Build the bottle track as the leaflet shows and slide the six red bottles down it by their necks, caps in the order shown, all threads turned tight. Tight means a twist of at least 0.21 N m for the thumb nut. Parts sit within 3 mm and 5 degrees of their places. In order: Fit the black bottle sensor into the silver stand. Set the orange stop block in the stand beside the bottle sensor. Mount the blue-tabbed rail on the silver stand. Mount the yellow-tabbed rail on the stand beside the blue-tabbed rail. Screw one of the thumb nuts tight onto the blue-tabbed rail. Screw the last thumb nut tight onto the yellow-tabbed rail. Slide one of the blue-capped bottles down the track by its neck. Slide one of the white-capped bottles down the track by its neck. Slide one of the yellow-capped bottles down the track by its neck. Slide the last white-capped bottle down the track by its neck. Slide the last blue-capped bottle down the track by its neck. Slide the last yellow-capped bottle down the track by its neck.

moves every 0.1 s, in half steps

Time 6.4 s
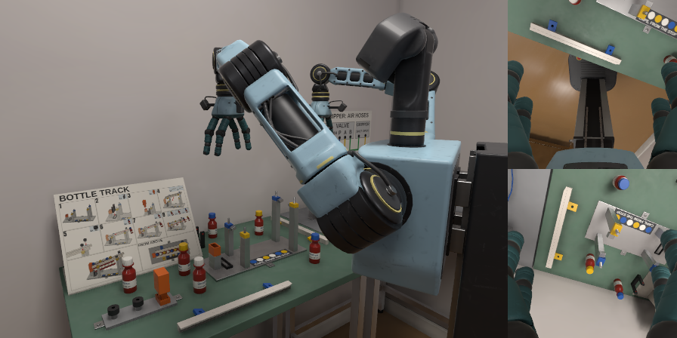C511 R556529530500600500443500418111t519434631i519566631m481566631r481434631e625488498 L482527464500600500557500582112t519566631i519434631m481434631r481566631e499487390

R502498496 L500500496
R502494496 L500494496
R502482496e497484501 L500482496e501486503
R500464496e497466501 L502466496e501468503
R500446496e496450500 L502448496e500454504
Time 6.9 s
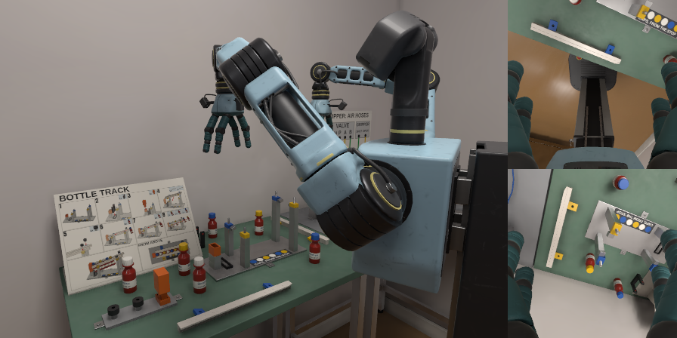C511 R556527530500600500443500418111t519434631i519566631m481566631r481434631e625486498 L482524464500600500557500582112t519566631i519434631m481434631r481566631e499485390

R500436496e494442499 L502436496e502448505
R502434496e494440499 L500434496e502446505
R502436496e496440500 L500436496e502446505
R502438496e497442501 L500440496e500446504
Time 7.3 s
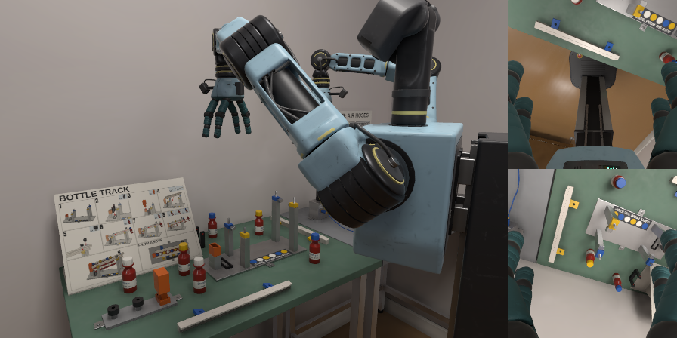C511 R556517530500600500443500418111t519434631i519566631m481566631r481434631e625476498 L482514463500600500557500582112t519566631i519434631m481434631r481566631e499477391

R500442496e497444501 L502442496e501446503
R500444496e497444501 L502444496e501446503
R500446496e496444503 L502446496e499446502
R500454496e500446504 L500454496e496446500
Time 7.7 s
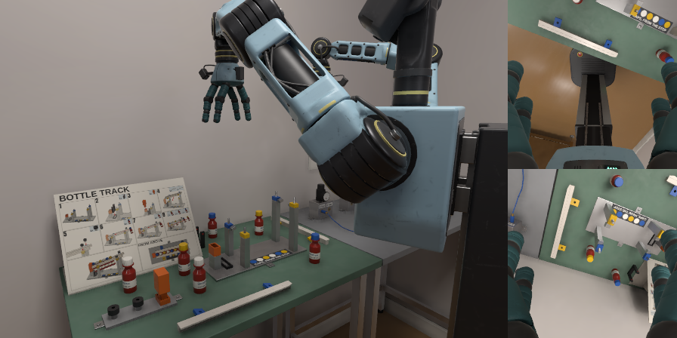C511 R556508530500600500443500418111t519434631i519566631m481566631r481434631e625467498 L482505464500600500557500582112t519566631i519434631m481434631r481566631e499468391

R502468496e500460504 L500470496e496458500
hold
hold
hold
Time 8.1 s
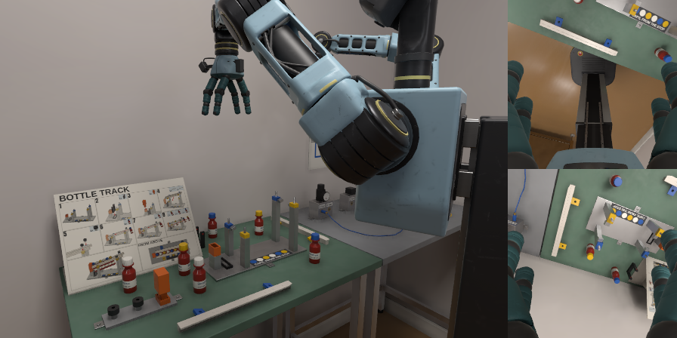C511 R557504530500600500443500418111t519434631i519566631m481566631r481434631e625462498 L482502464500600500557500582112t519566631i519434631m481434631r481566631e499462390

R499496497
hold
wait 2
R504498497
R512502504499502502500
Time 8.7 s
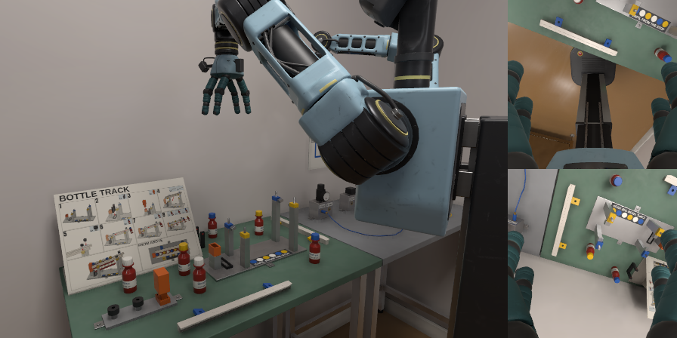C511 R556504530500600500443500418111t519434631i519566631m481566631r481434631e625462498 L482502464500600500557500582112t519566631i519434631m481434631r481566631e499462390

R525510513497506505500
R540520523494508508500e537538519 L502498496
R552534529490512511500e549558528
R559552535487512511500e556580536
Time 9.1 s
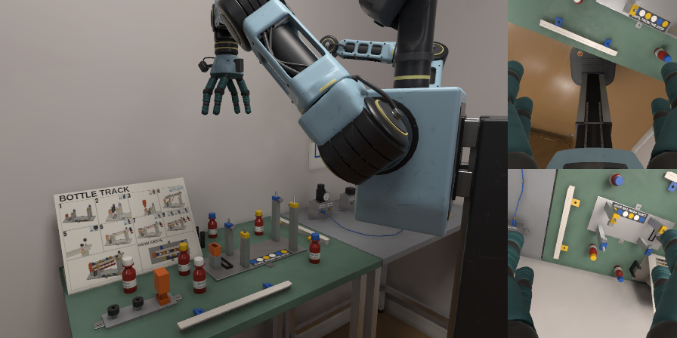C511 R563508534495600496439494421111t519434631i519566631m481566631r481434631e631467501 L482501464500600500557500582112t519566631i519434631m481434631r481566631e499462390

R557572534485510512500e558602541
R543592525481506515500e549622548
R520610513478500516500e536644552
R488624496477492515500e512658556
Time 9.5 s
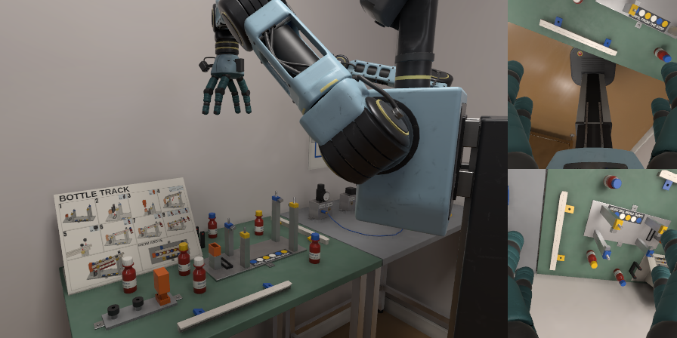C511 R569522539486598485438480424111t519434631i519566631m481566631r481434631e640486508 L482501464500600500557500582112t519566631i519434631m481434631r481566631e499462390

R452632480478480516500e479666561
R413632468482464518500e446662557
R381624461488448519500e416642553 Le501502503
R360612452494436520500e392614548
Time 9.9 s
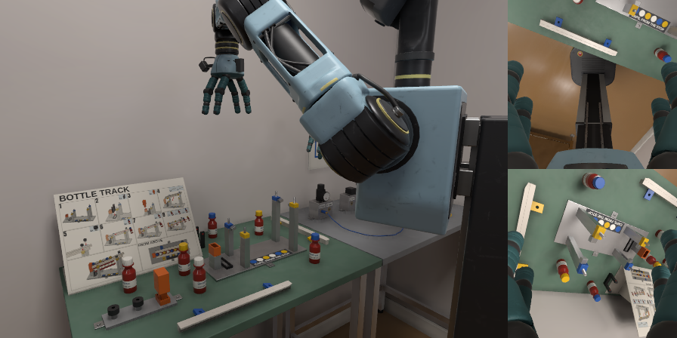C511 R556544535481594471456466417111t519434631i519566631m481566631r481434631e634511517 L482501464500600500557500582112t519566631i519434631m481434631r481566631e499462390

R349594444504426518500e377574542
R346574436513420514500e367542535
R354556434522418509500e365516527
R365540435531420505500e366490519
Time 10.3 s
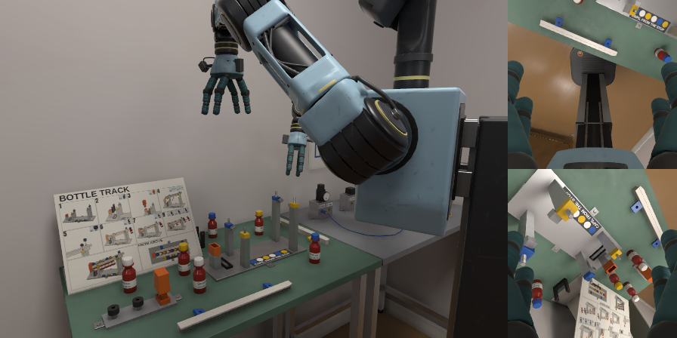C511 R532556525488595470498469405111t519434631i519566631m481566631r481434631e614521523 L482501464500600500557500582112t519566631i519434631m481434631r481566631e499462390

R382526441537424503500e377470511
R400514453538432500500e388460503
R420506468539440498500e404452498
R437500479538450497500e422454494
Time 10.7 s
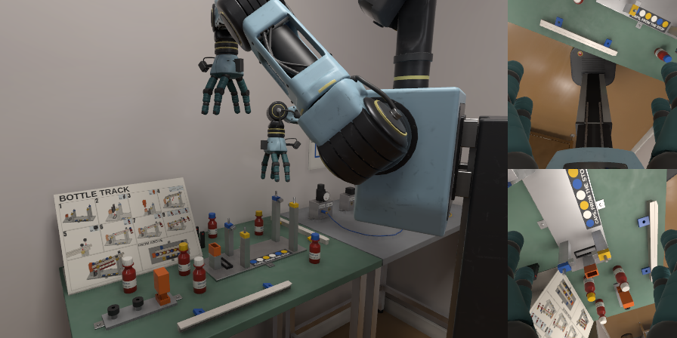C511 R516559519497599486534488407111t519434631i519566631m481566631r481434631e595516524 L482501464500600500557500582112t519566631i519434631m481434631r481566631e499462390

R455496488531460496500e438460493
R468494492524472497500e457470491
R482494495516484499500e476478494
R492496498509492500500
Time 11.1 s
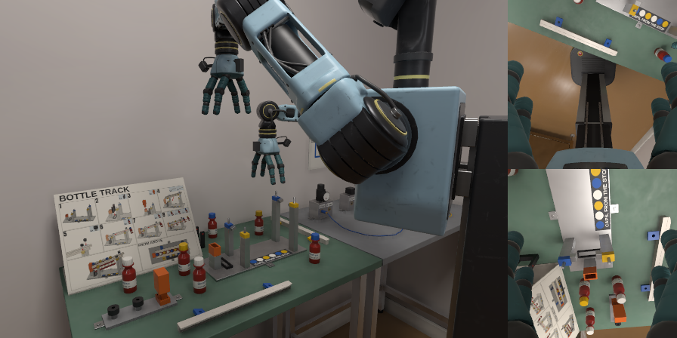C511 R511559518500600499548499412111t519434631i519566631m481566631r481434631e587511523 L482501464500600500557500582112t519566631i519434631m481434631r481566631e499462390

hold
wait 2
R500498496
hold
B501500500
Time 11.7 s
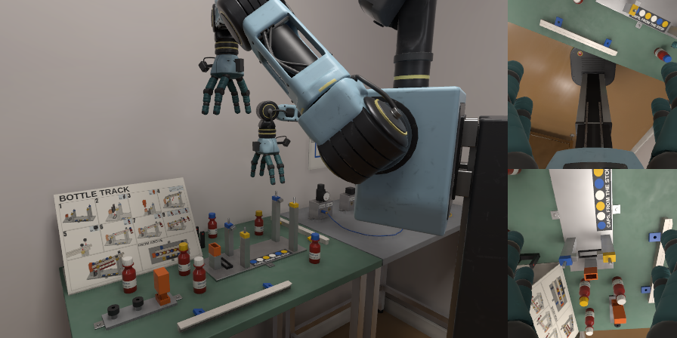C511 R511559518500600500549500413111t519434631i519566631m481566631r481434631e587510523 L482501464500600500557500582112t519566631i519434631m481434631r481566631e499462390

B507498501
B517495502
B527493503
B535491505
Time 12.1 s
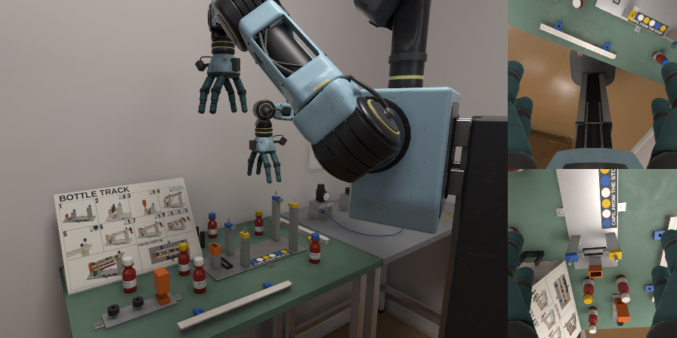C511 R506558522500600500550500413111t519434631i519566631m481566631r481434631e581510528 L478501467500600500556500583112t519566631i519434631m481434631r481566631e495462395

B541489506
B545488506
B547488506
B547488506
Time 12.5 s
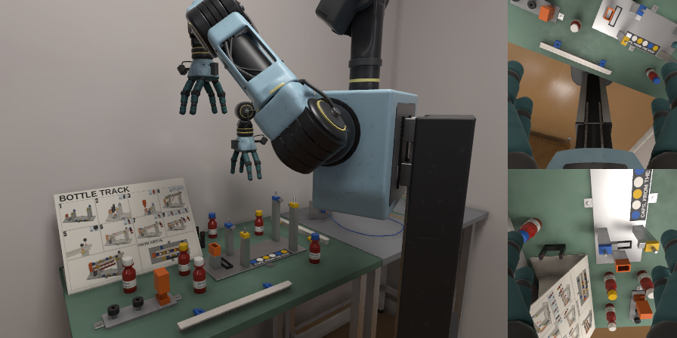C511 R490559537500600500551500414111t519434631i519566631m481566631r481434631e566510542 L463502482500600500555500584112t519566631i519434631m481434631r481566631e482462408

B545488506
B541490505
B534491504
B526493503
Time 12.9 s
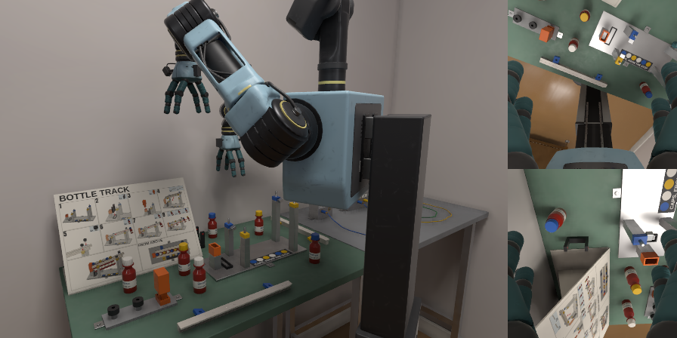C511 R476559549500600500552500415111t519434631i519566631m481566631r481434631e553510556 L449502494500600500554500584112t519566631i519434631m481434631r481566631e470462420

B516496503
B507499501
hold
hold
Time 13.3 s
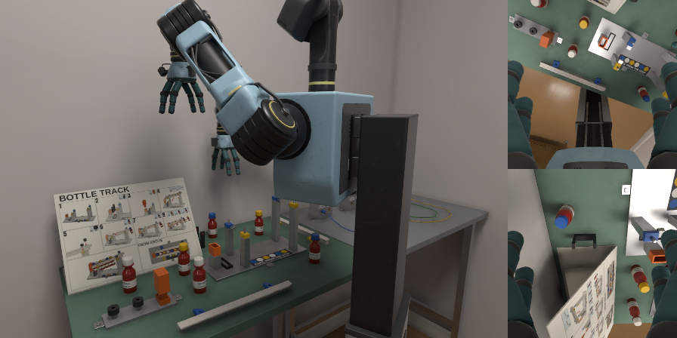C511 R473559551500600500553500415111t519434631i519566631m481566631r481434631e549510559 L447501496500600500553500585112t519566631i519434631m481434631r481566631e467461422

hold
hold
hold
hold
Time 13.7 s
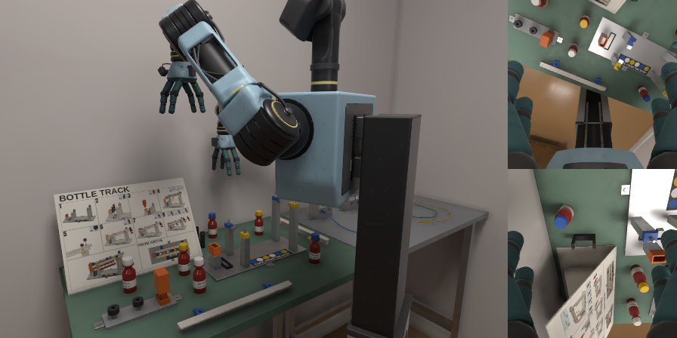C511 R473559552500600500553500415111t519434631i519566631m481566631r481434631e549510559 L446502496500600500553500585112t519566631i519434631m481434631r481566631e467462423

hold
hold
hold
hold
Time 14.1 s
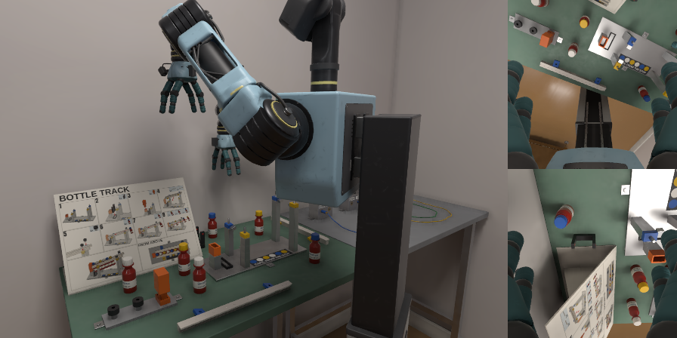C511 R473558551500600500553500415111t519434631i519566631m481566631r481434631e549510559 L447501495500600500553500585112t519566631i519434631m481434631r481566631e467462423

hold
R489520494t500506500i500494500m500494500r500506500 L498522486500494500500t500494500i500506500m500506500r500494500
R480540492t500512500i500488500m500488500r500512500 L497548471500488500500t500488500i500512500m500512500r500488500
R464570486t500512500 L495580453500478500500t500488500i500512500m500512500r500488500
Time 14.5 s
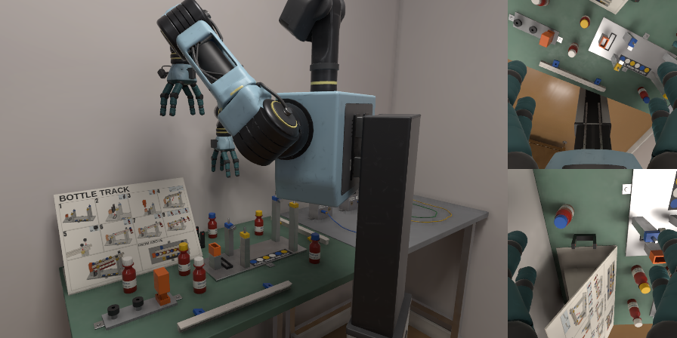C511 R472561551500600500553500415105t519440631i519561632m481561632r481439632e548511559 L446504495500600500551500586106t519560631i519439631m481439631r481561631e466461421

R450590483t500511500i500489500m500489500r500511500 L491604439500468500500t500489500i500511500m500511500r500489500
R443606480t500501500i500498500m500498500r500502500 L490622432500458500500t500489500i500511500m500511500r500489500
R440616480t500510500i500484501m500484501r500515501 L489630429500450500500t500489500i500511500m500511500r500489500e459512436
R442620481t500503500i500496500m500496500r500504500 L492632428501444498500t500489500i500511500m500511500r500489500e454522440
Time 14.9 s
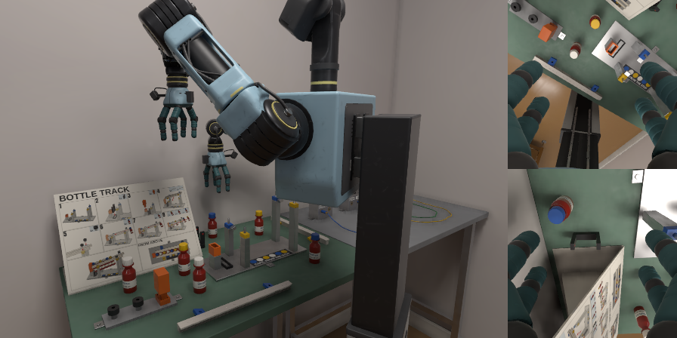C511 R463577549501600499553499415087t519448632i519551632m481551632r481448632e539517555 L445522485500600500532501595078t519546631i519452631m481452631r481548631e460461410

R444622482 L492632428501440498500t500490500i500511500m500511500r500489500e444538442
R447620481t500505500i500494500m500494500r500507500 L494632429500438500500t500496500i500504500m500504500r500496500e439554444
R453614482t500500499i500501499m500501499r500499499 L492632428500438500500t500496500i500504500m500504500r500496500e439562448
R463598485 L492632428500438500500e443568450
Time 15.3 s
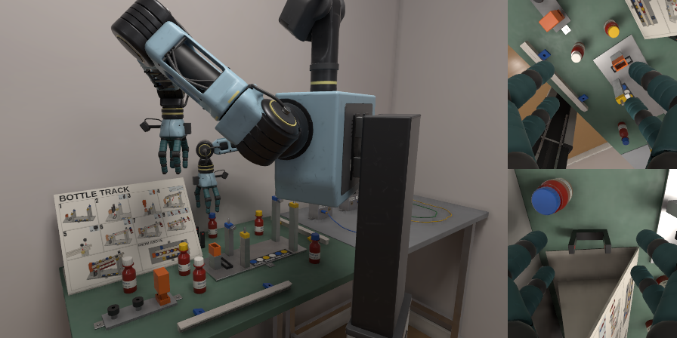C511 R454596546501600499553499415073t519455631i519544632m481544632r481456632e529525548 L443544474500600500499500600062t519538631i519460631m481460631r481540631e451468401

R476576490t500497500i500504499m500504499 L492632428500438500500t500492499i500511499m500511499r500489499e444578451
R488548494 L494632429500440500500t500498500i500504500m500504500r500496500e445590449
L495632432500444500500t500492499i500513498m500513498r500487498e448600448
L495630432500448500500t500503500i500498500m500498500r500502500e455604448
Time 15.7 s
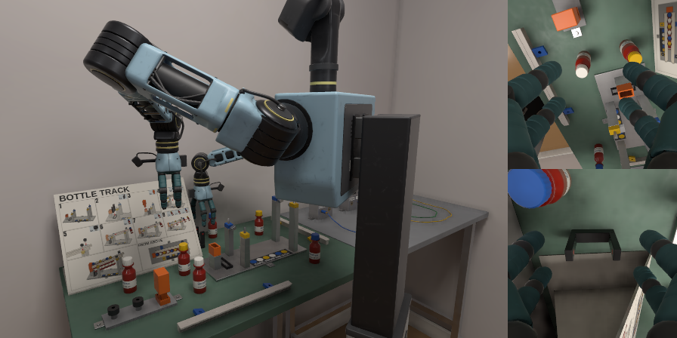C511 R451606545501600500553499415079t519452631i519548631m481548631r481452631e525530543 L441565463500600500466500594050t519533631i519467631m481467631r481533631e442481392

L494626434500454500500e465600450
L495606444500466500500e476586459
L496582455500476500500e485572468
L499550472i500498500m500498500e492548480
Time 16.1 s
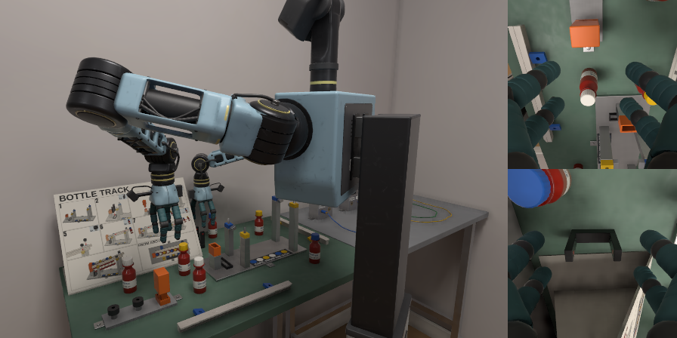C511 R450607545500600500553500415080t519452631i519548631m481548631r481452631e525530543 L440584454501600500447501585054t519536631i519465631m481465631r481535631e438496385

L501526485r500501500
hold
hold
hold
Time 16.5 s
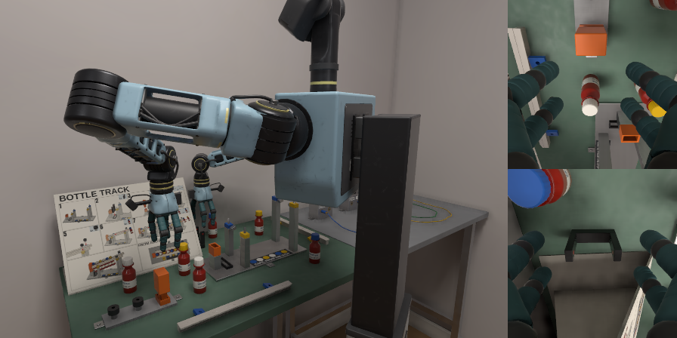C511 R451606545500600500553500415080t519452631i519548631m481548631r481452631e525530543 L440587452501600500445500583055t519536631i519464631m481464631r481536631e437499383

hold
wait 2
R505498498 L503498499
hold
hold
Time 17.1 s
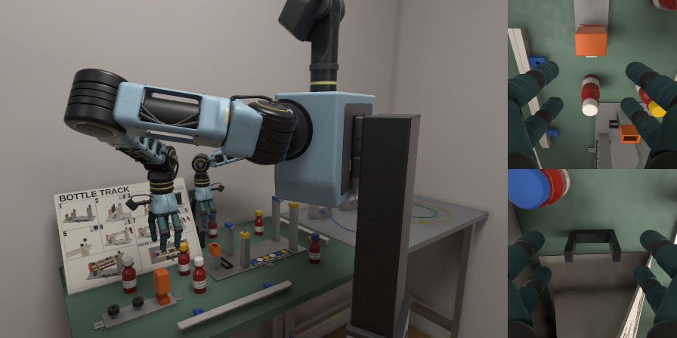C511 R451606545500600500553500415080t519452631i519548631m481548631r481452631e525530544 L440587452501600500445500583055t519536631i519464631m481464631r481536631e437499383

L503498499
hold
L503498499
hold
R503500499
R503516499
R503534499
R503546499
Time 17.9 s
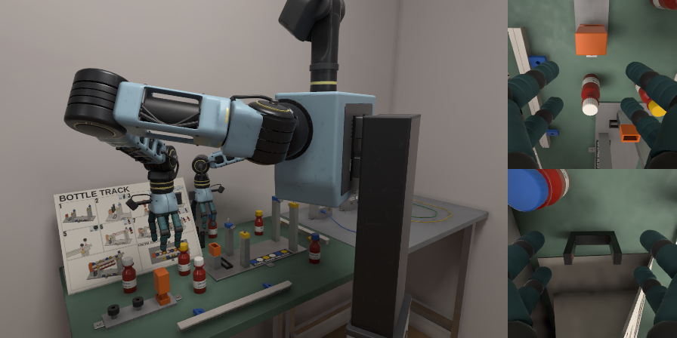C511 R451609545500600500553500415080t519452631i519548631m481548631r481452631e524531543 L440587452501600500445500583055t519536631i519464631m481464631r481536631e437499383

R503546499t500505500i500494500m500494500r500506500
R504538497t500511500i500489500m500489500r500511500
R503526499t500501500i500498500m500498500r500502500
R504516500t500507500i500488500m500488500r500512500
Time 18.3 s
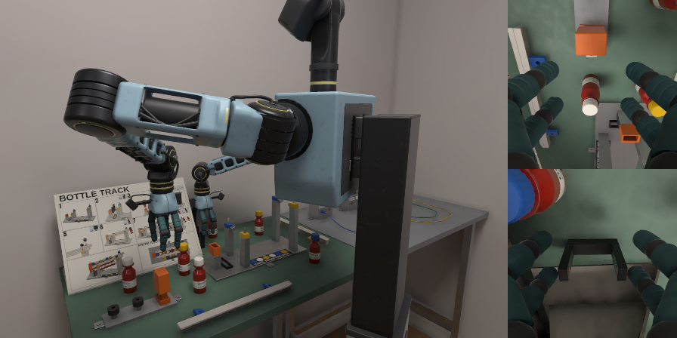C511 R451615545500600500553500415066t519459631i519541631m481541631r481459631e523534540 L440587452501600500445500583055t519536631i519464631m481464631r481536631e437499383

R503510499i500495500m500495500r500505500
Rt500508499i500488499m500488499r500512499
Rt500514498i500478496m500476496r500524496
Rt500517496i500473493m500469493r500530493
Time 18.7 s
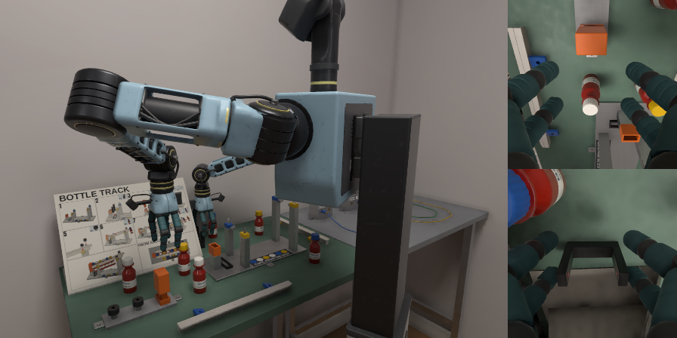C511 R451616545500600500553500415048t519466631i519530630m481539631r481461631e523535540 L440587452501600500445500583055t519536631i519464631m481464631r481536631e437499383

Rt500497500i500506501m500497500r500502500
Rr500502500
Rr500503500
Rm500496500
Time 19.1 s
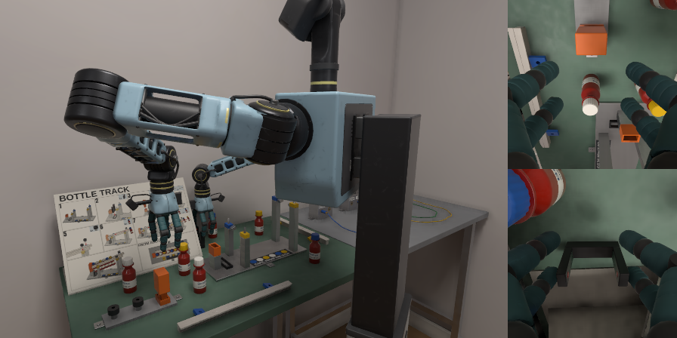C511 R451617545500600500553500415052t519465631i519533631m481539631r481461631e523535540 L440587452501600500445500583055t519536631i519464631m481464631r481536631e437499383

Rm500495500r500505500
Rm500494500
Rr500506500
R503496499m500493500
R503476499500496500500r500507500
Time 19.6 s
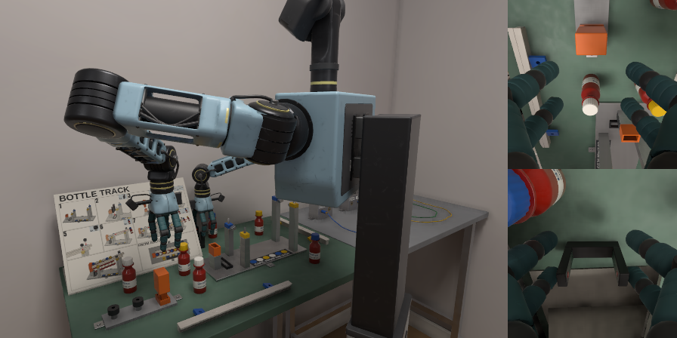C511 R451616545500600500553500415056t519463631i519536631m481539631r481461631e523535540 L440587452501600500445500583055t519536631i519464631m481464631r481536631e437499383

R507452499500488500500m500492500
R520420501500466500500m500492500r500508500
R538398504500442500500m500491500r500509500
R554388505500420500500
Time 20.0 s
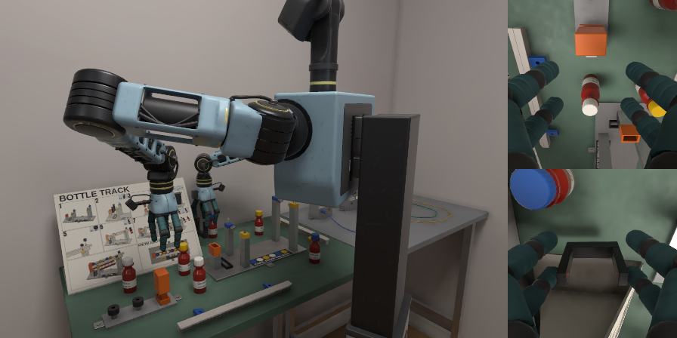C511 R454604545499600500569501427056t519463631i519536631m481539631r481461631e527530546 L440587452501600500445500583055t519536631i519464631m481464631r481536631e437499383

R564390502500406500500r500510500
R567398492499398497500m500490499
R564406481499396497500r500511499
R552416464499396497500m500489499
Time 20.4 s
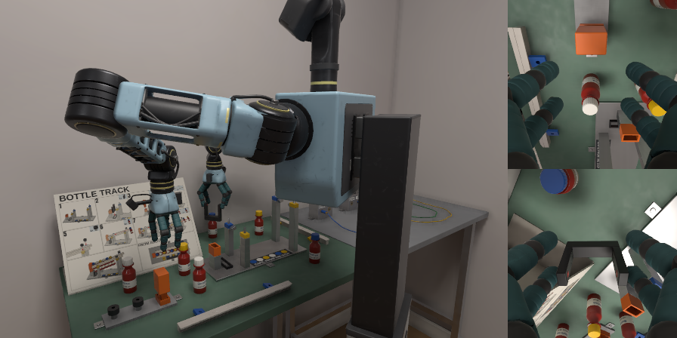C511 R464588544499600501597501474056t519463631i519536631m481539631r481461632e538522554 L440587452501600500445500583055t519536631i519464631m481464631r481536631e437499383

R539422450499396497500
R526432437499394497500r500512499
R515440427499394497500m500488499e489470499
R506450418499394497500r500513498
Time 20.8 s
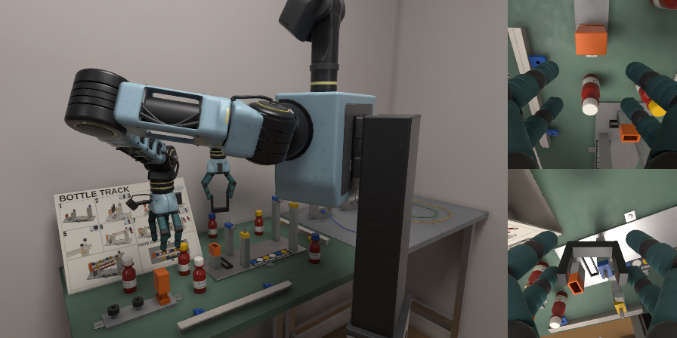C511 R467578535500600501595500531056t519463631i519536631m481539631r481461632e541517556 L440587452501600500445500583055t519536631i519464631m481464631r481536631e437499383

R499458414499396497500m500487498
R497466411501396498500
R493474409500396500500m500486498r500513498
R494482407498396499500r500514498
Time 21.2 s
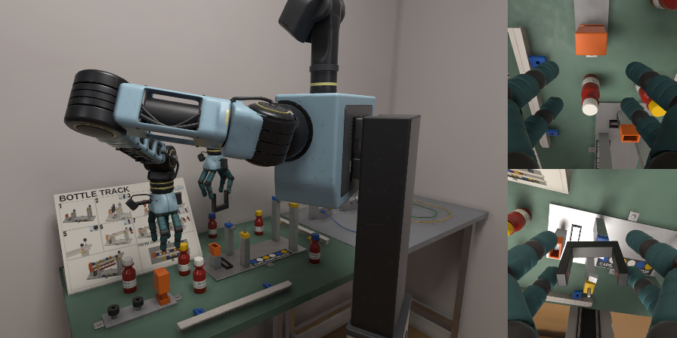C511 R466573521500600501563499578056t519463631i519536631m481539631r481461631e536514554 L440587452501600500445500583055t519536631i519464631m481464631r481536631e438499383

R498492404498396499500m500486498
R505510403498396499500m500485498r500515498
R512530407500396500500
R517556419500396500500
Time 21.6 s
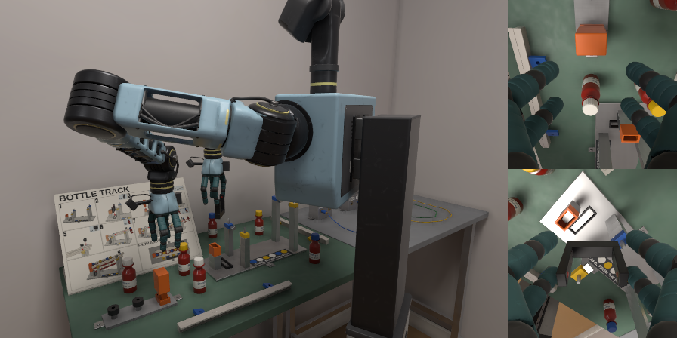C511 R467575506500600501509499600056t519463631i519536631m481539631r481461631e530515550 L440587452501600500445500583055t519536631i519464631m481464631r481536631e437499383

R523580433498398499500m500484498r500516498
R522604453498402499500
R520616470498410499500
R515606483498430499500m500483498r500517498
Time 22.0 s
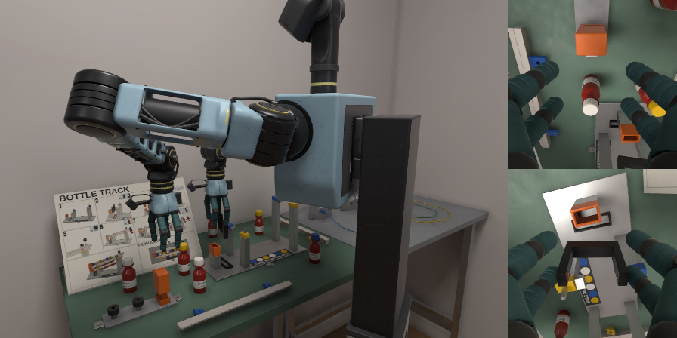C511 R470591498501600501458500591056t519463631i519536631m481538631r481461631e526521547 L440587452501600500445500583055t519536631i519464631m481464631r481536631e438499383

R509586491499452502500r500517497
R506554497499474502500m500483497r500518497
Rm500482497
Rr500518497
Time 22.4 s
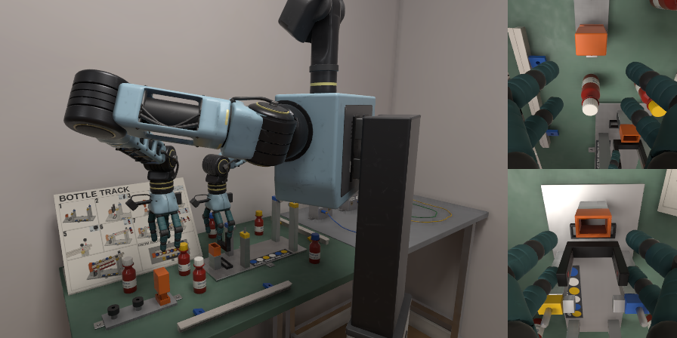C511 R470600497500600501444500583056t519463631i519536631m481539631r481462631e526526546 L440587452501600500445500583055t519536631i519464631m481464631r481536631e438499383

Rm500481497
Rr500519497
hold
R502502501m500480497
R502512501r500520497
R502524501
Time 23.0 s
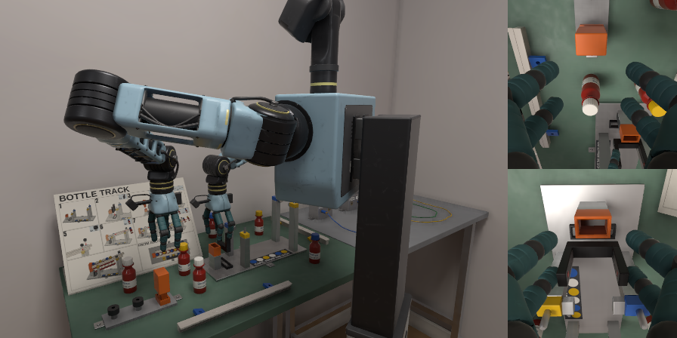C511 R470601497500600500444500583056t519463631i519536631m481538631r481462631e526526546 L440587452501600500445500583055t519536631i519464631m481464631r481536631e438499383

R504536502m500479497
R504542502r500521497
R503542499
R502538501m500478497
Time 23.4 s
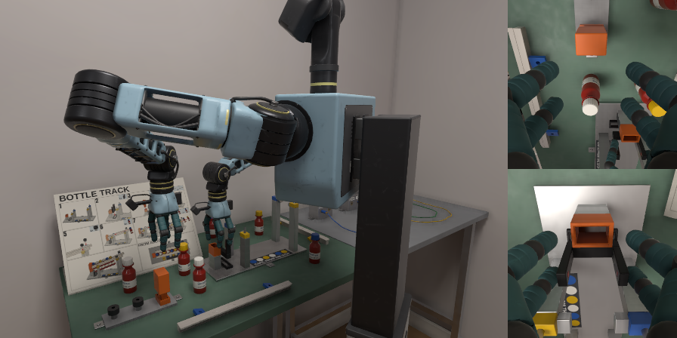C511 R470607498500600500444500583056t519463631i519536631m481538631r481462631e526529545 L440587452501600500445500583055t519536631i519464631m481464631r481536631e438499383

R503532499m500478496
R502522501r500522496
R503514499m500477496
R503510499
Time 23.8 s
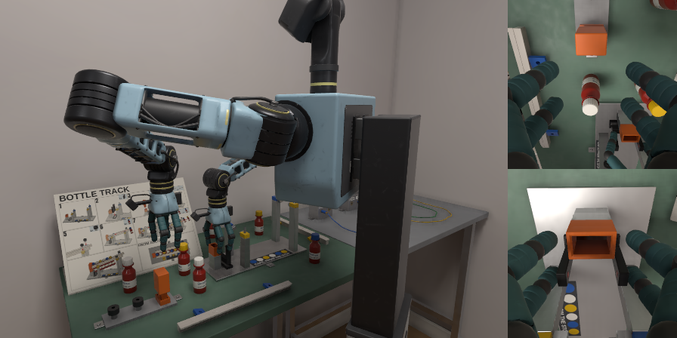C511 R470611498500600501444500583056t519463631i519536631m481538631r481462631e526531544 L440587452501600500445500583055t519536631i519464631m481464631r481536631e438499383

R503508499r500523496
R503508499m500476496
R503508499
R503508499r500524496
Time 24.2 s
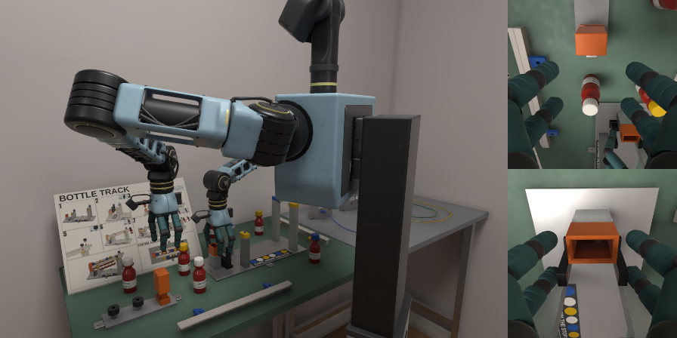C511 R470613498500600500444500583056t519463631i519536631m481538631r481462631e526532544 L440587452501600500445500583055t519536631i519464631m481464631r481536631e438499383

R502510501
R502510501m500475496
Rr500525496
hold
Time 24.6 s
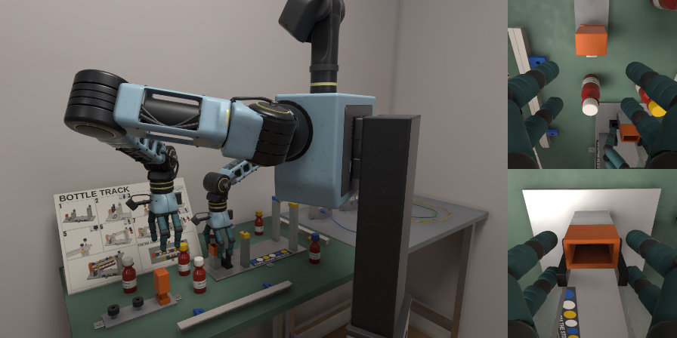C511 R470615498500600500444500583056t519463631i519536631m481538631r481462631e525533543 L440587452501600500445500583055t519536631i519464631m481464631r481536631e438499383

Rm500474495
hold
Rr500526496
hold
Rt500494500i500507500m500480497r500520497
Rt500490501i500510500m500484499r500515499
Rt500491500m500486499r500514499
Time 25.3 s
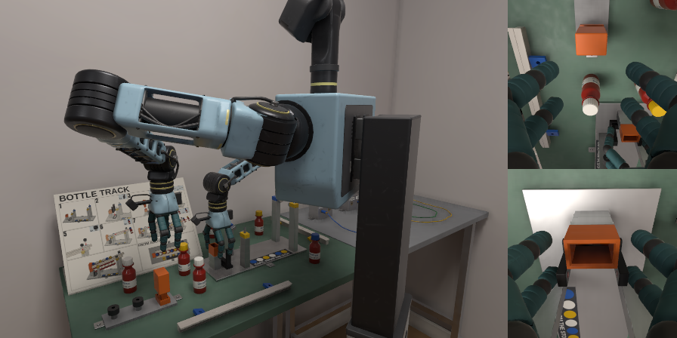C511 R470615498500600500444500583069t519457631i519542631m481538631r481462631e525533543 L440587452501600500445500583055t519536631i519464631m481464631r481536631e437499383

Rt500495500m500487499r500512499
Rm500489500r500511500
Rm500490500r500509500
Rm500492500r500508500
Rm500493500r500507500
Rm500494500r500505500
Rm500496500r500504500
Rm500497500r500502500
Rm500499500r500501500
Rm500501500r500500501
Rm500501500r500499500
Rm500502500r500498500
Rm500503500r500497500
Rm500505500r500496500
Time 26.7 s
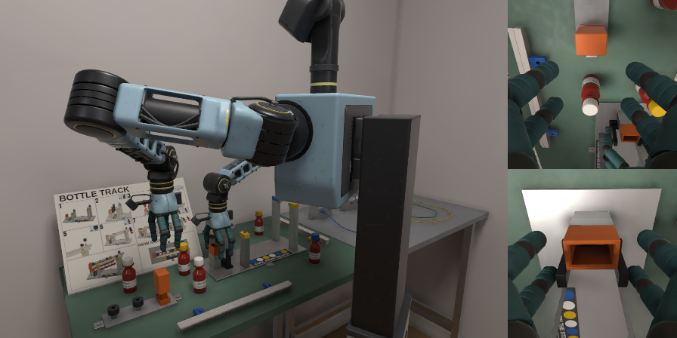C511 R470615498500600500444500583076t519454631i519546631m481541632r481458632e525533543 L440587452501600500445500583055t519536631i519464631m481464631r481536631e438499383

Rr500495499
Rm500504499
hold
Rr500499500
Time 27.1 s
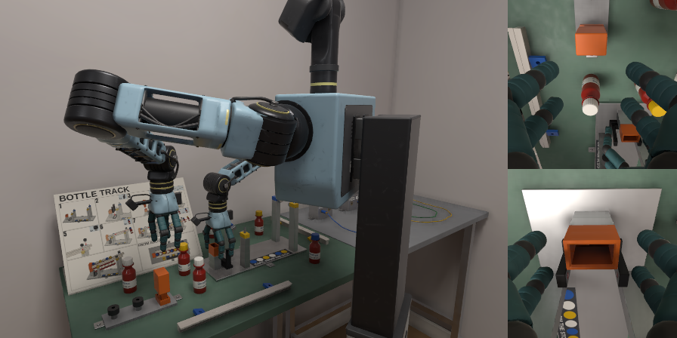C511 R470615498500600500444500583076t519454631i519546631m481547631r481453631e525533543 L440587452501600500445500583055t519536631i519464631m481464631r481536631e438499383

Rm500501500
hold
R503496499 L503504499
R503478499 L505526498501498503500
R502458501500504500500 L505550498
R498434504500512500500 L505566498
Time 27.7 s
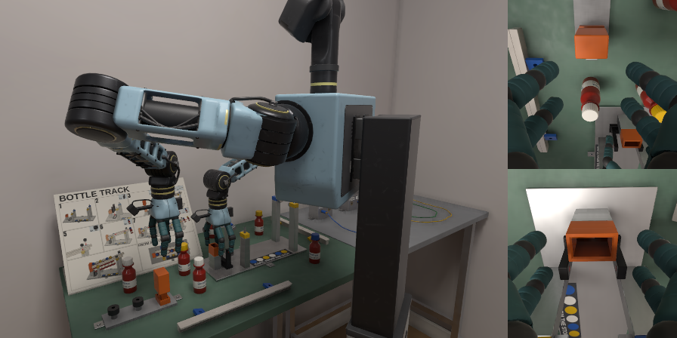C511 R470611498500600501445500583076t519454631i519546631m481547631r481453631e526532544 L440592452500600500444500583056t519536631i519464631m481464631r481536631e437500384

R494420508500526500500t500506500i500495500m500494500r500506500e503460513 L505566498e494546511
R483408520500548500500t500512500i500489500m500488500r500512500 L505548498
R473402535500572500500t500512500i500489500m500488500
R472408553500588500500t500512500i500489500m500488500r500512500
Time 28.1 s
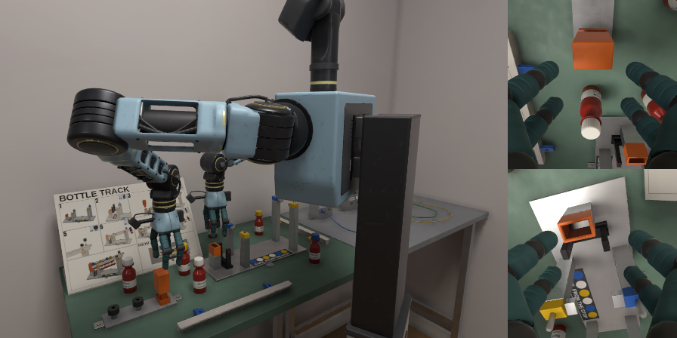C511 R467597501500600500470500595056t519465631i519537631m481537631r481463631e526525546 L440599452500600500444500583056t519536631i519464631m481464631r481536631e436506385

R481422567500596500500t500510500i500488500m500488500r500512500
R494440576500598500500t500506499i500491499m500491499r500509499
R507454582500600500500t500504500i500496500m500496500r500504500 L502498501
R518468586500600500500t500506499i500491498m500491498r500509498
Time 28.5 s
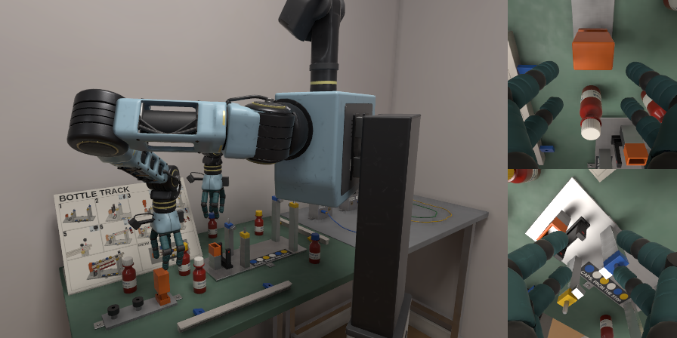C511 R466587514500600500524500597039t519473631i519528631m481528631r481472631e531521550 L440599452500600500444500583056t519536631i519464631m481464631r481536631e436506385

R527478586500600500500t500513497i500481495m500481495r500519495
R536490586500600500500t500503500i500494499m500495499r500505499
R541496586500600500500t500496501i500504501m500505501r500495501
R545504586500600500500m500510503
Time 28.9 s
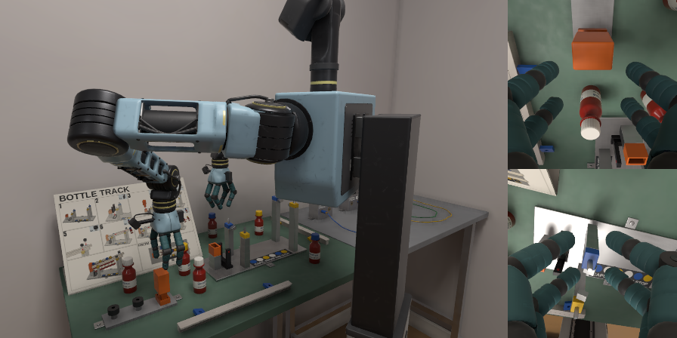C511 R471585528500600500572501570028t519476631i519521630m481522630r481478630e540520556 L440599452500600500444500583056t519536631i519464631m481464631r481536631e436506385

R549508588501600498500
R556514592501598498500r500497501
R560518594501592498500
R554520582500574500500i500501500e562496514
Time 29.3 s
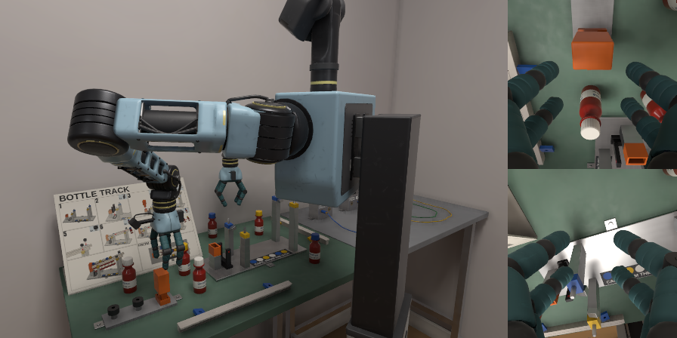C511 R479588542500600499597500524036t519474631i519526631m481526631r481473631e552521559 L440599452500600500444500583056t519536631i519464631m481464631r481536631e436506385

R545516566502554501500
R528510542502532501500
R517504520
R508502506501506498500
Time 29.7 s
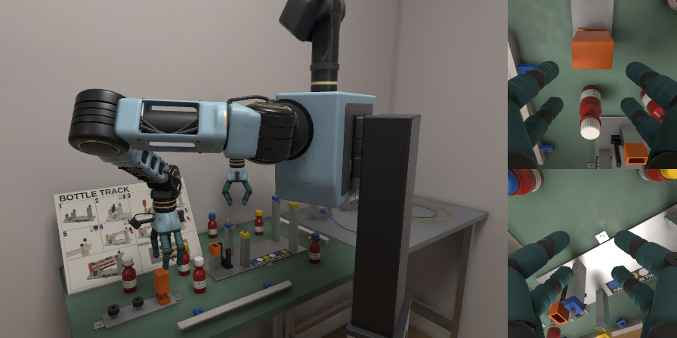C511 R484589549499600500600501505036t519474631i519526631m481526631r481473631e558520561 L441599452500600500444500583056t519536631i519464631m481464631r481536631e436507385

hold
hold
R501498498
L503502499
L501518498
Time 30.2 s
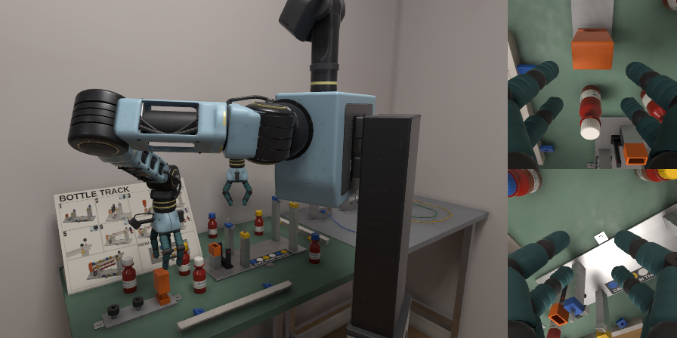C511 R484590550500600500600500505036t519474631i519526631m481526631r481473631e558520560 L440599452500600500444500583056t519536631i519464631m481464631r481536631e436507385

L501536498
L501546498
L501548498t500494500i500506500m500506500r500494500
L501540498t500498500i500503500m500503500r500497500
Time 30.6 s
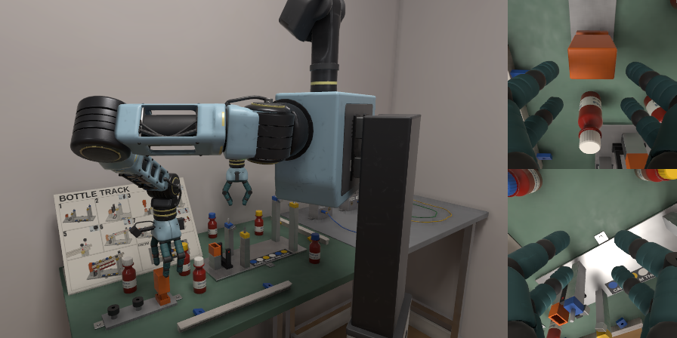C511 R484589550500600500600500505036t519474631i519526631m481526631r481473631e558520560 L440606452500600500444500583054t519535631i519465631m481465631r481535631e436510387

L502528496t500490499i500515498m500515498r500485498
L502516496t500495500i500505500m500505500r500495500
L502508496t500495500i500505500m500505500r500495500
L501504498i500503500m500502500r500498500
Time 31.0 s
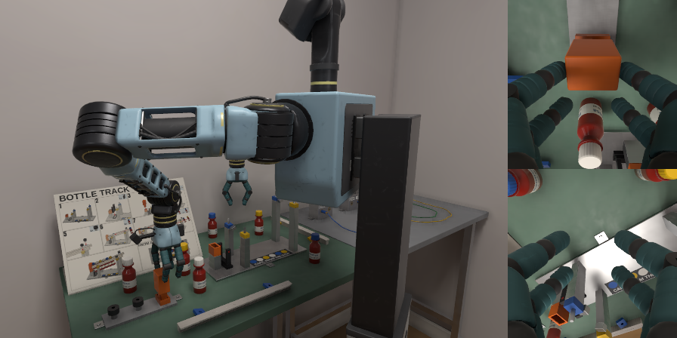C511 R484589550500600500600500505036t519474631i519526631m481526631r481473631e558520560 L440609452500600500444500583040t519528631i519472631m481473631r481527631e436512388

Lt500490498i500518496m500516496r500484496
Lt500482494i500529489m500528489r500472489
Lt500480493i500531487m500528488r500472488
Lt500481494i500529489m500517493r500483493
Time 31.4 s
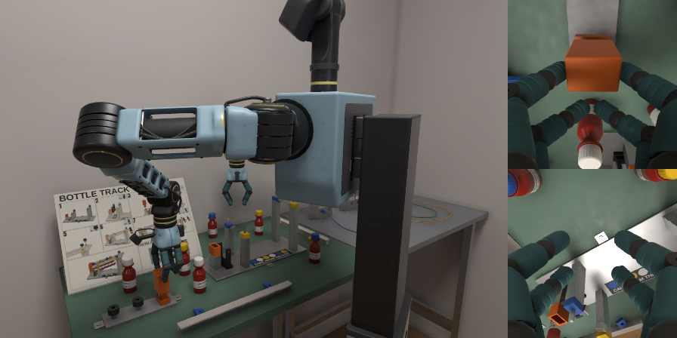C511 R484590550500600500600500505036t519474631i519526631m481526631r481473631e558520560 L440610452500600500444500583036t519526630i519474631m481494624r481506624e436512388

L503500499t500485497i500523493m500501501r500499501
Lt500489498i500518495m500496503r500504503
Lt500492499i500514497m500493504r500507504
Lt500493499i500511498m500491504r500509504
Lt500495499i500508498m500491503r500509503
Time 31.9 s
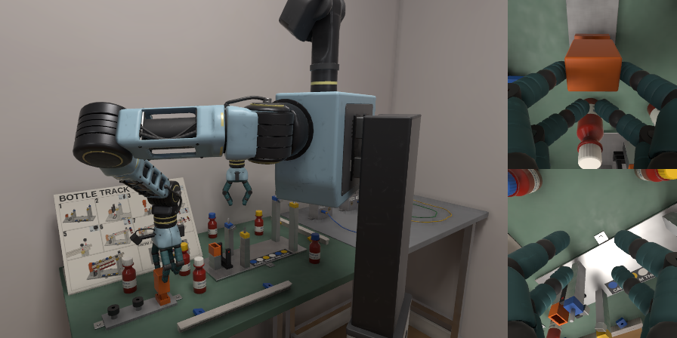C511 R484589550500600500600500505036t519474631i519526631m481526631r481473631e558520560 L440610452499600500444500583037t519527631i519474631m481488628r481511628e436512388

L501498498t500496500i500506499m500491502r500509502
L501490498t500497499i500505499m500493501r500507501
L501478498t500497500i500506499
L503464499t500494499i500509498m500501500r500499500
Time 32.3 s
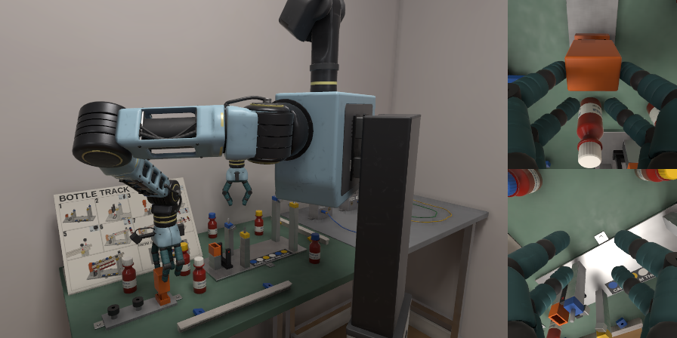C511 R484590550500600500600500505036t519474631i519526631m481526631r481473631e558520560 L440608452500600500444500583038t519528631i519473631m481480630r481520630e436511388

L505454503t500492499i500513497m500505499r500495499
L516438517t500490498i500515496m500508498r500492498
L528424537t500491498i500514497m500505499r500495499e501464525
L541412560t500493498i500512497m500501499r500499499
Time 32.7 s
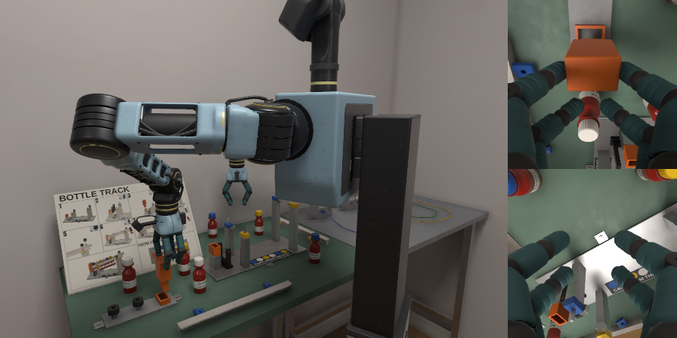C511 R484589549500600500600500505036t519474631i519526631m481526631r481473631e558520560 L442600454499600501444499583037t519527631i519474631m481486629r481514629e436507387

L552410574t500495499i500509498m500497501r500503501
L561414588t500496499i500507498m500495501r500505501
L566422595t500497500i500506499m500494502r500506502
L570432599501500498500
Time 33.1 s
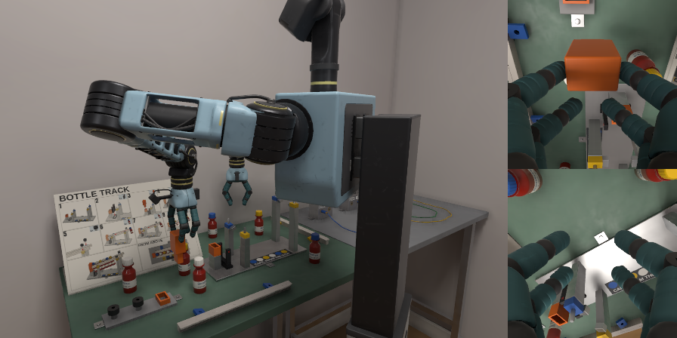C511 R484590550500600500600500505036t519474631i519526631m481526631r481473631e558520560 L450586467499600500444500583038t519527631i519473631m481482629r481518629e436501398

L575442604t500495499i500508498m500499500r500501500
L577462608i500509498m500502500r500498500e530488612
L578482610
L575512604
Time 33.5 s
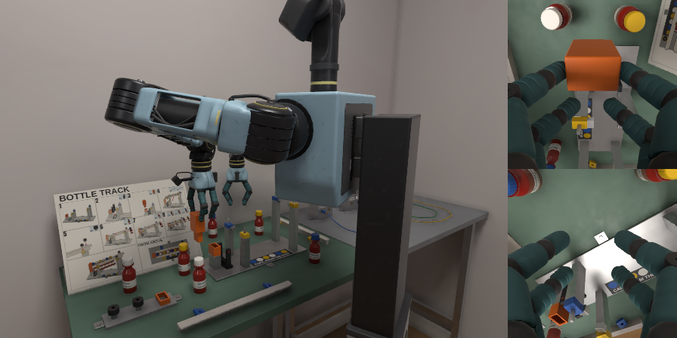C511 R484589550500600500600500505036t519474631i519526631m481526631r481473631e558520560 L462579485500600500444500583038t519527631i519473631m481482630r481518630e440499416

L565536592
L547552565i500508499m500499500r500501500
L530554538t500496499i500507499m500498500r500502500
L514540516i500506499m500497500r500503500
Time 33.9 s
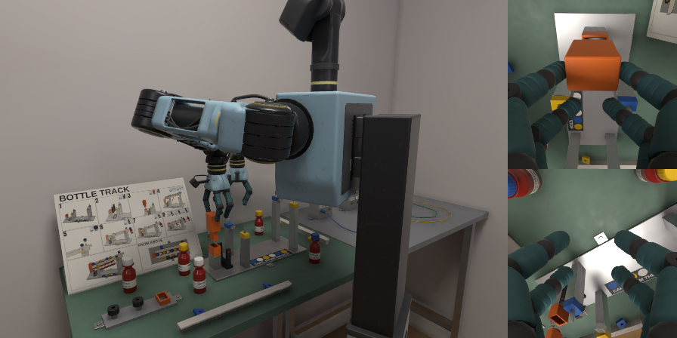C511 R484590550500600500600500505036t519474631i519526631m481526631r481473631e558520560 L471585498500600499444501583038t519527631i519473631m481482630r481518630e446504430

L505522503t500497499
Lt500496499i500507498m500499500r500501500
Lt500494499i500510497m500503499r500497499
Lt500492499i500513497m500505499r500495499
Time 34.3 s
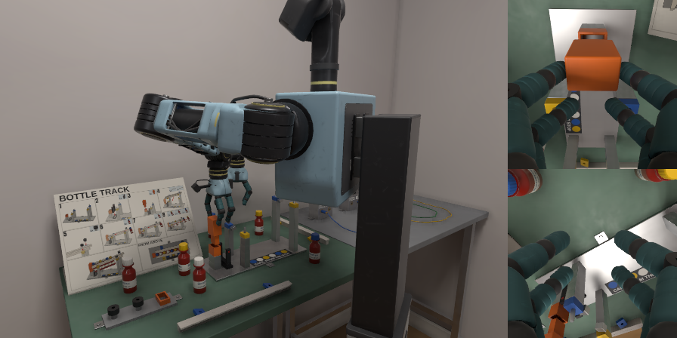C511 R484589550500600500600500505036t519474631i519526631m481526631r481473631e558520560 L471588498500600500444500583038t519527631i519473631m481480630r481520630e447506431

Lt500492498m500506498r500494498
Lm500504499r500496499
Lt500493499i500511498m500501500r500499500
L498498495t500495499i500510498m500498501r500502501
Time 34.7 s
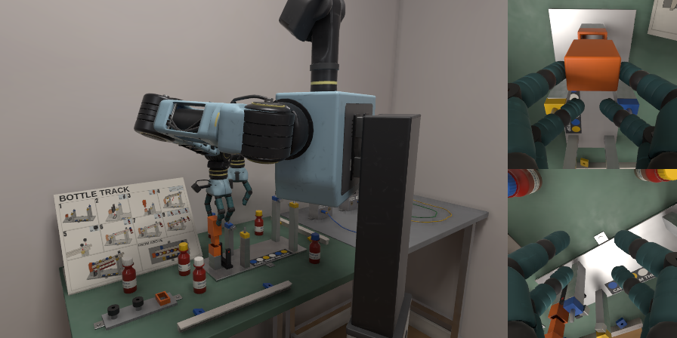C511 R484590550500600500600500505036t519474631i519526631m481526631r481473631e558520560 L471588498500600500444500583037t519527631i519473631m481485629r481515629e447506431

Li500509498m500496501r500503501
Lt500496499i500507498m500496501r500504501
L500498496t500497500m500496501r500504501
Li500506499
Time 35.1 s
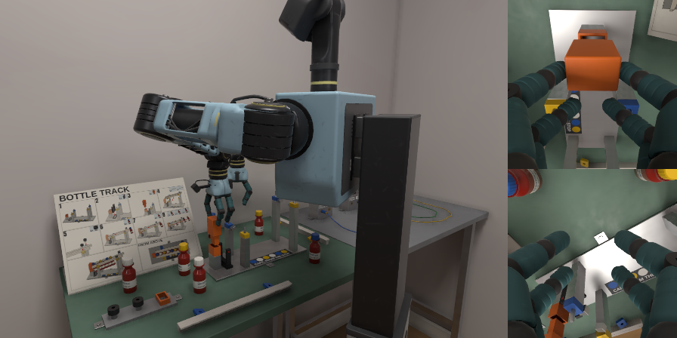C511 R484590550500600500600500505036t519474631i519526631m481526631r481473631e558520560 L471588498500600500444500583038t519527631i519473631m481481630r481518630e447506430

Lt500495499i500509498m500500501r500501500
Lt500493498i500509498m500502499r500498499
Lm500502499
L500500496t500495499
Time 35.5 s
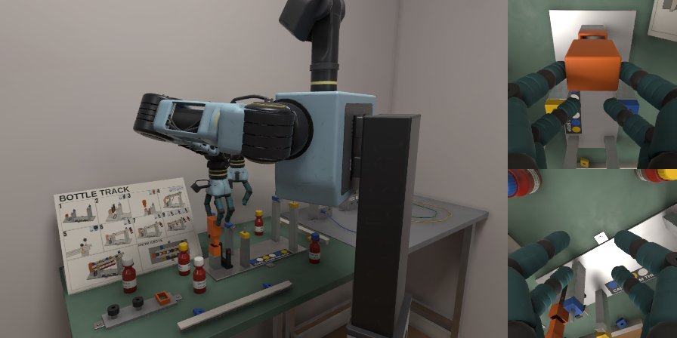C511 R484590550500600500600500505036t519474631i519526631m481526631r481473631e558520560 L471588498500600500444500583037t519527631i519473631m481482630r481518629e447506430

L500502496t500495499r500499500
L500504496499502502500t500494499i500510498m500501500r500499500
L500506496i500511498
L502508496
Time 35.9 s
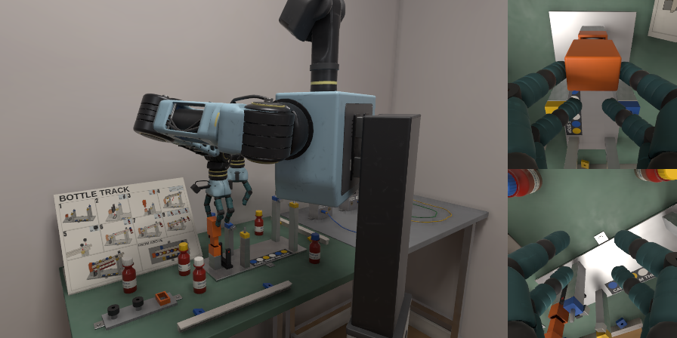C511 R484590550500600500600500505036t519474631i519526631m481526631r481473631e558520560 L471589498500600500444500583038t519527631i519473631m481483629r481517629e447506430

L502508496i500510498
L501510498
L501514498t500495499i500509498m500499500r500501500
L502518496i500508498
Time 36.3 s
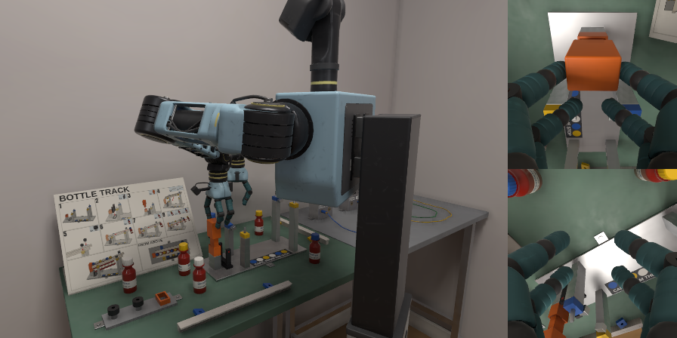C511 R484590550500600500600500505036t519474631i519526631m481526631r481473631e558520560 L471591498499600500444500583038t519527631i519473631m481483629r481517629e447507431

L502522496m500498500
L502524496
L499524497i500509498m500500501
L499522497t500494499i500510497m500501500r500499500
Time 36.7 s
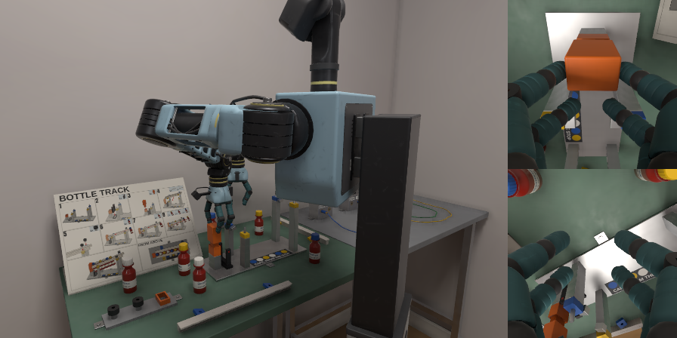C511 R484590550500600500600500505036t519474631i519526631m481526631r481473631e558520560 L471595498499600500445500583038t519527631i519473631m481481629r481518629e447509432

L500518496i500511497m500502500
L502512496
Li500510498
hold
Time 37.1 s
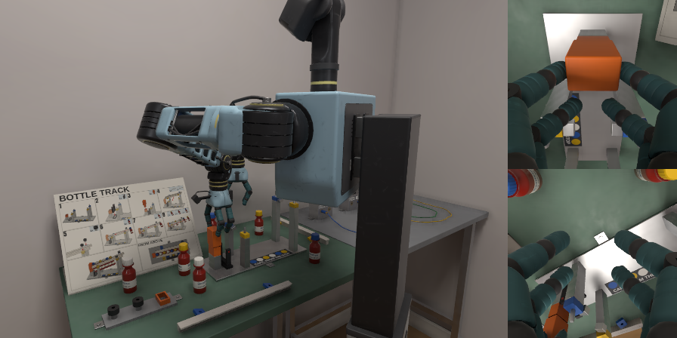C511 R484590550500600500600500505036t519474631i519526631m481526631r481473631e558520560 L471597498499600500445500583037t519527631i519474631m481483630r481517629e448511432

Lt500495499i500509498m500499500r500501500
Li500508498
Lm500498500r500502500
hold
L499500497t500498499i500504499m500499500r500501500
Lt500501500i500501500m500501500r500499500
Lt500502500i500498500m500499500r500501500
Lt500504500i500496500m500496500r500504500
Lt500509500i500491500m500486501r500513501
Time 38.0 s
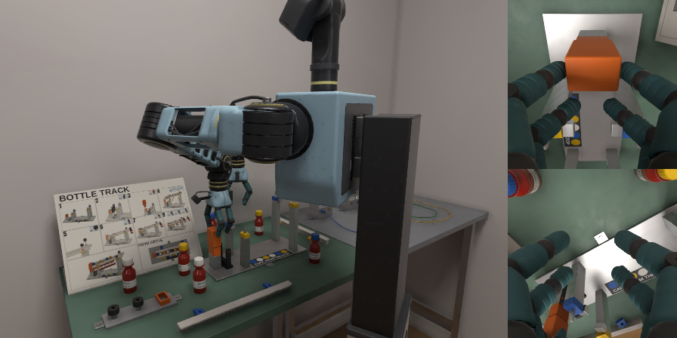C511 R484590550500600500600500505036t519474631i519526631m481526631r481473631e558520560 L471598498499600500445500583042t519530631i519471631m481481630r481519629e448511432

Lt500507500m500486501r500514501
Lt500503500i500495500r500512501
L502498496i500499500m500494501r500507501
hold
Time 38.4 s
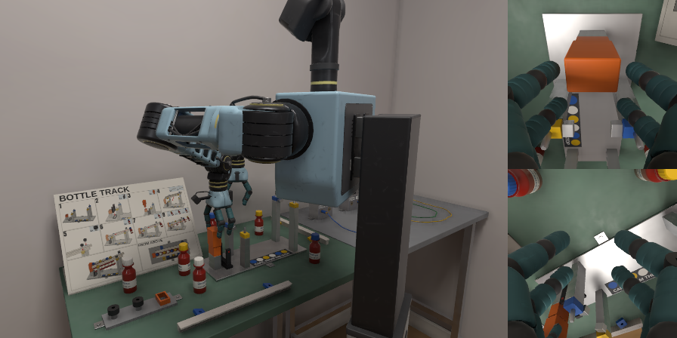C511 R484590550500600500600500505036t519474631i519526631m481526631r481473631e558520560 L471598498499600500445500583054t519536631i519465631m481468631r481532630e448511432

Lt500499500
Lm500499500
Lm500499500r500501500
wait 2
R500494473500504500500 L500480496
R500488444500508500500 L499462493
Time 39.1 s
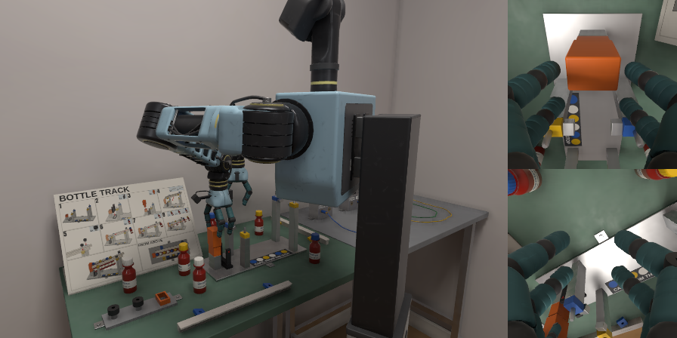C511 R484589548500600500600500504036t519474631i519526631m481526631r481473631e558520560 L471596498499600500445500583053t519535631i519465631m481466631r481534631e448511432

R500480408500514500500 L492456476
R501474381500520500500 L483460455t500495500i500505500m500505500r500495500
R502474366500528500500 L467468424
R505476356500532500500 L455472400t500495500i500505500m500505500
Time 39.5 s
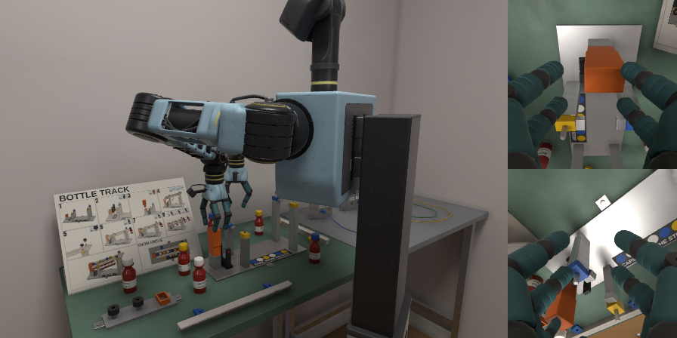C511 R484586530500600500600500492036t519474631i519526631m481526631r481473631e554520560 L467590491499600500445499583046t519531631i519469631m481469631r481531631e444506426

R507482352500536500500 L447476380501496498500t500499500i500502500m500502500r500498500
R509488352498540499500 L443478371501492498500t500494499i500509498m500509498r500491499e463468375
R509498352498542499500 L441480366498486499500t500498500i500503500m500502500r500497500
R511508353498544499500e417520464 L441482366498480499500t500495499i500508499m500508499r500493499
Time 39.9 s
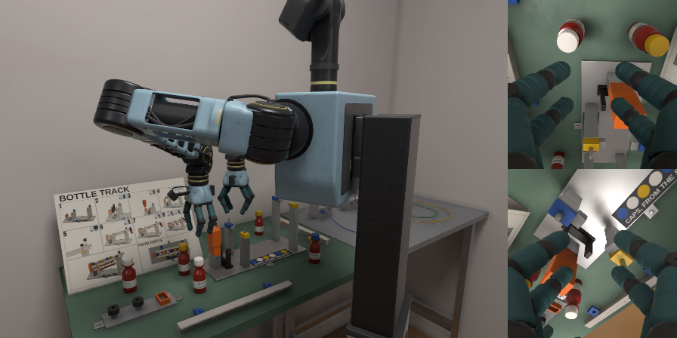C511 R485584507500600501596500471036t519474631i519526631m481526631r481473631e544522557 L458587471499600501441498581037t519527631i519474631m481474631r481526631e438501406

R513520353498546499500 L442486364498476499500t500501501i500498501m500498501r500502501
R514530356499548502500 L441488366498472499500t500501500i500498500
R514542359499548502500 L442490364498470499500
R514548361499546502500 L441492366498468499500m500498500
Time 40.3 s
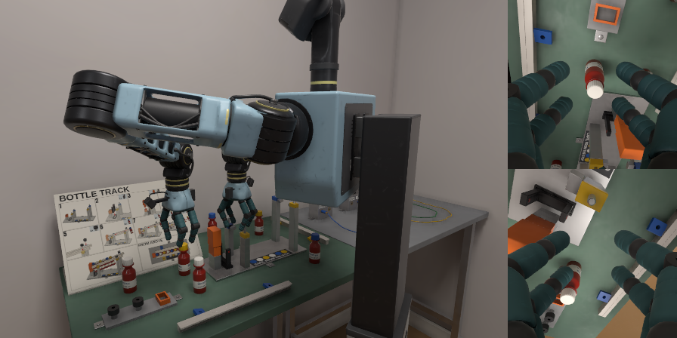C511 R486590484500600501585501447036t519474631i519526631m481526631r481473631e530528549 L448585449500600502429498571039t519528631i519473631m481473631r481527631e437499382

R514556363497544501500 L444500365496466498500e541534352
R513562365497544501500 L445506366496464500500e553546354
R513566370497542501500 L451514364496464500500e565556365
R513570374499540502500 L454522362497466501500
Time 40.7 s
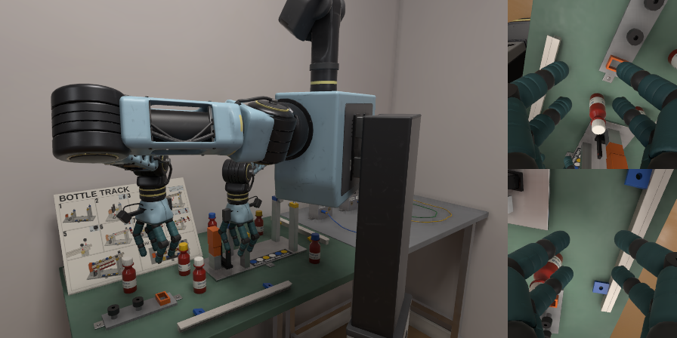C511 R488600463500600501570500428036t519474631i519526631m481526631r481473631e519537534 L439586428500600502417499556039t519528631i519472631m481472631r481527632e445505358

R513574379499534502500 L457522361497468501500
R513576387499530502500 L461520358497468501500
R511570409499522502500 L463514362497472501500
R509560435499516502500 L468512366496476500500
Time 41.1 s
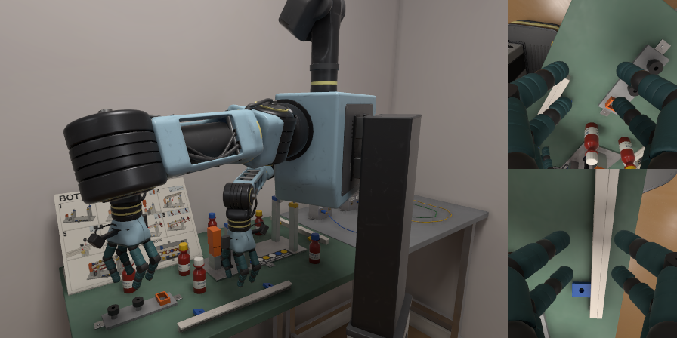C511 R490611445500600501558501418036t519474631i519526631m481526631r481473631e514547518 L433589406500600502409499542039t519528631i519472631m481472631r481527632e461513340

R506538463 L473508387497482501500
L481506411497486501500
R504508497497502501500 L488504444
hold
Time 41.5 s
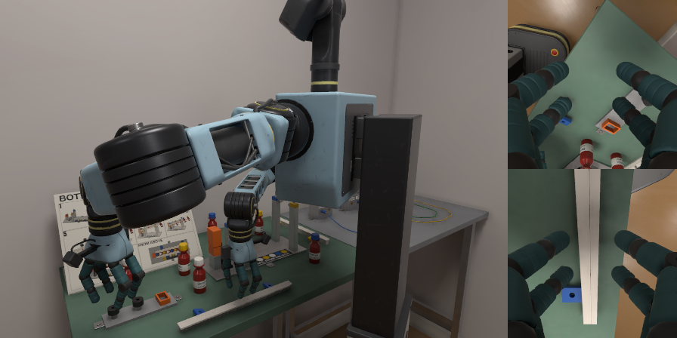C511 R490615442500600500555500417036t519474631i519526631m481526631r481473631e514550514 L429590393500600501406499535039t519528631i519472631m481472631r481528632e472516332

hold
hold
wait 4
L504498502
R503500504 L504498505
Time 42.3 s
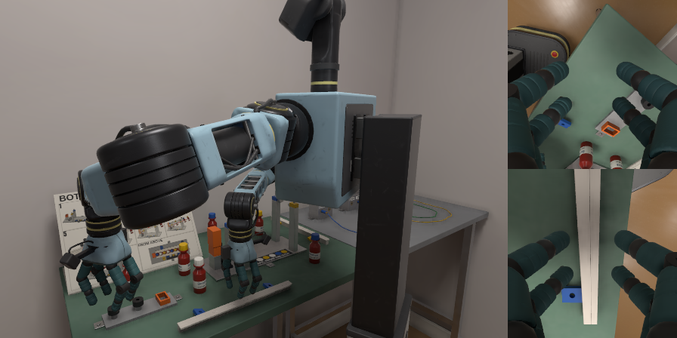C511 R490615442500600500555500417036t519474631i519526631m481526631r481473631e514550514 L429590392500600501406500535039t519528631i519472631m481472631r481528632e473516332

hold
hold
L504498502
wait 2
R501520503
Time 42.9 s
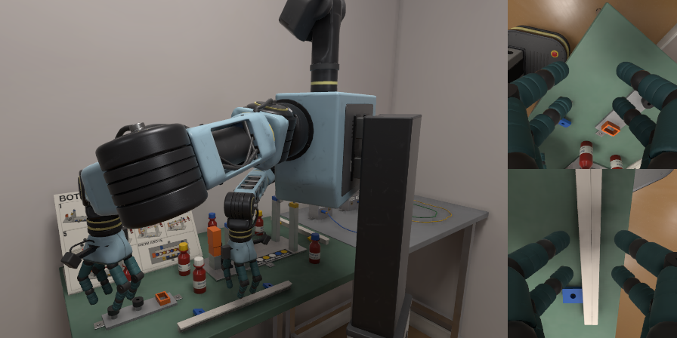C511 R490615442500600500555500417036t519474631i519526631m481526631r481473631e514550514 L429590392500600501406500535039t519528631i519472631m481472631r481528632e473516332

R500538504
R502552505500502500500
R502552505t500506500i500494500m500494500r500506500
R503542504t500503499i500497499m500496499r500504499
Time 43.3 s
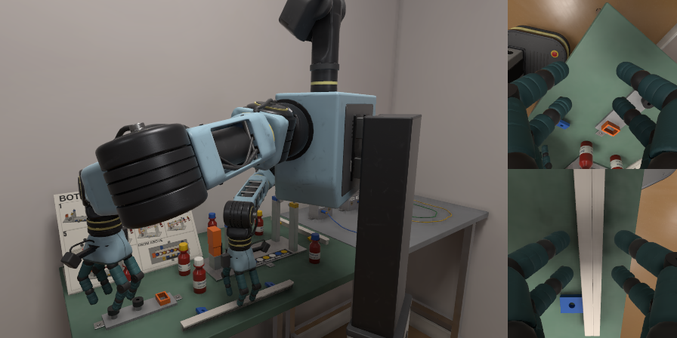C511 R490622443500600500555500416035t519474631i519526631m481526631r481474631e516552513 L429590392500600501406500535039t519528631i519472631m481472631r481528632e473516332

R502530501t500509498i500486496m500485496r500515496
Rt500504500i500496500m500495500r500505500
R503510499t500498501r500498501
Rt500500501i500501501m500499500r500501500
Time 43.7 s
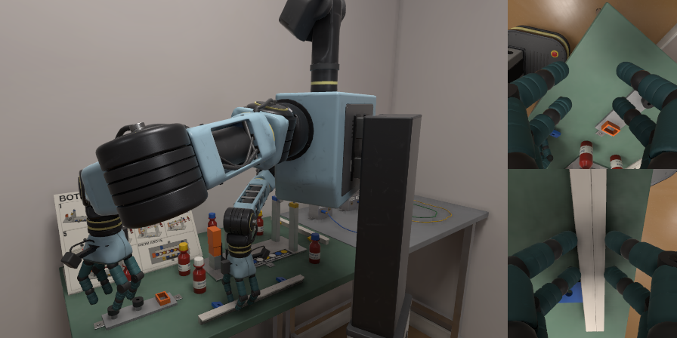C511 R490626443500600500555500416023t519479631i519519630m481519631r481480631e516553512 L429590392500600501406500535039t519528631i519472631m481472631r481528632e473516332

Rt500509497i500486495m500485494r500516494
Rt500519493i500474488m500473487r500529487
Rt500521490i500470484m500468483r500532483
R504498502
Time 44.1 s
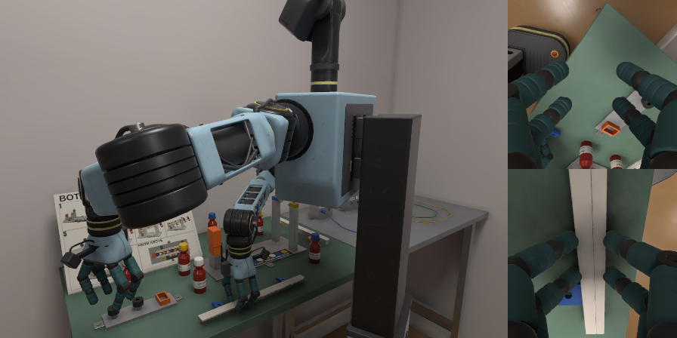C511 R490627443500600500555500416018t519482630i519516630m481517630r481483630e517553512 L429590392500600501406500535039t519528631i519472631m481472631r481528632e473516332

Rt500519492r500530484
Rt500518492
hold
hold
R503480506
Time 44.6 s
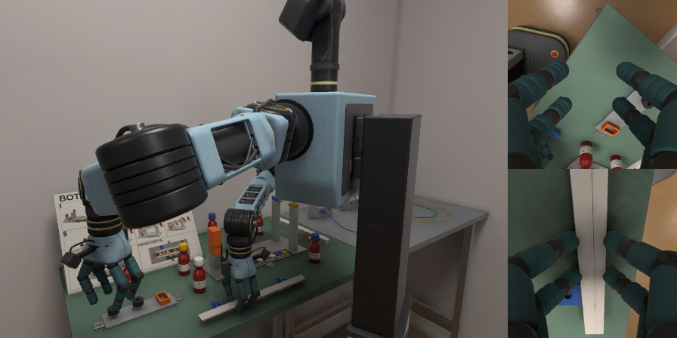C511 R490626443500600500554500416018t519482629i519516630m481517630r481483630e517553513 L429590392500600501406500535039t519528631i519472631m481472631r481528632e473516332

R508460515503500499500
R514436534504500497500
R522422554505500496500
R527410575504500493500
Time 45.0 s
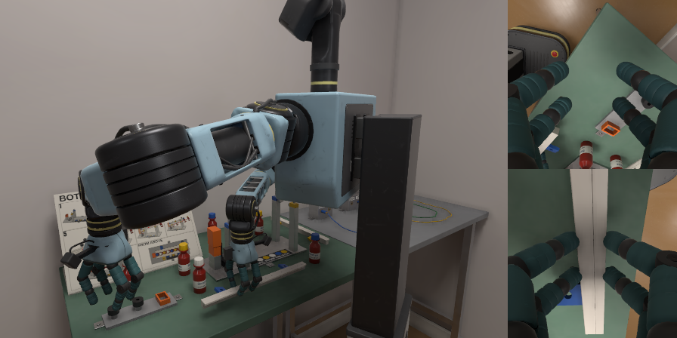C511 R492617449501600501554500416018t519482629i519516630m481517630r481483630e517550518 L429590392500600501406500535039t519528631i519472631m481472631r481528632e473516332

R529404587505500491500e511448578
R532402595508500488500
R532402600509498487500
R528404602509498487500
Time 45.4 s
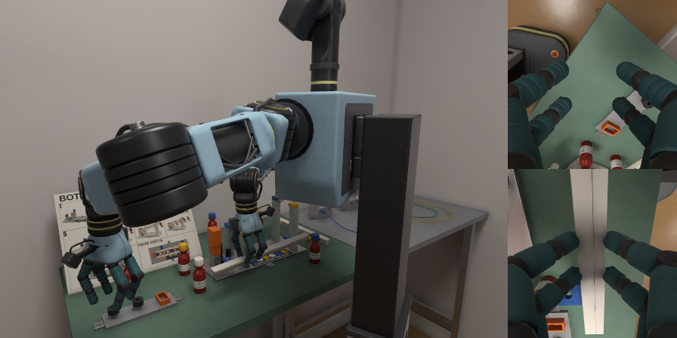C511 R496601464506600504554500416018t519482629i519516630m481517630r481483630e519542531 L429590393500600501406500535039t519528631i519472631m481472631r481528632e473516332

R524406607509500487500
R522410610509500487500
R520414614510500485500
R516418617510500485500e547428565
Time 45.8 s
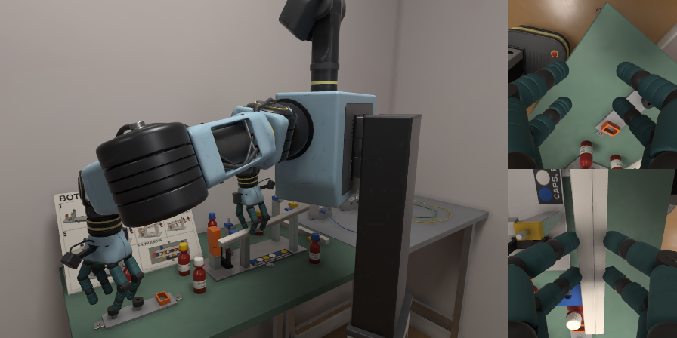C511 R499587481512599508555500416018t519482629i519516630m481517630r481483630e526533543 L429590392500600501406500535039t519528631i519472631m481472631r481528632e473516332

R513422619510500485500e551416562
R511428623511500488500e558418557
R508436628509500487500e565416552
R508452632508500488500e574434545
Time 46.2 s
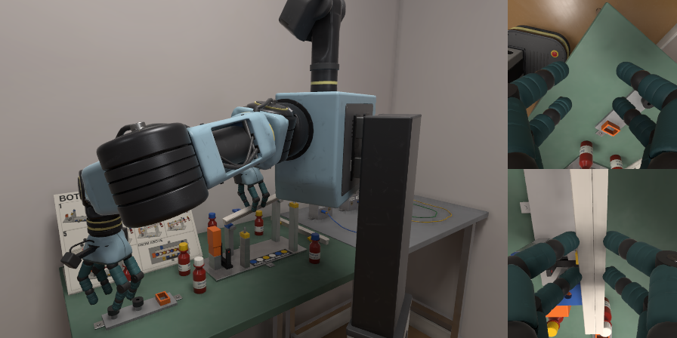C511 R500576501519597513555501416018t519482629i519516630m481517630r481483630e536521553 L429590392500600501406500535039t519528631i519472631m481472631r481528632e473516332

R506472636507500490500
R507500630506500492500
R507526616505500494500
R507544587505500496500
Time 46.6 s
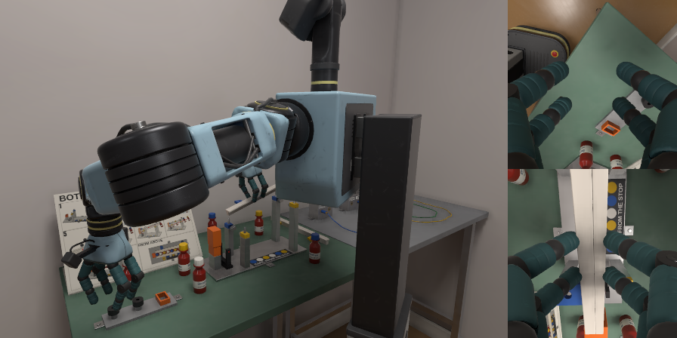C511 R501576521523596515555500416018t519482629i519516630m481517630r481483630e548515559 L429590393500600501406500535039t519528631i519472631m481472631r481528632e473516332

R506548555
R504536527
hold
R503508504
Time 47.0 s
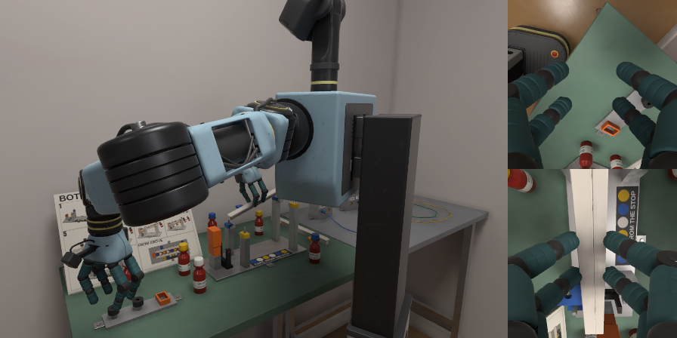C511 R501582526523596516555501416018t519482629i519516630m481517630r481483630e551517559 L429590393500600501406500535039t519528631i519472631m481472631r481528632e473516332

hold
hold
hold
R504502500501500498500
R504504502
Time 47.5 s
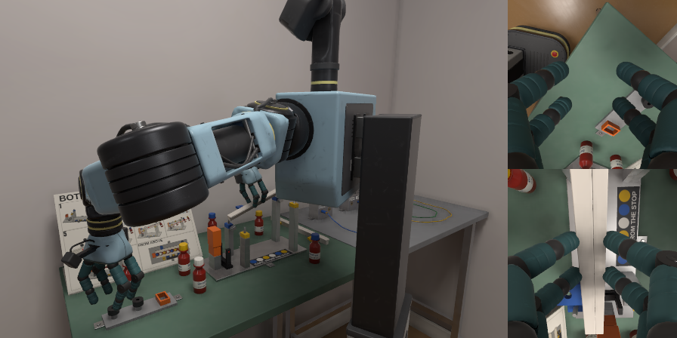C511 R501583526524596516555501416018t519482629i519516630m481517630r481483630e551518559 L429590393500600500406500535039t519528631i519472631m481472631r481528632e473516332

R504506502
R504506502
R504506500
R503506499
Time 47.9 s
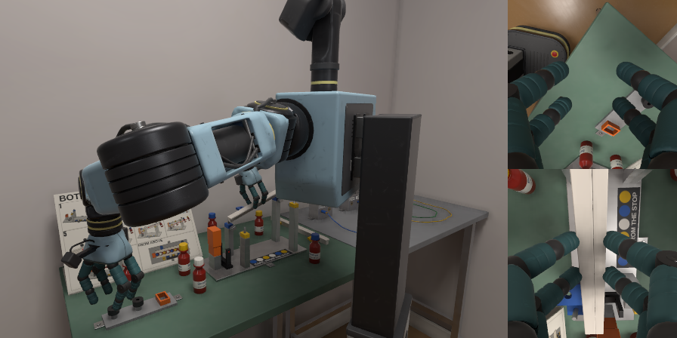C511 R502584526524596516555501416018t519482629i519516630m481517630r481483630e551518559 L429590393500600501406500535039t519528631i519472631m481472631r481528632e473516332

hold
R501502498
R501502498t500517493i500471484m500469483r500530483
hold
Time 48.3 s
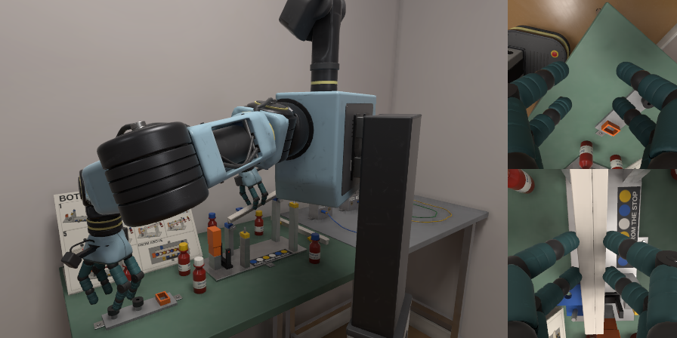C511 R501584526524596516555501416018t519482629i519516630m481517630r481483630e551518559 L429590393500600501406500535039t519528631i519472631m481472631r481528632e473516332

R501502498
hold
R500502500
R502502501
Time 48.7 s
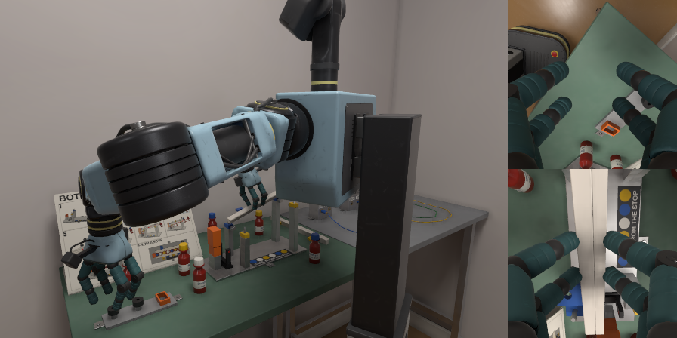C511 R501585526524596516555501416018t519482629i519516630m481517630r481483630e550519559 L429590393500600501406500535039t519528631i519472631m481472631r481528632e473516332

R504502502
hold
hold
hold
R503508499
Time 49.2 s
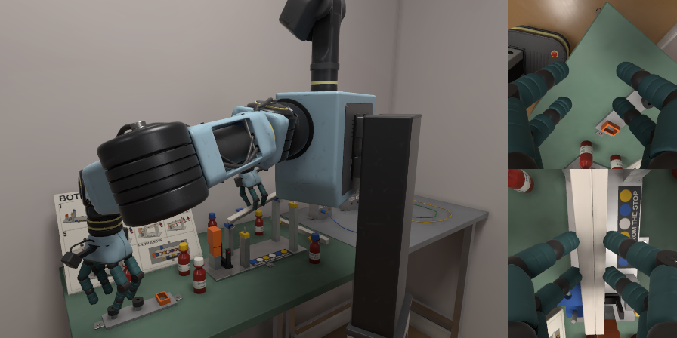C511 R501585526524596516555501416018t519482629i519516630m481517630r481483630e550519559 L429590393500600501406500535039t519528631i519472631m481472631r481528632e473516332

R503516499
R503522499
R503522499
R503516499
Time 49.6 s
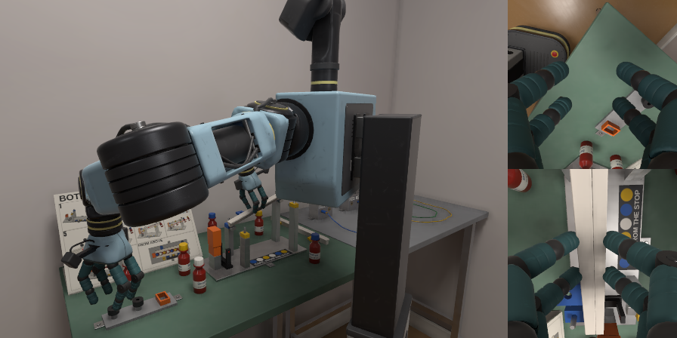C511 R501588526524596516555501416018t519482629i519516630m481517630r481483630e550520559 L429590393500600501406500535039t519528631i519472631m481472631r481528632e473516332

hold
hold
hold
hold
R502500501t500509497i500484493m500483493r500516493
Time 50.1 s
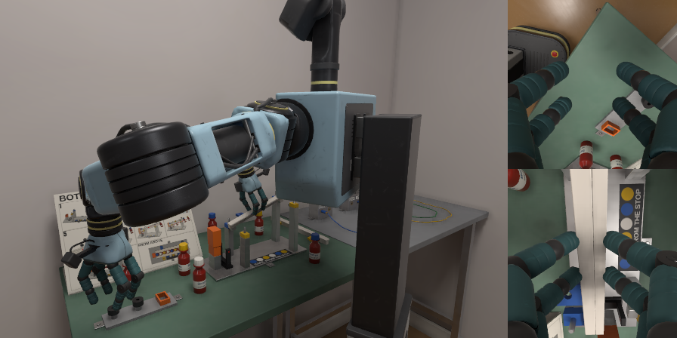C511 R501589526524596516555501416018t519482630i519516630m481517630r481483630e550521559 L429590393500600501406500535039t519528631i519472631m481472631r481528632e473516332

Rt500499500i500499500m500500499r500501500
Rt500498500i500502500m500502500r500498500
Rt500497500i500503500m500503500r500497500
hold
R504500500
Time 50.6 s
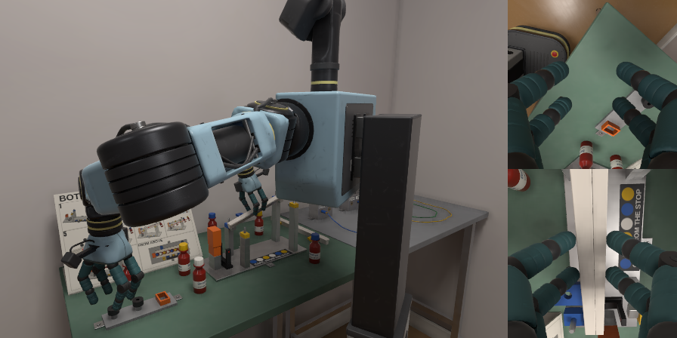C511 R501590526524596517555501416025t519478630i519520630m481520630r481479630e550521559 L429590393500600501406500535039t519528631i519472631m481472631r481528632e473516332

Rt500501500i500501500
Rt500499500i500503500m500503500r500498500
Rt500498501i500504501m500503501r500497501
Rm500503501
Rt500498501
hold
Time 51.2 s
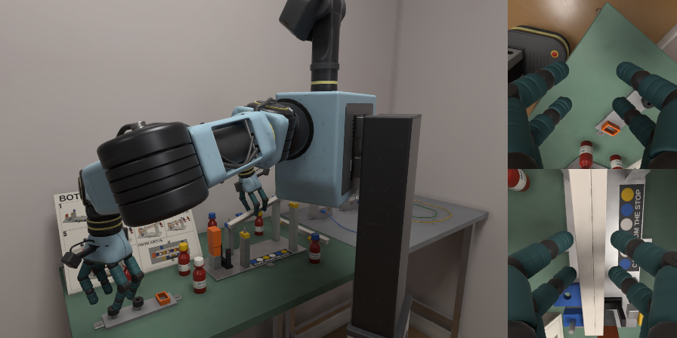C511 R501590526524596517555501416031t519476631i519523631m481523631r481477631e550521559 L429590393500600501406500535039t519528631i519472631m481472631r481528632e473516332

Ri500501500m500501500r500499500
Rt500505500i500496500m500495500r500504500
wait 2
Rt500505500i500496500m500495500r500504500
Rt500499500i500496500m500501500r500504500
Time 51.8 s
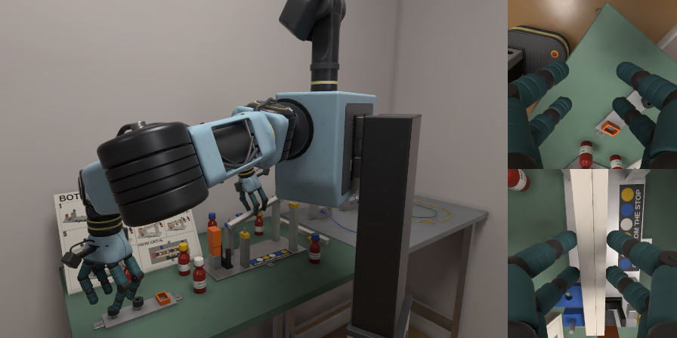C511 R501590526524596517555501416022t519481631i519519631m481519631r481481631e550521559 L429590393500600501406500535039t519528631i519472631m481472631r481528632e473516332

Rt500499500r500504500
Rt500508497i500489496m500487495r500511496
Rt500517493i500478490m500475489r500522490
Rt500521491i500471485m500469485r500529485
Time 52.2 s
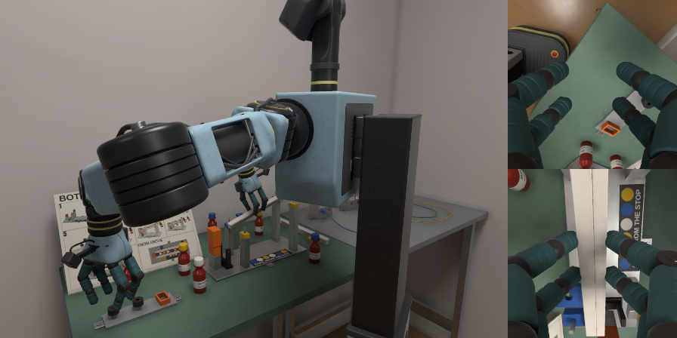C511 R501590526524596517555501416018t519482630i519517630m481518630r481483630e550521559 L429590393500600501406500535039t519528631i519472631m481472631r481528632e473516332

Rt500519492i500473486m500471486r500527486
hold
Rt500518493m500472487
Ri500474487
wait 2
R501488498t500517493m500473487r500526487
R497478496
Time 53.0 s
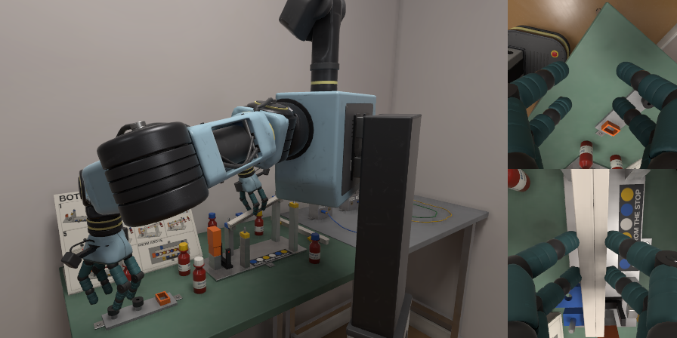C511 R501589526524596516555501416018t519483630i519517630m481518631r481483630e550521559 L429590393500600501406500535039t519528631i519472631m481472631r481528632e473516332

R492470494
R485468490i500475488r500525488
R477474484m500474487
R469484477
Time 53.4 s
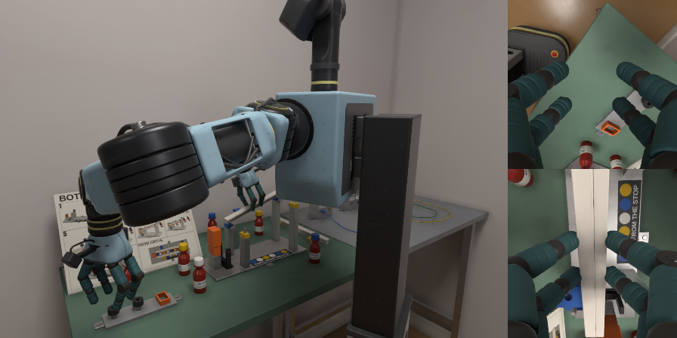C511 R498585524524596516555501416018t519483630i519517630m481518631r481483630e548519558 L429590393500600500406500535039t519528631i519472631m481472631r481528632e473516332

R462492474
R462496474
R469506477
R481512485
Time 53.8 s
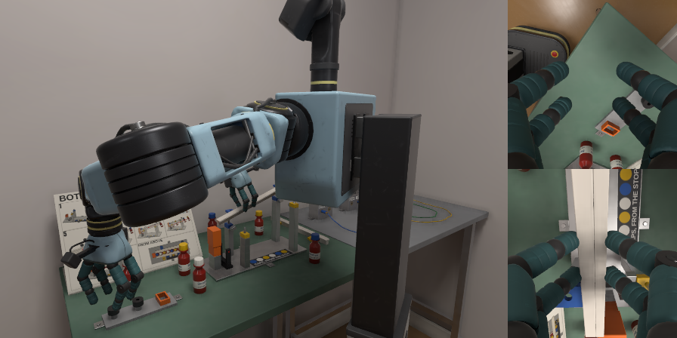C511 R492584520524596516555500416018t519483630i519517630m481518631r481483630e541520556 L429590392500600500406500535039t519528631i519472631m481472631r481528632e473516332

R491512491
hold
hold
hold
hold
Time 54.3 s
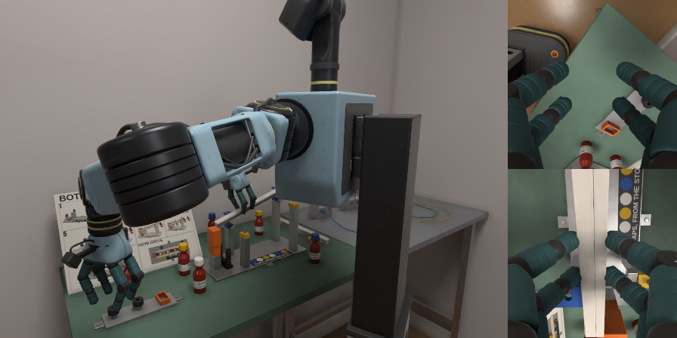C511 R491586519524596516555501416018t519483630i519517630m481518631r481483630e539521555 L429590393500600501406500535039t519528631i519472631m481472631r481528632e473516332

R502504501
R504506502501498498500
R504508502
R504508502e493498496
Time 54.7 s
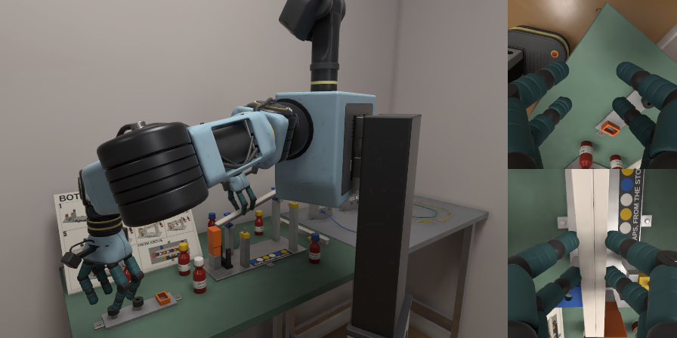C511 R491587519525595517555500417018t519483630i519517630m481518631r481483630e539521555 L429590392500600501406500535039t519528631i519472631m481472631r481528632e473516332

R503508499e493498496
Re495498497
R503504499
R500502500
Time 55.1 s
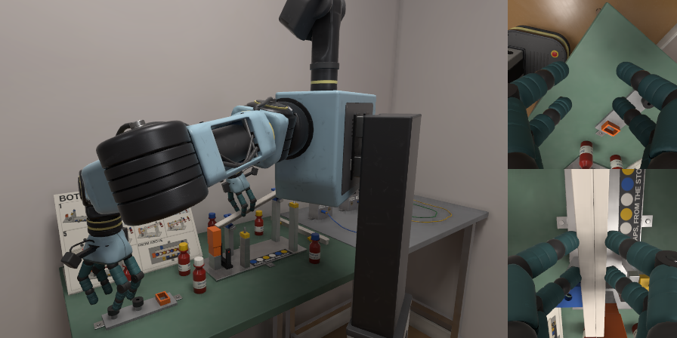C511 R491588519525595517555500417018t519483630i519517630m481518631r481483630e538521554 L429590392500600501406500535039t519528631i519472631m481472631r481528632e473516332

R500502500
hold
R501500498
R501500498
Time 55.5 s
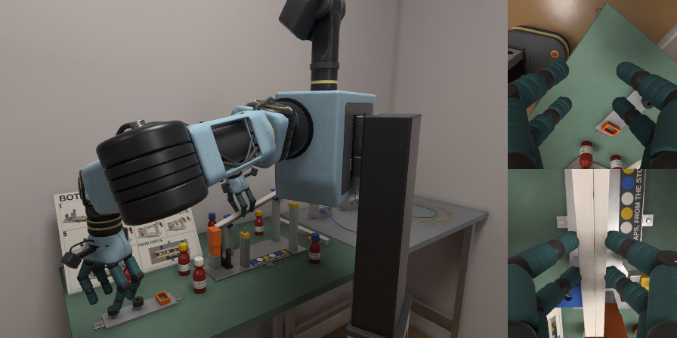C511 R491588519525595517555500417018t519483630i519517630m481518630r481483630e538521554 L429590392500600501406500535039t519528631i519472631m481472631r481528632e473516332

R503502499
R504504502
hold
hold
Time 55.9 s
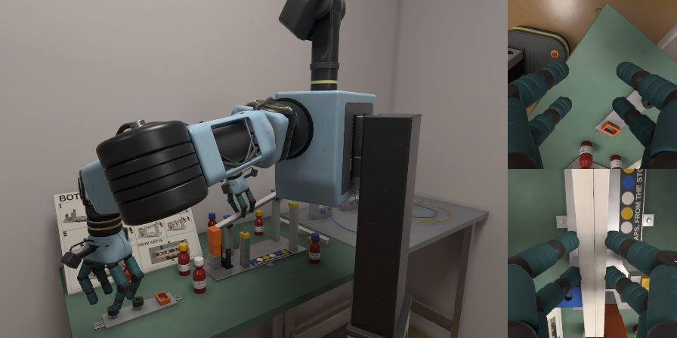C511 R491589519525595517555500417018t519483630i519517630m481518630r481483630e538521554 L429590392500600501406500535039t519528631i519472631m481472631r481528632e473516332

hold
R504508500
R504516500
R504522500
R504524502
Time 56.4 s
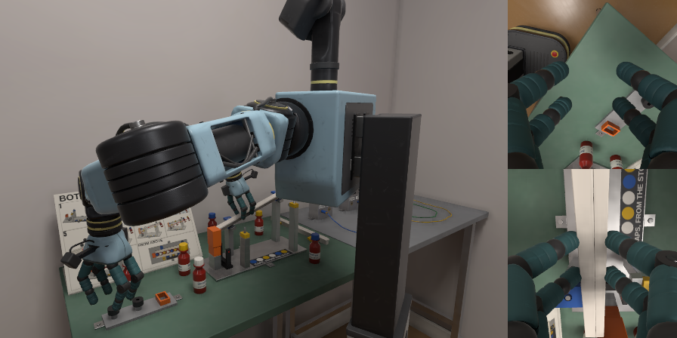C511 R491591519525595517555501417018t519483630i519517630m481518630r481483630e538522554 L429590392500600501406500535039t519528631i519472631m481472631r481528632e473516332

hold
R504510502
hold
hold
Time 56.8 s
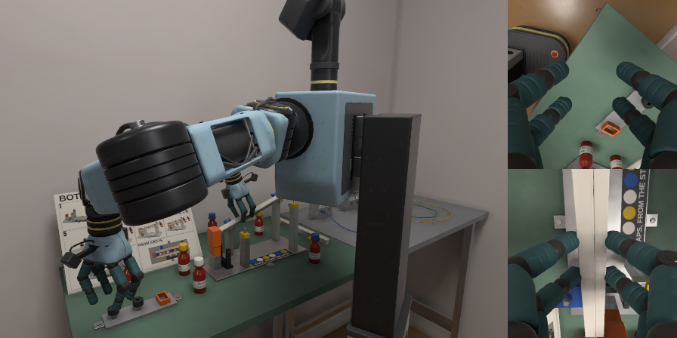C511 R491593519525595517555501417018t519483630i519517630m481518631r481483630e538523554 L429590392500600501406500535039t519528631i519472631m481472631r481528632e473516332

hold
Rt500512496i500481492m500479491r500519492
Rt500504499i500493498m500493498r500507498
Rt500499500i500501500m500501500r500499500
Rt500497500i500503500m500503500r500497500
Rt500496500i500504500m500504500r500496500
hold
R503500499r500497500
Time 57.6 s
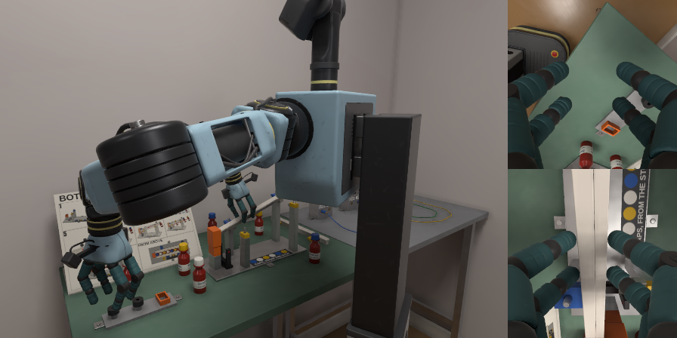C511 R491594519525595517555501417027t519478630i519522631m481522631r481479631e538523554 L429590393500600501406500535039t519528631i519472631m481472631r481528632e473516332

Rt500498500i500502500m500502500r500497500
Ri500502500m500502500
Rt500498500r500498500
Ri500502500
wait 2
R504478502502502501500
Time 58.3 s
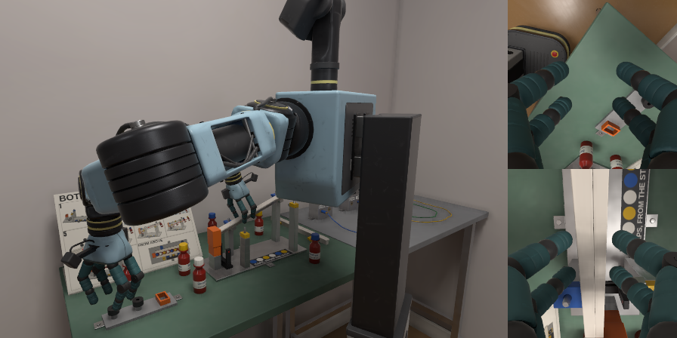C511 R491594519525595517555501417032t519476631i519524631m481524631r481476631e538523554 L429590392500600501406500535039t519528631i519472631m481472631r481528632e473516332

R505458507501506503500
R510440528502514505500
R516436551503522508500t500498500i500502500m500502500r500498500
R526438585505536512500
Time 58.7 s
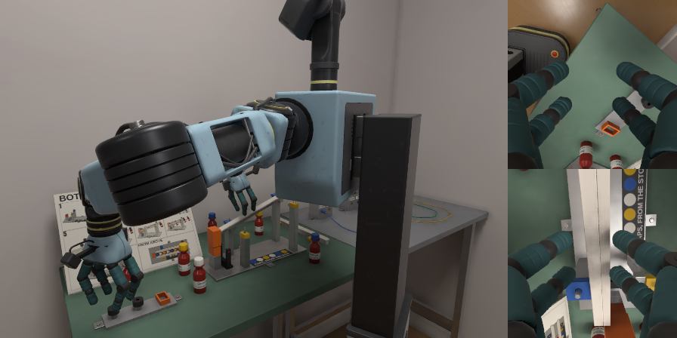C511 R492586522523596517550503414033t519475631i519525631m481524631r481476631e541520556 L429590392500600501406500535039t519528631i519472631m481472631r481528632e473516332

R533446610505548516500m500502500r500498500
R540460627506558519500
R545474636506566519500
R550494638505572521500
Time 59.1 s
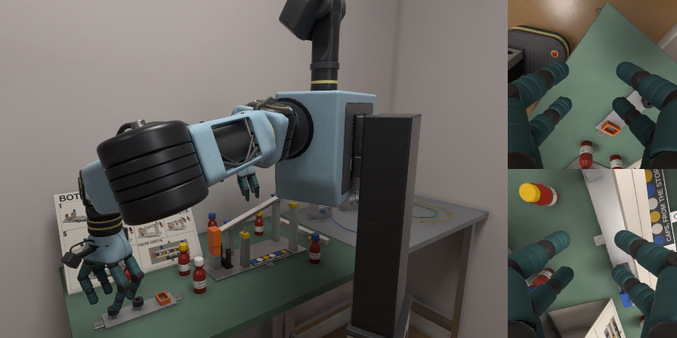C511 R497579541518597513522509403036t519474631i519526631m481526631r481474631e558516561 L429590393500600501406500535039t519528631i519472631m481472631r481528632e473516332

R555510637505578521500
R564528630503580520500
R573544621503582520500
R584556607502582519500
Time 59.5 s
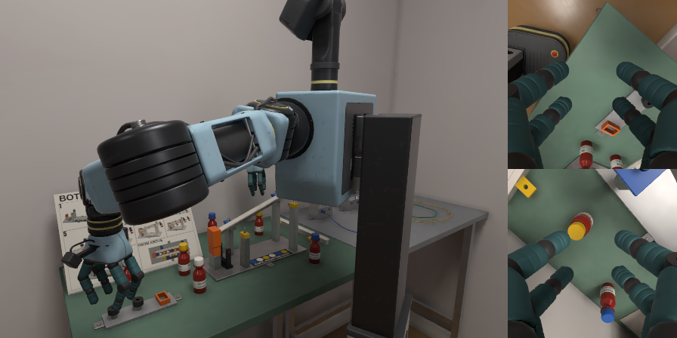C511 R506582562512599507478510403036t519474631i519526631m481526631r481474631e575516561 L429590393500600501406500535039t519528631i519472631m481472631r481528632e473516332

R595564590500580518500
R608570569499576515500
R616572553499572515500
R623574537498564512500
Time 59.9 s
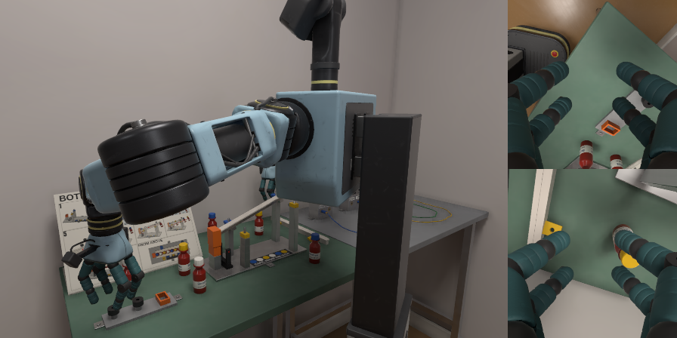C511 R521593575505600503439505421036t519474631i519526631m481526631r481474631e590515558 L429590393500600501406500535039t519528631i519472631m481472631r481528632e473516332

R625576524496556512500
R619580514496542507500
R609582507497530505500
R584578503
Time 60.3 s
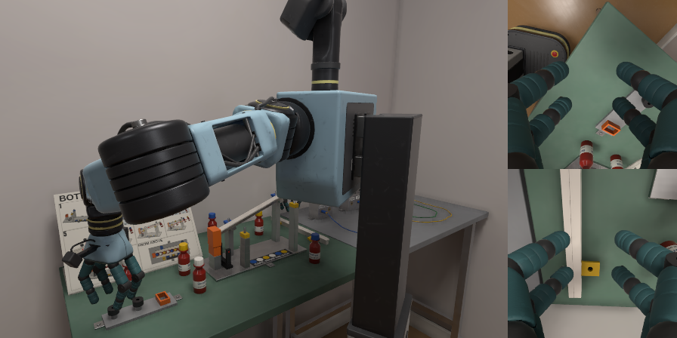C511 R540606578500600500420500440036t519474631i519526631m481526631r481474631e601513553 L429590393500600501406500535039t519528631i519472631m481472631r481528632e473516332

R559566499
R532544499
hold
R507508499
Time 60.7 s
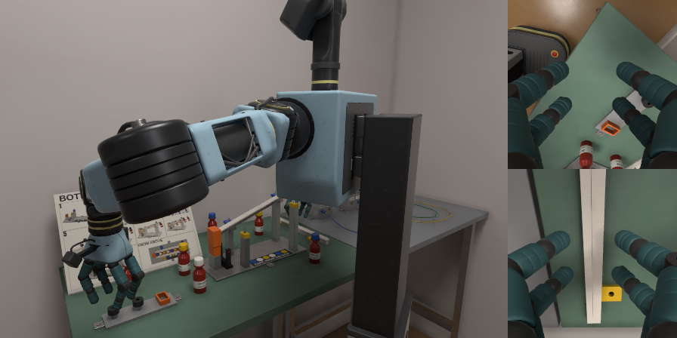C511 R547615578500600500418499443036t519474631i519526631m481526631r481474631e602513552 L429590393500600500406500535039t519528631i519472631m481472631r481528632e473516332

hold
hold
hold
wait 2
R499498497
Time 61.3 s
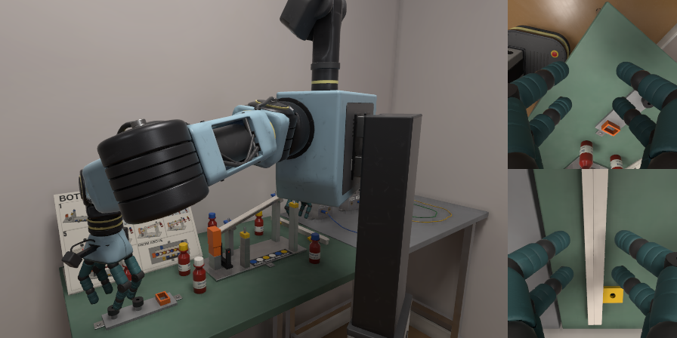C511 R547615578500600500418500443036t519474631i519526631m481526631r481474631e602513552 L429590393500600500406500535039t519528631i519472631m481472631r481528632e473516332

R500498496
hold
hold
R501500498
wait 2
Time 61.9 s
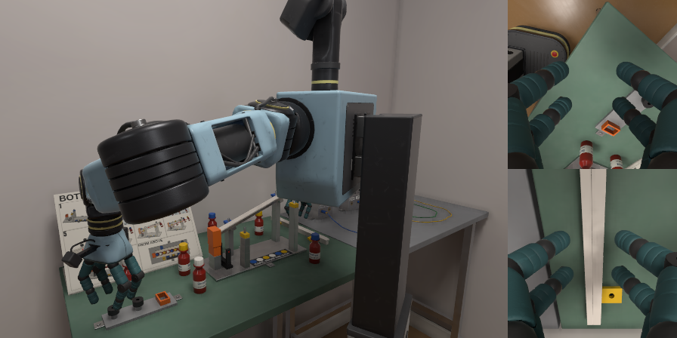C511 R547615578500600500418500443036t519474631i519526631m481526631r481474631e602513552 L429590393500600500406500535039t519528631i519472631m481472631r481528632e473516332

R499518497
R500538496
R500552496
R499552497t500505500i500495500m500494500r500505500
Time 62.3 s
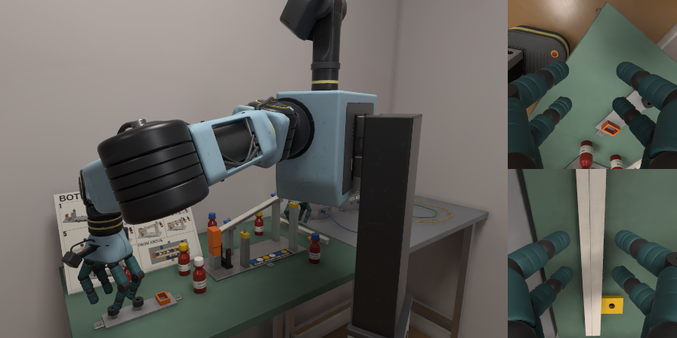C511 R547621578500600500418500443036t519474631i519526631m481526631r481474631e600515553 L429590393500600500406500535039t519528631i519472631m481472631r481528632e473516332

R501542498t500502501i500497500m500497500r500503500
R501530498t500508498i500486496m500486496r500514496
R501516498t500504500i500496500m500495500r500504500
R503508499t500504501i500497501r500503501
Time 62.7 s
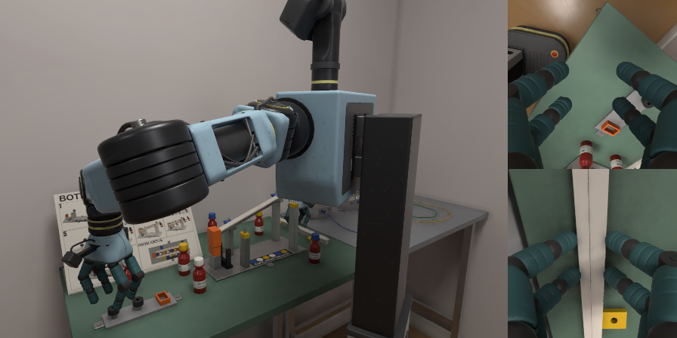C511 R547626578500600500418500443022t519480630i519519630m481519630r481481630e597517555 L429590393500600500406500535039t519528631i519472631m481472631r481528632e473516332

R504504497t500500502i500504502m500504502r500496502
Rt500506498i500489497m500489497r500511497
Rt500515493i500476489m500476489r500524489
Rt500522490i500467483m500466483r500533483
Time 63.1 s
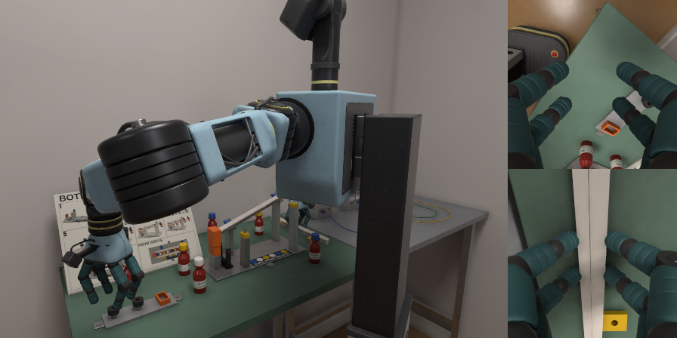C511 R547627578500600500418500443018t519483630i519517630m481517630r481483630e596518555 L429590393500600500406500535039t519528631i519472631m481472631r481528632e473516332

Rt500520491i500470485m500470484r500530485
Rt500519492
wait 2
R500472500501496498500
R496444498501488498500
R486410497502476496500
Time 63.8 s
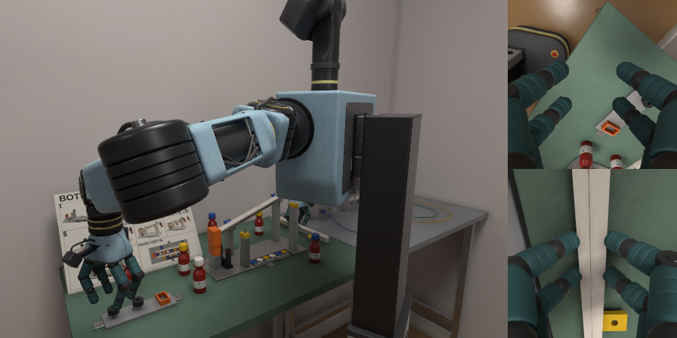C511 R547623578500600500419500441018t519483630i519517630m481517630r481483630e598516554 L429590393500600500406500535039t519528631i519472631m481472631r481528632e473516332

R471390494503464495500
R446380495505452491500
R424382494504444488500
R409386493503436486500
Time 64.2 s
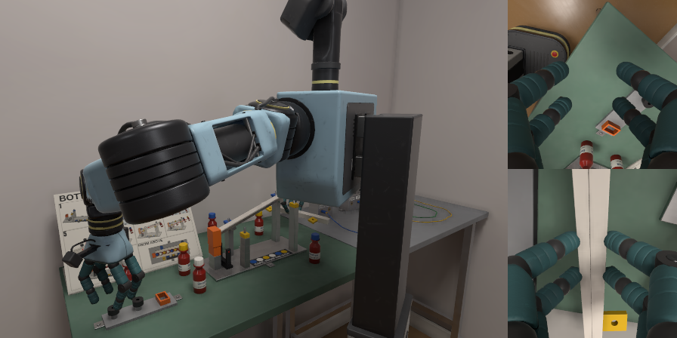C511 R540606577504600503435504424018t519483630i519517630m481517630r481483630e600513553 L429590393500600500406500535039t519528631i519472631m481472631r481528632e473516332

R403392492503432486500
R403394488501428485500
R405398480501428485500
R409402467499428484500
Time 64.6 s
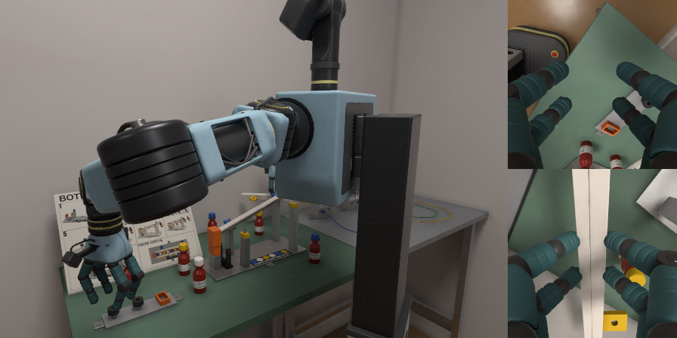C511 R524589576510599506469509406018t519483630i519517630m481517630r481483630e592515557 L429590393500600500406500535039t519528631i519472631m481472631r481528632e473516332

R415406451498428483500
R422414428496428482500e419498521
R432426409496428482500
R447442385496430482500
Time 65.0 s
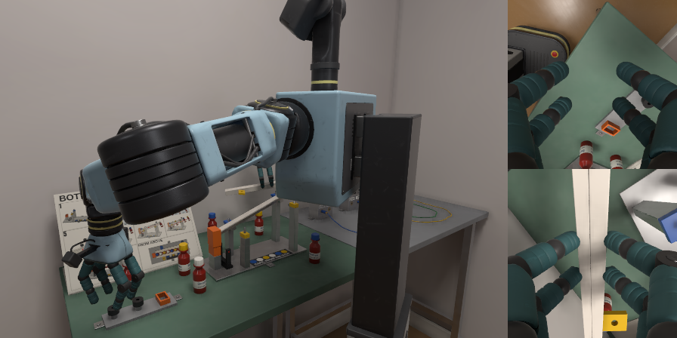C511 R511575566516598510509509401018t519483630i519517630m481517630r481483630e579515560 L429590393500600500406500535039t519528631i519472631m481472631r481528632e473516332

R463458371494434481500t500518493i500471486m500471485r500529486
R479474358494438481500
R490490353493446483500
R498506352494456486500
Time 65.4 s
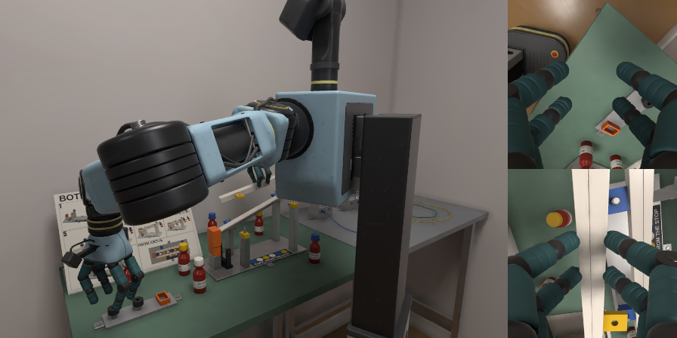C511 R506570545522597515543504410018t519483630i519517630m481517630r481483630e567516561 L429590393500600500406500535039t519528631i519472631m481472631r481528632e473516332

R504520353494468490500t500517493i500472486r500528486e420510493
R508536362m500472486e422508489
R512550378i500473486e430514487
R512558412e448522487
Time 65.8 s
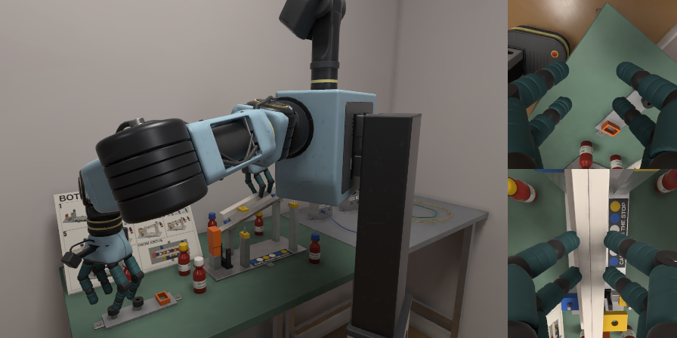C511 R507574523524596517556501417018t519483630i519517630m481517630r481483630e555518560 L429590393500600500406500535039t519528631i519472631m481472631r481528632e473515332

R511558445e469522491
R508544472
hold
Ri500473487r500527487
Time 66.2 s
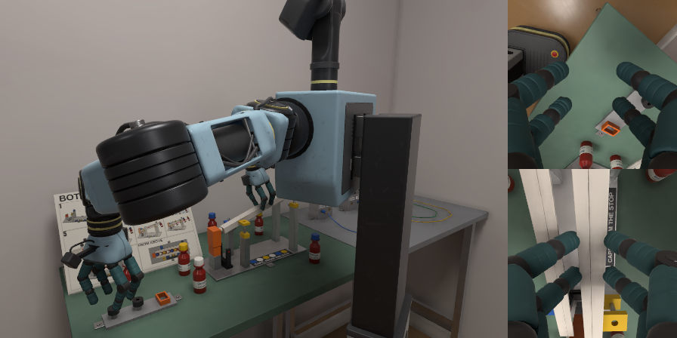C511 R508582516524596516556500417018t519483630i519517630m481517630r481483630e550521559 L429590393500600501406500535039t519528631i519472631m481472631r481528632e473516332

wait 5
R504500500
hold
hold
R505500503
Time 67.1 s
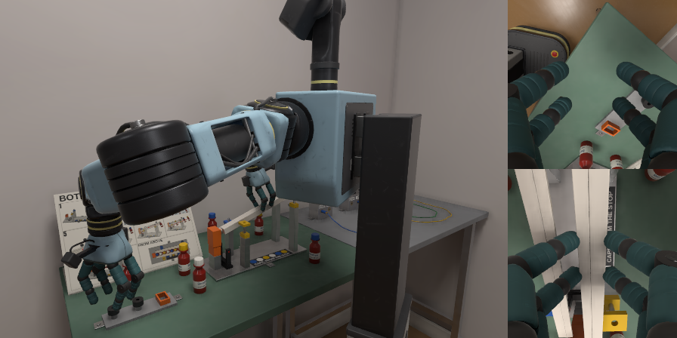C511 R508582516524596515556500417018t519483630i519517630m481517630r481483630e551521559 L429590393500600501406500535039t519528631i519472631m481472631r481528632e473516332

R507502504501500498500t500516494
R507502504
R507504504499500497500
R505504503
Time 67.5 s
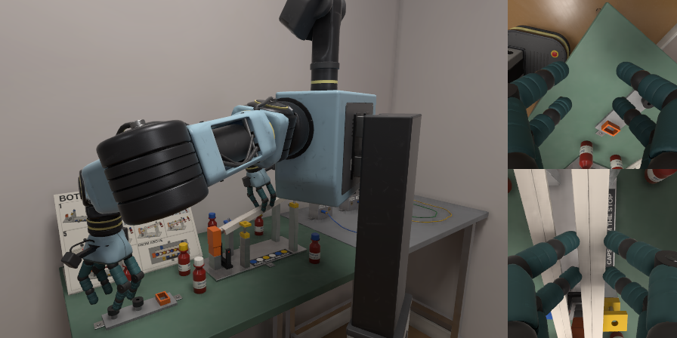C511 R508583516525596516556499417018t519483630i519517630m481517630r481483630e551521559 L429590393500600501406500535039t519528631i519472631m481472631r481528632e473516332

R504506502
R503506499
hold
R503504499
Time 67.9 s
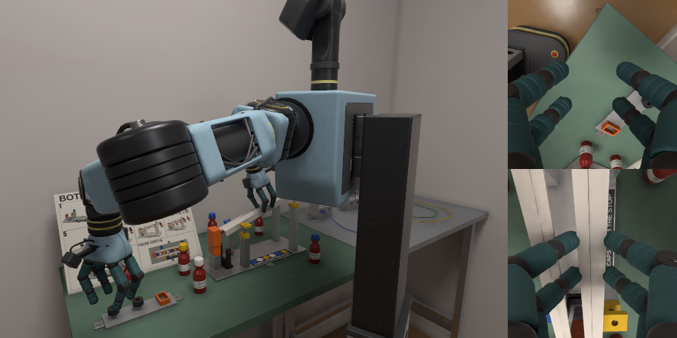C511 R509584516525596515556498417018t519483630i519517630m481517630r481483630e551522559 L429590393500600501406500535039t519528631i519472631m481472631r481528632e473516332

R501502498m500473487
hold
R499502497
hold
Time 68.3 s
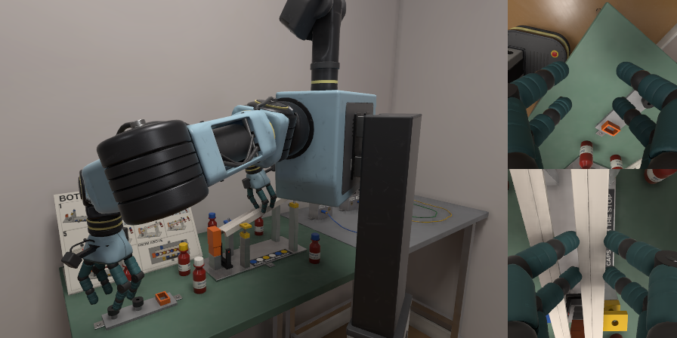C511 R508584516525596515556498417018t519482630i519517630m481517630r481483630e551522559 L429590393500600501406500535039t519528631i519472631m481472631r481528632e473516332

hold
R502502501
R504504502
hold
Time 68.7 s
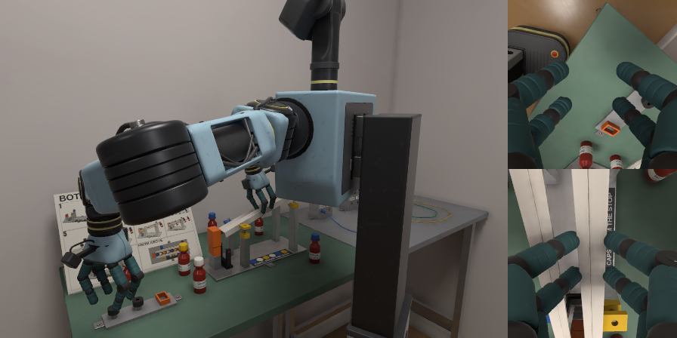C511 R508585516525596515556498417018t519482630i519517630m481517630r481483630e551522559 L429590393500600501406500535039t519528631i519472631m481472631r481528632e473516332

hold
hold
R504508500
R504516500
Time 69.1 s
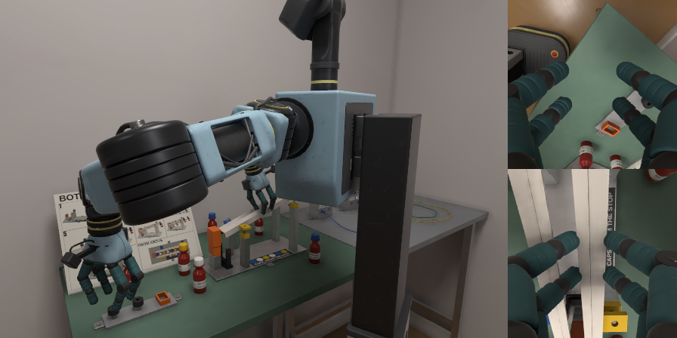C511 R508586516525596515556498417018t519482630i519517630m481517630r481483630e551522559 L429590392500600501406500535039t519528631i519472631m481472631r481528632e473516332

R504522500
R504524502
hold
R504510500
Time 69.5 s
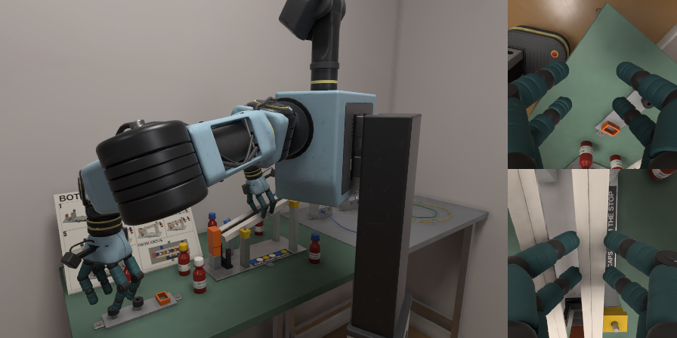C511 R508589516525596515555498417018t519482630i519517630m481517630r481483630e551524558 L429590392500600501406500535039t519528631i519472631m481472631r481528632e473516332

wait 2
Rt500512496i500480491m500479491r500521491
Rt500504499i500493498m500493498r500507498
Rt500499500i500501500m500501500r500499500
Rt500497500i500503500m500503500r500497500
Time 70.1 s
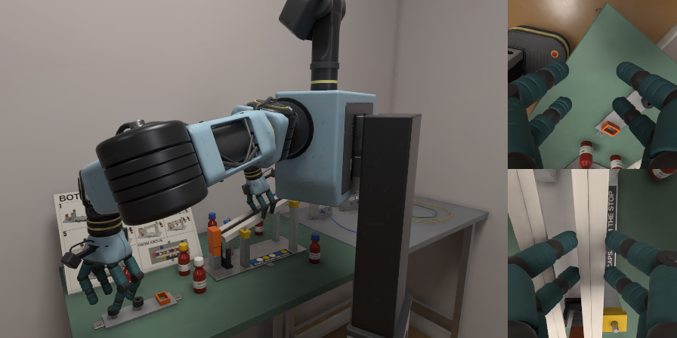C511 R508589516525596515556498417021t519481631i519518631m481518631r481481631e551524558 L429590392500600501406500535039t519528631i519472631m481472631r481528632e473516332

Rt500496500i500504500m500504500r500496500
hold
Ri500503500m500503500
Rt500499500i500503500m500503500r500498500
Rt500499500
Rt500498500i500502500r500498500
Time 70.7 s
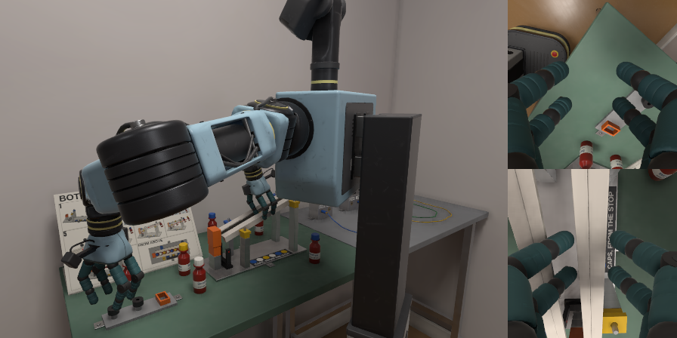C511 R508590516525596515556498417030t519477631i519523631m481523631r481476631e551524558 L429590392500600501406500535039t519528631i519472631m481472631r481528632e473516332

Rm500501500
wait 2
R502482501
R500462500498500504500
R491438500495500509500
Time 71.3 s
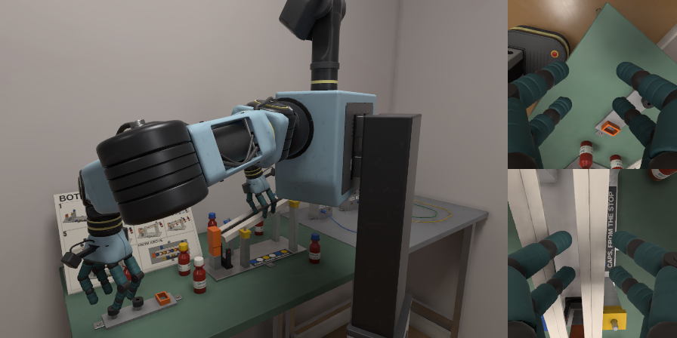C511 R508587516525596515556499417032t519475631i519524631m481524631r481476631e551523558 L429590393500600501406500535039t519528631i519472631m481472631r481528632e473516332

R480420499492500516500t500497500i500504500m500504500r500496500
R462408499486500522500
R452402498484500528500r500497500
R443404497483500529500
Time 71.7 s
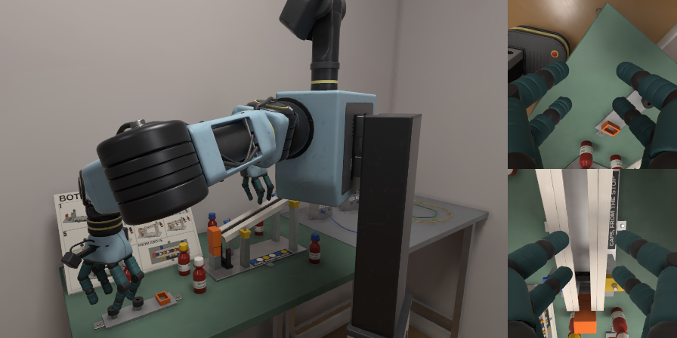C511 R503574516514599509556499417038t519473631i519527631m481527631r481472631e554518560 L429590392500600501406500535039t519528631i519472631m481472631r481528632e473516332

R441412497484500528500
R447428497486500522500
R456444498490500515500
R474466498
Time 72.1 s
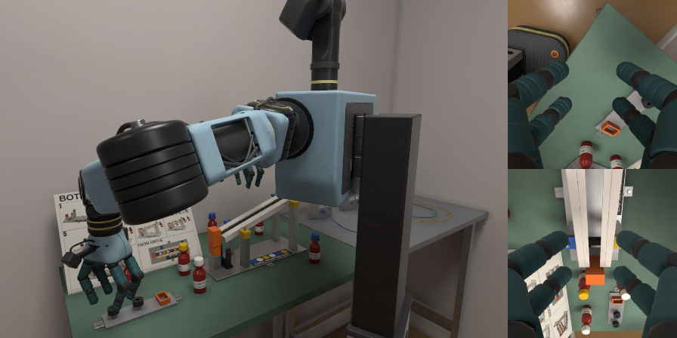C511 R494562515502600501556500417039t519472631i519528631m481528631r481472631e554514560 L429590393500600501406500535039t519528631i519472631m481472631r481528632e473516332

hold
hold
hold
hold
B500500499
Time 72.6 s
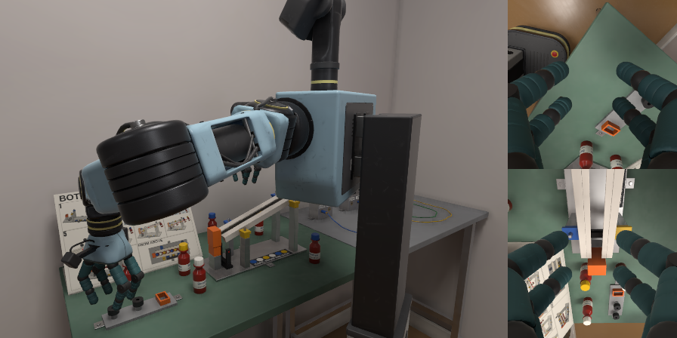C511 R492559515500600500556500417039t519472631i519528631m481528631r481472631e553514560 L429590393500600501406500535039t519528631i519472631m481472631r481528632e473516332

B497499493
B492496482
B487493468
B482491456
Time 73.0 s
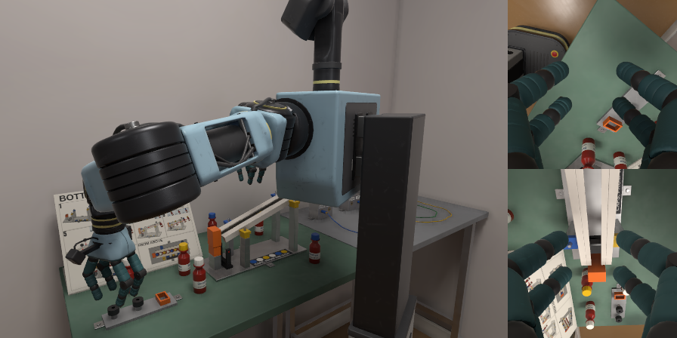C511 R499560517501600500551500414039t519472631i519528631m481528631r481472631e563514559 L430590398500600501408500539039t519528631i519472631m481472631r481528632e471516336

R510498503 B478490445
B474489436
B471487430
B469486426
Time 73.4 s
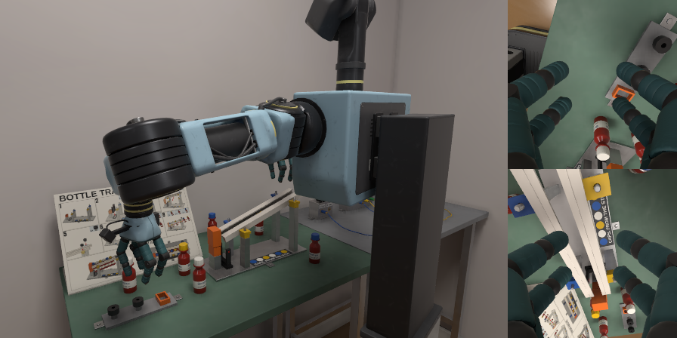C511 R528560523500600500535500406039t519472631i519528631m481528631r481472631e598514553 L438590419500600501417500556039t519528631i519472631m481472631r481528632e466516350

B469487424
B469487425
B471487428
B473488434
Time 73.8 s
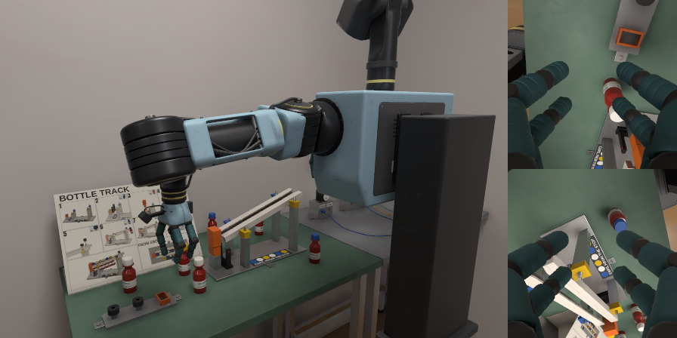C511 R563559524500600500513500401039t519472631i519528631m481528631r481472631e637514537 L452590442500600500431500573039t519528631i519472631m481472631r481528632e464516368

B477490443
B481491453
B486493465
B491496478
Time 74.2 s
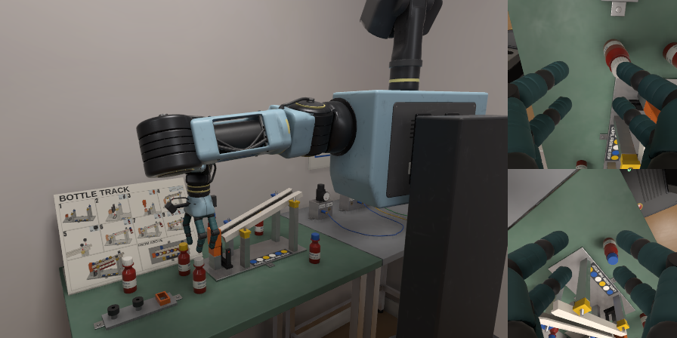C511 R585559519500600500498500400039t519472631i519528631m481528631r481472631e660514521 L464590455500600500443500582039t519528631i519472631m481472631r481528632e464516381

B497499490
B507501498
B520504501
R497500505500500500500 B532507501
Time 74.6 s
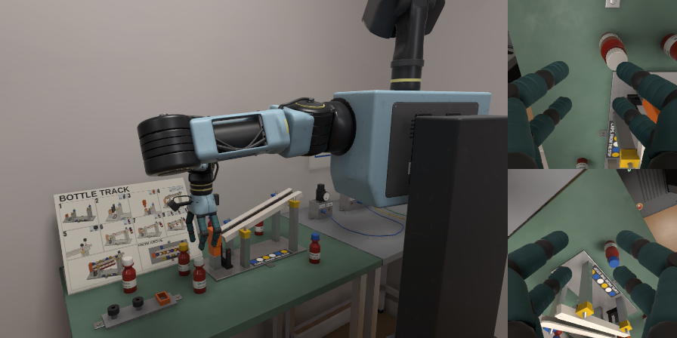C511 R586559520500600500497500400039t519472631i519528631m481528631r481472631e661514523 L463589458500600501444499583039t519528631i519472631m481472631r481528632e462516385

L497502510498500499500 B540509500
R495504509 B542509500
B538508500
B528506501
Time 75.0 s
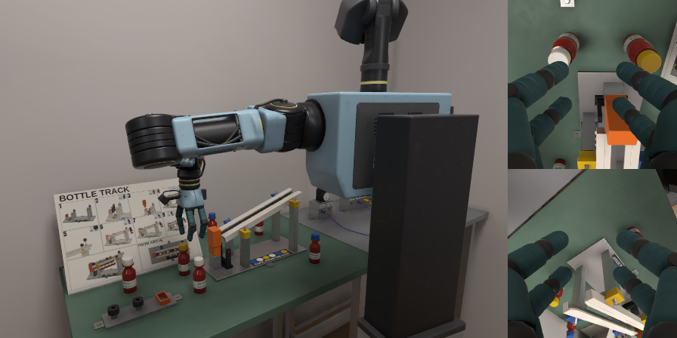C511 R574560538500600500497500400039t519472631i519528631m481528631r481472631e651514537 L452590475501600500444500583039t519528631i519472631m481472631r481528632e452516400

B514503500
L509494487
hold
hold
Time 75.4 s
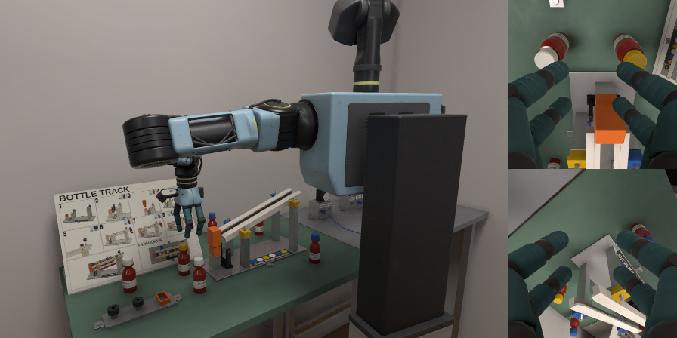C511 R574559538500600501497501400039t519472631i519528631m481528631r481472631e650514540 L451589476500600501444500583039t519528631i519472631m481472631r481528632e451516402

hold
hold
hold
hold
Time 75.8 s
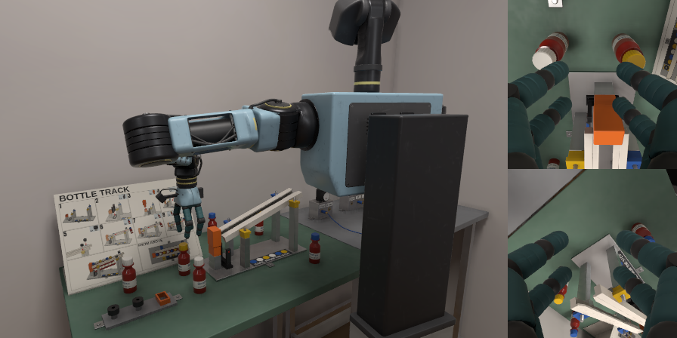C511 R573560540500600500497500400039t519472631i519528631m481528631r481472631e649514540 L450590477500600500444500583039t519528631i519472631m481472631r481528632e450516403

hold
R505498496 L491504478501500498500
L476512460502500496500
L456522437506500492500
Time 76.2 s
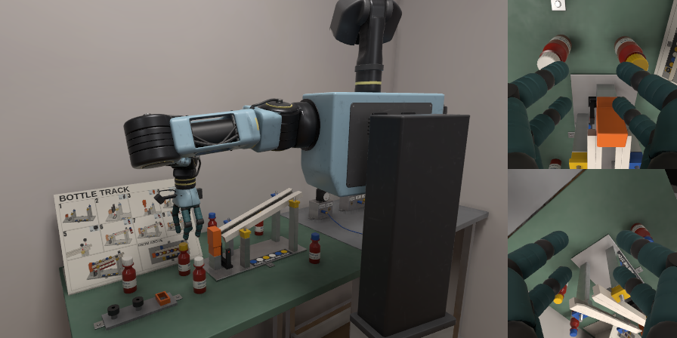C511 R573560539500600500497500400039t519472631i519528631m481528631r481472631e649514540 L449590475501600501444500583039t519528631i519472631m481472631r481528632e452516400

L442528416509500487500
L432534402511500483500e556520426
L428538395514500482500
L426546394514500482500
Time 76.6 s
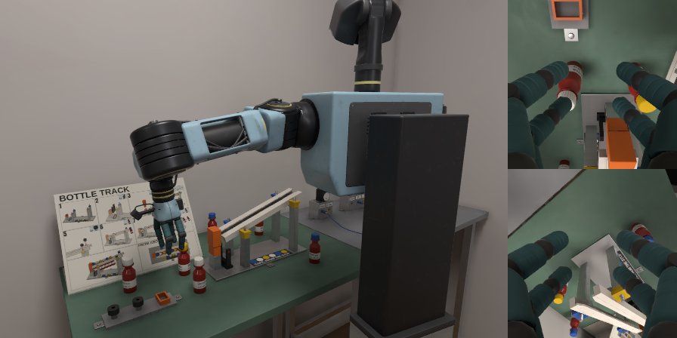C511 R573559539500600500497500400039t519472631i519528631m481528631r481472631e649513540 L439596461510599506444500583039t519528631i519472631m481472631r481528632e460519389

L429552398514500482500
L432560404510500485500e517514484
L440564415509498487500e506518497
L457564435e496518507
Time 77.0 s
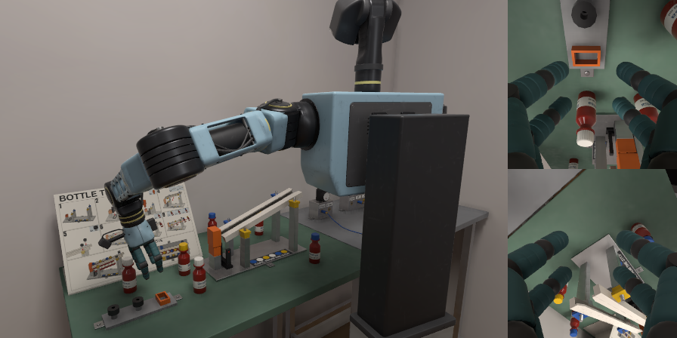C511 R573560539500600500497500400039t519472631i519528631m481528631r481472631e649514540 L428605446520597513444500583039t519528631i519472631m481472631r481528632e464521385

L473556457e492512512
L488538476
L497520489
hold
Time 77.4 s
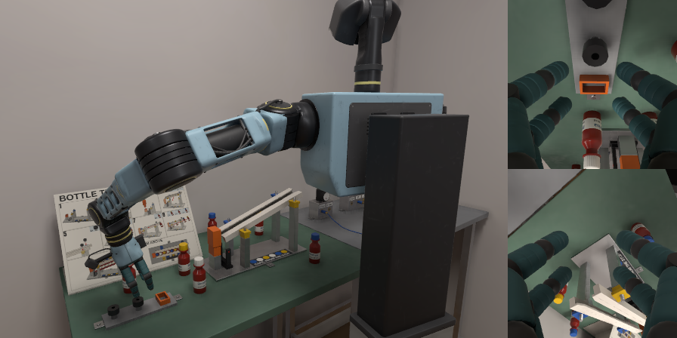C511 R573560539500600500497500400039t519472631i519528631m481528631r481472631e649514540 L425612440522597515444500583039t519528631i519472631m481472631r481528632e463523387

hold
hold
L505514503
L507528508502502501500
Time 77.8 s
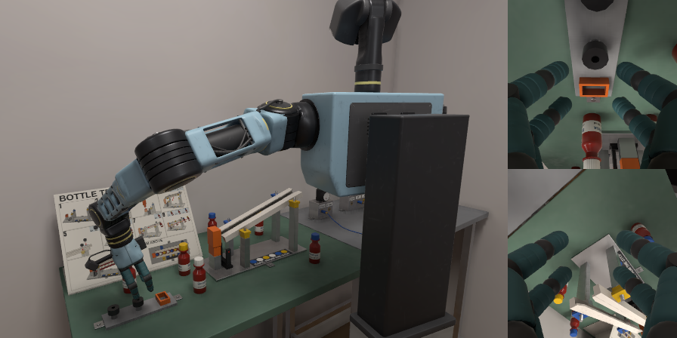C511 R573560539500600500497500400039t519472631i519528631m481528631r481472631e649514540 L425614440521597514444500583039t519528631i519472631m481472631r481528632e462523387

L511538510
L511538510t500495500i500505500m500505500r500494499e480490521
L511530506t500490500i500510500e476486524
L508522502i500506500m500505500e481486519
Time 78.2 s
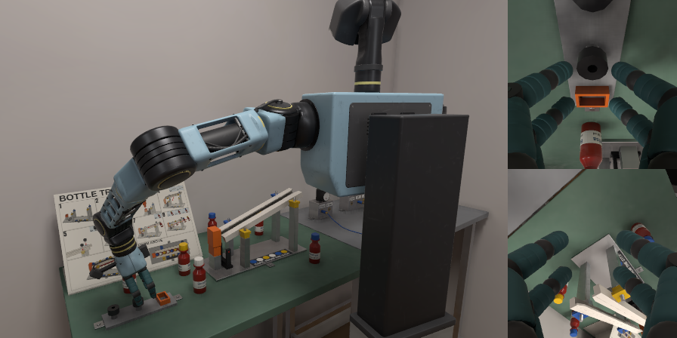C511 R573560539500600500497500400039t519472631i519528631m481528631r481472631e649514540 L426620442521597515444499583028t519521631i519478631m481476631r481523631e459522390

L506514501t500496500i500505500m500505500r500495500e485486515
L504508500t500501500i500499500m500505500r500496500e490486511
Lm500505500r500496500e490488511
L503502499t500492498i500512497m500510497r500490497
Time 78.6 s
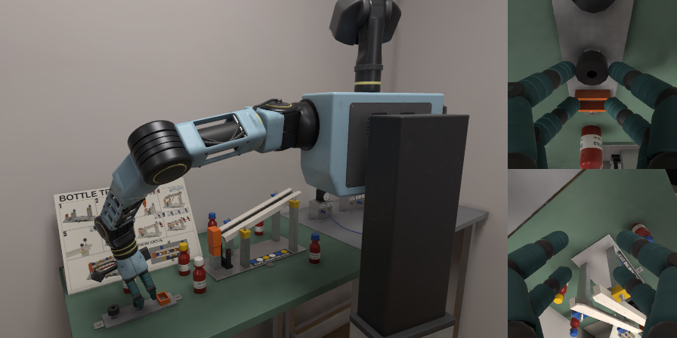C511 R573560539500600500497500400039t519472631i519528631m481528631r481472631e649514540 L426621442521597515444499583027t519521631i519478631m481481631r481519631e457520392

Lt500484494i500524491m500520491r500480491
Lt500480492i500529487m500525487r500475488
Lt500484493i500525489m500516492r500485492
Lt500486495i500522491m500506498r500494498
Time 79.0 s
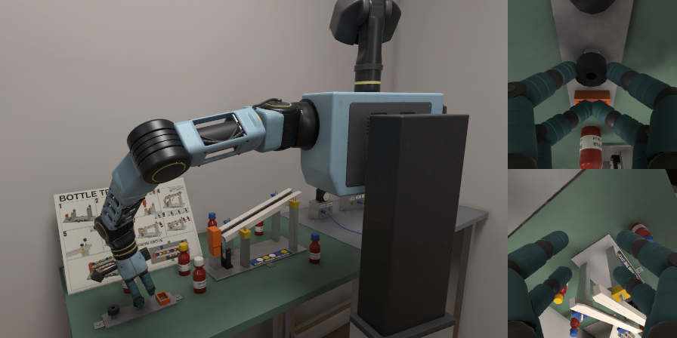C511 R573560539500600500497500400039t519472631i519528631m481528631r481472631e649514540 L426622442521597515444499583021t519517630i519480631m481494626r481506625e457519393

Lt500492499i500514496m500498502r500502502
Lt500496500i500508498m500493504r500507504
Lm500493503r500507503
Li500507498r500506502
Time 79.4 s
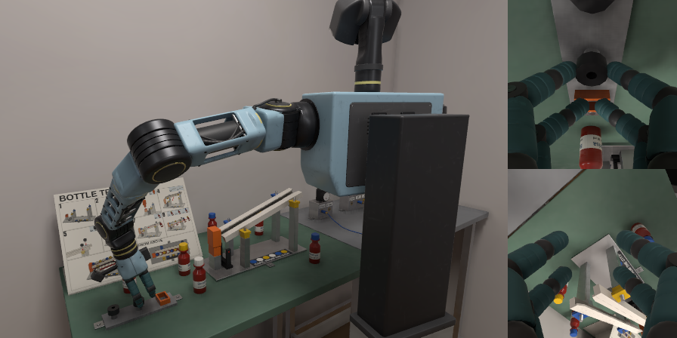C511 R573560539500600500497500400039t519472631i519528631m481528631r481472631e649514540 L426621442521597515444499583023t519519631i519480631m481489629r481511629e457519393

L503498499t500495499m500496501r500504501
L503486499e497490501
L504474500m500499500e500482496
L510462507e501476494
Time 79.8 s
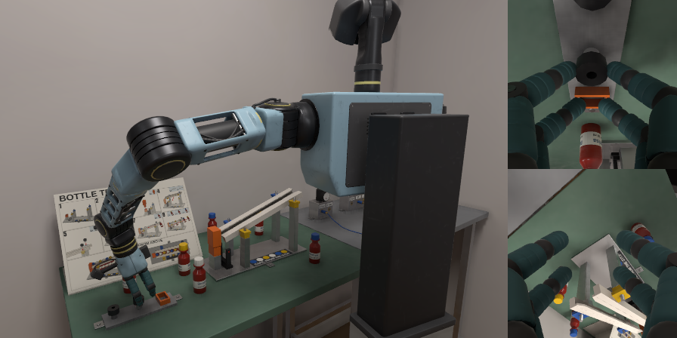C511 R573560539500600500497500400039t519472631i519528631m481528631r481472631e649514540 L426619442521597515444499583023t519519631i519480631m481486629r481514629e457518392

L519456516i500506498m500499500r500502500e501474494
L533446537e505478491
L549436557r500501500
L562426575i500508498m500501500r500499500
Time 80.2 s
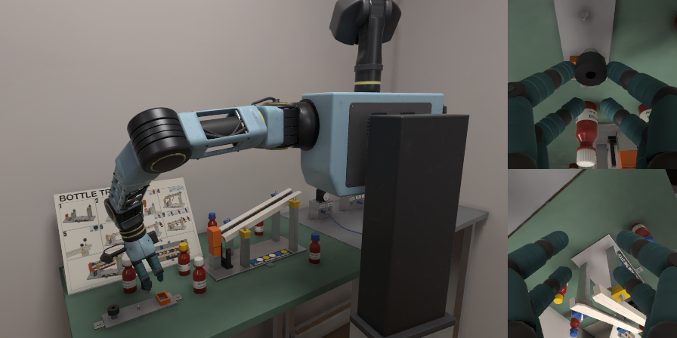C511 R573560539500600500497500400039t519472631i519528631m481528631r481472631e649514540 L431611449521597515444499583023t519518631i519479631m481485630r481515629e458514390

L570422586t500495498i500510497m500502499r500498499
L577422591500496500500r500497499
L579422595498490499500e492502512
L581422596498482499500t500494498i500511497m500502500e485504521
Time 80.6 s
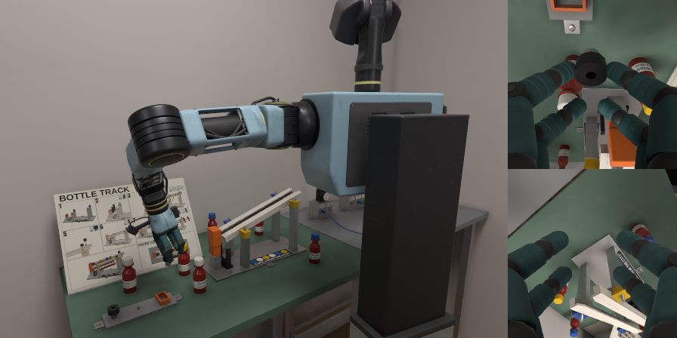C511 R573560539500600500497500400039t519472631i519528631m481528631r481472631e649514540 L443598463520597515442500581023t519518631i519479631m481487629r481513629e458512390

L580422598497474501500t500493498i500512496m500503499r500497499e479504527
L578422597499466502500
L579424599499462502500
L584434600499456502500i500511497r500499500
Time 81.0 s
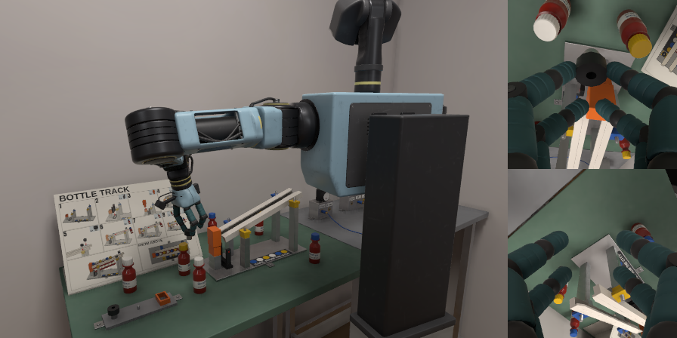C511 R573560539500600500497500400039t519472631i519528631m481528631r481472631e649514540 L455586480515597517428500569022t519518631i519480631m481490628r481511628e454513396

L589448602499454502500
L596460602499450502500t500494498i500510497m500499500r500501500
L600466603500448500500
L601468602502446501500m500498501r500502501
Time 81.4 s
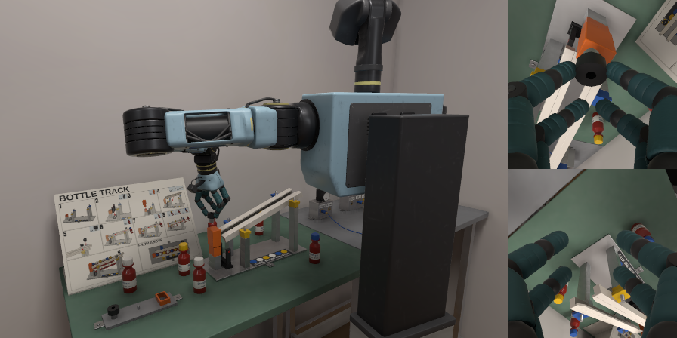C511 R573560539500600500497500400039t519472631i519528631m481528631r481472631e649514540 L469580496509598519412499547023t519518631i519480631m481489628r481511628e447512410

L602468602503446499500m500499501r500501501
L603468601504444500500i500511497m500501500r500500501e482486653
L603468601504444500500r500499500e499480659
L603468601504446500500m500501500e512480664
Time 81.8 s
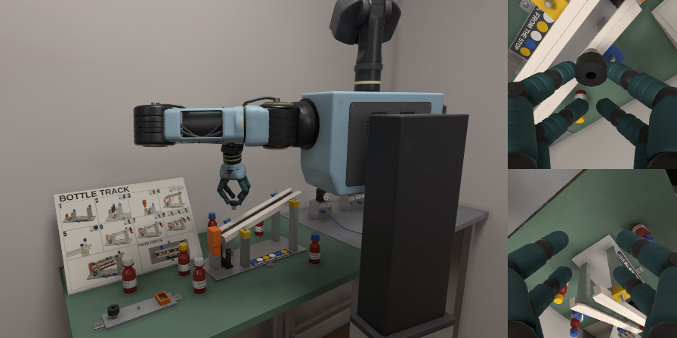C511 R573560539500600500497500400039t519472631i519528631m481528631r481472631e649513540 L485575513502598522402498519023t519518631i519480631m481489628r481512629e443511434

L602470602505448498500i500510497e526482660
L602470602507450499500i500509497m500499500r500501500e543486657
L603470601507452499500t500495499m500498501e557486651
L603472601507454499500i500508498r500502501e569486641
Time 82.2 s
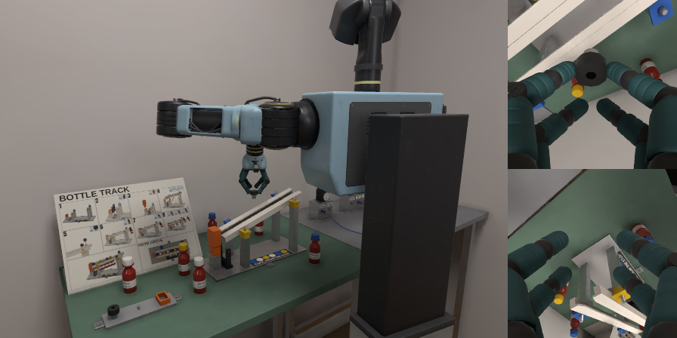C511 R573560539500600500497500400039t519472631i519528631m481528631r481472631e649513540 L501571530496597524400498491023t519518631i519479631m481488629r481512629e449508460

L601472600508458497500e582486633
L596478597508464497500r500501500
L587484588507470499500m500499500r500501500
L569496567507478499500t500496499i500507498m500498500r500502500
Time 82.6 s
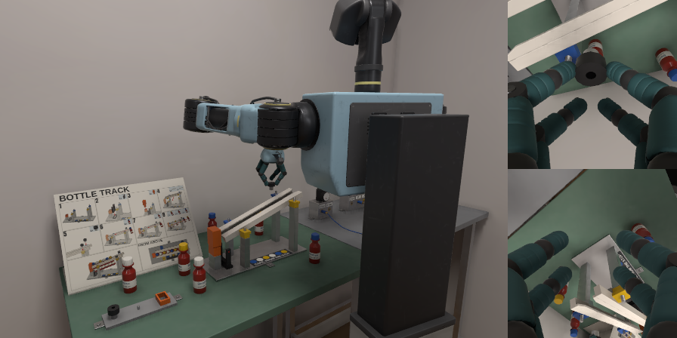C511 R573560539500600500497500400039t519472631i519528631m481528631r481472631e649514540 L516567546491596525404499472023t519518631i519479631m481487629r481513629e462506480

L547508544505486498500
L524510524m500498500
Li500508498m500499500
hold
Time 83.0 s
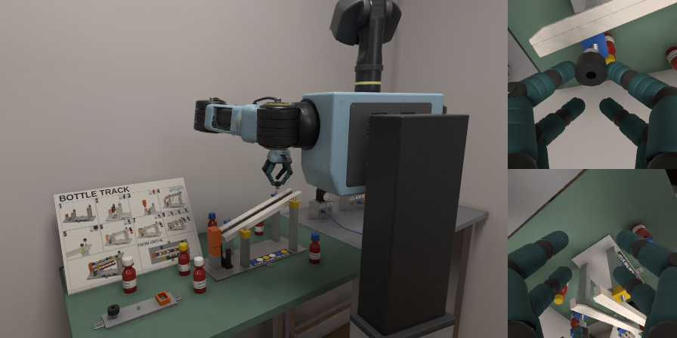C511 R573560539500600500497500400039t519472631i519528631m481528631r481472631e649514540 L521569550491596526405500468023t519518631i519479631m481485629r481515629e468507486

Li500507498
hold
L499500497
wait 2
L497500496
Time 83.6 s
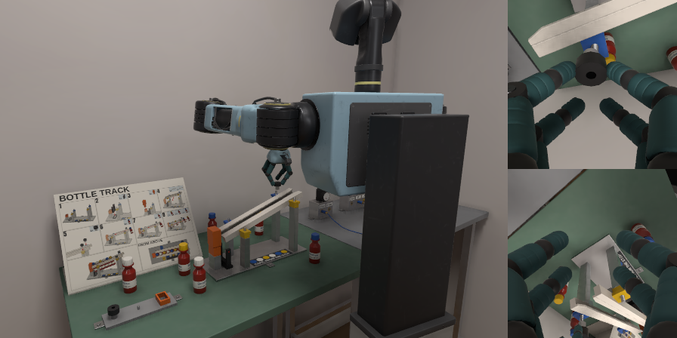C511 R573560539500600500497500400039t519472631i519528631m481528631r481472631e649514540 L520569550491596527405500468023t519519631i519479631m481485629r481515629e468507486

L496500495
L496500495
hold
hold
hold
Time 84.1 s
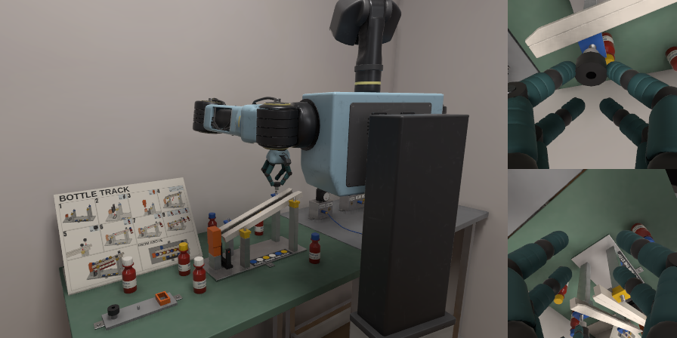C511 R573560539500600500497500400039t519472631i519528631m481528631r481472631e649514540 L520569550491596527405500468023t519519631i519479631m481485629r481515629e467507485

L498500499
L497502501502498501500
L497504501
L497504501
L497504501502500501500
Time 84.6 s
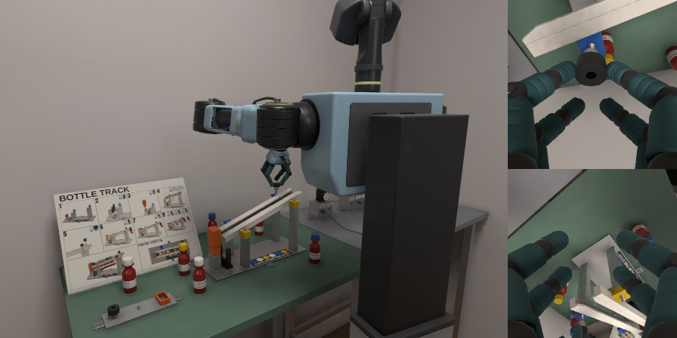C511 R573560539500600500497500400039t519472631i519528631m481528631r481472631e649514540 L520570550490596527406500467023t519519631i519479631m481485629r481515629e467508486

L498504499
L498506499
L499506497
L499508497
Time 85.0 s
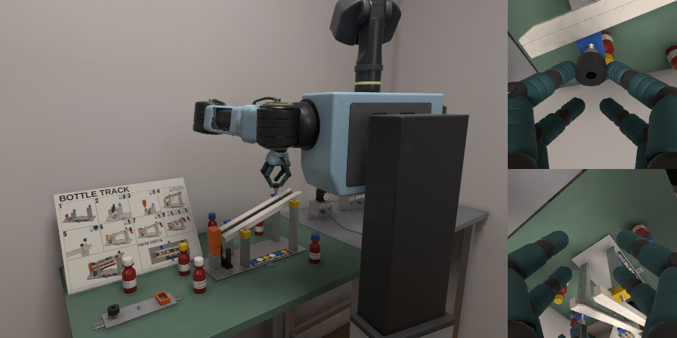C511 R573560539500600500497500400039t519472631i519528631m481528631r481472631e649514540 L519571551490596528405500467023t519519631i519479631m481485629r481515629e467508486

L499510497
L499510497
L499510497
hold
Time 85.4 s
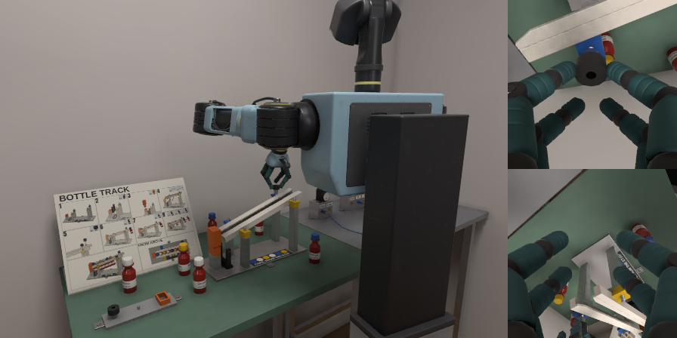C511 R573560539500600500497500400039t519472631i519528631m481528631r481472631e649514540 L519572551490596528405500467023t519519631i519479631m481485629r481515629e468509486

L500504496
hold
hold
L504500497500548500500
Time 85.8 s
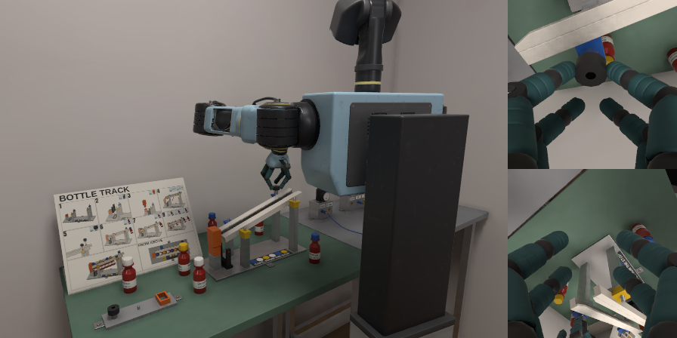C511 R573560539500600500497500400039t519472631i519528631m481528631r481472631e649514540 L519573551490596528405500468023t519518631i519479631m481485629r481515629e467509486

L509500500500596500500
L512500499500632500500
L513500497500648500500
L513498496500652500500
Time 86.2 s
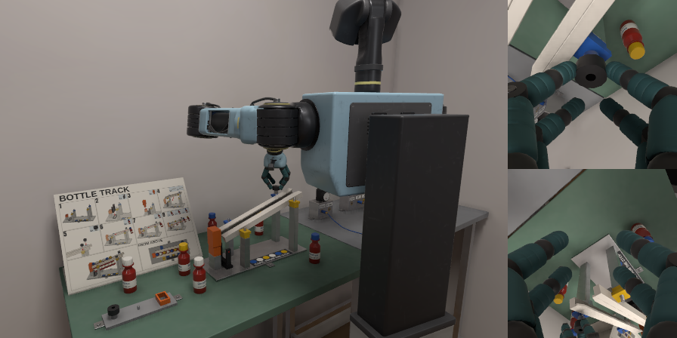C511 R573560539500600500497500400039t519472631i519528631m481528631r481472631e649514540 L521573551510596526407500536022t519518631i519480631m481485629r481515629e464510482

L513498493502656501500i501507498m500501500r500499500
L512498490501656498500t500495499i501508498m500502500r500498500
L511498488501656498500t500495498i501509497r500498499
L508500484501656498500i501509497
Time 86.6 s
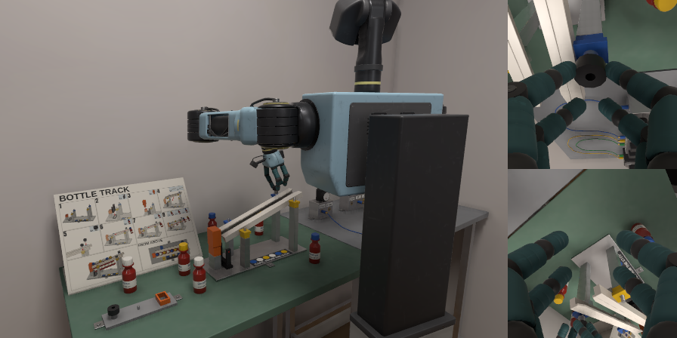C511 R573560539500600500497500400039t519472631i519528631m481528631r481472631e649514540 L523573549526596509466500594022t519518631i519480631m481487629r481513629e463514482

L506500483501656498500i501508498
L502498483501656498500i501507498r500501500
L498498481501656498500i501509498r500500501
L496498482500656500500t500494498i501510497m500502499r500498500
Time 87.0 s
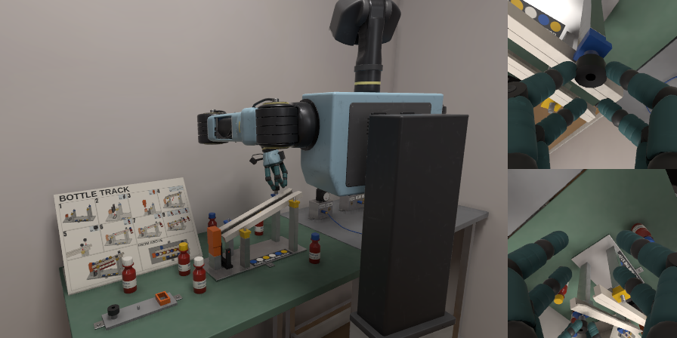C511 R573560539500600500497500400039t519472631i519528631m481528631r481472631e649514540 L524573546525596486549500587022t519518631i519480631m481487629r481513629e470516487

L493498483500656500500i501511497
L491498486500656500500i501510497
L489498487500656500500i501509497
L487498491500656500500
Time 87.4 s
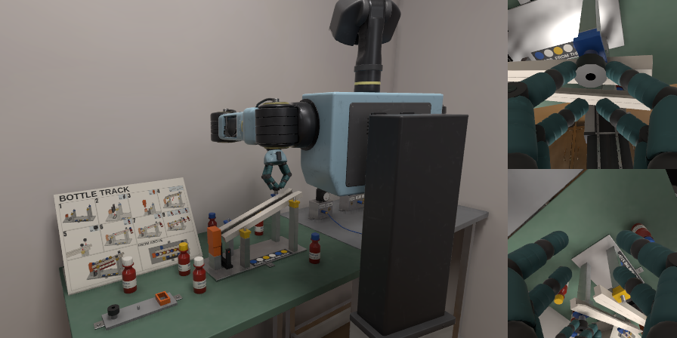C511 R573560540500600500497500400039t519472631i519528631m481528631r481472631e649514540 L522573545506596472598499520022t519518630i519480631m481489628r481511629e478515493

L485498494499656502500t499495499i501509497m500499500r500501500e541480521
L486498497499656502500i501509497e530476516
L484498501501656503500i501509497
L485498503501656503500i501509497
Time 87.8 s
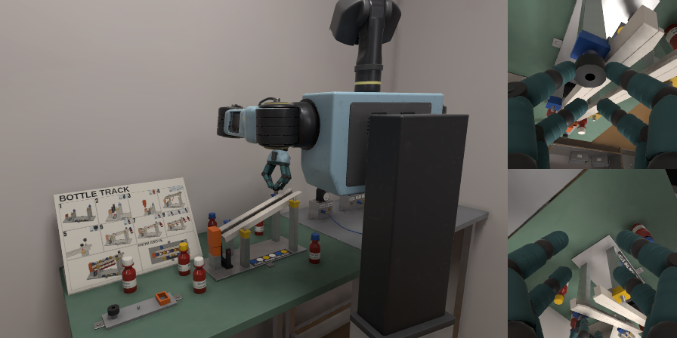C511 R574560540500600500497500400039t519472631i519528631m481528631r481472631e649514540 L519573545483596477579500439022t519518631i519480631m481488628r481512629e483512496

L486498506501656503500i501509498
L489498508499656502500i501508498m500499501
L493498510499656502500i501508498r500501501
L494498511499656502500t500496499i501508498
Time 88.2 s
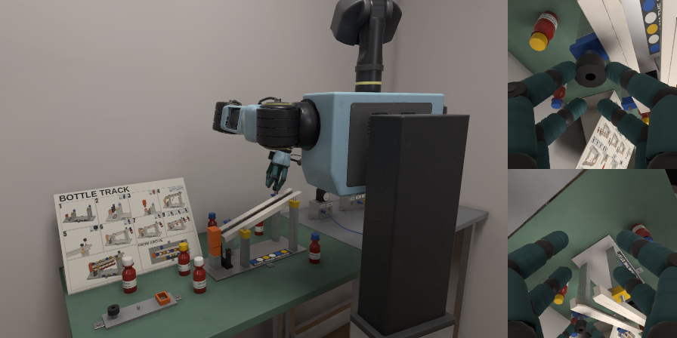C511 R574560539500600500497500400039t519472631i519528631m481528631r481472631e649514540 L518573547471596499505500400022t518518631i519480631m481487629r481513629e481508494

L498498512499650502500t500497499i501506498r500501500
L500498509499618502500t500499500i500502500r500500499
L500498504500578500500t500501500i500499500m500499500
L500498500500536500500t500503500i500497500m500497500r500503500
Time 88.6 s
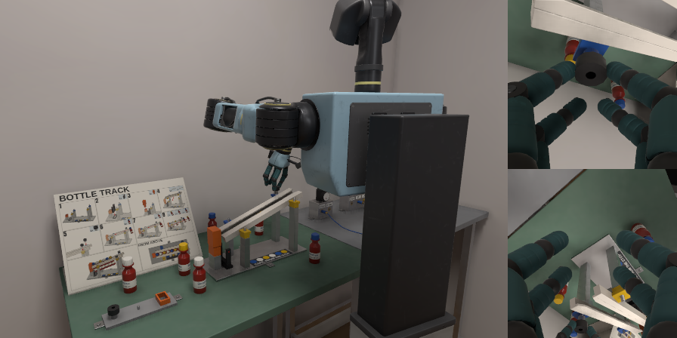C511 R573560539500600500497500400039t519472631i519528631m481528631r481472631e649514540 L518573549475595516446500416024t519519631i519478632m481487629r481513629e475506491

L499498497498500499500t500505500i500495500m500495500r500505501
L497498494497450496500t500506500i500494500m500491501r500509502
L493500492499404493500i500497500m500492501r500509502
L493500487499370493500i500500499m500493501
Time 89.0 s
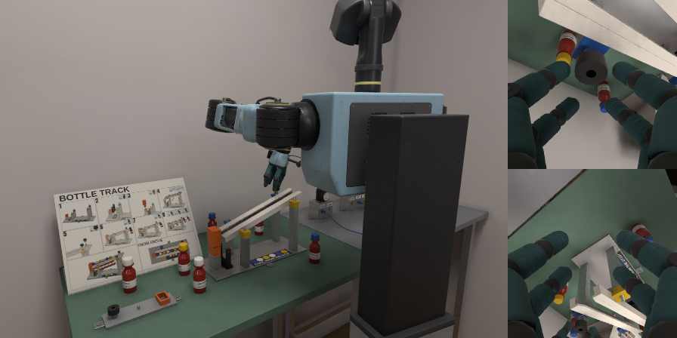C511 R573560539500600500497500400039t519472631i519528631m481528631r481472631e649514540 L517573549474596508472500404035t519525631i519474632m481479630r481521630e476507492

L496500482500354496500r500505501
L501500480501350498500m500497501
L506498480502350501500
L510500480500348500500
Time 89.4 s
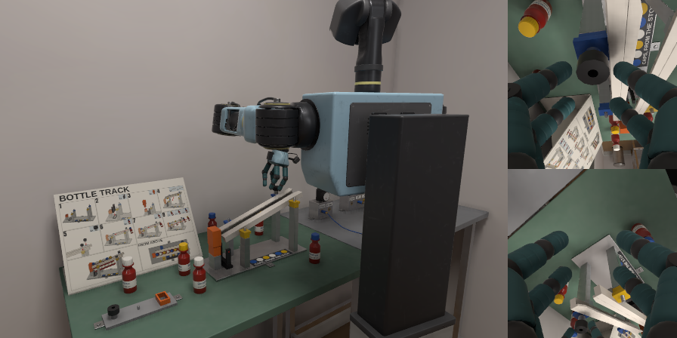C511 R573560539500600500497500400039t519472631i519528631m481528631r481472631e649514540 L517573546478597487552500414034t519525631i519475631m481475631r481525631e480510494

L511498483500348500500
L515498485500348500500
L514500489500348500500
L515500492500348500500
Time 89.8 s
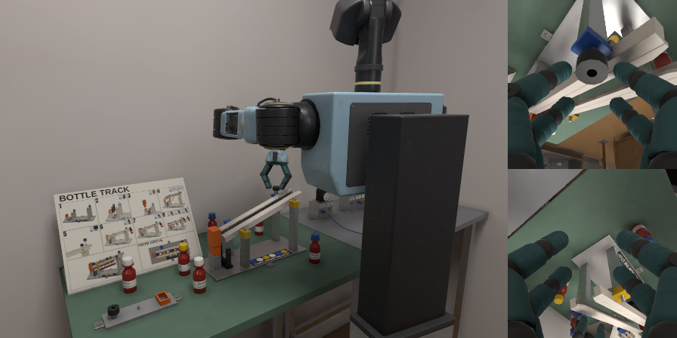C511 R573560539500600500497500400039t519472631i519528631m481528631r481472631e649514540 L520573544495597475598500481034t519525631i519475631m481475631r481525631e480513494

L517500498500348500500
L515498501500348500500
L516498504500348500500e461504475
L514498507501348498500e455498470
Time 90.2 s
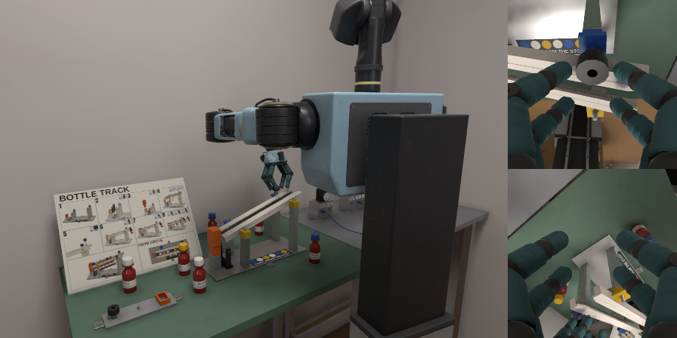C511 R573560539500600500497500400039t519472631i519528631m481528631r481472631e649514540 L523573544515597480579500561034t519525631i519475631m481475631r481525631e475515491

L511498510501348498500e457496471
L507498513501348498500
L504498513501348498500
L502498514501348498500
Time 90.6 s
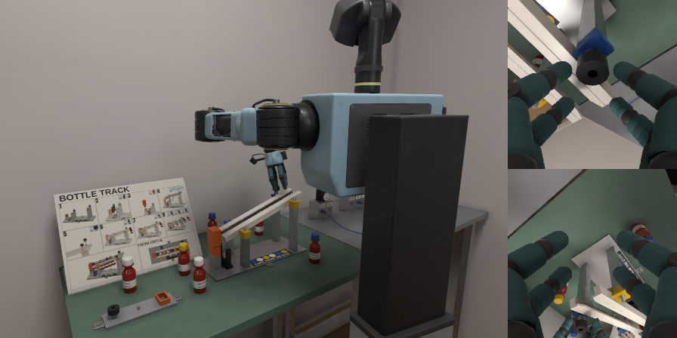C511 R573560539500600500497500400039t519472631i519528631m481528631r481472631e649514540 L525573547524597499508499600034t519525631i519475631m481475631r481525631e468514486

L499498515499348497500
L495498513500346496500
L491498513502346496500
L488498510501348498500
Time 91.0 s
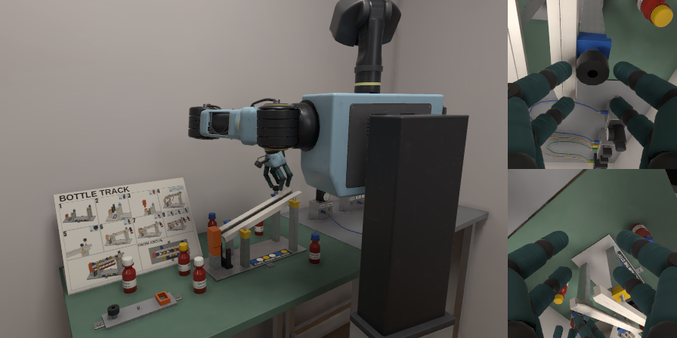C511 R573560539500600500497500400039t519472631i519528631m481528631r481472631e649514540 L524573550518597518430499572034t519525631i519475631m481475631r481525631e464511483

L485498508501348498500
L485498503501348498500
L483498502503352499500t500499500m500501500r500499500
L487498500503378499500t500496499i500505499m500507498r500494498
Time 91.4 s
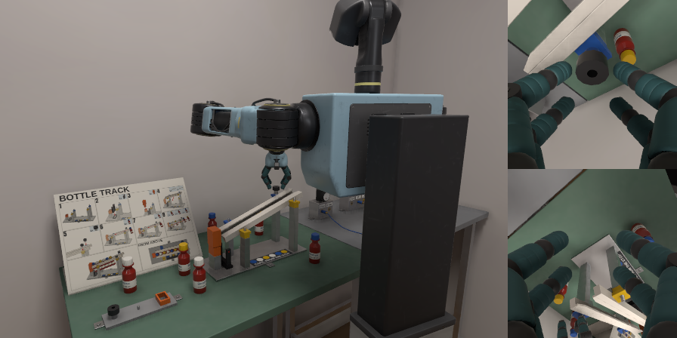C511 R573560539500600500497500400039t519472631i519528631m481528631r481472631e649514540 L521573552499597526400500498033t519525631i519475631m481475631r481524631e466509484

L490498497502410501500t500499500i500499500m500501500r500499500
L493498496502448501500t500497499i500505499m500506499r500495499
L496500495500474500500t500501501i500499501m500498501r500502501
hold
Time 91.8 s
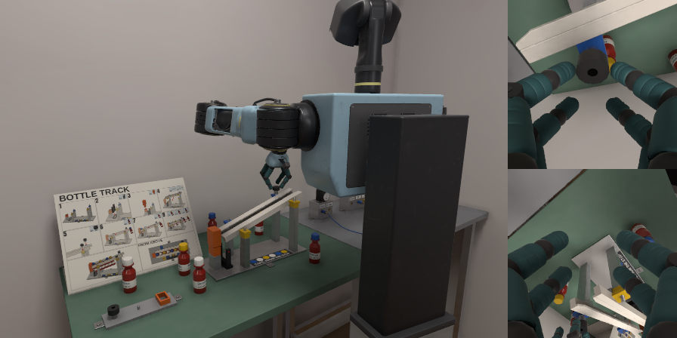C511 R573560539500600500497500400039t519472631i519528631m481528631r481472631e649514540 L519573552491596525405500468029t519523631i519478630m481479631r481522631e468509486

hold
Lm500498500
hold
L501498498t500494500i500505500m500505500r500495500
hold
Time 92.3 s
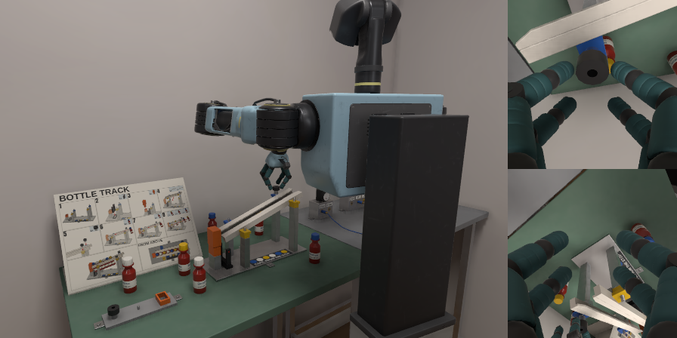C511 R573560539500600500497500400039t519472631i519528631m481528631r481472631e649514540 L519573551491597524406500467027t519521632i519478631m481478631r481522631e468509486

Li500505500r500495500
Lt500497499i500504499m500504499r500496499
Lt500494497i500508497m500507497r500493497
Lt500493497i500509497m500508497r500492497
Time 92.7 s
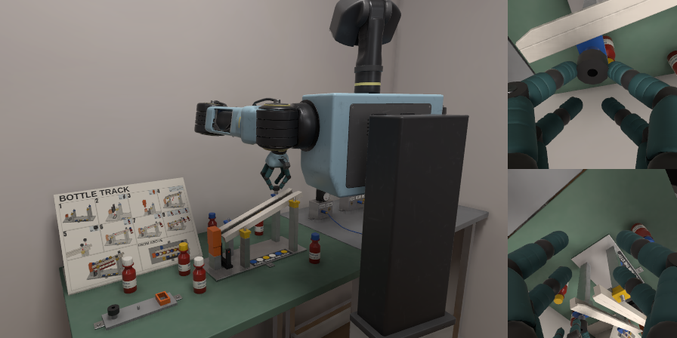C511 R573560539500600500497500400039t519472631i519528631m481528631r481472631e649514540 L519573552491597524406500467022t519519631i519481631m481485630r481516630e469509486

L501498498500508500500t500493498i500509497
L505498498500548500500t500492498i500511497m500506499r500494499
L513498497500594500500m500504499r500496499e480502483
L515498497500630500500m500502500r500498500e475502478
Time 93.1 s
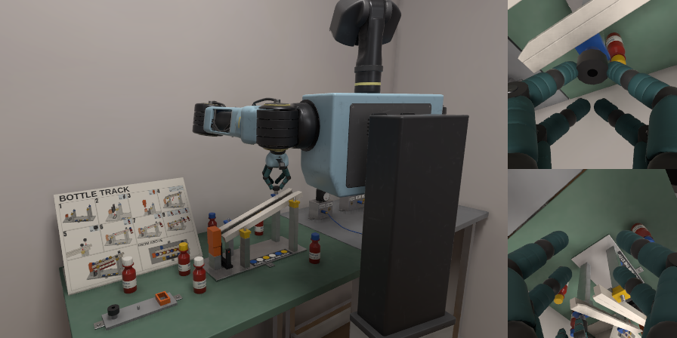C511 R573560539500600500497500400039t519472631i519528631m481528631r481472631e649514540 L521573552499597526400500496021t519519631i519481631m481491628r481509628e467509485

L517500493500646500500t500494498i500508497m500499500r500501500
L516500490500652500500t500495499i500506498m500496501r500504501
L516498486500654500500t500496499i500505499m500494502r500505502
L513498484501656498500t500497499i500504499r500505502
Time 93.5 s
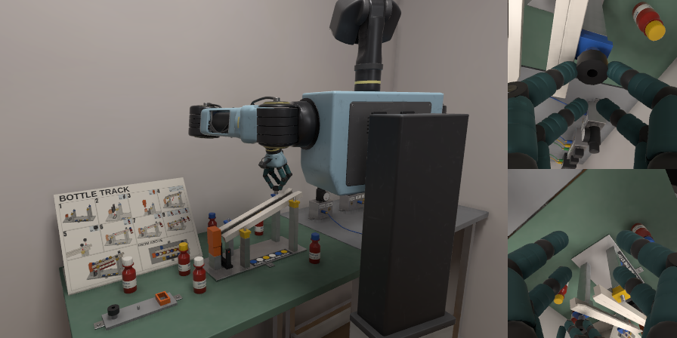C511 R573560539500600500497500400039t519472631i519528631m481528631r481472631e649513540 L524573550517597517430500571022t519519631i519481631m481487629r481512629e464511483

L510498480501656498500m500496501r500504501
L506498480501656498500i500504499
L504500479501656498500
L499500479501656498500t500495499i500507498m500502500r500498500
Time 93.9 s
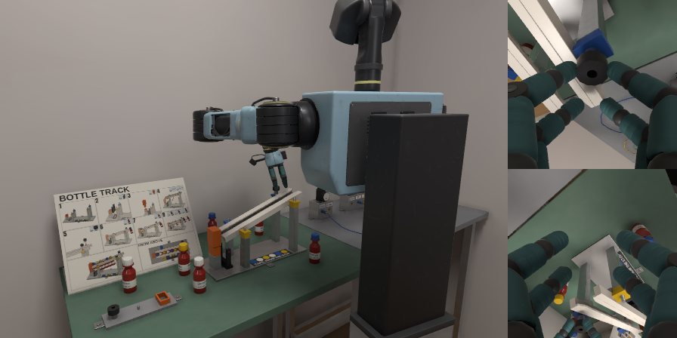C511 R573560539500600500497500400039t519472631i519528631m481528631r481472631e649513540 L525573547525597498508500600022t519519631i519480631m481485630r481515630e467514485

L498500478500656500500t500494498i500509497m500504499r500496499
L492500480500656500500i500510497m500505499r500495499
L489498483500656500500i500509497m500503499r500497499
L485498485500656500500t499495499i500508498m500501500r500499500
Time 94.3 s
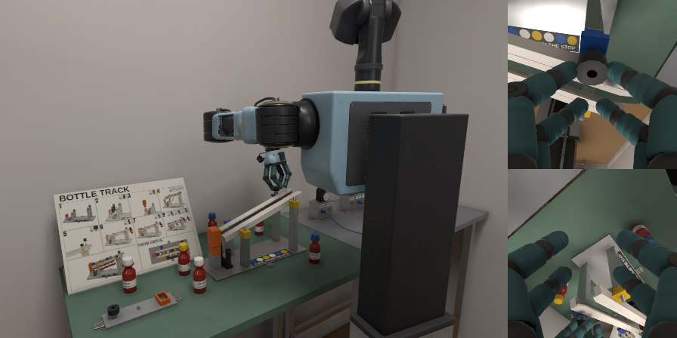C511 R573560539500600500497500400039t519472631i519528631m481528631r481472631e649513540 L523573544515597479581500559021t519518631i519481631m481489629r481511629e474514490

L483498489500656500500t499496499i500507498m500499500r500502500
L481498493500656500500i500506498m500498500
L481498497499656502500t500497499i500505498m500497500r500503500
L482498500499656502500m500497501r500503501
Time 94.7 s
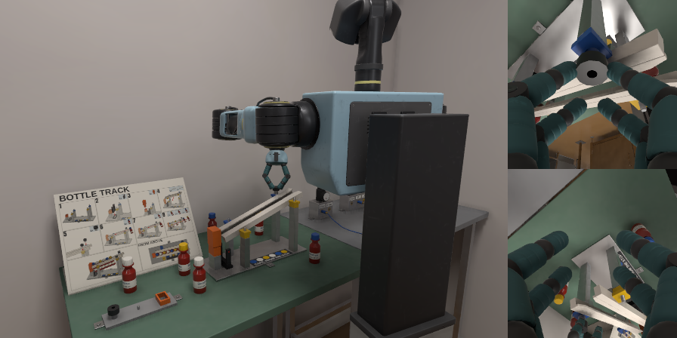C511 R573560539500600500497500400039t519472631i519528631m481528631r481472631e649513540 L520573544494597475597500477022t519519631i519480631m481487629r481513629e479513494

L482498504499656502500t500496499i500506498m500499500r500501500
L485498508499656502500t500494499i500509498m500502500r500498500
L487498511499656502500t500494498i500510497m500504499r500496499
L491498513499656502500r500496499
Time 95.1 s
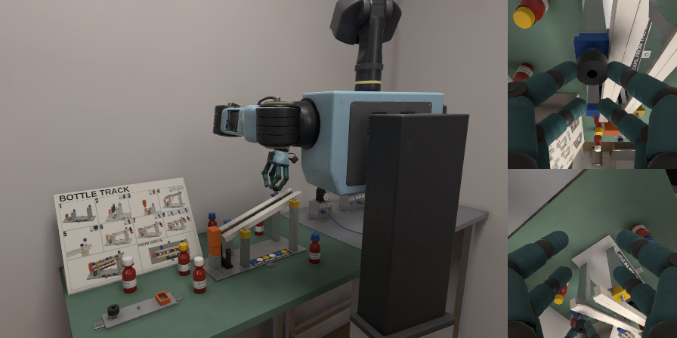C511 R573560539500600500497500400039t519472631i519528631m481528631r481472631e649513540 L517573546477597489546501411022t519518631i519481631m481488629r481512629e481511494

L494500515499656502500i500509497m500502499r500498499
L498498517498654499500t500496499i500507498m500499500r500501500
L501498516497648501500t500497500i500505499
L503498511499616502500t500499500i500502500m500499501r500501501
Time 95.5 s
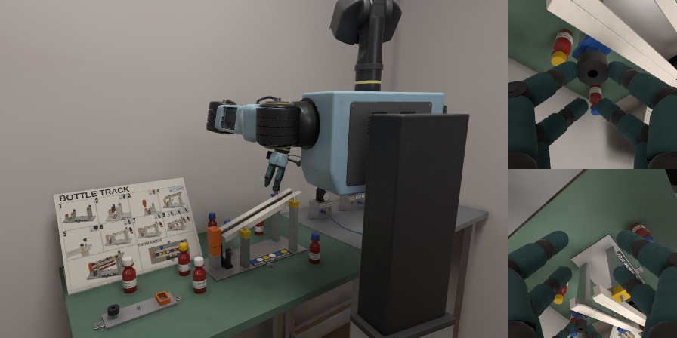C511 R573560539500600500497500400039t519472631i519528631m481528631r481472631e649513540 L517573549476597509464500407022t519519631i519481631m481488629r481512629e476508492

L502498505500578500500t500501500i500499500m500499500r500501500
L502500501500536500500t500503499i500496500m500497500r500503500
L499500497500502500500t500505500i500495500m500495500r500505500
L497500492500450500500t500506499i500493499m500490501r500510501
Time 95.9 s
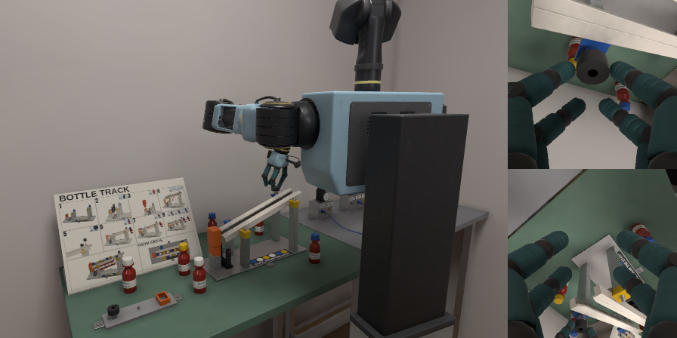C511 R573560539500600500497500400039t519472631i519528631m481528631r481472631e649513540 L517574550478596514446500416030t519523631i519477631m481485629r481515629e474507491

L496498487500404500500t500503500i500497500m500490502r500509502
L496498482500370500500r500508502
L499498479500356500500m500495501
L502500479502350501500
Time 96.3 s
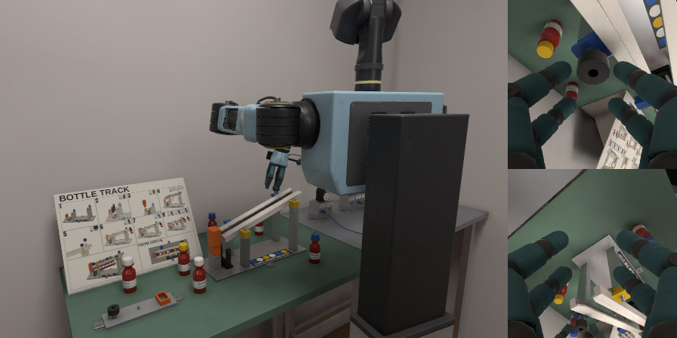C511 R573560539500600500497500400039t519472631i519528631m481528631r481472631e649513540 L517573547474597497512500401034t519525631i519475631m481476631r481524631e478509493

L505500478502348501500r500502500
Re497500501 L508498480502348501500e516512508
L511500483500348500500
L514498487500348500500
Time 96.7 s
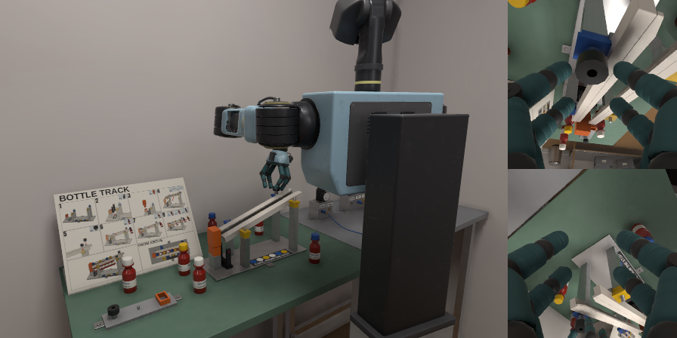C511 R573560539500600500497500400039t519472631i519528631m481528631r481472631e649513540 L518574544485597479582500443034t519525631i519475631m481475631r481525631e481511495

L516498490500348500500
L517498493500348500500
L518500496500348500500
L515500501500348500500
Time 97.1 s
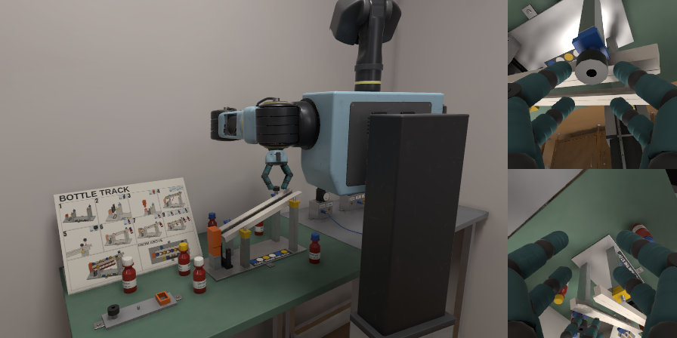C511 R573560539500600500497500400039t519472631i519528631m481528631r481472631e649513540 L522574544505597475597500523034t519525631i519475631m481475631r481525631e478514493

L516500504500348500500
L514498507501348498500
L511498510501348498500
L507498513501348498500e456496468
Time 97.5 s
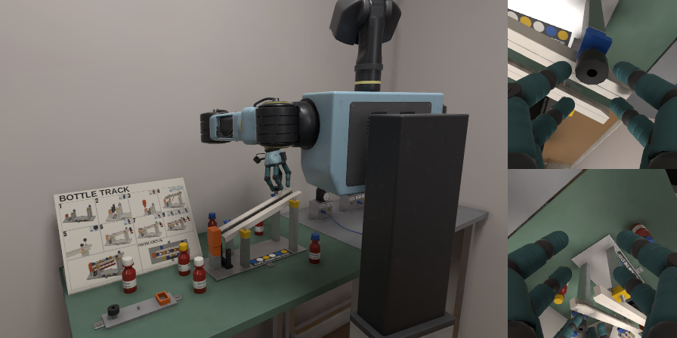C511 R573560539500600500497500400039t519472631i519528631m481528631r481472631e649513540 L524574546522597488548500588034t519525631i519475631m481475631r481525631e471515489

L504498513501348498500e461486471
L501498516501346498500e468486475
L497498514501346498500e473486477
L493498514501348498500e481486484
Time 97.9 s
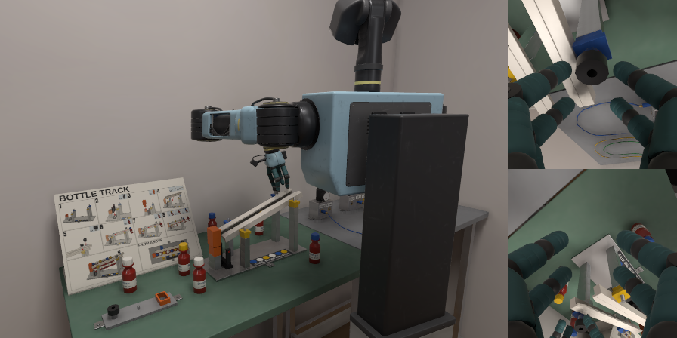C511 R573560539500600500497500400039t519472631i519528631m481528631r481472631e649513540 L524574549523597509466499594034t519525631i519475631m481475631r481525631e466513484

L492498512501348498500e490480493
L490498511502348496500
L486498509502348496500
L484498505501348498500
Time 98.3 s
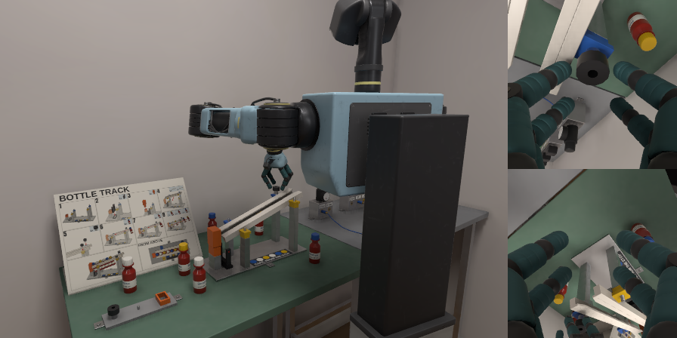C511 R573560539500600500497500400039t519472631i519528631m481528631r481472631e649514540 L522574551509597524407499537034t519525631i519475631m481475631r481525631e465510483

L484498501501352498500i500501500
L486498497503378499500t500496499i500507498m500506499r500494499
L488498496502410501500t499500500i500501500m500500501r500500501
L493498496502448501500t500497499i500505499m500505499r500495499
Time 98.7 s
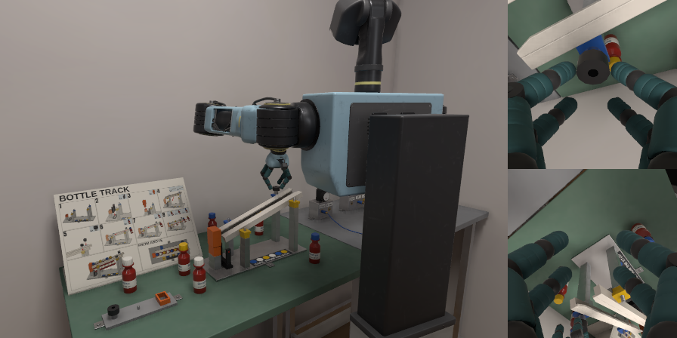C511 R573560539500600500497500400039t519472631i519528631m481528631r481472631e649514540 L520573552493597525403500474029t519523631i519478631m481477631r481523631e468509486

L496498498500474500500t500500501i500498501m500499501r500501501
L499500497m500499500
hold
Lr500501500
hold
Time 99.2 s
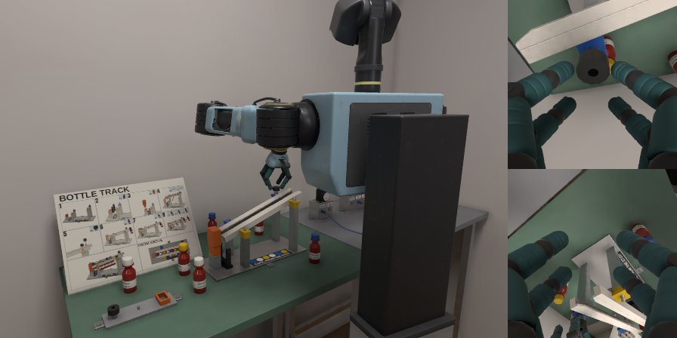C511 R573560539500600500497500400039t519472631i519528631m481528631r481472631e649514540 L519573552491597525406500467030t519523631i519477631m481477631r481523631e469509487

Lt500494500i500506500m500505500r500494500
hold
hold
Lt500498499i500503499m500502499r500497499
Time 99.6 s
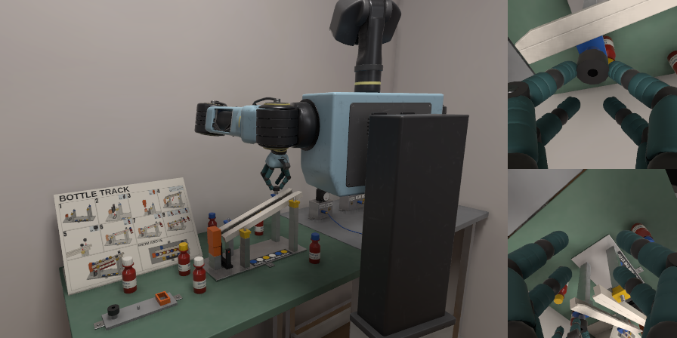C511 R573560539500600500497500400039t519472631i519528631m481528631r481472631e649514540 L519573552491597525405500467023t519520632i519480632m481481631r481518631e469509487

L501498498500508500500t500495498i500508497m500506498r500494497
L505498498500548500500i500507497m500504498r500496498
L511498497500594500500e481498484
L516498495500630500500t500495498i500507497m500503499r500497499
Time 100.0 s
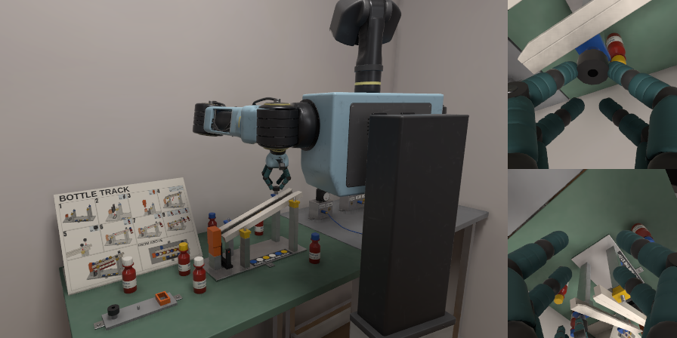C511 R573560540500600500497500400039t519472631i519528631m481528631r481472631e649514540 L521574552499597526400500497022t519519631i519481631m481485629r481514629e467509485

L517498493500646500500t500494498i500508497m500503499r500497499
L517498489500652500500t500492498i500511497m500505499r500495499
L514498487500654500500i500512497m500505499r500495499
L513498484501656498500r500496499
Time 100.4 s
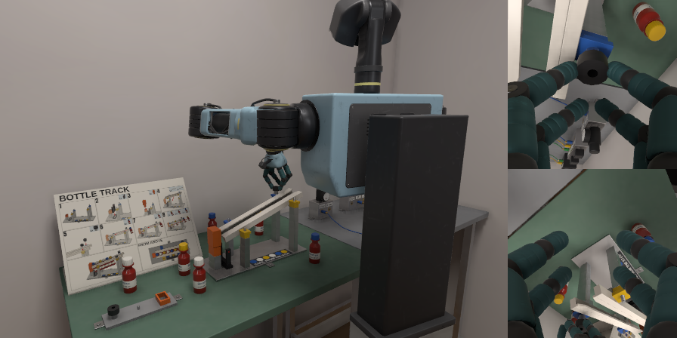C511 R573560539500600500497500400039t519472631i519528631m481528631r481472631e649514540 L524574550517597518430500572021t519519631i519481631m481490628r481509628e464511483

L510498480501656498500i500510497m500501500r500499500
L507498479501656498500t500494498i500508497m500497501r500503501
L502498479501656498500t500496498i500506498m500495501r500505501
L498500478500656500500t500496499i500504499m500494502r500506502
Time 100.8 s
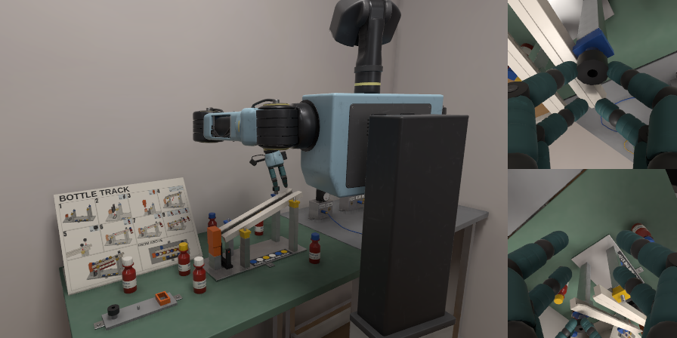C511 R573560539500600500497500400039t519472631i519528631m481528631r481472631e649514540 L525574547525597498509500600022t519519631i519481631m481488629r481512629e467514485

L495498479500656500500t500497500i500504499m500495502r500505502
L491498482500656500500t500495499i500506498m500499500r500501500
L489500483498656499500i500508497m500501499r500499499
L485500485498656499500i500507498m500501500
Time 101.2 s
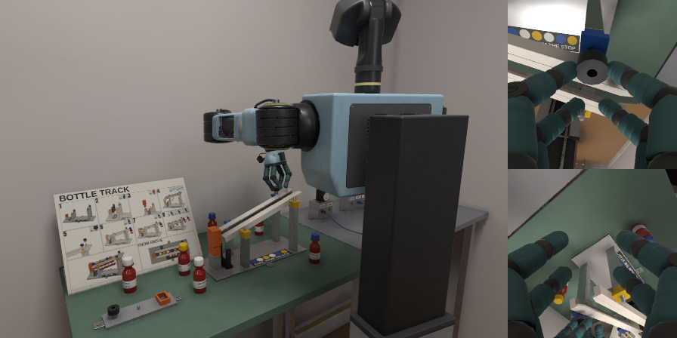C511 R573560539500600500497500400039t519472631i519528631m481528631r481472631e649514540 L523574544515597479581500558022t519519631i519481631m481486629r481513629e474515490

L483500489500656500500t500496499i500506498m500499500r500501500
L481498493500656500500e538484522
L481498497500656500500r500501501e533480519
L481498502499656502500m500501500
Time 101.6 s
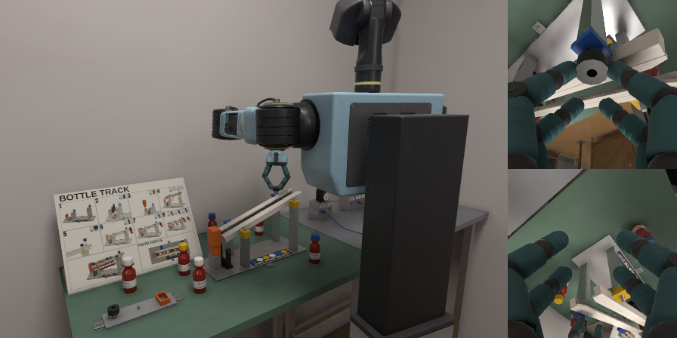C511 R573560539500600500497500400039t519472631i519528631m481528631r481472631e649514540 L520574544494597475597500477022t519519631i519480631m481485629r481514630e480513494

L482498504499656502500i500507498r500499500
L484498510499656502500
L487500511499656502500
L491500513499656502500i500506498m500499500
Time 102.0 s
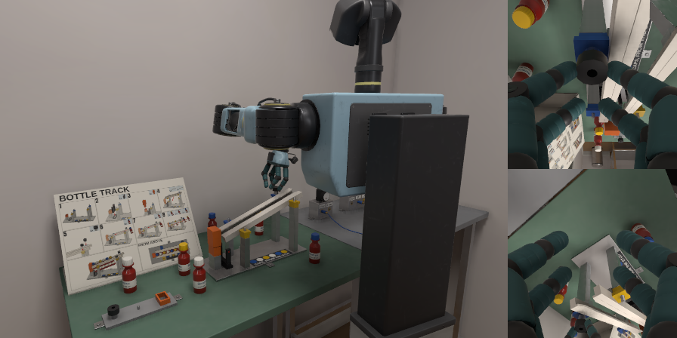C511 R573560539500600500497500400039t519472631i519528631m481528631r481472631e649514540 L517574546477597489545501411022t519519631i519481631m481486629r481514630e481510494

L494498515500654500500r500501500
L499498515497654501500t499497499i500505499
L503498515497648501500t500498499i500504499
L503498511499618502500t500499500i500501500
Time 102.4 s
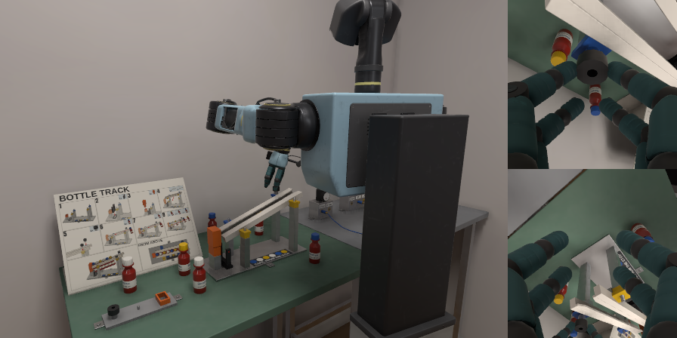C511 R573560539500600500497500400039t519472631i519528631m481528631r481472631e649514540 L517574549476597509464500407023t519519631i519480631m481485629r481514630e477508492

L503500506500578500500t500501500i500499500
L502500501500536500500t500503500i500497500m500497500r500503500
L499500497500500500500t500505500i500495500m500495500r500505500
L497498492500450500500t500506500i500494500m500493501r500508501
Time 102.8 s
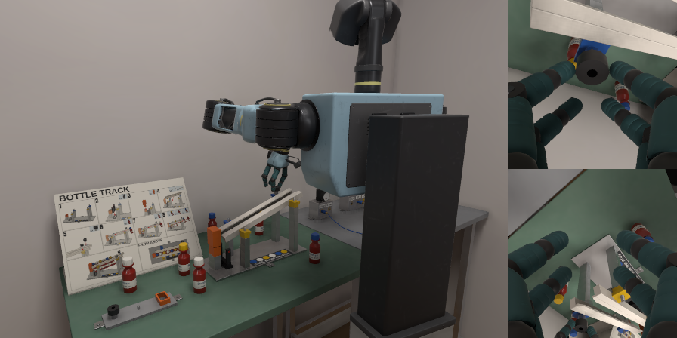C511 R573560539500600500497500400039t519472631i519528631m481528631r481472631e649514540 L517574550478596514447500415030t519523632i519477631m481482630r481517630e474507491

L496498487500404500500t500504500i500497500m500493501r500508501
L498498483501372498500
L499500479500356500500t500500499
L502500479502350501500m500498501
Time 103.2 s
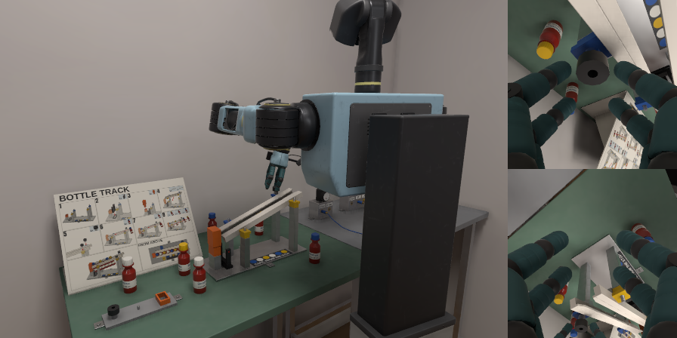C511 R573560539500600500497500400039t519472631i519528631m481528631r481472631e649514540 L517574547475597497512500401035t519526631i519475631m481476630r481524631e478509493

L504498479502348501500t500499500
L507498481502348501500
L511498483500348500500
L515500485500348500500r500501501
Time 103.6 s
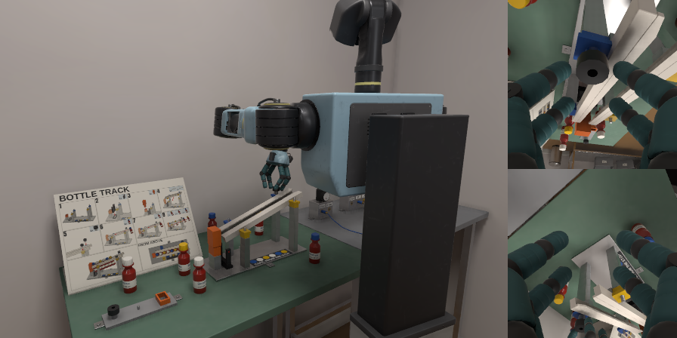C511 R573560539500600500497500400039t519472631i519528631m481528631r481472631e649514540 L518574544485597479582500443034t519525631i519475631m481475631r481524631e481512495

L517500489500348500500
L517500493500348500500
L517498498500348500500e472508484
L515498501500348500500
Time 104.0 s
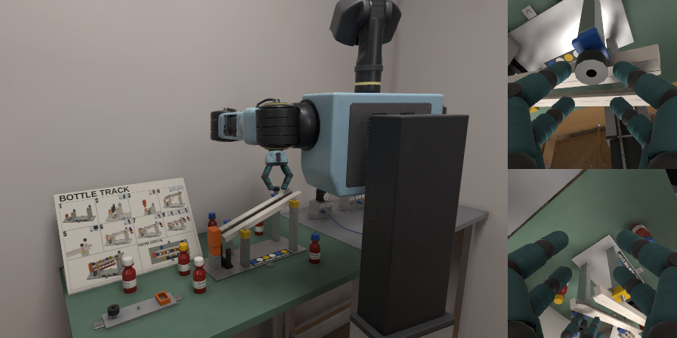C511 R573560539500600500497500400039t519472631i519528631m481528631r481472631e649514540 L522574544505597475597500523034t519525631i519475631m481475631r481525631e478514493

L513498505500348500500
L512498506501348498500
L511498510501348498500
L509498514501348498500
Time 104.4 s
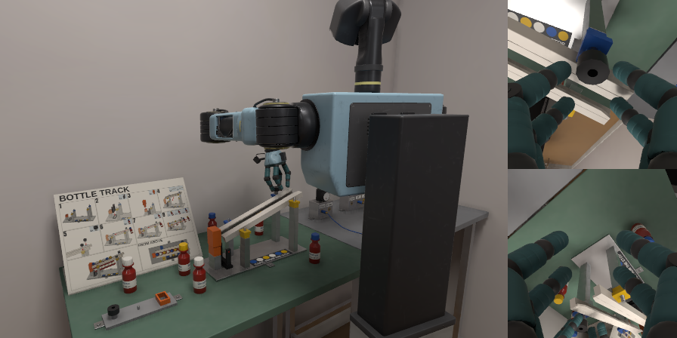C511 R573560539500600500497500400039t519472631i519528631m481528631r481472631e649514540 L524574546522597489548500588034t519525631i519475631m481475631r481525632e471515489

L506498514499346497500
L502498514499346497500
L497498514501348498500
L493498514501348498500
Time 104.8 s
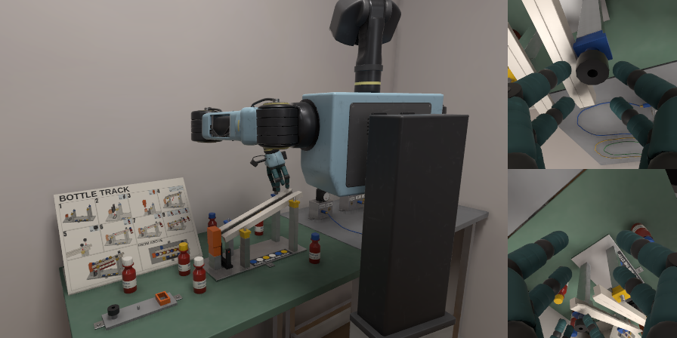C511 R573560539500600500497500400039t519472631i519528631m481528631r481472631e649514540 L524574549523597509466499594034t519525631i519475631m481475631r481525632e466514484

L492498512501348498500e490476493
L488498510501348498500
L487500507501348498500
L484498505503348499500
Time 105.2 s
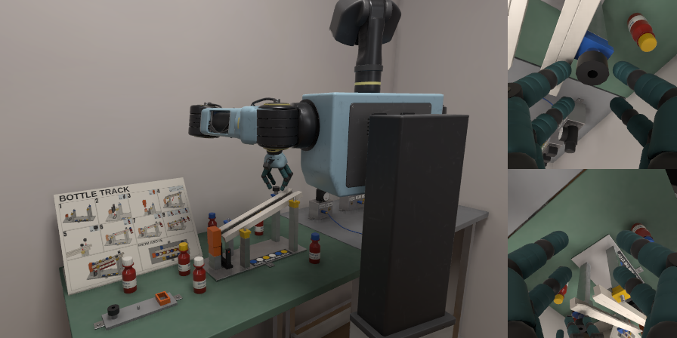C511 R573560539500600500497500400039t519472631i519528631m481528631r481472631e649514540 L522574551509597523407499538034t519525631i519475631m481475631r481525632e465510483

L483498502503352499500t500498499i500502499m500502499r500497499
L485498499503378499500t500499500i500502500m500501500r500498500
L490498497503410499500
L493500496500448500500i500501500
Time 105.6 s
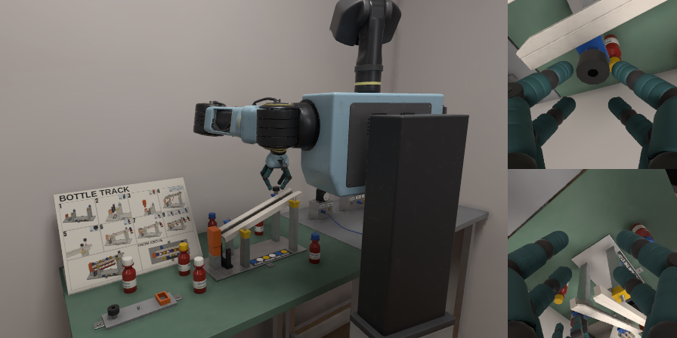C511 R573560539500600500497500400039t519472631i519528631m481528631r481472631e649514540 L520574552493596525403500474032t519524631i519476631m481476631r481523631e468509486

L497498496500474500500
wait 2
L499500497
hold
Lt500494500i500505500m500505500r500494500
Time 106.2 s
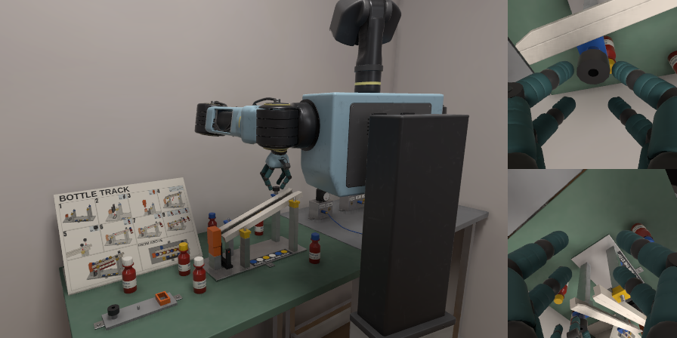C511 R573560539500600500497500400039t519472631i519528631m481528631r481472631e649514540 L520574552491597525405500467031t519524631i519477631m481476631r481523631e469509487

hold
Li500505500m500505500
Lt500498499i500503499m500504499r500496499
Lt500495498i500508497m500508497r500492497
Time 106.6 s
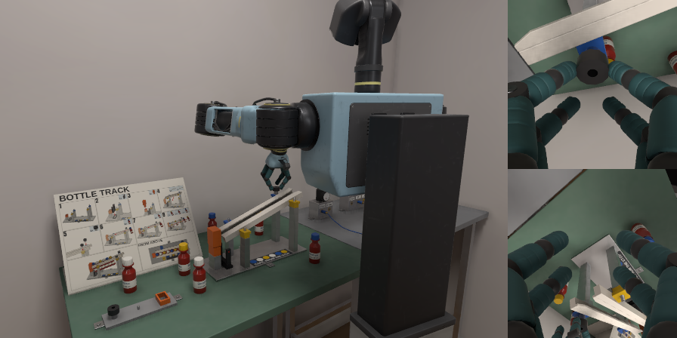C511 R573560539500600500497500400039t519472631i519528631m481528631r481472631e649514540 L519574552491597525405500467023t519520632i519480631m481481631r481518631e469509487

Lt500493497i500511496m500509496r500490496
L502498496500508500500t500494498i500509497m500507497r500493497
L505498498500548500500t500492498i500510497m500506499r500494498
L511498497500594500500m500503500r500497499e481498484
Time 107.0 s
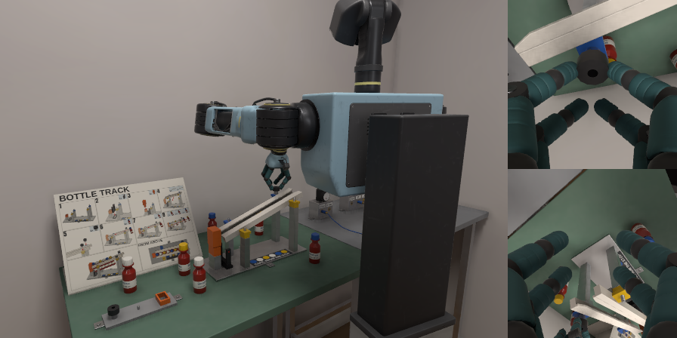C511 R573560539500600500497500400039t519472631i519528631m481528631r481472631e649514540 L520574552493597525404500474022t519519631i519481631m481489628r481509628e468509486

L515498497500630500500
L517498493500646500500t500493498i500509497m500499500r500501500
L516498490500652500500t500495499i500508498m500497501r500503501
L515498485500654500500t500496499i500506499m500496502r500504502
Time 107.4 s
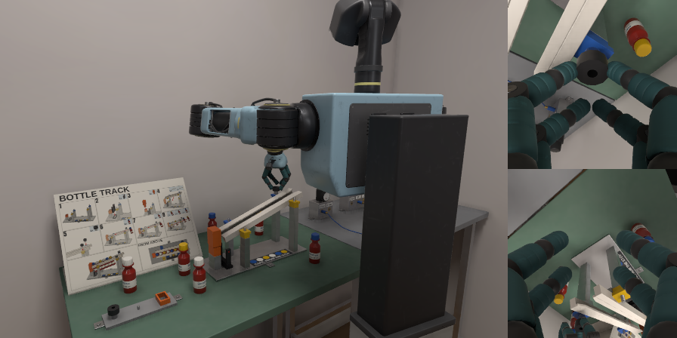C511 R573560539500600500497500400039t519472631i519528631m481528631r481472631e649514540 L523574551511597522411500546021t519519631i519481631m481490628r481508628e465510483

L513498484501656498500t500497499i500505499m500496502r500505502
L510500480501656498500i500505499m500496501
L506500480501656498500t500497499i500504499r500504501
L502500479501656498500i500503499m500497500
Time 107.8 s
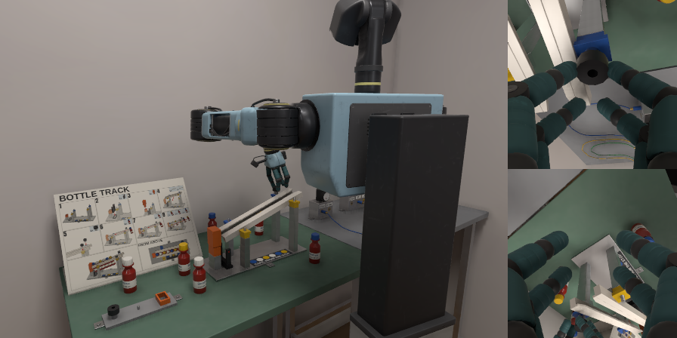C511 R573560539500600500497500400039t519472631i519528631m481528631r481472631e649514540 L525574549524597506477500597022t519519631i519481631m481486630r481513630e466514484

L498498478501656498500i500504498m500499500r500501500
L495498479500656500500t500495499i500507498m500502500r500498500
L491500482500656500500i500509498m500504499r500496499
L489500483500656500500t499494498i500510497m500505498r500495498
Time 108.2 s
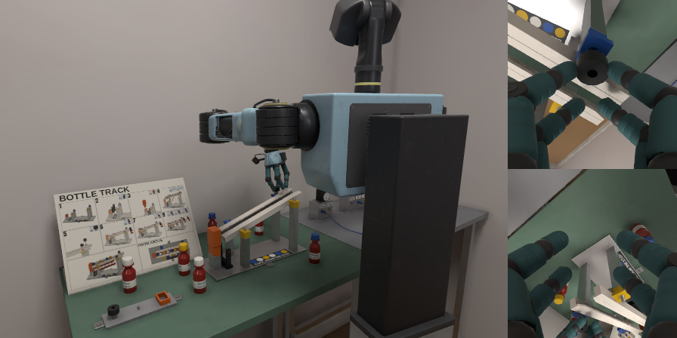C511 R573560539500600500497500400039t519472631i519528631m481528631r481472631e649514540 L524574545520597485558500581022t519519631i519481631m481486630r481513630e472515489

L485498485500656500500i500509497m500503499r500497499
L483498489500656500500t500496499i500507498m500499500r500500499
L481498493497656501500t500496499i500506498r500502501
L481498497499656502500m500497501
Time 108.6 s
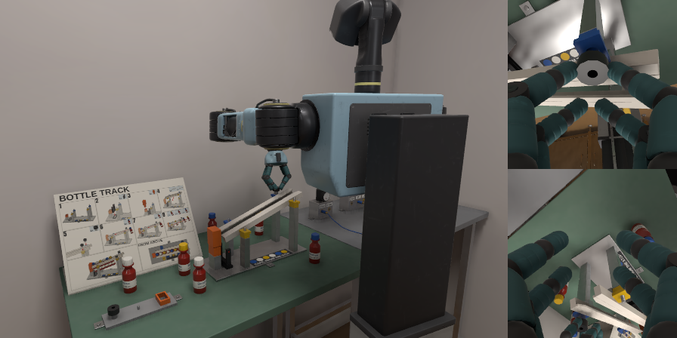C511 R573560539500600500497500400039t519472631i519528631m481528631r481472631e649514540 L521574544502597475600500509022t519519631i519481631m481488629r481511628e478514493

L481498502499656502500i500505498r500502501e523478512
L482498504500656500500i500506498
L485498508500656500500
L487498511499656502500i500507498m500501500r500499500
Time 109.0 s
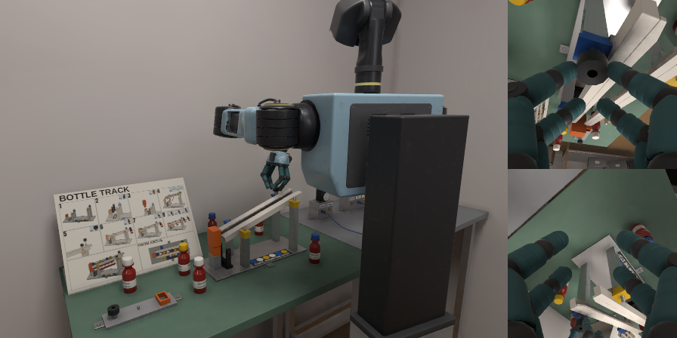C511 R573560539500600500497500400039t519472631i519528631m481528631r481472631e649514540 L518574545482597482571501430022t519519631i519481631m481486629r481512629e481511494

L491498513499654502500
L494498515499654502500
L499500515499654502500
L502498514499650502500t500497499i500505499
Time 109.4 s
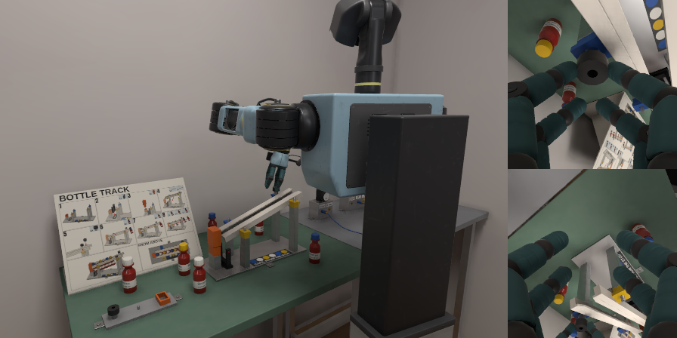C511 R573560539500600500497500400039t519472631i519528631m481528631r481472631e649514540 L517574548474597502494501400022t519519631i519481631m481487629r481511629e478508493

L503498511499618502500t500499500i500502500
L503500506500578500500t500501500i500499500m500499500r500501500
L501500503500536500500t500503500i500497500m500496500r500504500
L499500497498500499500t500505499i500495499m500494500r500506500
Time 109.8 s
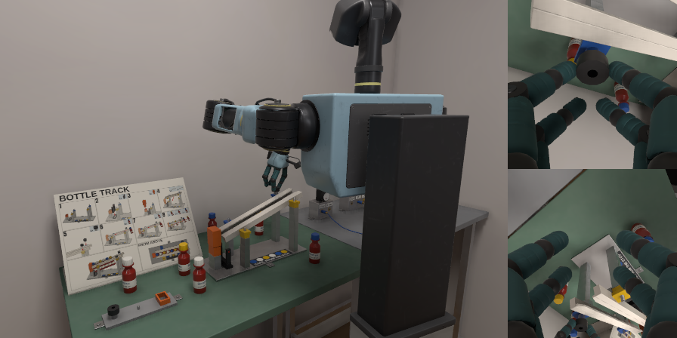C511 R573560539500600500497500400039t519472631i519528631m481528631r481472631e649514540 L517574550478596515444500417025t519521631i519479631m481486629r481512629e474507490

L496498491500450500500t500506500i500494500m500491501r500511501
L496498487500404500500t500504500i500497500m500492501r500510501
L498498481500370500500t500501500m500493501r500508501
L499500479500356500500m500496501r500505501
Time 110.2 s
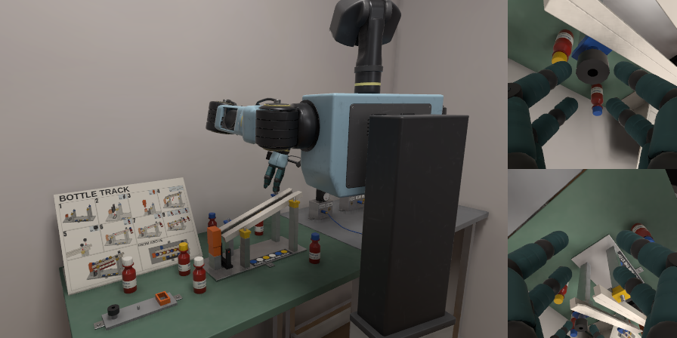C511 R573560539500600500497500400039t519472631i519528631m481528631r481472631e649514540 L517574548475597505481500402035t519526631i519475631m481478630r481522630e477508492

L502500479500350500500
L504498479502348501500
L507498481502348501500m500499500
L511498483502348501500
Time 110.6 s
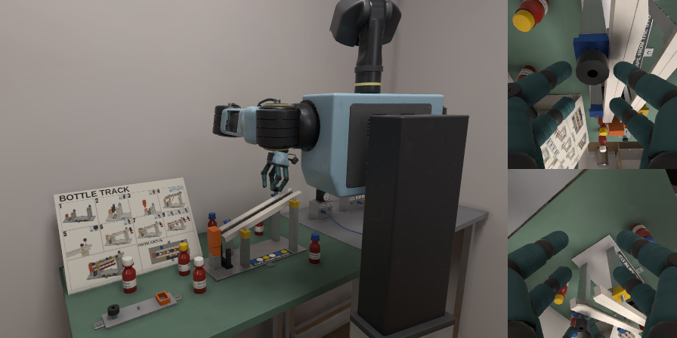C511 R573560539500600500497500400039t519472631i519528631m481528631r481472631e649514540 L517574545479597485560500420034t519525631i519475631m481476631r481525631e481511494

L515500485500348500500
L517500489500348500500
L517498493500348500500
L517500498500348500500
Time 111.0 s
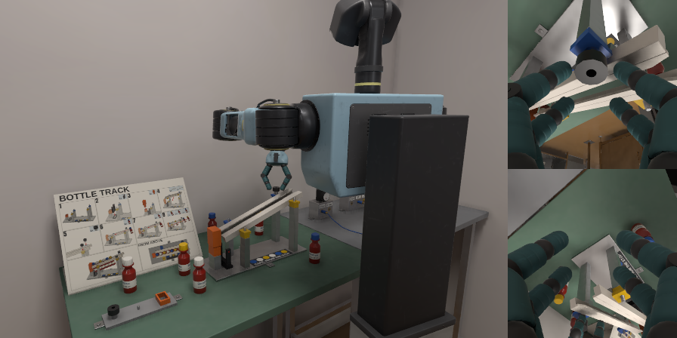C511 R573560539500600500497500400039t519472631i519528631m481528631r481472631e649514540 L521574544498597475600500492034t519525631i519475631m481475631r481525631e479514494

L515498501500348500500e467508481
L515498506500348500500e463504476
L512498506501348498500e455500470
L511500510501348498500
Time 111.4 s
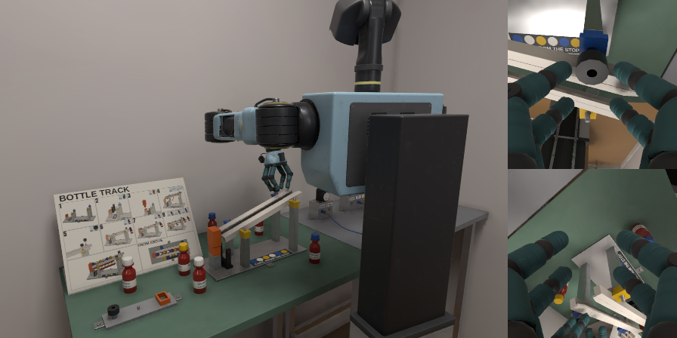C511 R573560539500600500497500400039t519472631i519528631m481528631r481472631e649513540 L524574545517597482573500569034t519525631i519475631m481475631r481525631e473515490

L507500513501348498500
L504498513501348498500
L502498514499348497500
L499498515499348497500
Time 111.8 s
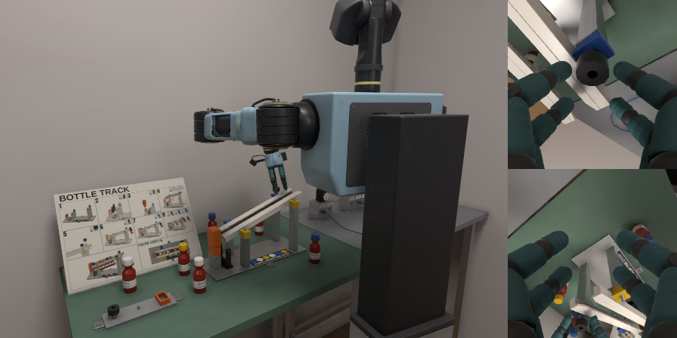C511 R573560539500600500497500400039t519472631i519528631m481528631r481472631e649514540 L525574548525597501497500600034t519525631i519475631m481475631r481525631e467514485

L494498515501346498500
L491498513501346498500
L488498510501348498500
L486498506501348498500
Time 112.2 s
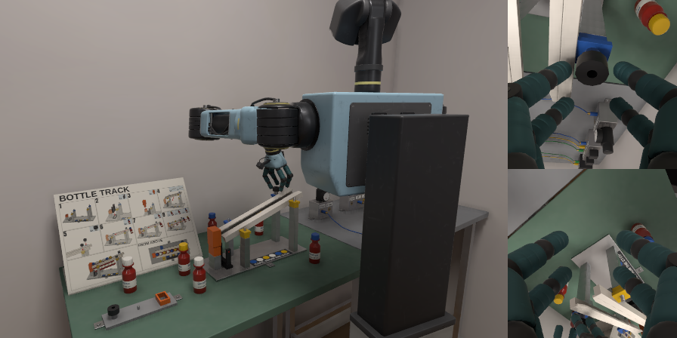C511 R573560539500600500497500400039t519472631i519528631m481528631r481472631e649514540 L523574551516597519423500564034t519525631i519475631m481475631r481525631e464512483

L485498503503348499500e517482515
L484498501503352499500i500501500r500499500e525482522
L487498500503378499500t500497500i500506499m500506499r500494499
L489498499502410501500t499500500i500501500m500500501r500500501
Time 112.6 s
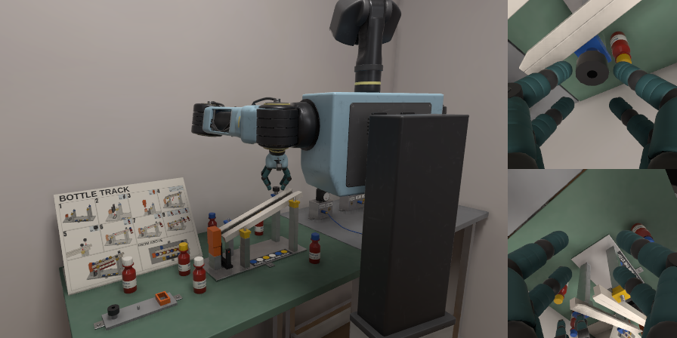C511 R573560539500600500497500400039t519472631i519528631m481528631r481472631e649514540 L520574552497597526401500490033t519525631i519476631m481475631r481524631e467509485

L493498496500448500500t500496500i500506499m500506499r500494499
L496498495500474500500t500500501i500499500m500499500r500502500
L497498496r500501500
Lt500501500
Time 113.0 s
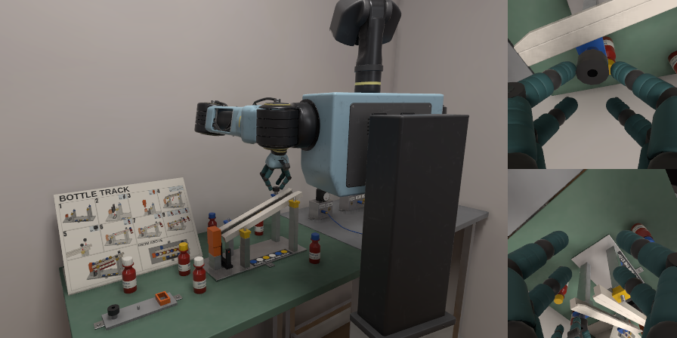C511 R573560539500600500497500400039t519472631i519528631m481528631r481472631e649514540 L519574551491597524405500468029t519523631i519478631m481478631r481522631e469509486

hold
hold
L503500499500518500500
L505500498500532500500t500495500i500504500m500504500r500495500
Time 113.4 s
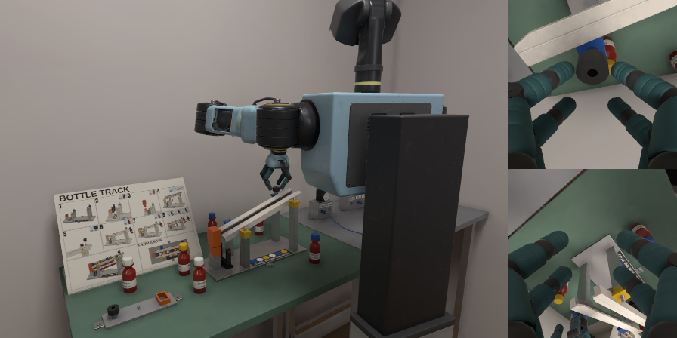C511 R573560539500600500497500400039t519472631i519528631m481528631r481472631e649514540 L520574552492597525404500471030t519523631i519477631m481477631r481523631e469509486

L504498497500530500500
Lt500495500
L501498498500508500500t500499500i500501500m500501500r500499500
Lt500495498i500508498m500507498r500493498
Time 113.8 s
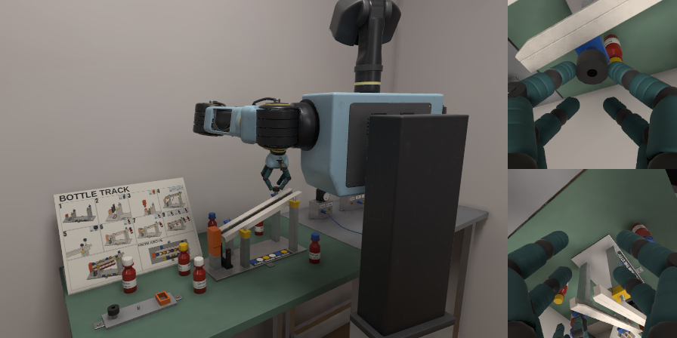C511 R573560539500600500497500400039t519472631i519528631m481528631r481472631e649514540 L520574552495597525402500482025t519520631i519479631m481480631r481518631e468509486

L501500498t500489496i500517494m500515495r500485494
L502500496500508500500t500484494i500524490m500522491r500478490
L506500497500548500500t500479490i500531483m500525486r500474485
L511498497500592500500t500478490i500532483m500519489r500481489
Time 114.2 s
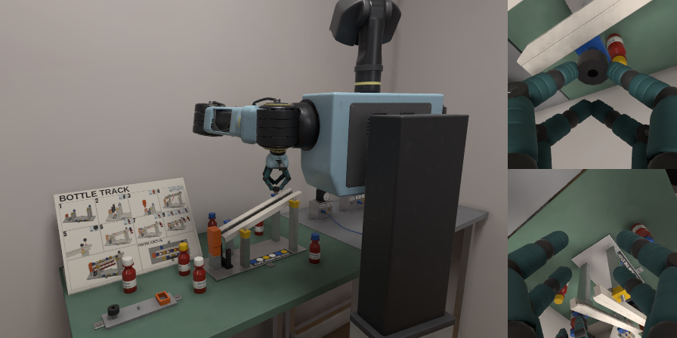C511 R573560539500600500497500400039t519472631i519528631m481528631r481472631e649514540 L521574552498597525400499495020t519518630i519482630m481494626r481505625e467509485

L514498494500626500500t500476489i500533482m500519489r500481489
L516498490501642498500
L515498488501650498500
L513498484501652498500
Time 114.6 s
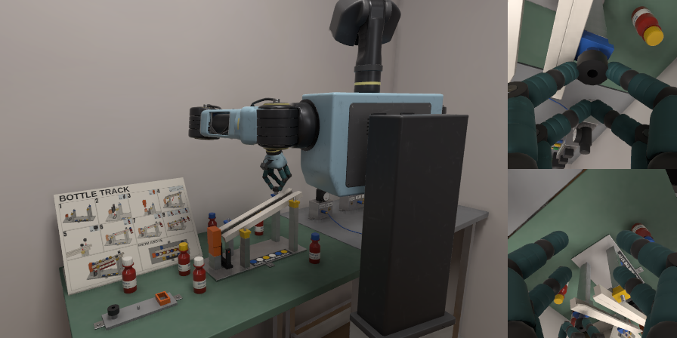C511 R573560539500600500497500400039t519472631i519528631m481528631r481472631e649514540 L523574551517597519425500566020t519518630i519482630m481494626r481504626e464512483

L512498481501652498500
L508498480501652498500
L504498479500652500500
L500498478500654500500
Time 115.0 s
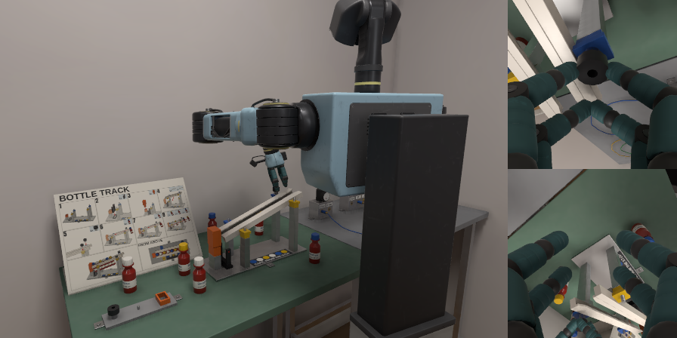C511 R573560539500600500497500400039t519472631i519528631m481528631r481472631e649514540 L525574548525597500498501600020t519518630i519482630m481494626r481504626e466515485

L496498478501654498500
L492498480501654498500
L489498483501652498500
L486498484500652500500e547492531
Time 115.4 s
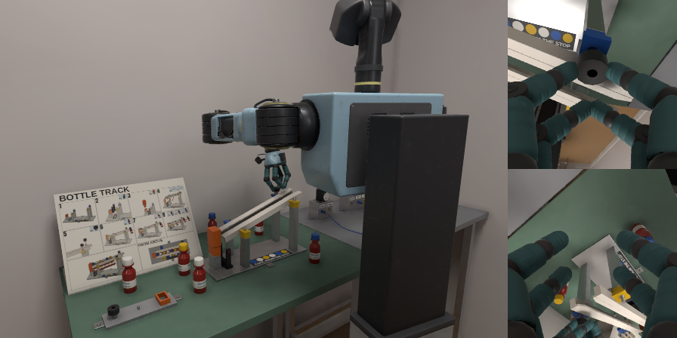C511 R573560539500600500497500400039t519472631i519528631m481528631r481472631e649514540 L524574545517597481574500568020t519518630i519482630m481494626r481504626e473516489

L484498487500652500500e547484531
L482498491500652500500
L482498495500652500500
L482498500500652500500
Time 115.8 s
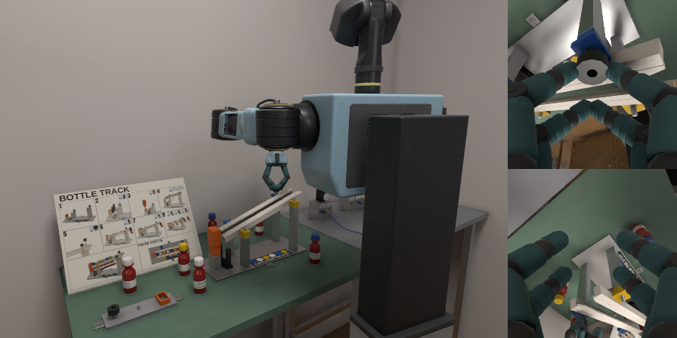C511 R573560539500600500497500400039t519472631i519528631m481528631r481472631e649514540 L520574543497597475600500490020t519518630i519482630m481494626r481504626e479513493

L483498502499652502500
L484498505499652502500
L486498509499652502500
L489498512500652500500
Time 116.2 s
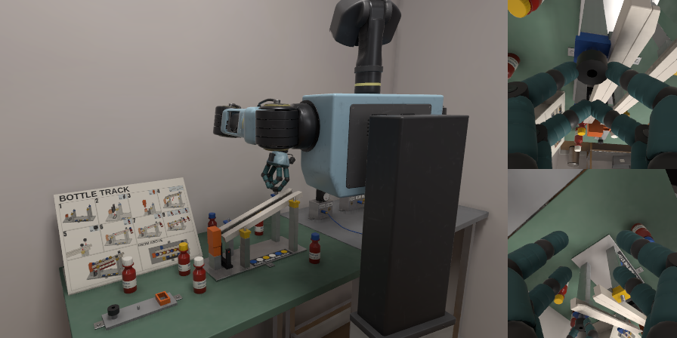C511 R573560539500600500497500400039t519472631i519528631m481528631r481472631e649514540 L517574545479597485559501419020t519518630i519482630m481494626r481504626e481511495

L493498514500652500500
L496498516500650500500
L500498513499636502500
L503498513499616502500
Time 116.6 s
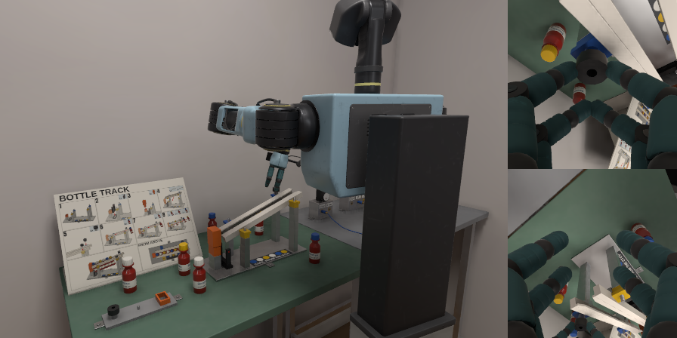C511 R573560539500600500497500400039t519472631i519528631m481528631r481472631e649514540 L517574548474597505484501401020t520518630i519481631m481494626r481504626e478509493

L503498506499580502500t499478490i500535481
hold
hold
hold
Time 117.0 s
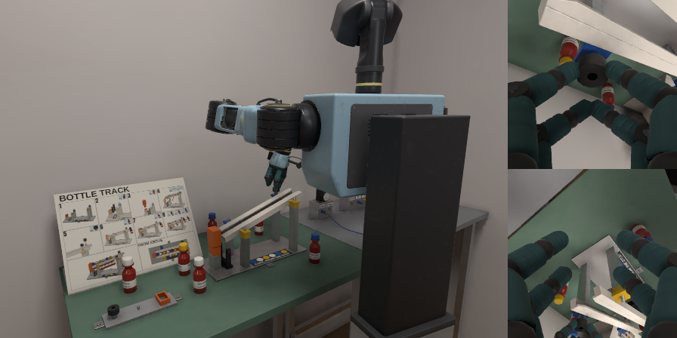C511 R574560539500600500497500400039t519472631i519528631m481528631r481472631e649514540 L518574549476596511459500409019t520517630i519482631m481494626r481504626e476508491

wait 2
Lt499483493i501526487m500515492r500486492
Lt500494499i500509497m500505498r500495498
Lt500501500i500499500m500499500r500501500
Lt500503500i500497500m500497500r500503500
Lt499505500i500495500m500495500r500505500
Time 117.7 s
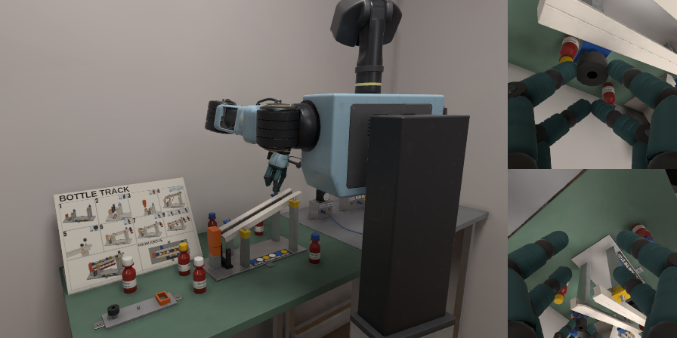C511 R573560539500600500497500400039t519472631i519528631m481528631r481472631e649514540 L517574549476596511458500409025t520520631i519479631m481491627r481507626e476508491

Lt499507500i500494500m500489502r500513503
Lt498507500m500487503r500515504
Lt499502501i500498500m500488504r500514504
Lt499499500r500509502
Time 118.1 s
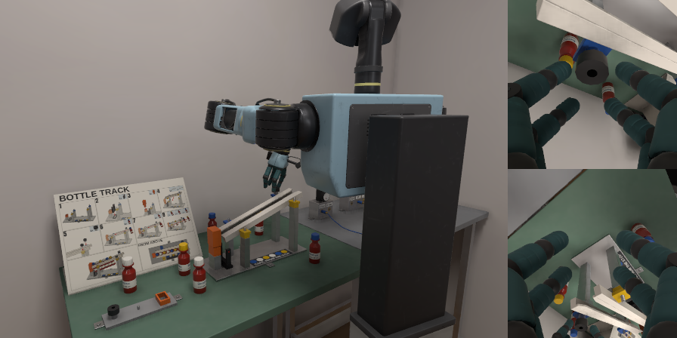C511 R573560539500600500497500400039t519472631i519528631m481528631r481472631e649514540 L517574549476596511459500409036t519526631i519475631m481479630r481521630e475508491

L499498497500494500500m500495501r500505501
L497500496500484500500t500499500m500497501r500503501
L497500494501460498500
L497500489501434498500
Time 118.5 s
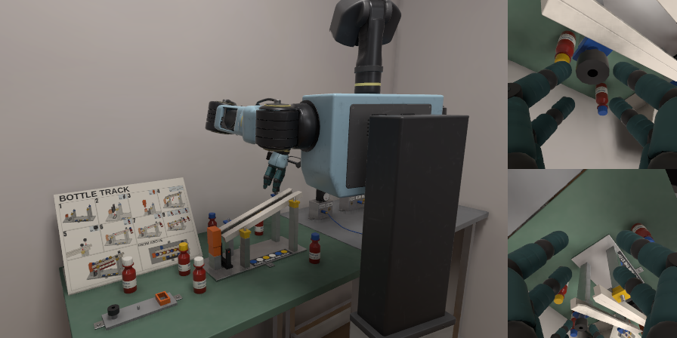C511 R573560539500600500497500400039t519472631i519528631m481528631r481472631e649514540 L517574549475596508470500404034t519525631i519475631m481475631r481524631e476508492

L498498486500416500500
L501498485500408500500t500499500i500501500m500501500r500499500
L502498488500418500500t500496499i500507498m500507498r500493498
L501498489500434500500t500499500i500501500m500501500r500499500
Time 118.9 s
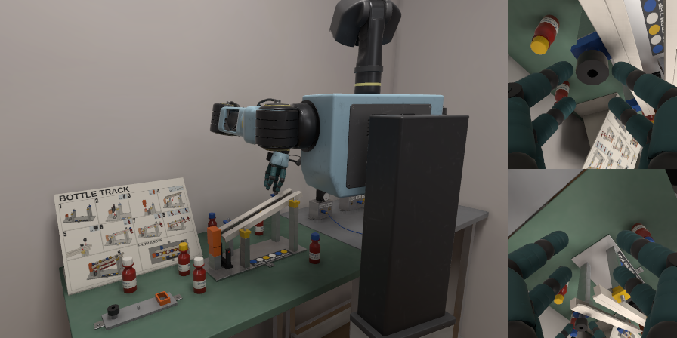C511 R573560539500600500497500400039t519472631i519528631m481528631r481472631e649514540 L517574547474597496517500401029t519523631i519477631m481478631r481522631e479509493

L500500491500458500500
Li500498501
hold
hold
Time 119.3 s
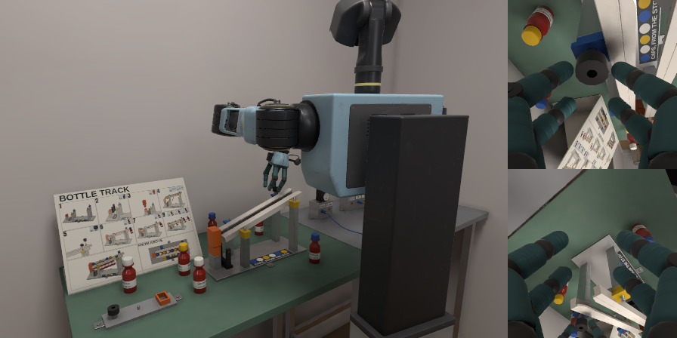C511 R573560539500600500497500400039t519472631i519528631m481528631r481472631e649514540 L517574546475597492531500405031t519524631i519476631m481477631r481523631e480510494

L499498497
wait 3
Lt500495500i500505500m500505500r500495500
hold
Lt500495500i500505500m500505500r500495500
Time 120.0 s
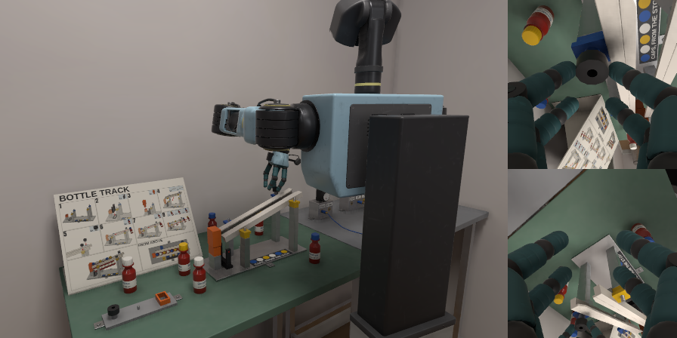C511 R573560539500600500497500400039t519472631i519528631m481528631r481472631e649514540 L517574546475597492530500405025t519520631i519479631m481480631r481520631e480510494

Li500506500m500505500r500495500
Lt500501500i500501500m500505500r500495500
Lm500505500r500495500
Li500500499m500505500r500495500
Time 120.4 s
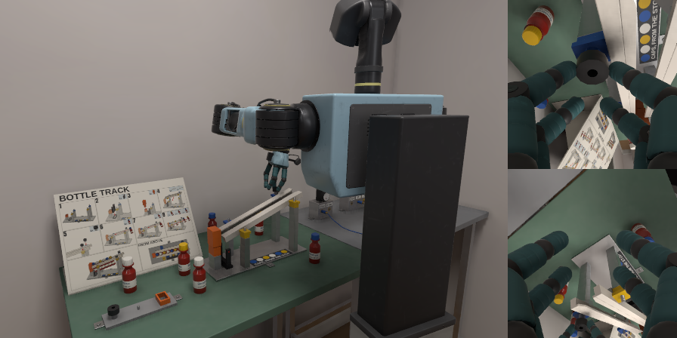C511 R573560539500600500497500400039t519472631i519528631m481528631r481472631e649514540 L517574546475597492530500405025t519521631i519480632m481485631r481515631e480510494

Lt500499500m500505500r500495500
Lm500505500r500495500
Lm500505500r500495500
Lm500505500r500495500
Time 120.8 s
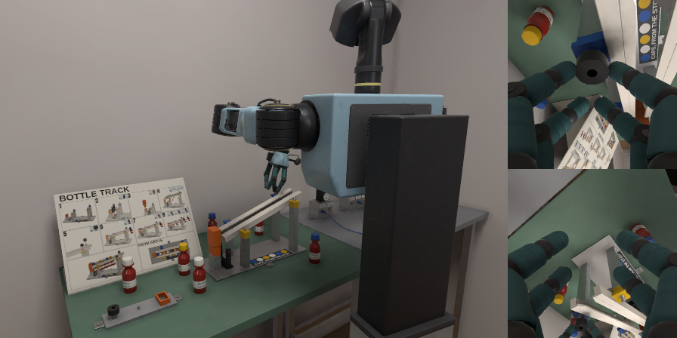C511 R573560539500600500497500400039t519472631i519528631m481528631r481472631e649514540 L517574546475597492530500405025t519520631i519479631m481491631r481509631e480510494

Lm500505500r500495500
Lt500495498i500507498m500506497r500494497
Lt500486495i500520492m500518490r500482490
Lt500478491i500532485m500528481r500472481
Lt500477489i500534482m500530479r500470479
L499498497500508500500
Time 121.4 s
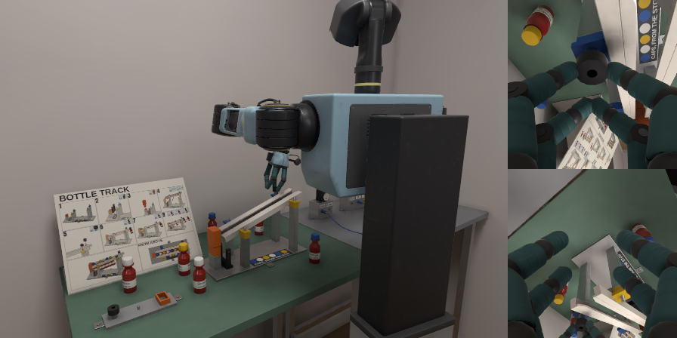C511 R573560539500600500497500400039t519472631i519528631m481528631r481472631e649514540 L517574546475597492530500405020t519518630i519482631m481495630r481505630e480510494

L498498499500522500500
L497498501500532500500t500478490
L499498502500536500500
L499498502500530500500
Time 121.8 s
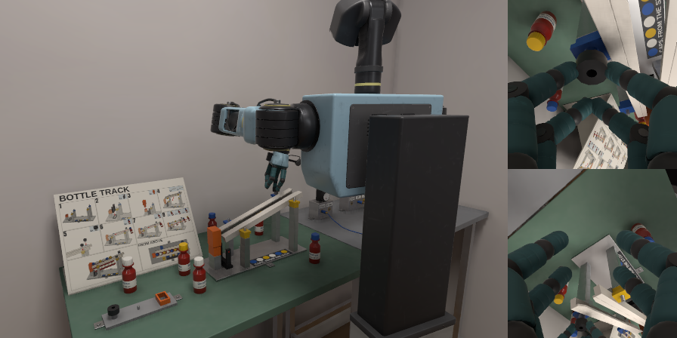C511 R573560539500600500497500400039t519472631i519528631m481528631r481472631e649514540 L517574547474596495517500401019t519517630i519482631m481495630r481505630e479510494

hold
hold
hold
hold
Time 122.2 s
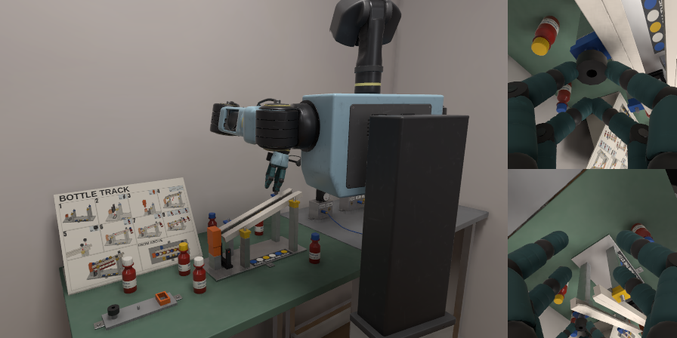C511 R573560539500600500497500400039t519472631i519528631m481528631r481472631e649514540 L517574547474596497509500400019t519517630i519482631m481495630r481505630e479509493

hold
L498498499501512498500
L500498500501520498500
L500498500500520500500
hold
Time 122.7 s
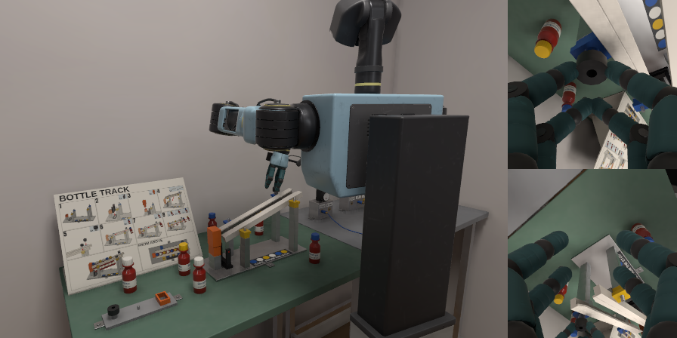C511 R573560539500600500497500400039t519472631i519528631m481528631r481472631e649514540 L517574547474597499502500400019t520517630i519482631m481495630r481505630e478509493

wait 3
Lt499484494i501526488m500523486r500477486
Lt500494498i500509497m500508496r500492496
Lt500501500i500499500m500499500r500501500
Lt500503500i500497500m500497500r500503500
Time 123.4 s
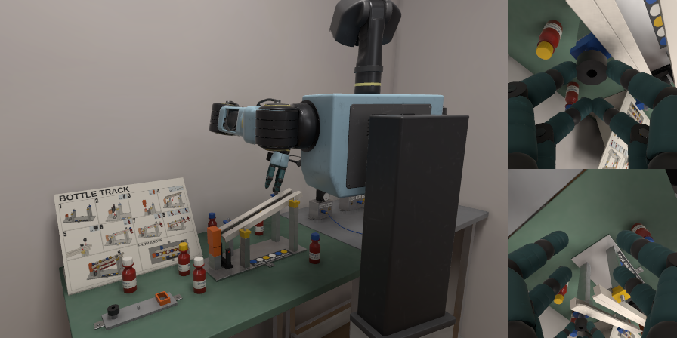C511 R573560539500600500497500400039t519472631i519528631m481528631r481472631e649514540 L517574547474596500500500400023t520519630i519480631m481493630r481506630e479509493

Lt500505500i500495500m500495500r500505500
Lt499510500i500491500m500484500r500517500
Lt499510501i500493500m500484501
Lt499503501i500498500r500514501
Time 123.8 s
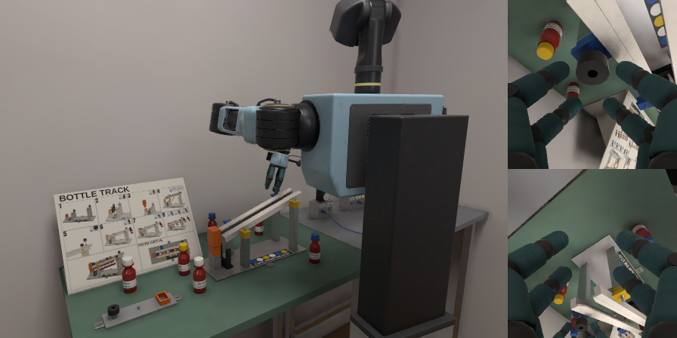C511 R573560539500600500497500400039t519472631i519528631m481528631r481472631e649514540 L517574548474596500500500400040t519528631i519472631m481480631r481520631e479509493

Lt499498500i500502500m500493500
hold
Lt500498500m500498500
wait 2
R512516502 L497484494501498498500
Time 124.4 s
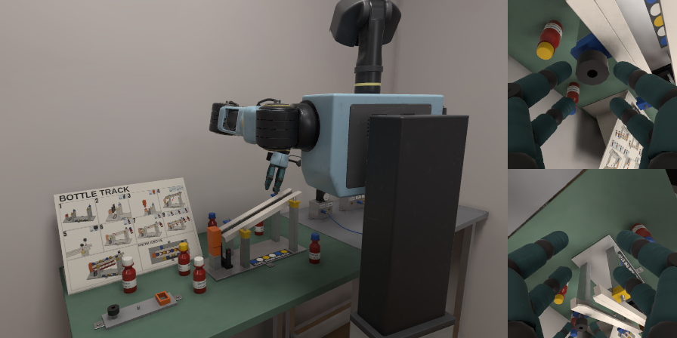C511 R573560539500600500497500400039t519472631i519528631m481528631r481472631e649514540 L517574548474596500500500400034t519525631i519475631m481475631r481525631e478509493

R528534508 L489470487503496499500
R547556513 L472468472504488497500
R559566517 L451476455506478497500t500502500i500498500m500497500r500503500
R556564518 L428488431507464495500
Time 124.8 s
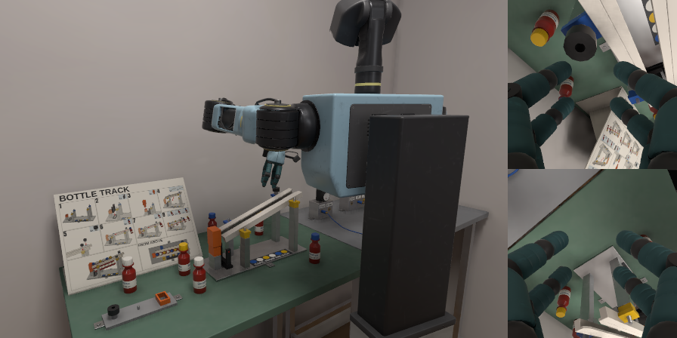C511 R581568542500600500497500400039t519472631i519528631m481528631r481472631e656516537 L512570543475597501507503400035t519526631i519474631m481474631r481526631e473507490

R546554515 L409496415511452492500
R529534508 L397502404512442490500
L390506398513434489500i500499500
L390510396514426487500e410504370
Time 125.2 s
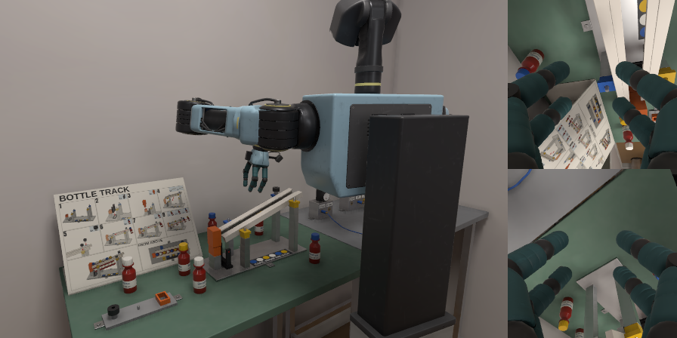C511 R585574544500600500497500400039t519472631i519528631m481528631r481472631e661518533 L496570529480598501538509408038t519527631i519473631m481472631r481528631e457507475

L392512395514420487500
L395514394512414486500
L396518392510412485500
L399522391508408484500
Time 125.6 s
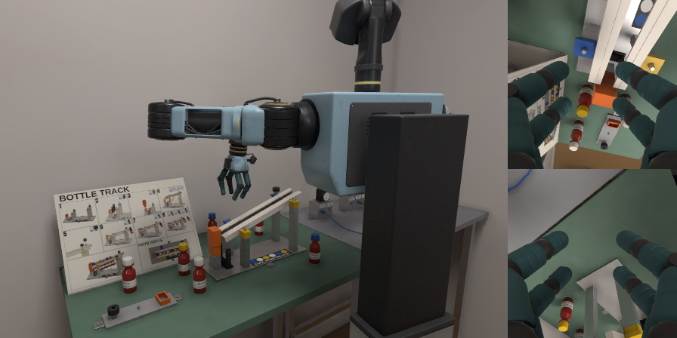C511 R586574544500600500497500400039t519472631i519528631m481528631r481472631e661518533 L480573513488599501575510435038t519527631i519473631m481472631r481528631e446509451

L400526389508404484500
L405532388506400485500
L412538387504400484500
L420546384502398483500
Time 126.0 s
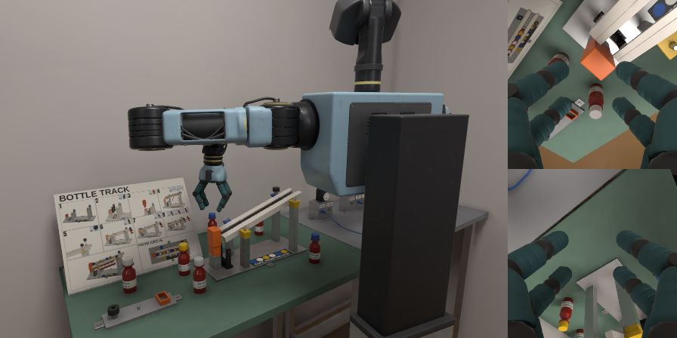C511 R585574544500600500497500400039t519472631i519528631m481528631r481472631e661518533 L465578495497600501599503484038t519527631i519473631m481472631r481528631e444511425

L425552384499398484500
L424554386497398485500
L420552389495400484500e544500397
L417550390495402484500e546504411
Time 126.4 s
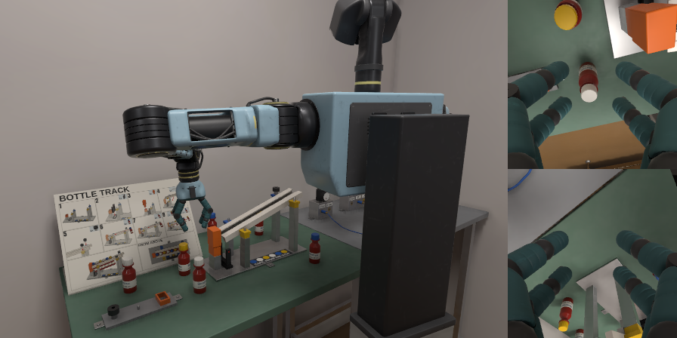C511 R585574544500600500497500400039t519472631i519528631m481528631r481472631e661518533 L452587477507600501592494540038t519527631i519473631m481472631r481528631e449512405

L415548391492404485500
L412546391489406486500
L409546392488410485500
L408544394487414486500
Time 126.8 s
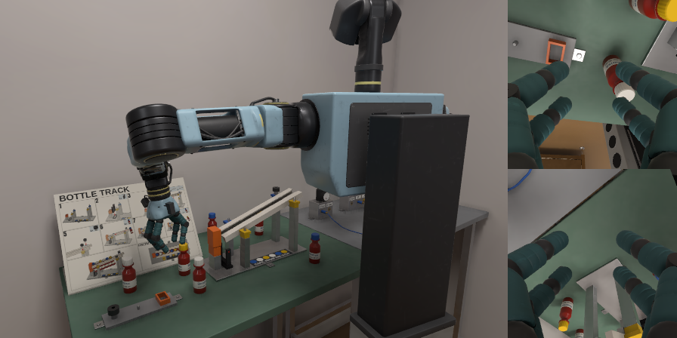C511 R585574544500600500497500400039t519472631i519528631m481528631r481472631e661518533 L438594460515599502559490580038t519527631i519473631m481472631r481528631e455512394

L408546394486418488500e512502486
L408546396486422488500e505506496
L409550397485428490500e497510505
L412554400487436491500
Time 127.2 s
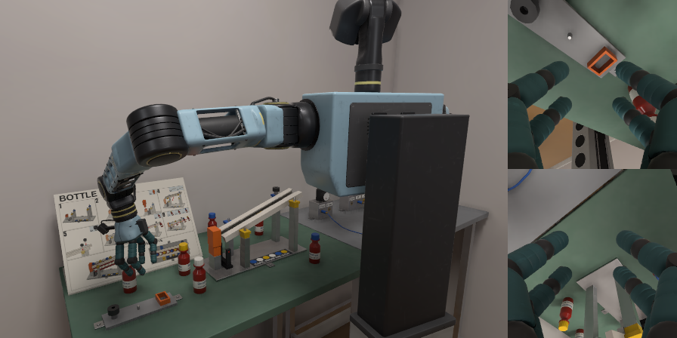C511 R585574544500600500497500400039t519472631i519528631m481528631r481472631e661518533 L423602444522597502519493598038t519527631i519473631m481472631r481528631e457512392

L419558409486446493500
L436556428488458494500
L454550449490470497500
L473534470494482499500
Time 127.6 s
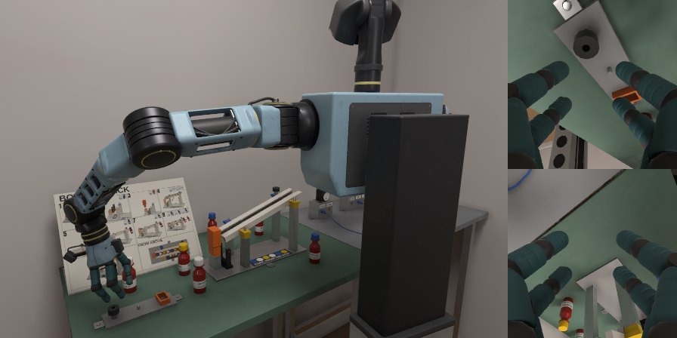C511 R585574544500600500497500400039t519472631i519528631m481528631r481472631e661518533 L413612432527596502495499600038t519527631i519473631m481472631r481528631e453514398

hold
hold
hold
hold
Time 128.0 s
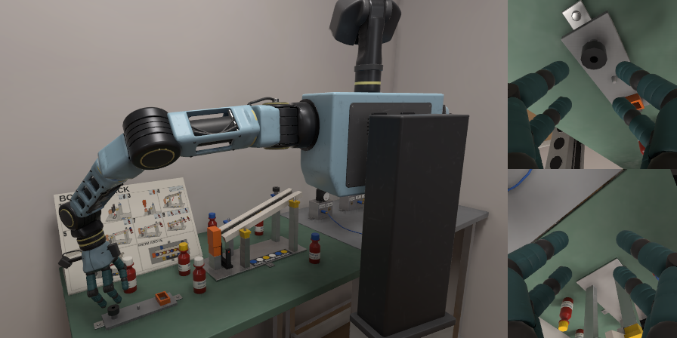C511 R585574544500600500497500400039t519472631i519528631m481528631r481472631e661518533 L412613431526596502493500600038t519527631i519473631m481472631r481528631e451514400

hold
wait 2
L504498500
L506496501
hold
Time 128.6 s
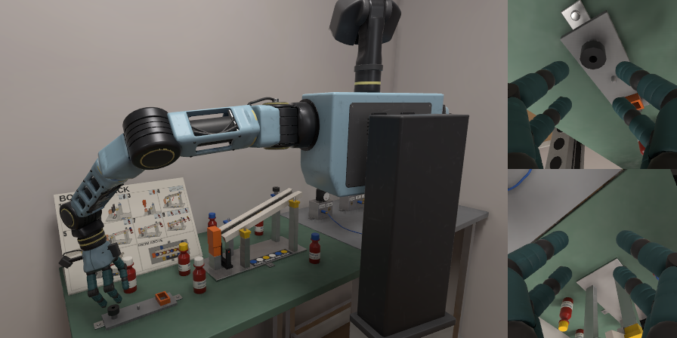C511 R585574544500600500497500400039t519472631i519528631m481528631r481472631e661518533 L412613432526597502493500600038t519527631i519473631m481472631r481528631e452514400

hold
hold
hold
L506514501
L511528501e490496520
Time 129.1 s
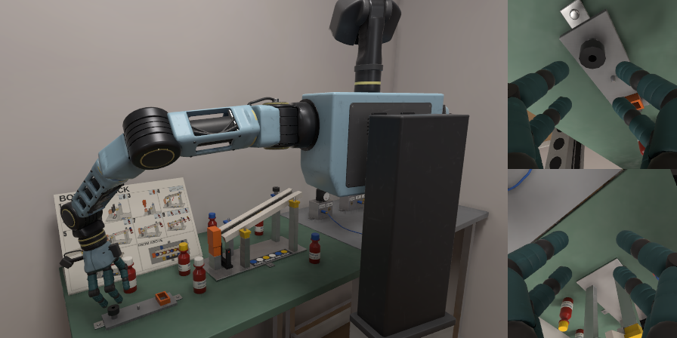C511 R585574544500600500497500400039t519472631i519528631m481528631r481472631e661518533 L413614432526597502493500600038t519527631i519473631m481472631r481528631e451514400

L513538500e486496527
L513538500t500495500i500505500m500506500r500494500e486498527
L512532499m500510500e491502522
L510524498t500495500i500505500m500505500e494502515
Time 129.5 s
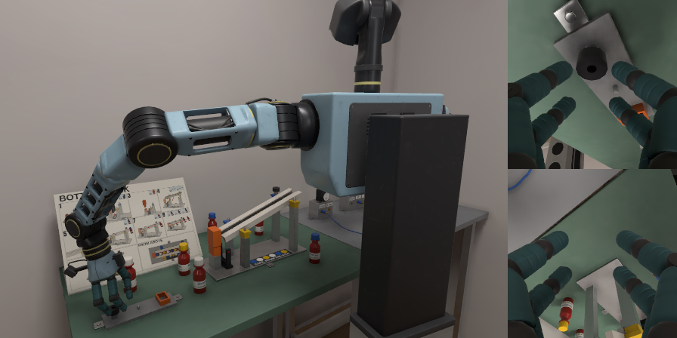C511 R585574544500600500497500400039t519472631i519528631m481528631r481472631e661518533 L414620432526597502493500600031t519523631i519476631m481478631r481523631e449514405

L507514499t500495500i500505500m500505500r500494500e494502511
L505508498t500495500i500505500m500503500r500495500e496500507
Lt500499500i500501500m500501500r500498500e497498505
R503500499 Lt500496499i500507498m500508498r500492498
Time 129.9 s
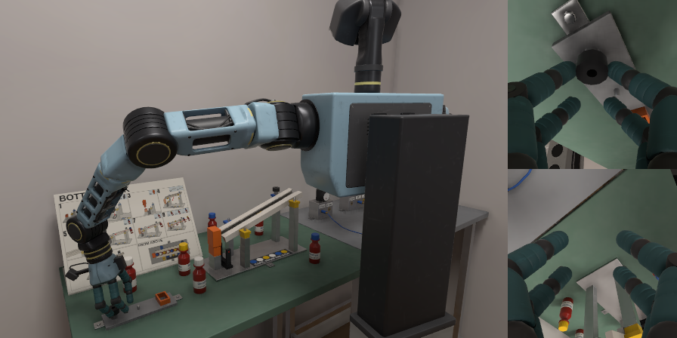C511 R585574544500600500497500400039t519472631i519528631m481528631r481472631e661518533 L415621432526597502493500600024t519520631i519479631m481481631r481519631e449514406

Lt500491497i500514495m500514495r500486495
Lt500489496i500517494m500517494r500484494
Lt500491497i500514495m500511496r500490496
Li500513496m500504499r500496499
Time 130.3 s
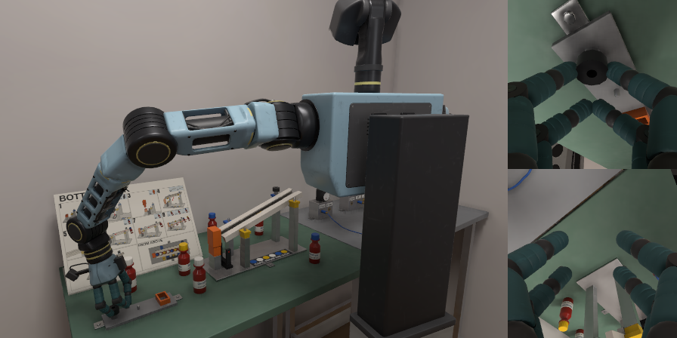C511 R585574544500600500497500400039t519472631i519528631m481528631r481472631e661518533 L415622432526597502493500600021t519518630i519481631m481494627r481507627e449514406

Lt500493498i500511497m500499501r500501500
Lt500494499i500509498m500498501r500502501
Lt500496499i500508498m500496501r500504501
Li500506498m500496501r500504501
L503498499t500497499i500504499m500495502r500505502
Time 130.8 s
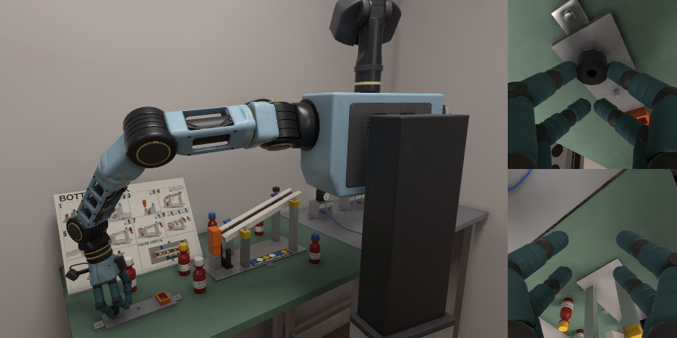C511 R585574544500600500497500400039t519472631i519528631m481528631r481472631e661518533 L415622432526597502493500600022t519518631i519480631m481490628r481510628e449514406

L503486499t500498500m500495502r500505502
L504474500t500497499i500505499m500497501r500502501
L510458507502498501500m500499500
L518446514501494503500
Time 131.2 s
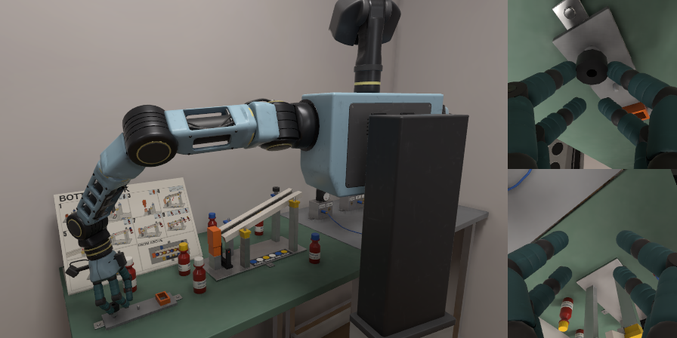C511 R585574544500600500497500400039t519472631i519528631m481528631r481472631e661518533 L415618432526597502493500600023t519519631i519480631m481487630r481513630e450513404

L535434536499488502500
L552424556499482502500i500507498m500501500r500499500
L569420576498478504500t500496499
L579422591498474504500m500502500
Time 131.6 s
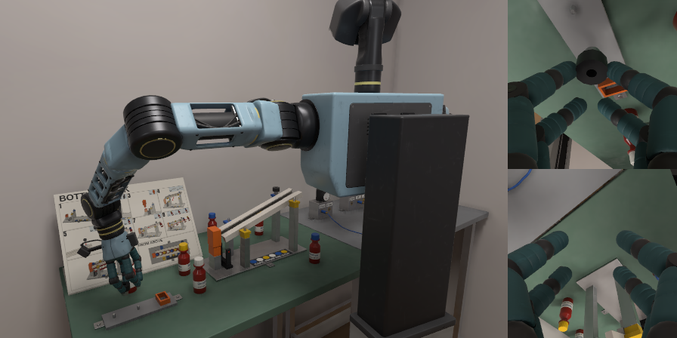C511 R585574544500600500497500400039t519472631i519528631m481528631r481472631e661518533 L422608440524597503485500599022t519519631i519480631m481487630r481513630e454508396

L585426598498470504500e516488477
L586430603499466502500
L587432606499462502500t500497499i500506498m500499500
L588434609499460502500r500501500
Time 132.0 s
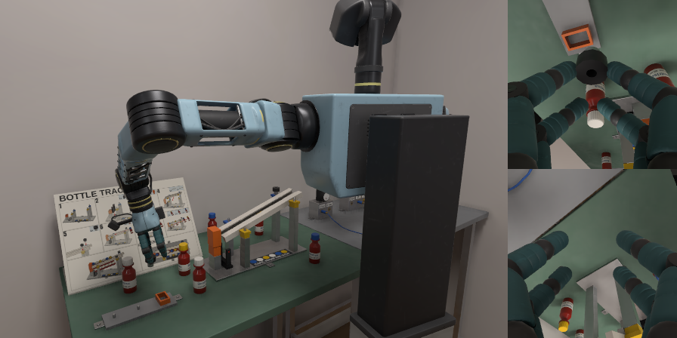C511 R585574544500600500497500400039t519472631i519528631m481528631r481472631e661518533 L434596456520598506467501595022t519518631i519480631m481489629r481512630e456507394

L584438611499460502500i500505498m500498500
L581440614499458502500i500505499
L576442618502458501500i500506499m500500501
L573444619502456501500t500496499i500507498m500502499r500498499
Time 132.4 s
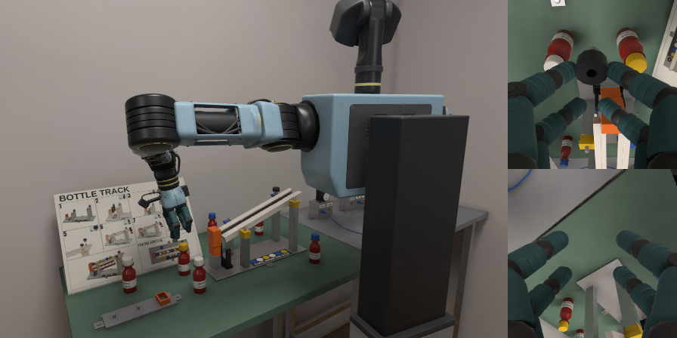C511 R585574544500600500497500400039t519472631i519528631m481528631r481472631e661518533 L447587475517598510447501585022t519519631i519480631m481487630r481513630e453508399

L573448621502454501500t500495499i500508498
L579452617502454501500m500502499
L592456610503454499500t500496499i500507498
L603462601504454500500m500499500e471520595
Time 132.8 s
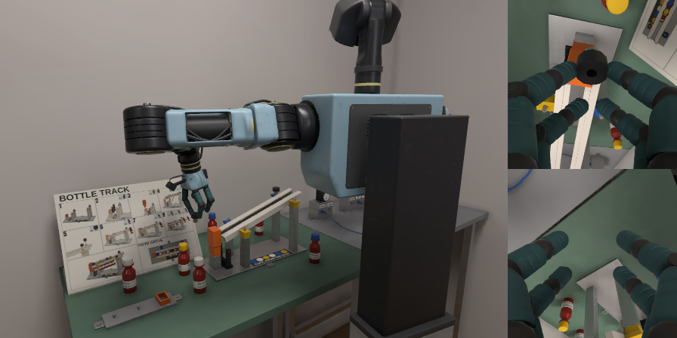C511 R585574544500600500497500400039t519472631i519528631m481528631r481472631e661518533 L459579494513598514428500569022t519518631i519480631m481489629r481512629e447512411

L617466587504454500500t500497499i500506498r500501500e477516601
L627470577504454500500m500498501r500502501e483514606
L633472569504454500500i500505498e489514613
L637474562505456498500e497514620
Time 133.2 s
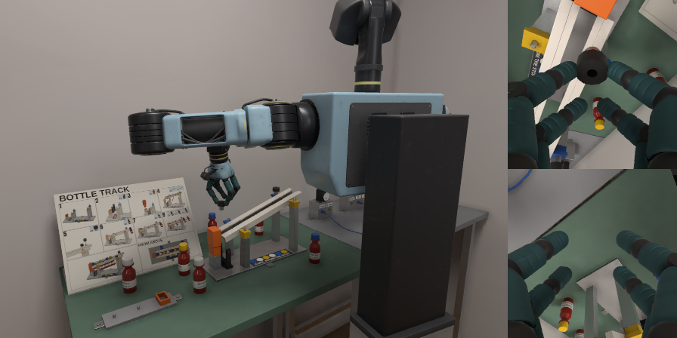C511 R585574544500600500497500400039t519472631i519528631m481528631r481472631e661518533 L478574508508598518413498549022t519519631i519480631m481488629r481513629e443514428

L640474556505458498500t500496499i500506498r500499500e505512629
L639476554506460497500m500501500r500499500
L641476550506462497500
L641478550506462497500
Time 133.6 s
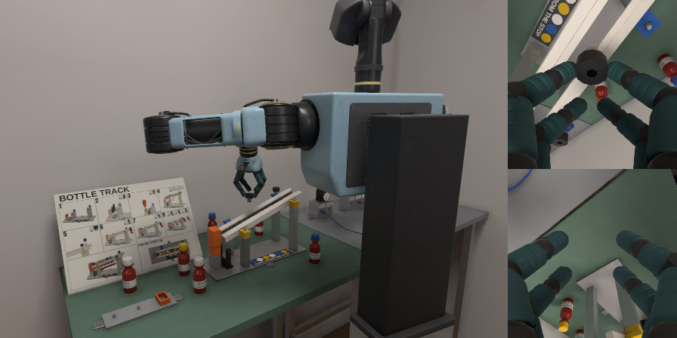C511 R585574544500600500497500400039t519472631i519528631m481528631r481472631e661518533 L499570517504598522404498528022t519519631i519480631m481488630r481512630e445516449

L643480549506466497500
L642482547505468496500e575504642
L638486542505472496500t500497499i500505499m500499500r500501500
L626492538505476496500
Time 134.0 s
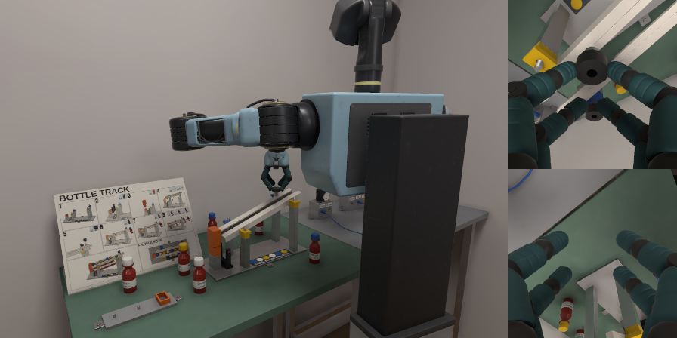C511 R586574544500600500497500400039t519472631i519528631m481528631r481472631e661518533 L522568526501597524400499510022t519519631i519480631m481488630r481512630e456518473

L598504528504484497500
L567514519504490497500
L537514508i500506498
Lm500501500r500499500
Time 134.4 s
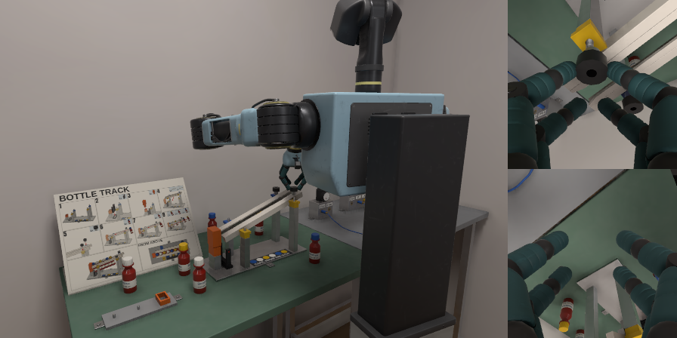C511 R586574544500600500497500400039t519472631i519528631m481528631r481472631e661518533 L535569530500597526400500502022t519519631i519480631m481487630r481513630e466519483

Lt500496499i500507498
hold
L499500497
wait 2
Lt500497499i500505499m500499500r500501500
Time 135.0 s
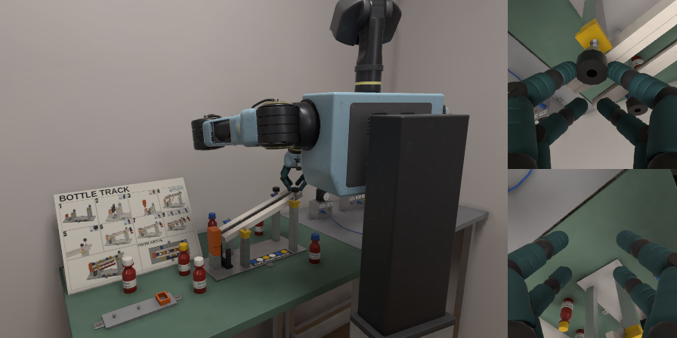C511 R586574544500600500497500400039t519472631i519528631m481528631r481472631e661518533 L536569530501596526400500502022t519519631i519480631m481488630r481512630e466519484

L497500496
L496500495
hold
Li500507498
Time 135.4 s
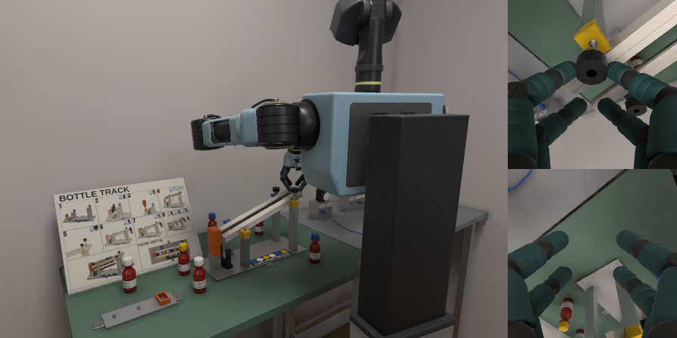C511 R586574544500600500497500400039t519472631i519528631m481528631r481472631e661518533 L536569530501596526400500502022t519519631i519480631m481487630r481513630e466519483

Lt500496499m500501500r500499500
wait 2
L497500496
L497504496502500501500
L497506496
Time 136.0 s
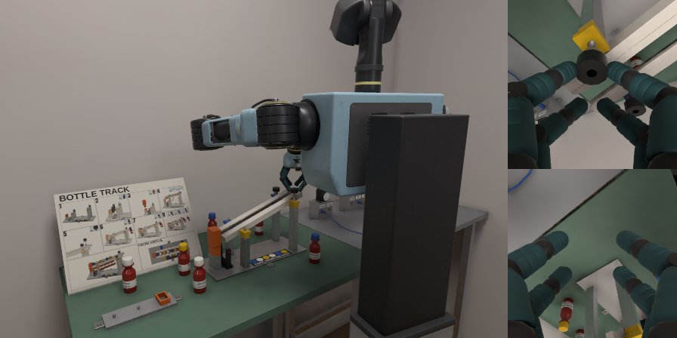C511 R586574544500600500497500400039t519472631i519528631m481528631r481472631e661518533 L535570530500596527400500502022t519519631i519480631m481488630r481512630e466519483

L499506497t500497499i500506498m500499500r500501500
L499506497
L499506497i500505498
L499508497i500505499
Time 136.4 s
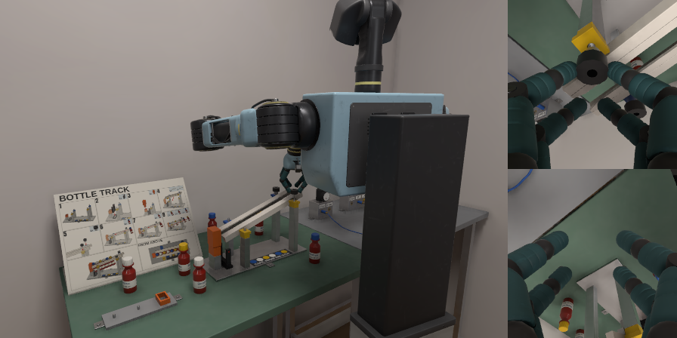C511 R586574544500600500497500400039t519472631i519528631m481528631r481472631e661518533 L535571530500596527400500502022t519519631i519480631m481487630r481513630e466520483

L499510497t500496499i500506498m500501499r500499499
L499512497t500495499i500508498m500502499r500498499
L499510497
L499508497m500502500
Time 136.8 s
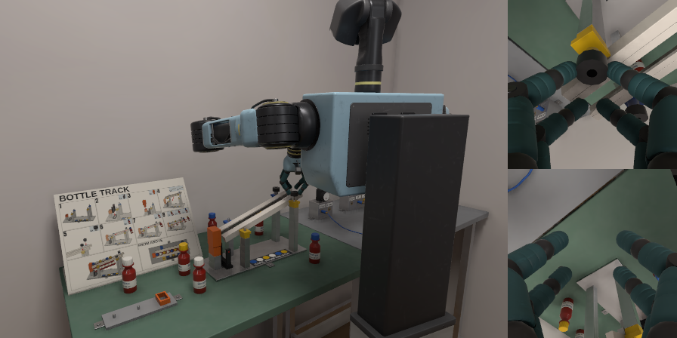C511 R586574544500600500497500400039t519472631i519528631m481528631r481472631e661518533 L535573530500596527400500502022t519518631i519480631m481489629r481512629e466521483

Lm500501500
hold
Lt500497499i500506498m500498500r500501500
Li500505499m500498501r500502501
Lt500498499m500497501
L500500496500506500500
L505500496500546500500t500497499i500506498m500499500
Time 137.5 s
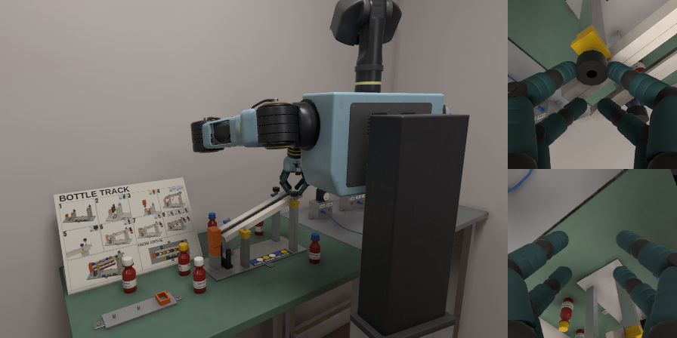C511 R586574544500600500497500400039t519472631i519528631m481528631r481472631e661518533 L535573530500596527400500503022t519519631i519480631m481487630r481513630e466521483

L510500494500594500500t500496499i500507498m500501499r500499499
L514500491500630500500t500495499i500508498m500503499r500498499
L513498489501646498500t500494499i500508498r500497499
L511498483501652498500i500509497m500503499r500497499e485494485
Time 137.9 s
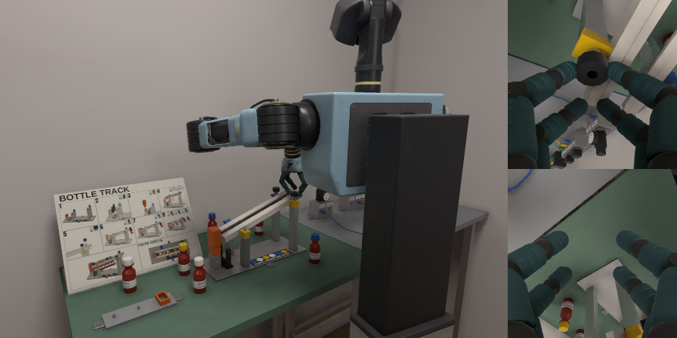C511 R586574544500600500497500400039t519472631i519528631m481528631r481472631e661518533 L538573529515597521418500558022t519519631i519481631m481489629r481512629e463521480

L509498482501654498500e494496495
L506500480501656498500t500495499i500507498m500500501r500500501e507494508
L504500479501656498500t500496499i500506499m500498501r500502501e518496518
L499500479500656500500t500497499i500504499m500497501r500504501e524502524
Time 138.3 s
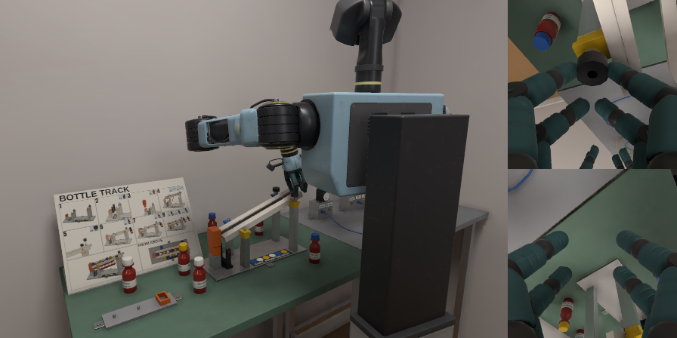C511 R586574544500600500497500400039t519472631i519528631m481528631r481472631e661518533 L539573527526597503490500599022t519519631i519481631m481490629r481510629e463520480

L496500478498656499500i500503499m500496501r500504501e532502530
L492500480498656499500t500498499r500504501
L490498481498656499500i500502499m500497501
L486498484498656499500t500496499i500504499m500500501r500500501
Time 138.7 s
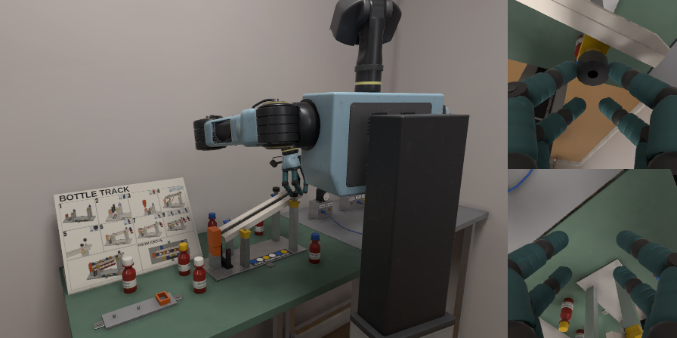C511 R586574544500600500497500400039t519472631i519528631m481528631r481472631e661518533 L538573523519597481569501573023t519519631i519480631m481486630r481514630e468520485

L484498487500656500500t500494499i500507498m500503499r500496499
L482500491500656500500t500493498i500509497m500506498r500494498
L480500494500656500500t500494498m500504498r500496498
L480498499500656500500t500496499i500507498m500501499r500499499
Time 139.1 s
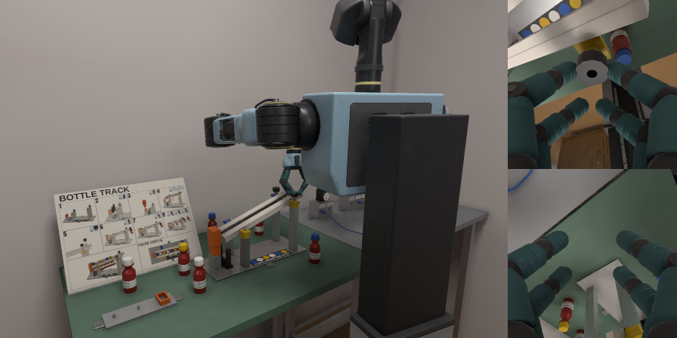C511 R586574544500600500497500400039t519472631i519528631m481528631r481472631e661518533 L535573522498597474600501495022t519518631i519480631m481490629r481510629e475518491

L481498502500656500500i500506499m500498501r500502501e525474517
L484498505499656502500t500497499i500505499m500497501r500503501e521454515
L485500508499654502500r500503501e514454512
L487498511499654502500t500498500m500498501e506462505
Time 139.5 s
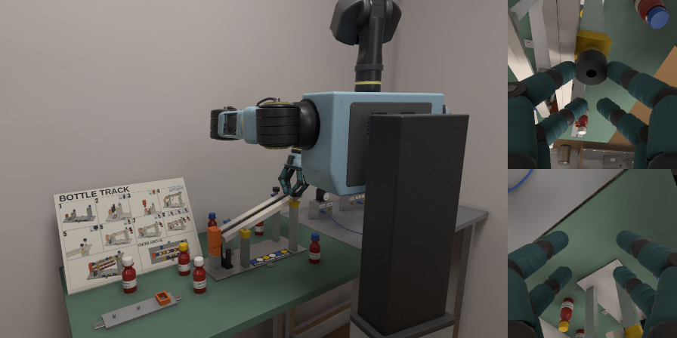C511 R586574544500600500497500400039t519472631i519528631m481528631r481472631e661518533 L532573523479596485561501421022t519518631i519480631m481488630r481512629e478512493

L491498513499654502500i500505499r500502501e495472497
L494498515499656502500t499497499i500506498r500501500e488474492
Re499500502 L499500515499656502500
L504500513499656502500t500498499i500505498m500499500r500501500
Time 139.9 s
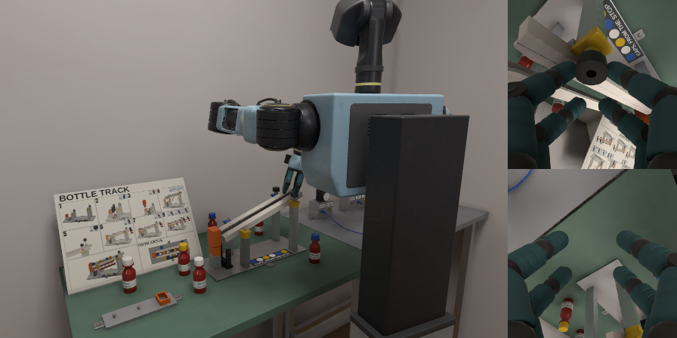C511 R586574544500600500497500400039t519472631i519528631m481528631r481472631e661518533 L531573527474596506481501402022t519518631i519480631m481487630r481514630e477508492

L507498513499650502500t500499500i500503499
L507498508499618502500t500499500i500501500
L504498505500578500500t500501500i500499500
L503498499500536500500t500503500i500497500m500497500r500503500
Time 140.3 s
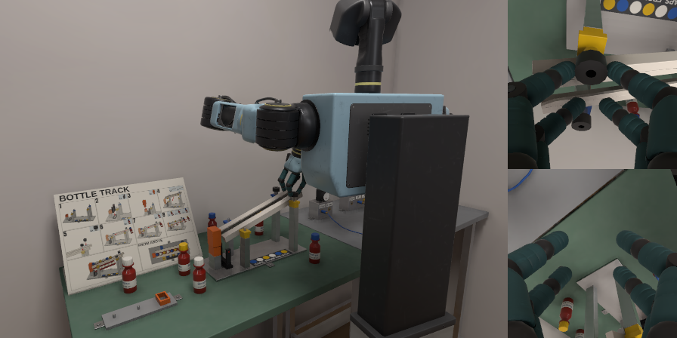C511 R586574544500600500497500400039t519472631i519528631m481528631r481472631e661517533 L533573529483596521422500437024t519519631i519479631m481486630r481514630e473505489

L499498497500500500500t500505500i500495500m500495500r500505500
L495498493498450499500t500506500i500494500m500491501r500509501
L492500489498404499500t500504500i500497500m500492501r500508501
L492500485499370497500i500500499m500494501r500506501
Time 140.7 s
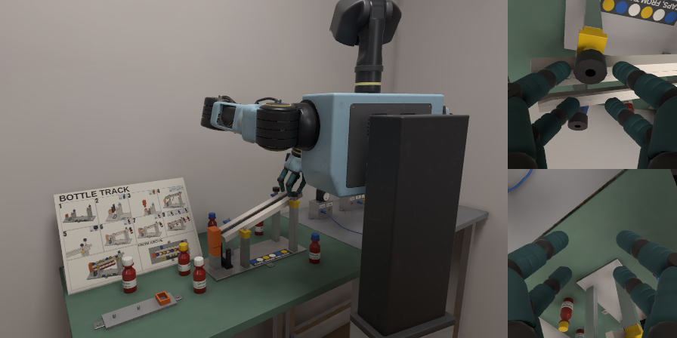C511 R586574544500600500497500400039t519472631i519528631m481528631r481472631e661517533 L532573529480596518434500425035t519525631i519473631m481479631r481521630e474505490

L494500481501356498500i500501500m500496500
L497498480500350500500i500501500r500502500
L498498478500348500500
L502500479500348500500r500501500
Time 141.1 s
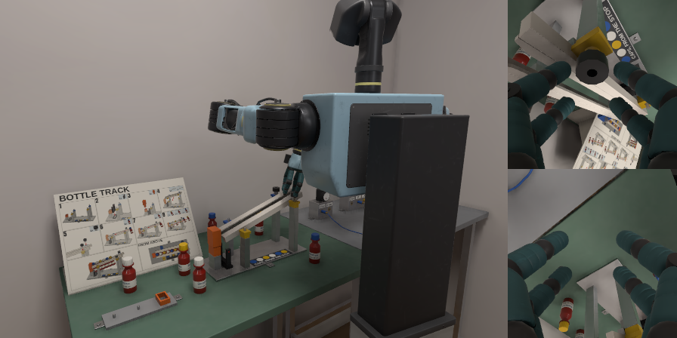C511 R586574544500600500497500400039t519472631i519528631m481528631r481472631e661517533 L531573526475597498509500400035t519525631i519474631m481475631r481525631e478509493

L504500479502348501500
L509500482500348500500
L511498483500348500500
L515498488500348500500
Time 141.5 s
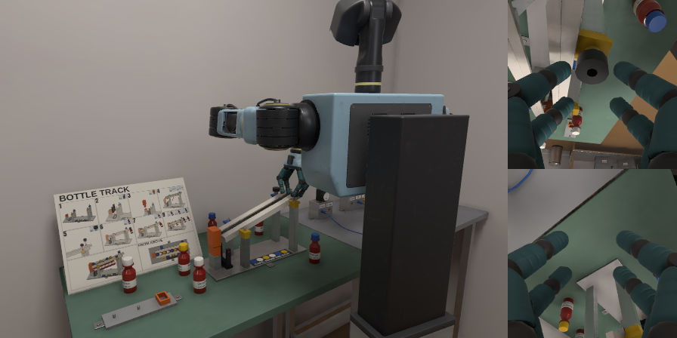C511 R586574544500600500497500400039t519472631i519528631m481528631r481472631e661517533 L533573523485597480580500440035t519525631i519475631m481475631r481525631e477512492

L516498490500348500500
L516500495500348500500
L516500499500348500500
L514500503500348500500
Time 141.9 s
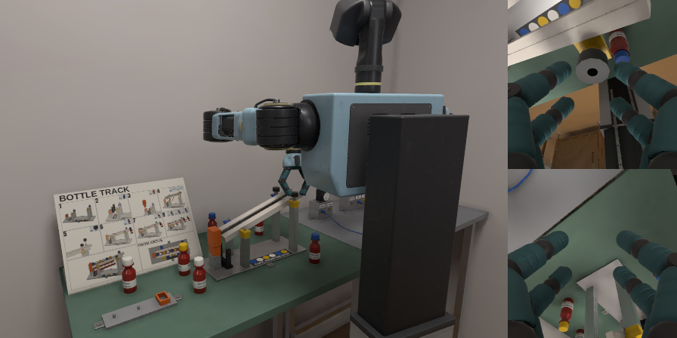C511 R586574544500600500497500400039t519472631i519528631m481528631r481472631e661517533 L536573522505597475598500520035t519525631i519475631m481475631r481525631e472515489

L515498506500348500500
L512498508501348498500
L510498512501348498500
L506498514499348497500
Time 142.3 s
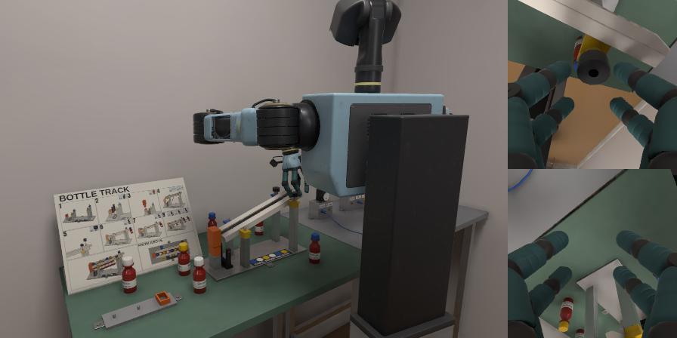C511 R586574544500600500497500400039t519472631i519528631m481528631r481472631e661517533 L539573524521597488550500586035t519525631i519475631m481475631r481525631e466515484

L503498515499348497500
L499498515499348497500
L497498514501348498500
L494500512501348498500
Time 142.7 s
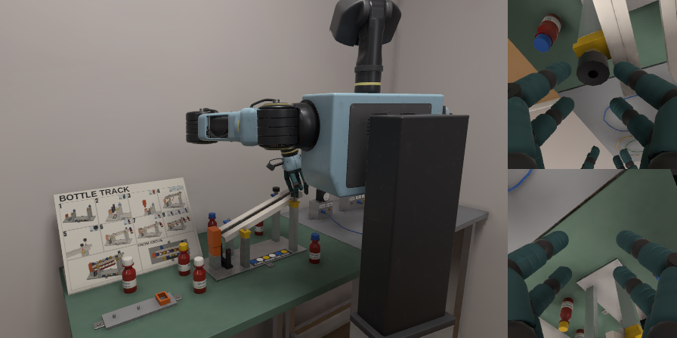C511 R586574544500600500497500400039t519472631i519528631m481528631r481472631e661517533 L539573527524597508469500595035t519525631i519475631m481475631r481525631e462514481

L490500511501346498500
L486498509501346498500e513488514
L486498506501352498500t500499500i500501500m500501500r500499500
L487498504503378499500t500496499i500507499m500506499r500494499
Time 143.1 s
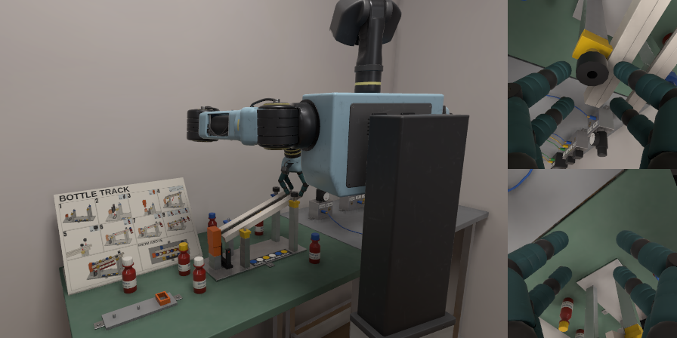C511 R586574544500600500497500400039t519472631i519528631m481528631r481472631e661517533 L537573530510597523409500541035t519525631i519475631m481475631r481525631e463513482

L491500500503412499500t500499500i500501500m500501500r500500501
L494498499502448501500t500496499i500506499m500505499r500495499
L496498498500474500500t500501500i500499500m500499500r500501500
Lr500501500
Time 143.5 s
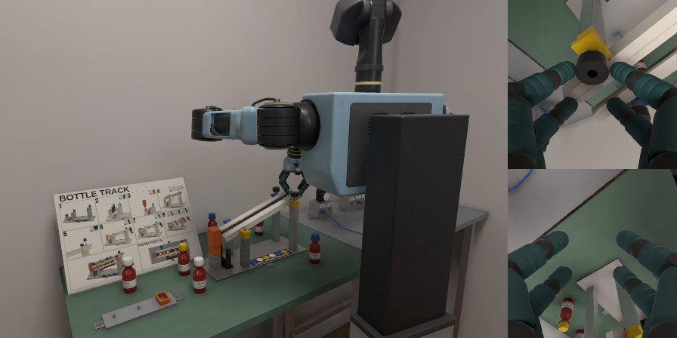C511 R586574544500600500497500400039t519472631i519528631m481528631r481472631e661517533 L535573530500597526400499503027t519522630i519479631m481479630r481521631e466513484

Lt500501501m500498501
hold
hold
Lt500495500i500504500m500505500r500496500
Lt500494500
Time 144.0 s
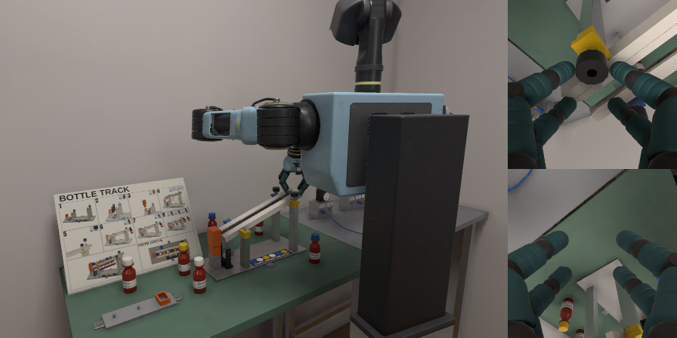C511 R586574544500600500497500400039t519472631i519528631m481528631r481472631e661517533 L535573530500597526400500501027t519521631i519479631m481478631r481522631e466513484

Li500504500m500505500r500495500
Lt500498499m500503499r500497499
Lt500494497i500509497m500508497r500492497
Lt500491496i500515495m500513495r500487495
L503500495500526500500i500514495m500511496r500489496
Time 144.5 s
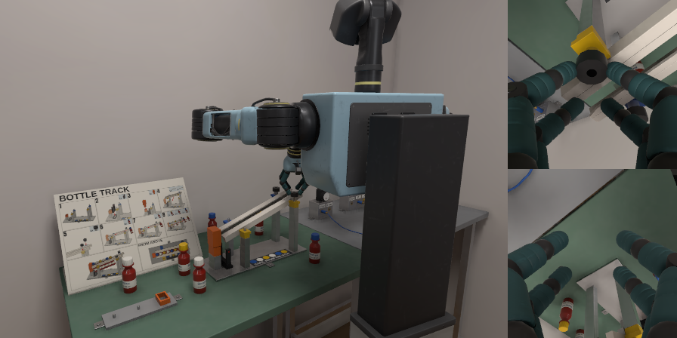C511 R586574544500600500497500400039t519472631i519528631m481528631r481472631e661517533 L535573530500597526400500501022t519518630i519480631m481487629r481514629e466513484

L510500494500572500500i500514495m500508497
L514500491500614500500m500503499r500498499
L514500489500640500500t500493498i500512496m500499500r500501501e479496480
L514500487500650500500t500493498i500510497m500498501r500502501
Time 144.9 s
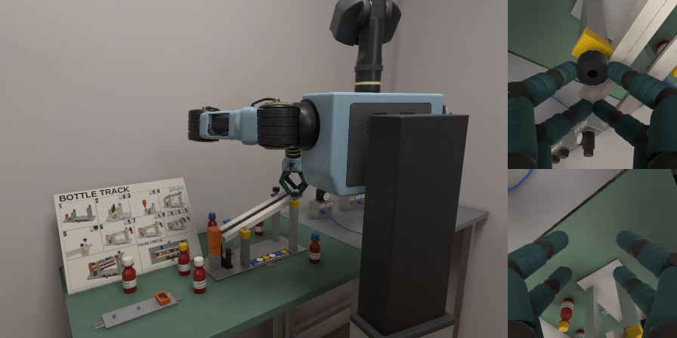C511 R586574544500600500497500400039t519472631i519528631m481528631r481472631e661517533 L537573530512597522413499549021t519518630i519481630m481493627r481508627e463513482

L511498483501654498500t500494498
L508498480501654498500i500509497m500498501
L505500478501656498500r500501500
L500500478500656500500
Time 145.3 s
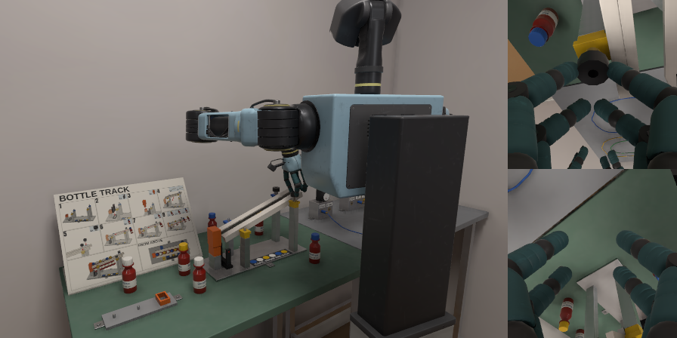C511 R586574544500600500497500400039t519472631i519528631m481528631r481472631e661518533 L539573527524597506479500598022t519519630i519481630m481491628r481510627e462514481

L498500478498656499500
L493500478498656499500t500492498i500510497m500501500r500499500
L490498481498656499500i500511496m500502499r500498499
L487500482501656498500t500491498m500503499
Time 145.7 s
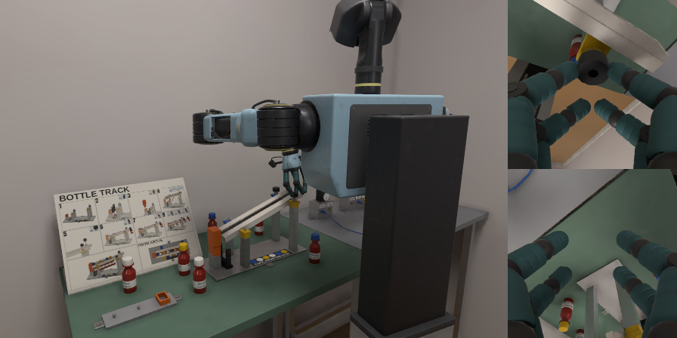C511 R586574544500600500497500400039t519472631i519528631m481528631r481472631e661518533 L538573524520597484560501580021t519519630i519482630m481491628r481509627e467516485

L485500485501656498500m500502499e543490534
L483500489500656500500t500492498e543490531
L481500493499656502500t500493498i500510497m500499501r500501501e540488527
L481500497499656502500t500494498i500509497m500498501r500502501e540486527
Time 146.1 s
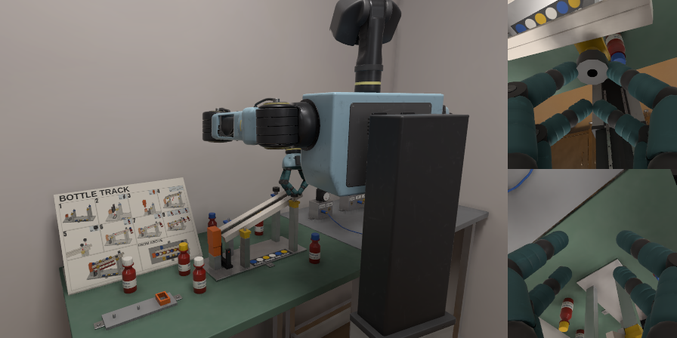C511 R586574544500600500497500400039t519472631i519528631m481528631r481472631e661517533 L536573522501597475600500506021t519518631i519481630m481493627r481508627e474514490

L481500502499656502500m500497501r500503501
L482500504499656502500t499495498i500509497r500503501
L485498508499656502500t499496499i500509497
L487500511499656502500t500495499i500510497r500500501
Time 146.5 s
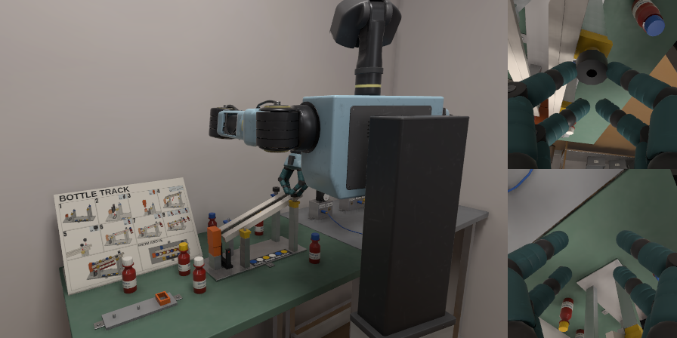C511 R586574544500600500497500400039t519472631i519528631m481528631r481472631e661518533 L533574523481597483570501428022t519518630i519480631m481490628r481511628e478512493

L491500513499656502500t500494498i500512496m500501499r500498499
L494500515500656500500m500502499r500497499
L497500514500656500500r500498499
L502498514499654502500
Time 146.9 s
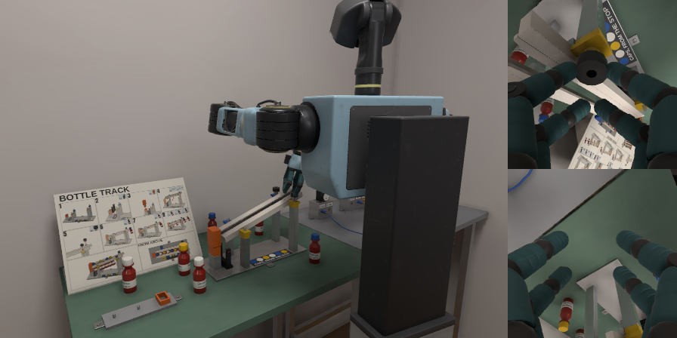C511 R586574544500600500497500400039t519472631i519528631m481528631r481472631e661518533 L531574526475597503491501400021t519518630i519481630m481491627r481509627e477509492

L506498514499654502500e471478483
Re497494501 L508500511499634502500t500497499i500506498
L506500505500600500500t500499500i500499500
L504500502500556500500t500502500i500497500m500497500r500502500
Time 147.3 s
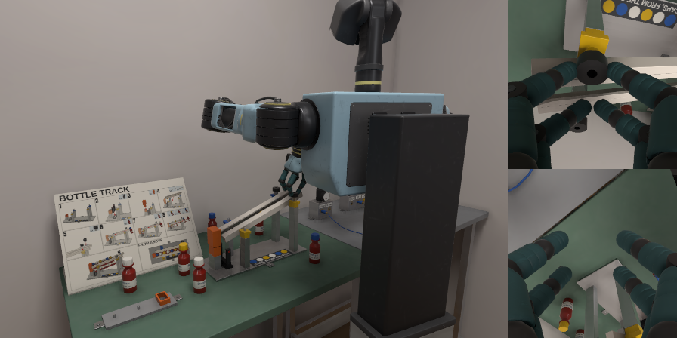C511 R586574544500600500497500400039t519472631i519528631m481528631r481472631e661517533 L533574529483597520425500434022t519519630i519480631m481492627r481509627e473507489

L501498498500520500500t500504500i500496500m500495500r500505500
L497498496500476500500t500505500i500496500m500494501r500506501
L494498490500426500500
L491500486500384500500i500499500m500492502r500508502
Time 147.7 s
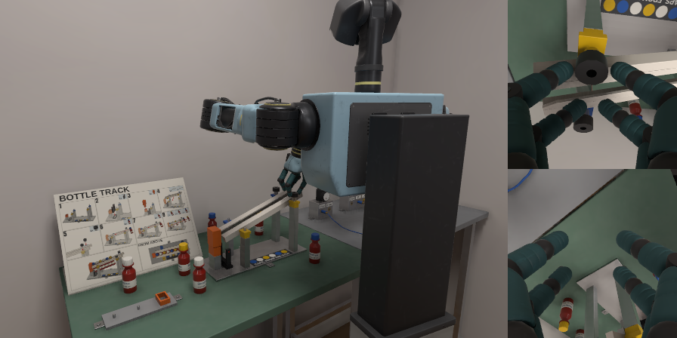C511 R586574544500600500497500400039t519472631i519528631m481528631r481472631e661517533 L532574529482597519428500431031t519523630i519476631m481487628r481514628e473507490

L491500482500360500500m500491502r500509502
L494500481502352501500t500501500m500491502r500508502
L498498478502350501500t500501501m500493502r500506502
L500498478502348501500i500500501
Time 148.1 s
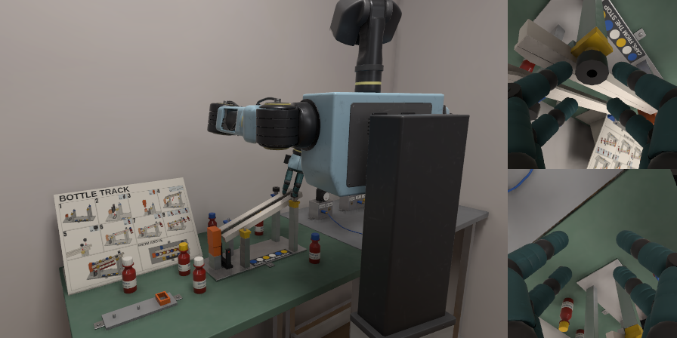C511 R586574544500600500497500400039t519472631i519528631m481528631r481472631e661517533 L531574526474597501498500400033t519524631i519475631m481478630r481522630e477509493

L504498479500348500500
L506500480500348500500r500502501
L511500483500348500500e493512496
L512500486500348500500r500501500e483514489
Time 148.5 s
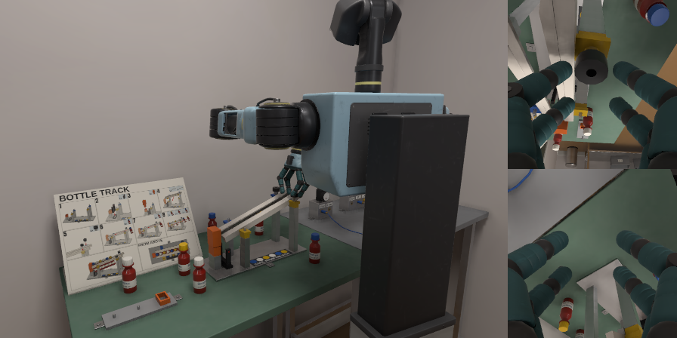C511 R586574544500600500497500400039t519472631i519528631m481528631r481472631e661518533 L533574523483597481573500432033t519525631i519475632m481476631r481525631e478513493

L514498489500348500500e480514487
L517498493500348500500e470514480
L515500497500348500500e464514474
L516500499500348500500e464508474
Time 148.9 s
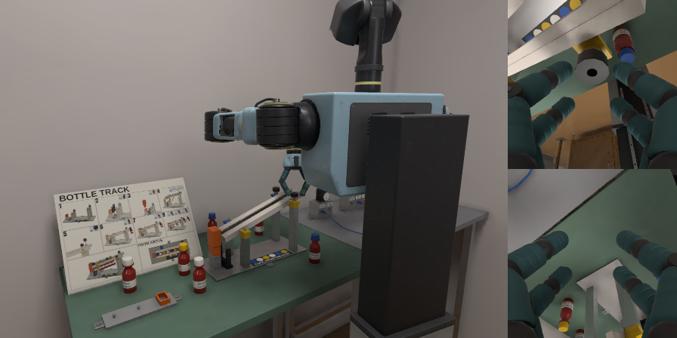C511 R586574544500600500497500400039t519472631i519528631m481528631r481472631e661517533 L536574522502597475600500509033t519525631i519475632m481475631r481525631e473515490

L516498504500348500500
L514498507500348500500
L511498510501348498500
L507498513501348498500
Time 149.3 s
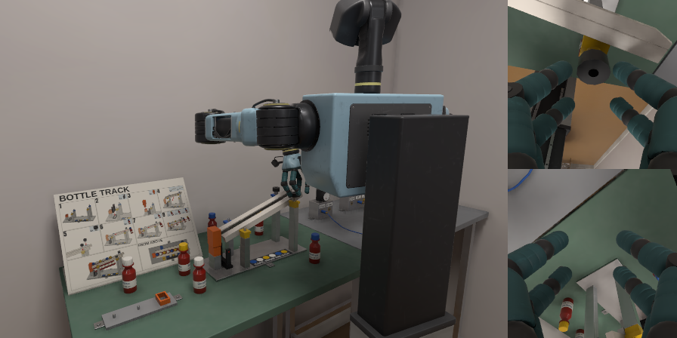C511 R586574544500600500497500400039t519472631i519528631m481528631r481472631e661518533 L539574524520597485559500580033t519525631i519475632m481475631r481525631e467515485

L504498513499348497500
L502498514499348497500
L499498515501348498500
L495500513501348498500
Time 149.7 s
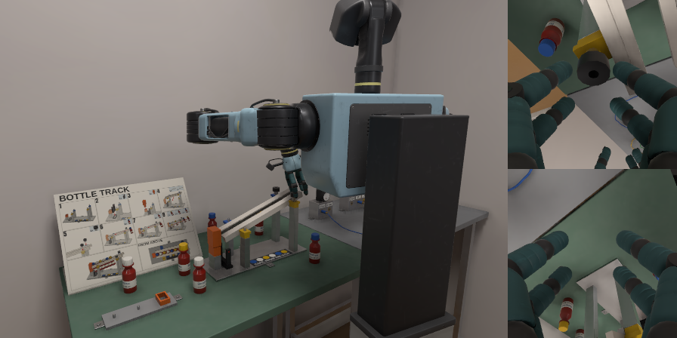C511 R586574544500600500497500400039t519472631i519528631m481528631r481472631e661518533 L539574527524597505480500598033t519525631i519475632m481475631r481525631e463514481

L491498513501346498500
L488498510501346498500
L486498509501346498500
L486498506503364499500t500499499i500501499m500501500r500498500
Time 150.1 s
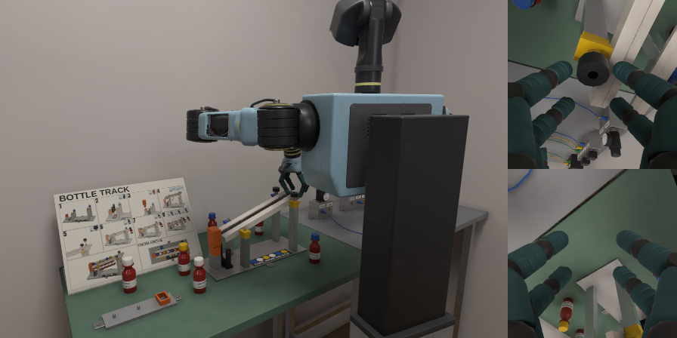C511 R586574544500600500497500400039t519472631i519528631m481528631r481472631e661518533 L537574529512597522413500550033t519525631i519475632m481475631r481525631e463513482

L489498503503394499500
L493498501503430499500t500499500
hold
L497500496
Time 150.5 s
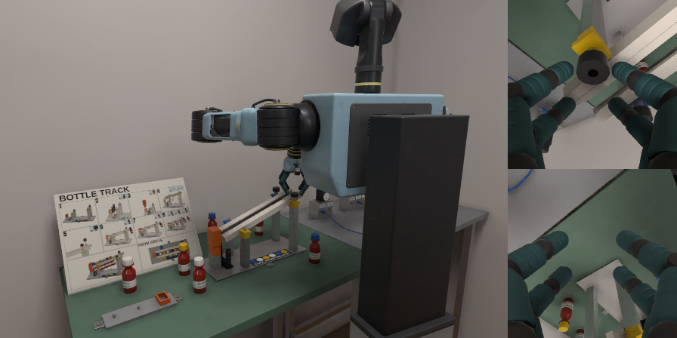C511 R586574544500600500497500400039t519472631i519528631m481528631r481472631e661518533 L536573530501597526400500504031t519524631i519476631m481476631r481523631e466514484

L497500496
L497500496500498500500
hold
hold
Lt500495500i500504500m500504500r500495500
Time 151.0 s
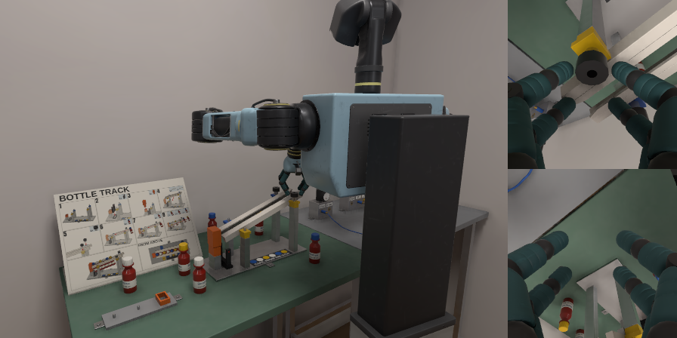C511 R586574544500600500497500400039t519472631i519528631m481528631r481472631e661518533 L535574530500596526400500501031t519524631i519476631m481476631r481523631e466514484

hold
Lt500495500m500504500
Lt500499500i500501500m500501500r500499500
Lt500494498i500508498m500508498r500492498
Lt500489496i500516495m500515495r500485495
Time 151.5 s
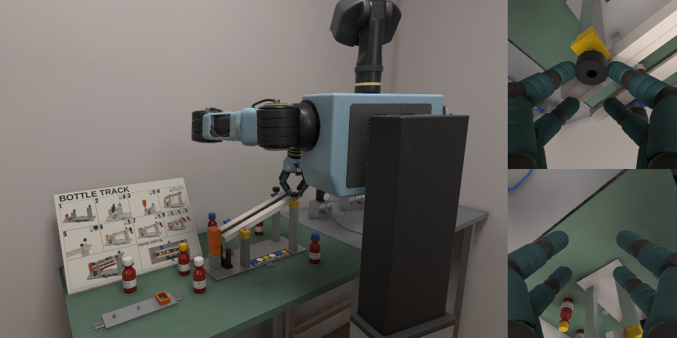C511 R586574544500600500497500400039t519472631i519528631m481528631r481472631e661518533 L535574530500596526400500501023t519519631i519480631m481481631r481518631e466514484

L505498496500526500500t500487495i500519493m500518493r500482493e496492495
L509498496500572500500t500489496i500516494m500511496r500489495
L514498491500614500500t500490497i500515495m500504499r500496499
L515498488500640500500t500492498i500511497m500499501r500501501
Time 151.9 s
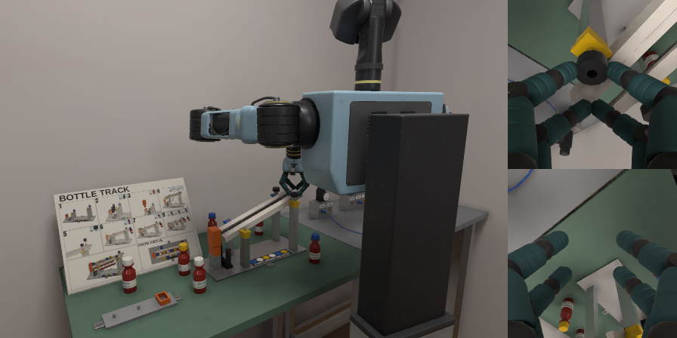C511 R586574544500600500497500400039t519472631i519528631m481528631r481472631e661517533 L536574530508597525405500531021t519518631i519481631m481493627r481506627e464513482

L515498485500650500500t500493498i500509497m500497501r500503501
L512498481500654500500t500494499i500507498m500495502r500504502
L508500480500654500500t500495499i500505499m500494502r500506502
L507500479498656499500t500496499i500504499m500494502r500506502
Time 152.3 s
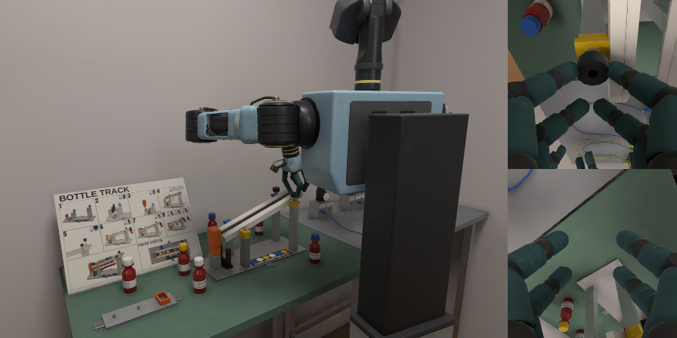C511 R586574544500600500497500400039t519472631i519528631m481528631r481472631e661517533 L539574528522597511459500591022t519519631i519481631m481489628r481510629e462514481

L502500479498656499500i500503500m500495502
L498500478499656497500t500496499i500502499r500504501
L493498478499656497500i500503499r500502501
L490500479499656497500t500495499i500504499m500501500r500500501
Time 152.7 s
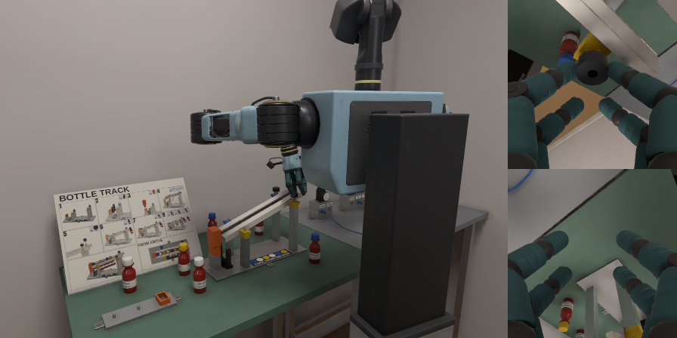C511 R586574544500600500497500400039t519472631i519528631m481528631r481472631e661517533 L539574524523597489542500591023t519519631i519480631m481484630r481514630e466515484

L487500482500656500500i500505498r500499499
L485500485500656500500r500498499
L481500488500656500500
L481500493500656500500t499496499i500504499m500499500r500501500
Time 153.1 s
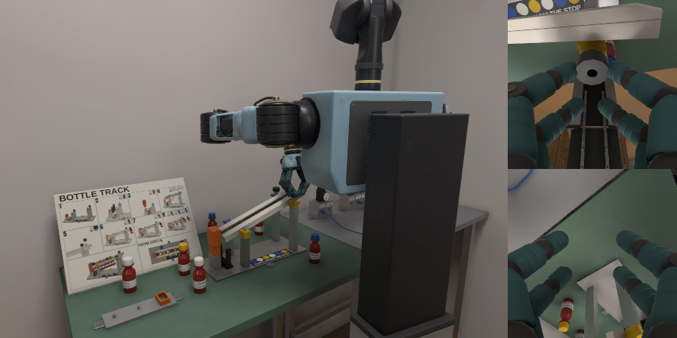C511 R586574544500600500497500400039t519472631i519528631m481528631r481472631e661517533 L536574522507597476596500527022t519519631i519480631m481485630r481513629e472515489

L479498496500656500500
L479498501499656502500
L482498504499656502500t500497499
L485500508499656502500
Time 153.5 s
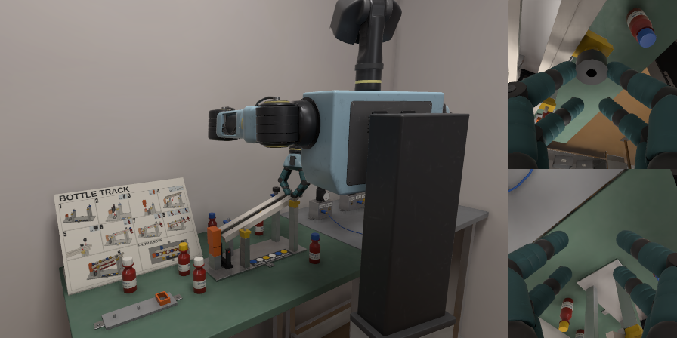C511 R586574544500600500497500400039t519472631i519528631m481528631r481472631e661517533 L533574523486597479583500445022t518518631i519480631m481484630r481514630e477513492

L487500511500656500500t500496499i500506499m500501500r500499500
L489500512500656500500i500506498m500501499
L494498515499654502500i500507498m500502499r500498500
L499498515499654502500r500499500
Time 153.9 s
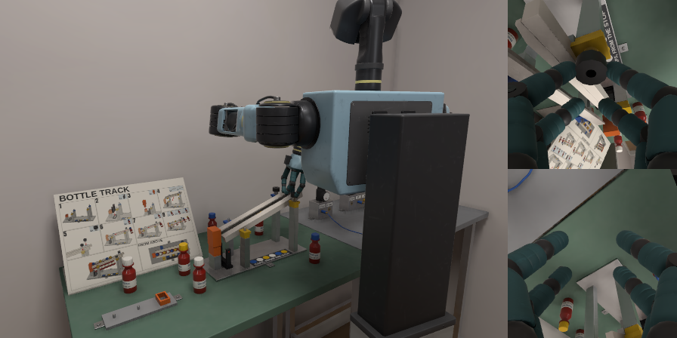C511 R586574544500600500497500400039t519472631i519528631m481528631r481472631e661517533 L531574525475597497512500401022t519518631i519480631m481485630r481513629e478510493

L503500515499654502500i500506498m500501500
L506500514500656500500t500497499m500499500r500501500
L508500511500636500500t500498499i500503499m500499500
L506498505500600500500t500499500i500499500m500499500r500499500
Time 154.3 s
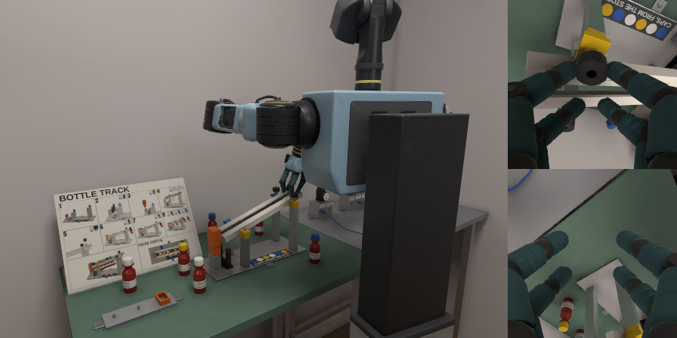C511 R586574544500600500497500400039t519472631i519528631m481528631r481472631e661517533 L532574529481597517435500424022t519518631i519480631m481485629r481513630e474507490

L504498502500556500500t500502500i500498500m500498500r500502500
L501498498500520500500t500504500i500496500m500496500r500504500
L497500496500476500500t500507500i500494500m500493501r500509501
L494500490500426500500m500493501r500509501
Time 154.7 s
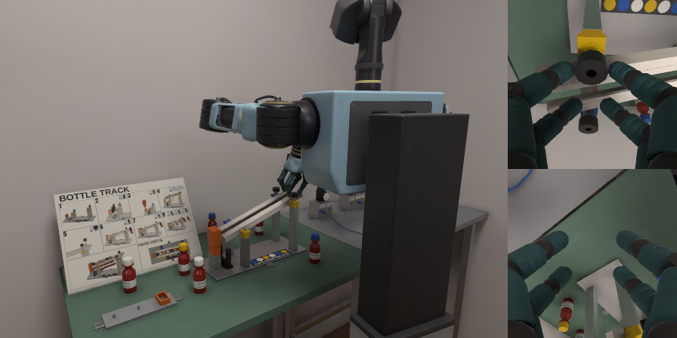C511 R586574544500600500497500400039t519472631i519528631m481528631r481472631e661517533 L533574529484597520421500439030t519522631i519476631m481482630r481517630e472507489

L491500486500384500500t500503500i500499500m500494501r500508501
L491498482500360500500m500496501
L494498481502352501500m500497501
L498498478501350503500
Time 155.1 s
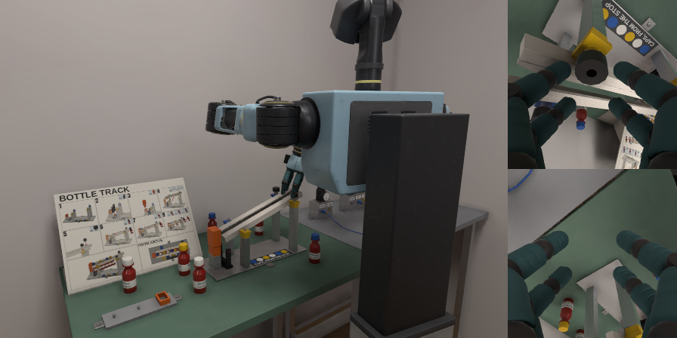C511 R586574544500600500497500400039t519472631i519528631m481528631r481472631e661517533 L531574527475597506477500403035t519525631i519475631m481476631r481524631e476509492

L499500479501348503500e517514511
L504500479500348500500
L507500481500348500500
L511498483500348500500
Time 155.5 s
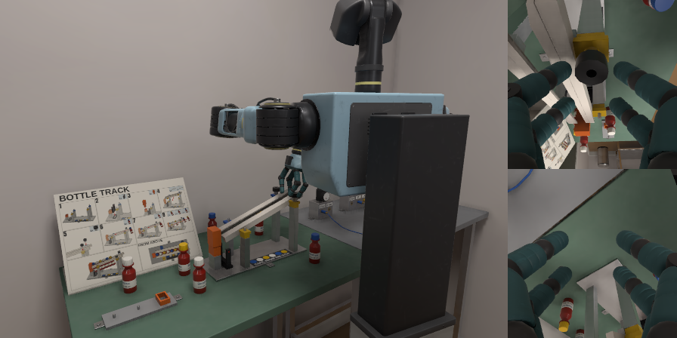C511 R586574544500600500497500400039t519472631i519528631m481528631r481472631e661517533 L532574524479597485557500418034t519525631i519475631m481475631r481524631e478512493

L512498486500348500500
L514498489502348501500
L515500492500348500500
L517498498500348500500
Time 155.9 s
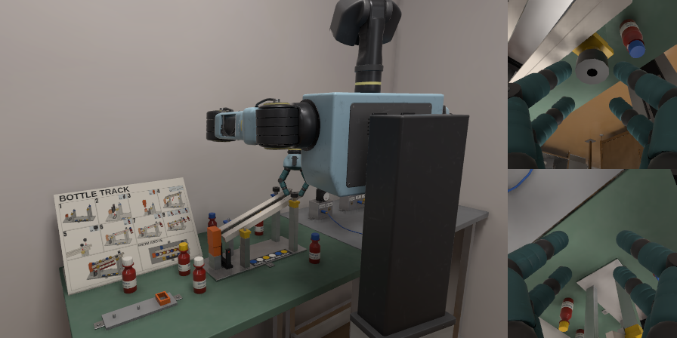C511 R586574544500600500497500400039t519472631i519528631m481528631r481472631e661517533 L535574522497597475599500488034t519525631i519475631m481475631r481524631e475515491

L516500499500348500500
L516498504500348500500
L514498507500348500500
L511498510498348499500
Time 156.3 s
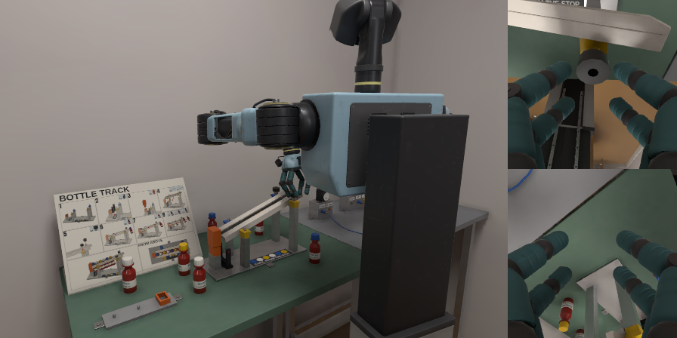C511 R586574544500600500497500400039t519472631i519528631m481528631r481472631e661517533 L538574523516597481575500566034t519525631i519475631m481475631r481524631e469516486

L508500511499348497500e461494466
L504500513501346498500
L502498514501346498500
L499498515501348498500
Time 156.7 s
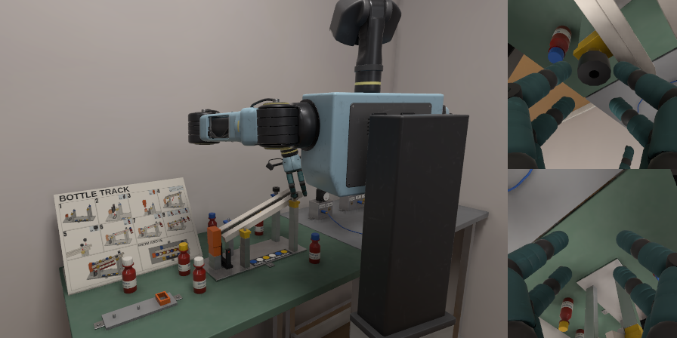C511 R586574544500600500497500400039t519472631i519528631m481528631r481472631e661517533 L539574526525597500500500600034t519525631i519475631m481475631r481524631e463515482

L494498515501348498500
L491498513501348498500
L487498511501348498500
L486498509501348498500
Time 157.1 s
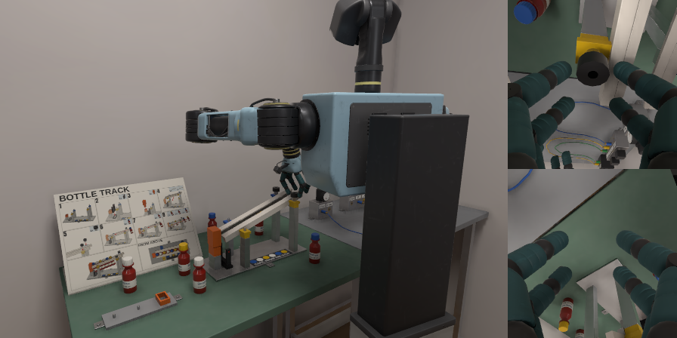C511 R586574544500600500497500400039t519472631i519528631m481528631r481472631e661517533 L538574529516597519426499567034t519525631i519475631m481475631r481524631e463514481

L487498504501364498500t500497499i500504499m500504499r500497500
L490498502503394499500t500494498i500509498m500509497r500492498e521498520
L493498501503430499500t500498500i500503500m500503500r500498500e515496515
L496500498502462501500t500501501i500499501m500498501r500501501
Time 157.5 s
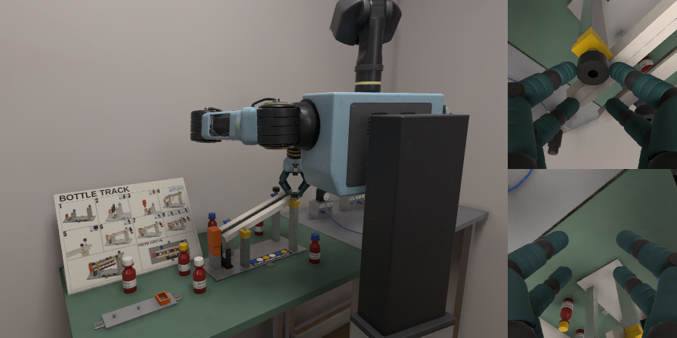C511 R586574544500600500497500400039t519472631i519528631m481528631r481472631e661517533 L536574530502597526400500509025t519521630i519480630m481481630r481520630e465514484

L496500498i500496501
L497500496500494500500r500503501
hold
hold
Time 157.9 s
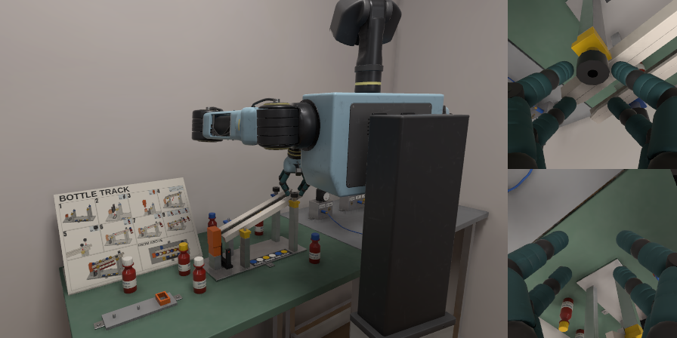C511 R586574544500600500497500400039t519472631i519528631m481528631r481472631e661517533 L535574530500597526400500501031t519524631i519476631m481477631r481523631e466514484

hold
L499498497t500494500i500505500m500506500r500495500
hold
Li500505500r500495500
Lt500498499i500502499m500503499r500498499
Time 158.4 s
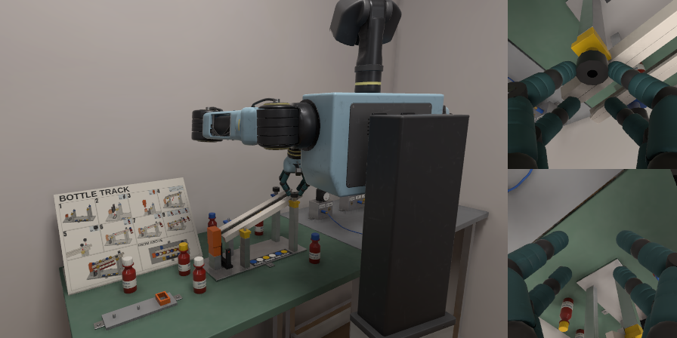C511 R586574544500600500497500400039t519472631i519528631m481528631r481472631e661517533 L535574530500597526400500502024t519519632i519480631m481481631r481519631e466514484

L502500496500526500500t500495498i500506498m500506498r500494498
L509500496500572500500t500494497i500508497m500507497r500493497
L513500493500614500500
L514498489500640500500i500508497m500505498r500495498
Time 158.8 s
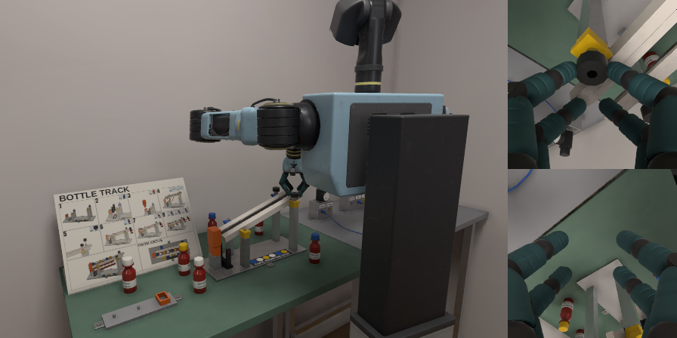C511 R586574544500600500497500400039t519472631i519528631m481528631r481472631e661517533 L537574530507597524405500531022t519519631i519481630m481487629r481513629e464514483

L515498485500650500500t500493498i500509497m500504499r500496499
L514498482500654500500t500492497i500511496m500505498r500495498
L510498480501654498500
L505498478499656497500t500492498i500510497m500502499r500498499
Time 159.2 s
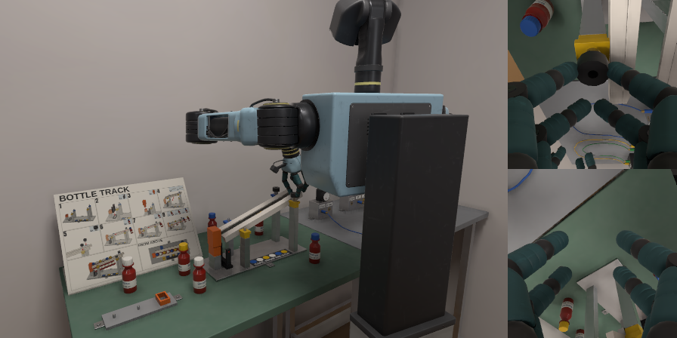C511 R586574544500600500497500400039t519472631i519528631m481528631r481472631e661517533 L539574528522597510459500591021t519519630i519481630m481492627r481509627e462515481

L500498478499656497500e519500519
L499498477501656498500e526498525
L495498479501656498500t500493498i500509498m500499501r500501501e535500532
L490498479500656500500
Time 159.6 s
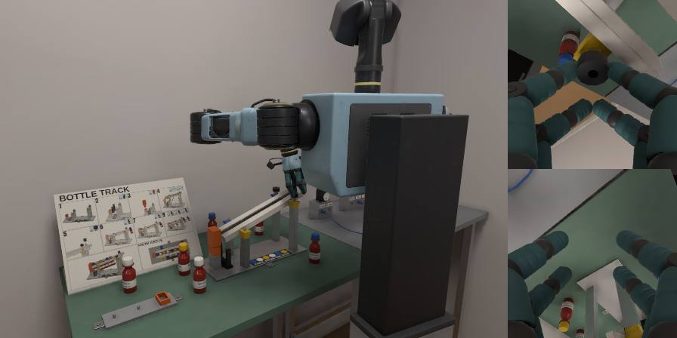C511 R586574544500600500497500400039t519472631i519528631m481528631r481472631e661517533 L539574524523597489542500591021t519519631i519481630m481492627r481508627e466515484

L487498482500656500500i500508498m500498501r500502501
L485498485500656500500t500494499i500507498m500498501r500502501
L483498489500656500500t499495499i500506498m500497501r500503501
L481498493500656500500i500505498m500497501r500503501
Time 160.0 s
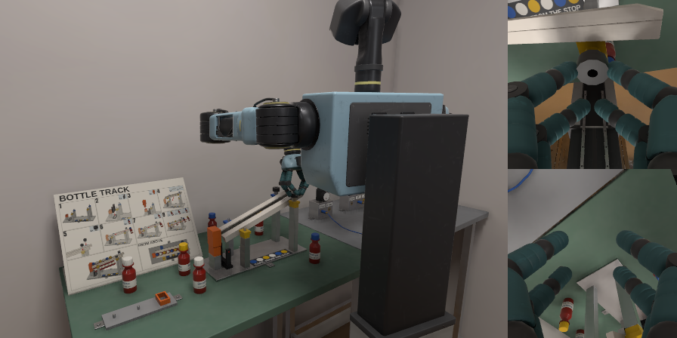C511 R586574544500600500497500400039t519472631i519528631m481528631r481472631e661517533 L536574522507597475596500527022t519519631i519481631m481490628r481510628e472515489

L481498497499656502500t499496499i500505498m500497501r500503501
L482500500499656502500t500497499i500504499m500497501r500503501
L482500504499656502500
L483498507500656500500i500505498
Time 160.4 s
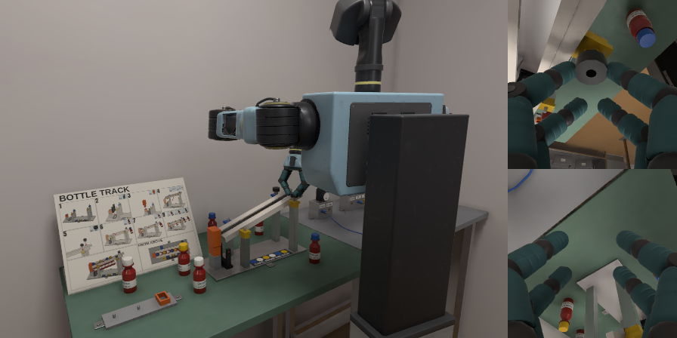C511 R586574544500600500497500400039t519472631i519528631m481528631r481472631e661517533 L533574523486597478584500445023t519518631i519479631m481487629r481513629e477513492

L486498511502656501500t500497499i500507498
L491500513502656501500i500508497m500501499r500499499
L494498515502656501500t500494499i500511497m500504499r500496499
L499498515499656502500
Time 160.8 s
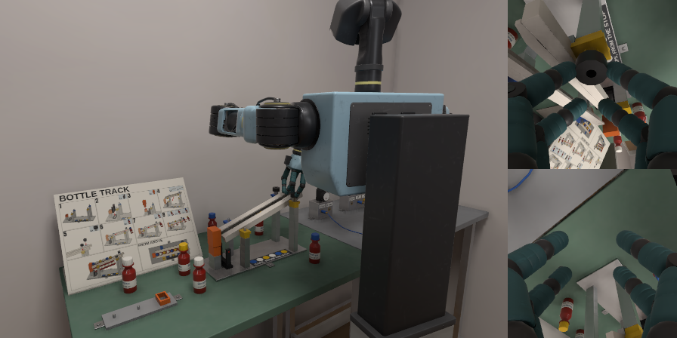C511 R586574544500600500497500400039t519472631i519528631m481528631r481472631e661517533 L531574525475597497513500401022t519518631i519480631m481488629r481513629e478510493

L503498515499656502500t500494498i500511497m500504499r500496499
L506500514499656502500i500510497m500501499r500499499
L508500511500636500500t500497499i500505499r500501500
L508498506500598500500t500500501i500499500m500499500
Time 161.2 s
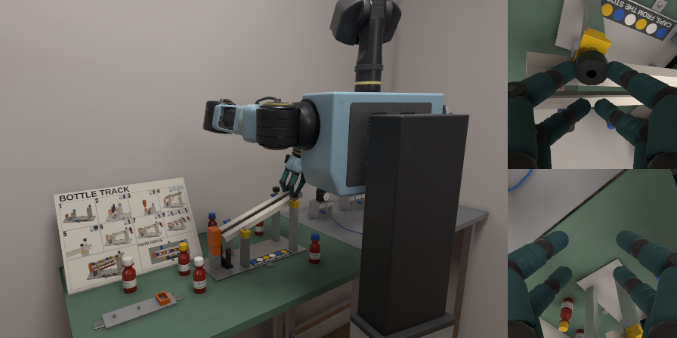C511 R586574544500600500497500400039t519472631i519528631m481528631r481472631e661517533 L532574529480597517434500424022t519518631i519480631m481491628r481510628e474507490

L504498502500556500500t500502500i500498500m500496501r500503501
L501500498500520500500t500504500i500496500m500494501r500505501
L497500496500476500500t500506500i500493500m500489502r500510502
L494500490500426500500t500506500m500489502r500510502
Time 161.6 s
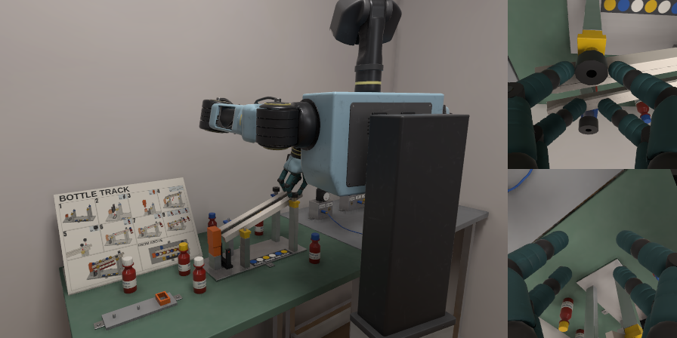C511 R586574544500600500497500400039t519472631i519528631m481528631r481472631e661517533 L533574529484597520421500439030t519522631i519476631m481485629r481515629e472507489

L491498486500384500500t500503500i500498500m500491502r500509502
L491498482500360500500i500501500m500494501r500506501
L494498481502352501500m500496501r500504501
L498498478502350501500
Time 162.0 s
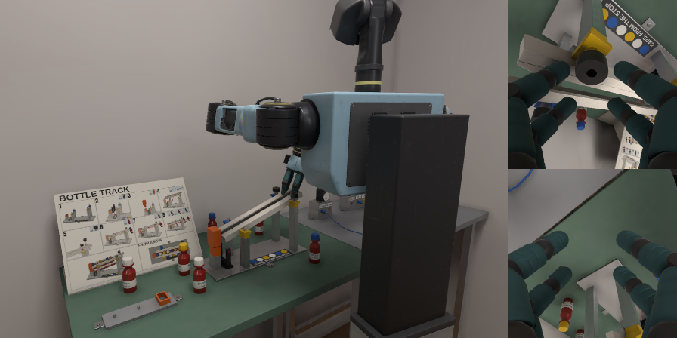C511 R586574544500600500497500400039t519472631i519528631m481528631r481472631e661517533 L531574527475597506477500403035t519525631i519474631m481477631r481523631e476509492

L500500478501348503500e517514511
L504498479500348500500r500501500
L506500480500348500500
L509500482500348500500
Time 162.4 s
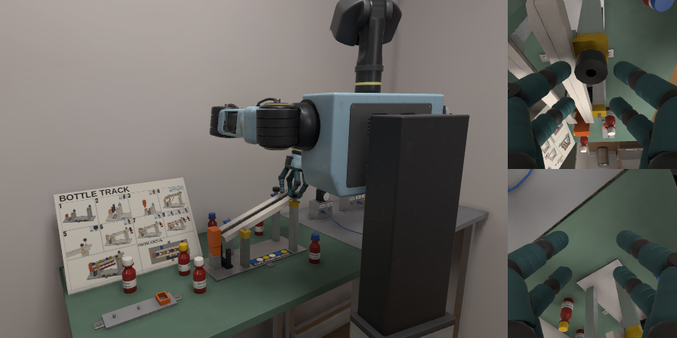C511 R586574544500600500497500400039t519472631i519528631m481528631r481472631e661518533 L532574524479597485557500418035t519525631i519474631m481475631r481525631e478512493

L512500486500348500500
L514498489500348500500
L517498493500348500500
L517498498500348500500
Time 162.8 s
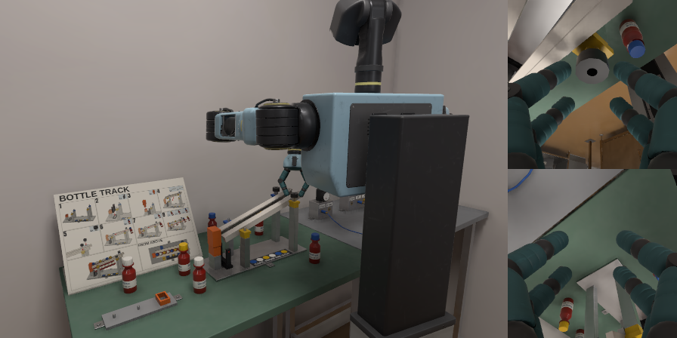C511 R586574544500600500497500400039t519472631i519528631m481528631r481472631e661518533 L535574522497597475599500488035t519525631i519474631m481475631r481525631e475515491

L516500499500348500500
L516500504500348500500
L514498507500348500500
L511498510498348499500
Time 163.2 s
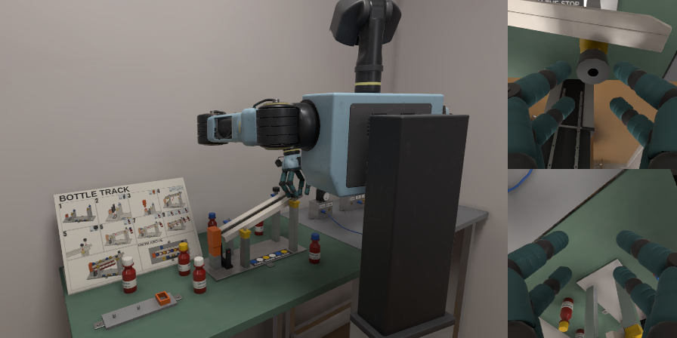C511 R586574544500600500497500400039t519472631i519528631m481528631r481472631e661518533 L538574523516597481575500566035t519525631i519475631m481475631r481525631e469516486

L507498513499348497500
L504500513501348498500e466490469
L502500514501348498500e474488475
L499498515501348498500e483486485
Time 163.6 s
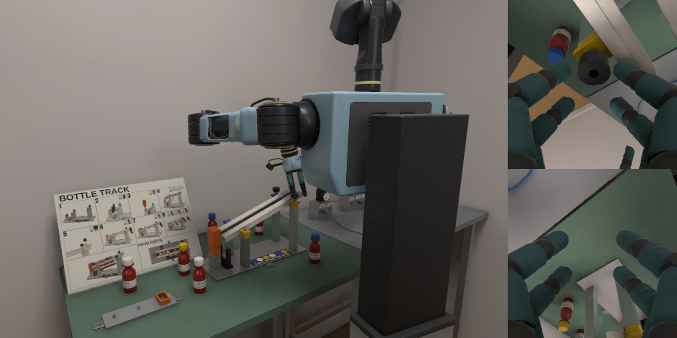C511 R586574544500600500497500400039t519472631i519528631m481528631r481472631e661517533 L539574526525597500501500600035t519525631i519475631m481475631r481525631e463515481

L495498513501346498500e492488494
L491498513501346498500
L487498511501346498500
L486498509501348498500
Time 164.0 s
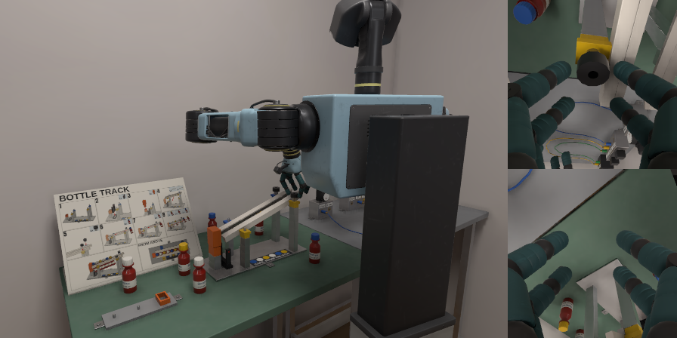C511 R586574544500600500497500400039t519472631i519528631m481528631r481472631e661518533 L538574529516597519426499567035t519525631i519475631m481475631r481525631e462514481

L486498506501364498500t500497499i500504499m500504499r500496499
L487498503501394498500t500494498i500509498m500509498r500491498
L491498500501430498500t500498499i500503499m500503499r500497499
Lt500501501i500499501m500498501r500501501
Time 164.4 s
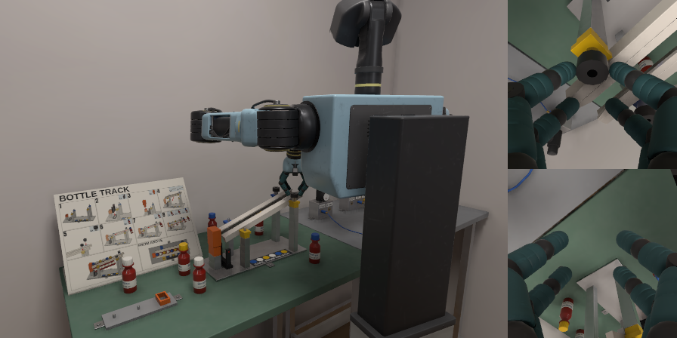C511 R586574544500600500497500400039t519472631i519528631m481528631r481472631e661518533 L536574530502597526400500509026t519521630i519479630m481481630r481520630e465514484

L497500496502484501500m500496501r500504501
hold
Li500499500
L499498497500500500500
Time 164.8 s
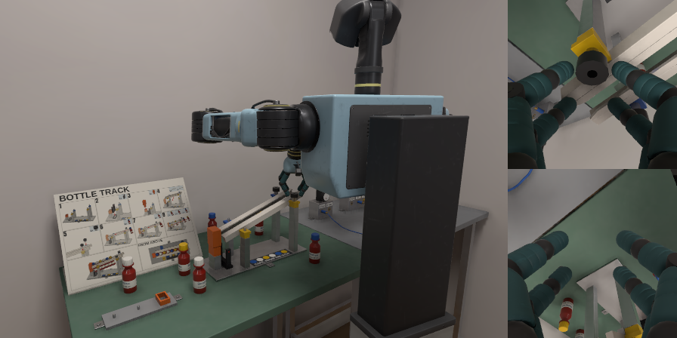C511 R586574544500600500497500400039t519472631i519528631m481528631r481472631e661518533 L535574530500596526400500502031t519524631i519477631m481477631r481523631e466514484

hold
hold
L502500496500520500500
L504500497500538500500t500494500i500505500m500505500r500496500
L504500497500536500500
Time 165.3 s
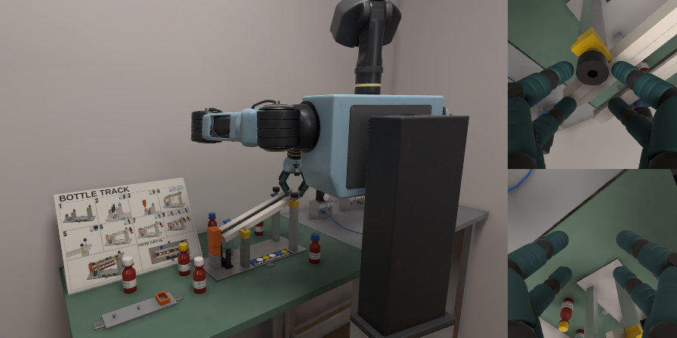C511 R586574544500600500497500400039t519472631i519528631m481528631r481472631e661518533 L536574530502597526400500510030t519523631i519477631m481477631r481523631e465514484

L504498497500524500500r500496500
Lt500497499i500503499m500503499
Lt500492497i500512496m500510497r500490497
Lt500487495i500519493m500516494r500484494
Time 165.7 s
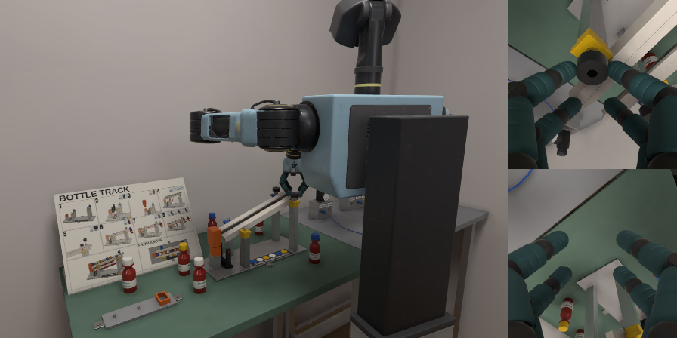C511 R586574544500600500497500400039t519472631i519528631m481528631r481472631e661518533 L536574530505597525402500520023t519519631i519480631m481483630r481518630e465514483

L502500496500508500500t500486495i500521492m500517493r500483493
L505498496500544500500t499480491i500530485m500521488r500478488
L509498491500588500500t499478489i500532483m500518489r500482489
L512498490500620500500t500475489i500534482m500519489r500481489
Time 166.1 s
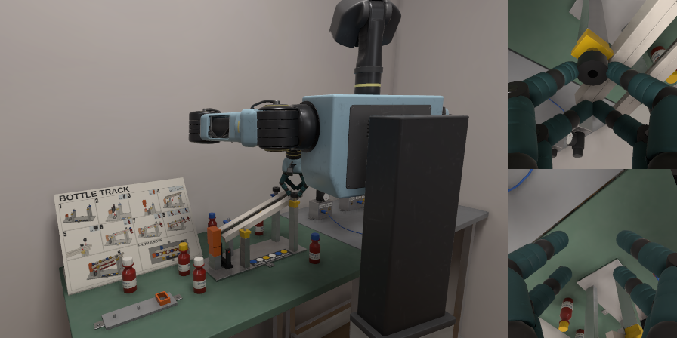C511 R586574544500600500497500400039t519472631i519528631m481528631r481472631e661518533 L537574530509597524408500539020t518518631i519482631m481495626r481506626e464515482

L512498486500636500500
L511498483501642498500
L508498480501644498500
L506498480501646498500
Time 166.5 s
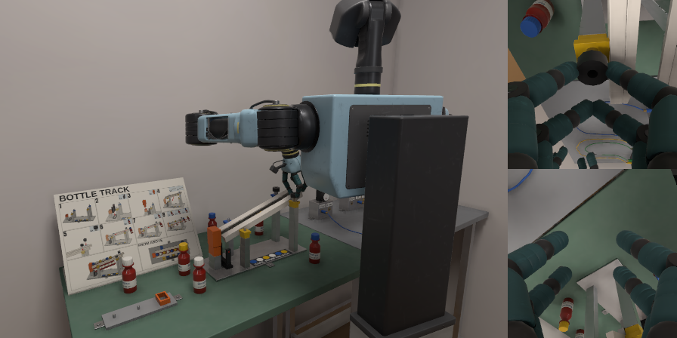C511 R586574544500600500497500400039t519472631i519528631m481528631r481472631e661518533 L539574528523597510460500592020t519518631i519482631m481495626r481506626e462516480

L502498479500646500500
L498498478500646500500
L495498479500646500500e532496530
L492498480500646500500
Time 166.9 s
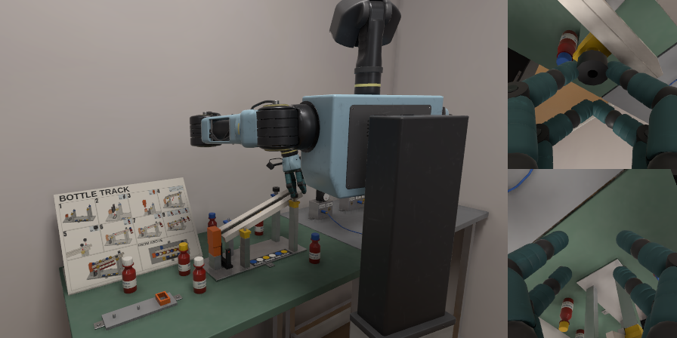C511 R586574544500600500497500400039t519472631i519528631m481528631r481472631e661518533 L539574525523597490538500592020t519518631i519482631m481495626r481506626e465517483

L490498481500646500500
L486498484498646499500
L484498487498644499500
L482498491500644500500
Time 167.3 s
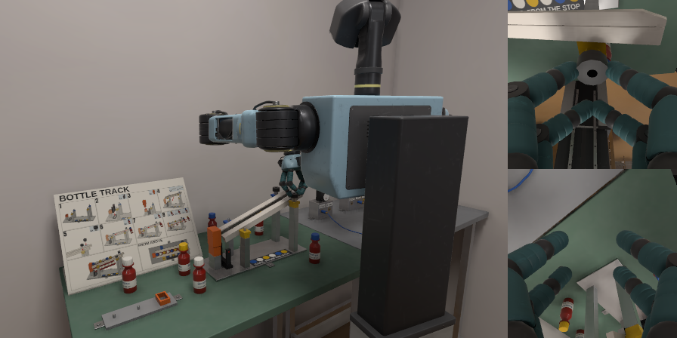C511 R586574544500600500497500400039t519472631i519528631m481528631r481472631e661518533 L537574522509597476593500536020t519518631i519482631m481495626r481506626e471516488

L481498493500644500500
L481498497500646500500
L482498500500646500500
L484498505500646500500t499477489i500535481
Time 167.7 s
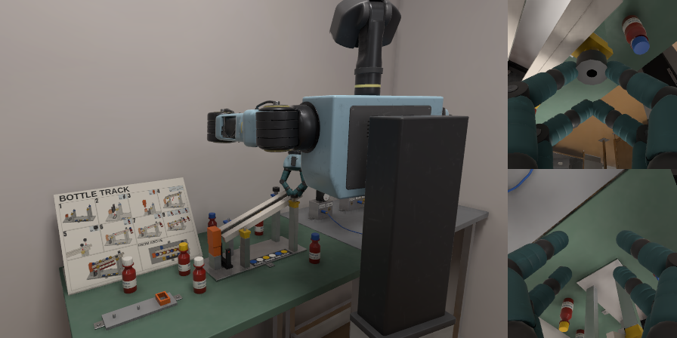C511 R586574544500600500497500400039t519472631i519528631m481528631r481472631e661518533 L534574522490597476591500459020t519517631i519481631m481495626r481506626e476515492

L485498508502646501500
L488498510502648501500
L490498511502648501500
L494498512499636502500
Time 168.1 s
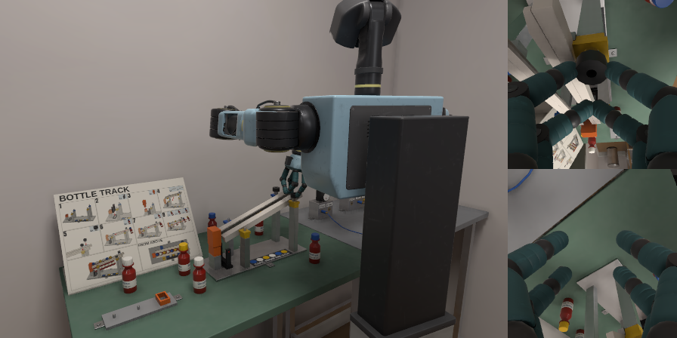C511 R586574544500600500497500400039t519472631i519528631m481528631r481472631e661518533 L532574525476597492533500406020t519517631i519481631m481495626r481506626e478512493

L497498510499618502500
L496498507499580502500
hold
Lt498479491i501535480
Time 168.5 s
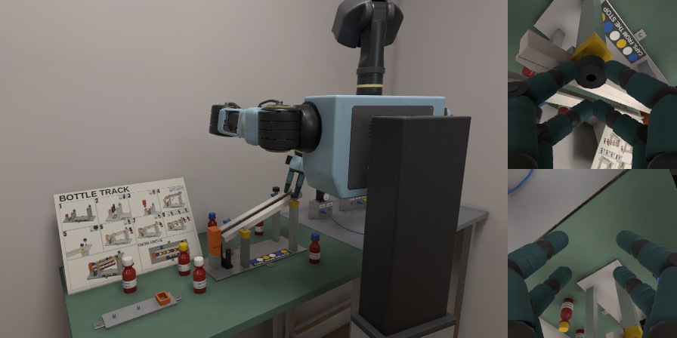C511 R586574544500600500497500400039t519472631i519528631m481528631r481472631e661518533 L532574526474596504483499401018t520516630i519481631m481495626r481506626e477511492

hold
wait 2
Lt499483493i501528486m500514492r500486492
Lt500494498i500510497m500505498r500495498
Lt500501500i500499500m500499500r500501500
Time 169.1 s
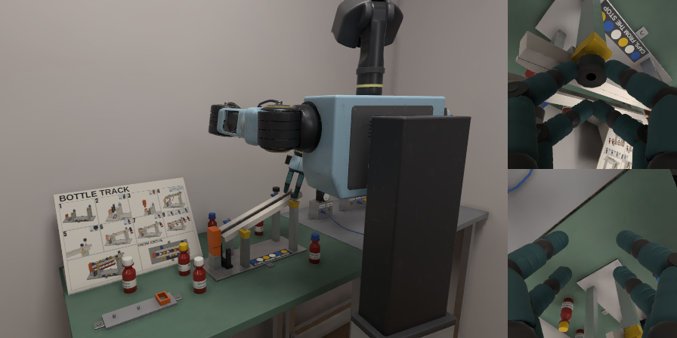C511 R586574544500600500497500400039t519472631i519528631m481528631r481472631e661518533 L532574526474597504481499402020t521517630i519481631m481495626r481506626e477510492

Lt499503500i500497500m500497500r500503500
Lt499505500i500495500m500495500r500505500
Lt499508500i500494499m500487502r500511502
Lm500486503r500513503
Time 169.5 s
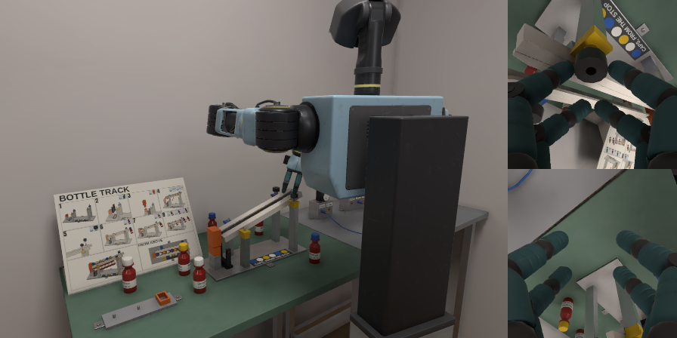C511 R585574544500600500497500400039t519472631i519528631m481528631r481472631e661518533 L531574527474597504480499402030t520522630i519476632m481490627r481511627e477510492

Lt499503501i500499500m500487504r500512504
Lm500491503r500509503
L500498496501496498500i500501500
L498500495501486498500m500497501
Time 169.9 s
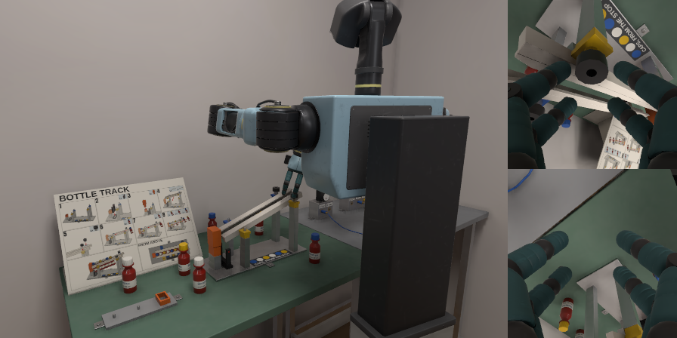C511 R586574544500600500497500400039t519472631i519528631m481528631r481472631e661518533 L531574527474596505481500402035t519525631i519474631m481477631r481523631e477510492

L497500492500466500500
L498500490500448500500t500498500i500502500m500501500r500499500
L498498490500442500500m500501500r500499500
L500498491502446501500
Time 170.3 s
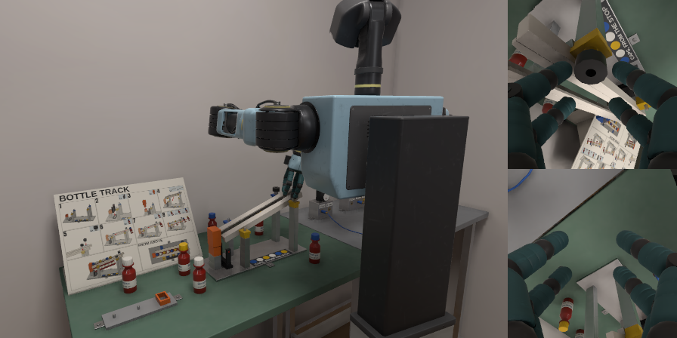C511 R586574544500600500497500400039t519472631i519528631m481528631r481472631e661518533 L531574526474597499503500400032t519524631i519476631m481476631r481524631e477511493

L499498493502462501500
hold
hold
hold
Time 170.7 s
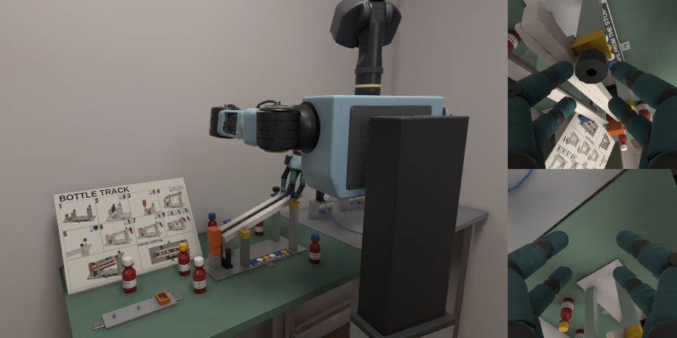C511 R586574544500600500497500400039t519472631i519528631m481528631r481472631e661518533 L531574525474596495520500402031t519523631i519477631m481477631r481523631e478512493

hold
hold
Lt500494500i500505500m500505500r500495500
hold
Lt500494500i500505500m500505500
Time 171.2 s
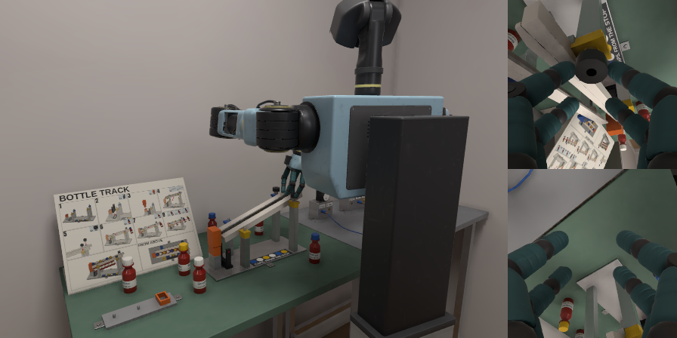C511 R586574544500600500497500400039t519472631i519528631m481528631r481472631e661518533 L531574525474596495520500402025t519520632i519478632m481480631r481520631e478512493

Lt500499500i500500499m500505500r500495500
Li500500499m500505500r500495500
Lt500500499m500505500
Lm500505500r500495500
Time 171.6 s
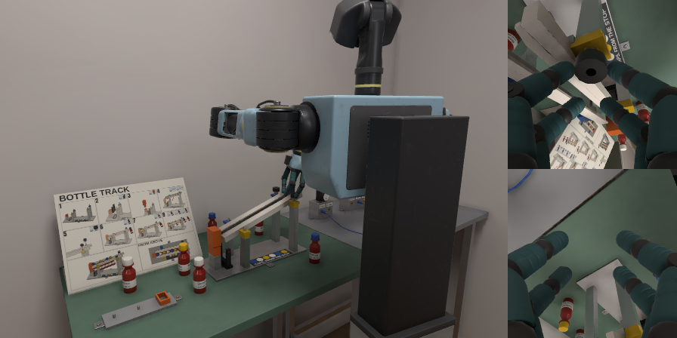C511 R586574544500600500497500400039t519472631i519528631m481528631r481472631e661518533 L531574525474596495520500402026t519520632i519477631m481486631r481515631e478512493

Lm500505500r500495500
Lm500505500
Lm500505500r500495500
Lm500505500r500495500
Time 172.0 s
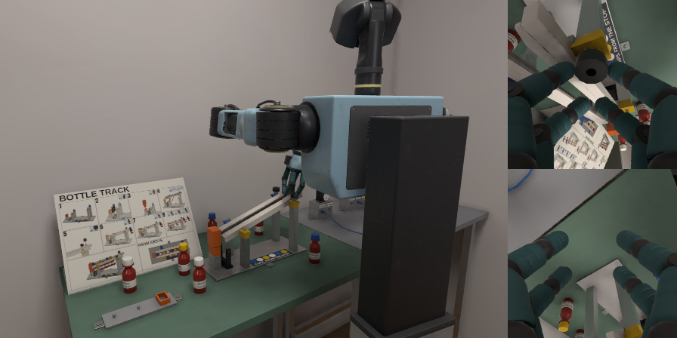C511 R586574544500600500497500400039t519472631i519528631m481528631r481472631e661518533 L531574525474596495520500402026t519520631i519478631m481491631r481510631e478512493

Lm500505500r500495500
Lm500504500r500495500
Lt500491497i500512496m500511494r500489494
Lt500483493i500525490m500523486r500478486
Lt500477489i500534483m500531477r500470478
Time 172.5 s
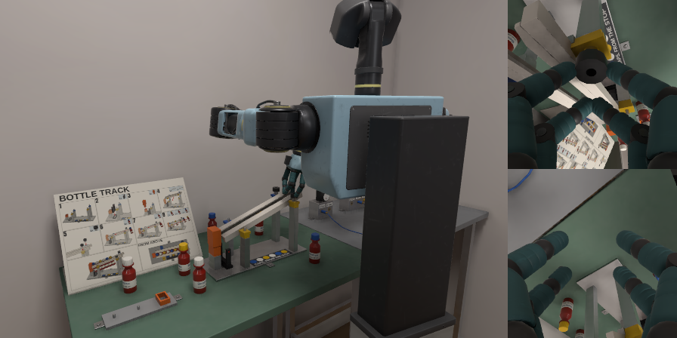C511 R586574544500600500497500400039t519472631i519528631m481528631r481472631e661518533 L531574525474596495520500402022t519518630i519480630m481495630r481505630e478512493

L498500499500514500500
L498500504500542500500i500533483
L499500506500564500500
L499498506500570500500m500529479
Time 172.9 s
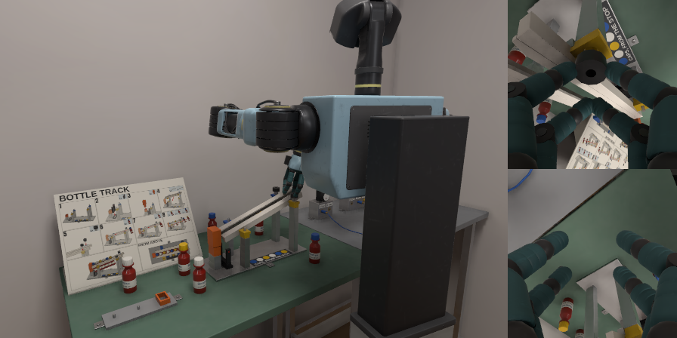C511 R586574544500600500497500400039t519472631i519528631m481528631r481472631e661518533 L531574526474596501498500400020t519517630i519480630m481495630r481505630e478511493

L499498506500558500500
L501498503498536499500
L500498500500518500500
hold
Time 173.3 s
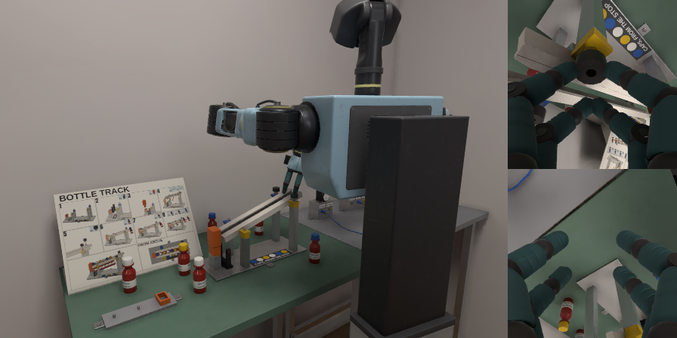C511 R586574544500600500497500400039t519472631i519528631m481528631r481472631e661518533 L531574527474596506478500402019t520517629i519481630m481495630r481505630e477510492

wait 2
Lt499485494i500525489m500523485r500477486
Lt500495498i500509497m500508496r500492496
Lt500501500i500499500m500499500r500501500
Lt500503500i500497500m500497500r500503500
Lt500505500i500495500m500495500r500505500
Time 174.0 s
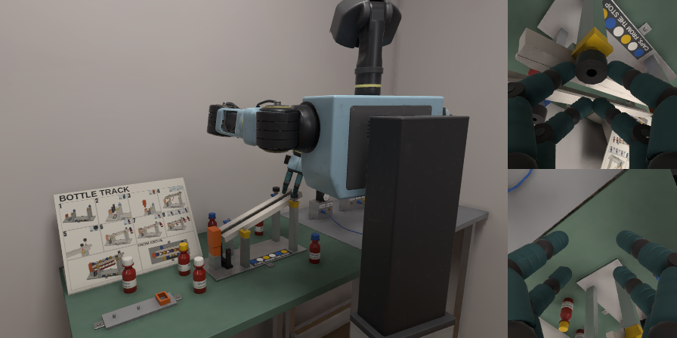C511 R586574544500600500497500400039t519472631i519528631m481528631r481472631e661518533 L531574527474596506477500403025t520520630i519479631m481493631r481508630e477510492

Lt499510501i500491500m500483500r500516500
Lt499510501i500493500r500516500
Lt499504501i500499500m500486500r500513500
Lt499498500m500493500r500507500
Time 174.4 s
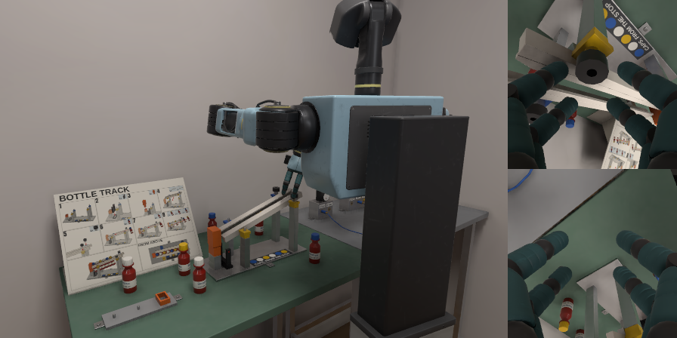C511 R586574544500600500497500400039t519472631i519528631m481528631r481472631e661518533 L531574527474596506477500403039t519528631i519473631m481477631r481523630e477510492

Lt500496500
hold
hold
Lr500501501
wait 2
R481506481500502500500 L494486495501498498500
R460514464500506500500 L487472491501494498500
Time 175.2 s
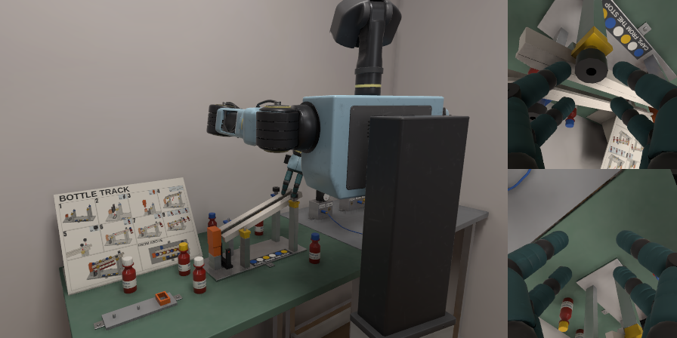C511 R585575543500600500496500400039t519472631i519528631m481528631r481472631e661519533 L531573527475597506478500403034t519525630i519475631m481476631r481525631e476510492

R436526442500512500500 L465472484504484497500
R418536424500520500500 L441484474506472497500t500504501i500497501m500496501r500503500
R405544413502528501500 L412498461510454494500
R400548406501534503500 L390508452514436491500i500498500m500497500
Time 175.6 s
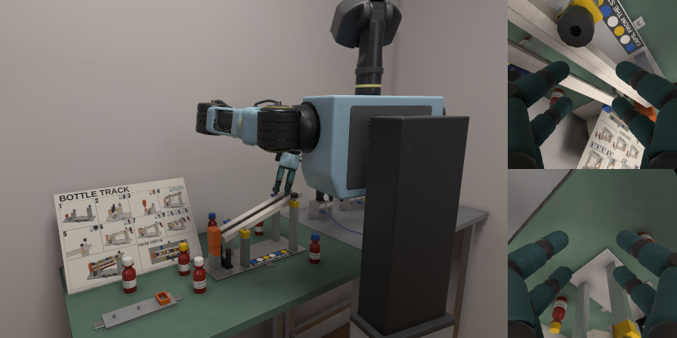C511 R572581532500600501485501401039t519472631i519528631m481528631r481472631e650523539 L522571523476597506495505400039t519528631i519473631m481473631r481527631e469509487

R398550405501538503500e384544528 L377514446517422489500i500499500e403506396
R401552404499538502500 L376518445517412489500
R406556408499536502500 L380518445517406489500
R412558414499532502500 L385518447515402488500
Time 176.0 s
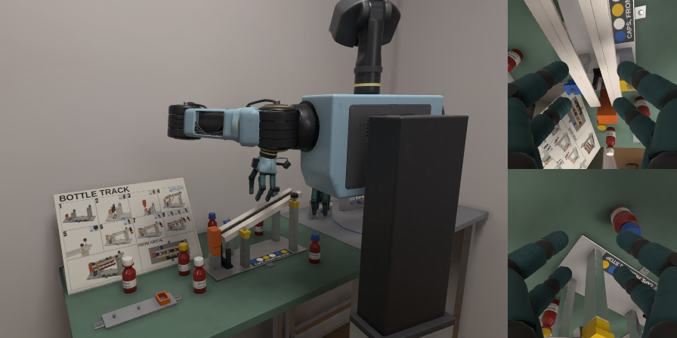C511 R556590517500600500465501406039t519472631i519528631m481528631r481472631e630531543 L502574515481598505542513410040t519528631i519472631m481472631r481528631e453510469

R430556430499524502500 L392518448515400488500
R450550449501516503500 L395520450514400489500
R473534470 L399520452514400489500
L401520451512402490500
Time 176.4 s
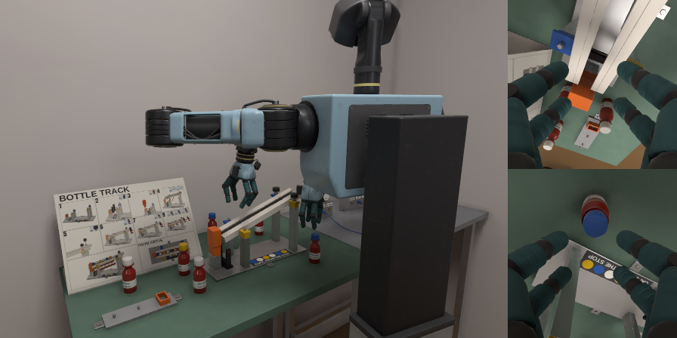C511 R548597509500600501456501410039t519472631i519528631m481528631r481472631e618538541 L485577507485599504584514447040t519528631i519472631m481472631r481528631e445513449

L403518452512402490500
R501502498 L403518452510400489500
L403520452509400491500
L404520450509400491500
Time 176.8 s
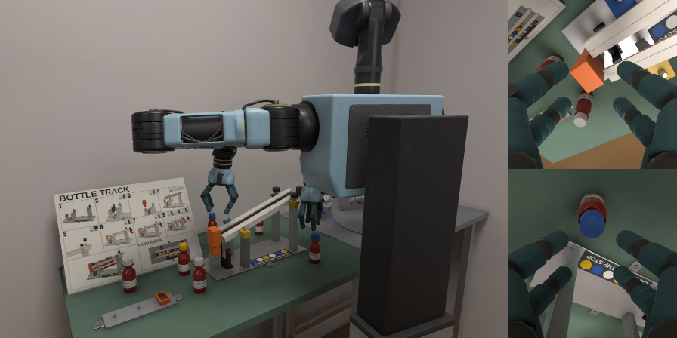C511 R547597509499600501456500410039t519472631i519528631m481528631r481472631e617538540 L469580499490599502599510500040t519528631i519472631m481472631r481528631e443514431

L403522448506400492500
L403522443506400492500
L403524439505400491500
L403526430504400493500
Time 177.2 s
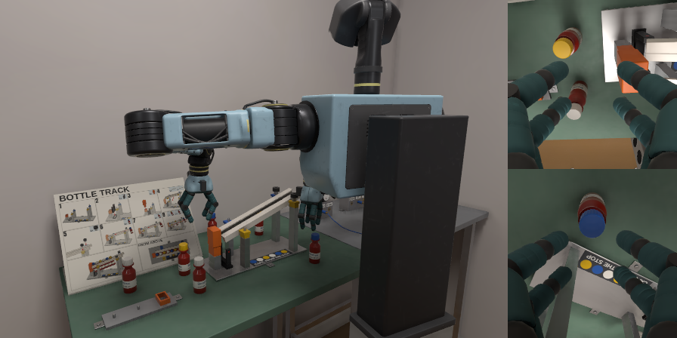C511 R547597509499600501456500410039t519472631i519528631m481528631r481472631e617538540 L453584490495600501584504553040t519528631i519472631m481472631r481528631e445514417

L405526419504402493500
L406524408501404494500e531496423
Re500504500 L406520404501410494500e531500428
L407514409498420495500
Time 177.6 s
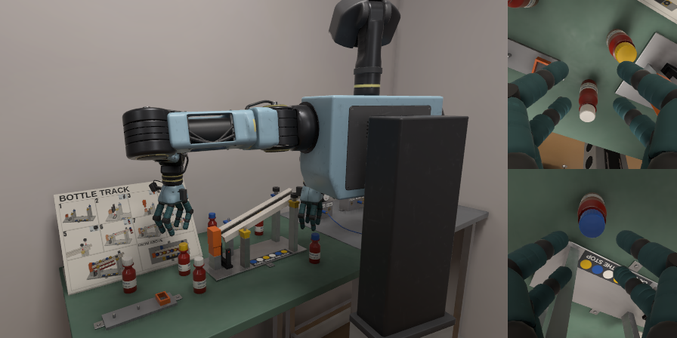C511 R547597509499600501456500410039t519472631i519528631m481528631r481472631e617539540 L437588476499600501546500589040t519528631i519472631m481472631r481528631e449513404

L420508425500438496500
L437504443499456497500
L460502464
hold
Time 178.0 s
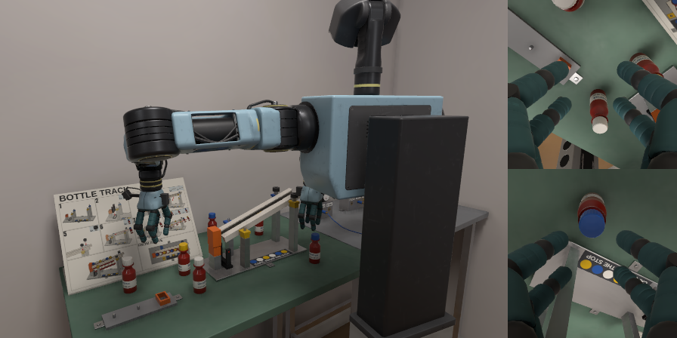C511 R547597509499600501456500410039t519472631i519528631m481528631r481472631e617539540 L427589468501600500524499597040t519528631i519472631m481472631r481528631e452512399

L495498493499496502500
hold
hold
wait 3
L506498501
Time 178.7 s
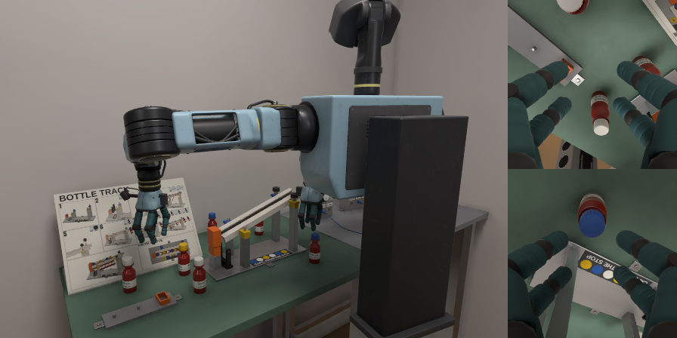C511 R547597509499600501456500410039t519472631i519528631m481528631r481472631e617539540 L427589467500600500523500597040t519528631i519472631m481472631r481528631e453512398

hold
hold
hold
hold
R503516499
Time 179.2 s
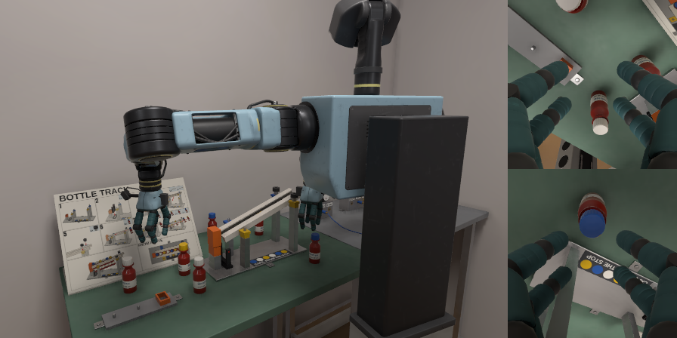C511 R547597509499600501456500410039t519472631i519528631m481528631r481472631e617539540 L427589467500600500523500597040t519528631i519472631m481472631r481528631e453512398

R503532499
R503544499
R501544498t500505500i500495500m500495500r500506500e497510494
R503536499500500500500t500503500i500497500m500497500r500503500
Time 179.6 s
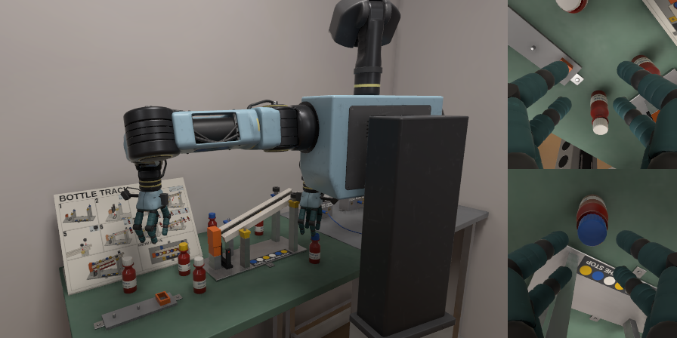C511 R547603509500600501456500410038t519473631i519527631m481527631r481473631e617541539 L427589467500600500523500597040t519528631i519472631m481472631r481528631e453512398

R503526499t500509498i500486497m500486497r500514497
R503516499t500504500i500496500m500496500r500505500
Rt500503501i500496501m500496501
R503504499t500497501i500503501m500498501r500502501
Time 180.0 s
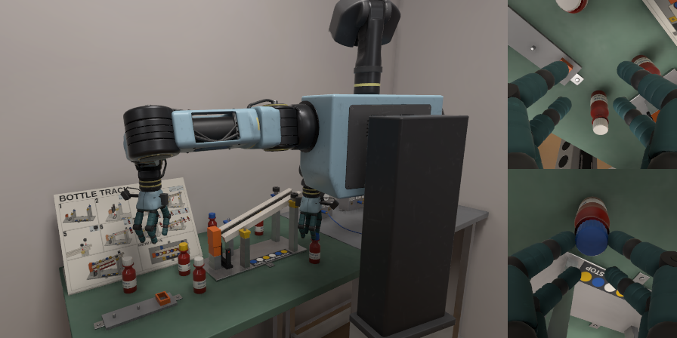C511 R547607509500600500456500410025t519479630i519521630m481520630r481481630e617541539 L427589467500600500523500597040t519528631i519472631m481472631r481528631e452512398

Rm500497501
Rt500507498i500490497m500491497r500510497
Rt500517494i500476491m500479491r500521491
Rt500503501i500497501m500500501r500500501
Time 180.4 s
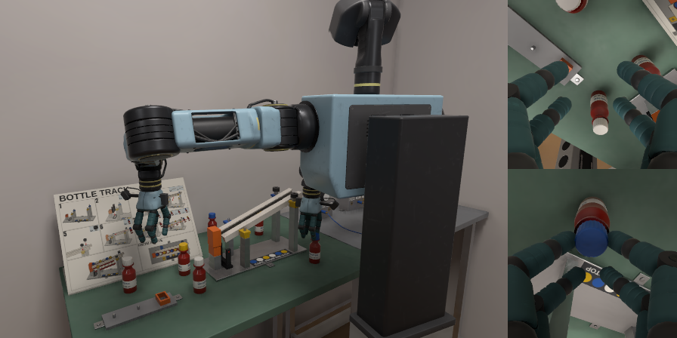C511 R547607509500600501456500410021t519481630i519518630m481511629r481489628e617541539 L427589467500600500523500597040t519528631i519472631m481472631r481528631e452512398

Rt500504499i500492498m500496499r500503499
Rt500512496i500481492m500490496r500510496
Rt500516493i500475488m500481490r500518490
Rt500513495i500479491m500487494r500513494
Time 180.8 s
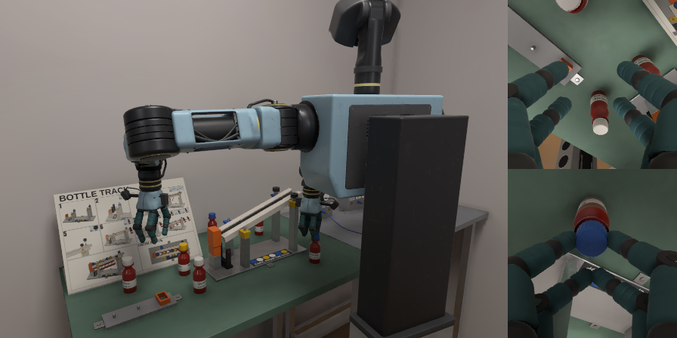C511 R547607509500600501456500410020t519481630i519518630m481506627r481494627e617541539 L427589467500600500523500597040t519528631i519472631m481472631r481528631e452512398

Ri500480492m500490495r500510495
R503496499t500511497i500483494m500492497r500507497
R507480499t500510497i500484494m500493497
R514458503500498500500m500494497r500506498
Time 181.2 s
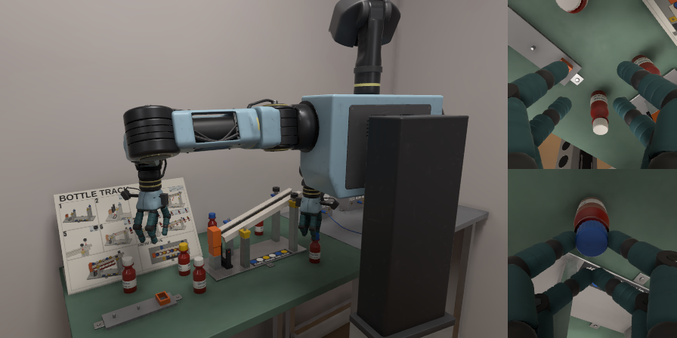C511 R547606509500600500456500410021t519481630i519518631m481506628r481494627e617541539 L427589467500600500523500597040t519528631i519472631m481472631r481528631e452512398

R530434516501494498500t500509497i500485495m500495498r500505498
R545418530503486495500i500486495m500496498r500504498
R554410548505474491500t500508498i500487496m500496499r500504499
R556408565507462486500t500507498m500497499r500503499
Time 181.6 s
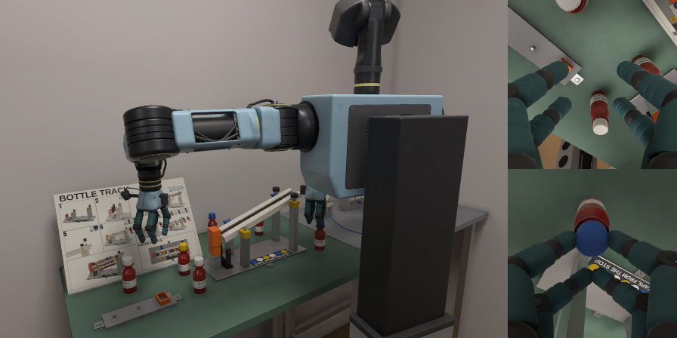C511 R553595513501600502462502407021t519481630i519519631m481506628r481494628e623535542 L427589467500600500523500597040t519528631i519472631m481472631r481528631e452512398

R545412582507452481500i500488496
R534416594507446479500t500507498i500489496m500498499r500502499 L503498499
R516422603506442476500t500506498
R498426609506442476500i500490497m500499500r500501500
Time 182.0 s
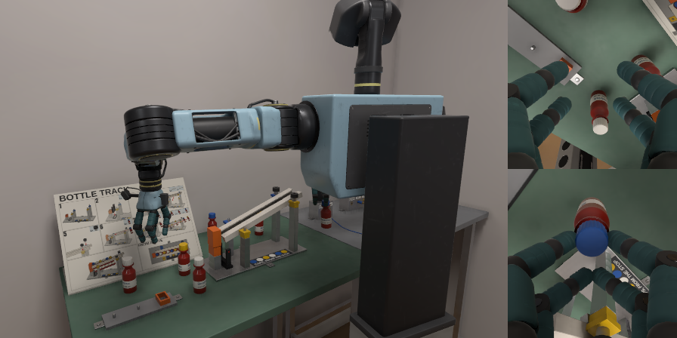C511 R559582528510599507490508401021t519481631i519519631m481507628r481493628e627525544 L427589467500600500523500597040t519528631i519472631m481472631r481528631e452512398

R475434604504442475500
R452442597503446477500t500506499r500501500e427442507
R431454577502452479500e409436502
R417466556502462483500t500505499i500491497m500499499
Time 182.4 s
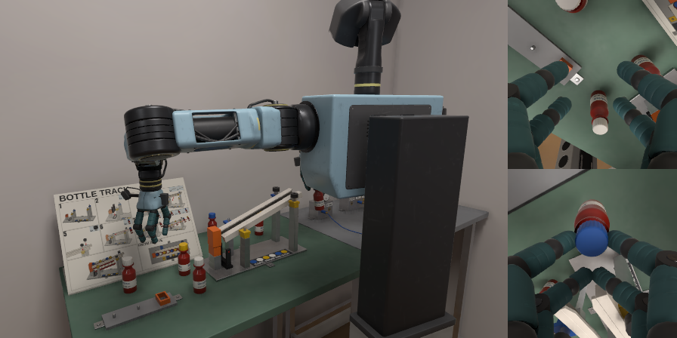C511 R553572544520597513521508403022t519481631i519519631m481507629r481493629e618516546 L427589467500600500523500597040t519528631i519472631m481472631r481528631e453512398

R423482528502472488500m500500499r500500499
R438494506502482492500t500504499i500493498m500501500r500499500
R462500496i500494498m500502501r500498501
hold
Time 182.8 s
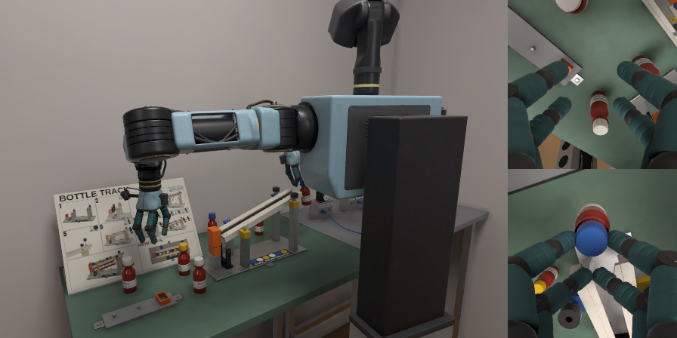C511 R542570547524596515533507406022t519480631i519519631m481508629r481492629e605512544 L427589467500600500523500597040t519528631i519472631m481472631r481528631e453512398

Ri500493498
hold
hold
hold
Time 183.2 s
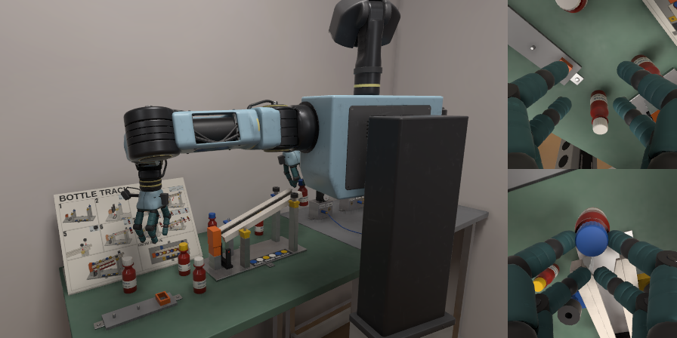C511 R541571547524596516534507406022t519480631i519519631m481509629r481491629e604512544 L427589467500600500523500597040t519528631i519472631m481472631r481528631e453512398

R489504490502500501500t500503499i500494498r500499500
R478508482m500501500
R465514473
R454516467502498501500t500504499
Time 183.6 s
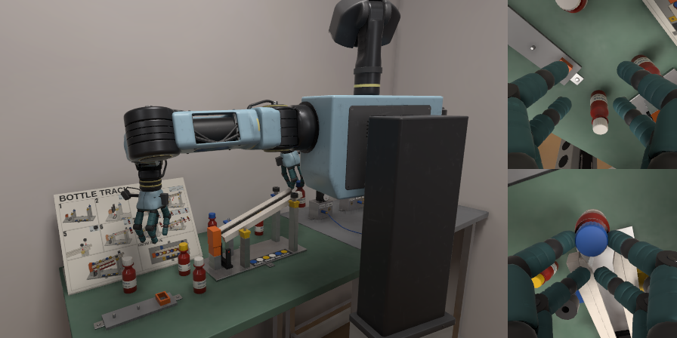C511 R538572545524596517533508406022t519480631i519519631m481509629r481490629e601513543 L427589467500600500523500597040t519528631i519472631m481472631r481528631e453512398

R450518463t500505499i500493498m500499500r500502500
R450518463t500505498i500492497m500498499r500503499
R458518467m500497499
R466516474m500499499r500501499
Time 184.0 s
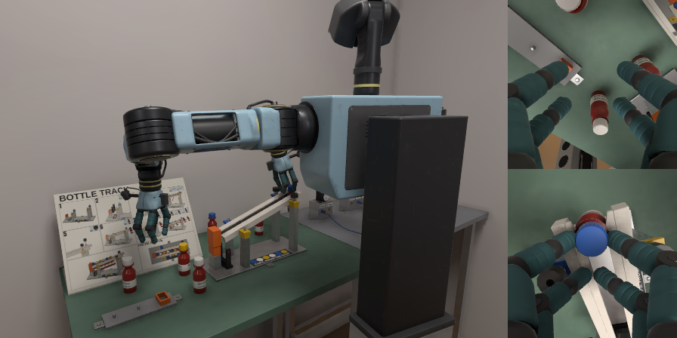C511 R529575539524596517534508406022t519480631i519519631m481508629r481492629e593515540 L427589467500600500523500597040t519528631i519472631m481472631r481528631e453512398

R480512483t500505499i500492498
Rt500506498i500491497m500498499r500501499
Rt500507498i500489497m500496499r500503499
hold
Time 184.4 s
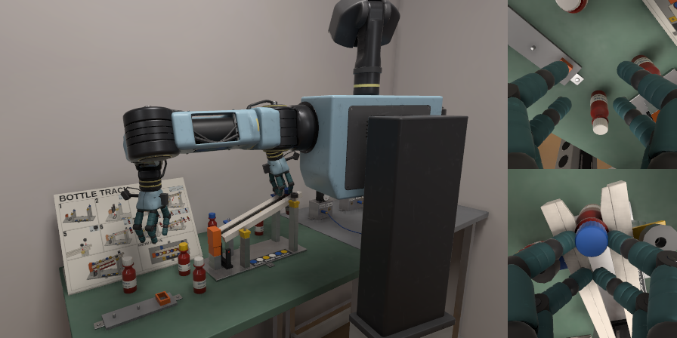C511 R527577537523596517534509406022t519481631i519519631m481507628r481493628e590516538 L427589467500600500523500597040t519528631i519472631m481472631r481528631e453512398

Rt500507498i500488496m500497499r500503499
Ri500489496
Rt500505498i500492497m500499499r500502499
Rt500502500i500497500r500501500
Rt500499500i500501500m500501500r500499500
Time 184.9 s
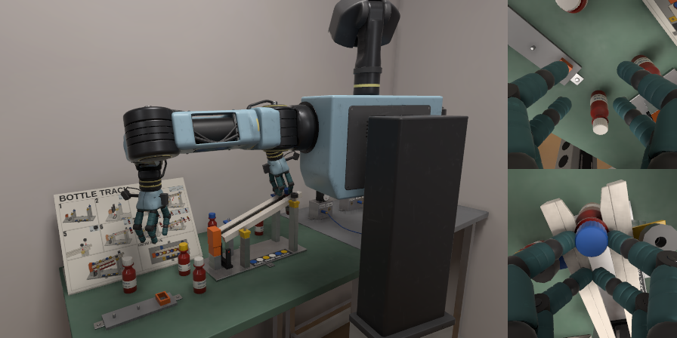C511 R526577537523596517534509406023t519480631i519519631m481507628r481493628e590516538 L427589467500600500523500597040t519528631i519472631m481472631r481528631e453512398

Rt500497500i500503500m500503500r500496500
Rt500495500i500505500m500505501r500494501
Rt500490500i500510500m500516502r500484502
Rt500494500i500507500m500516502r500485502
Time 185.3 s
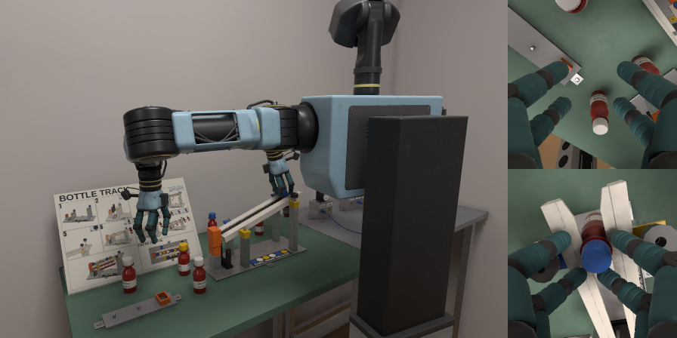C511 R527577537523596517534509406036t519473631i519525631m481515630r481484630e590516538 L427589467500600500523500597040t519528631i519472631m481472631r481528631e453512398

Rt500498500i500504500m500515502r500487502
Rm500509501
Ri500499500r500496500
Rr500496500
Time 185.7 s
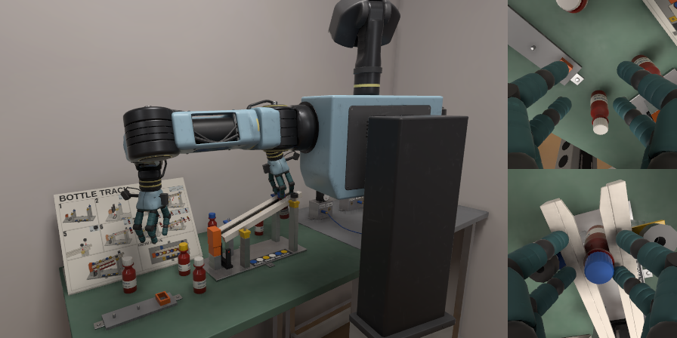C511 R527577537523596517534509407038t519473631i519527631m481527631r481476631e590516538 L427589467500600500523500597040t519528631i519472631m481472631r481528631e453512398

Rr500495500
Rr500495501
Rr500494501
hold
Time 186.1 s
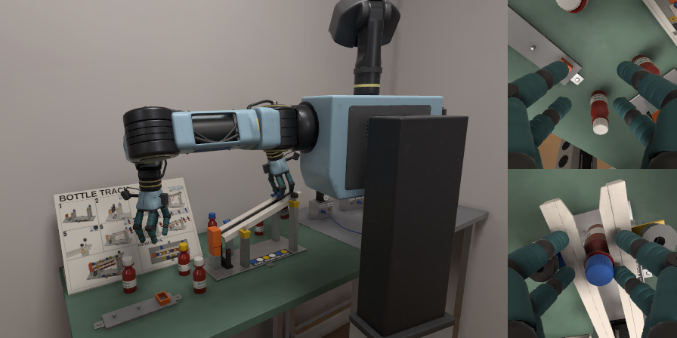C511 R527577537523596517534509407038t519473631i519527631m481527631r481475631e590516538 L427589467500600500523500597040t519528631i519472631m481472631r481528631e453512398

Rr500494501
Rr500494501
R504496502r500493501 L501498498
R506480501 L482502495500498500500
R512462502r500493501 L462508491
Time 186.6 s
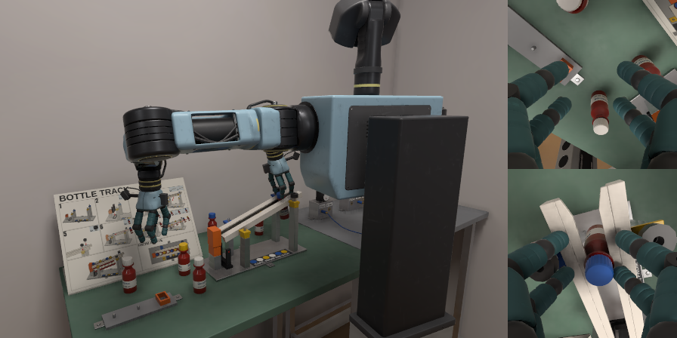C511 R527576537523596517535509407038t519473631i519527631m481527631r481474631e590516538 L427589467500600500523500597040t519528631i519472631m481472631r481528631e452512398

R533450506r500493501e525460513 L439520487500496500500e494498511
R558450510500502500500e550452521 L429530486500494500500e489504526
R590454513499502502500r500498500 L438538486e486508531
R618458516495502504500r500503499 L454538490499496502500
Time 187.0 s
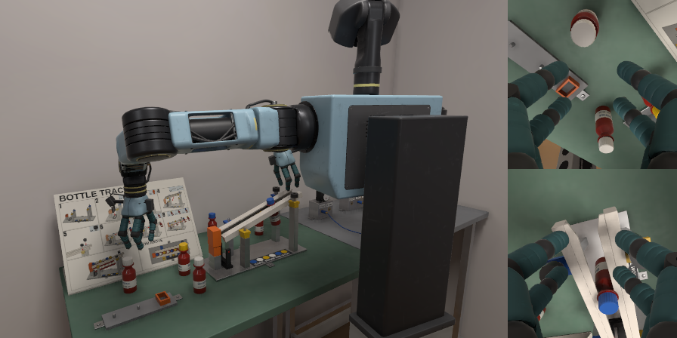C511 R533569538522596518534509406038t519473631i519527631m481527631r481468632e597509541 L416594465501600500520500598040t519528631i519472631m481472631r481528631e451513402

R637464519491500509500r500504499 L475528492
R647470520489500512500
R652476520485500515500r500503500
R652478520485500517500
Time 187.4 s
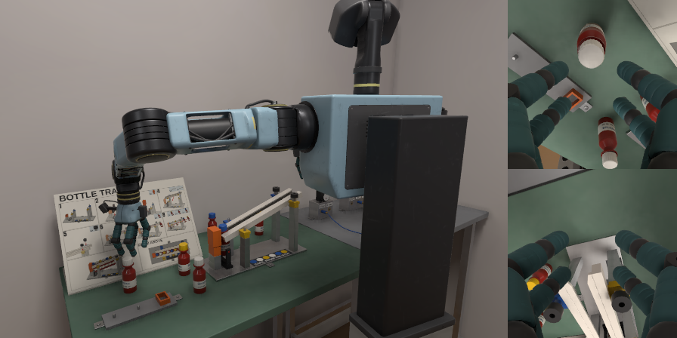C511 R555564542516598513534507406038t519473631i519527631m481527631r481472631e622507546 L413598465501600500519500598040t519528631i519472631m481472631r481528631e450513404

R652480520485500517500
R649484521485500517500
R647486520485500515500
R643490520488500514500
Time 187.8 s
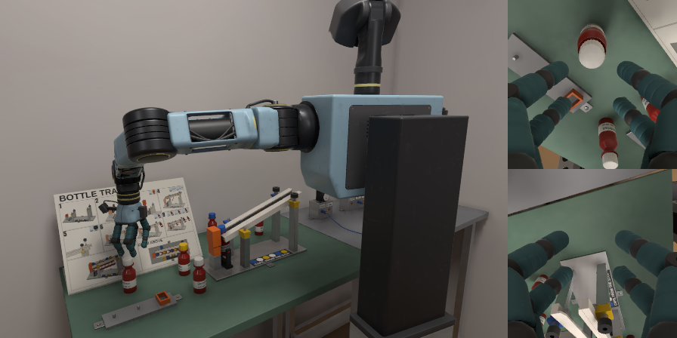C511 R578561546505600505533503406038t519473631i519527631m481527631r481473631e652509539 L413598464500600500519500598040t519528631i519472631m481472631r481528631e450513404

R624490517490500511500
R597492512494500508500
R562494507
hold
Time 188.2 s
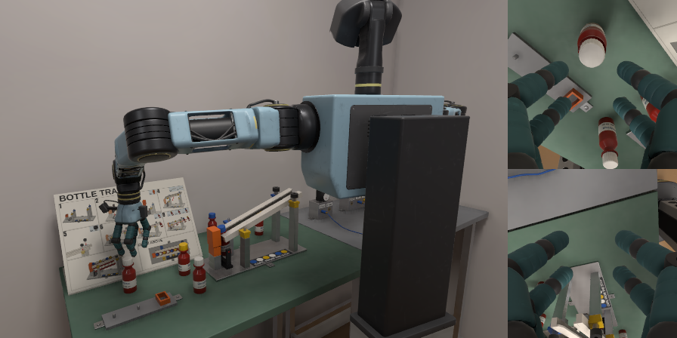C511 R594560548499600501533501406038t519473631i519527631m481527631r481473631e668510527 L413597464500600500519500598040t519528631i519472631m481472631r481528631e450513404

L500500500
hold
hold
hold
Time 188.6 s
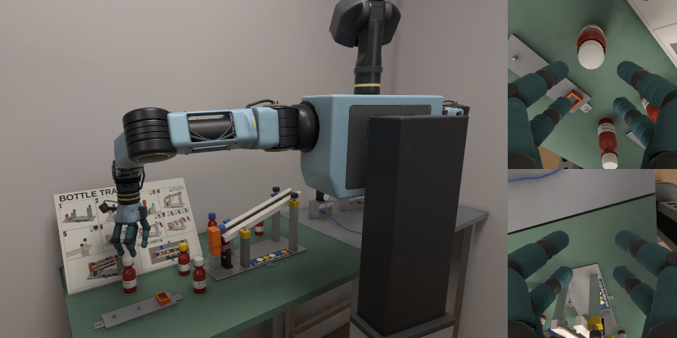C511 R596560548500600501533501406038t519473631i519527631m481527631r481473631e669510526 L413598465500600500519500598040t519528631i519472631m481472631r481528631e449513404

L504514497
L502530496
L502542496
L502542496t500493500i500506500m500506500r500493500
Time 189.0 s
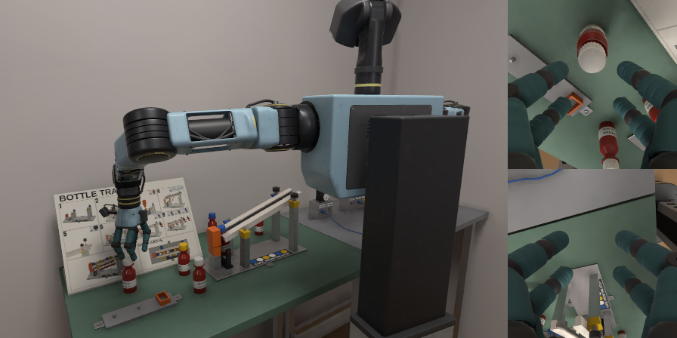C511 R596559548500600501533501406038t519473631i519527631m481527631r481473631e669510526 L413602464500600499519500598040t519528631i519472631m481472631r481528631e449514406

L501534498502500501500t500497499i500504499m500503499r500496499
L502524496t500490497i500515496m500515496r500484496
L503514499t500494500i500505500m500504500r500494500
L503508499t500496501i500503501m500503501
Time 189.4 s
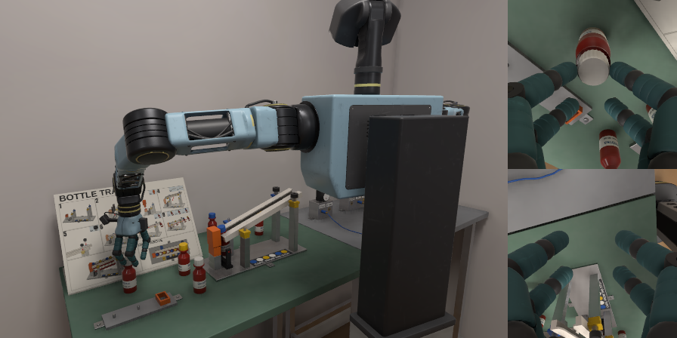C511 R596560548500600501533501406038t519473631i519527631m481527631r481473631e669510526 L413606464500600500519500598024t519521630i519481630m481482629r481518630e448514407

Lt500503501i500496501m500501502r500499501
Lr500499501
Lt500493498i500509497m500507498r500492497
Lt500483495i500523492m500519492r500480492
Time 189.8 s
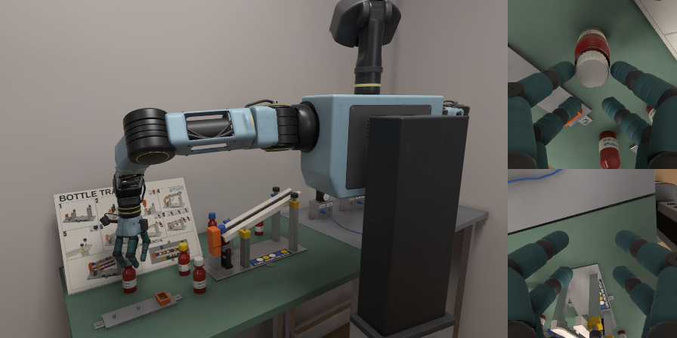C511 R596560548500600501533501406038t519473631i519527631m481527631r481473631e669510526 L413607464500600500519500598027t519522631i519479630m481483631r481516631e448514408

Lt500476491i500533485m500528485r500471484
Lm500523487r500477487
Lt500481493i500527488m500513493r500487493
L503498499t500484494i500524490m500509496r500491496
Lt500486495i500521492m500507497r500493497
Lt500488496i500519493m500505498r500495498
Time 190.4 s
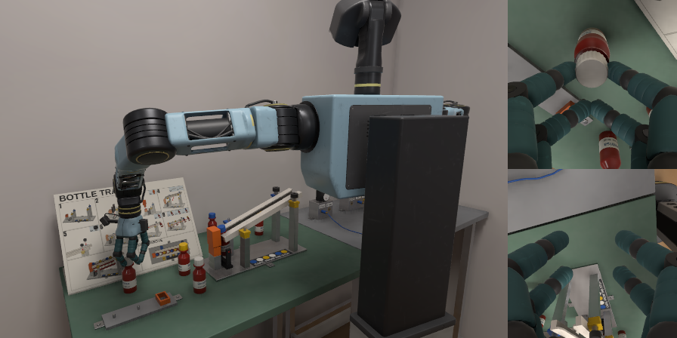C511 R596560548500600501533501406038t519473631i519527631m481527631r481473631e669510526 L413607464500600500519500598021t519518630i519481631m481493627r481505626e448514408

L503496499t500490497i500516494m500502499r500497499
L504478505500498500500t500491497i500515495m500501500r500498500
L509456514i500514496m500501500r500499500
L521436538501496498500t500491498m500501500
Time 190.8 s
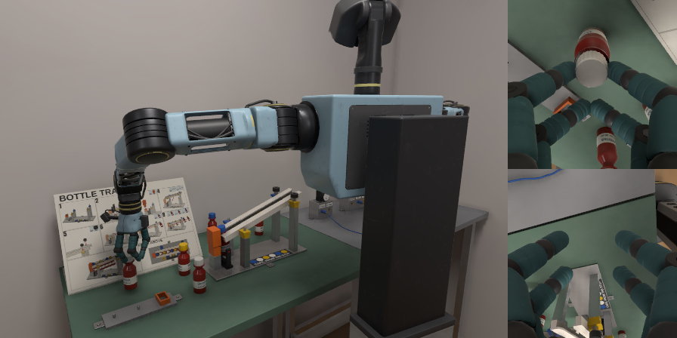C511 R596559548500600501533501406038t519473631i519527631m481527631r481473631e669510526 L413603466500600500518500598022t519518631i519480631m481492627r481506627e448514407

L535424563502494496500t500492498i500513496m500501500r500500499
L551422585502492496500i500512496m500499500r500501500
L564424598502492496500t500493498i500511497r500502501
L576428602503490495500t500494498i500510497m500497501r500503501
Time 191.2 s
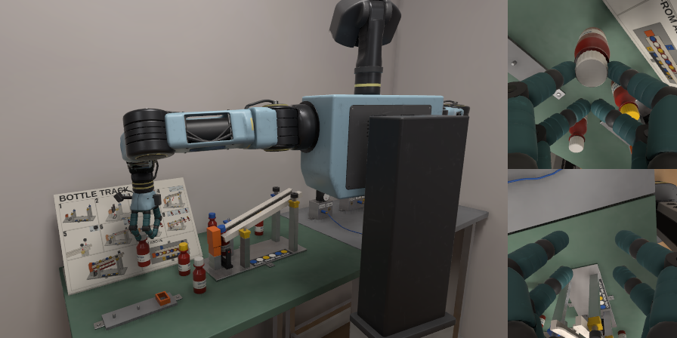C511 R596560548500600501533501406038t519473631i519527631m481527631r481473631e669510526 L421591479502600501514498599022t519518631i519480631m481491628r481507628e447513409

L583432601503490495500t500495498i500509497m500497501r500503501
L590434596504488493500
L595434590504488493500m500498501r500502501
L603436585504486493500t500493498i500511496m500501500r500499500
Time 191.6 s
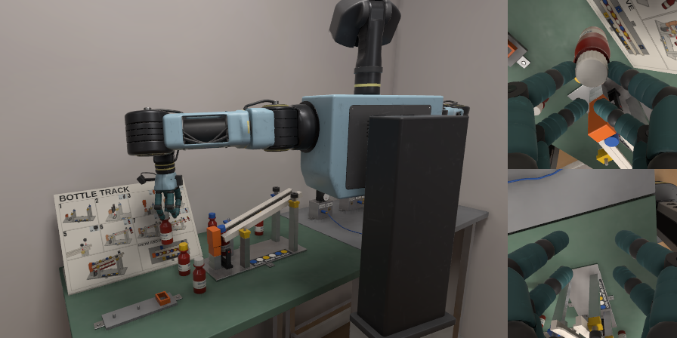C511 R596560548500600501533501406038t519473631i519527631m481527631r481473631e669510526 L435581495505600503507496600022t519519631i519480631m481488629r481509628e445513417

L607436580504486493500t500492498i500513496m500503499r500497499
L611436573505486491500i500514495m500504498r500496498
L614434566505486491500m500503499
L617434561505484491500i500512496m500501500r500499500
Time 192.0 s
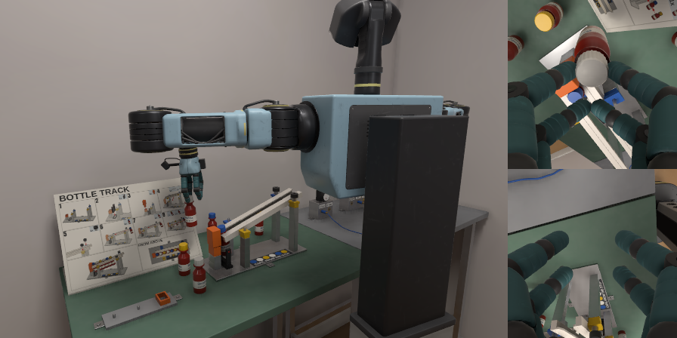C511 R596560548500600501533501406038t519473631i519527631m481527631r481473631e669510526 L453571507508599506499494600022t519519631i519481631m481491628r481506627e443513426

L621436558505484491500t500493498i500511497m500499501r500501501
L623436554503484490500i500510497m500498501r500502501
Re499502502 L624438553503486490500t500494498e504466574
L625440549503486490500i500509497m500498500
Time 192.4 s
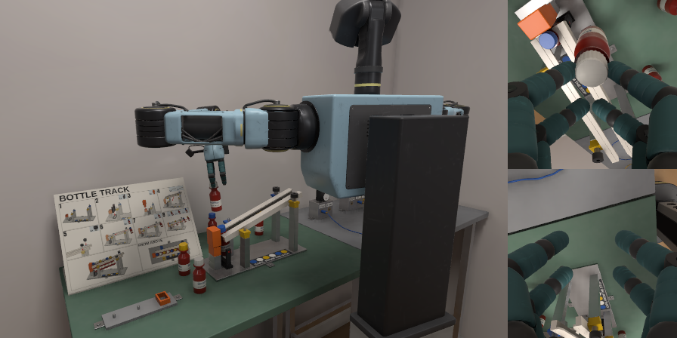C511 R596560548500600501533501406038t519473631i519527631m481527631r481473631e669510526 L472561516512599508490493599022t519518631i519480631m481490628r481508628e443511437

L626440547503486490500t500495498m500498500r500502500
L628444544503486490500
L630444545503486490500
L631448543503486490500t500492498i500513496m500503499r500497499e530472590
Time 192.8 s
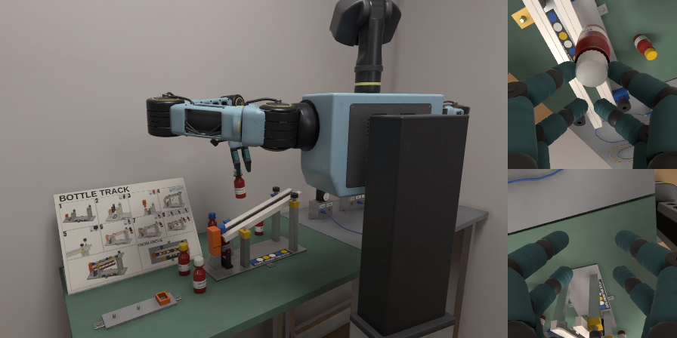C511 R596560548500600501533501406038t519473631i519527631m481527631r481473631e669510526 L492552524516598511482492598022t519519631i519480631m481488628r481509628e445506450

Re500494500 L633452544503486490500t500490497i500515494m500506498r500494498e536470591
L633456544503486490500i500517494e546468594
L634460545503488490500i500516495e552470592
L636466546503488490500t499492498i500514496m500501500r500499500
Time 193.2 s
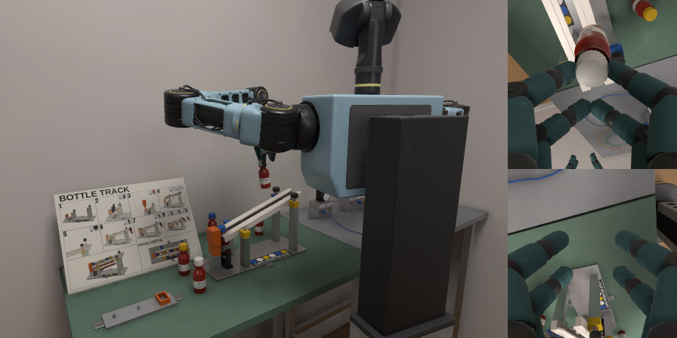C511 R596560548500600501533501406038t519473631i519527631m481527631r481473631e669510526 L514545532519597513474492596021t519518631i519481631m481492627r481506627e452500465

L638474547502488492500i500513496m500499500r500501500
L636488550502490492500t500493498i500512496r500501501
L635504552504490493500t500493498i500510496m500498501r500502501
L629526555504492493500t500494498i500509497m500497501r500503501
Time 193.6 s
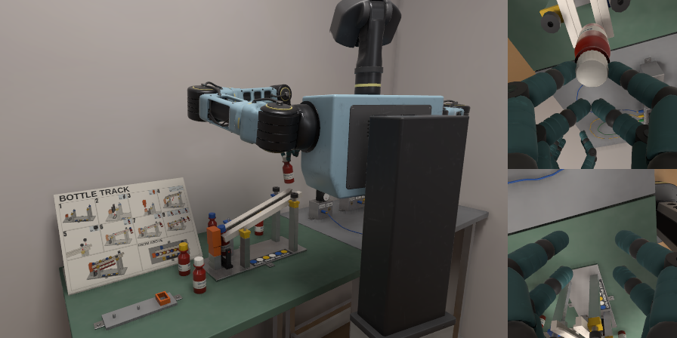C511 R596560548500600501533501406038t519473631i519527631m481527631r481473631e669510526 L536544541522597514469493595022t519519631i519481631m481491628r481507628e464497481

L621546558t500495498
L603570558m500497501
L582590554504498497500i500509497
L550598539t500493498i500512496m500502499r500498499
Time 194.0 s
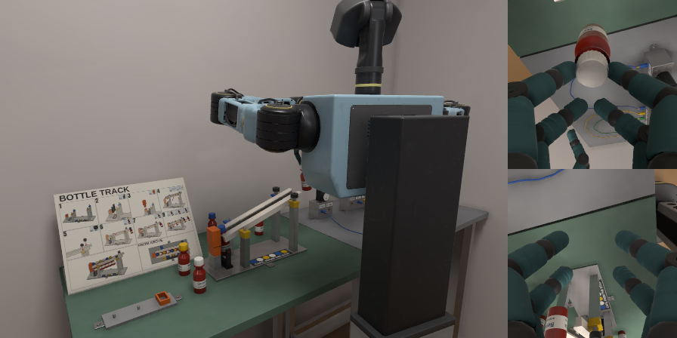C511 R596560548500600501533501406038t519473631i519527631m481527631r481473631e669510526 L552555550523596515467494594022t519519631i519480631m481488629r481509628e479501492

L518596521t500491497i500514495m500504498r500496498
L488576501i500515495m500505498r500495498
L469554486
L471530483
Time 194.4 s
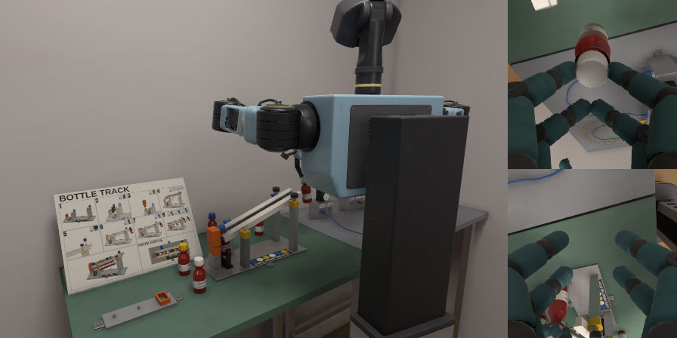C511 R596560548500600501533501406038t519473631i519527631m481527631r481473631e669510526 L551567551524596516466493594022t519519631i519481631m481491627r481506627e480507494

hold
Lt500492498i500513495m500501500r500500501
hold
hold
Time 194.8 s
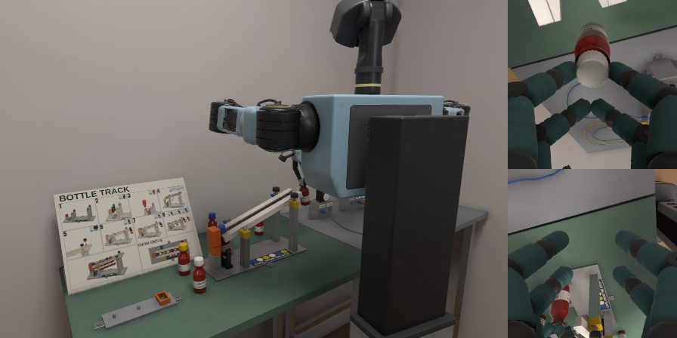C511 R596560548500600500533501406038t519473631i519527631m481527631r481473631e669510526 L550568550524596516466493594022t519519631i519481631m481491628r481506628e478508493

Lt500492498i499512496m500499500
Lt500493498i499511497r500501500
Li499510497m500498501r500502500
L496498495t500494498i499509497m500498501
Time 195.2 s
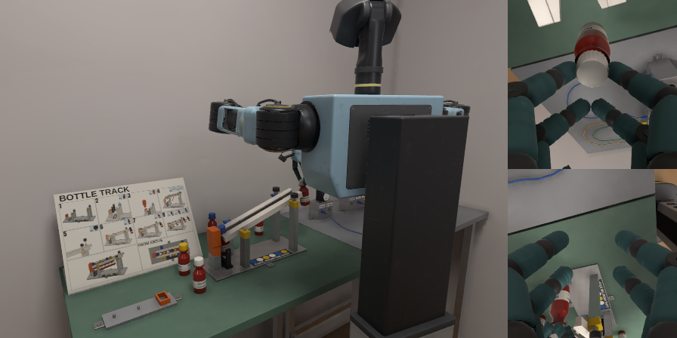C511 R596560548500600501533501406038t519473631i519527631m481527631r481473631e669510526 L550568550524596516466493594022t519519631i519481631m481490628r481507628e478508493

L494500495i499509497m500498501r500502500
Li499509497
Li499510497
L497498496t500493498i499511496m500501500r500499500
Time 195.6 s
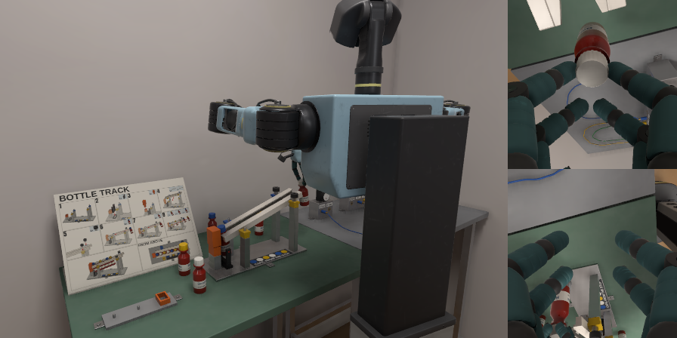C511 R596560548500600501533501406038t519473631i519527631m481527631r481473631e669510526 L549568550524596516466493594022t519519631i519481631m481489629r481509628e477508492

Li499512496
Li499512496r500498500
Li499512496
L497498496i499511496r500500499
L488502489
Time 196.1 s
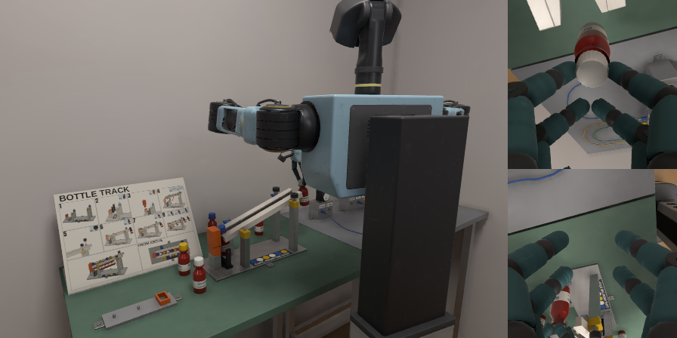C511 R596560548500600501533501406038t519473631i519527631m481527631r481473631e669510526 L549568550524596516466493594022t519519631i519481631m481490628r481507628e477508492

L474508480t500494498i499510496m500499500r500502500
L461512471i499510497
L450516465t500493498i499511497r500500501
L448518462i499512496m500501499r500499500e456502468
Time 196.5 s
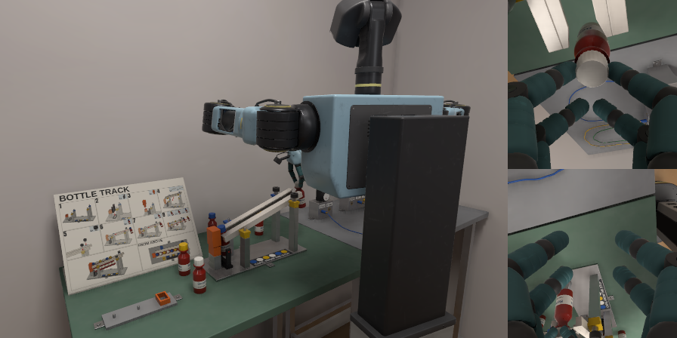C511 R596560548500600500533501406038t519473631i519527631m481527631r481473631e669510526 L544570546524596517466492594022t519519631i519481631m481489628r481508628e472509489

L448520462t500492498i499513496m500502499r500498500e458498467
L454518467i499513495e464502470
L463516472i499512496
L474512480t500493498i499512496m500500501
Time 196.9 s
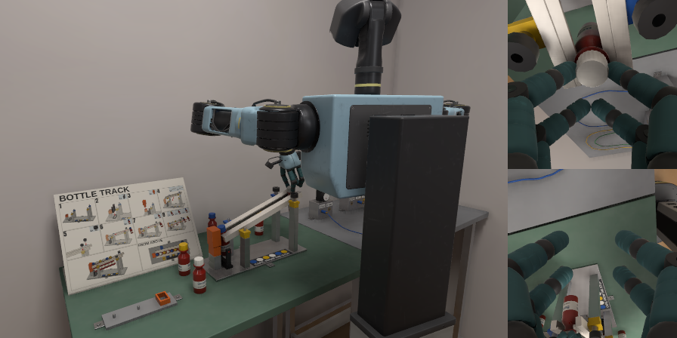C511 R596560548500600500533501406038t519473631i519527631m481527631r481473631e670510526 L537573541524596517466492594022t519519631i519481631m481491628r481507628e466509484

Lt500494498i499511497m500499501r500501501
Li499510497m500498501r500502501
Li498509498m500498501r500503501
Lt500495499i498508498m500497501
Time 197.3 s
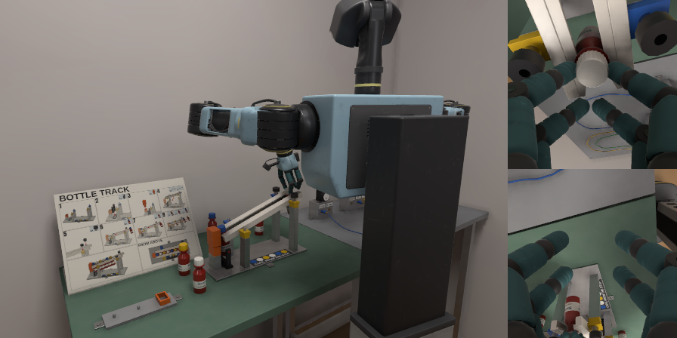C511 R596560548500600501533501406038t519473631i519527631m481527631r481473631e669510526 L535574540524596516466492594022t519519631i519481631m481490629r481508628e464509483

L499498497i498508498
Li498508497r500502500
Li498508497
Lt500496498i498508497m500499500
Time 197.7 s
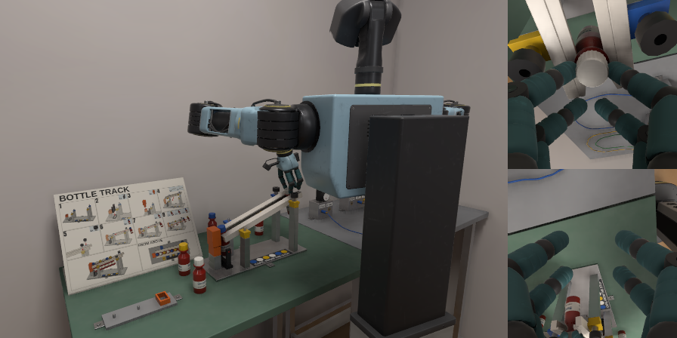C511 R596560548500600501533501406038t519473631i519527631m481527631r481473631e669510526 L535574540524596516466493594022t519519632i519480631m481488629r481510629e464509483

L501498498i498507498
Lt500495498i498508497
Lt500493498i498512496m500503499r500496499
Lt500490497i498516494m500507497r500493497
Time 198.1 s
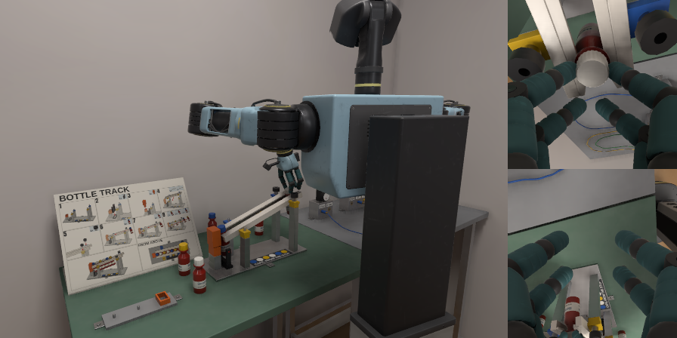C511 R596560548500600501533501406038t519473631i519527631m481527631r481473631e669510526 L535574540524596516466493594022t519519631i519481631m481487629r481510629e464509483

L499500497t500489497i498517494m500508497r500492497
Li498516495
Lt500491497i498515495m500502499r500498499
Lt500495499i499508498m500501500r500499500
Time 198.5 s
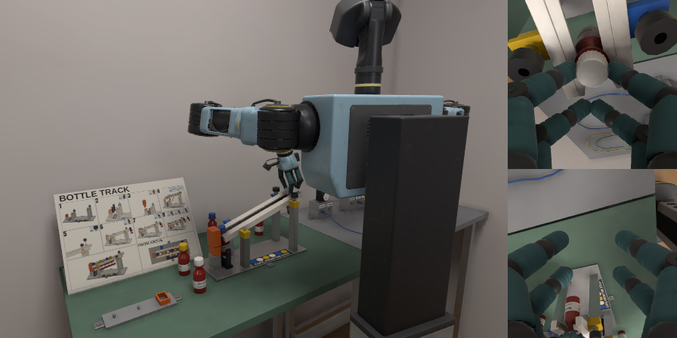C511 R596560548500600501533501406038t519473631i519527631m481527631r481473631e669510526 L535574540524596516466493594021t519518631i519481631m481492627r481505627e464509483

Lt500500499i500500499m500499500r500501500
Lt500502500i500498500m500497500r500503500
Lt500504500i500496500m500495500r500505500
Lt500509500i500491500m500488502r500514502
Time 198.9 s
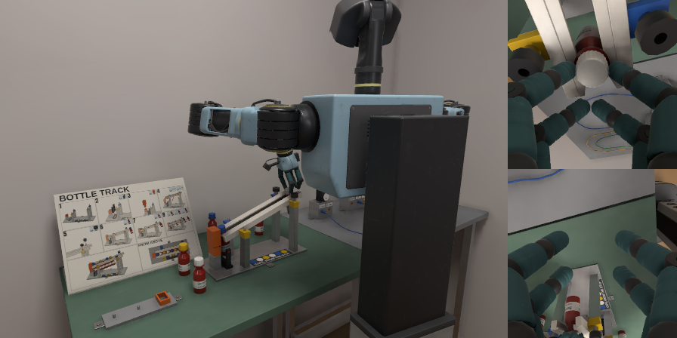C511 R596560548500600501533501406038t519473631i519527631m481527631r481473631e669510526 L535574540524596516466493594026t519521631i519479631m481490628r481508627e464509483

Li500491500m500487503r500516503
Lt500504500i500496500m500488503r500515503
Lm500491502
Lr500506501
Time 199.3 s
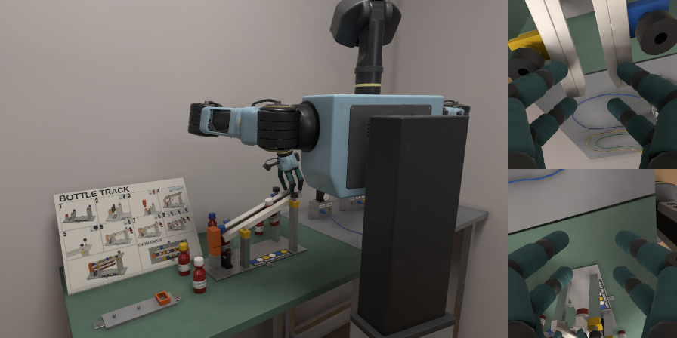C511 R596560548500600501533501406038t519473631i519527631m481527631r481473631e669510526 L535574540524596516466493594040t519528631i519472631m481477631r481523630e464509483

Lr500503501
Lm500498500r500502501
hold
hold
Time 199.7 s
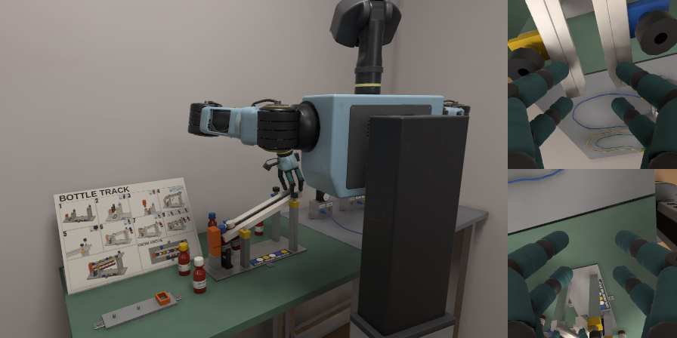C511 R596560548500600501533501406038t519473631i519527631m481527631r481473631e669510526 L535574540524596516466493594039t519527631i519472631m481473631r481527631e464509483

hold
L498480499
L495460502
L481442515498498499500
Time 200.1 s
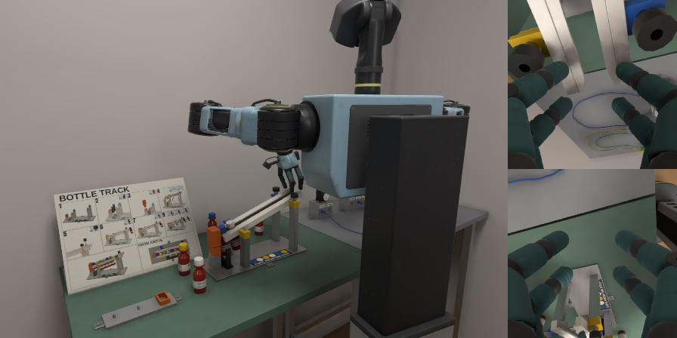C511 R596560548500600501533501406038t519473631i519527631m481527631r481473631e669510526 L535572541524596516466492594039t519527631i519473631m481473631r481527631e464508483

L466438532498494499500t500501500i500499500m500499500r500501500
L444446556496490498500
L427464575496484500500
L417492586494480499500
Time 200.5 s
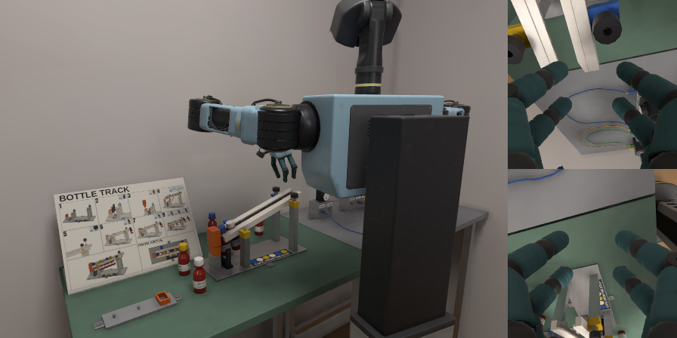C511 R596560548500600501533501406038t519473631i519527631m481527631r481473631e669510526 L528563548524596515462494592040t519528631i519472631m481472631r481527631e464506482

L415520591494478499500
L418548588494476499500
L424568582496476500500
L433590569497478501500
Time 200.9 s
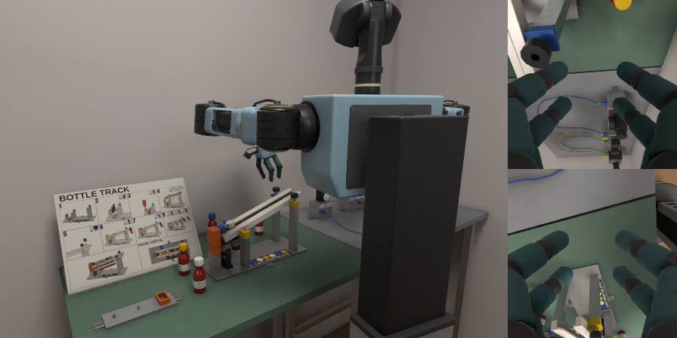C511 R596560548500600501533501406038t519473631i519527631m481527631r481473631e669510526 L515568563523596514451499587040t519528631i519472631m481472631r481528631e469510486

L442604556497482501500
L456616533
L470618514
L484606501
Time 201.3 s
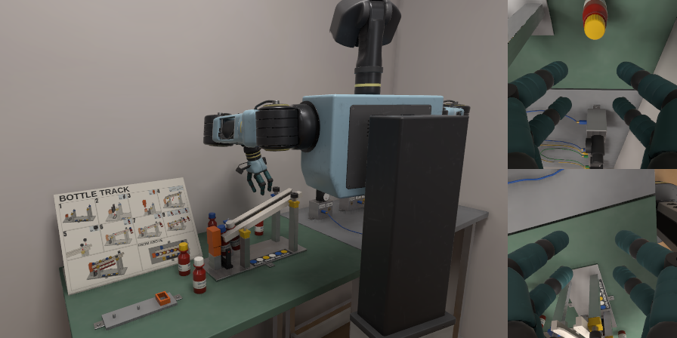C511 R596560548500600501533501406038t519473631i519527631m481527631r481473631e670510526 L507585570522597513445501583040t519528631i519472631m481472631r481528631e474519490

L493584492
L497554492
L499528493
hold
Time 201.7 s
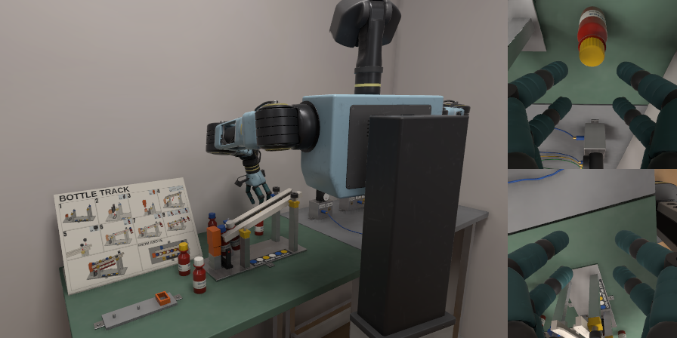C511 R596560548500600501533501406038t519473631i519527631m481527631r481473631e670510526 L506596570522597514444501583040t519528631i519472631m481472631r481528631e475524490

hold
hold
hold
L503514499
L506530501
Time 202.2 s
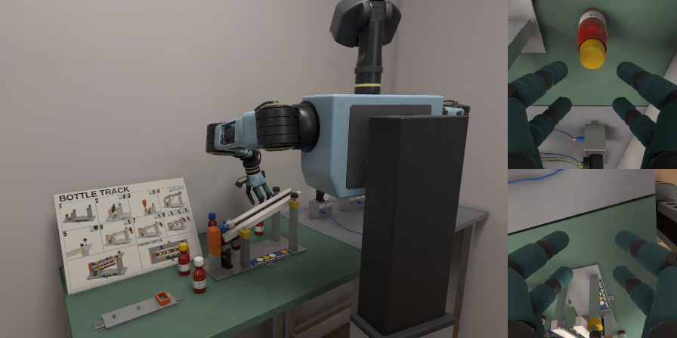C511 R596560548500600501533501406038t519473631i519527631m481527631r481473631e670510526 L506597570521597514444500583040t519528631i519472631m481472631r481528631e475524490

L510540503
L508542502t500494500i500506500m500506500r500494500
L508532502t500497500i500503500m500503500r500496500
L504524500t500490497i500515496m500514496r500485496
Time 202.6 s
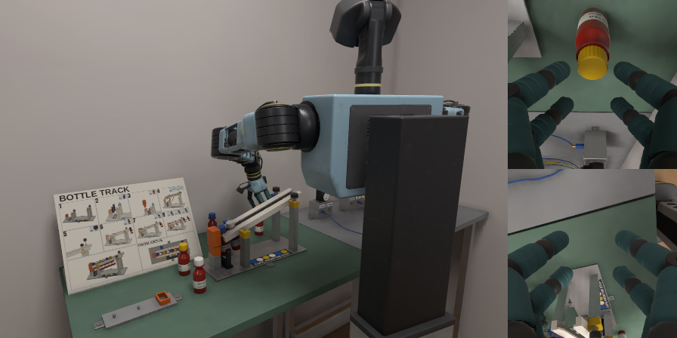C511 R596560548500600501533501406038t519473631i519527631m481527631r481473631e669510526 L508604571522597514444501583034t519525631i519475631m481475631r481525631e479528491

L503514499t500495500i500505500m500505500r500495500
L501508498r500496500
Lt500503502i500496502m500501502r500499502
L500502496t500499500i500501500m500500501r500499500
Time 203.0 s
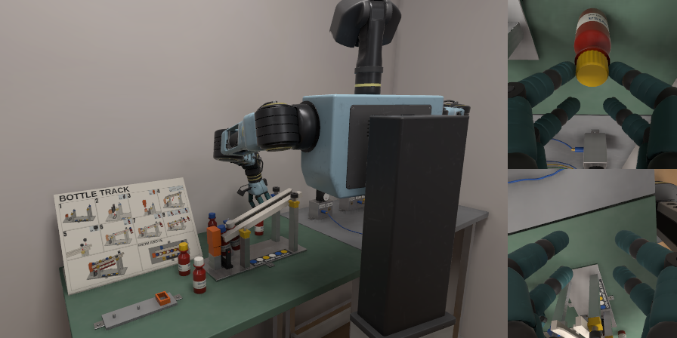C511 R596560548500600501533501406038t519473631i519527631m481527631r481473631e670510526 L508606571521597514444500583026t519521631i519479631m481481631r481518631e480529492

Lt500489496i500516495m500515495r500485495
Lt500480492i500528488m500526488r500474487
Lt500479491i500530485m500528485r500473485
Lt500482493i500528487m500517491r500483491
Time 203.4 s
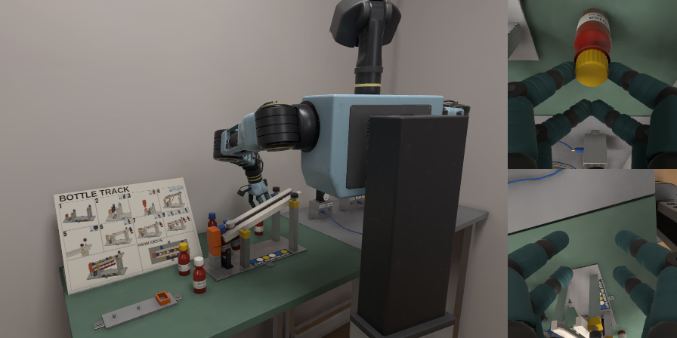C511 R596560548500600500533501406038t519473631i519527631m481527631r481473631e670510526 L508606571521597514444500583021t519518630i519481630m481494626r481505626e480529492

L499498497t500484495i500525490m500511495r500489495
Lt500486495i500523491m500509496r500491496
Lt500487496i500521492m500507497r500493497
Lt500489497i500519493m500506498r500494498
L499496497t500491497i500516494m500503499r500497499
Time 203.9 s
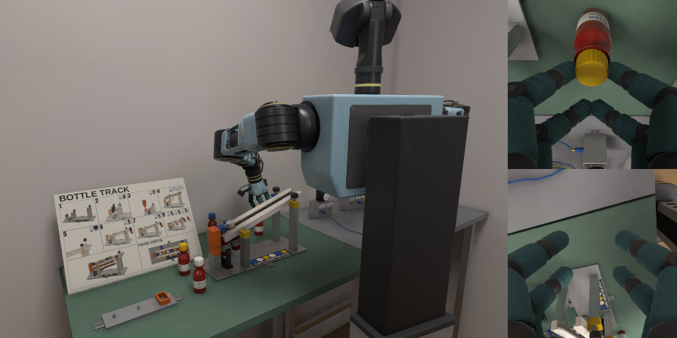C511 R596560548500600501533501406038t519473631i519527631m481527631r481473631e670510526 L508606571521597514444500583021t519518631i519481631m481493627r481505627e480529492

L504476500i500515495m500502499r500498499
L511452506t500492498i500513496m500501500r500499500
L529424517505500496500t500493498i500512496m500500499r500501500
L550406526506500492500m500499500
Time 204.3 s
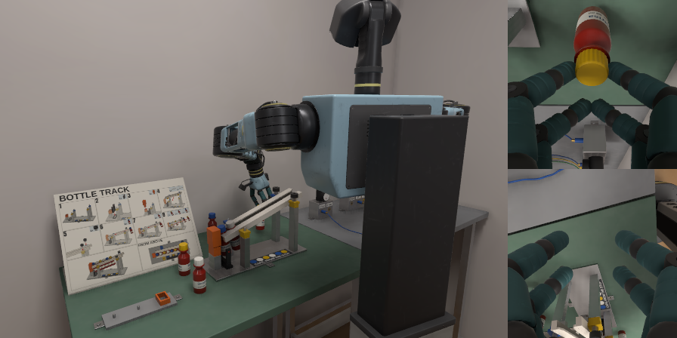C511 R596560548500600500533501406038t519473631i519527631m481527631r481473631e670510526 L511599573522596515444500583022t519519631i519480631m481492628r481507628e480526492

L575398525506500488500i500511496r500501500
L592398518508500484500t500494498
L607404506509500482500
L613412491512500481500t500493498e500468504
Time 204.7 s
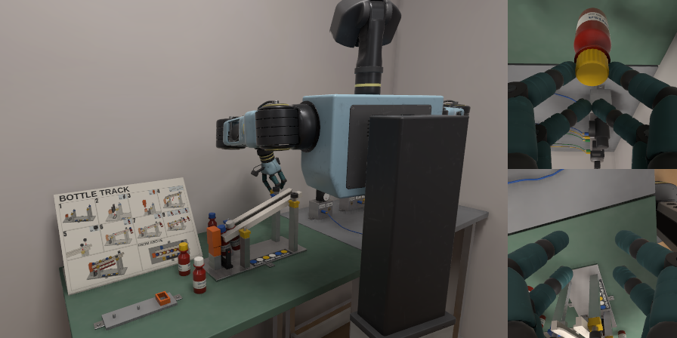C511 R596560548500600500533501406038t519473631i519527631m481527631r481473631e670510526 L526583577530593520444500583022t519519631i519481631m481492628r481507627e482521494

L618420473513500480500i500512496m500501500r500499500e491468500
L615426456513500480500
L606434433510500480500
L592442414509502482500
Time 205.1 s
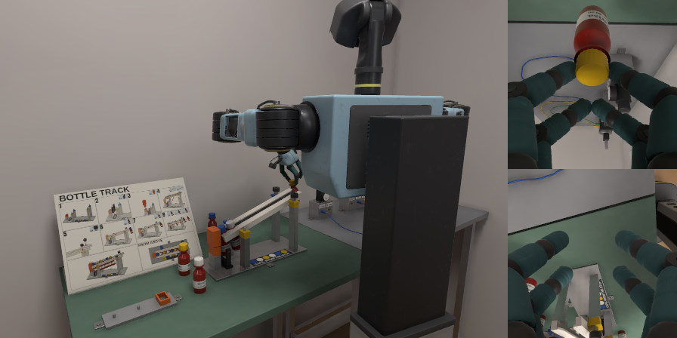C511 R596560548500600500533501406038t519473631i519527631m481527631r481473631e669510526 L544571570539588526444500583022t519519631i519481631m481492628r481507628e479515494

L564454398506502485500
L536470388504502488500
L504486401
L484498422i500511497m500499500r500501500
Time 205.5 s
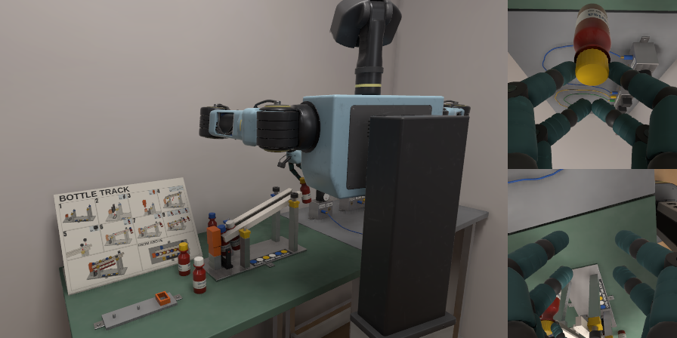C511 R596560548500600500533501406038t519473631i519527631m481527631r481473631e669510526 L550566555543585529444501583022t519519631i519481631m481492628r481507628e471512488

L482504452t500493498
hold
L494502490t500494498
hold
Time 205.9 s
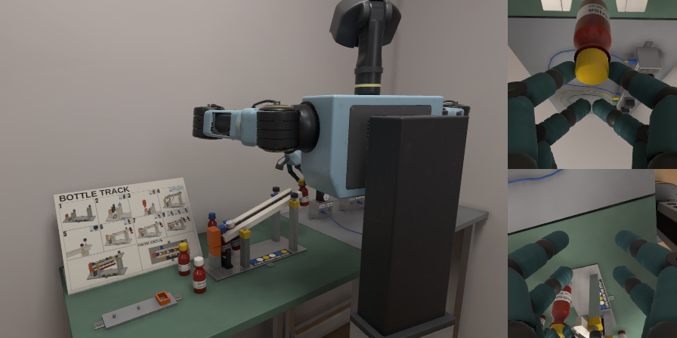C511 R596560548500600500533501406038t519473631i519527631m481527631r481473631e669510526 L548567551544585528444501583022t519519631i519481631m481491628r481508628e467512485

hold
R500498496 Lt500493498i500512496m500501500r500499500
L496500495
L486502488
L474506480502500501500
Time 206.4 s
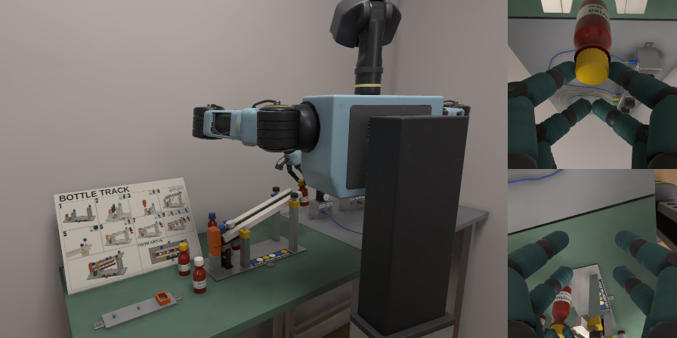C511 R596560548500600501533501406038t519473631i519527631m481527631r481473631e670510526 L548567550544585528444502583022t519519631i519481631m481492628r481507628e466512485

L461512471i500511496
L451516464
L446520461t500494498m500499500
L446520461r500501500
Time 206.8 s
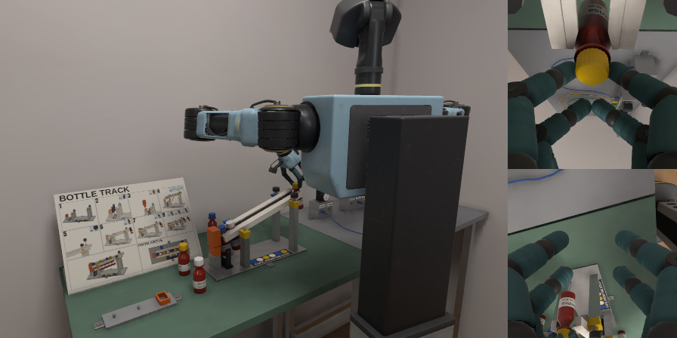C511 R596560548500600500533501406038t519473631i519527631m481527631r481473631e670510526 L541570546544585529444501583022t519519631i519481631m481492628r481507628e461513479

L452520466500500500500i500510497
L462516474
L476512481t500493498i500511496m500501500r500499500
L488506489500500500500t500492498i500512496m500502500
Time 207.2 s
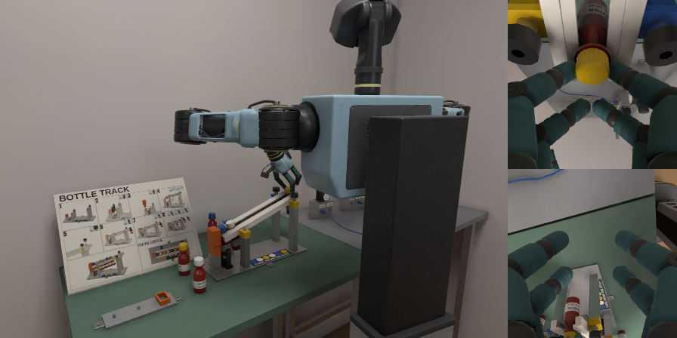C511 R596560548500600501533501406038t519473631i519527631m481527631r481473631e670510526 L534573541544585529444501583022t519519631i519481631m481491628r481508628e456514473

Li500513496m500502499r500498499
hold
Lt500493498i500512496r500499500
Li500511496m500499500r500501500
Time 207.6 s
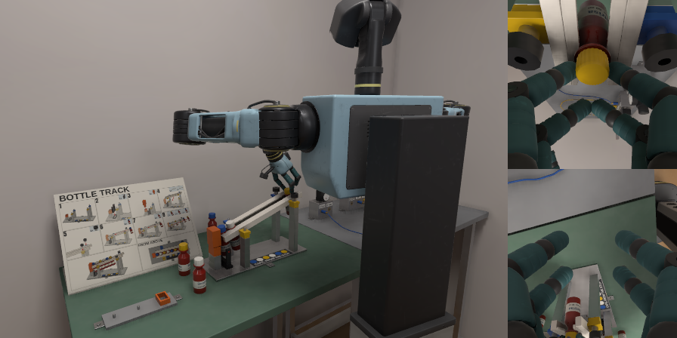C511 R596560548500600501533501406038t519473631i519527631m481527631r481473631e670510526 L534573541544585529444501583022t519519631i519481631m481492627r481507628e455514472

Lt500495499i500508498
Lt500498500i500503499r500500499
Lt500501500i500499500r500501500
Lt500503500i500497500m500497500r500503500
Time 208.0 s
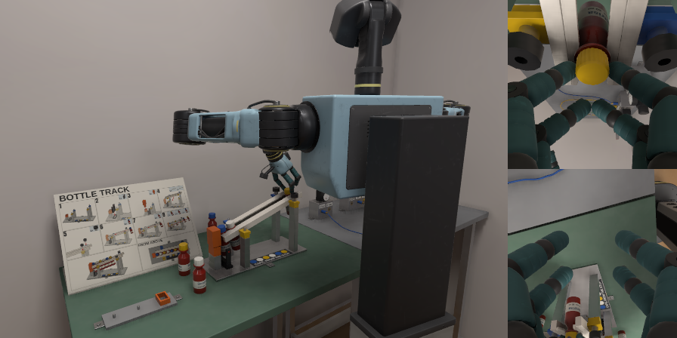C511 R596560548500600501533501406038t519473631i519527631m481527631r481473631e670510526 L534573541544585529444501583024t519520631i519480631m481491628r481508627e455514472

Lt500505500i500495500m500495501r500505501
Lt500509499i500491499m500486502r500515502
Lt500506500i500495500m500486503r500515503
Lt500503500m500488503r500514503
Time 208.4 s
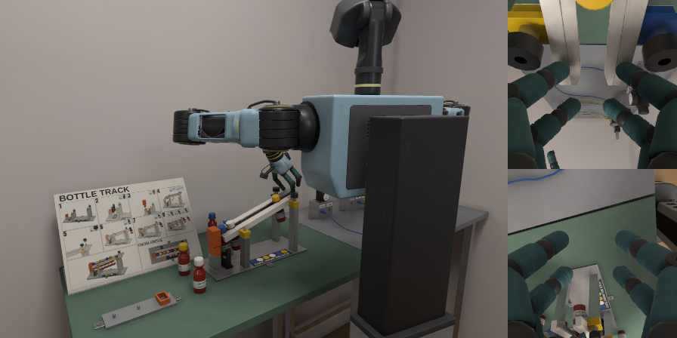C511 R596560548500600501533501406038t519473631i519527631m481527631r481473631e670510526 L534573541544585529444501583039t519528631i519473631m481479630r481520630e455514472

Lm500492502
hold
hold
Lr500502500
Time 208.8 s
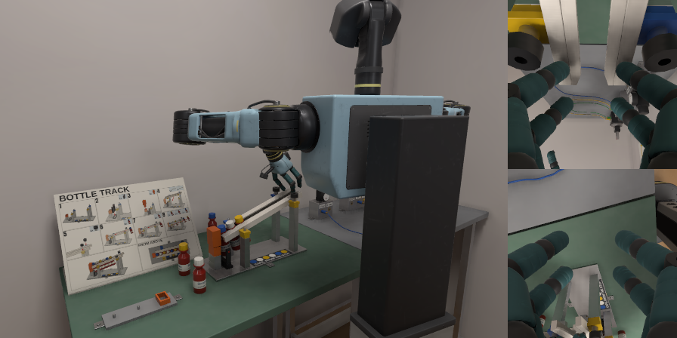C511 R596560548500600501533501406038t519473631i519527631m481527631r481473631e670510526 L534573541544585529444501583038t519527631i519473631m481474631r481526631e455514472

Lm500499500
Lr500501500
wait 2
L497484496
L491470491e493480492
L473466477501504503500
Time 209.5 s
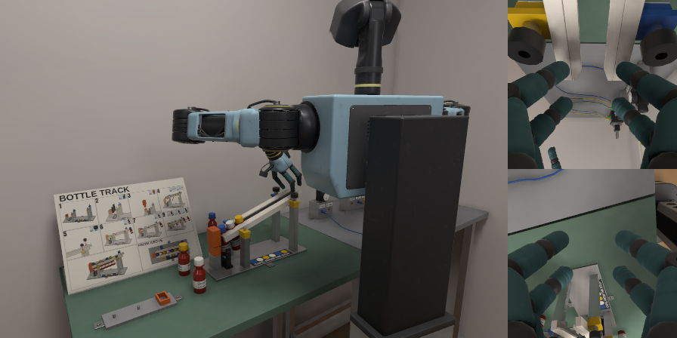C511 R596560548500600500533501406038t519473631i519527631m481527631r481473631e670510526 L533570540544585529444501583038t519527631i519473631m481473631r481527631e455513472

L452470462500508504500t500501500i500499500m500499500r500501500
L427480440501512507500
L407486427500516509500
L395492416499522511500m500499500
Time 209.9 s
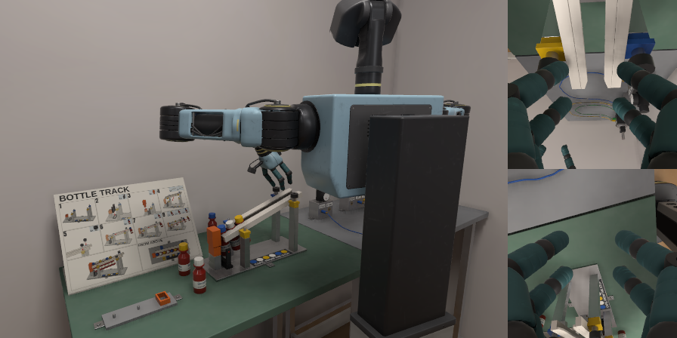C511 R596560548500600500533501406038t519473631i519527631m481527631r481473631e670510526 L522567532542587527450498586040t519528631i519472631m481473631r481528631e449511462

L389496411498526512500
L389500411497528514500
L389504409496530516500
L390510407496532516500
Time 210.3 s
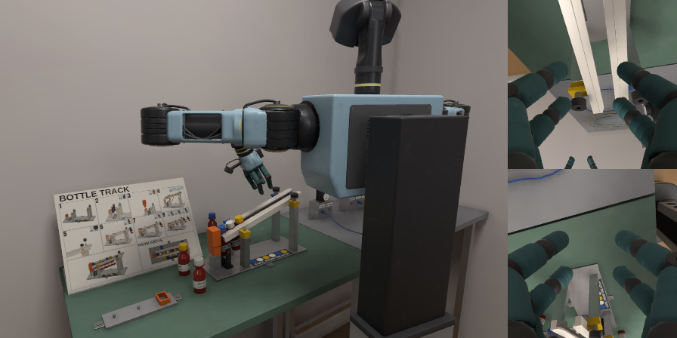C511 R596560548500600500533501406038t519473631i519527631m481527631r481473631e670510526 L504567518539590520463495593040t519528631i519472631m481472631r481528631e444511443

L393518406496534516500
L402532402496534516500
L411544398494536515500
L420552393495536513500
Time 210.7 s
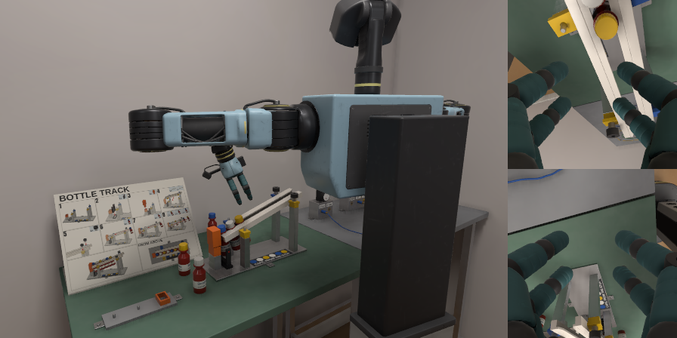C511 R596560548500600500533501406038t519473631i519527631m481527631r481473631e670510526 L488572502535593512482494598040t519528631i519472631m481472631r481528631e444512426

L424554391494536512500
L425554389494534512500
L425554389494532512500
L425556389494532511500e534500416
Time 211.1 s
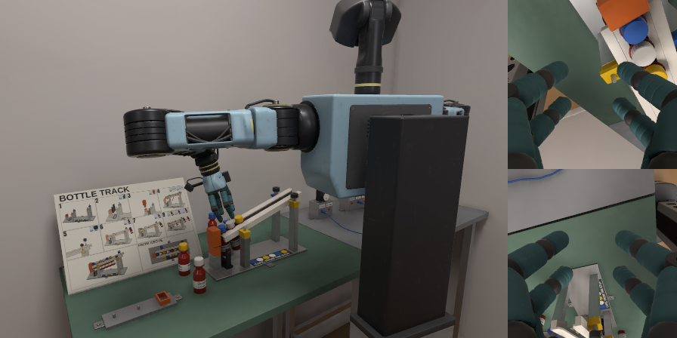C511 R596560548500600500533501406038t519473631i519527631m481527631r481473631e670510526 L476581485530595504500496600040t519528631i519472631m481472631r481528631e447513411

L426558390495530509500e535500424
L428560395494526508500e536502431
L433564402495524506500
L448562421495518506500
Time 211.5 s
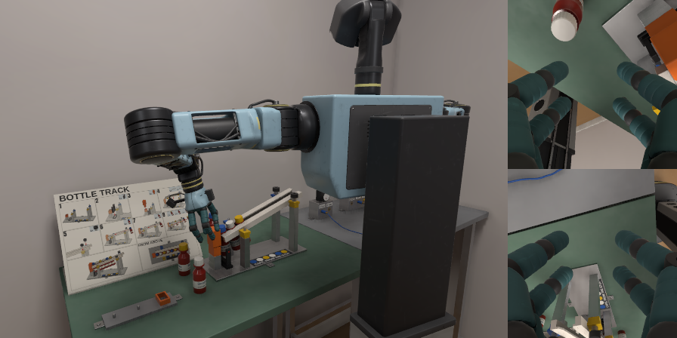C511 R596559548500600501533501406038t519473631i519527631m481527631r481473631e669510526 L465591469527596498514498599040t519528631i519472631m481472631r481528631e452513399

L464556443495514504500
L479538467
hold
hold
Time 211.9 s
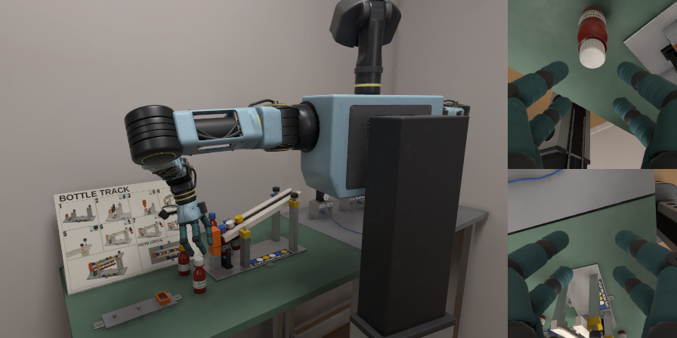C511 R596560548500600501533501406038t519473631i519527631m481527631r481473631e669510526 L461597464526596495519500598040t519528631i519472631m481472631r481528631e454513397

hold
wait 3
L502498501
L504498502
hold
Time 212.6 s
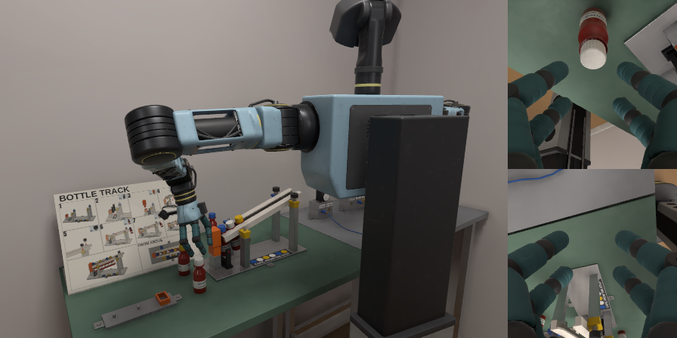C511 R596559548500600501533501406038t519473631i519527631m481527631r481473631e669510526 L461597464526597495519500598040t519528631i519472631m481472631r481528631e453513397

L503500499
hold
hold
L506514497
L509530496
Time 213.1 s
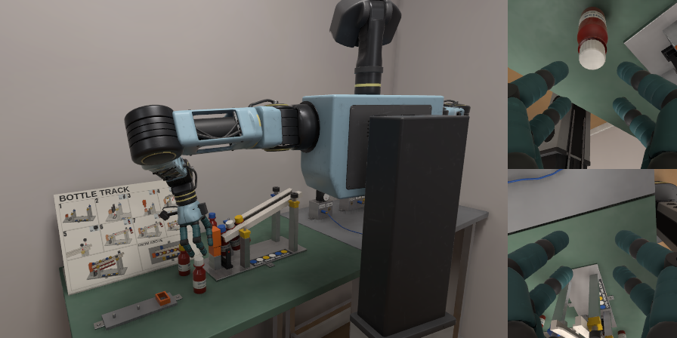C511 R596559548500600501533501406038t519473631i519527631m481527631r481473631e669510526 L461598464526597495519500598040t519528631i519472631m481472631r481528631e453513397

L512540495
L511540497t500494500i500506500m500506500r500494500
L511532497t500497499i500503499m500504499r500497499
L508524497t500490497i500515496m500515496r500485496
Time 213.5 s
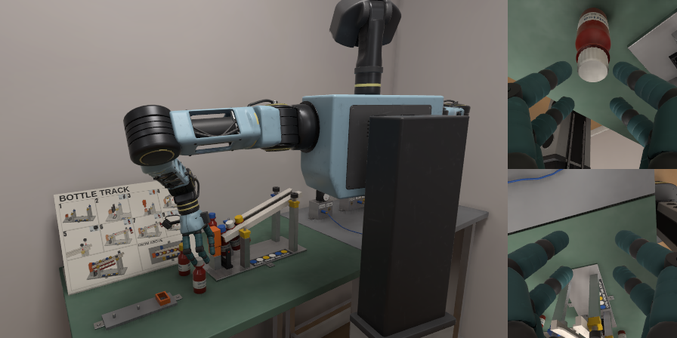C511 R596560548500600501533501406038t519473631i519527631m481527631r481473631e669510526 L463604463526596495519500598033t519525631i519476631m481476631r481524631e452513400

L506514497t500495500i500505500m500505500r500495500
L504508497m500503501
L504504497t500503502i500496502m500501502r500499502
Lt500499500i500501500m500501500r500500501
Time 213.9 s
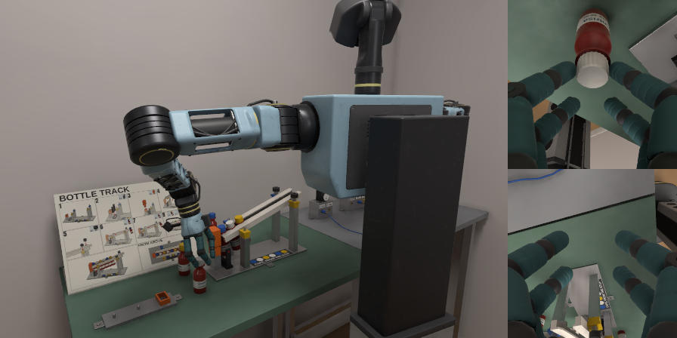C511 R596559548500600501533501406038t519473631i519527631m481527631r481473631e669510526 L463606463526597495519500598027t519522631i519479631m481481631r481519631e451513400

Lt500489497i500516495m500516495r500485495
Lt500480492i500529487m500526487r500474487
Lt500479491i500531485m500528485r500472485
Lt500481492i500528487m500517491r500483491
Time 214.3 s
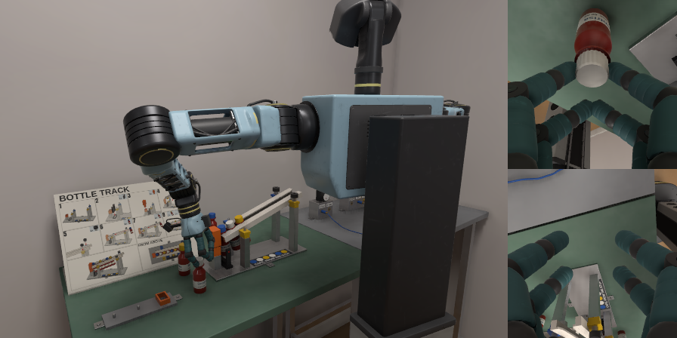C511 R596559548500600501533501406038t519473631i519527631m481527631r481473631e669510526 L463606463526597495519500598020t519518630i519481630m481495626r481506626e451513400

Lt500484494i500525489m500511495r500489495
Lt500486495i500523491m500508497r500491497
Lt500487496i500521492m500507497r500493497
Lt500488497i500519493m500506498r500494498
L501496498t500490497i500517494m500504499r500496499
L501474498t500490497i500516495m500503499r500498499
L500446500t500491497i500514495m500501499r500499499
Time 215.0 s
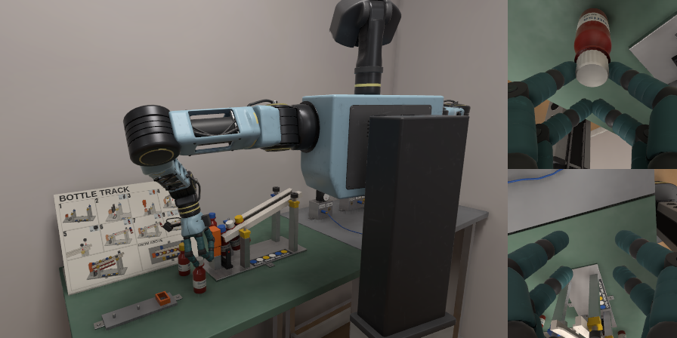C511 R596560548500600501533501406038t519473631i519527631m481527631r481473631e669510526 L463605463526597495519500598021t519519631i519481631m481494628r481507627e452513400

L499412502t500493498i500512496m500499500r500501500
L497384505t500494498i500511496m500498500r500502500e525496461
L497370514500498500500i500510497m500498501r500502501e519502467
L500366527501496498500
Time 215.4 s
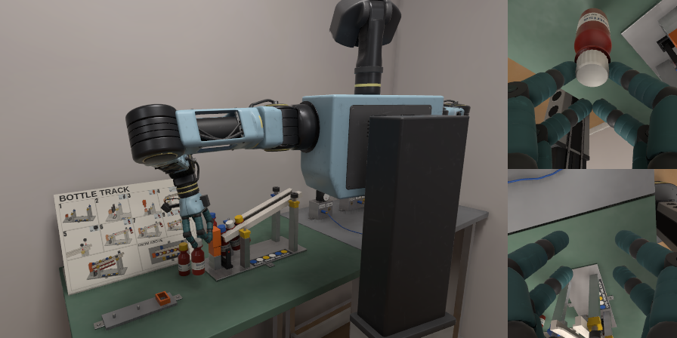C511 R596559548500600501533501406038t519473631i519527631m481527631r481473631e669510526 L463589464525597496518500598022t519519631i519481631m481492628r481508628e455512394

L513378545502494496500t500493498i500511496m500500501r500500501
L530394565502492496500
L552410579501490494500
L571422589502486492500
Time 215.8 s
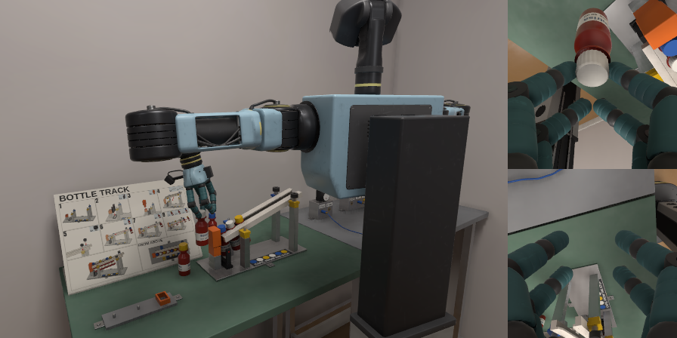C511 R596559548500600501533501406038t519473631i519527631m481527631r481473631e669510526 L466571473527596498514498599022t519519631i519481631m481492629r481509629e453512398

L586432592503484490500
L594438592505482491500t500494498i500510497m500499500r500501500
L600440590506482489500i500509497r500502500
L605444588506480489500m500498500
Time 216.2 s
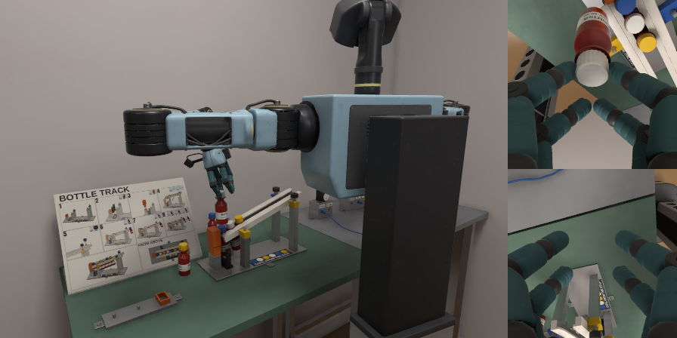C511 R596560548500600501533501406038t519473631i519527631m481527631r481473631e669510526 L480561488531595502505497600022t519519631i519481631m481491629r481509629e446511412

L608446587506478488500
L608448587505478487500i500511497m500500499r500499500e486480610
L608450587505478487500t500493498i500512496m500502499r500498499e493474614
L608452587505478487500t500492498i500513496m500503499r500496499
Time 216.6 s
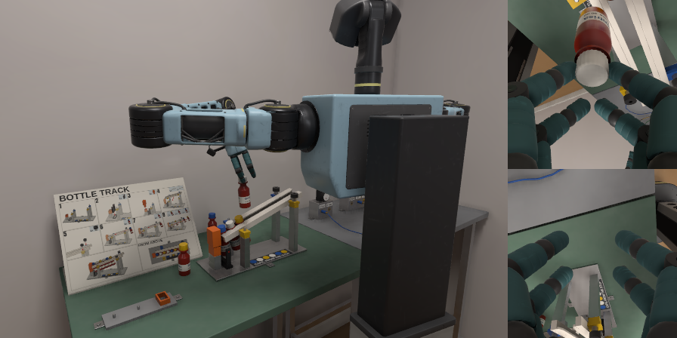C511 R596559548500600501533501406038t519473631i519527631m481527631r481473631e669509526 L496553503536593508493494600022t519519631i519481631m481491628r481509628e443509430

L611454587505478487500m500503499
L613456586505480487500r500498499
L613460586505480487500t500493498i500512496m500501500
L613464586505480487500i500511496m500499500r500501500
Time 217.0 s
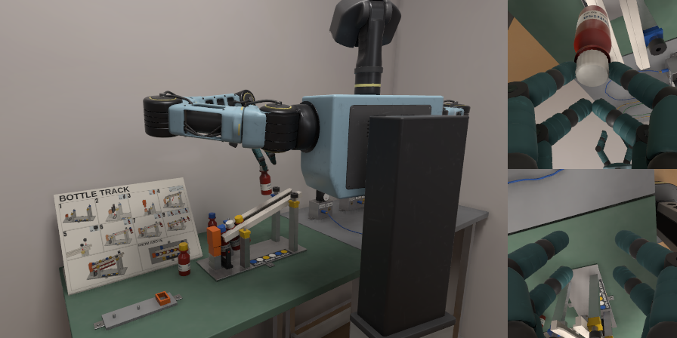C511 R596560548500600501533501406038t519473631i519527631m481527631r481473631e669510526 L514546517540591513482494598022t519519631i519481631m481493628r481507628e445505449

L614468588505482487500t500494498i500510497m500498501r500502501
L614472588505482487500r500502501e555476612
L616482589505484487500
L613492590504486488500
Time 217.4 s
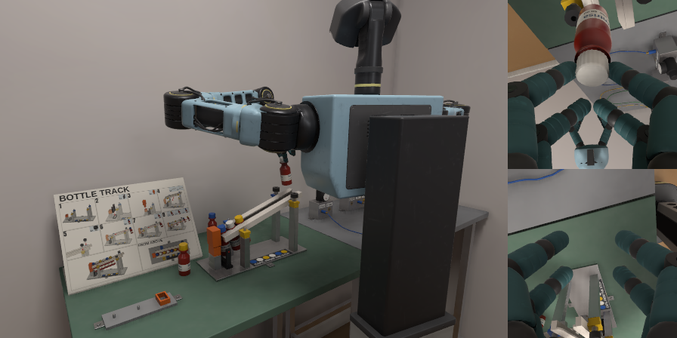C511 R596560548500600501533501406038t519473631i519527631m481527631r481473631e669510526 L531542532544588518472494596022t519519631i519481631m481491628r481509628e453501468

L610514588503490490500
L602534586504492493500
L587562576
L566586564
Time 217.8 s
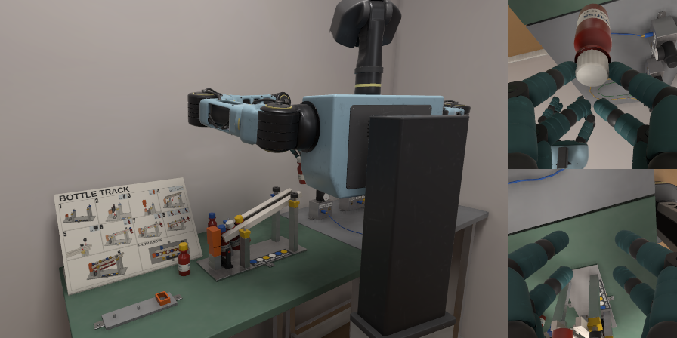C511 R596560548500600501533501406038t519473631i519527631m481527631r481473631e670510526 L548546546547586520468495595022t519519631i519481631m481491629r481509629e466502483

L536606539
L508612520
L485594499
L472568485
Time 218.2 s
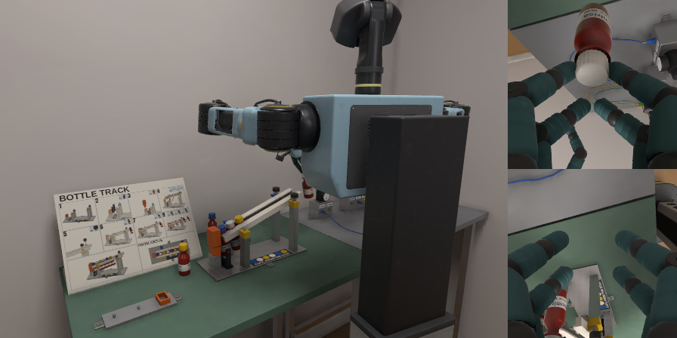C511 R596560548500600501533501406038t519473631i519527631m481527631r481473631e670510526 L552562551547586521467495594022t519519631i519481631m481491629r481509629e470510487

L474538484
hold
hold
hold
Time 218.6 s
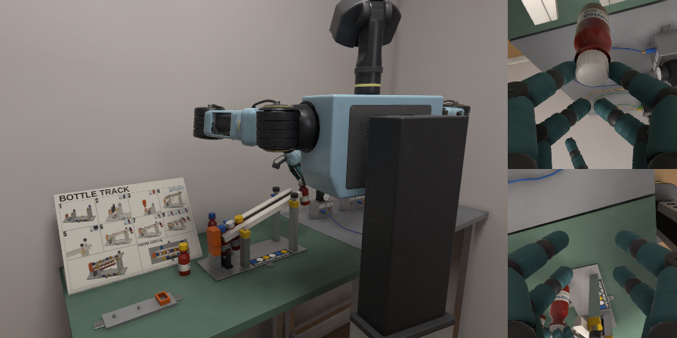C511 R596560548500600501533501406038t519473631i519527631m481527631r481473631e670510526 L549567550547585522467494594022t519519631i519481631m481491629r481509629e467512485

hold
hold
hold
hold
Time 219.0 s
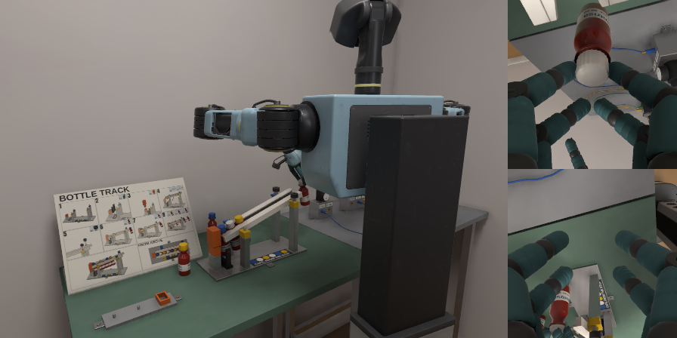C511 R596560548500600500533501406038t519473631i519527631m481527631r481473631e670510526 L549567550547585522467494594022t519519631i519481631m481491629r481509629e467512485

L498498495
L497498494
hold
hold
hold
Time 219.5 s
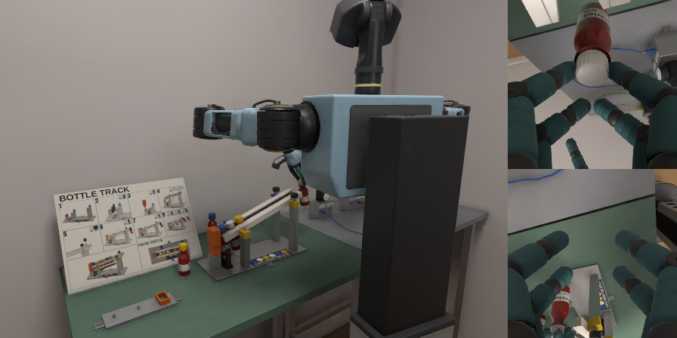C511 R596560548500600501533501406038t519473631i519527631m481527631r481473631e670510526 L549567549547585522467494594022t519519631i519481631m481491629r481509629e467512485

hold
L488504489
L476508481502500501500
L461514471e469500473
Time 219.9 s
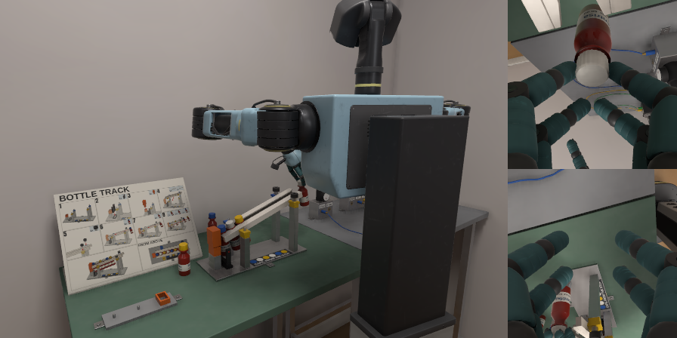C511 R596560548500600500533501406038t519473631i519527631m481527631r481473631e670510526 L547568548547585522467494594022t519519631i519481631m481491629r481509629e466512484

L450516465e463500463
L446518461
L448520462
L454520467
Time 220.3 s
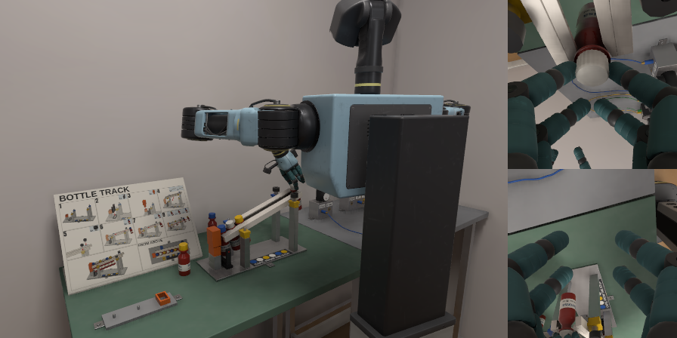C511 R596560548500600500533501406038t519473631i519527631m481527631r481473631e670509526 L539571543547585523467493594022t519519631i519481631m481491629r481509629e459512478

L463518472
L476512481
hold
hold
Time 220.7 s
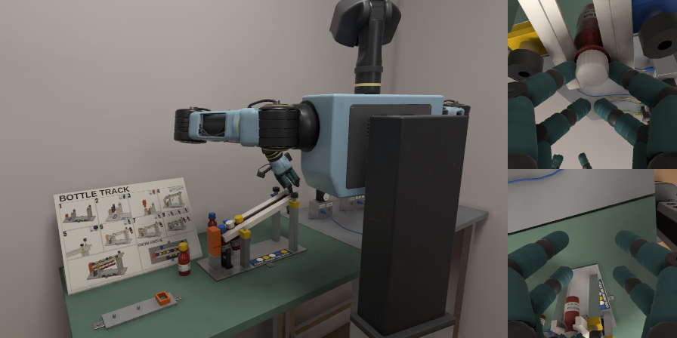C511 R596560548500600501533501406038t519473631i519527631m481527631r481473631e670509526 L535573540547585523467493594022t519519631i519481631m481491629r481509629e456513473

hold
L499498497
hold
Lt500496499i500508498
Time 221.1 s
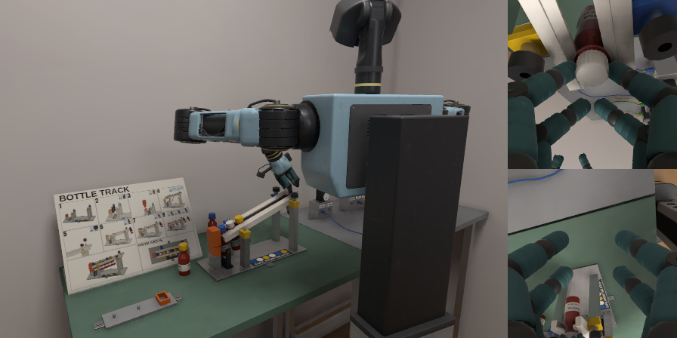C511 R596560548500600501533501406038t519473631i519527631m481527631r481473631e670509526 L535573540547585522467494594022t519519631i519481631m481491629r481509629e456513473

Lt500499500i500503499
Lt500501500i500499500m500499500r500501500
Lt500503500i500497500m500496500r500504500
Lt500505500i500495500m500494501r500506501
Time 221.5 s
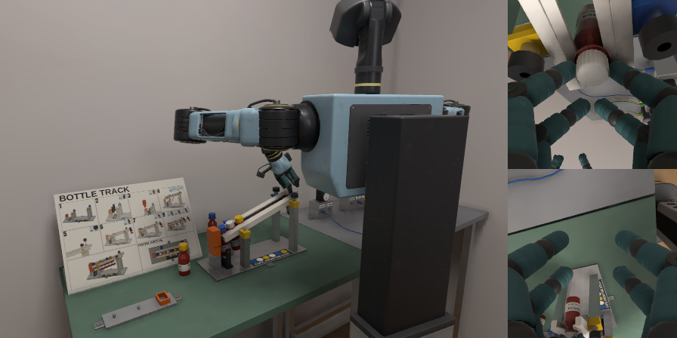C511 R596560548500600501533501406038t519473631i519527631m481527631r481473631e670509526 L534573540547585522467494594026t519521631i519479631m481490629r481510629e456513473

Lt500509500i500491500m500486502r500514502
Lt500505500i500494500m500486502r500513502
Li500497500r500511502
Lm500493501r500507501
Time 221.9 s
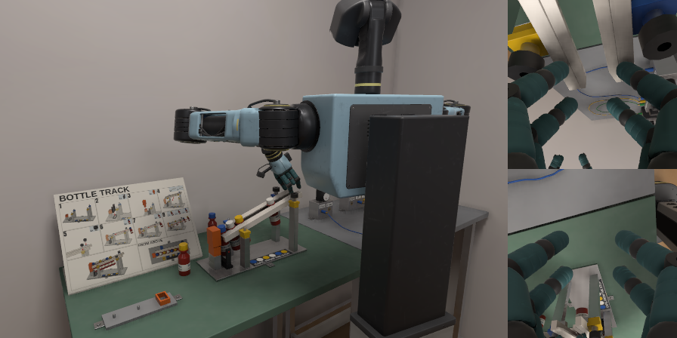C511 R596560548500600501533501406038t519473631i519527631m481527631r481473631e670509526 L534573540547585522467494594039t519528631i519472631m481477631r481523631e456513473

hold
hold
hold
L499496497m500499500
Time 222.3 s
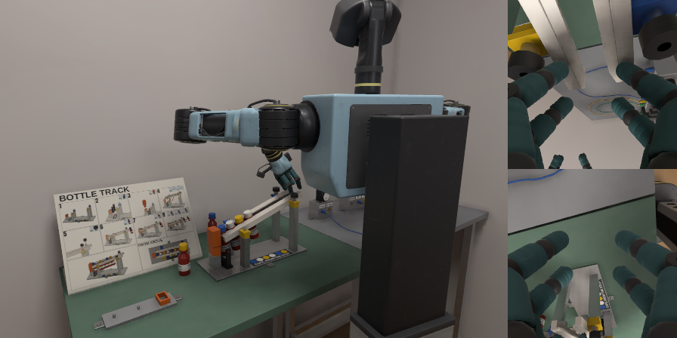C511 R596560548500600501533501406038t519473631i519527631m481527631r481473631e670509526 L534573540547585522467494594039t519527631i519473631m481474631r481526631e456513473

L499480497500496500500
L492460498497494501500t500501500i500499500m500498500r500502500
L470444505492484503500
L444438512487472504500m500499500
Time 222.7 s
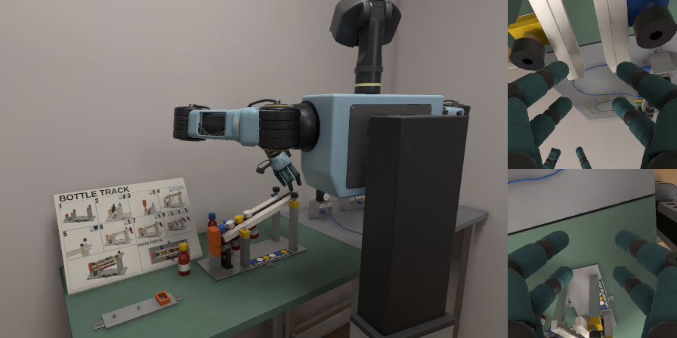C511 R596560548500600501533501406038t519473631i519527631m481527631r481473631e670509526 L533569540546586523464495593040t519528631i519472631m481472631r481527631e456511473

L414446523479456505500
L390466529474444507500
L376492535471432508500
L371518537470422509500
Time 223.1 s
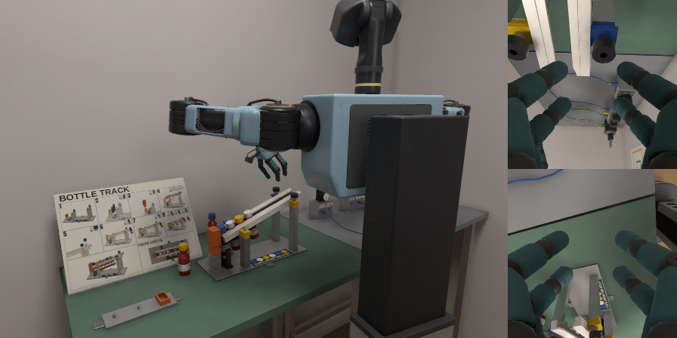C511 R596560548500600501533501406038t519473631i519527631m481527631r481473631e670509526 L518562545537590523440504580040t519528631i519472631m481472631r481528631e454507469

L372538538472414510500e502488501
L375550537474408511500
L380558537477404513500
L381562535482404513500
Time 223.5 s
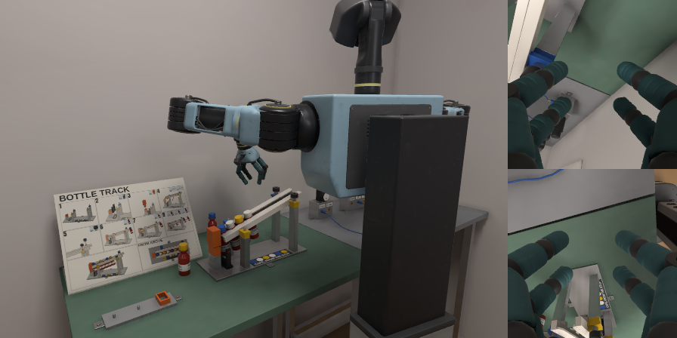C511 R596560548500600501533501406038t519473631i519527631m481527631r481473631e670510526 L497569551521595523409510541040t519528631i519472631m481472631r481528631e454506470

L382568536486404513500
L381570535491404513500
L381572535495406513500
L381574533500412513500
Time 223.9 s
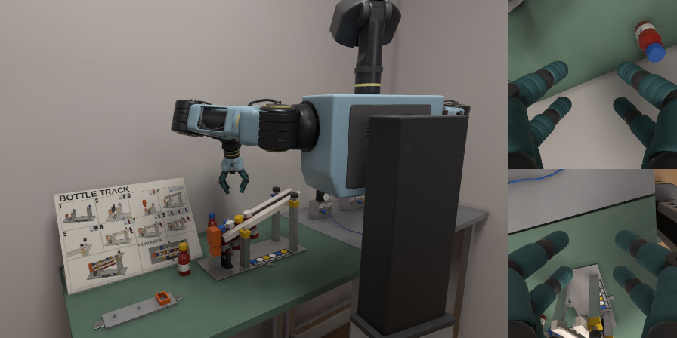C511 R596560548500600501533501406038t519473631i519527631m481527631r481473631e670510526 L478580557503598522401506490041t519528631i519472631m481472631r481528631e456508473

L385576531503420513500
L393574528505432512500
L414568523506448510500
L435558516505462507500
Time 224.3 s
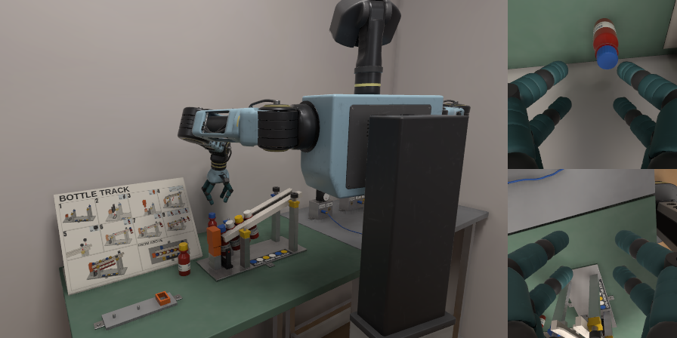C511 R596560548500600501533501406038t519473631i519527631m481527631r481473631e670510526 L461592562490597521412501452041t519528631i519472631m481472631r481528631e460514478

L461540509
hold
hold
hold
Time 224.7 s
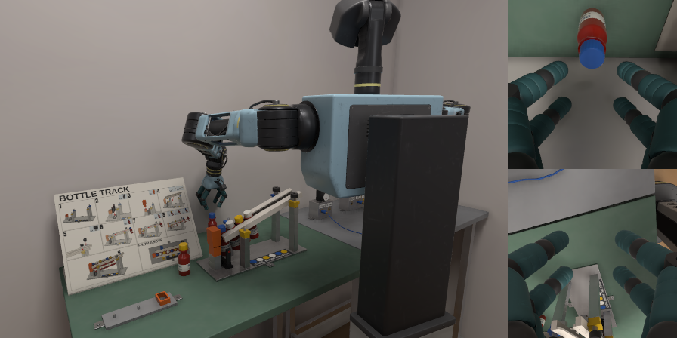C511 R596560548500600501533501406038t519473631i519527631m481527631r481473631e670510526 L456597564486597521417500444041t519528631i519472631m481472631r481528631e461517480

hold
hold
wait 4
L499514502
L497530505
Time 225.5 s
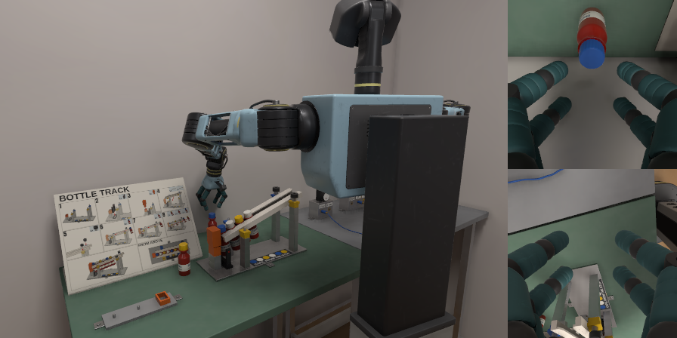C511 R596560548500600501533501406038t519473631i519527631m481527631r481473631e670510526 L456597564486597521417500444041t519528631i519472631m481472631r481528631e462517480

L496542507
L496542507t500493500i500506500m500506500r500494500
L497534505t500497499i500504499m500503499r500497499
L498524504t500490497i500516496m500515496r500485496
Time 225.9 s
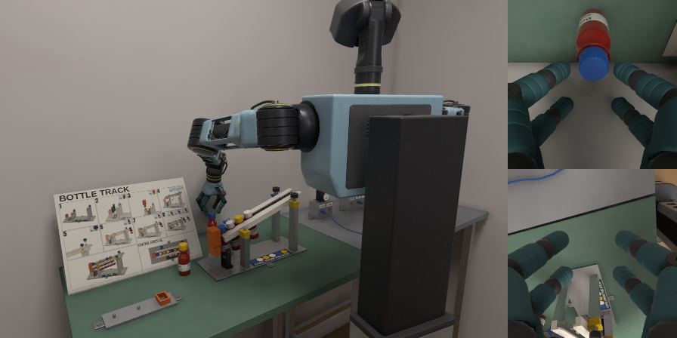C511 R596560548500600501533501406038t519473631i519527631m481527631r481473631e670510526 L455604565486597521417500444033t519524631i519475631m481475631r481525631e465522482

L498514499t500495500i500505500m500505500r500495500
L498508499i500504501
Lt500503501i500497501m500501502r500499502
Lm500502501r500497501
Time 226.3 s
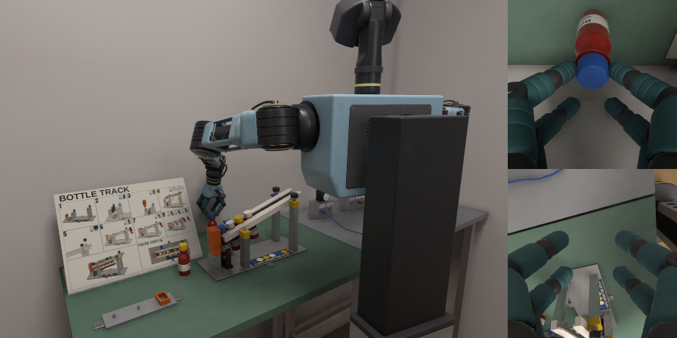C511 R596560548500600501533501406038t519473631i519527631m481527631r481473631e670510526 L455606566486597521417500444025t519521631i519480631m481481631r481520631e466523483

Lt500492497i500512496m500511496r500489496
Lt500483495i500522492m500520492r500481492
Lt500478492i500530487m500526487r500475487
Lt500481493i500527487m500519490r500482490
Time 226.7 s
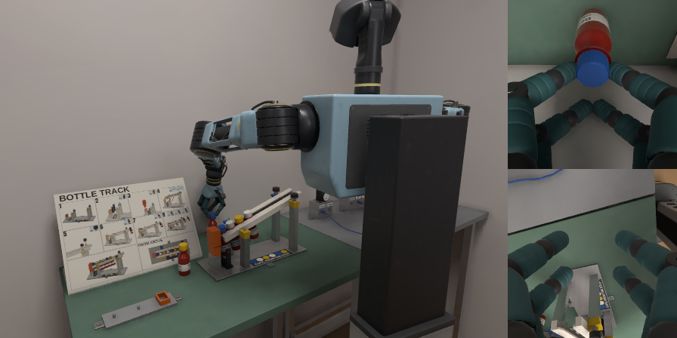C511 R596560548500600501533501406038t519473631i519527631m481527631r481473631e670510526 L455606566486597521417500444021t519518630i519481630m481495626r481506626e466523483

Lt500483494i500526488m500511494r500488494
Lt500485495i500523490m500508496r500491496
Lt500491497i500515495m500501500r500499500
Lt500494499i500510497m500496502r500504502
L502496496t500495499i500509498m500495502r500504502
L509482496
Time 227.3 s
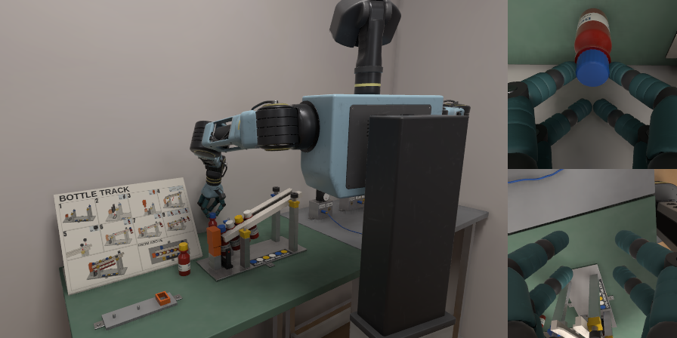C511 R596560548500600501533501406038t519473631i519527631m481527631r481473631e670510526 L455606566486597521417500444022t519519631i519481631m481491628r481509628e466523483

L518464496m500497501r500503501
L542444497500506500500t500495499i500509497m500498501
L568430499501512498500r500502501
L594424501500522496500t500494499i500510497m500500499r500500501e496450503
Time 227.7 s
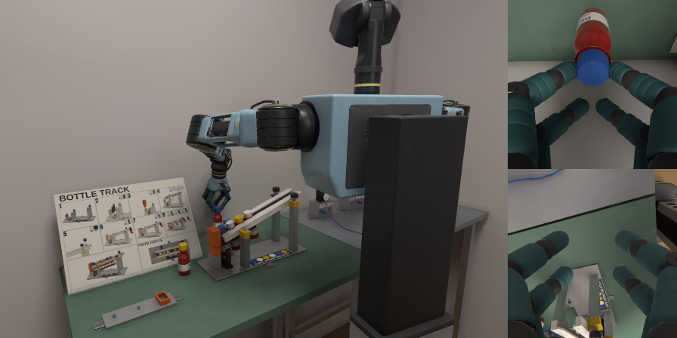C511 R596560548500600500533501406038t519473631i519527631m481527631r481473631e670510526 L462598566487597522415500447023t519520631i519481631m481489629r481511629e464519482

L610422501499532493500t500493498i500511496m500502499r500498499
L621424502500540491500t500492498i500512496m500503499r500497499
L624428503500546491500t500492497i500513495m500503499r500496498
L628432505503552490500t500491497i500514495m500503499
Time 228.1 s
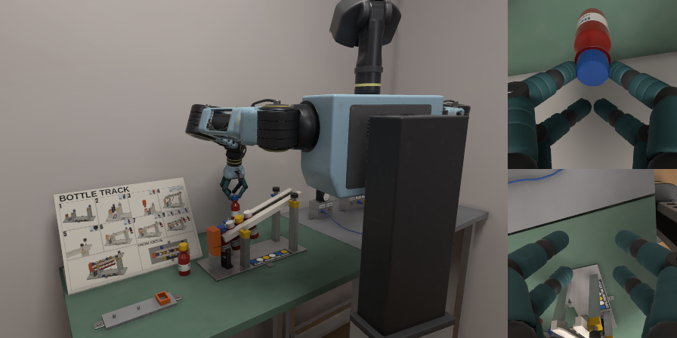C511 R596560548500600500533501406038t519473631i519527631m481527631r481473631e670510526 L481586567495597525406504466022t519519631i519481631m481492628r481509628e464511482

L631438507506556489500i500513495
L633442508507560490500t500492498i500513496m500501500
L635446509510560489500i500512496
L635450509512562490500
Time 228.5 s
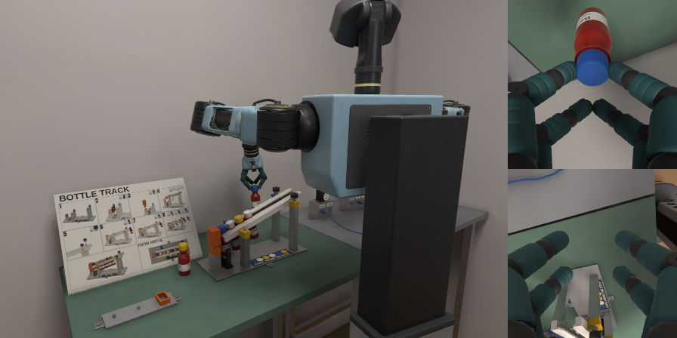C511 R596560548500600501533501406038t519473631i519527631m481527631r481473631e670510526 L503577569509596528400510498022t519519631i519481631m481493628r481508627e466509485

L638454508514560489500t500493497m500499500r500501500
L637456505516560490500t500493498i500511497
L639460502518558491500t500494498m500498501r500502501
L639464493520556492500t500493498i500512496m500499500r500501500
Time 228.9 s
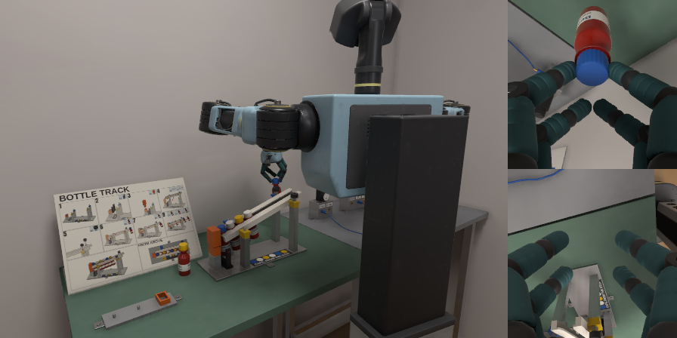C511 R596560548500600501533501406038t519473631i519527631m481527631r481473631e670510526 L525570571523592531406513532022t519519631i519481631m481492628r481509628e472508489

L636466480520552492500t500492498i500513495m500501500r500499500
L626472461520546492500
L609478442519542494500e505492503
L582488421518536496500
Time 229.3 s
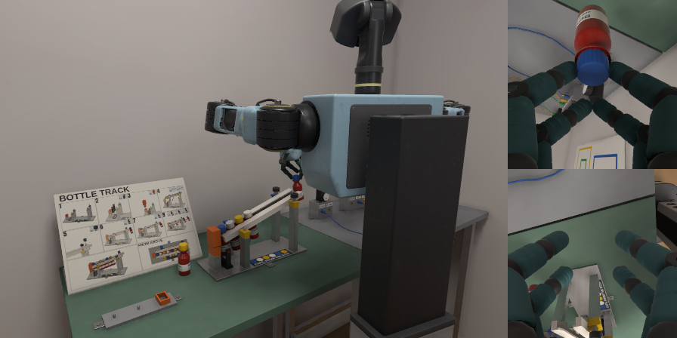C511 R596560548500600500533501406038t519473631i519527631m481527631r481473631e670509526 L545566565534588533418510556022t519519631i519481631m481492628r481508628e475508491

L550498407515530497500
L516506413511520497500t500493497i500511496m500499500r500501500
L493510431506514497500
L485508456t500493498i500510497m500498501r500502501
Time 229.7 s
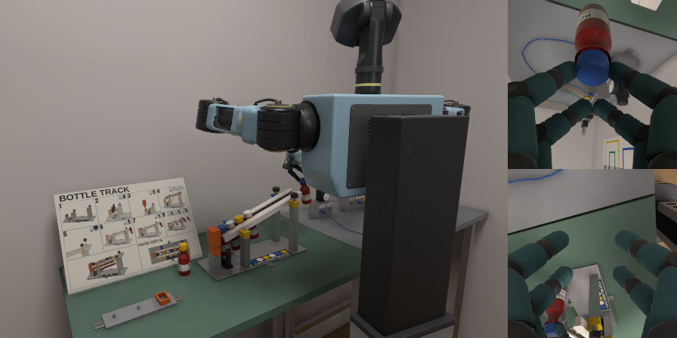C511 R596560548500600501533501406038t519473631i519527631m481527631r481473631e670509526 L549567553539585535425507565022t519519631i519481631m481492628r481509628e469507487

Lt500492498i500513496m500501500r500499500
L494502490t500490497i500516494m500503498r500497498
Lm500504498r500496498
Lt500491497i500514495m500502499r500498499
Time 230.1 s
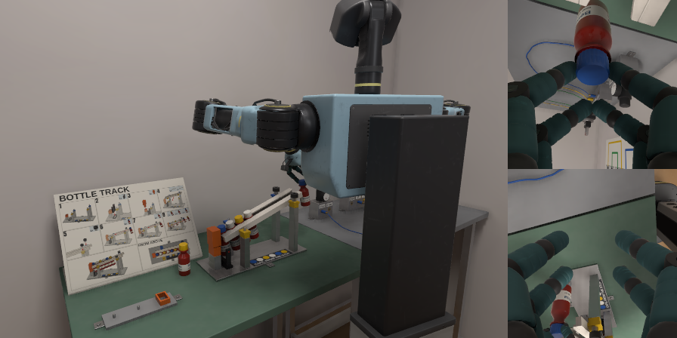C511 R596560548500600500533501406038t519473631i519527631m481527631r481473631e670509526 L548567552539585534425508566021t519519631i519481631m481493627r481507627e467507485

hold
hold
hold
L497498496
L495498497m500501500r500499500
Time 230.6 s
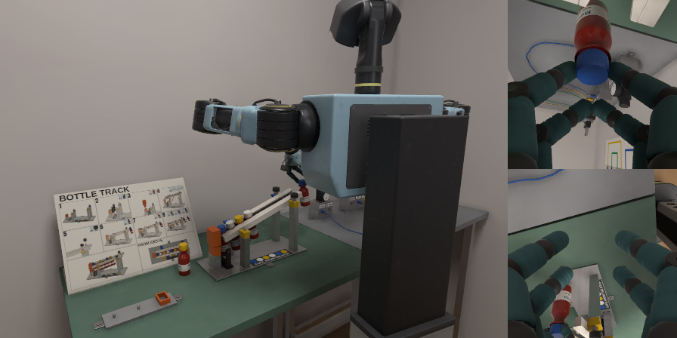C511 R596560548500600501533501406038t519473631i519527631m481527631r481473631e670509526 L548567551539585534425508566021t519519631i519481631m481493627r481507627e467507485

hold
L497498496
Lt500492498i500513496
hold
Lm500499500r500501500
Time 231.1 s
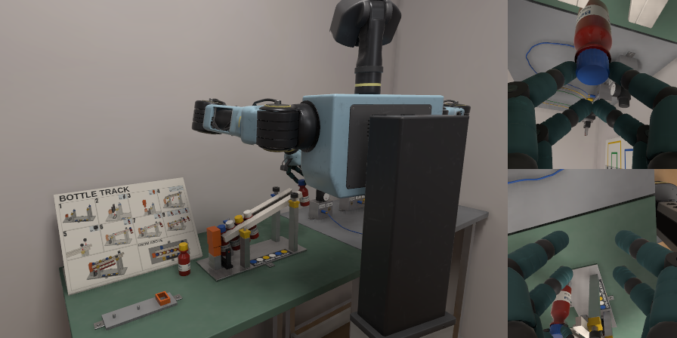C511 R596560548500600501533501406038t519473631i519527631m481527631r481473631e670509526 L547567551539585534425508566022t519519631i519481631m481493627r481508627e467507485

Li500512496
L493500492t500493498i500511496
L481504485m500499500r500501500
L467510476
L457514466
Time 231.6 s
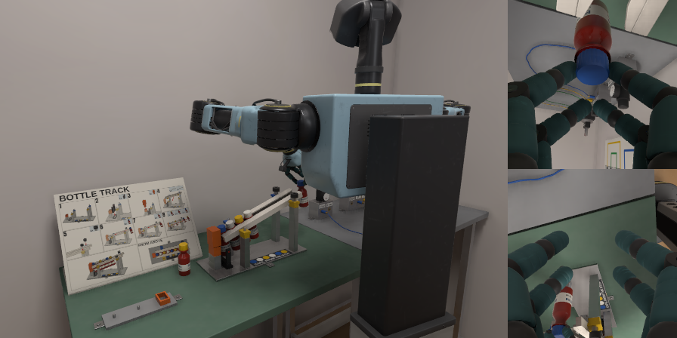C511 R596560548500600500533501406038t519473631i519527631m481527631r481473631e670509526 L545568550539585534425508566022t519519631i519481631m481492628r481509627e465508483

L450518463i500512496
L446520461i500513496m500501500r500499500
L451520464
L457518469t500492498
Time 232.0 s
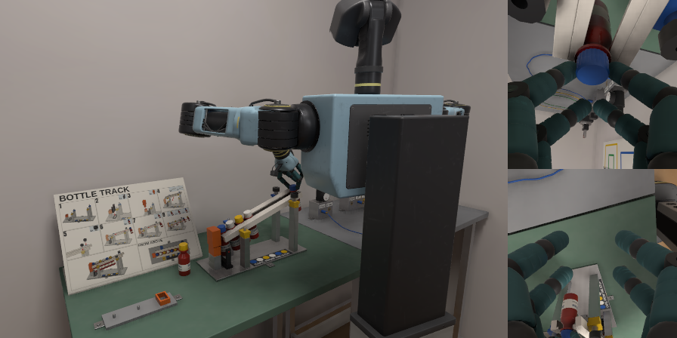C511 R596560548500600500533501406038t519473631i519527631m481527631r481473631e670509526 L537571545540585535425508566022t519519631i519481631m481492628r481508627e459509477

L469514477e480500474
hold
Lt500493498i500511496m500499500r500501500
Lt500494498
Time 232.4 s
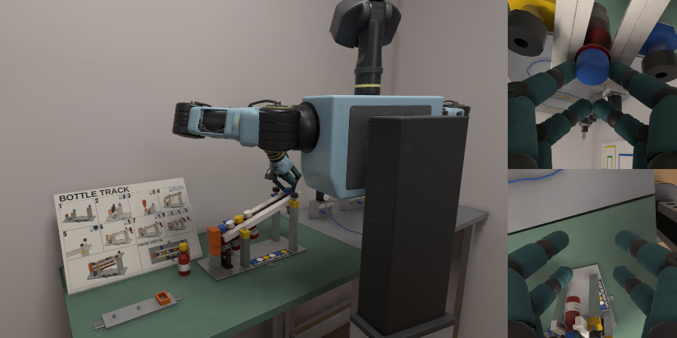C511 R596560548500600500533501406038t519473631i519527631m481527631r481473631e670510526 L533573542540585534425508566022t519519631i519481631m481492628r481508627e456509473

Li500510497m500498501r500502501
hold
hold
Li500511496
hold
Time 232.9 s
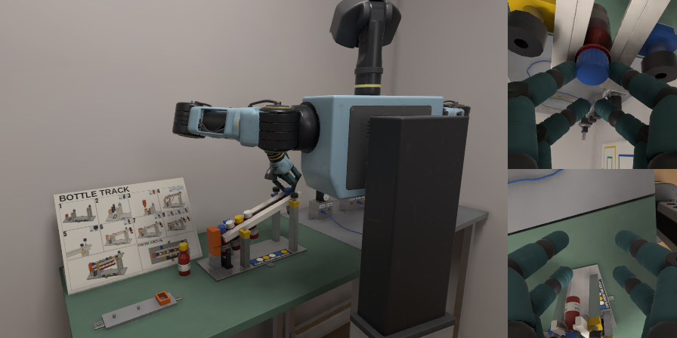C511 R596560548500600501533501406038t519473631i519527631m481527631r481473631e670510526 L533573542539585534425508566022t519519631i519481631m481491628r481510628e456509473

L502500496
hold
hold
Lt500493498i500511496m500501499r500499500
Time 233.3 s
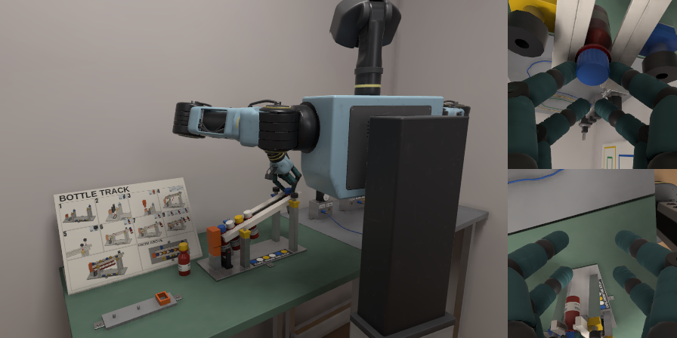C511 R596560548500600501533501406038t519473631i519527631m481527631r481473631e670510526 L534573542539585534425508566022t519519631i519481631m481491628r481510628e456509473

hold
hold
hold
hold
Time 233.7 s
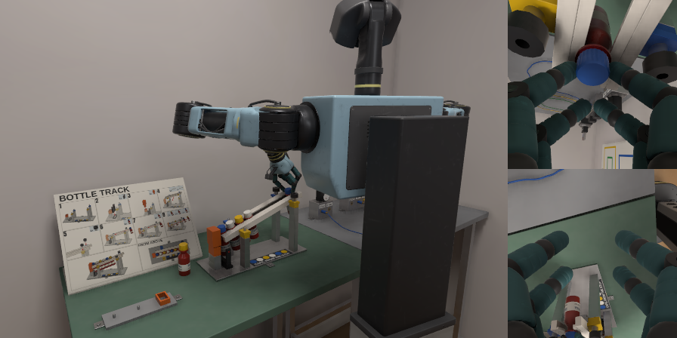C511 R596560548500600501533501406038t519473631i519527631m481527631r481473631e670510526 L534573542539585534425508566022t519519631i519481631m481492628r481509628e456509473

Lt500494498i500509497
Lt500498499i500503499
Lt500501500i500499500m500499500r500501500
Lt500503500i500497500m500497500r500503500
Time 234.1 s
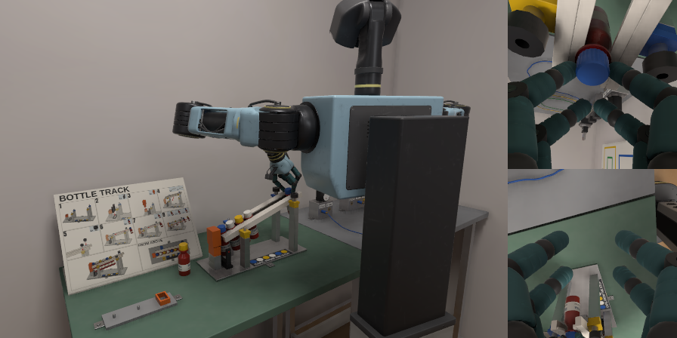C511 R596560548500600501533501406038t519473631i519527631m481527631r481473631e670510526 L534573542539585534425508566024t519520631i519480631m481491628r481509628e456509473

Lt500505500i500495500m500494500r500506500
Lt500509500i500492500m500487502r500514502
Lt500505500i500494500m500486503r500514502
Lm500488503r500512502
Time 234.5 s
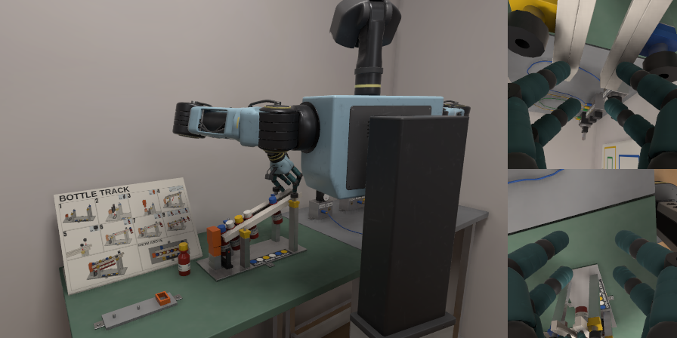C511 R596560548500600501533501406038t519473631i519527631m481527631r481473631e670510526 L534573542539585534425508566038t519528631i519473631m481480630r481521630e456509473

Li500499500m500492502
Lr500504501
hold
Lm500498500
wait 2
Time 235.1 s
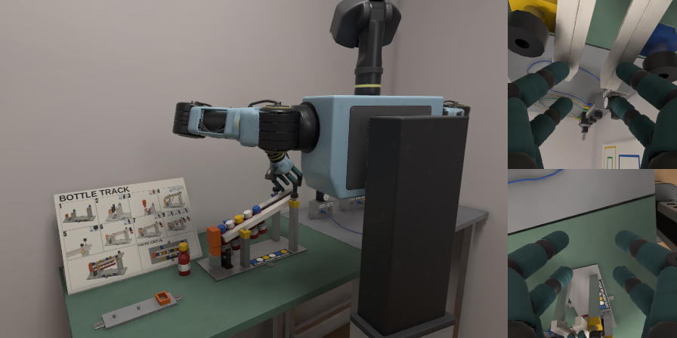C511 R596560548500600501533501406038t519473631i519527631m481527631r481473631e670510526 L534573542539585534425508566038t519527631i519473631m481473631r481527631e456509473

L497484496
L490470493499500502500
L472462485498502504500
L448466473497502505500t500501500i500499500m500499500r500501500
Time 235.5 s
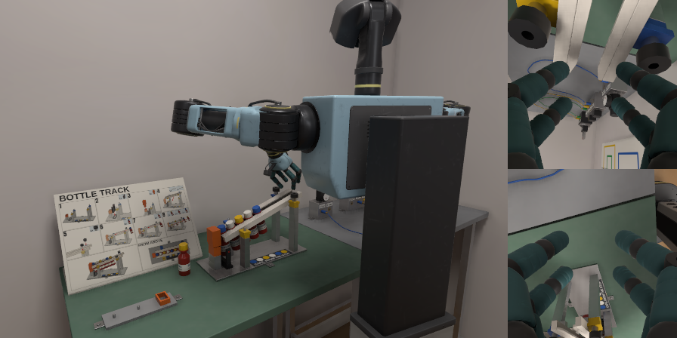C511 R596560548500600500533501406038t519473631i519527631m481527631r481473631e670510526 L531569541539586534425507566038t519527631i519473631m481473631r481527631e455508472

L420472459495504509500
L399476448494506511500
L383482439493508514500r500501500
L378488435492508516500e465492407
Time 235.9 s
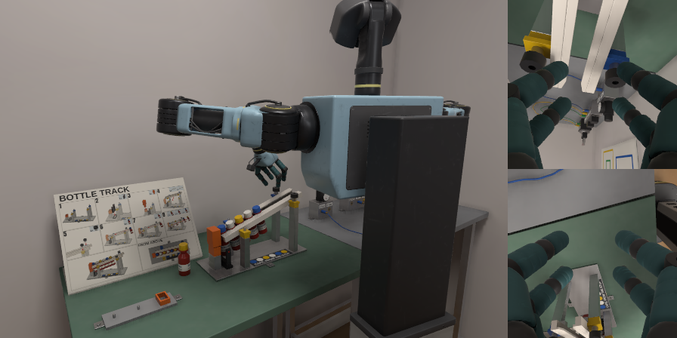C511 R596560548500600500533501406038t519473631i519527631m481527631r481473631e670510526 L515566533534589530427505568040t519528631i519472631m481472631r481527631e449507460

L377492434488510519500
L377496434487510520500
L377500434487510520500
L377508432486510522500
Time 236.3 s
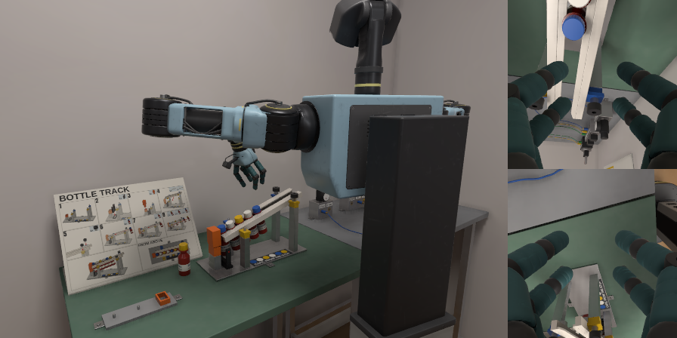C511 R596560548500600500533501406038t519473631i519527631m481527631r481473631e670510526 L496565523526593524430501572040t519528631i519472631m481472631r481528631e444506445

L381520429485512521500
L385534427485512521500
L391548428485512521500
L396560426485512521500
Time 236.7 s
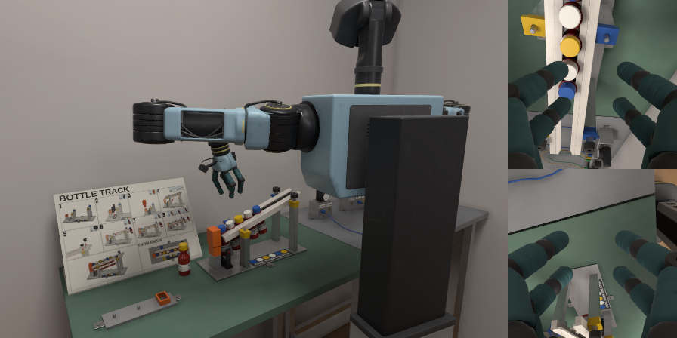C511 R596560548500600501533501406038t519473631i519527631m481527631r481473631e670510526 L477571512517597515435500576040t519528631i519472631m481472631r481528631e443509432

L398564427485512521500
L398562427485512521500
L395564428485510519500
L397566429486510518500
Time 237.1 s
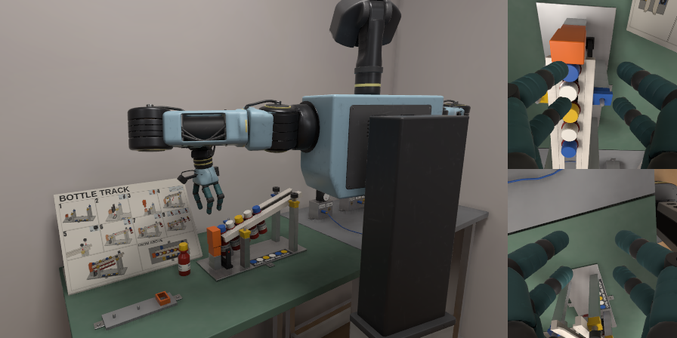C511 R596560548500600501533501406038t519473631i519527631m481527631r481473631e670510526 L461581500508599507440499580040t519528631i519472631m481472631r481528631e444512423

L405574435487508516500
L418582444488508514500
L442580461492506512500
L464570474
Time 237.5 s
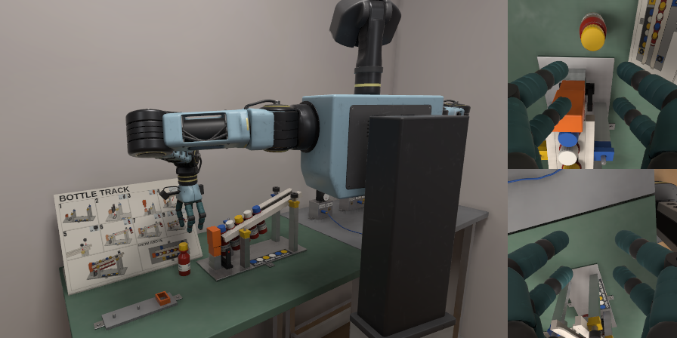C511 R596559548500600501533501406038t519473631i519527631m481527631r481473631e669510526 L448593492502600501443500582040t519528631i519472631m481472631r481528631e445514419

L482546486497502505500
L495524493
hold
hold
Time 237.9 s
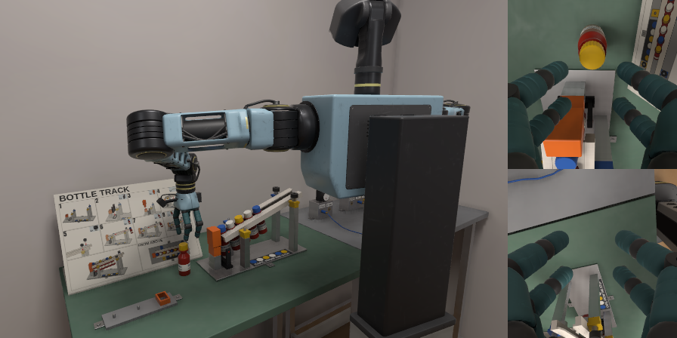C511 R596560548500600501533501406038t519473631i519527631m481527631r481473631e669510526 L447598491500600500444500583040t519528631i519472631m481472631r481528631e444515420

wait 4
L503498499
hold
hold
L503514499
L503532499
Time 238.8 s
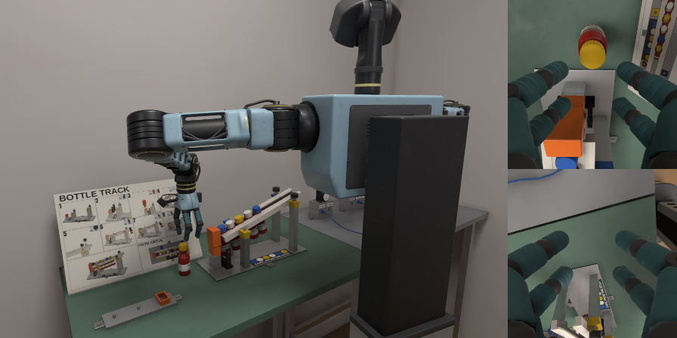C511 R596559548500600501533501406038t519473631i519527631m481527631r481473631e669510526 L447598492500600500444500583040t519528631i519472631m481472631r481528631e444515420

L503542499e495502522
L503542499t500494500i500506500m500506500r500494500e495500522
L501534498t500497500i500504500m500503500r500497500
L501526498t500490497i500515496m500514496r500485496
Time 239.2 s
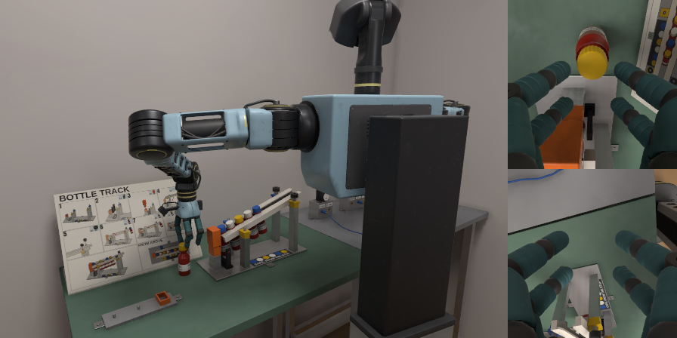C511 R596560548500600501533501406038t519473631i519527631m481527631r481473631e669510526 L447605492500600500444500583033t519525631i519475631m481475631r481525631e444515423

L501516498t500495500i500505500m500504500r500495500
Li500504500m500504500r500496500
Lt500503502i500497502m500501502r500499502
L501502498t500503500i500498500m500502501r500498501
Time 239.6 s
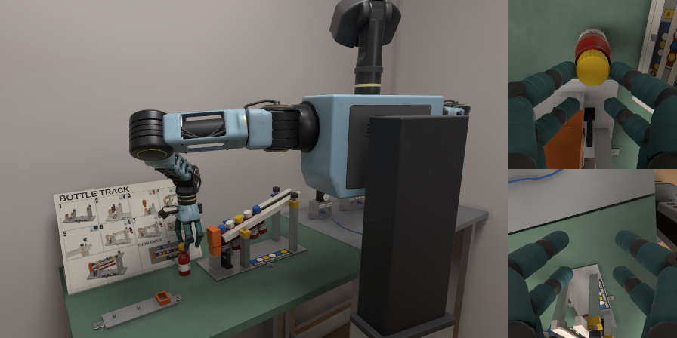C511 R596559548500600501533501406038t519473631i519527631m481527631r481473631e669510526 L447607492500600500444500583026t519521631i519479631m481481630r481519631e444515424

Lt500496499i500505499m500503499r500496499
Lt500486495i500519493m500516494r500484493
Lt500478492i500530486m500526487r500473486
Lt500479491i500531484m500526486r500474486
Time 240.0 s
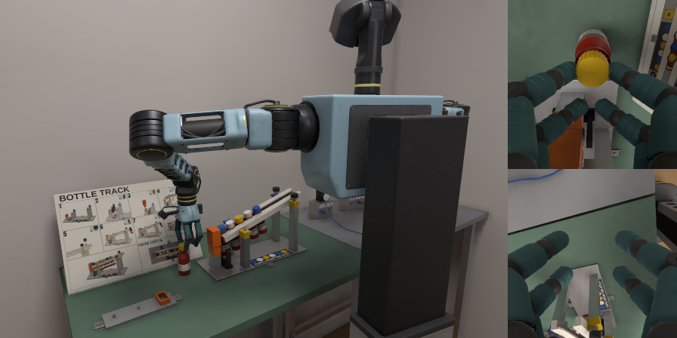C511 R596560548500600501533501406038t519473631i519527631m481527631r481473631e669510526 L447607492500600500444500583021t519519630i519481631m481493627r481506626e444515424

Lt500481493i500529486m500515492r500485492
Lt500484494i500526489m500511495r500489495
Lt500485495i500524490m500509496r500491496
Lt500487496i500522491m500508497r500493497
L501494498t500488497i500520493m500506498r500495498
L503474499t500489496i500518493m500504498r500496498
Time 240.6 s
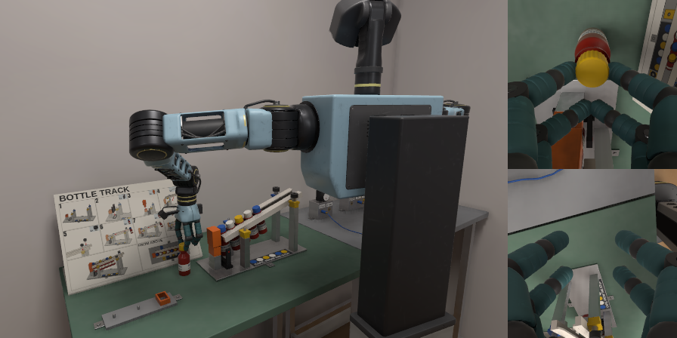C511 R596560548500600501533501406038t519473631i519527631m481527631r481473631e669510526 L447607492500600500444500583021t519518631i519481631m481493627r481505626e444515424

L502446501t500490497i500517494m500503499r500497499
L503414513t500491497i500515494m500501499r500499499
L507388526501500498500t500492497i500514495m500500499r500501500
L516380547502500496500t500493498i500513496m500499500
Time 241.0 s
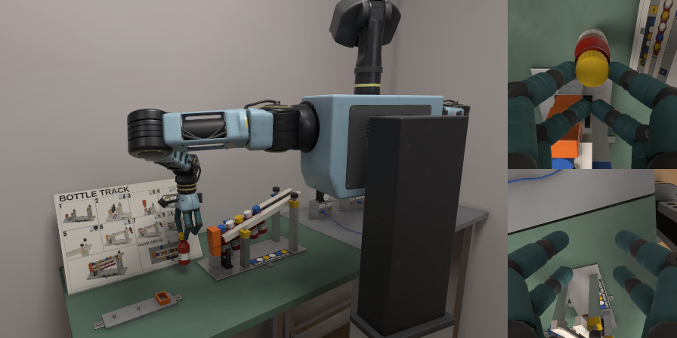C511 R596559548500600501533501406038t519473631i519527631m481527631r481473631e669510526 L447596493500600501444500583021t519518631i519481631m481492627r481506627e444514421

L527382566503500495500i500512496r500501501
L544394581503500495500i500513495m500501500
L560406589504500493500t500492498i500514495r500499500
L578416588504502493500e499470585
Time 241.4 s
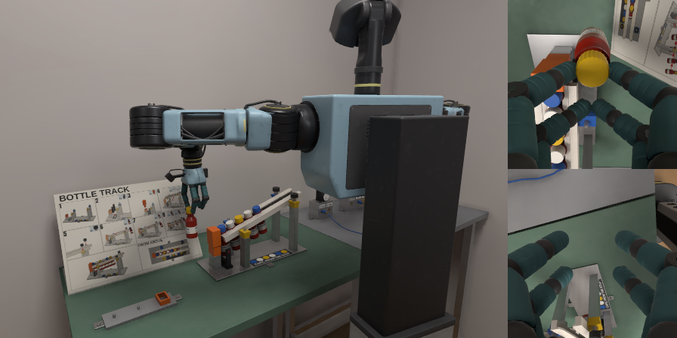C511 R596560548500600501533501406038t519473631i519527631m481527631r481473631e669510526 L453579505503600502444500583022t519519631i519481631m481492627r481507628e443511429

L589422584504502493500e503466589
L600426577504500493500i500512496m500499500r500500499e508464585
L605428570505500494500e513464583
L611430564506500492500t500493498i500511497m500499501r500501501
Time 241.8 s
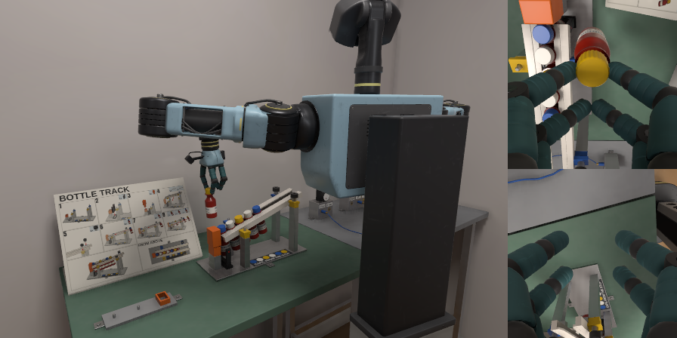C511 R596560548500600501533501406038t519473631i519527631m481527631r481473631e669510526 L468567519507600504444500583022t519519631i519481631m481491627r481507627e444505442

L613430561506500492500
L617432556505500491500i500512496
L618434554505500491500
L622438552505500491500t500494498i500511496m500499500r500501500
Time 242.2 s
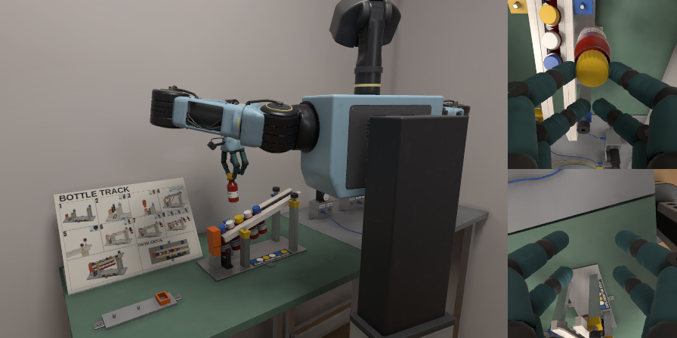C511 R596560548500600501533501406038t519473631i519527631m481527631r481473631e670510526 L486556529510599507444500583022t519519631i519481631m481491628r481508628e448500455

L623440550505500491500i500510497
L625444549505500491500m500498500r500502500e549468579
L626448547507500490500i500509497e554468578
L629454547507500490500i500511496m500499500r500501500e562470577
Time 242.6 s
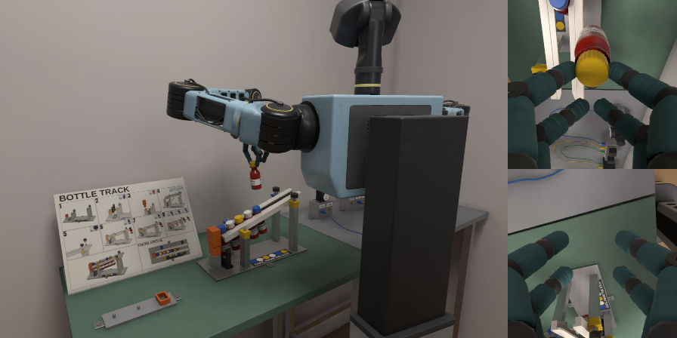C511 R596560548500600501533501406038t519473631i519527631m481527631r481473631e670510526 L506547537515599509444501583022t519519631i519481631m481489628r481509628e455495468

L631460547506500492500t500493498i500512496m500501500r500499500
L632472546505500491500i500513495m500503499r500497499
L634486547506500492500t500492497i500514495
L633510544506500492500
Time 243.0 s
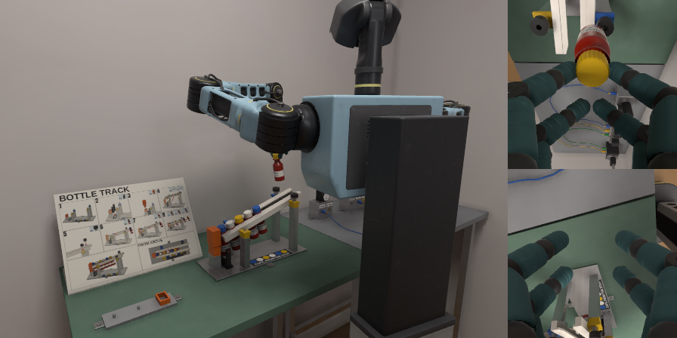C511 R596560548500600501533501406038t519473631i519527631m481527631r481473631e670510526 L527542545519598511444501583022t519519631i519481631m481491628r481508628e467492481

L626536538506500492500i500512496
L611568533
L591594525505500494500
L564610515505500494500i500514496
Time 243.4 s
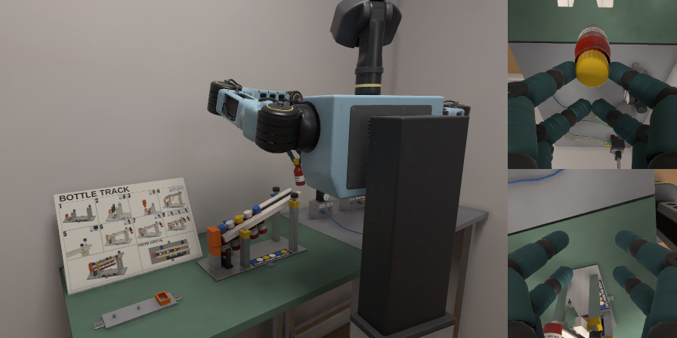C511 R596560548500600501533501406038t519473631i519527631m481527631r481473631e670510526 L546550552521597513444501583022t519519631i519481631m481492627r481507628e479495491

L540612505
L513592493505500496500
L492566485
L485538485
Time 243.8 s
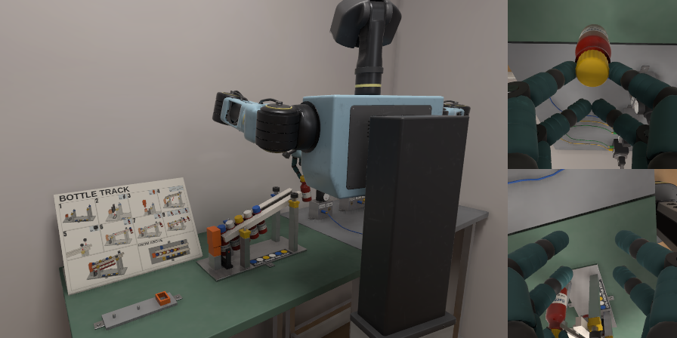C511 R596560548500600500533501406038t519473631i519527631m481527631r481473631e669510526 L551566552524596515444501583022t519519631i519481631m481492627r481507628e481502493

hold
Lt500493498i500513495
hold
hold
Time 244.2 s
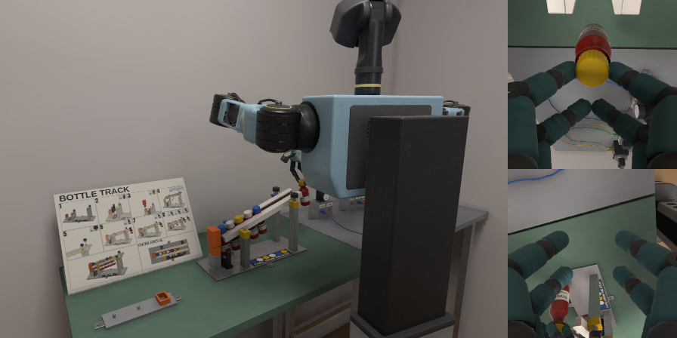C511 R596560548500600501533501406038t519473631i519527631m481527631r481473631e670510526 L549568551524596515444501583022t519519631i519481631m481492627r481507628e479503493

hold
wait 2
L498498495
L497498494
hold
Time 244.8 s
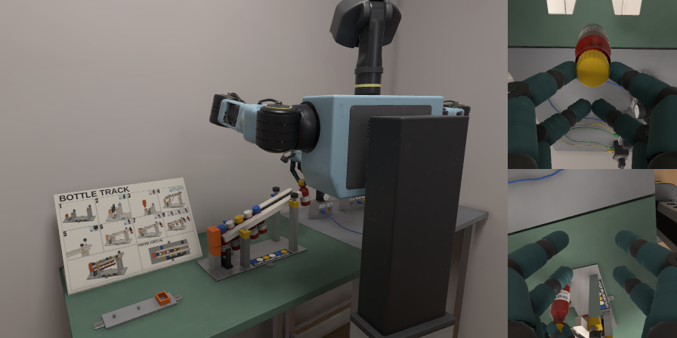C511 R596560548500600501533501406038t519473631i519527631m481527631r481473631e670510526 L549568551524596515444501583022t519519631i519481631m481492627r481507628e479503493

hold
hold
hold
L488502489
L474506480
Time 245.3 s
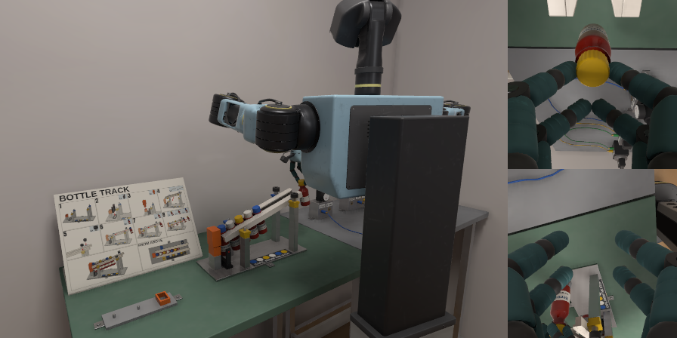C511 R596560548500600500533501406038t519473631i519527631m481527631r481473631e670510526 L549568551524596515444501583022t519519631i519481631m481492627r481507628e478503493

L458512472
L449516464
L445518463e452498466
L448518462500500500500
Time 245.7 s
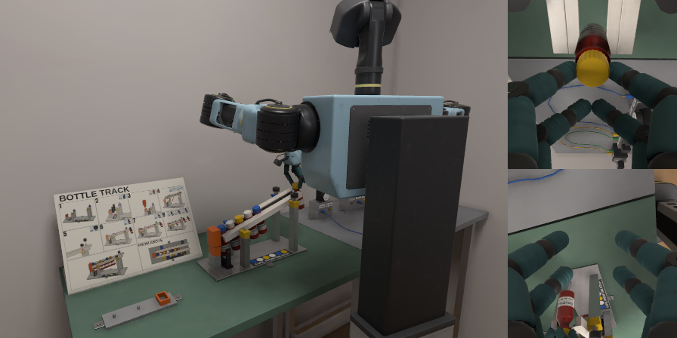C511 R596560548500600500533501406038t519473631i519527631m481527631r481473631e670510526 L542571546524596515444501583022t519519631i519481631m481492627r481507628e472503488

L455518465
L463516472
L476512481
hold
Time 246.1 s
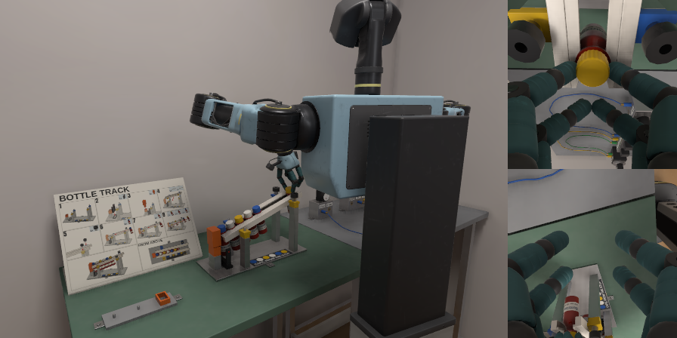C511 R596560548500600500533501406038t519473631i519527631m481527631r481473631e670510526 L535574542524596516444501583022t519519631i519481631m481492627r481507628e466503484

hold
hold
hold
Lt500495499i500509497m500499500
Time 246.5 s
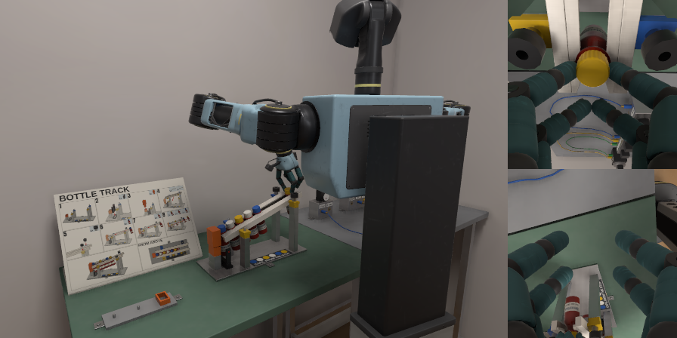C511 R596560548500600500533501406038t519473631i519527631m481527631r481473631e670510526 L535574541524596515444501583022t519519631i519481631m481492627r481507628e466504483

Lt500498500i500503499m500499500
Lt500501500i500499500r500501500
Lt500503500i500497500m500497500r500504500
Lt500505500i500495500m500495501r500506501
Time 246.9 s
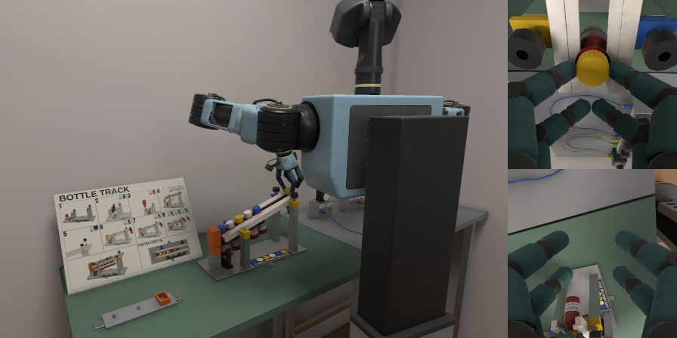C511 R596560548500600501533501406038t519473631i519527631m481527631r481473631e670510526 L535574541524596515444501583025t519521631i519479631m481491628r481508628e466504484

Lt500509499i500492499m500487502r500515502
Lt500505500i500494500m500486503r500515503
Lm500488503r500513503
Li500499500m500492502r500508502
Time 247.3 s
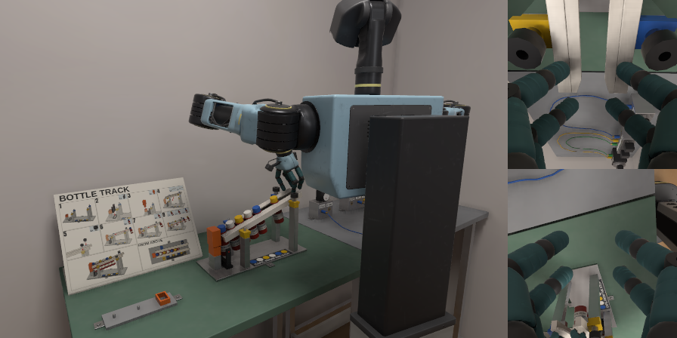C511 R596560548500600501533501406038t519473631i519527631m481527631r481473631e670510526 L535574541524596515444501583038t519528631i519473631m481478630r481522630e466504484

hold
hold
Lr500502500
Lm500499500
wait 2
L499476497
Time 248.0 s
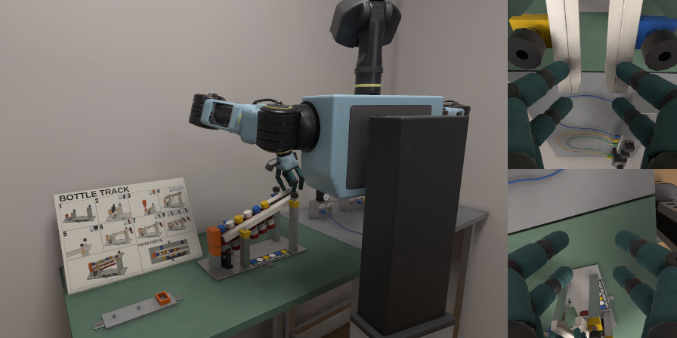C511 R596560548500600501533501406038t519473631i519527631m481527631r481473631e670510526 L535574541524596515444501583038t519527631i519473631m481473631r481527631e466504484

L499450497t500506500i500494500m500494500r500506500
L499416497t500511500i500489500m500489500r500511500
L499392497
L499376497
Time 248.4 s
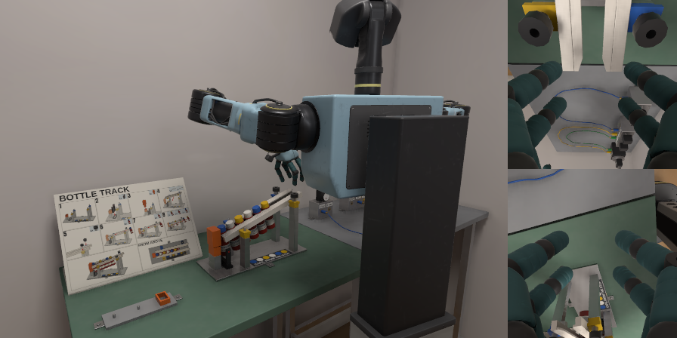C511 R596560548500600500533501406038t519473631i519527631m481527631r481473631e670510526 L535563542524596516444501583055t519536631i519465631m481466631r481535631e465499482

L500372496
L500386496m500498500
L500410496
L499444497
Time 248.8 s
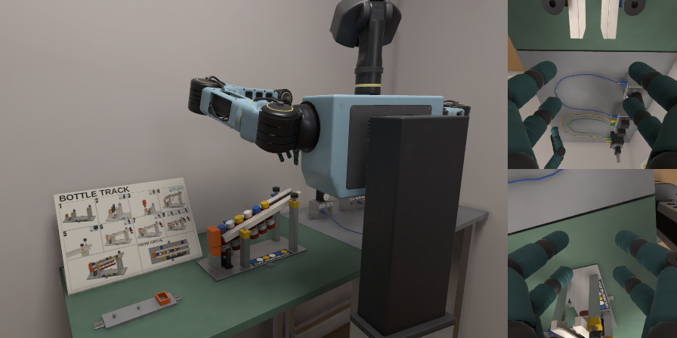C511 R596560548500600501533501406038t519473631i519527631m481527631r481473631e670510526 L535545541524596516444500583060t519538631i519462631m481462631r481538631e466492480

hold
hold
L499496497
hold
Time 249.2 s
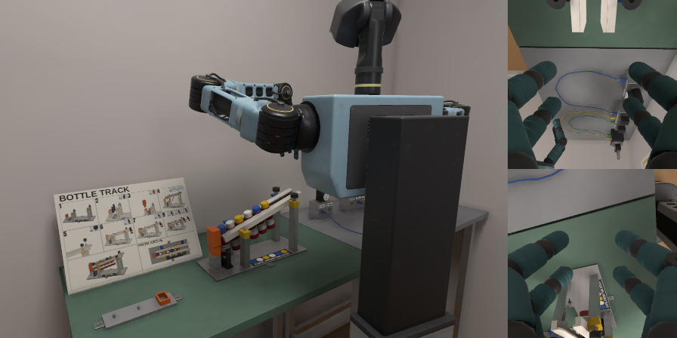C511 R596560548500600500533501406038t519473631i519527631m481527631r481473631e670510526 L535542541524596515444501583060t519538631i519462631m481462631r481538631e466491480

hold
hold
hold
hold
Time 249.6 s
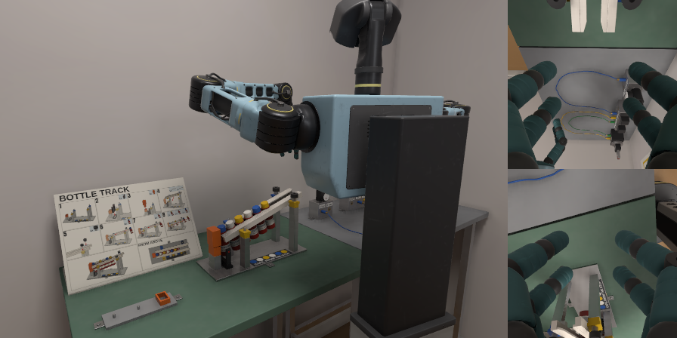C511 R596560548500600501533501406038t519473631i519527631m481527631r481473631e670510526 L535541541524596515444501583060t519538631i519462631m481462631r481538631e466491480

hold
hold
hold
hold
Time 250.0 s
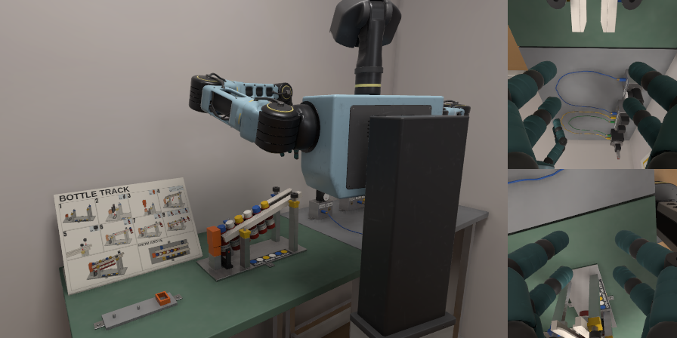C511 R596560548500600501533501406038t519473631i519527631m481527631r481473631e670510526 L535541541524596515444501583060t519538631i519462631m481462631r481538631e466491480

done
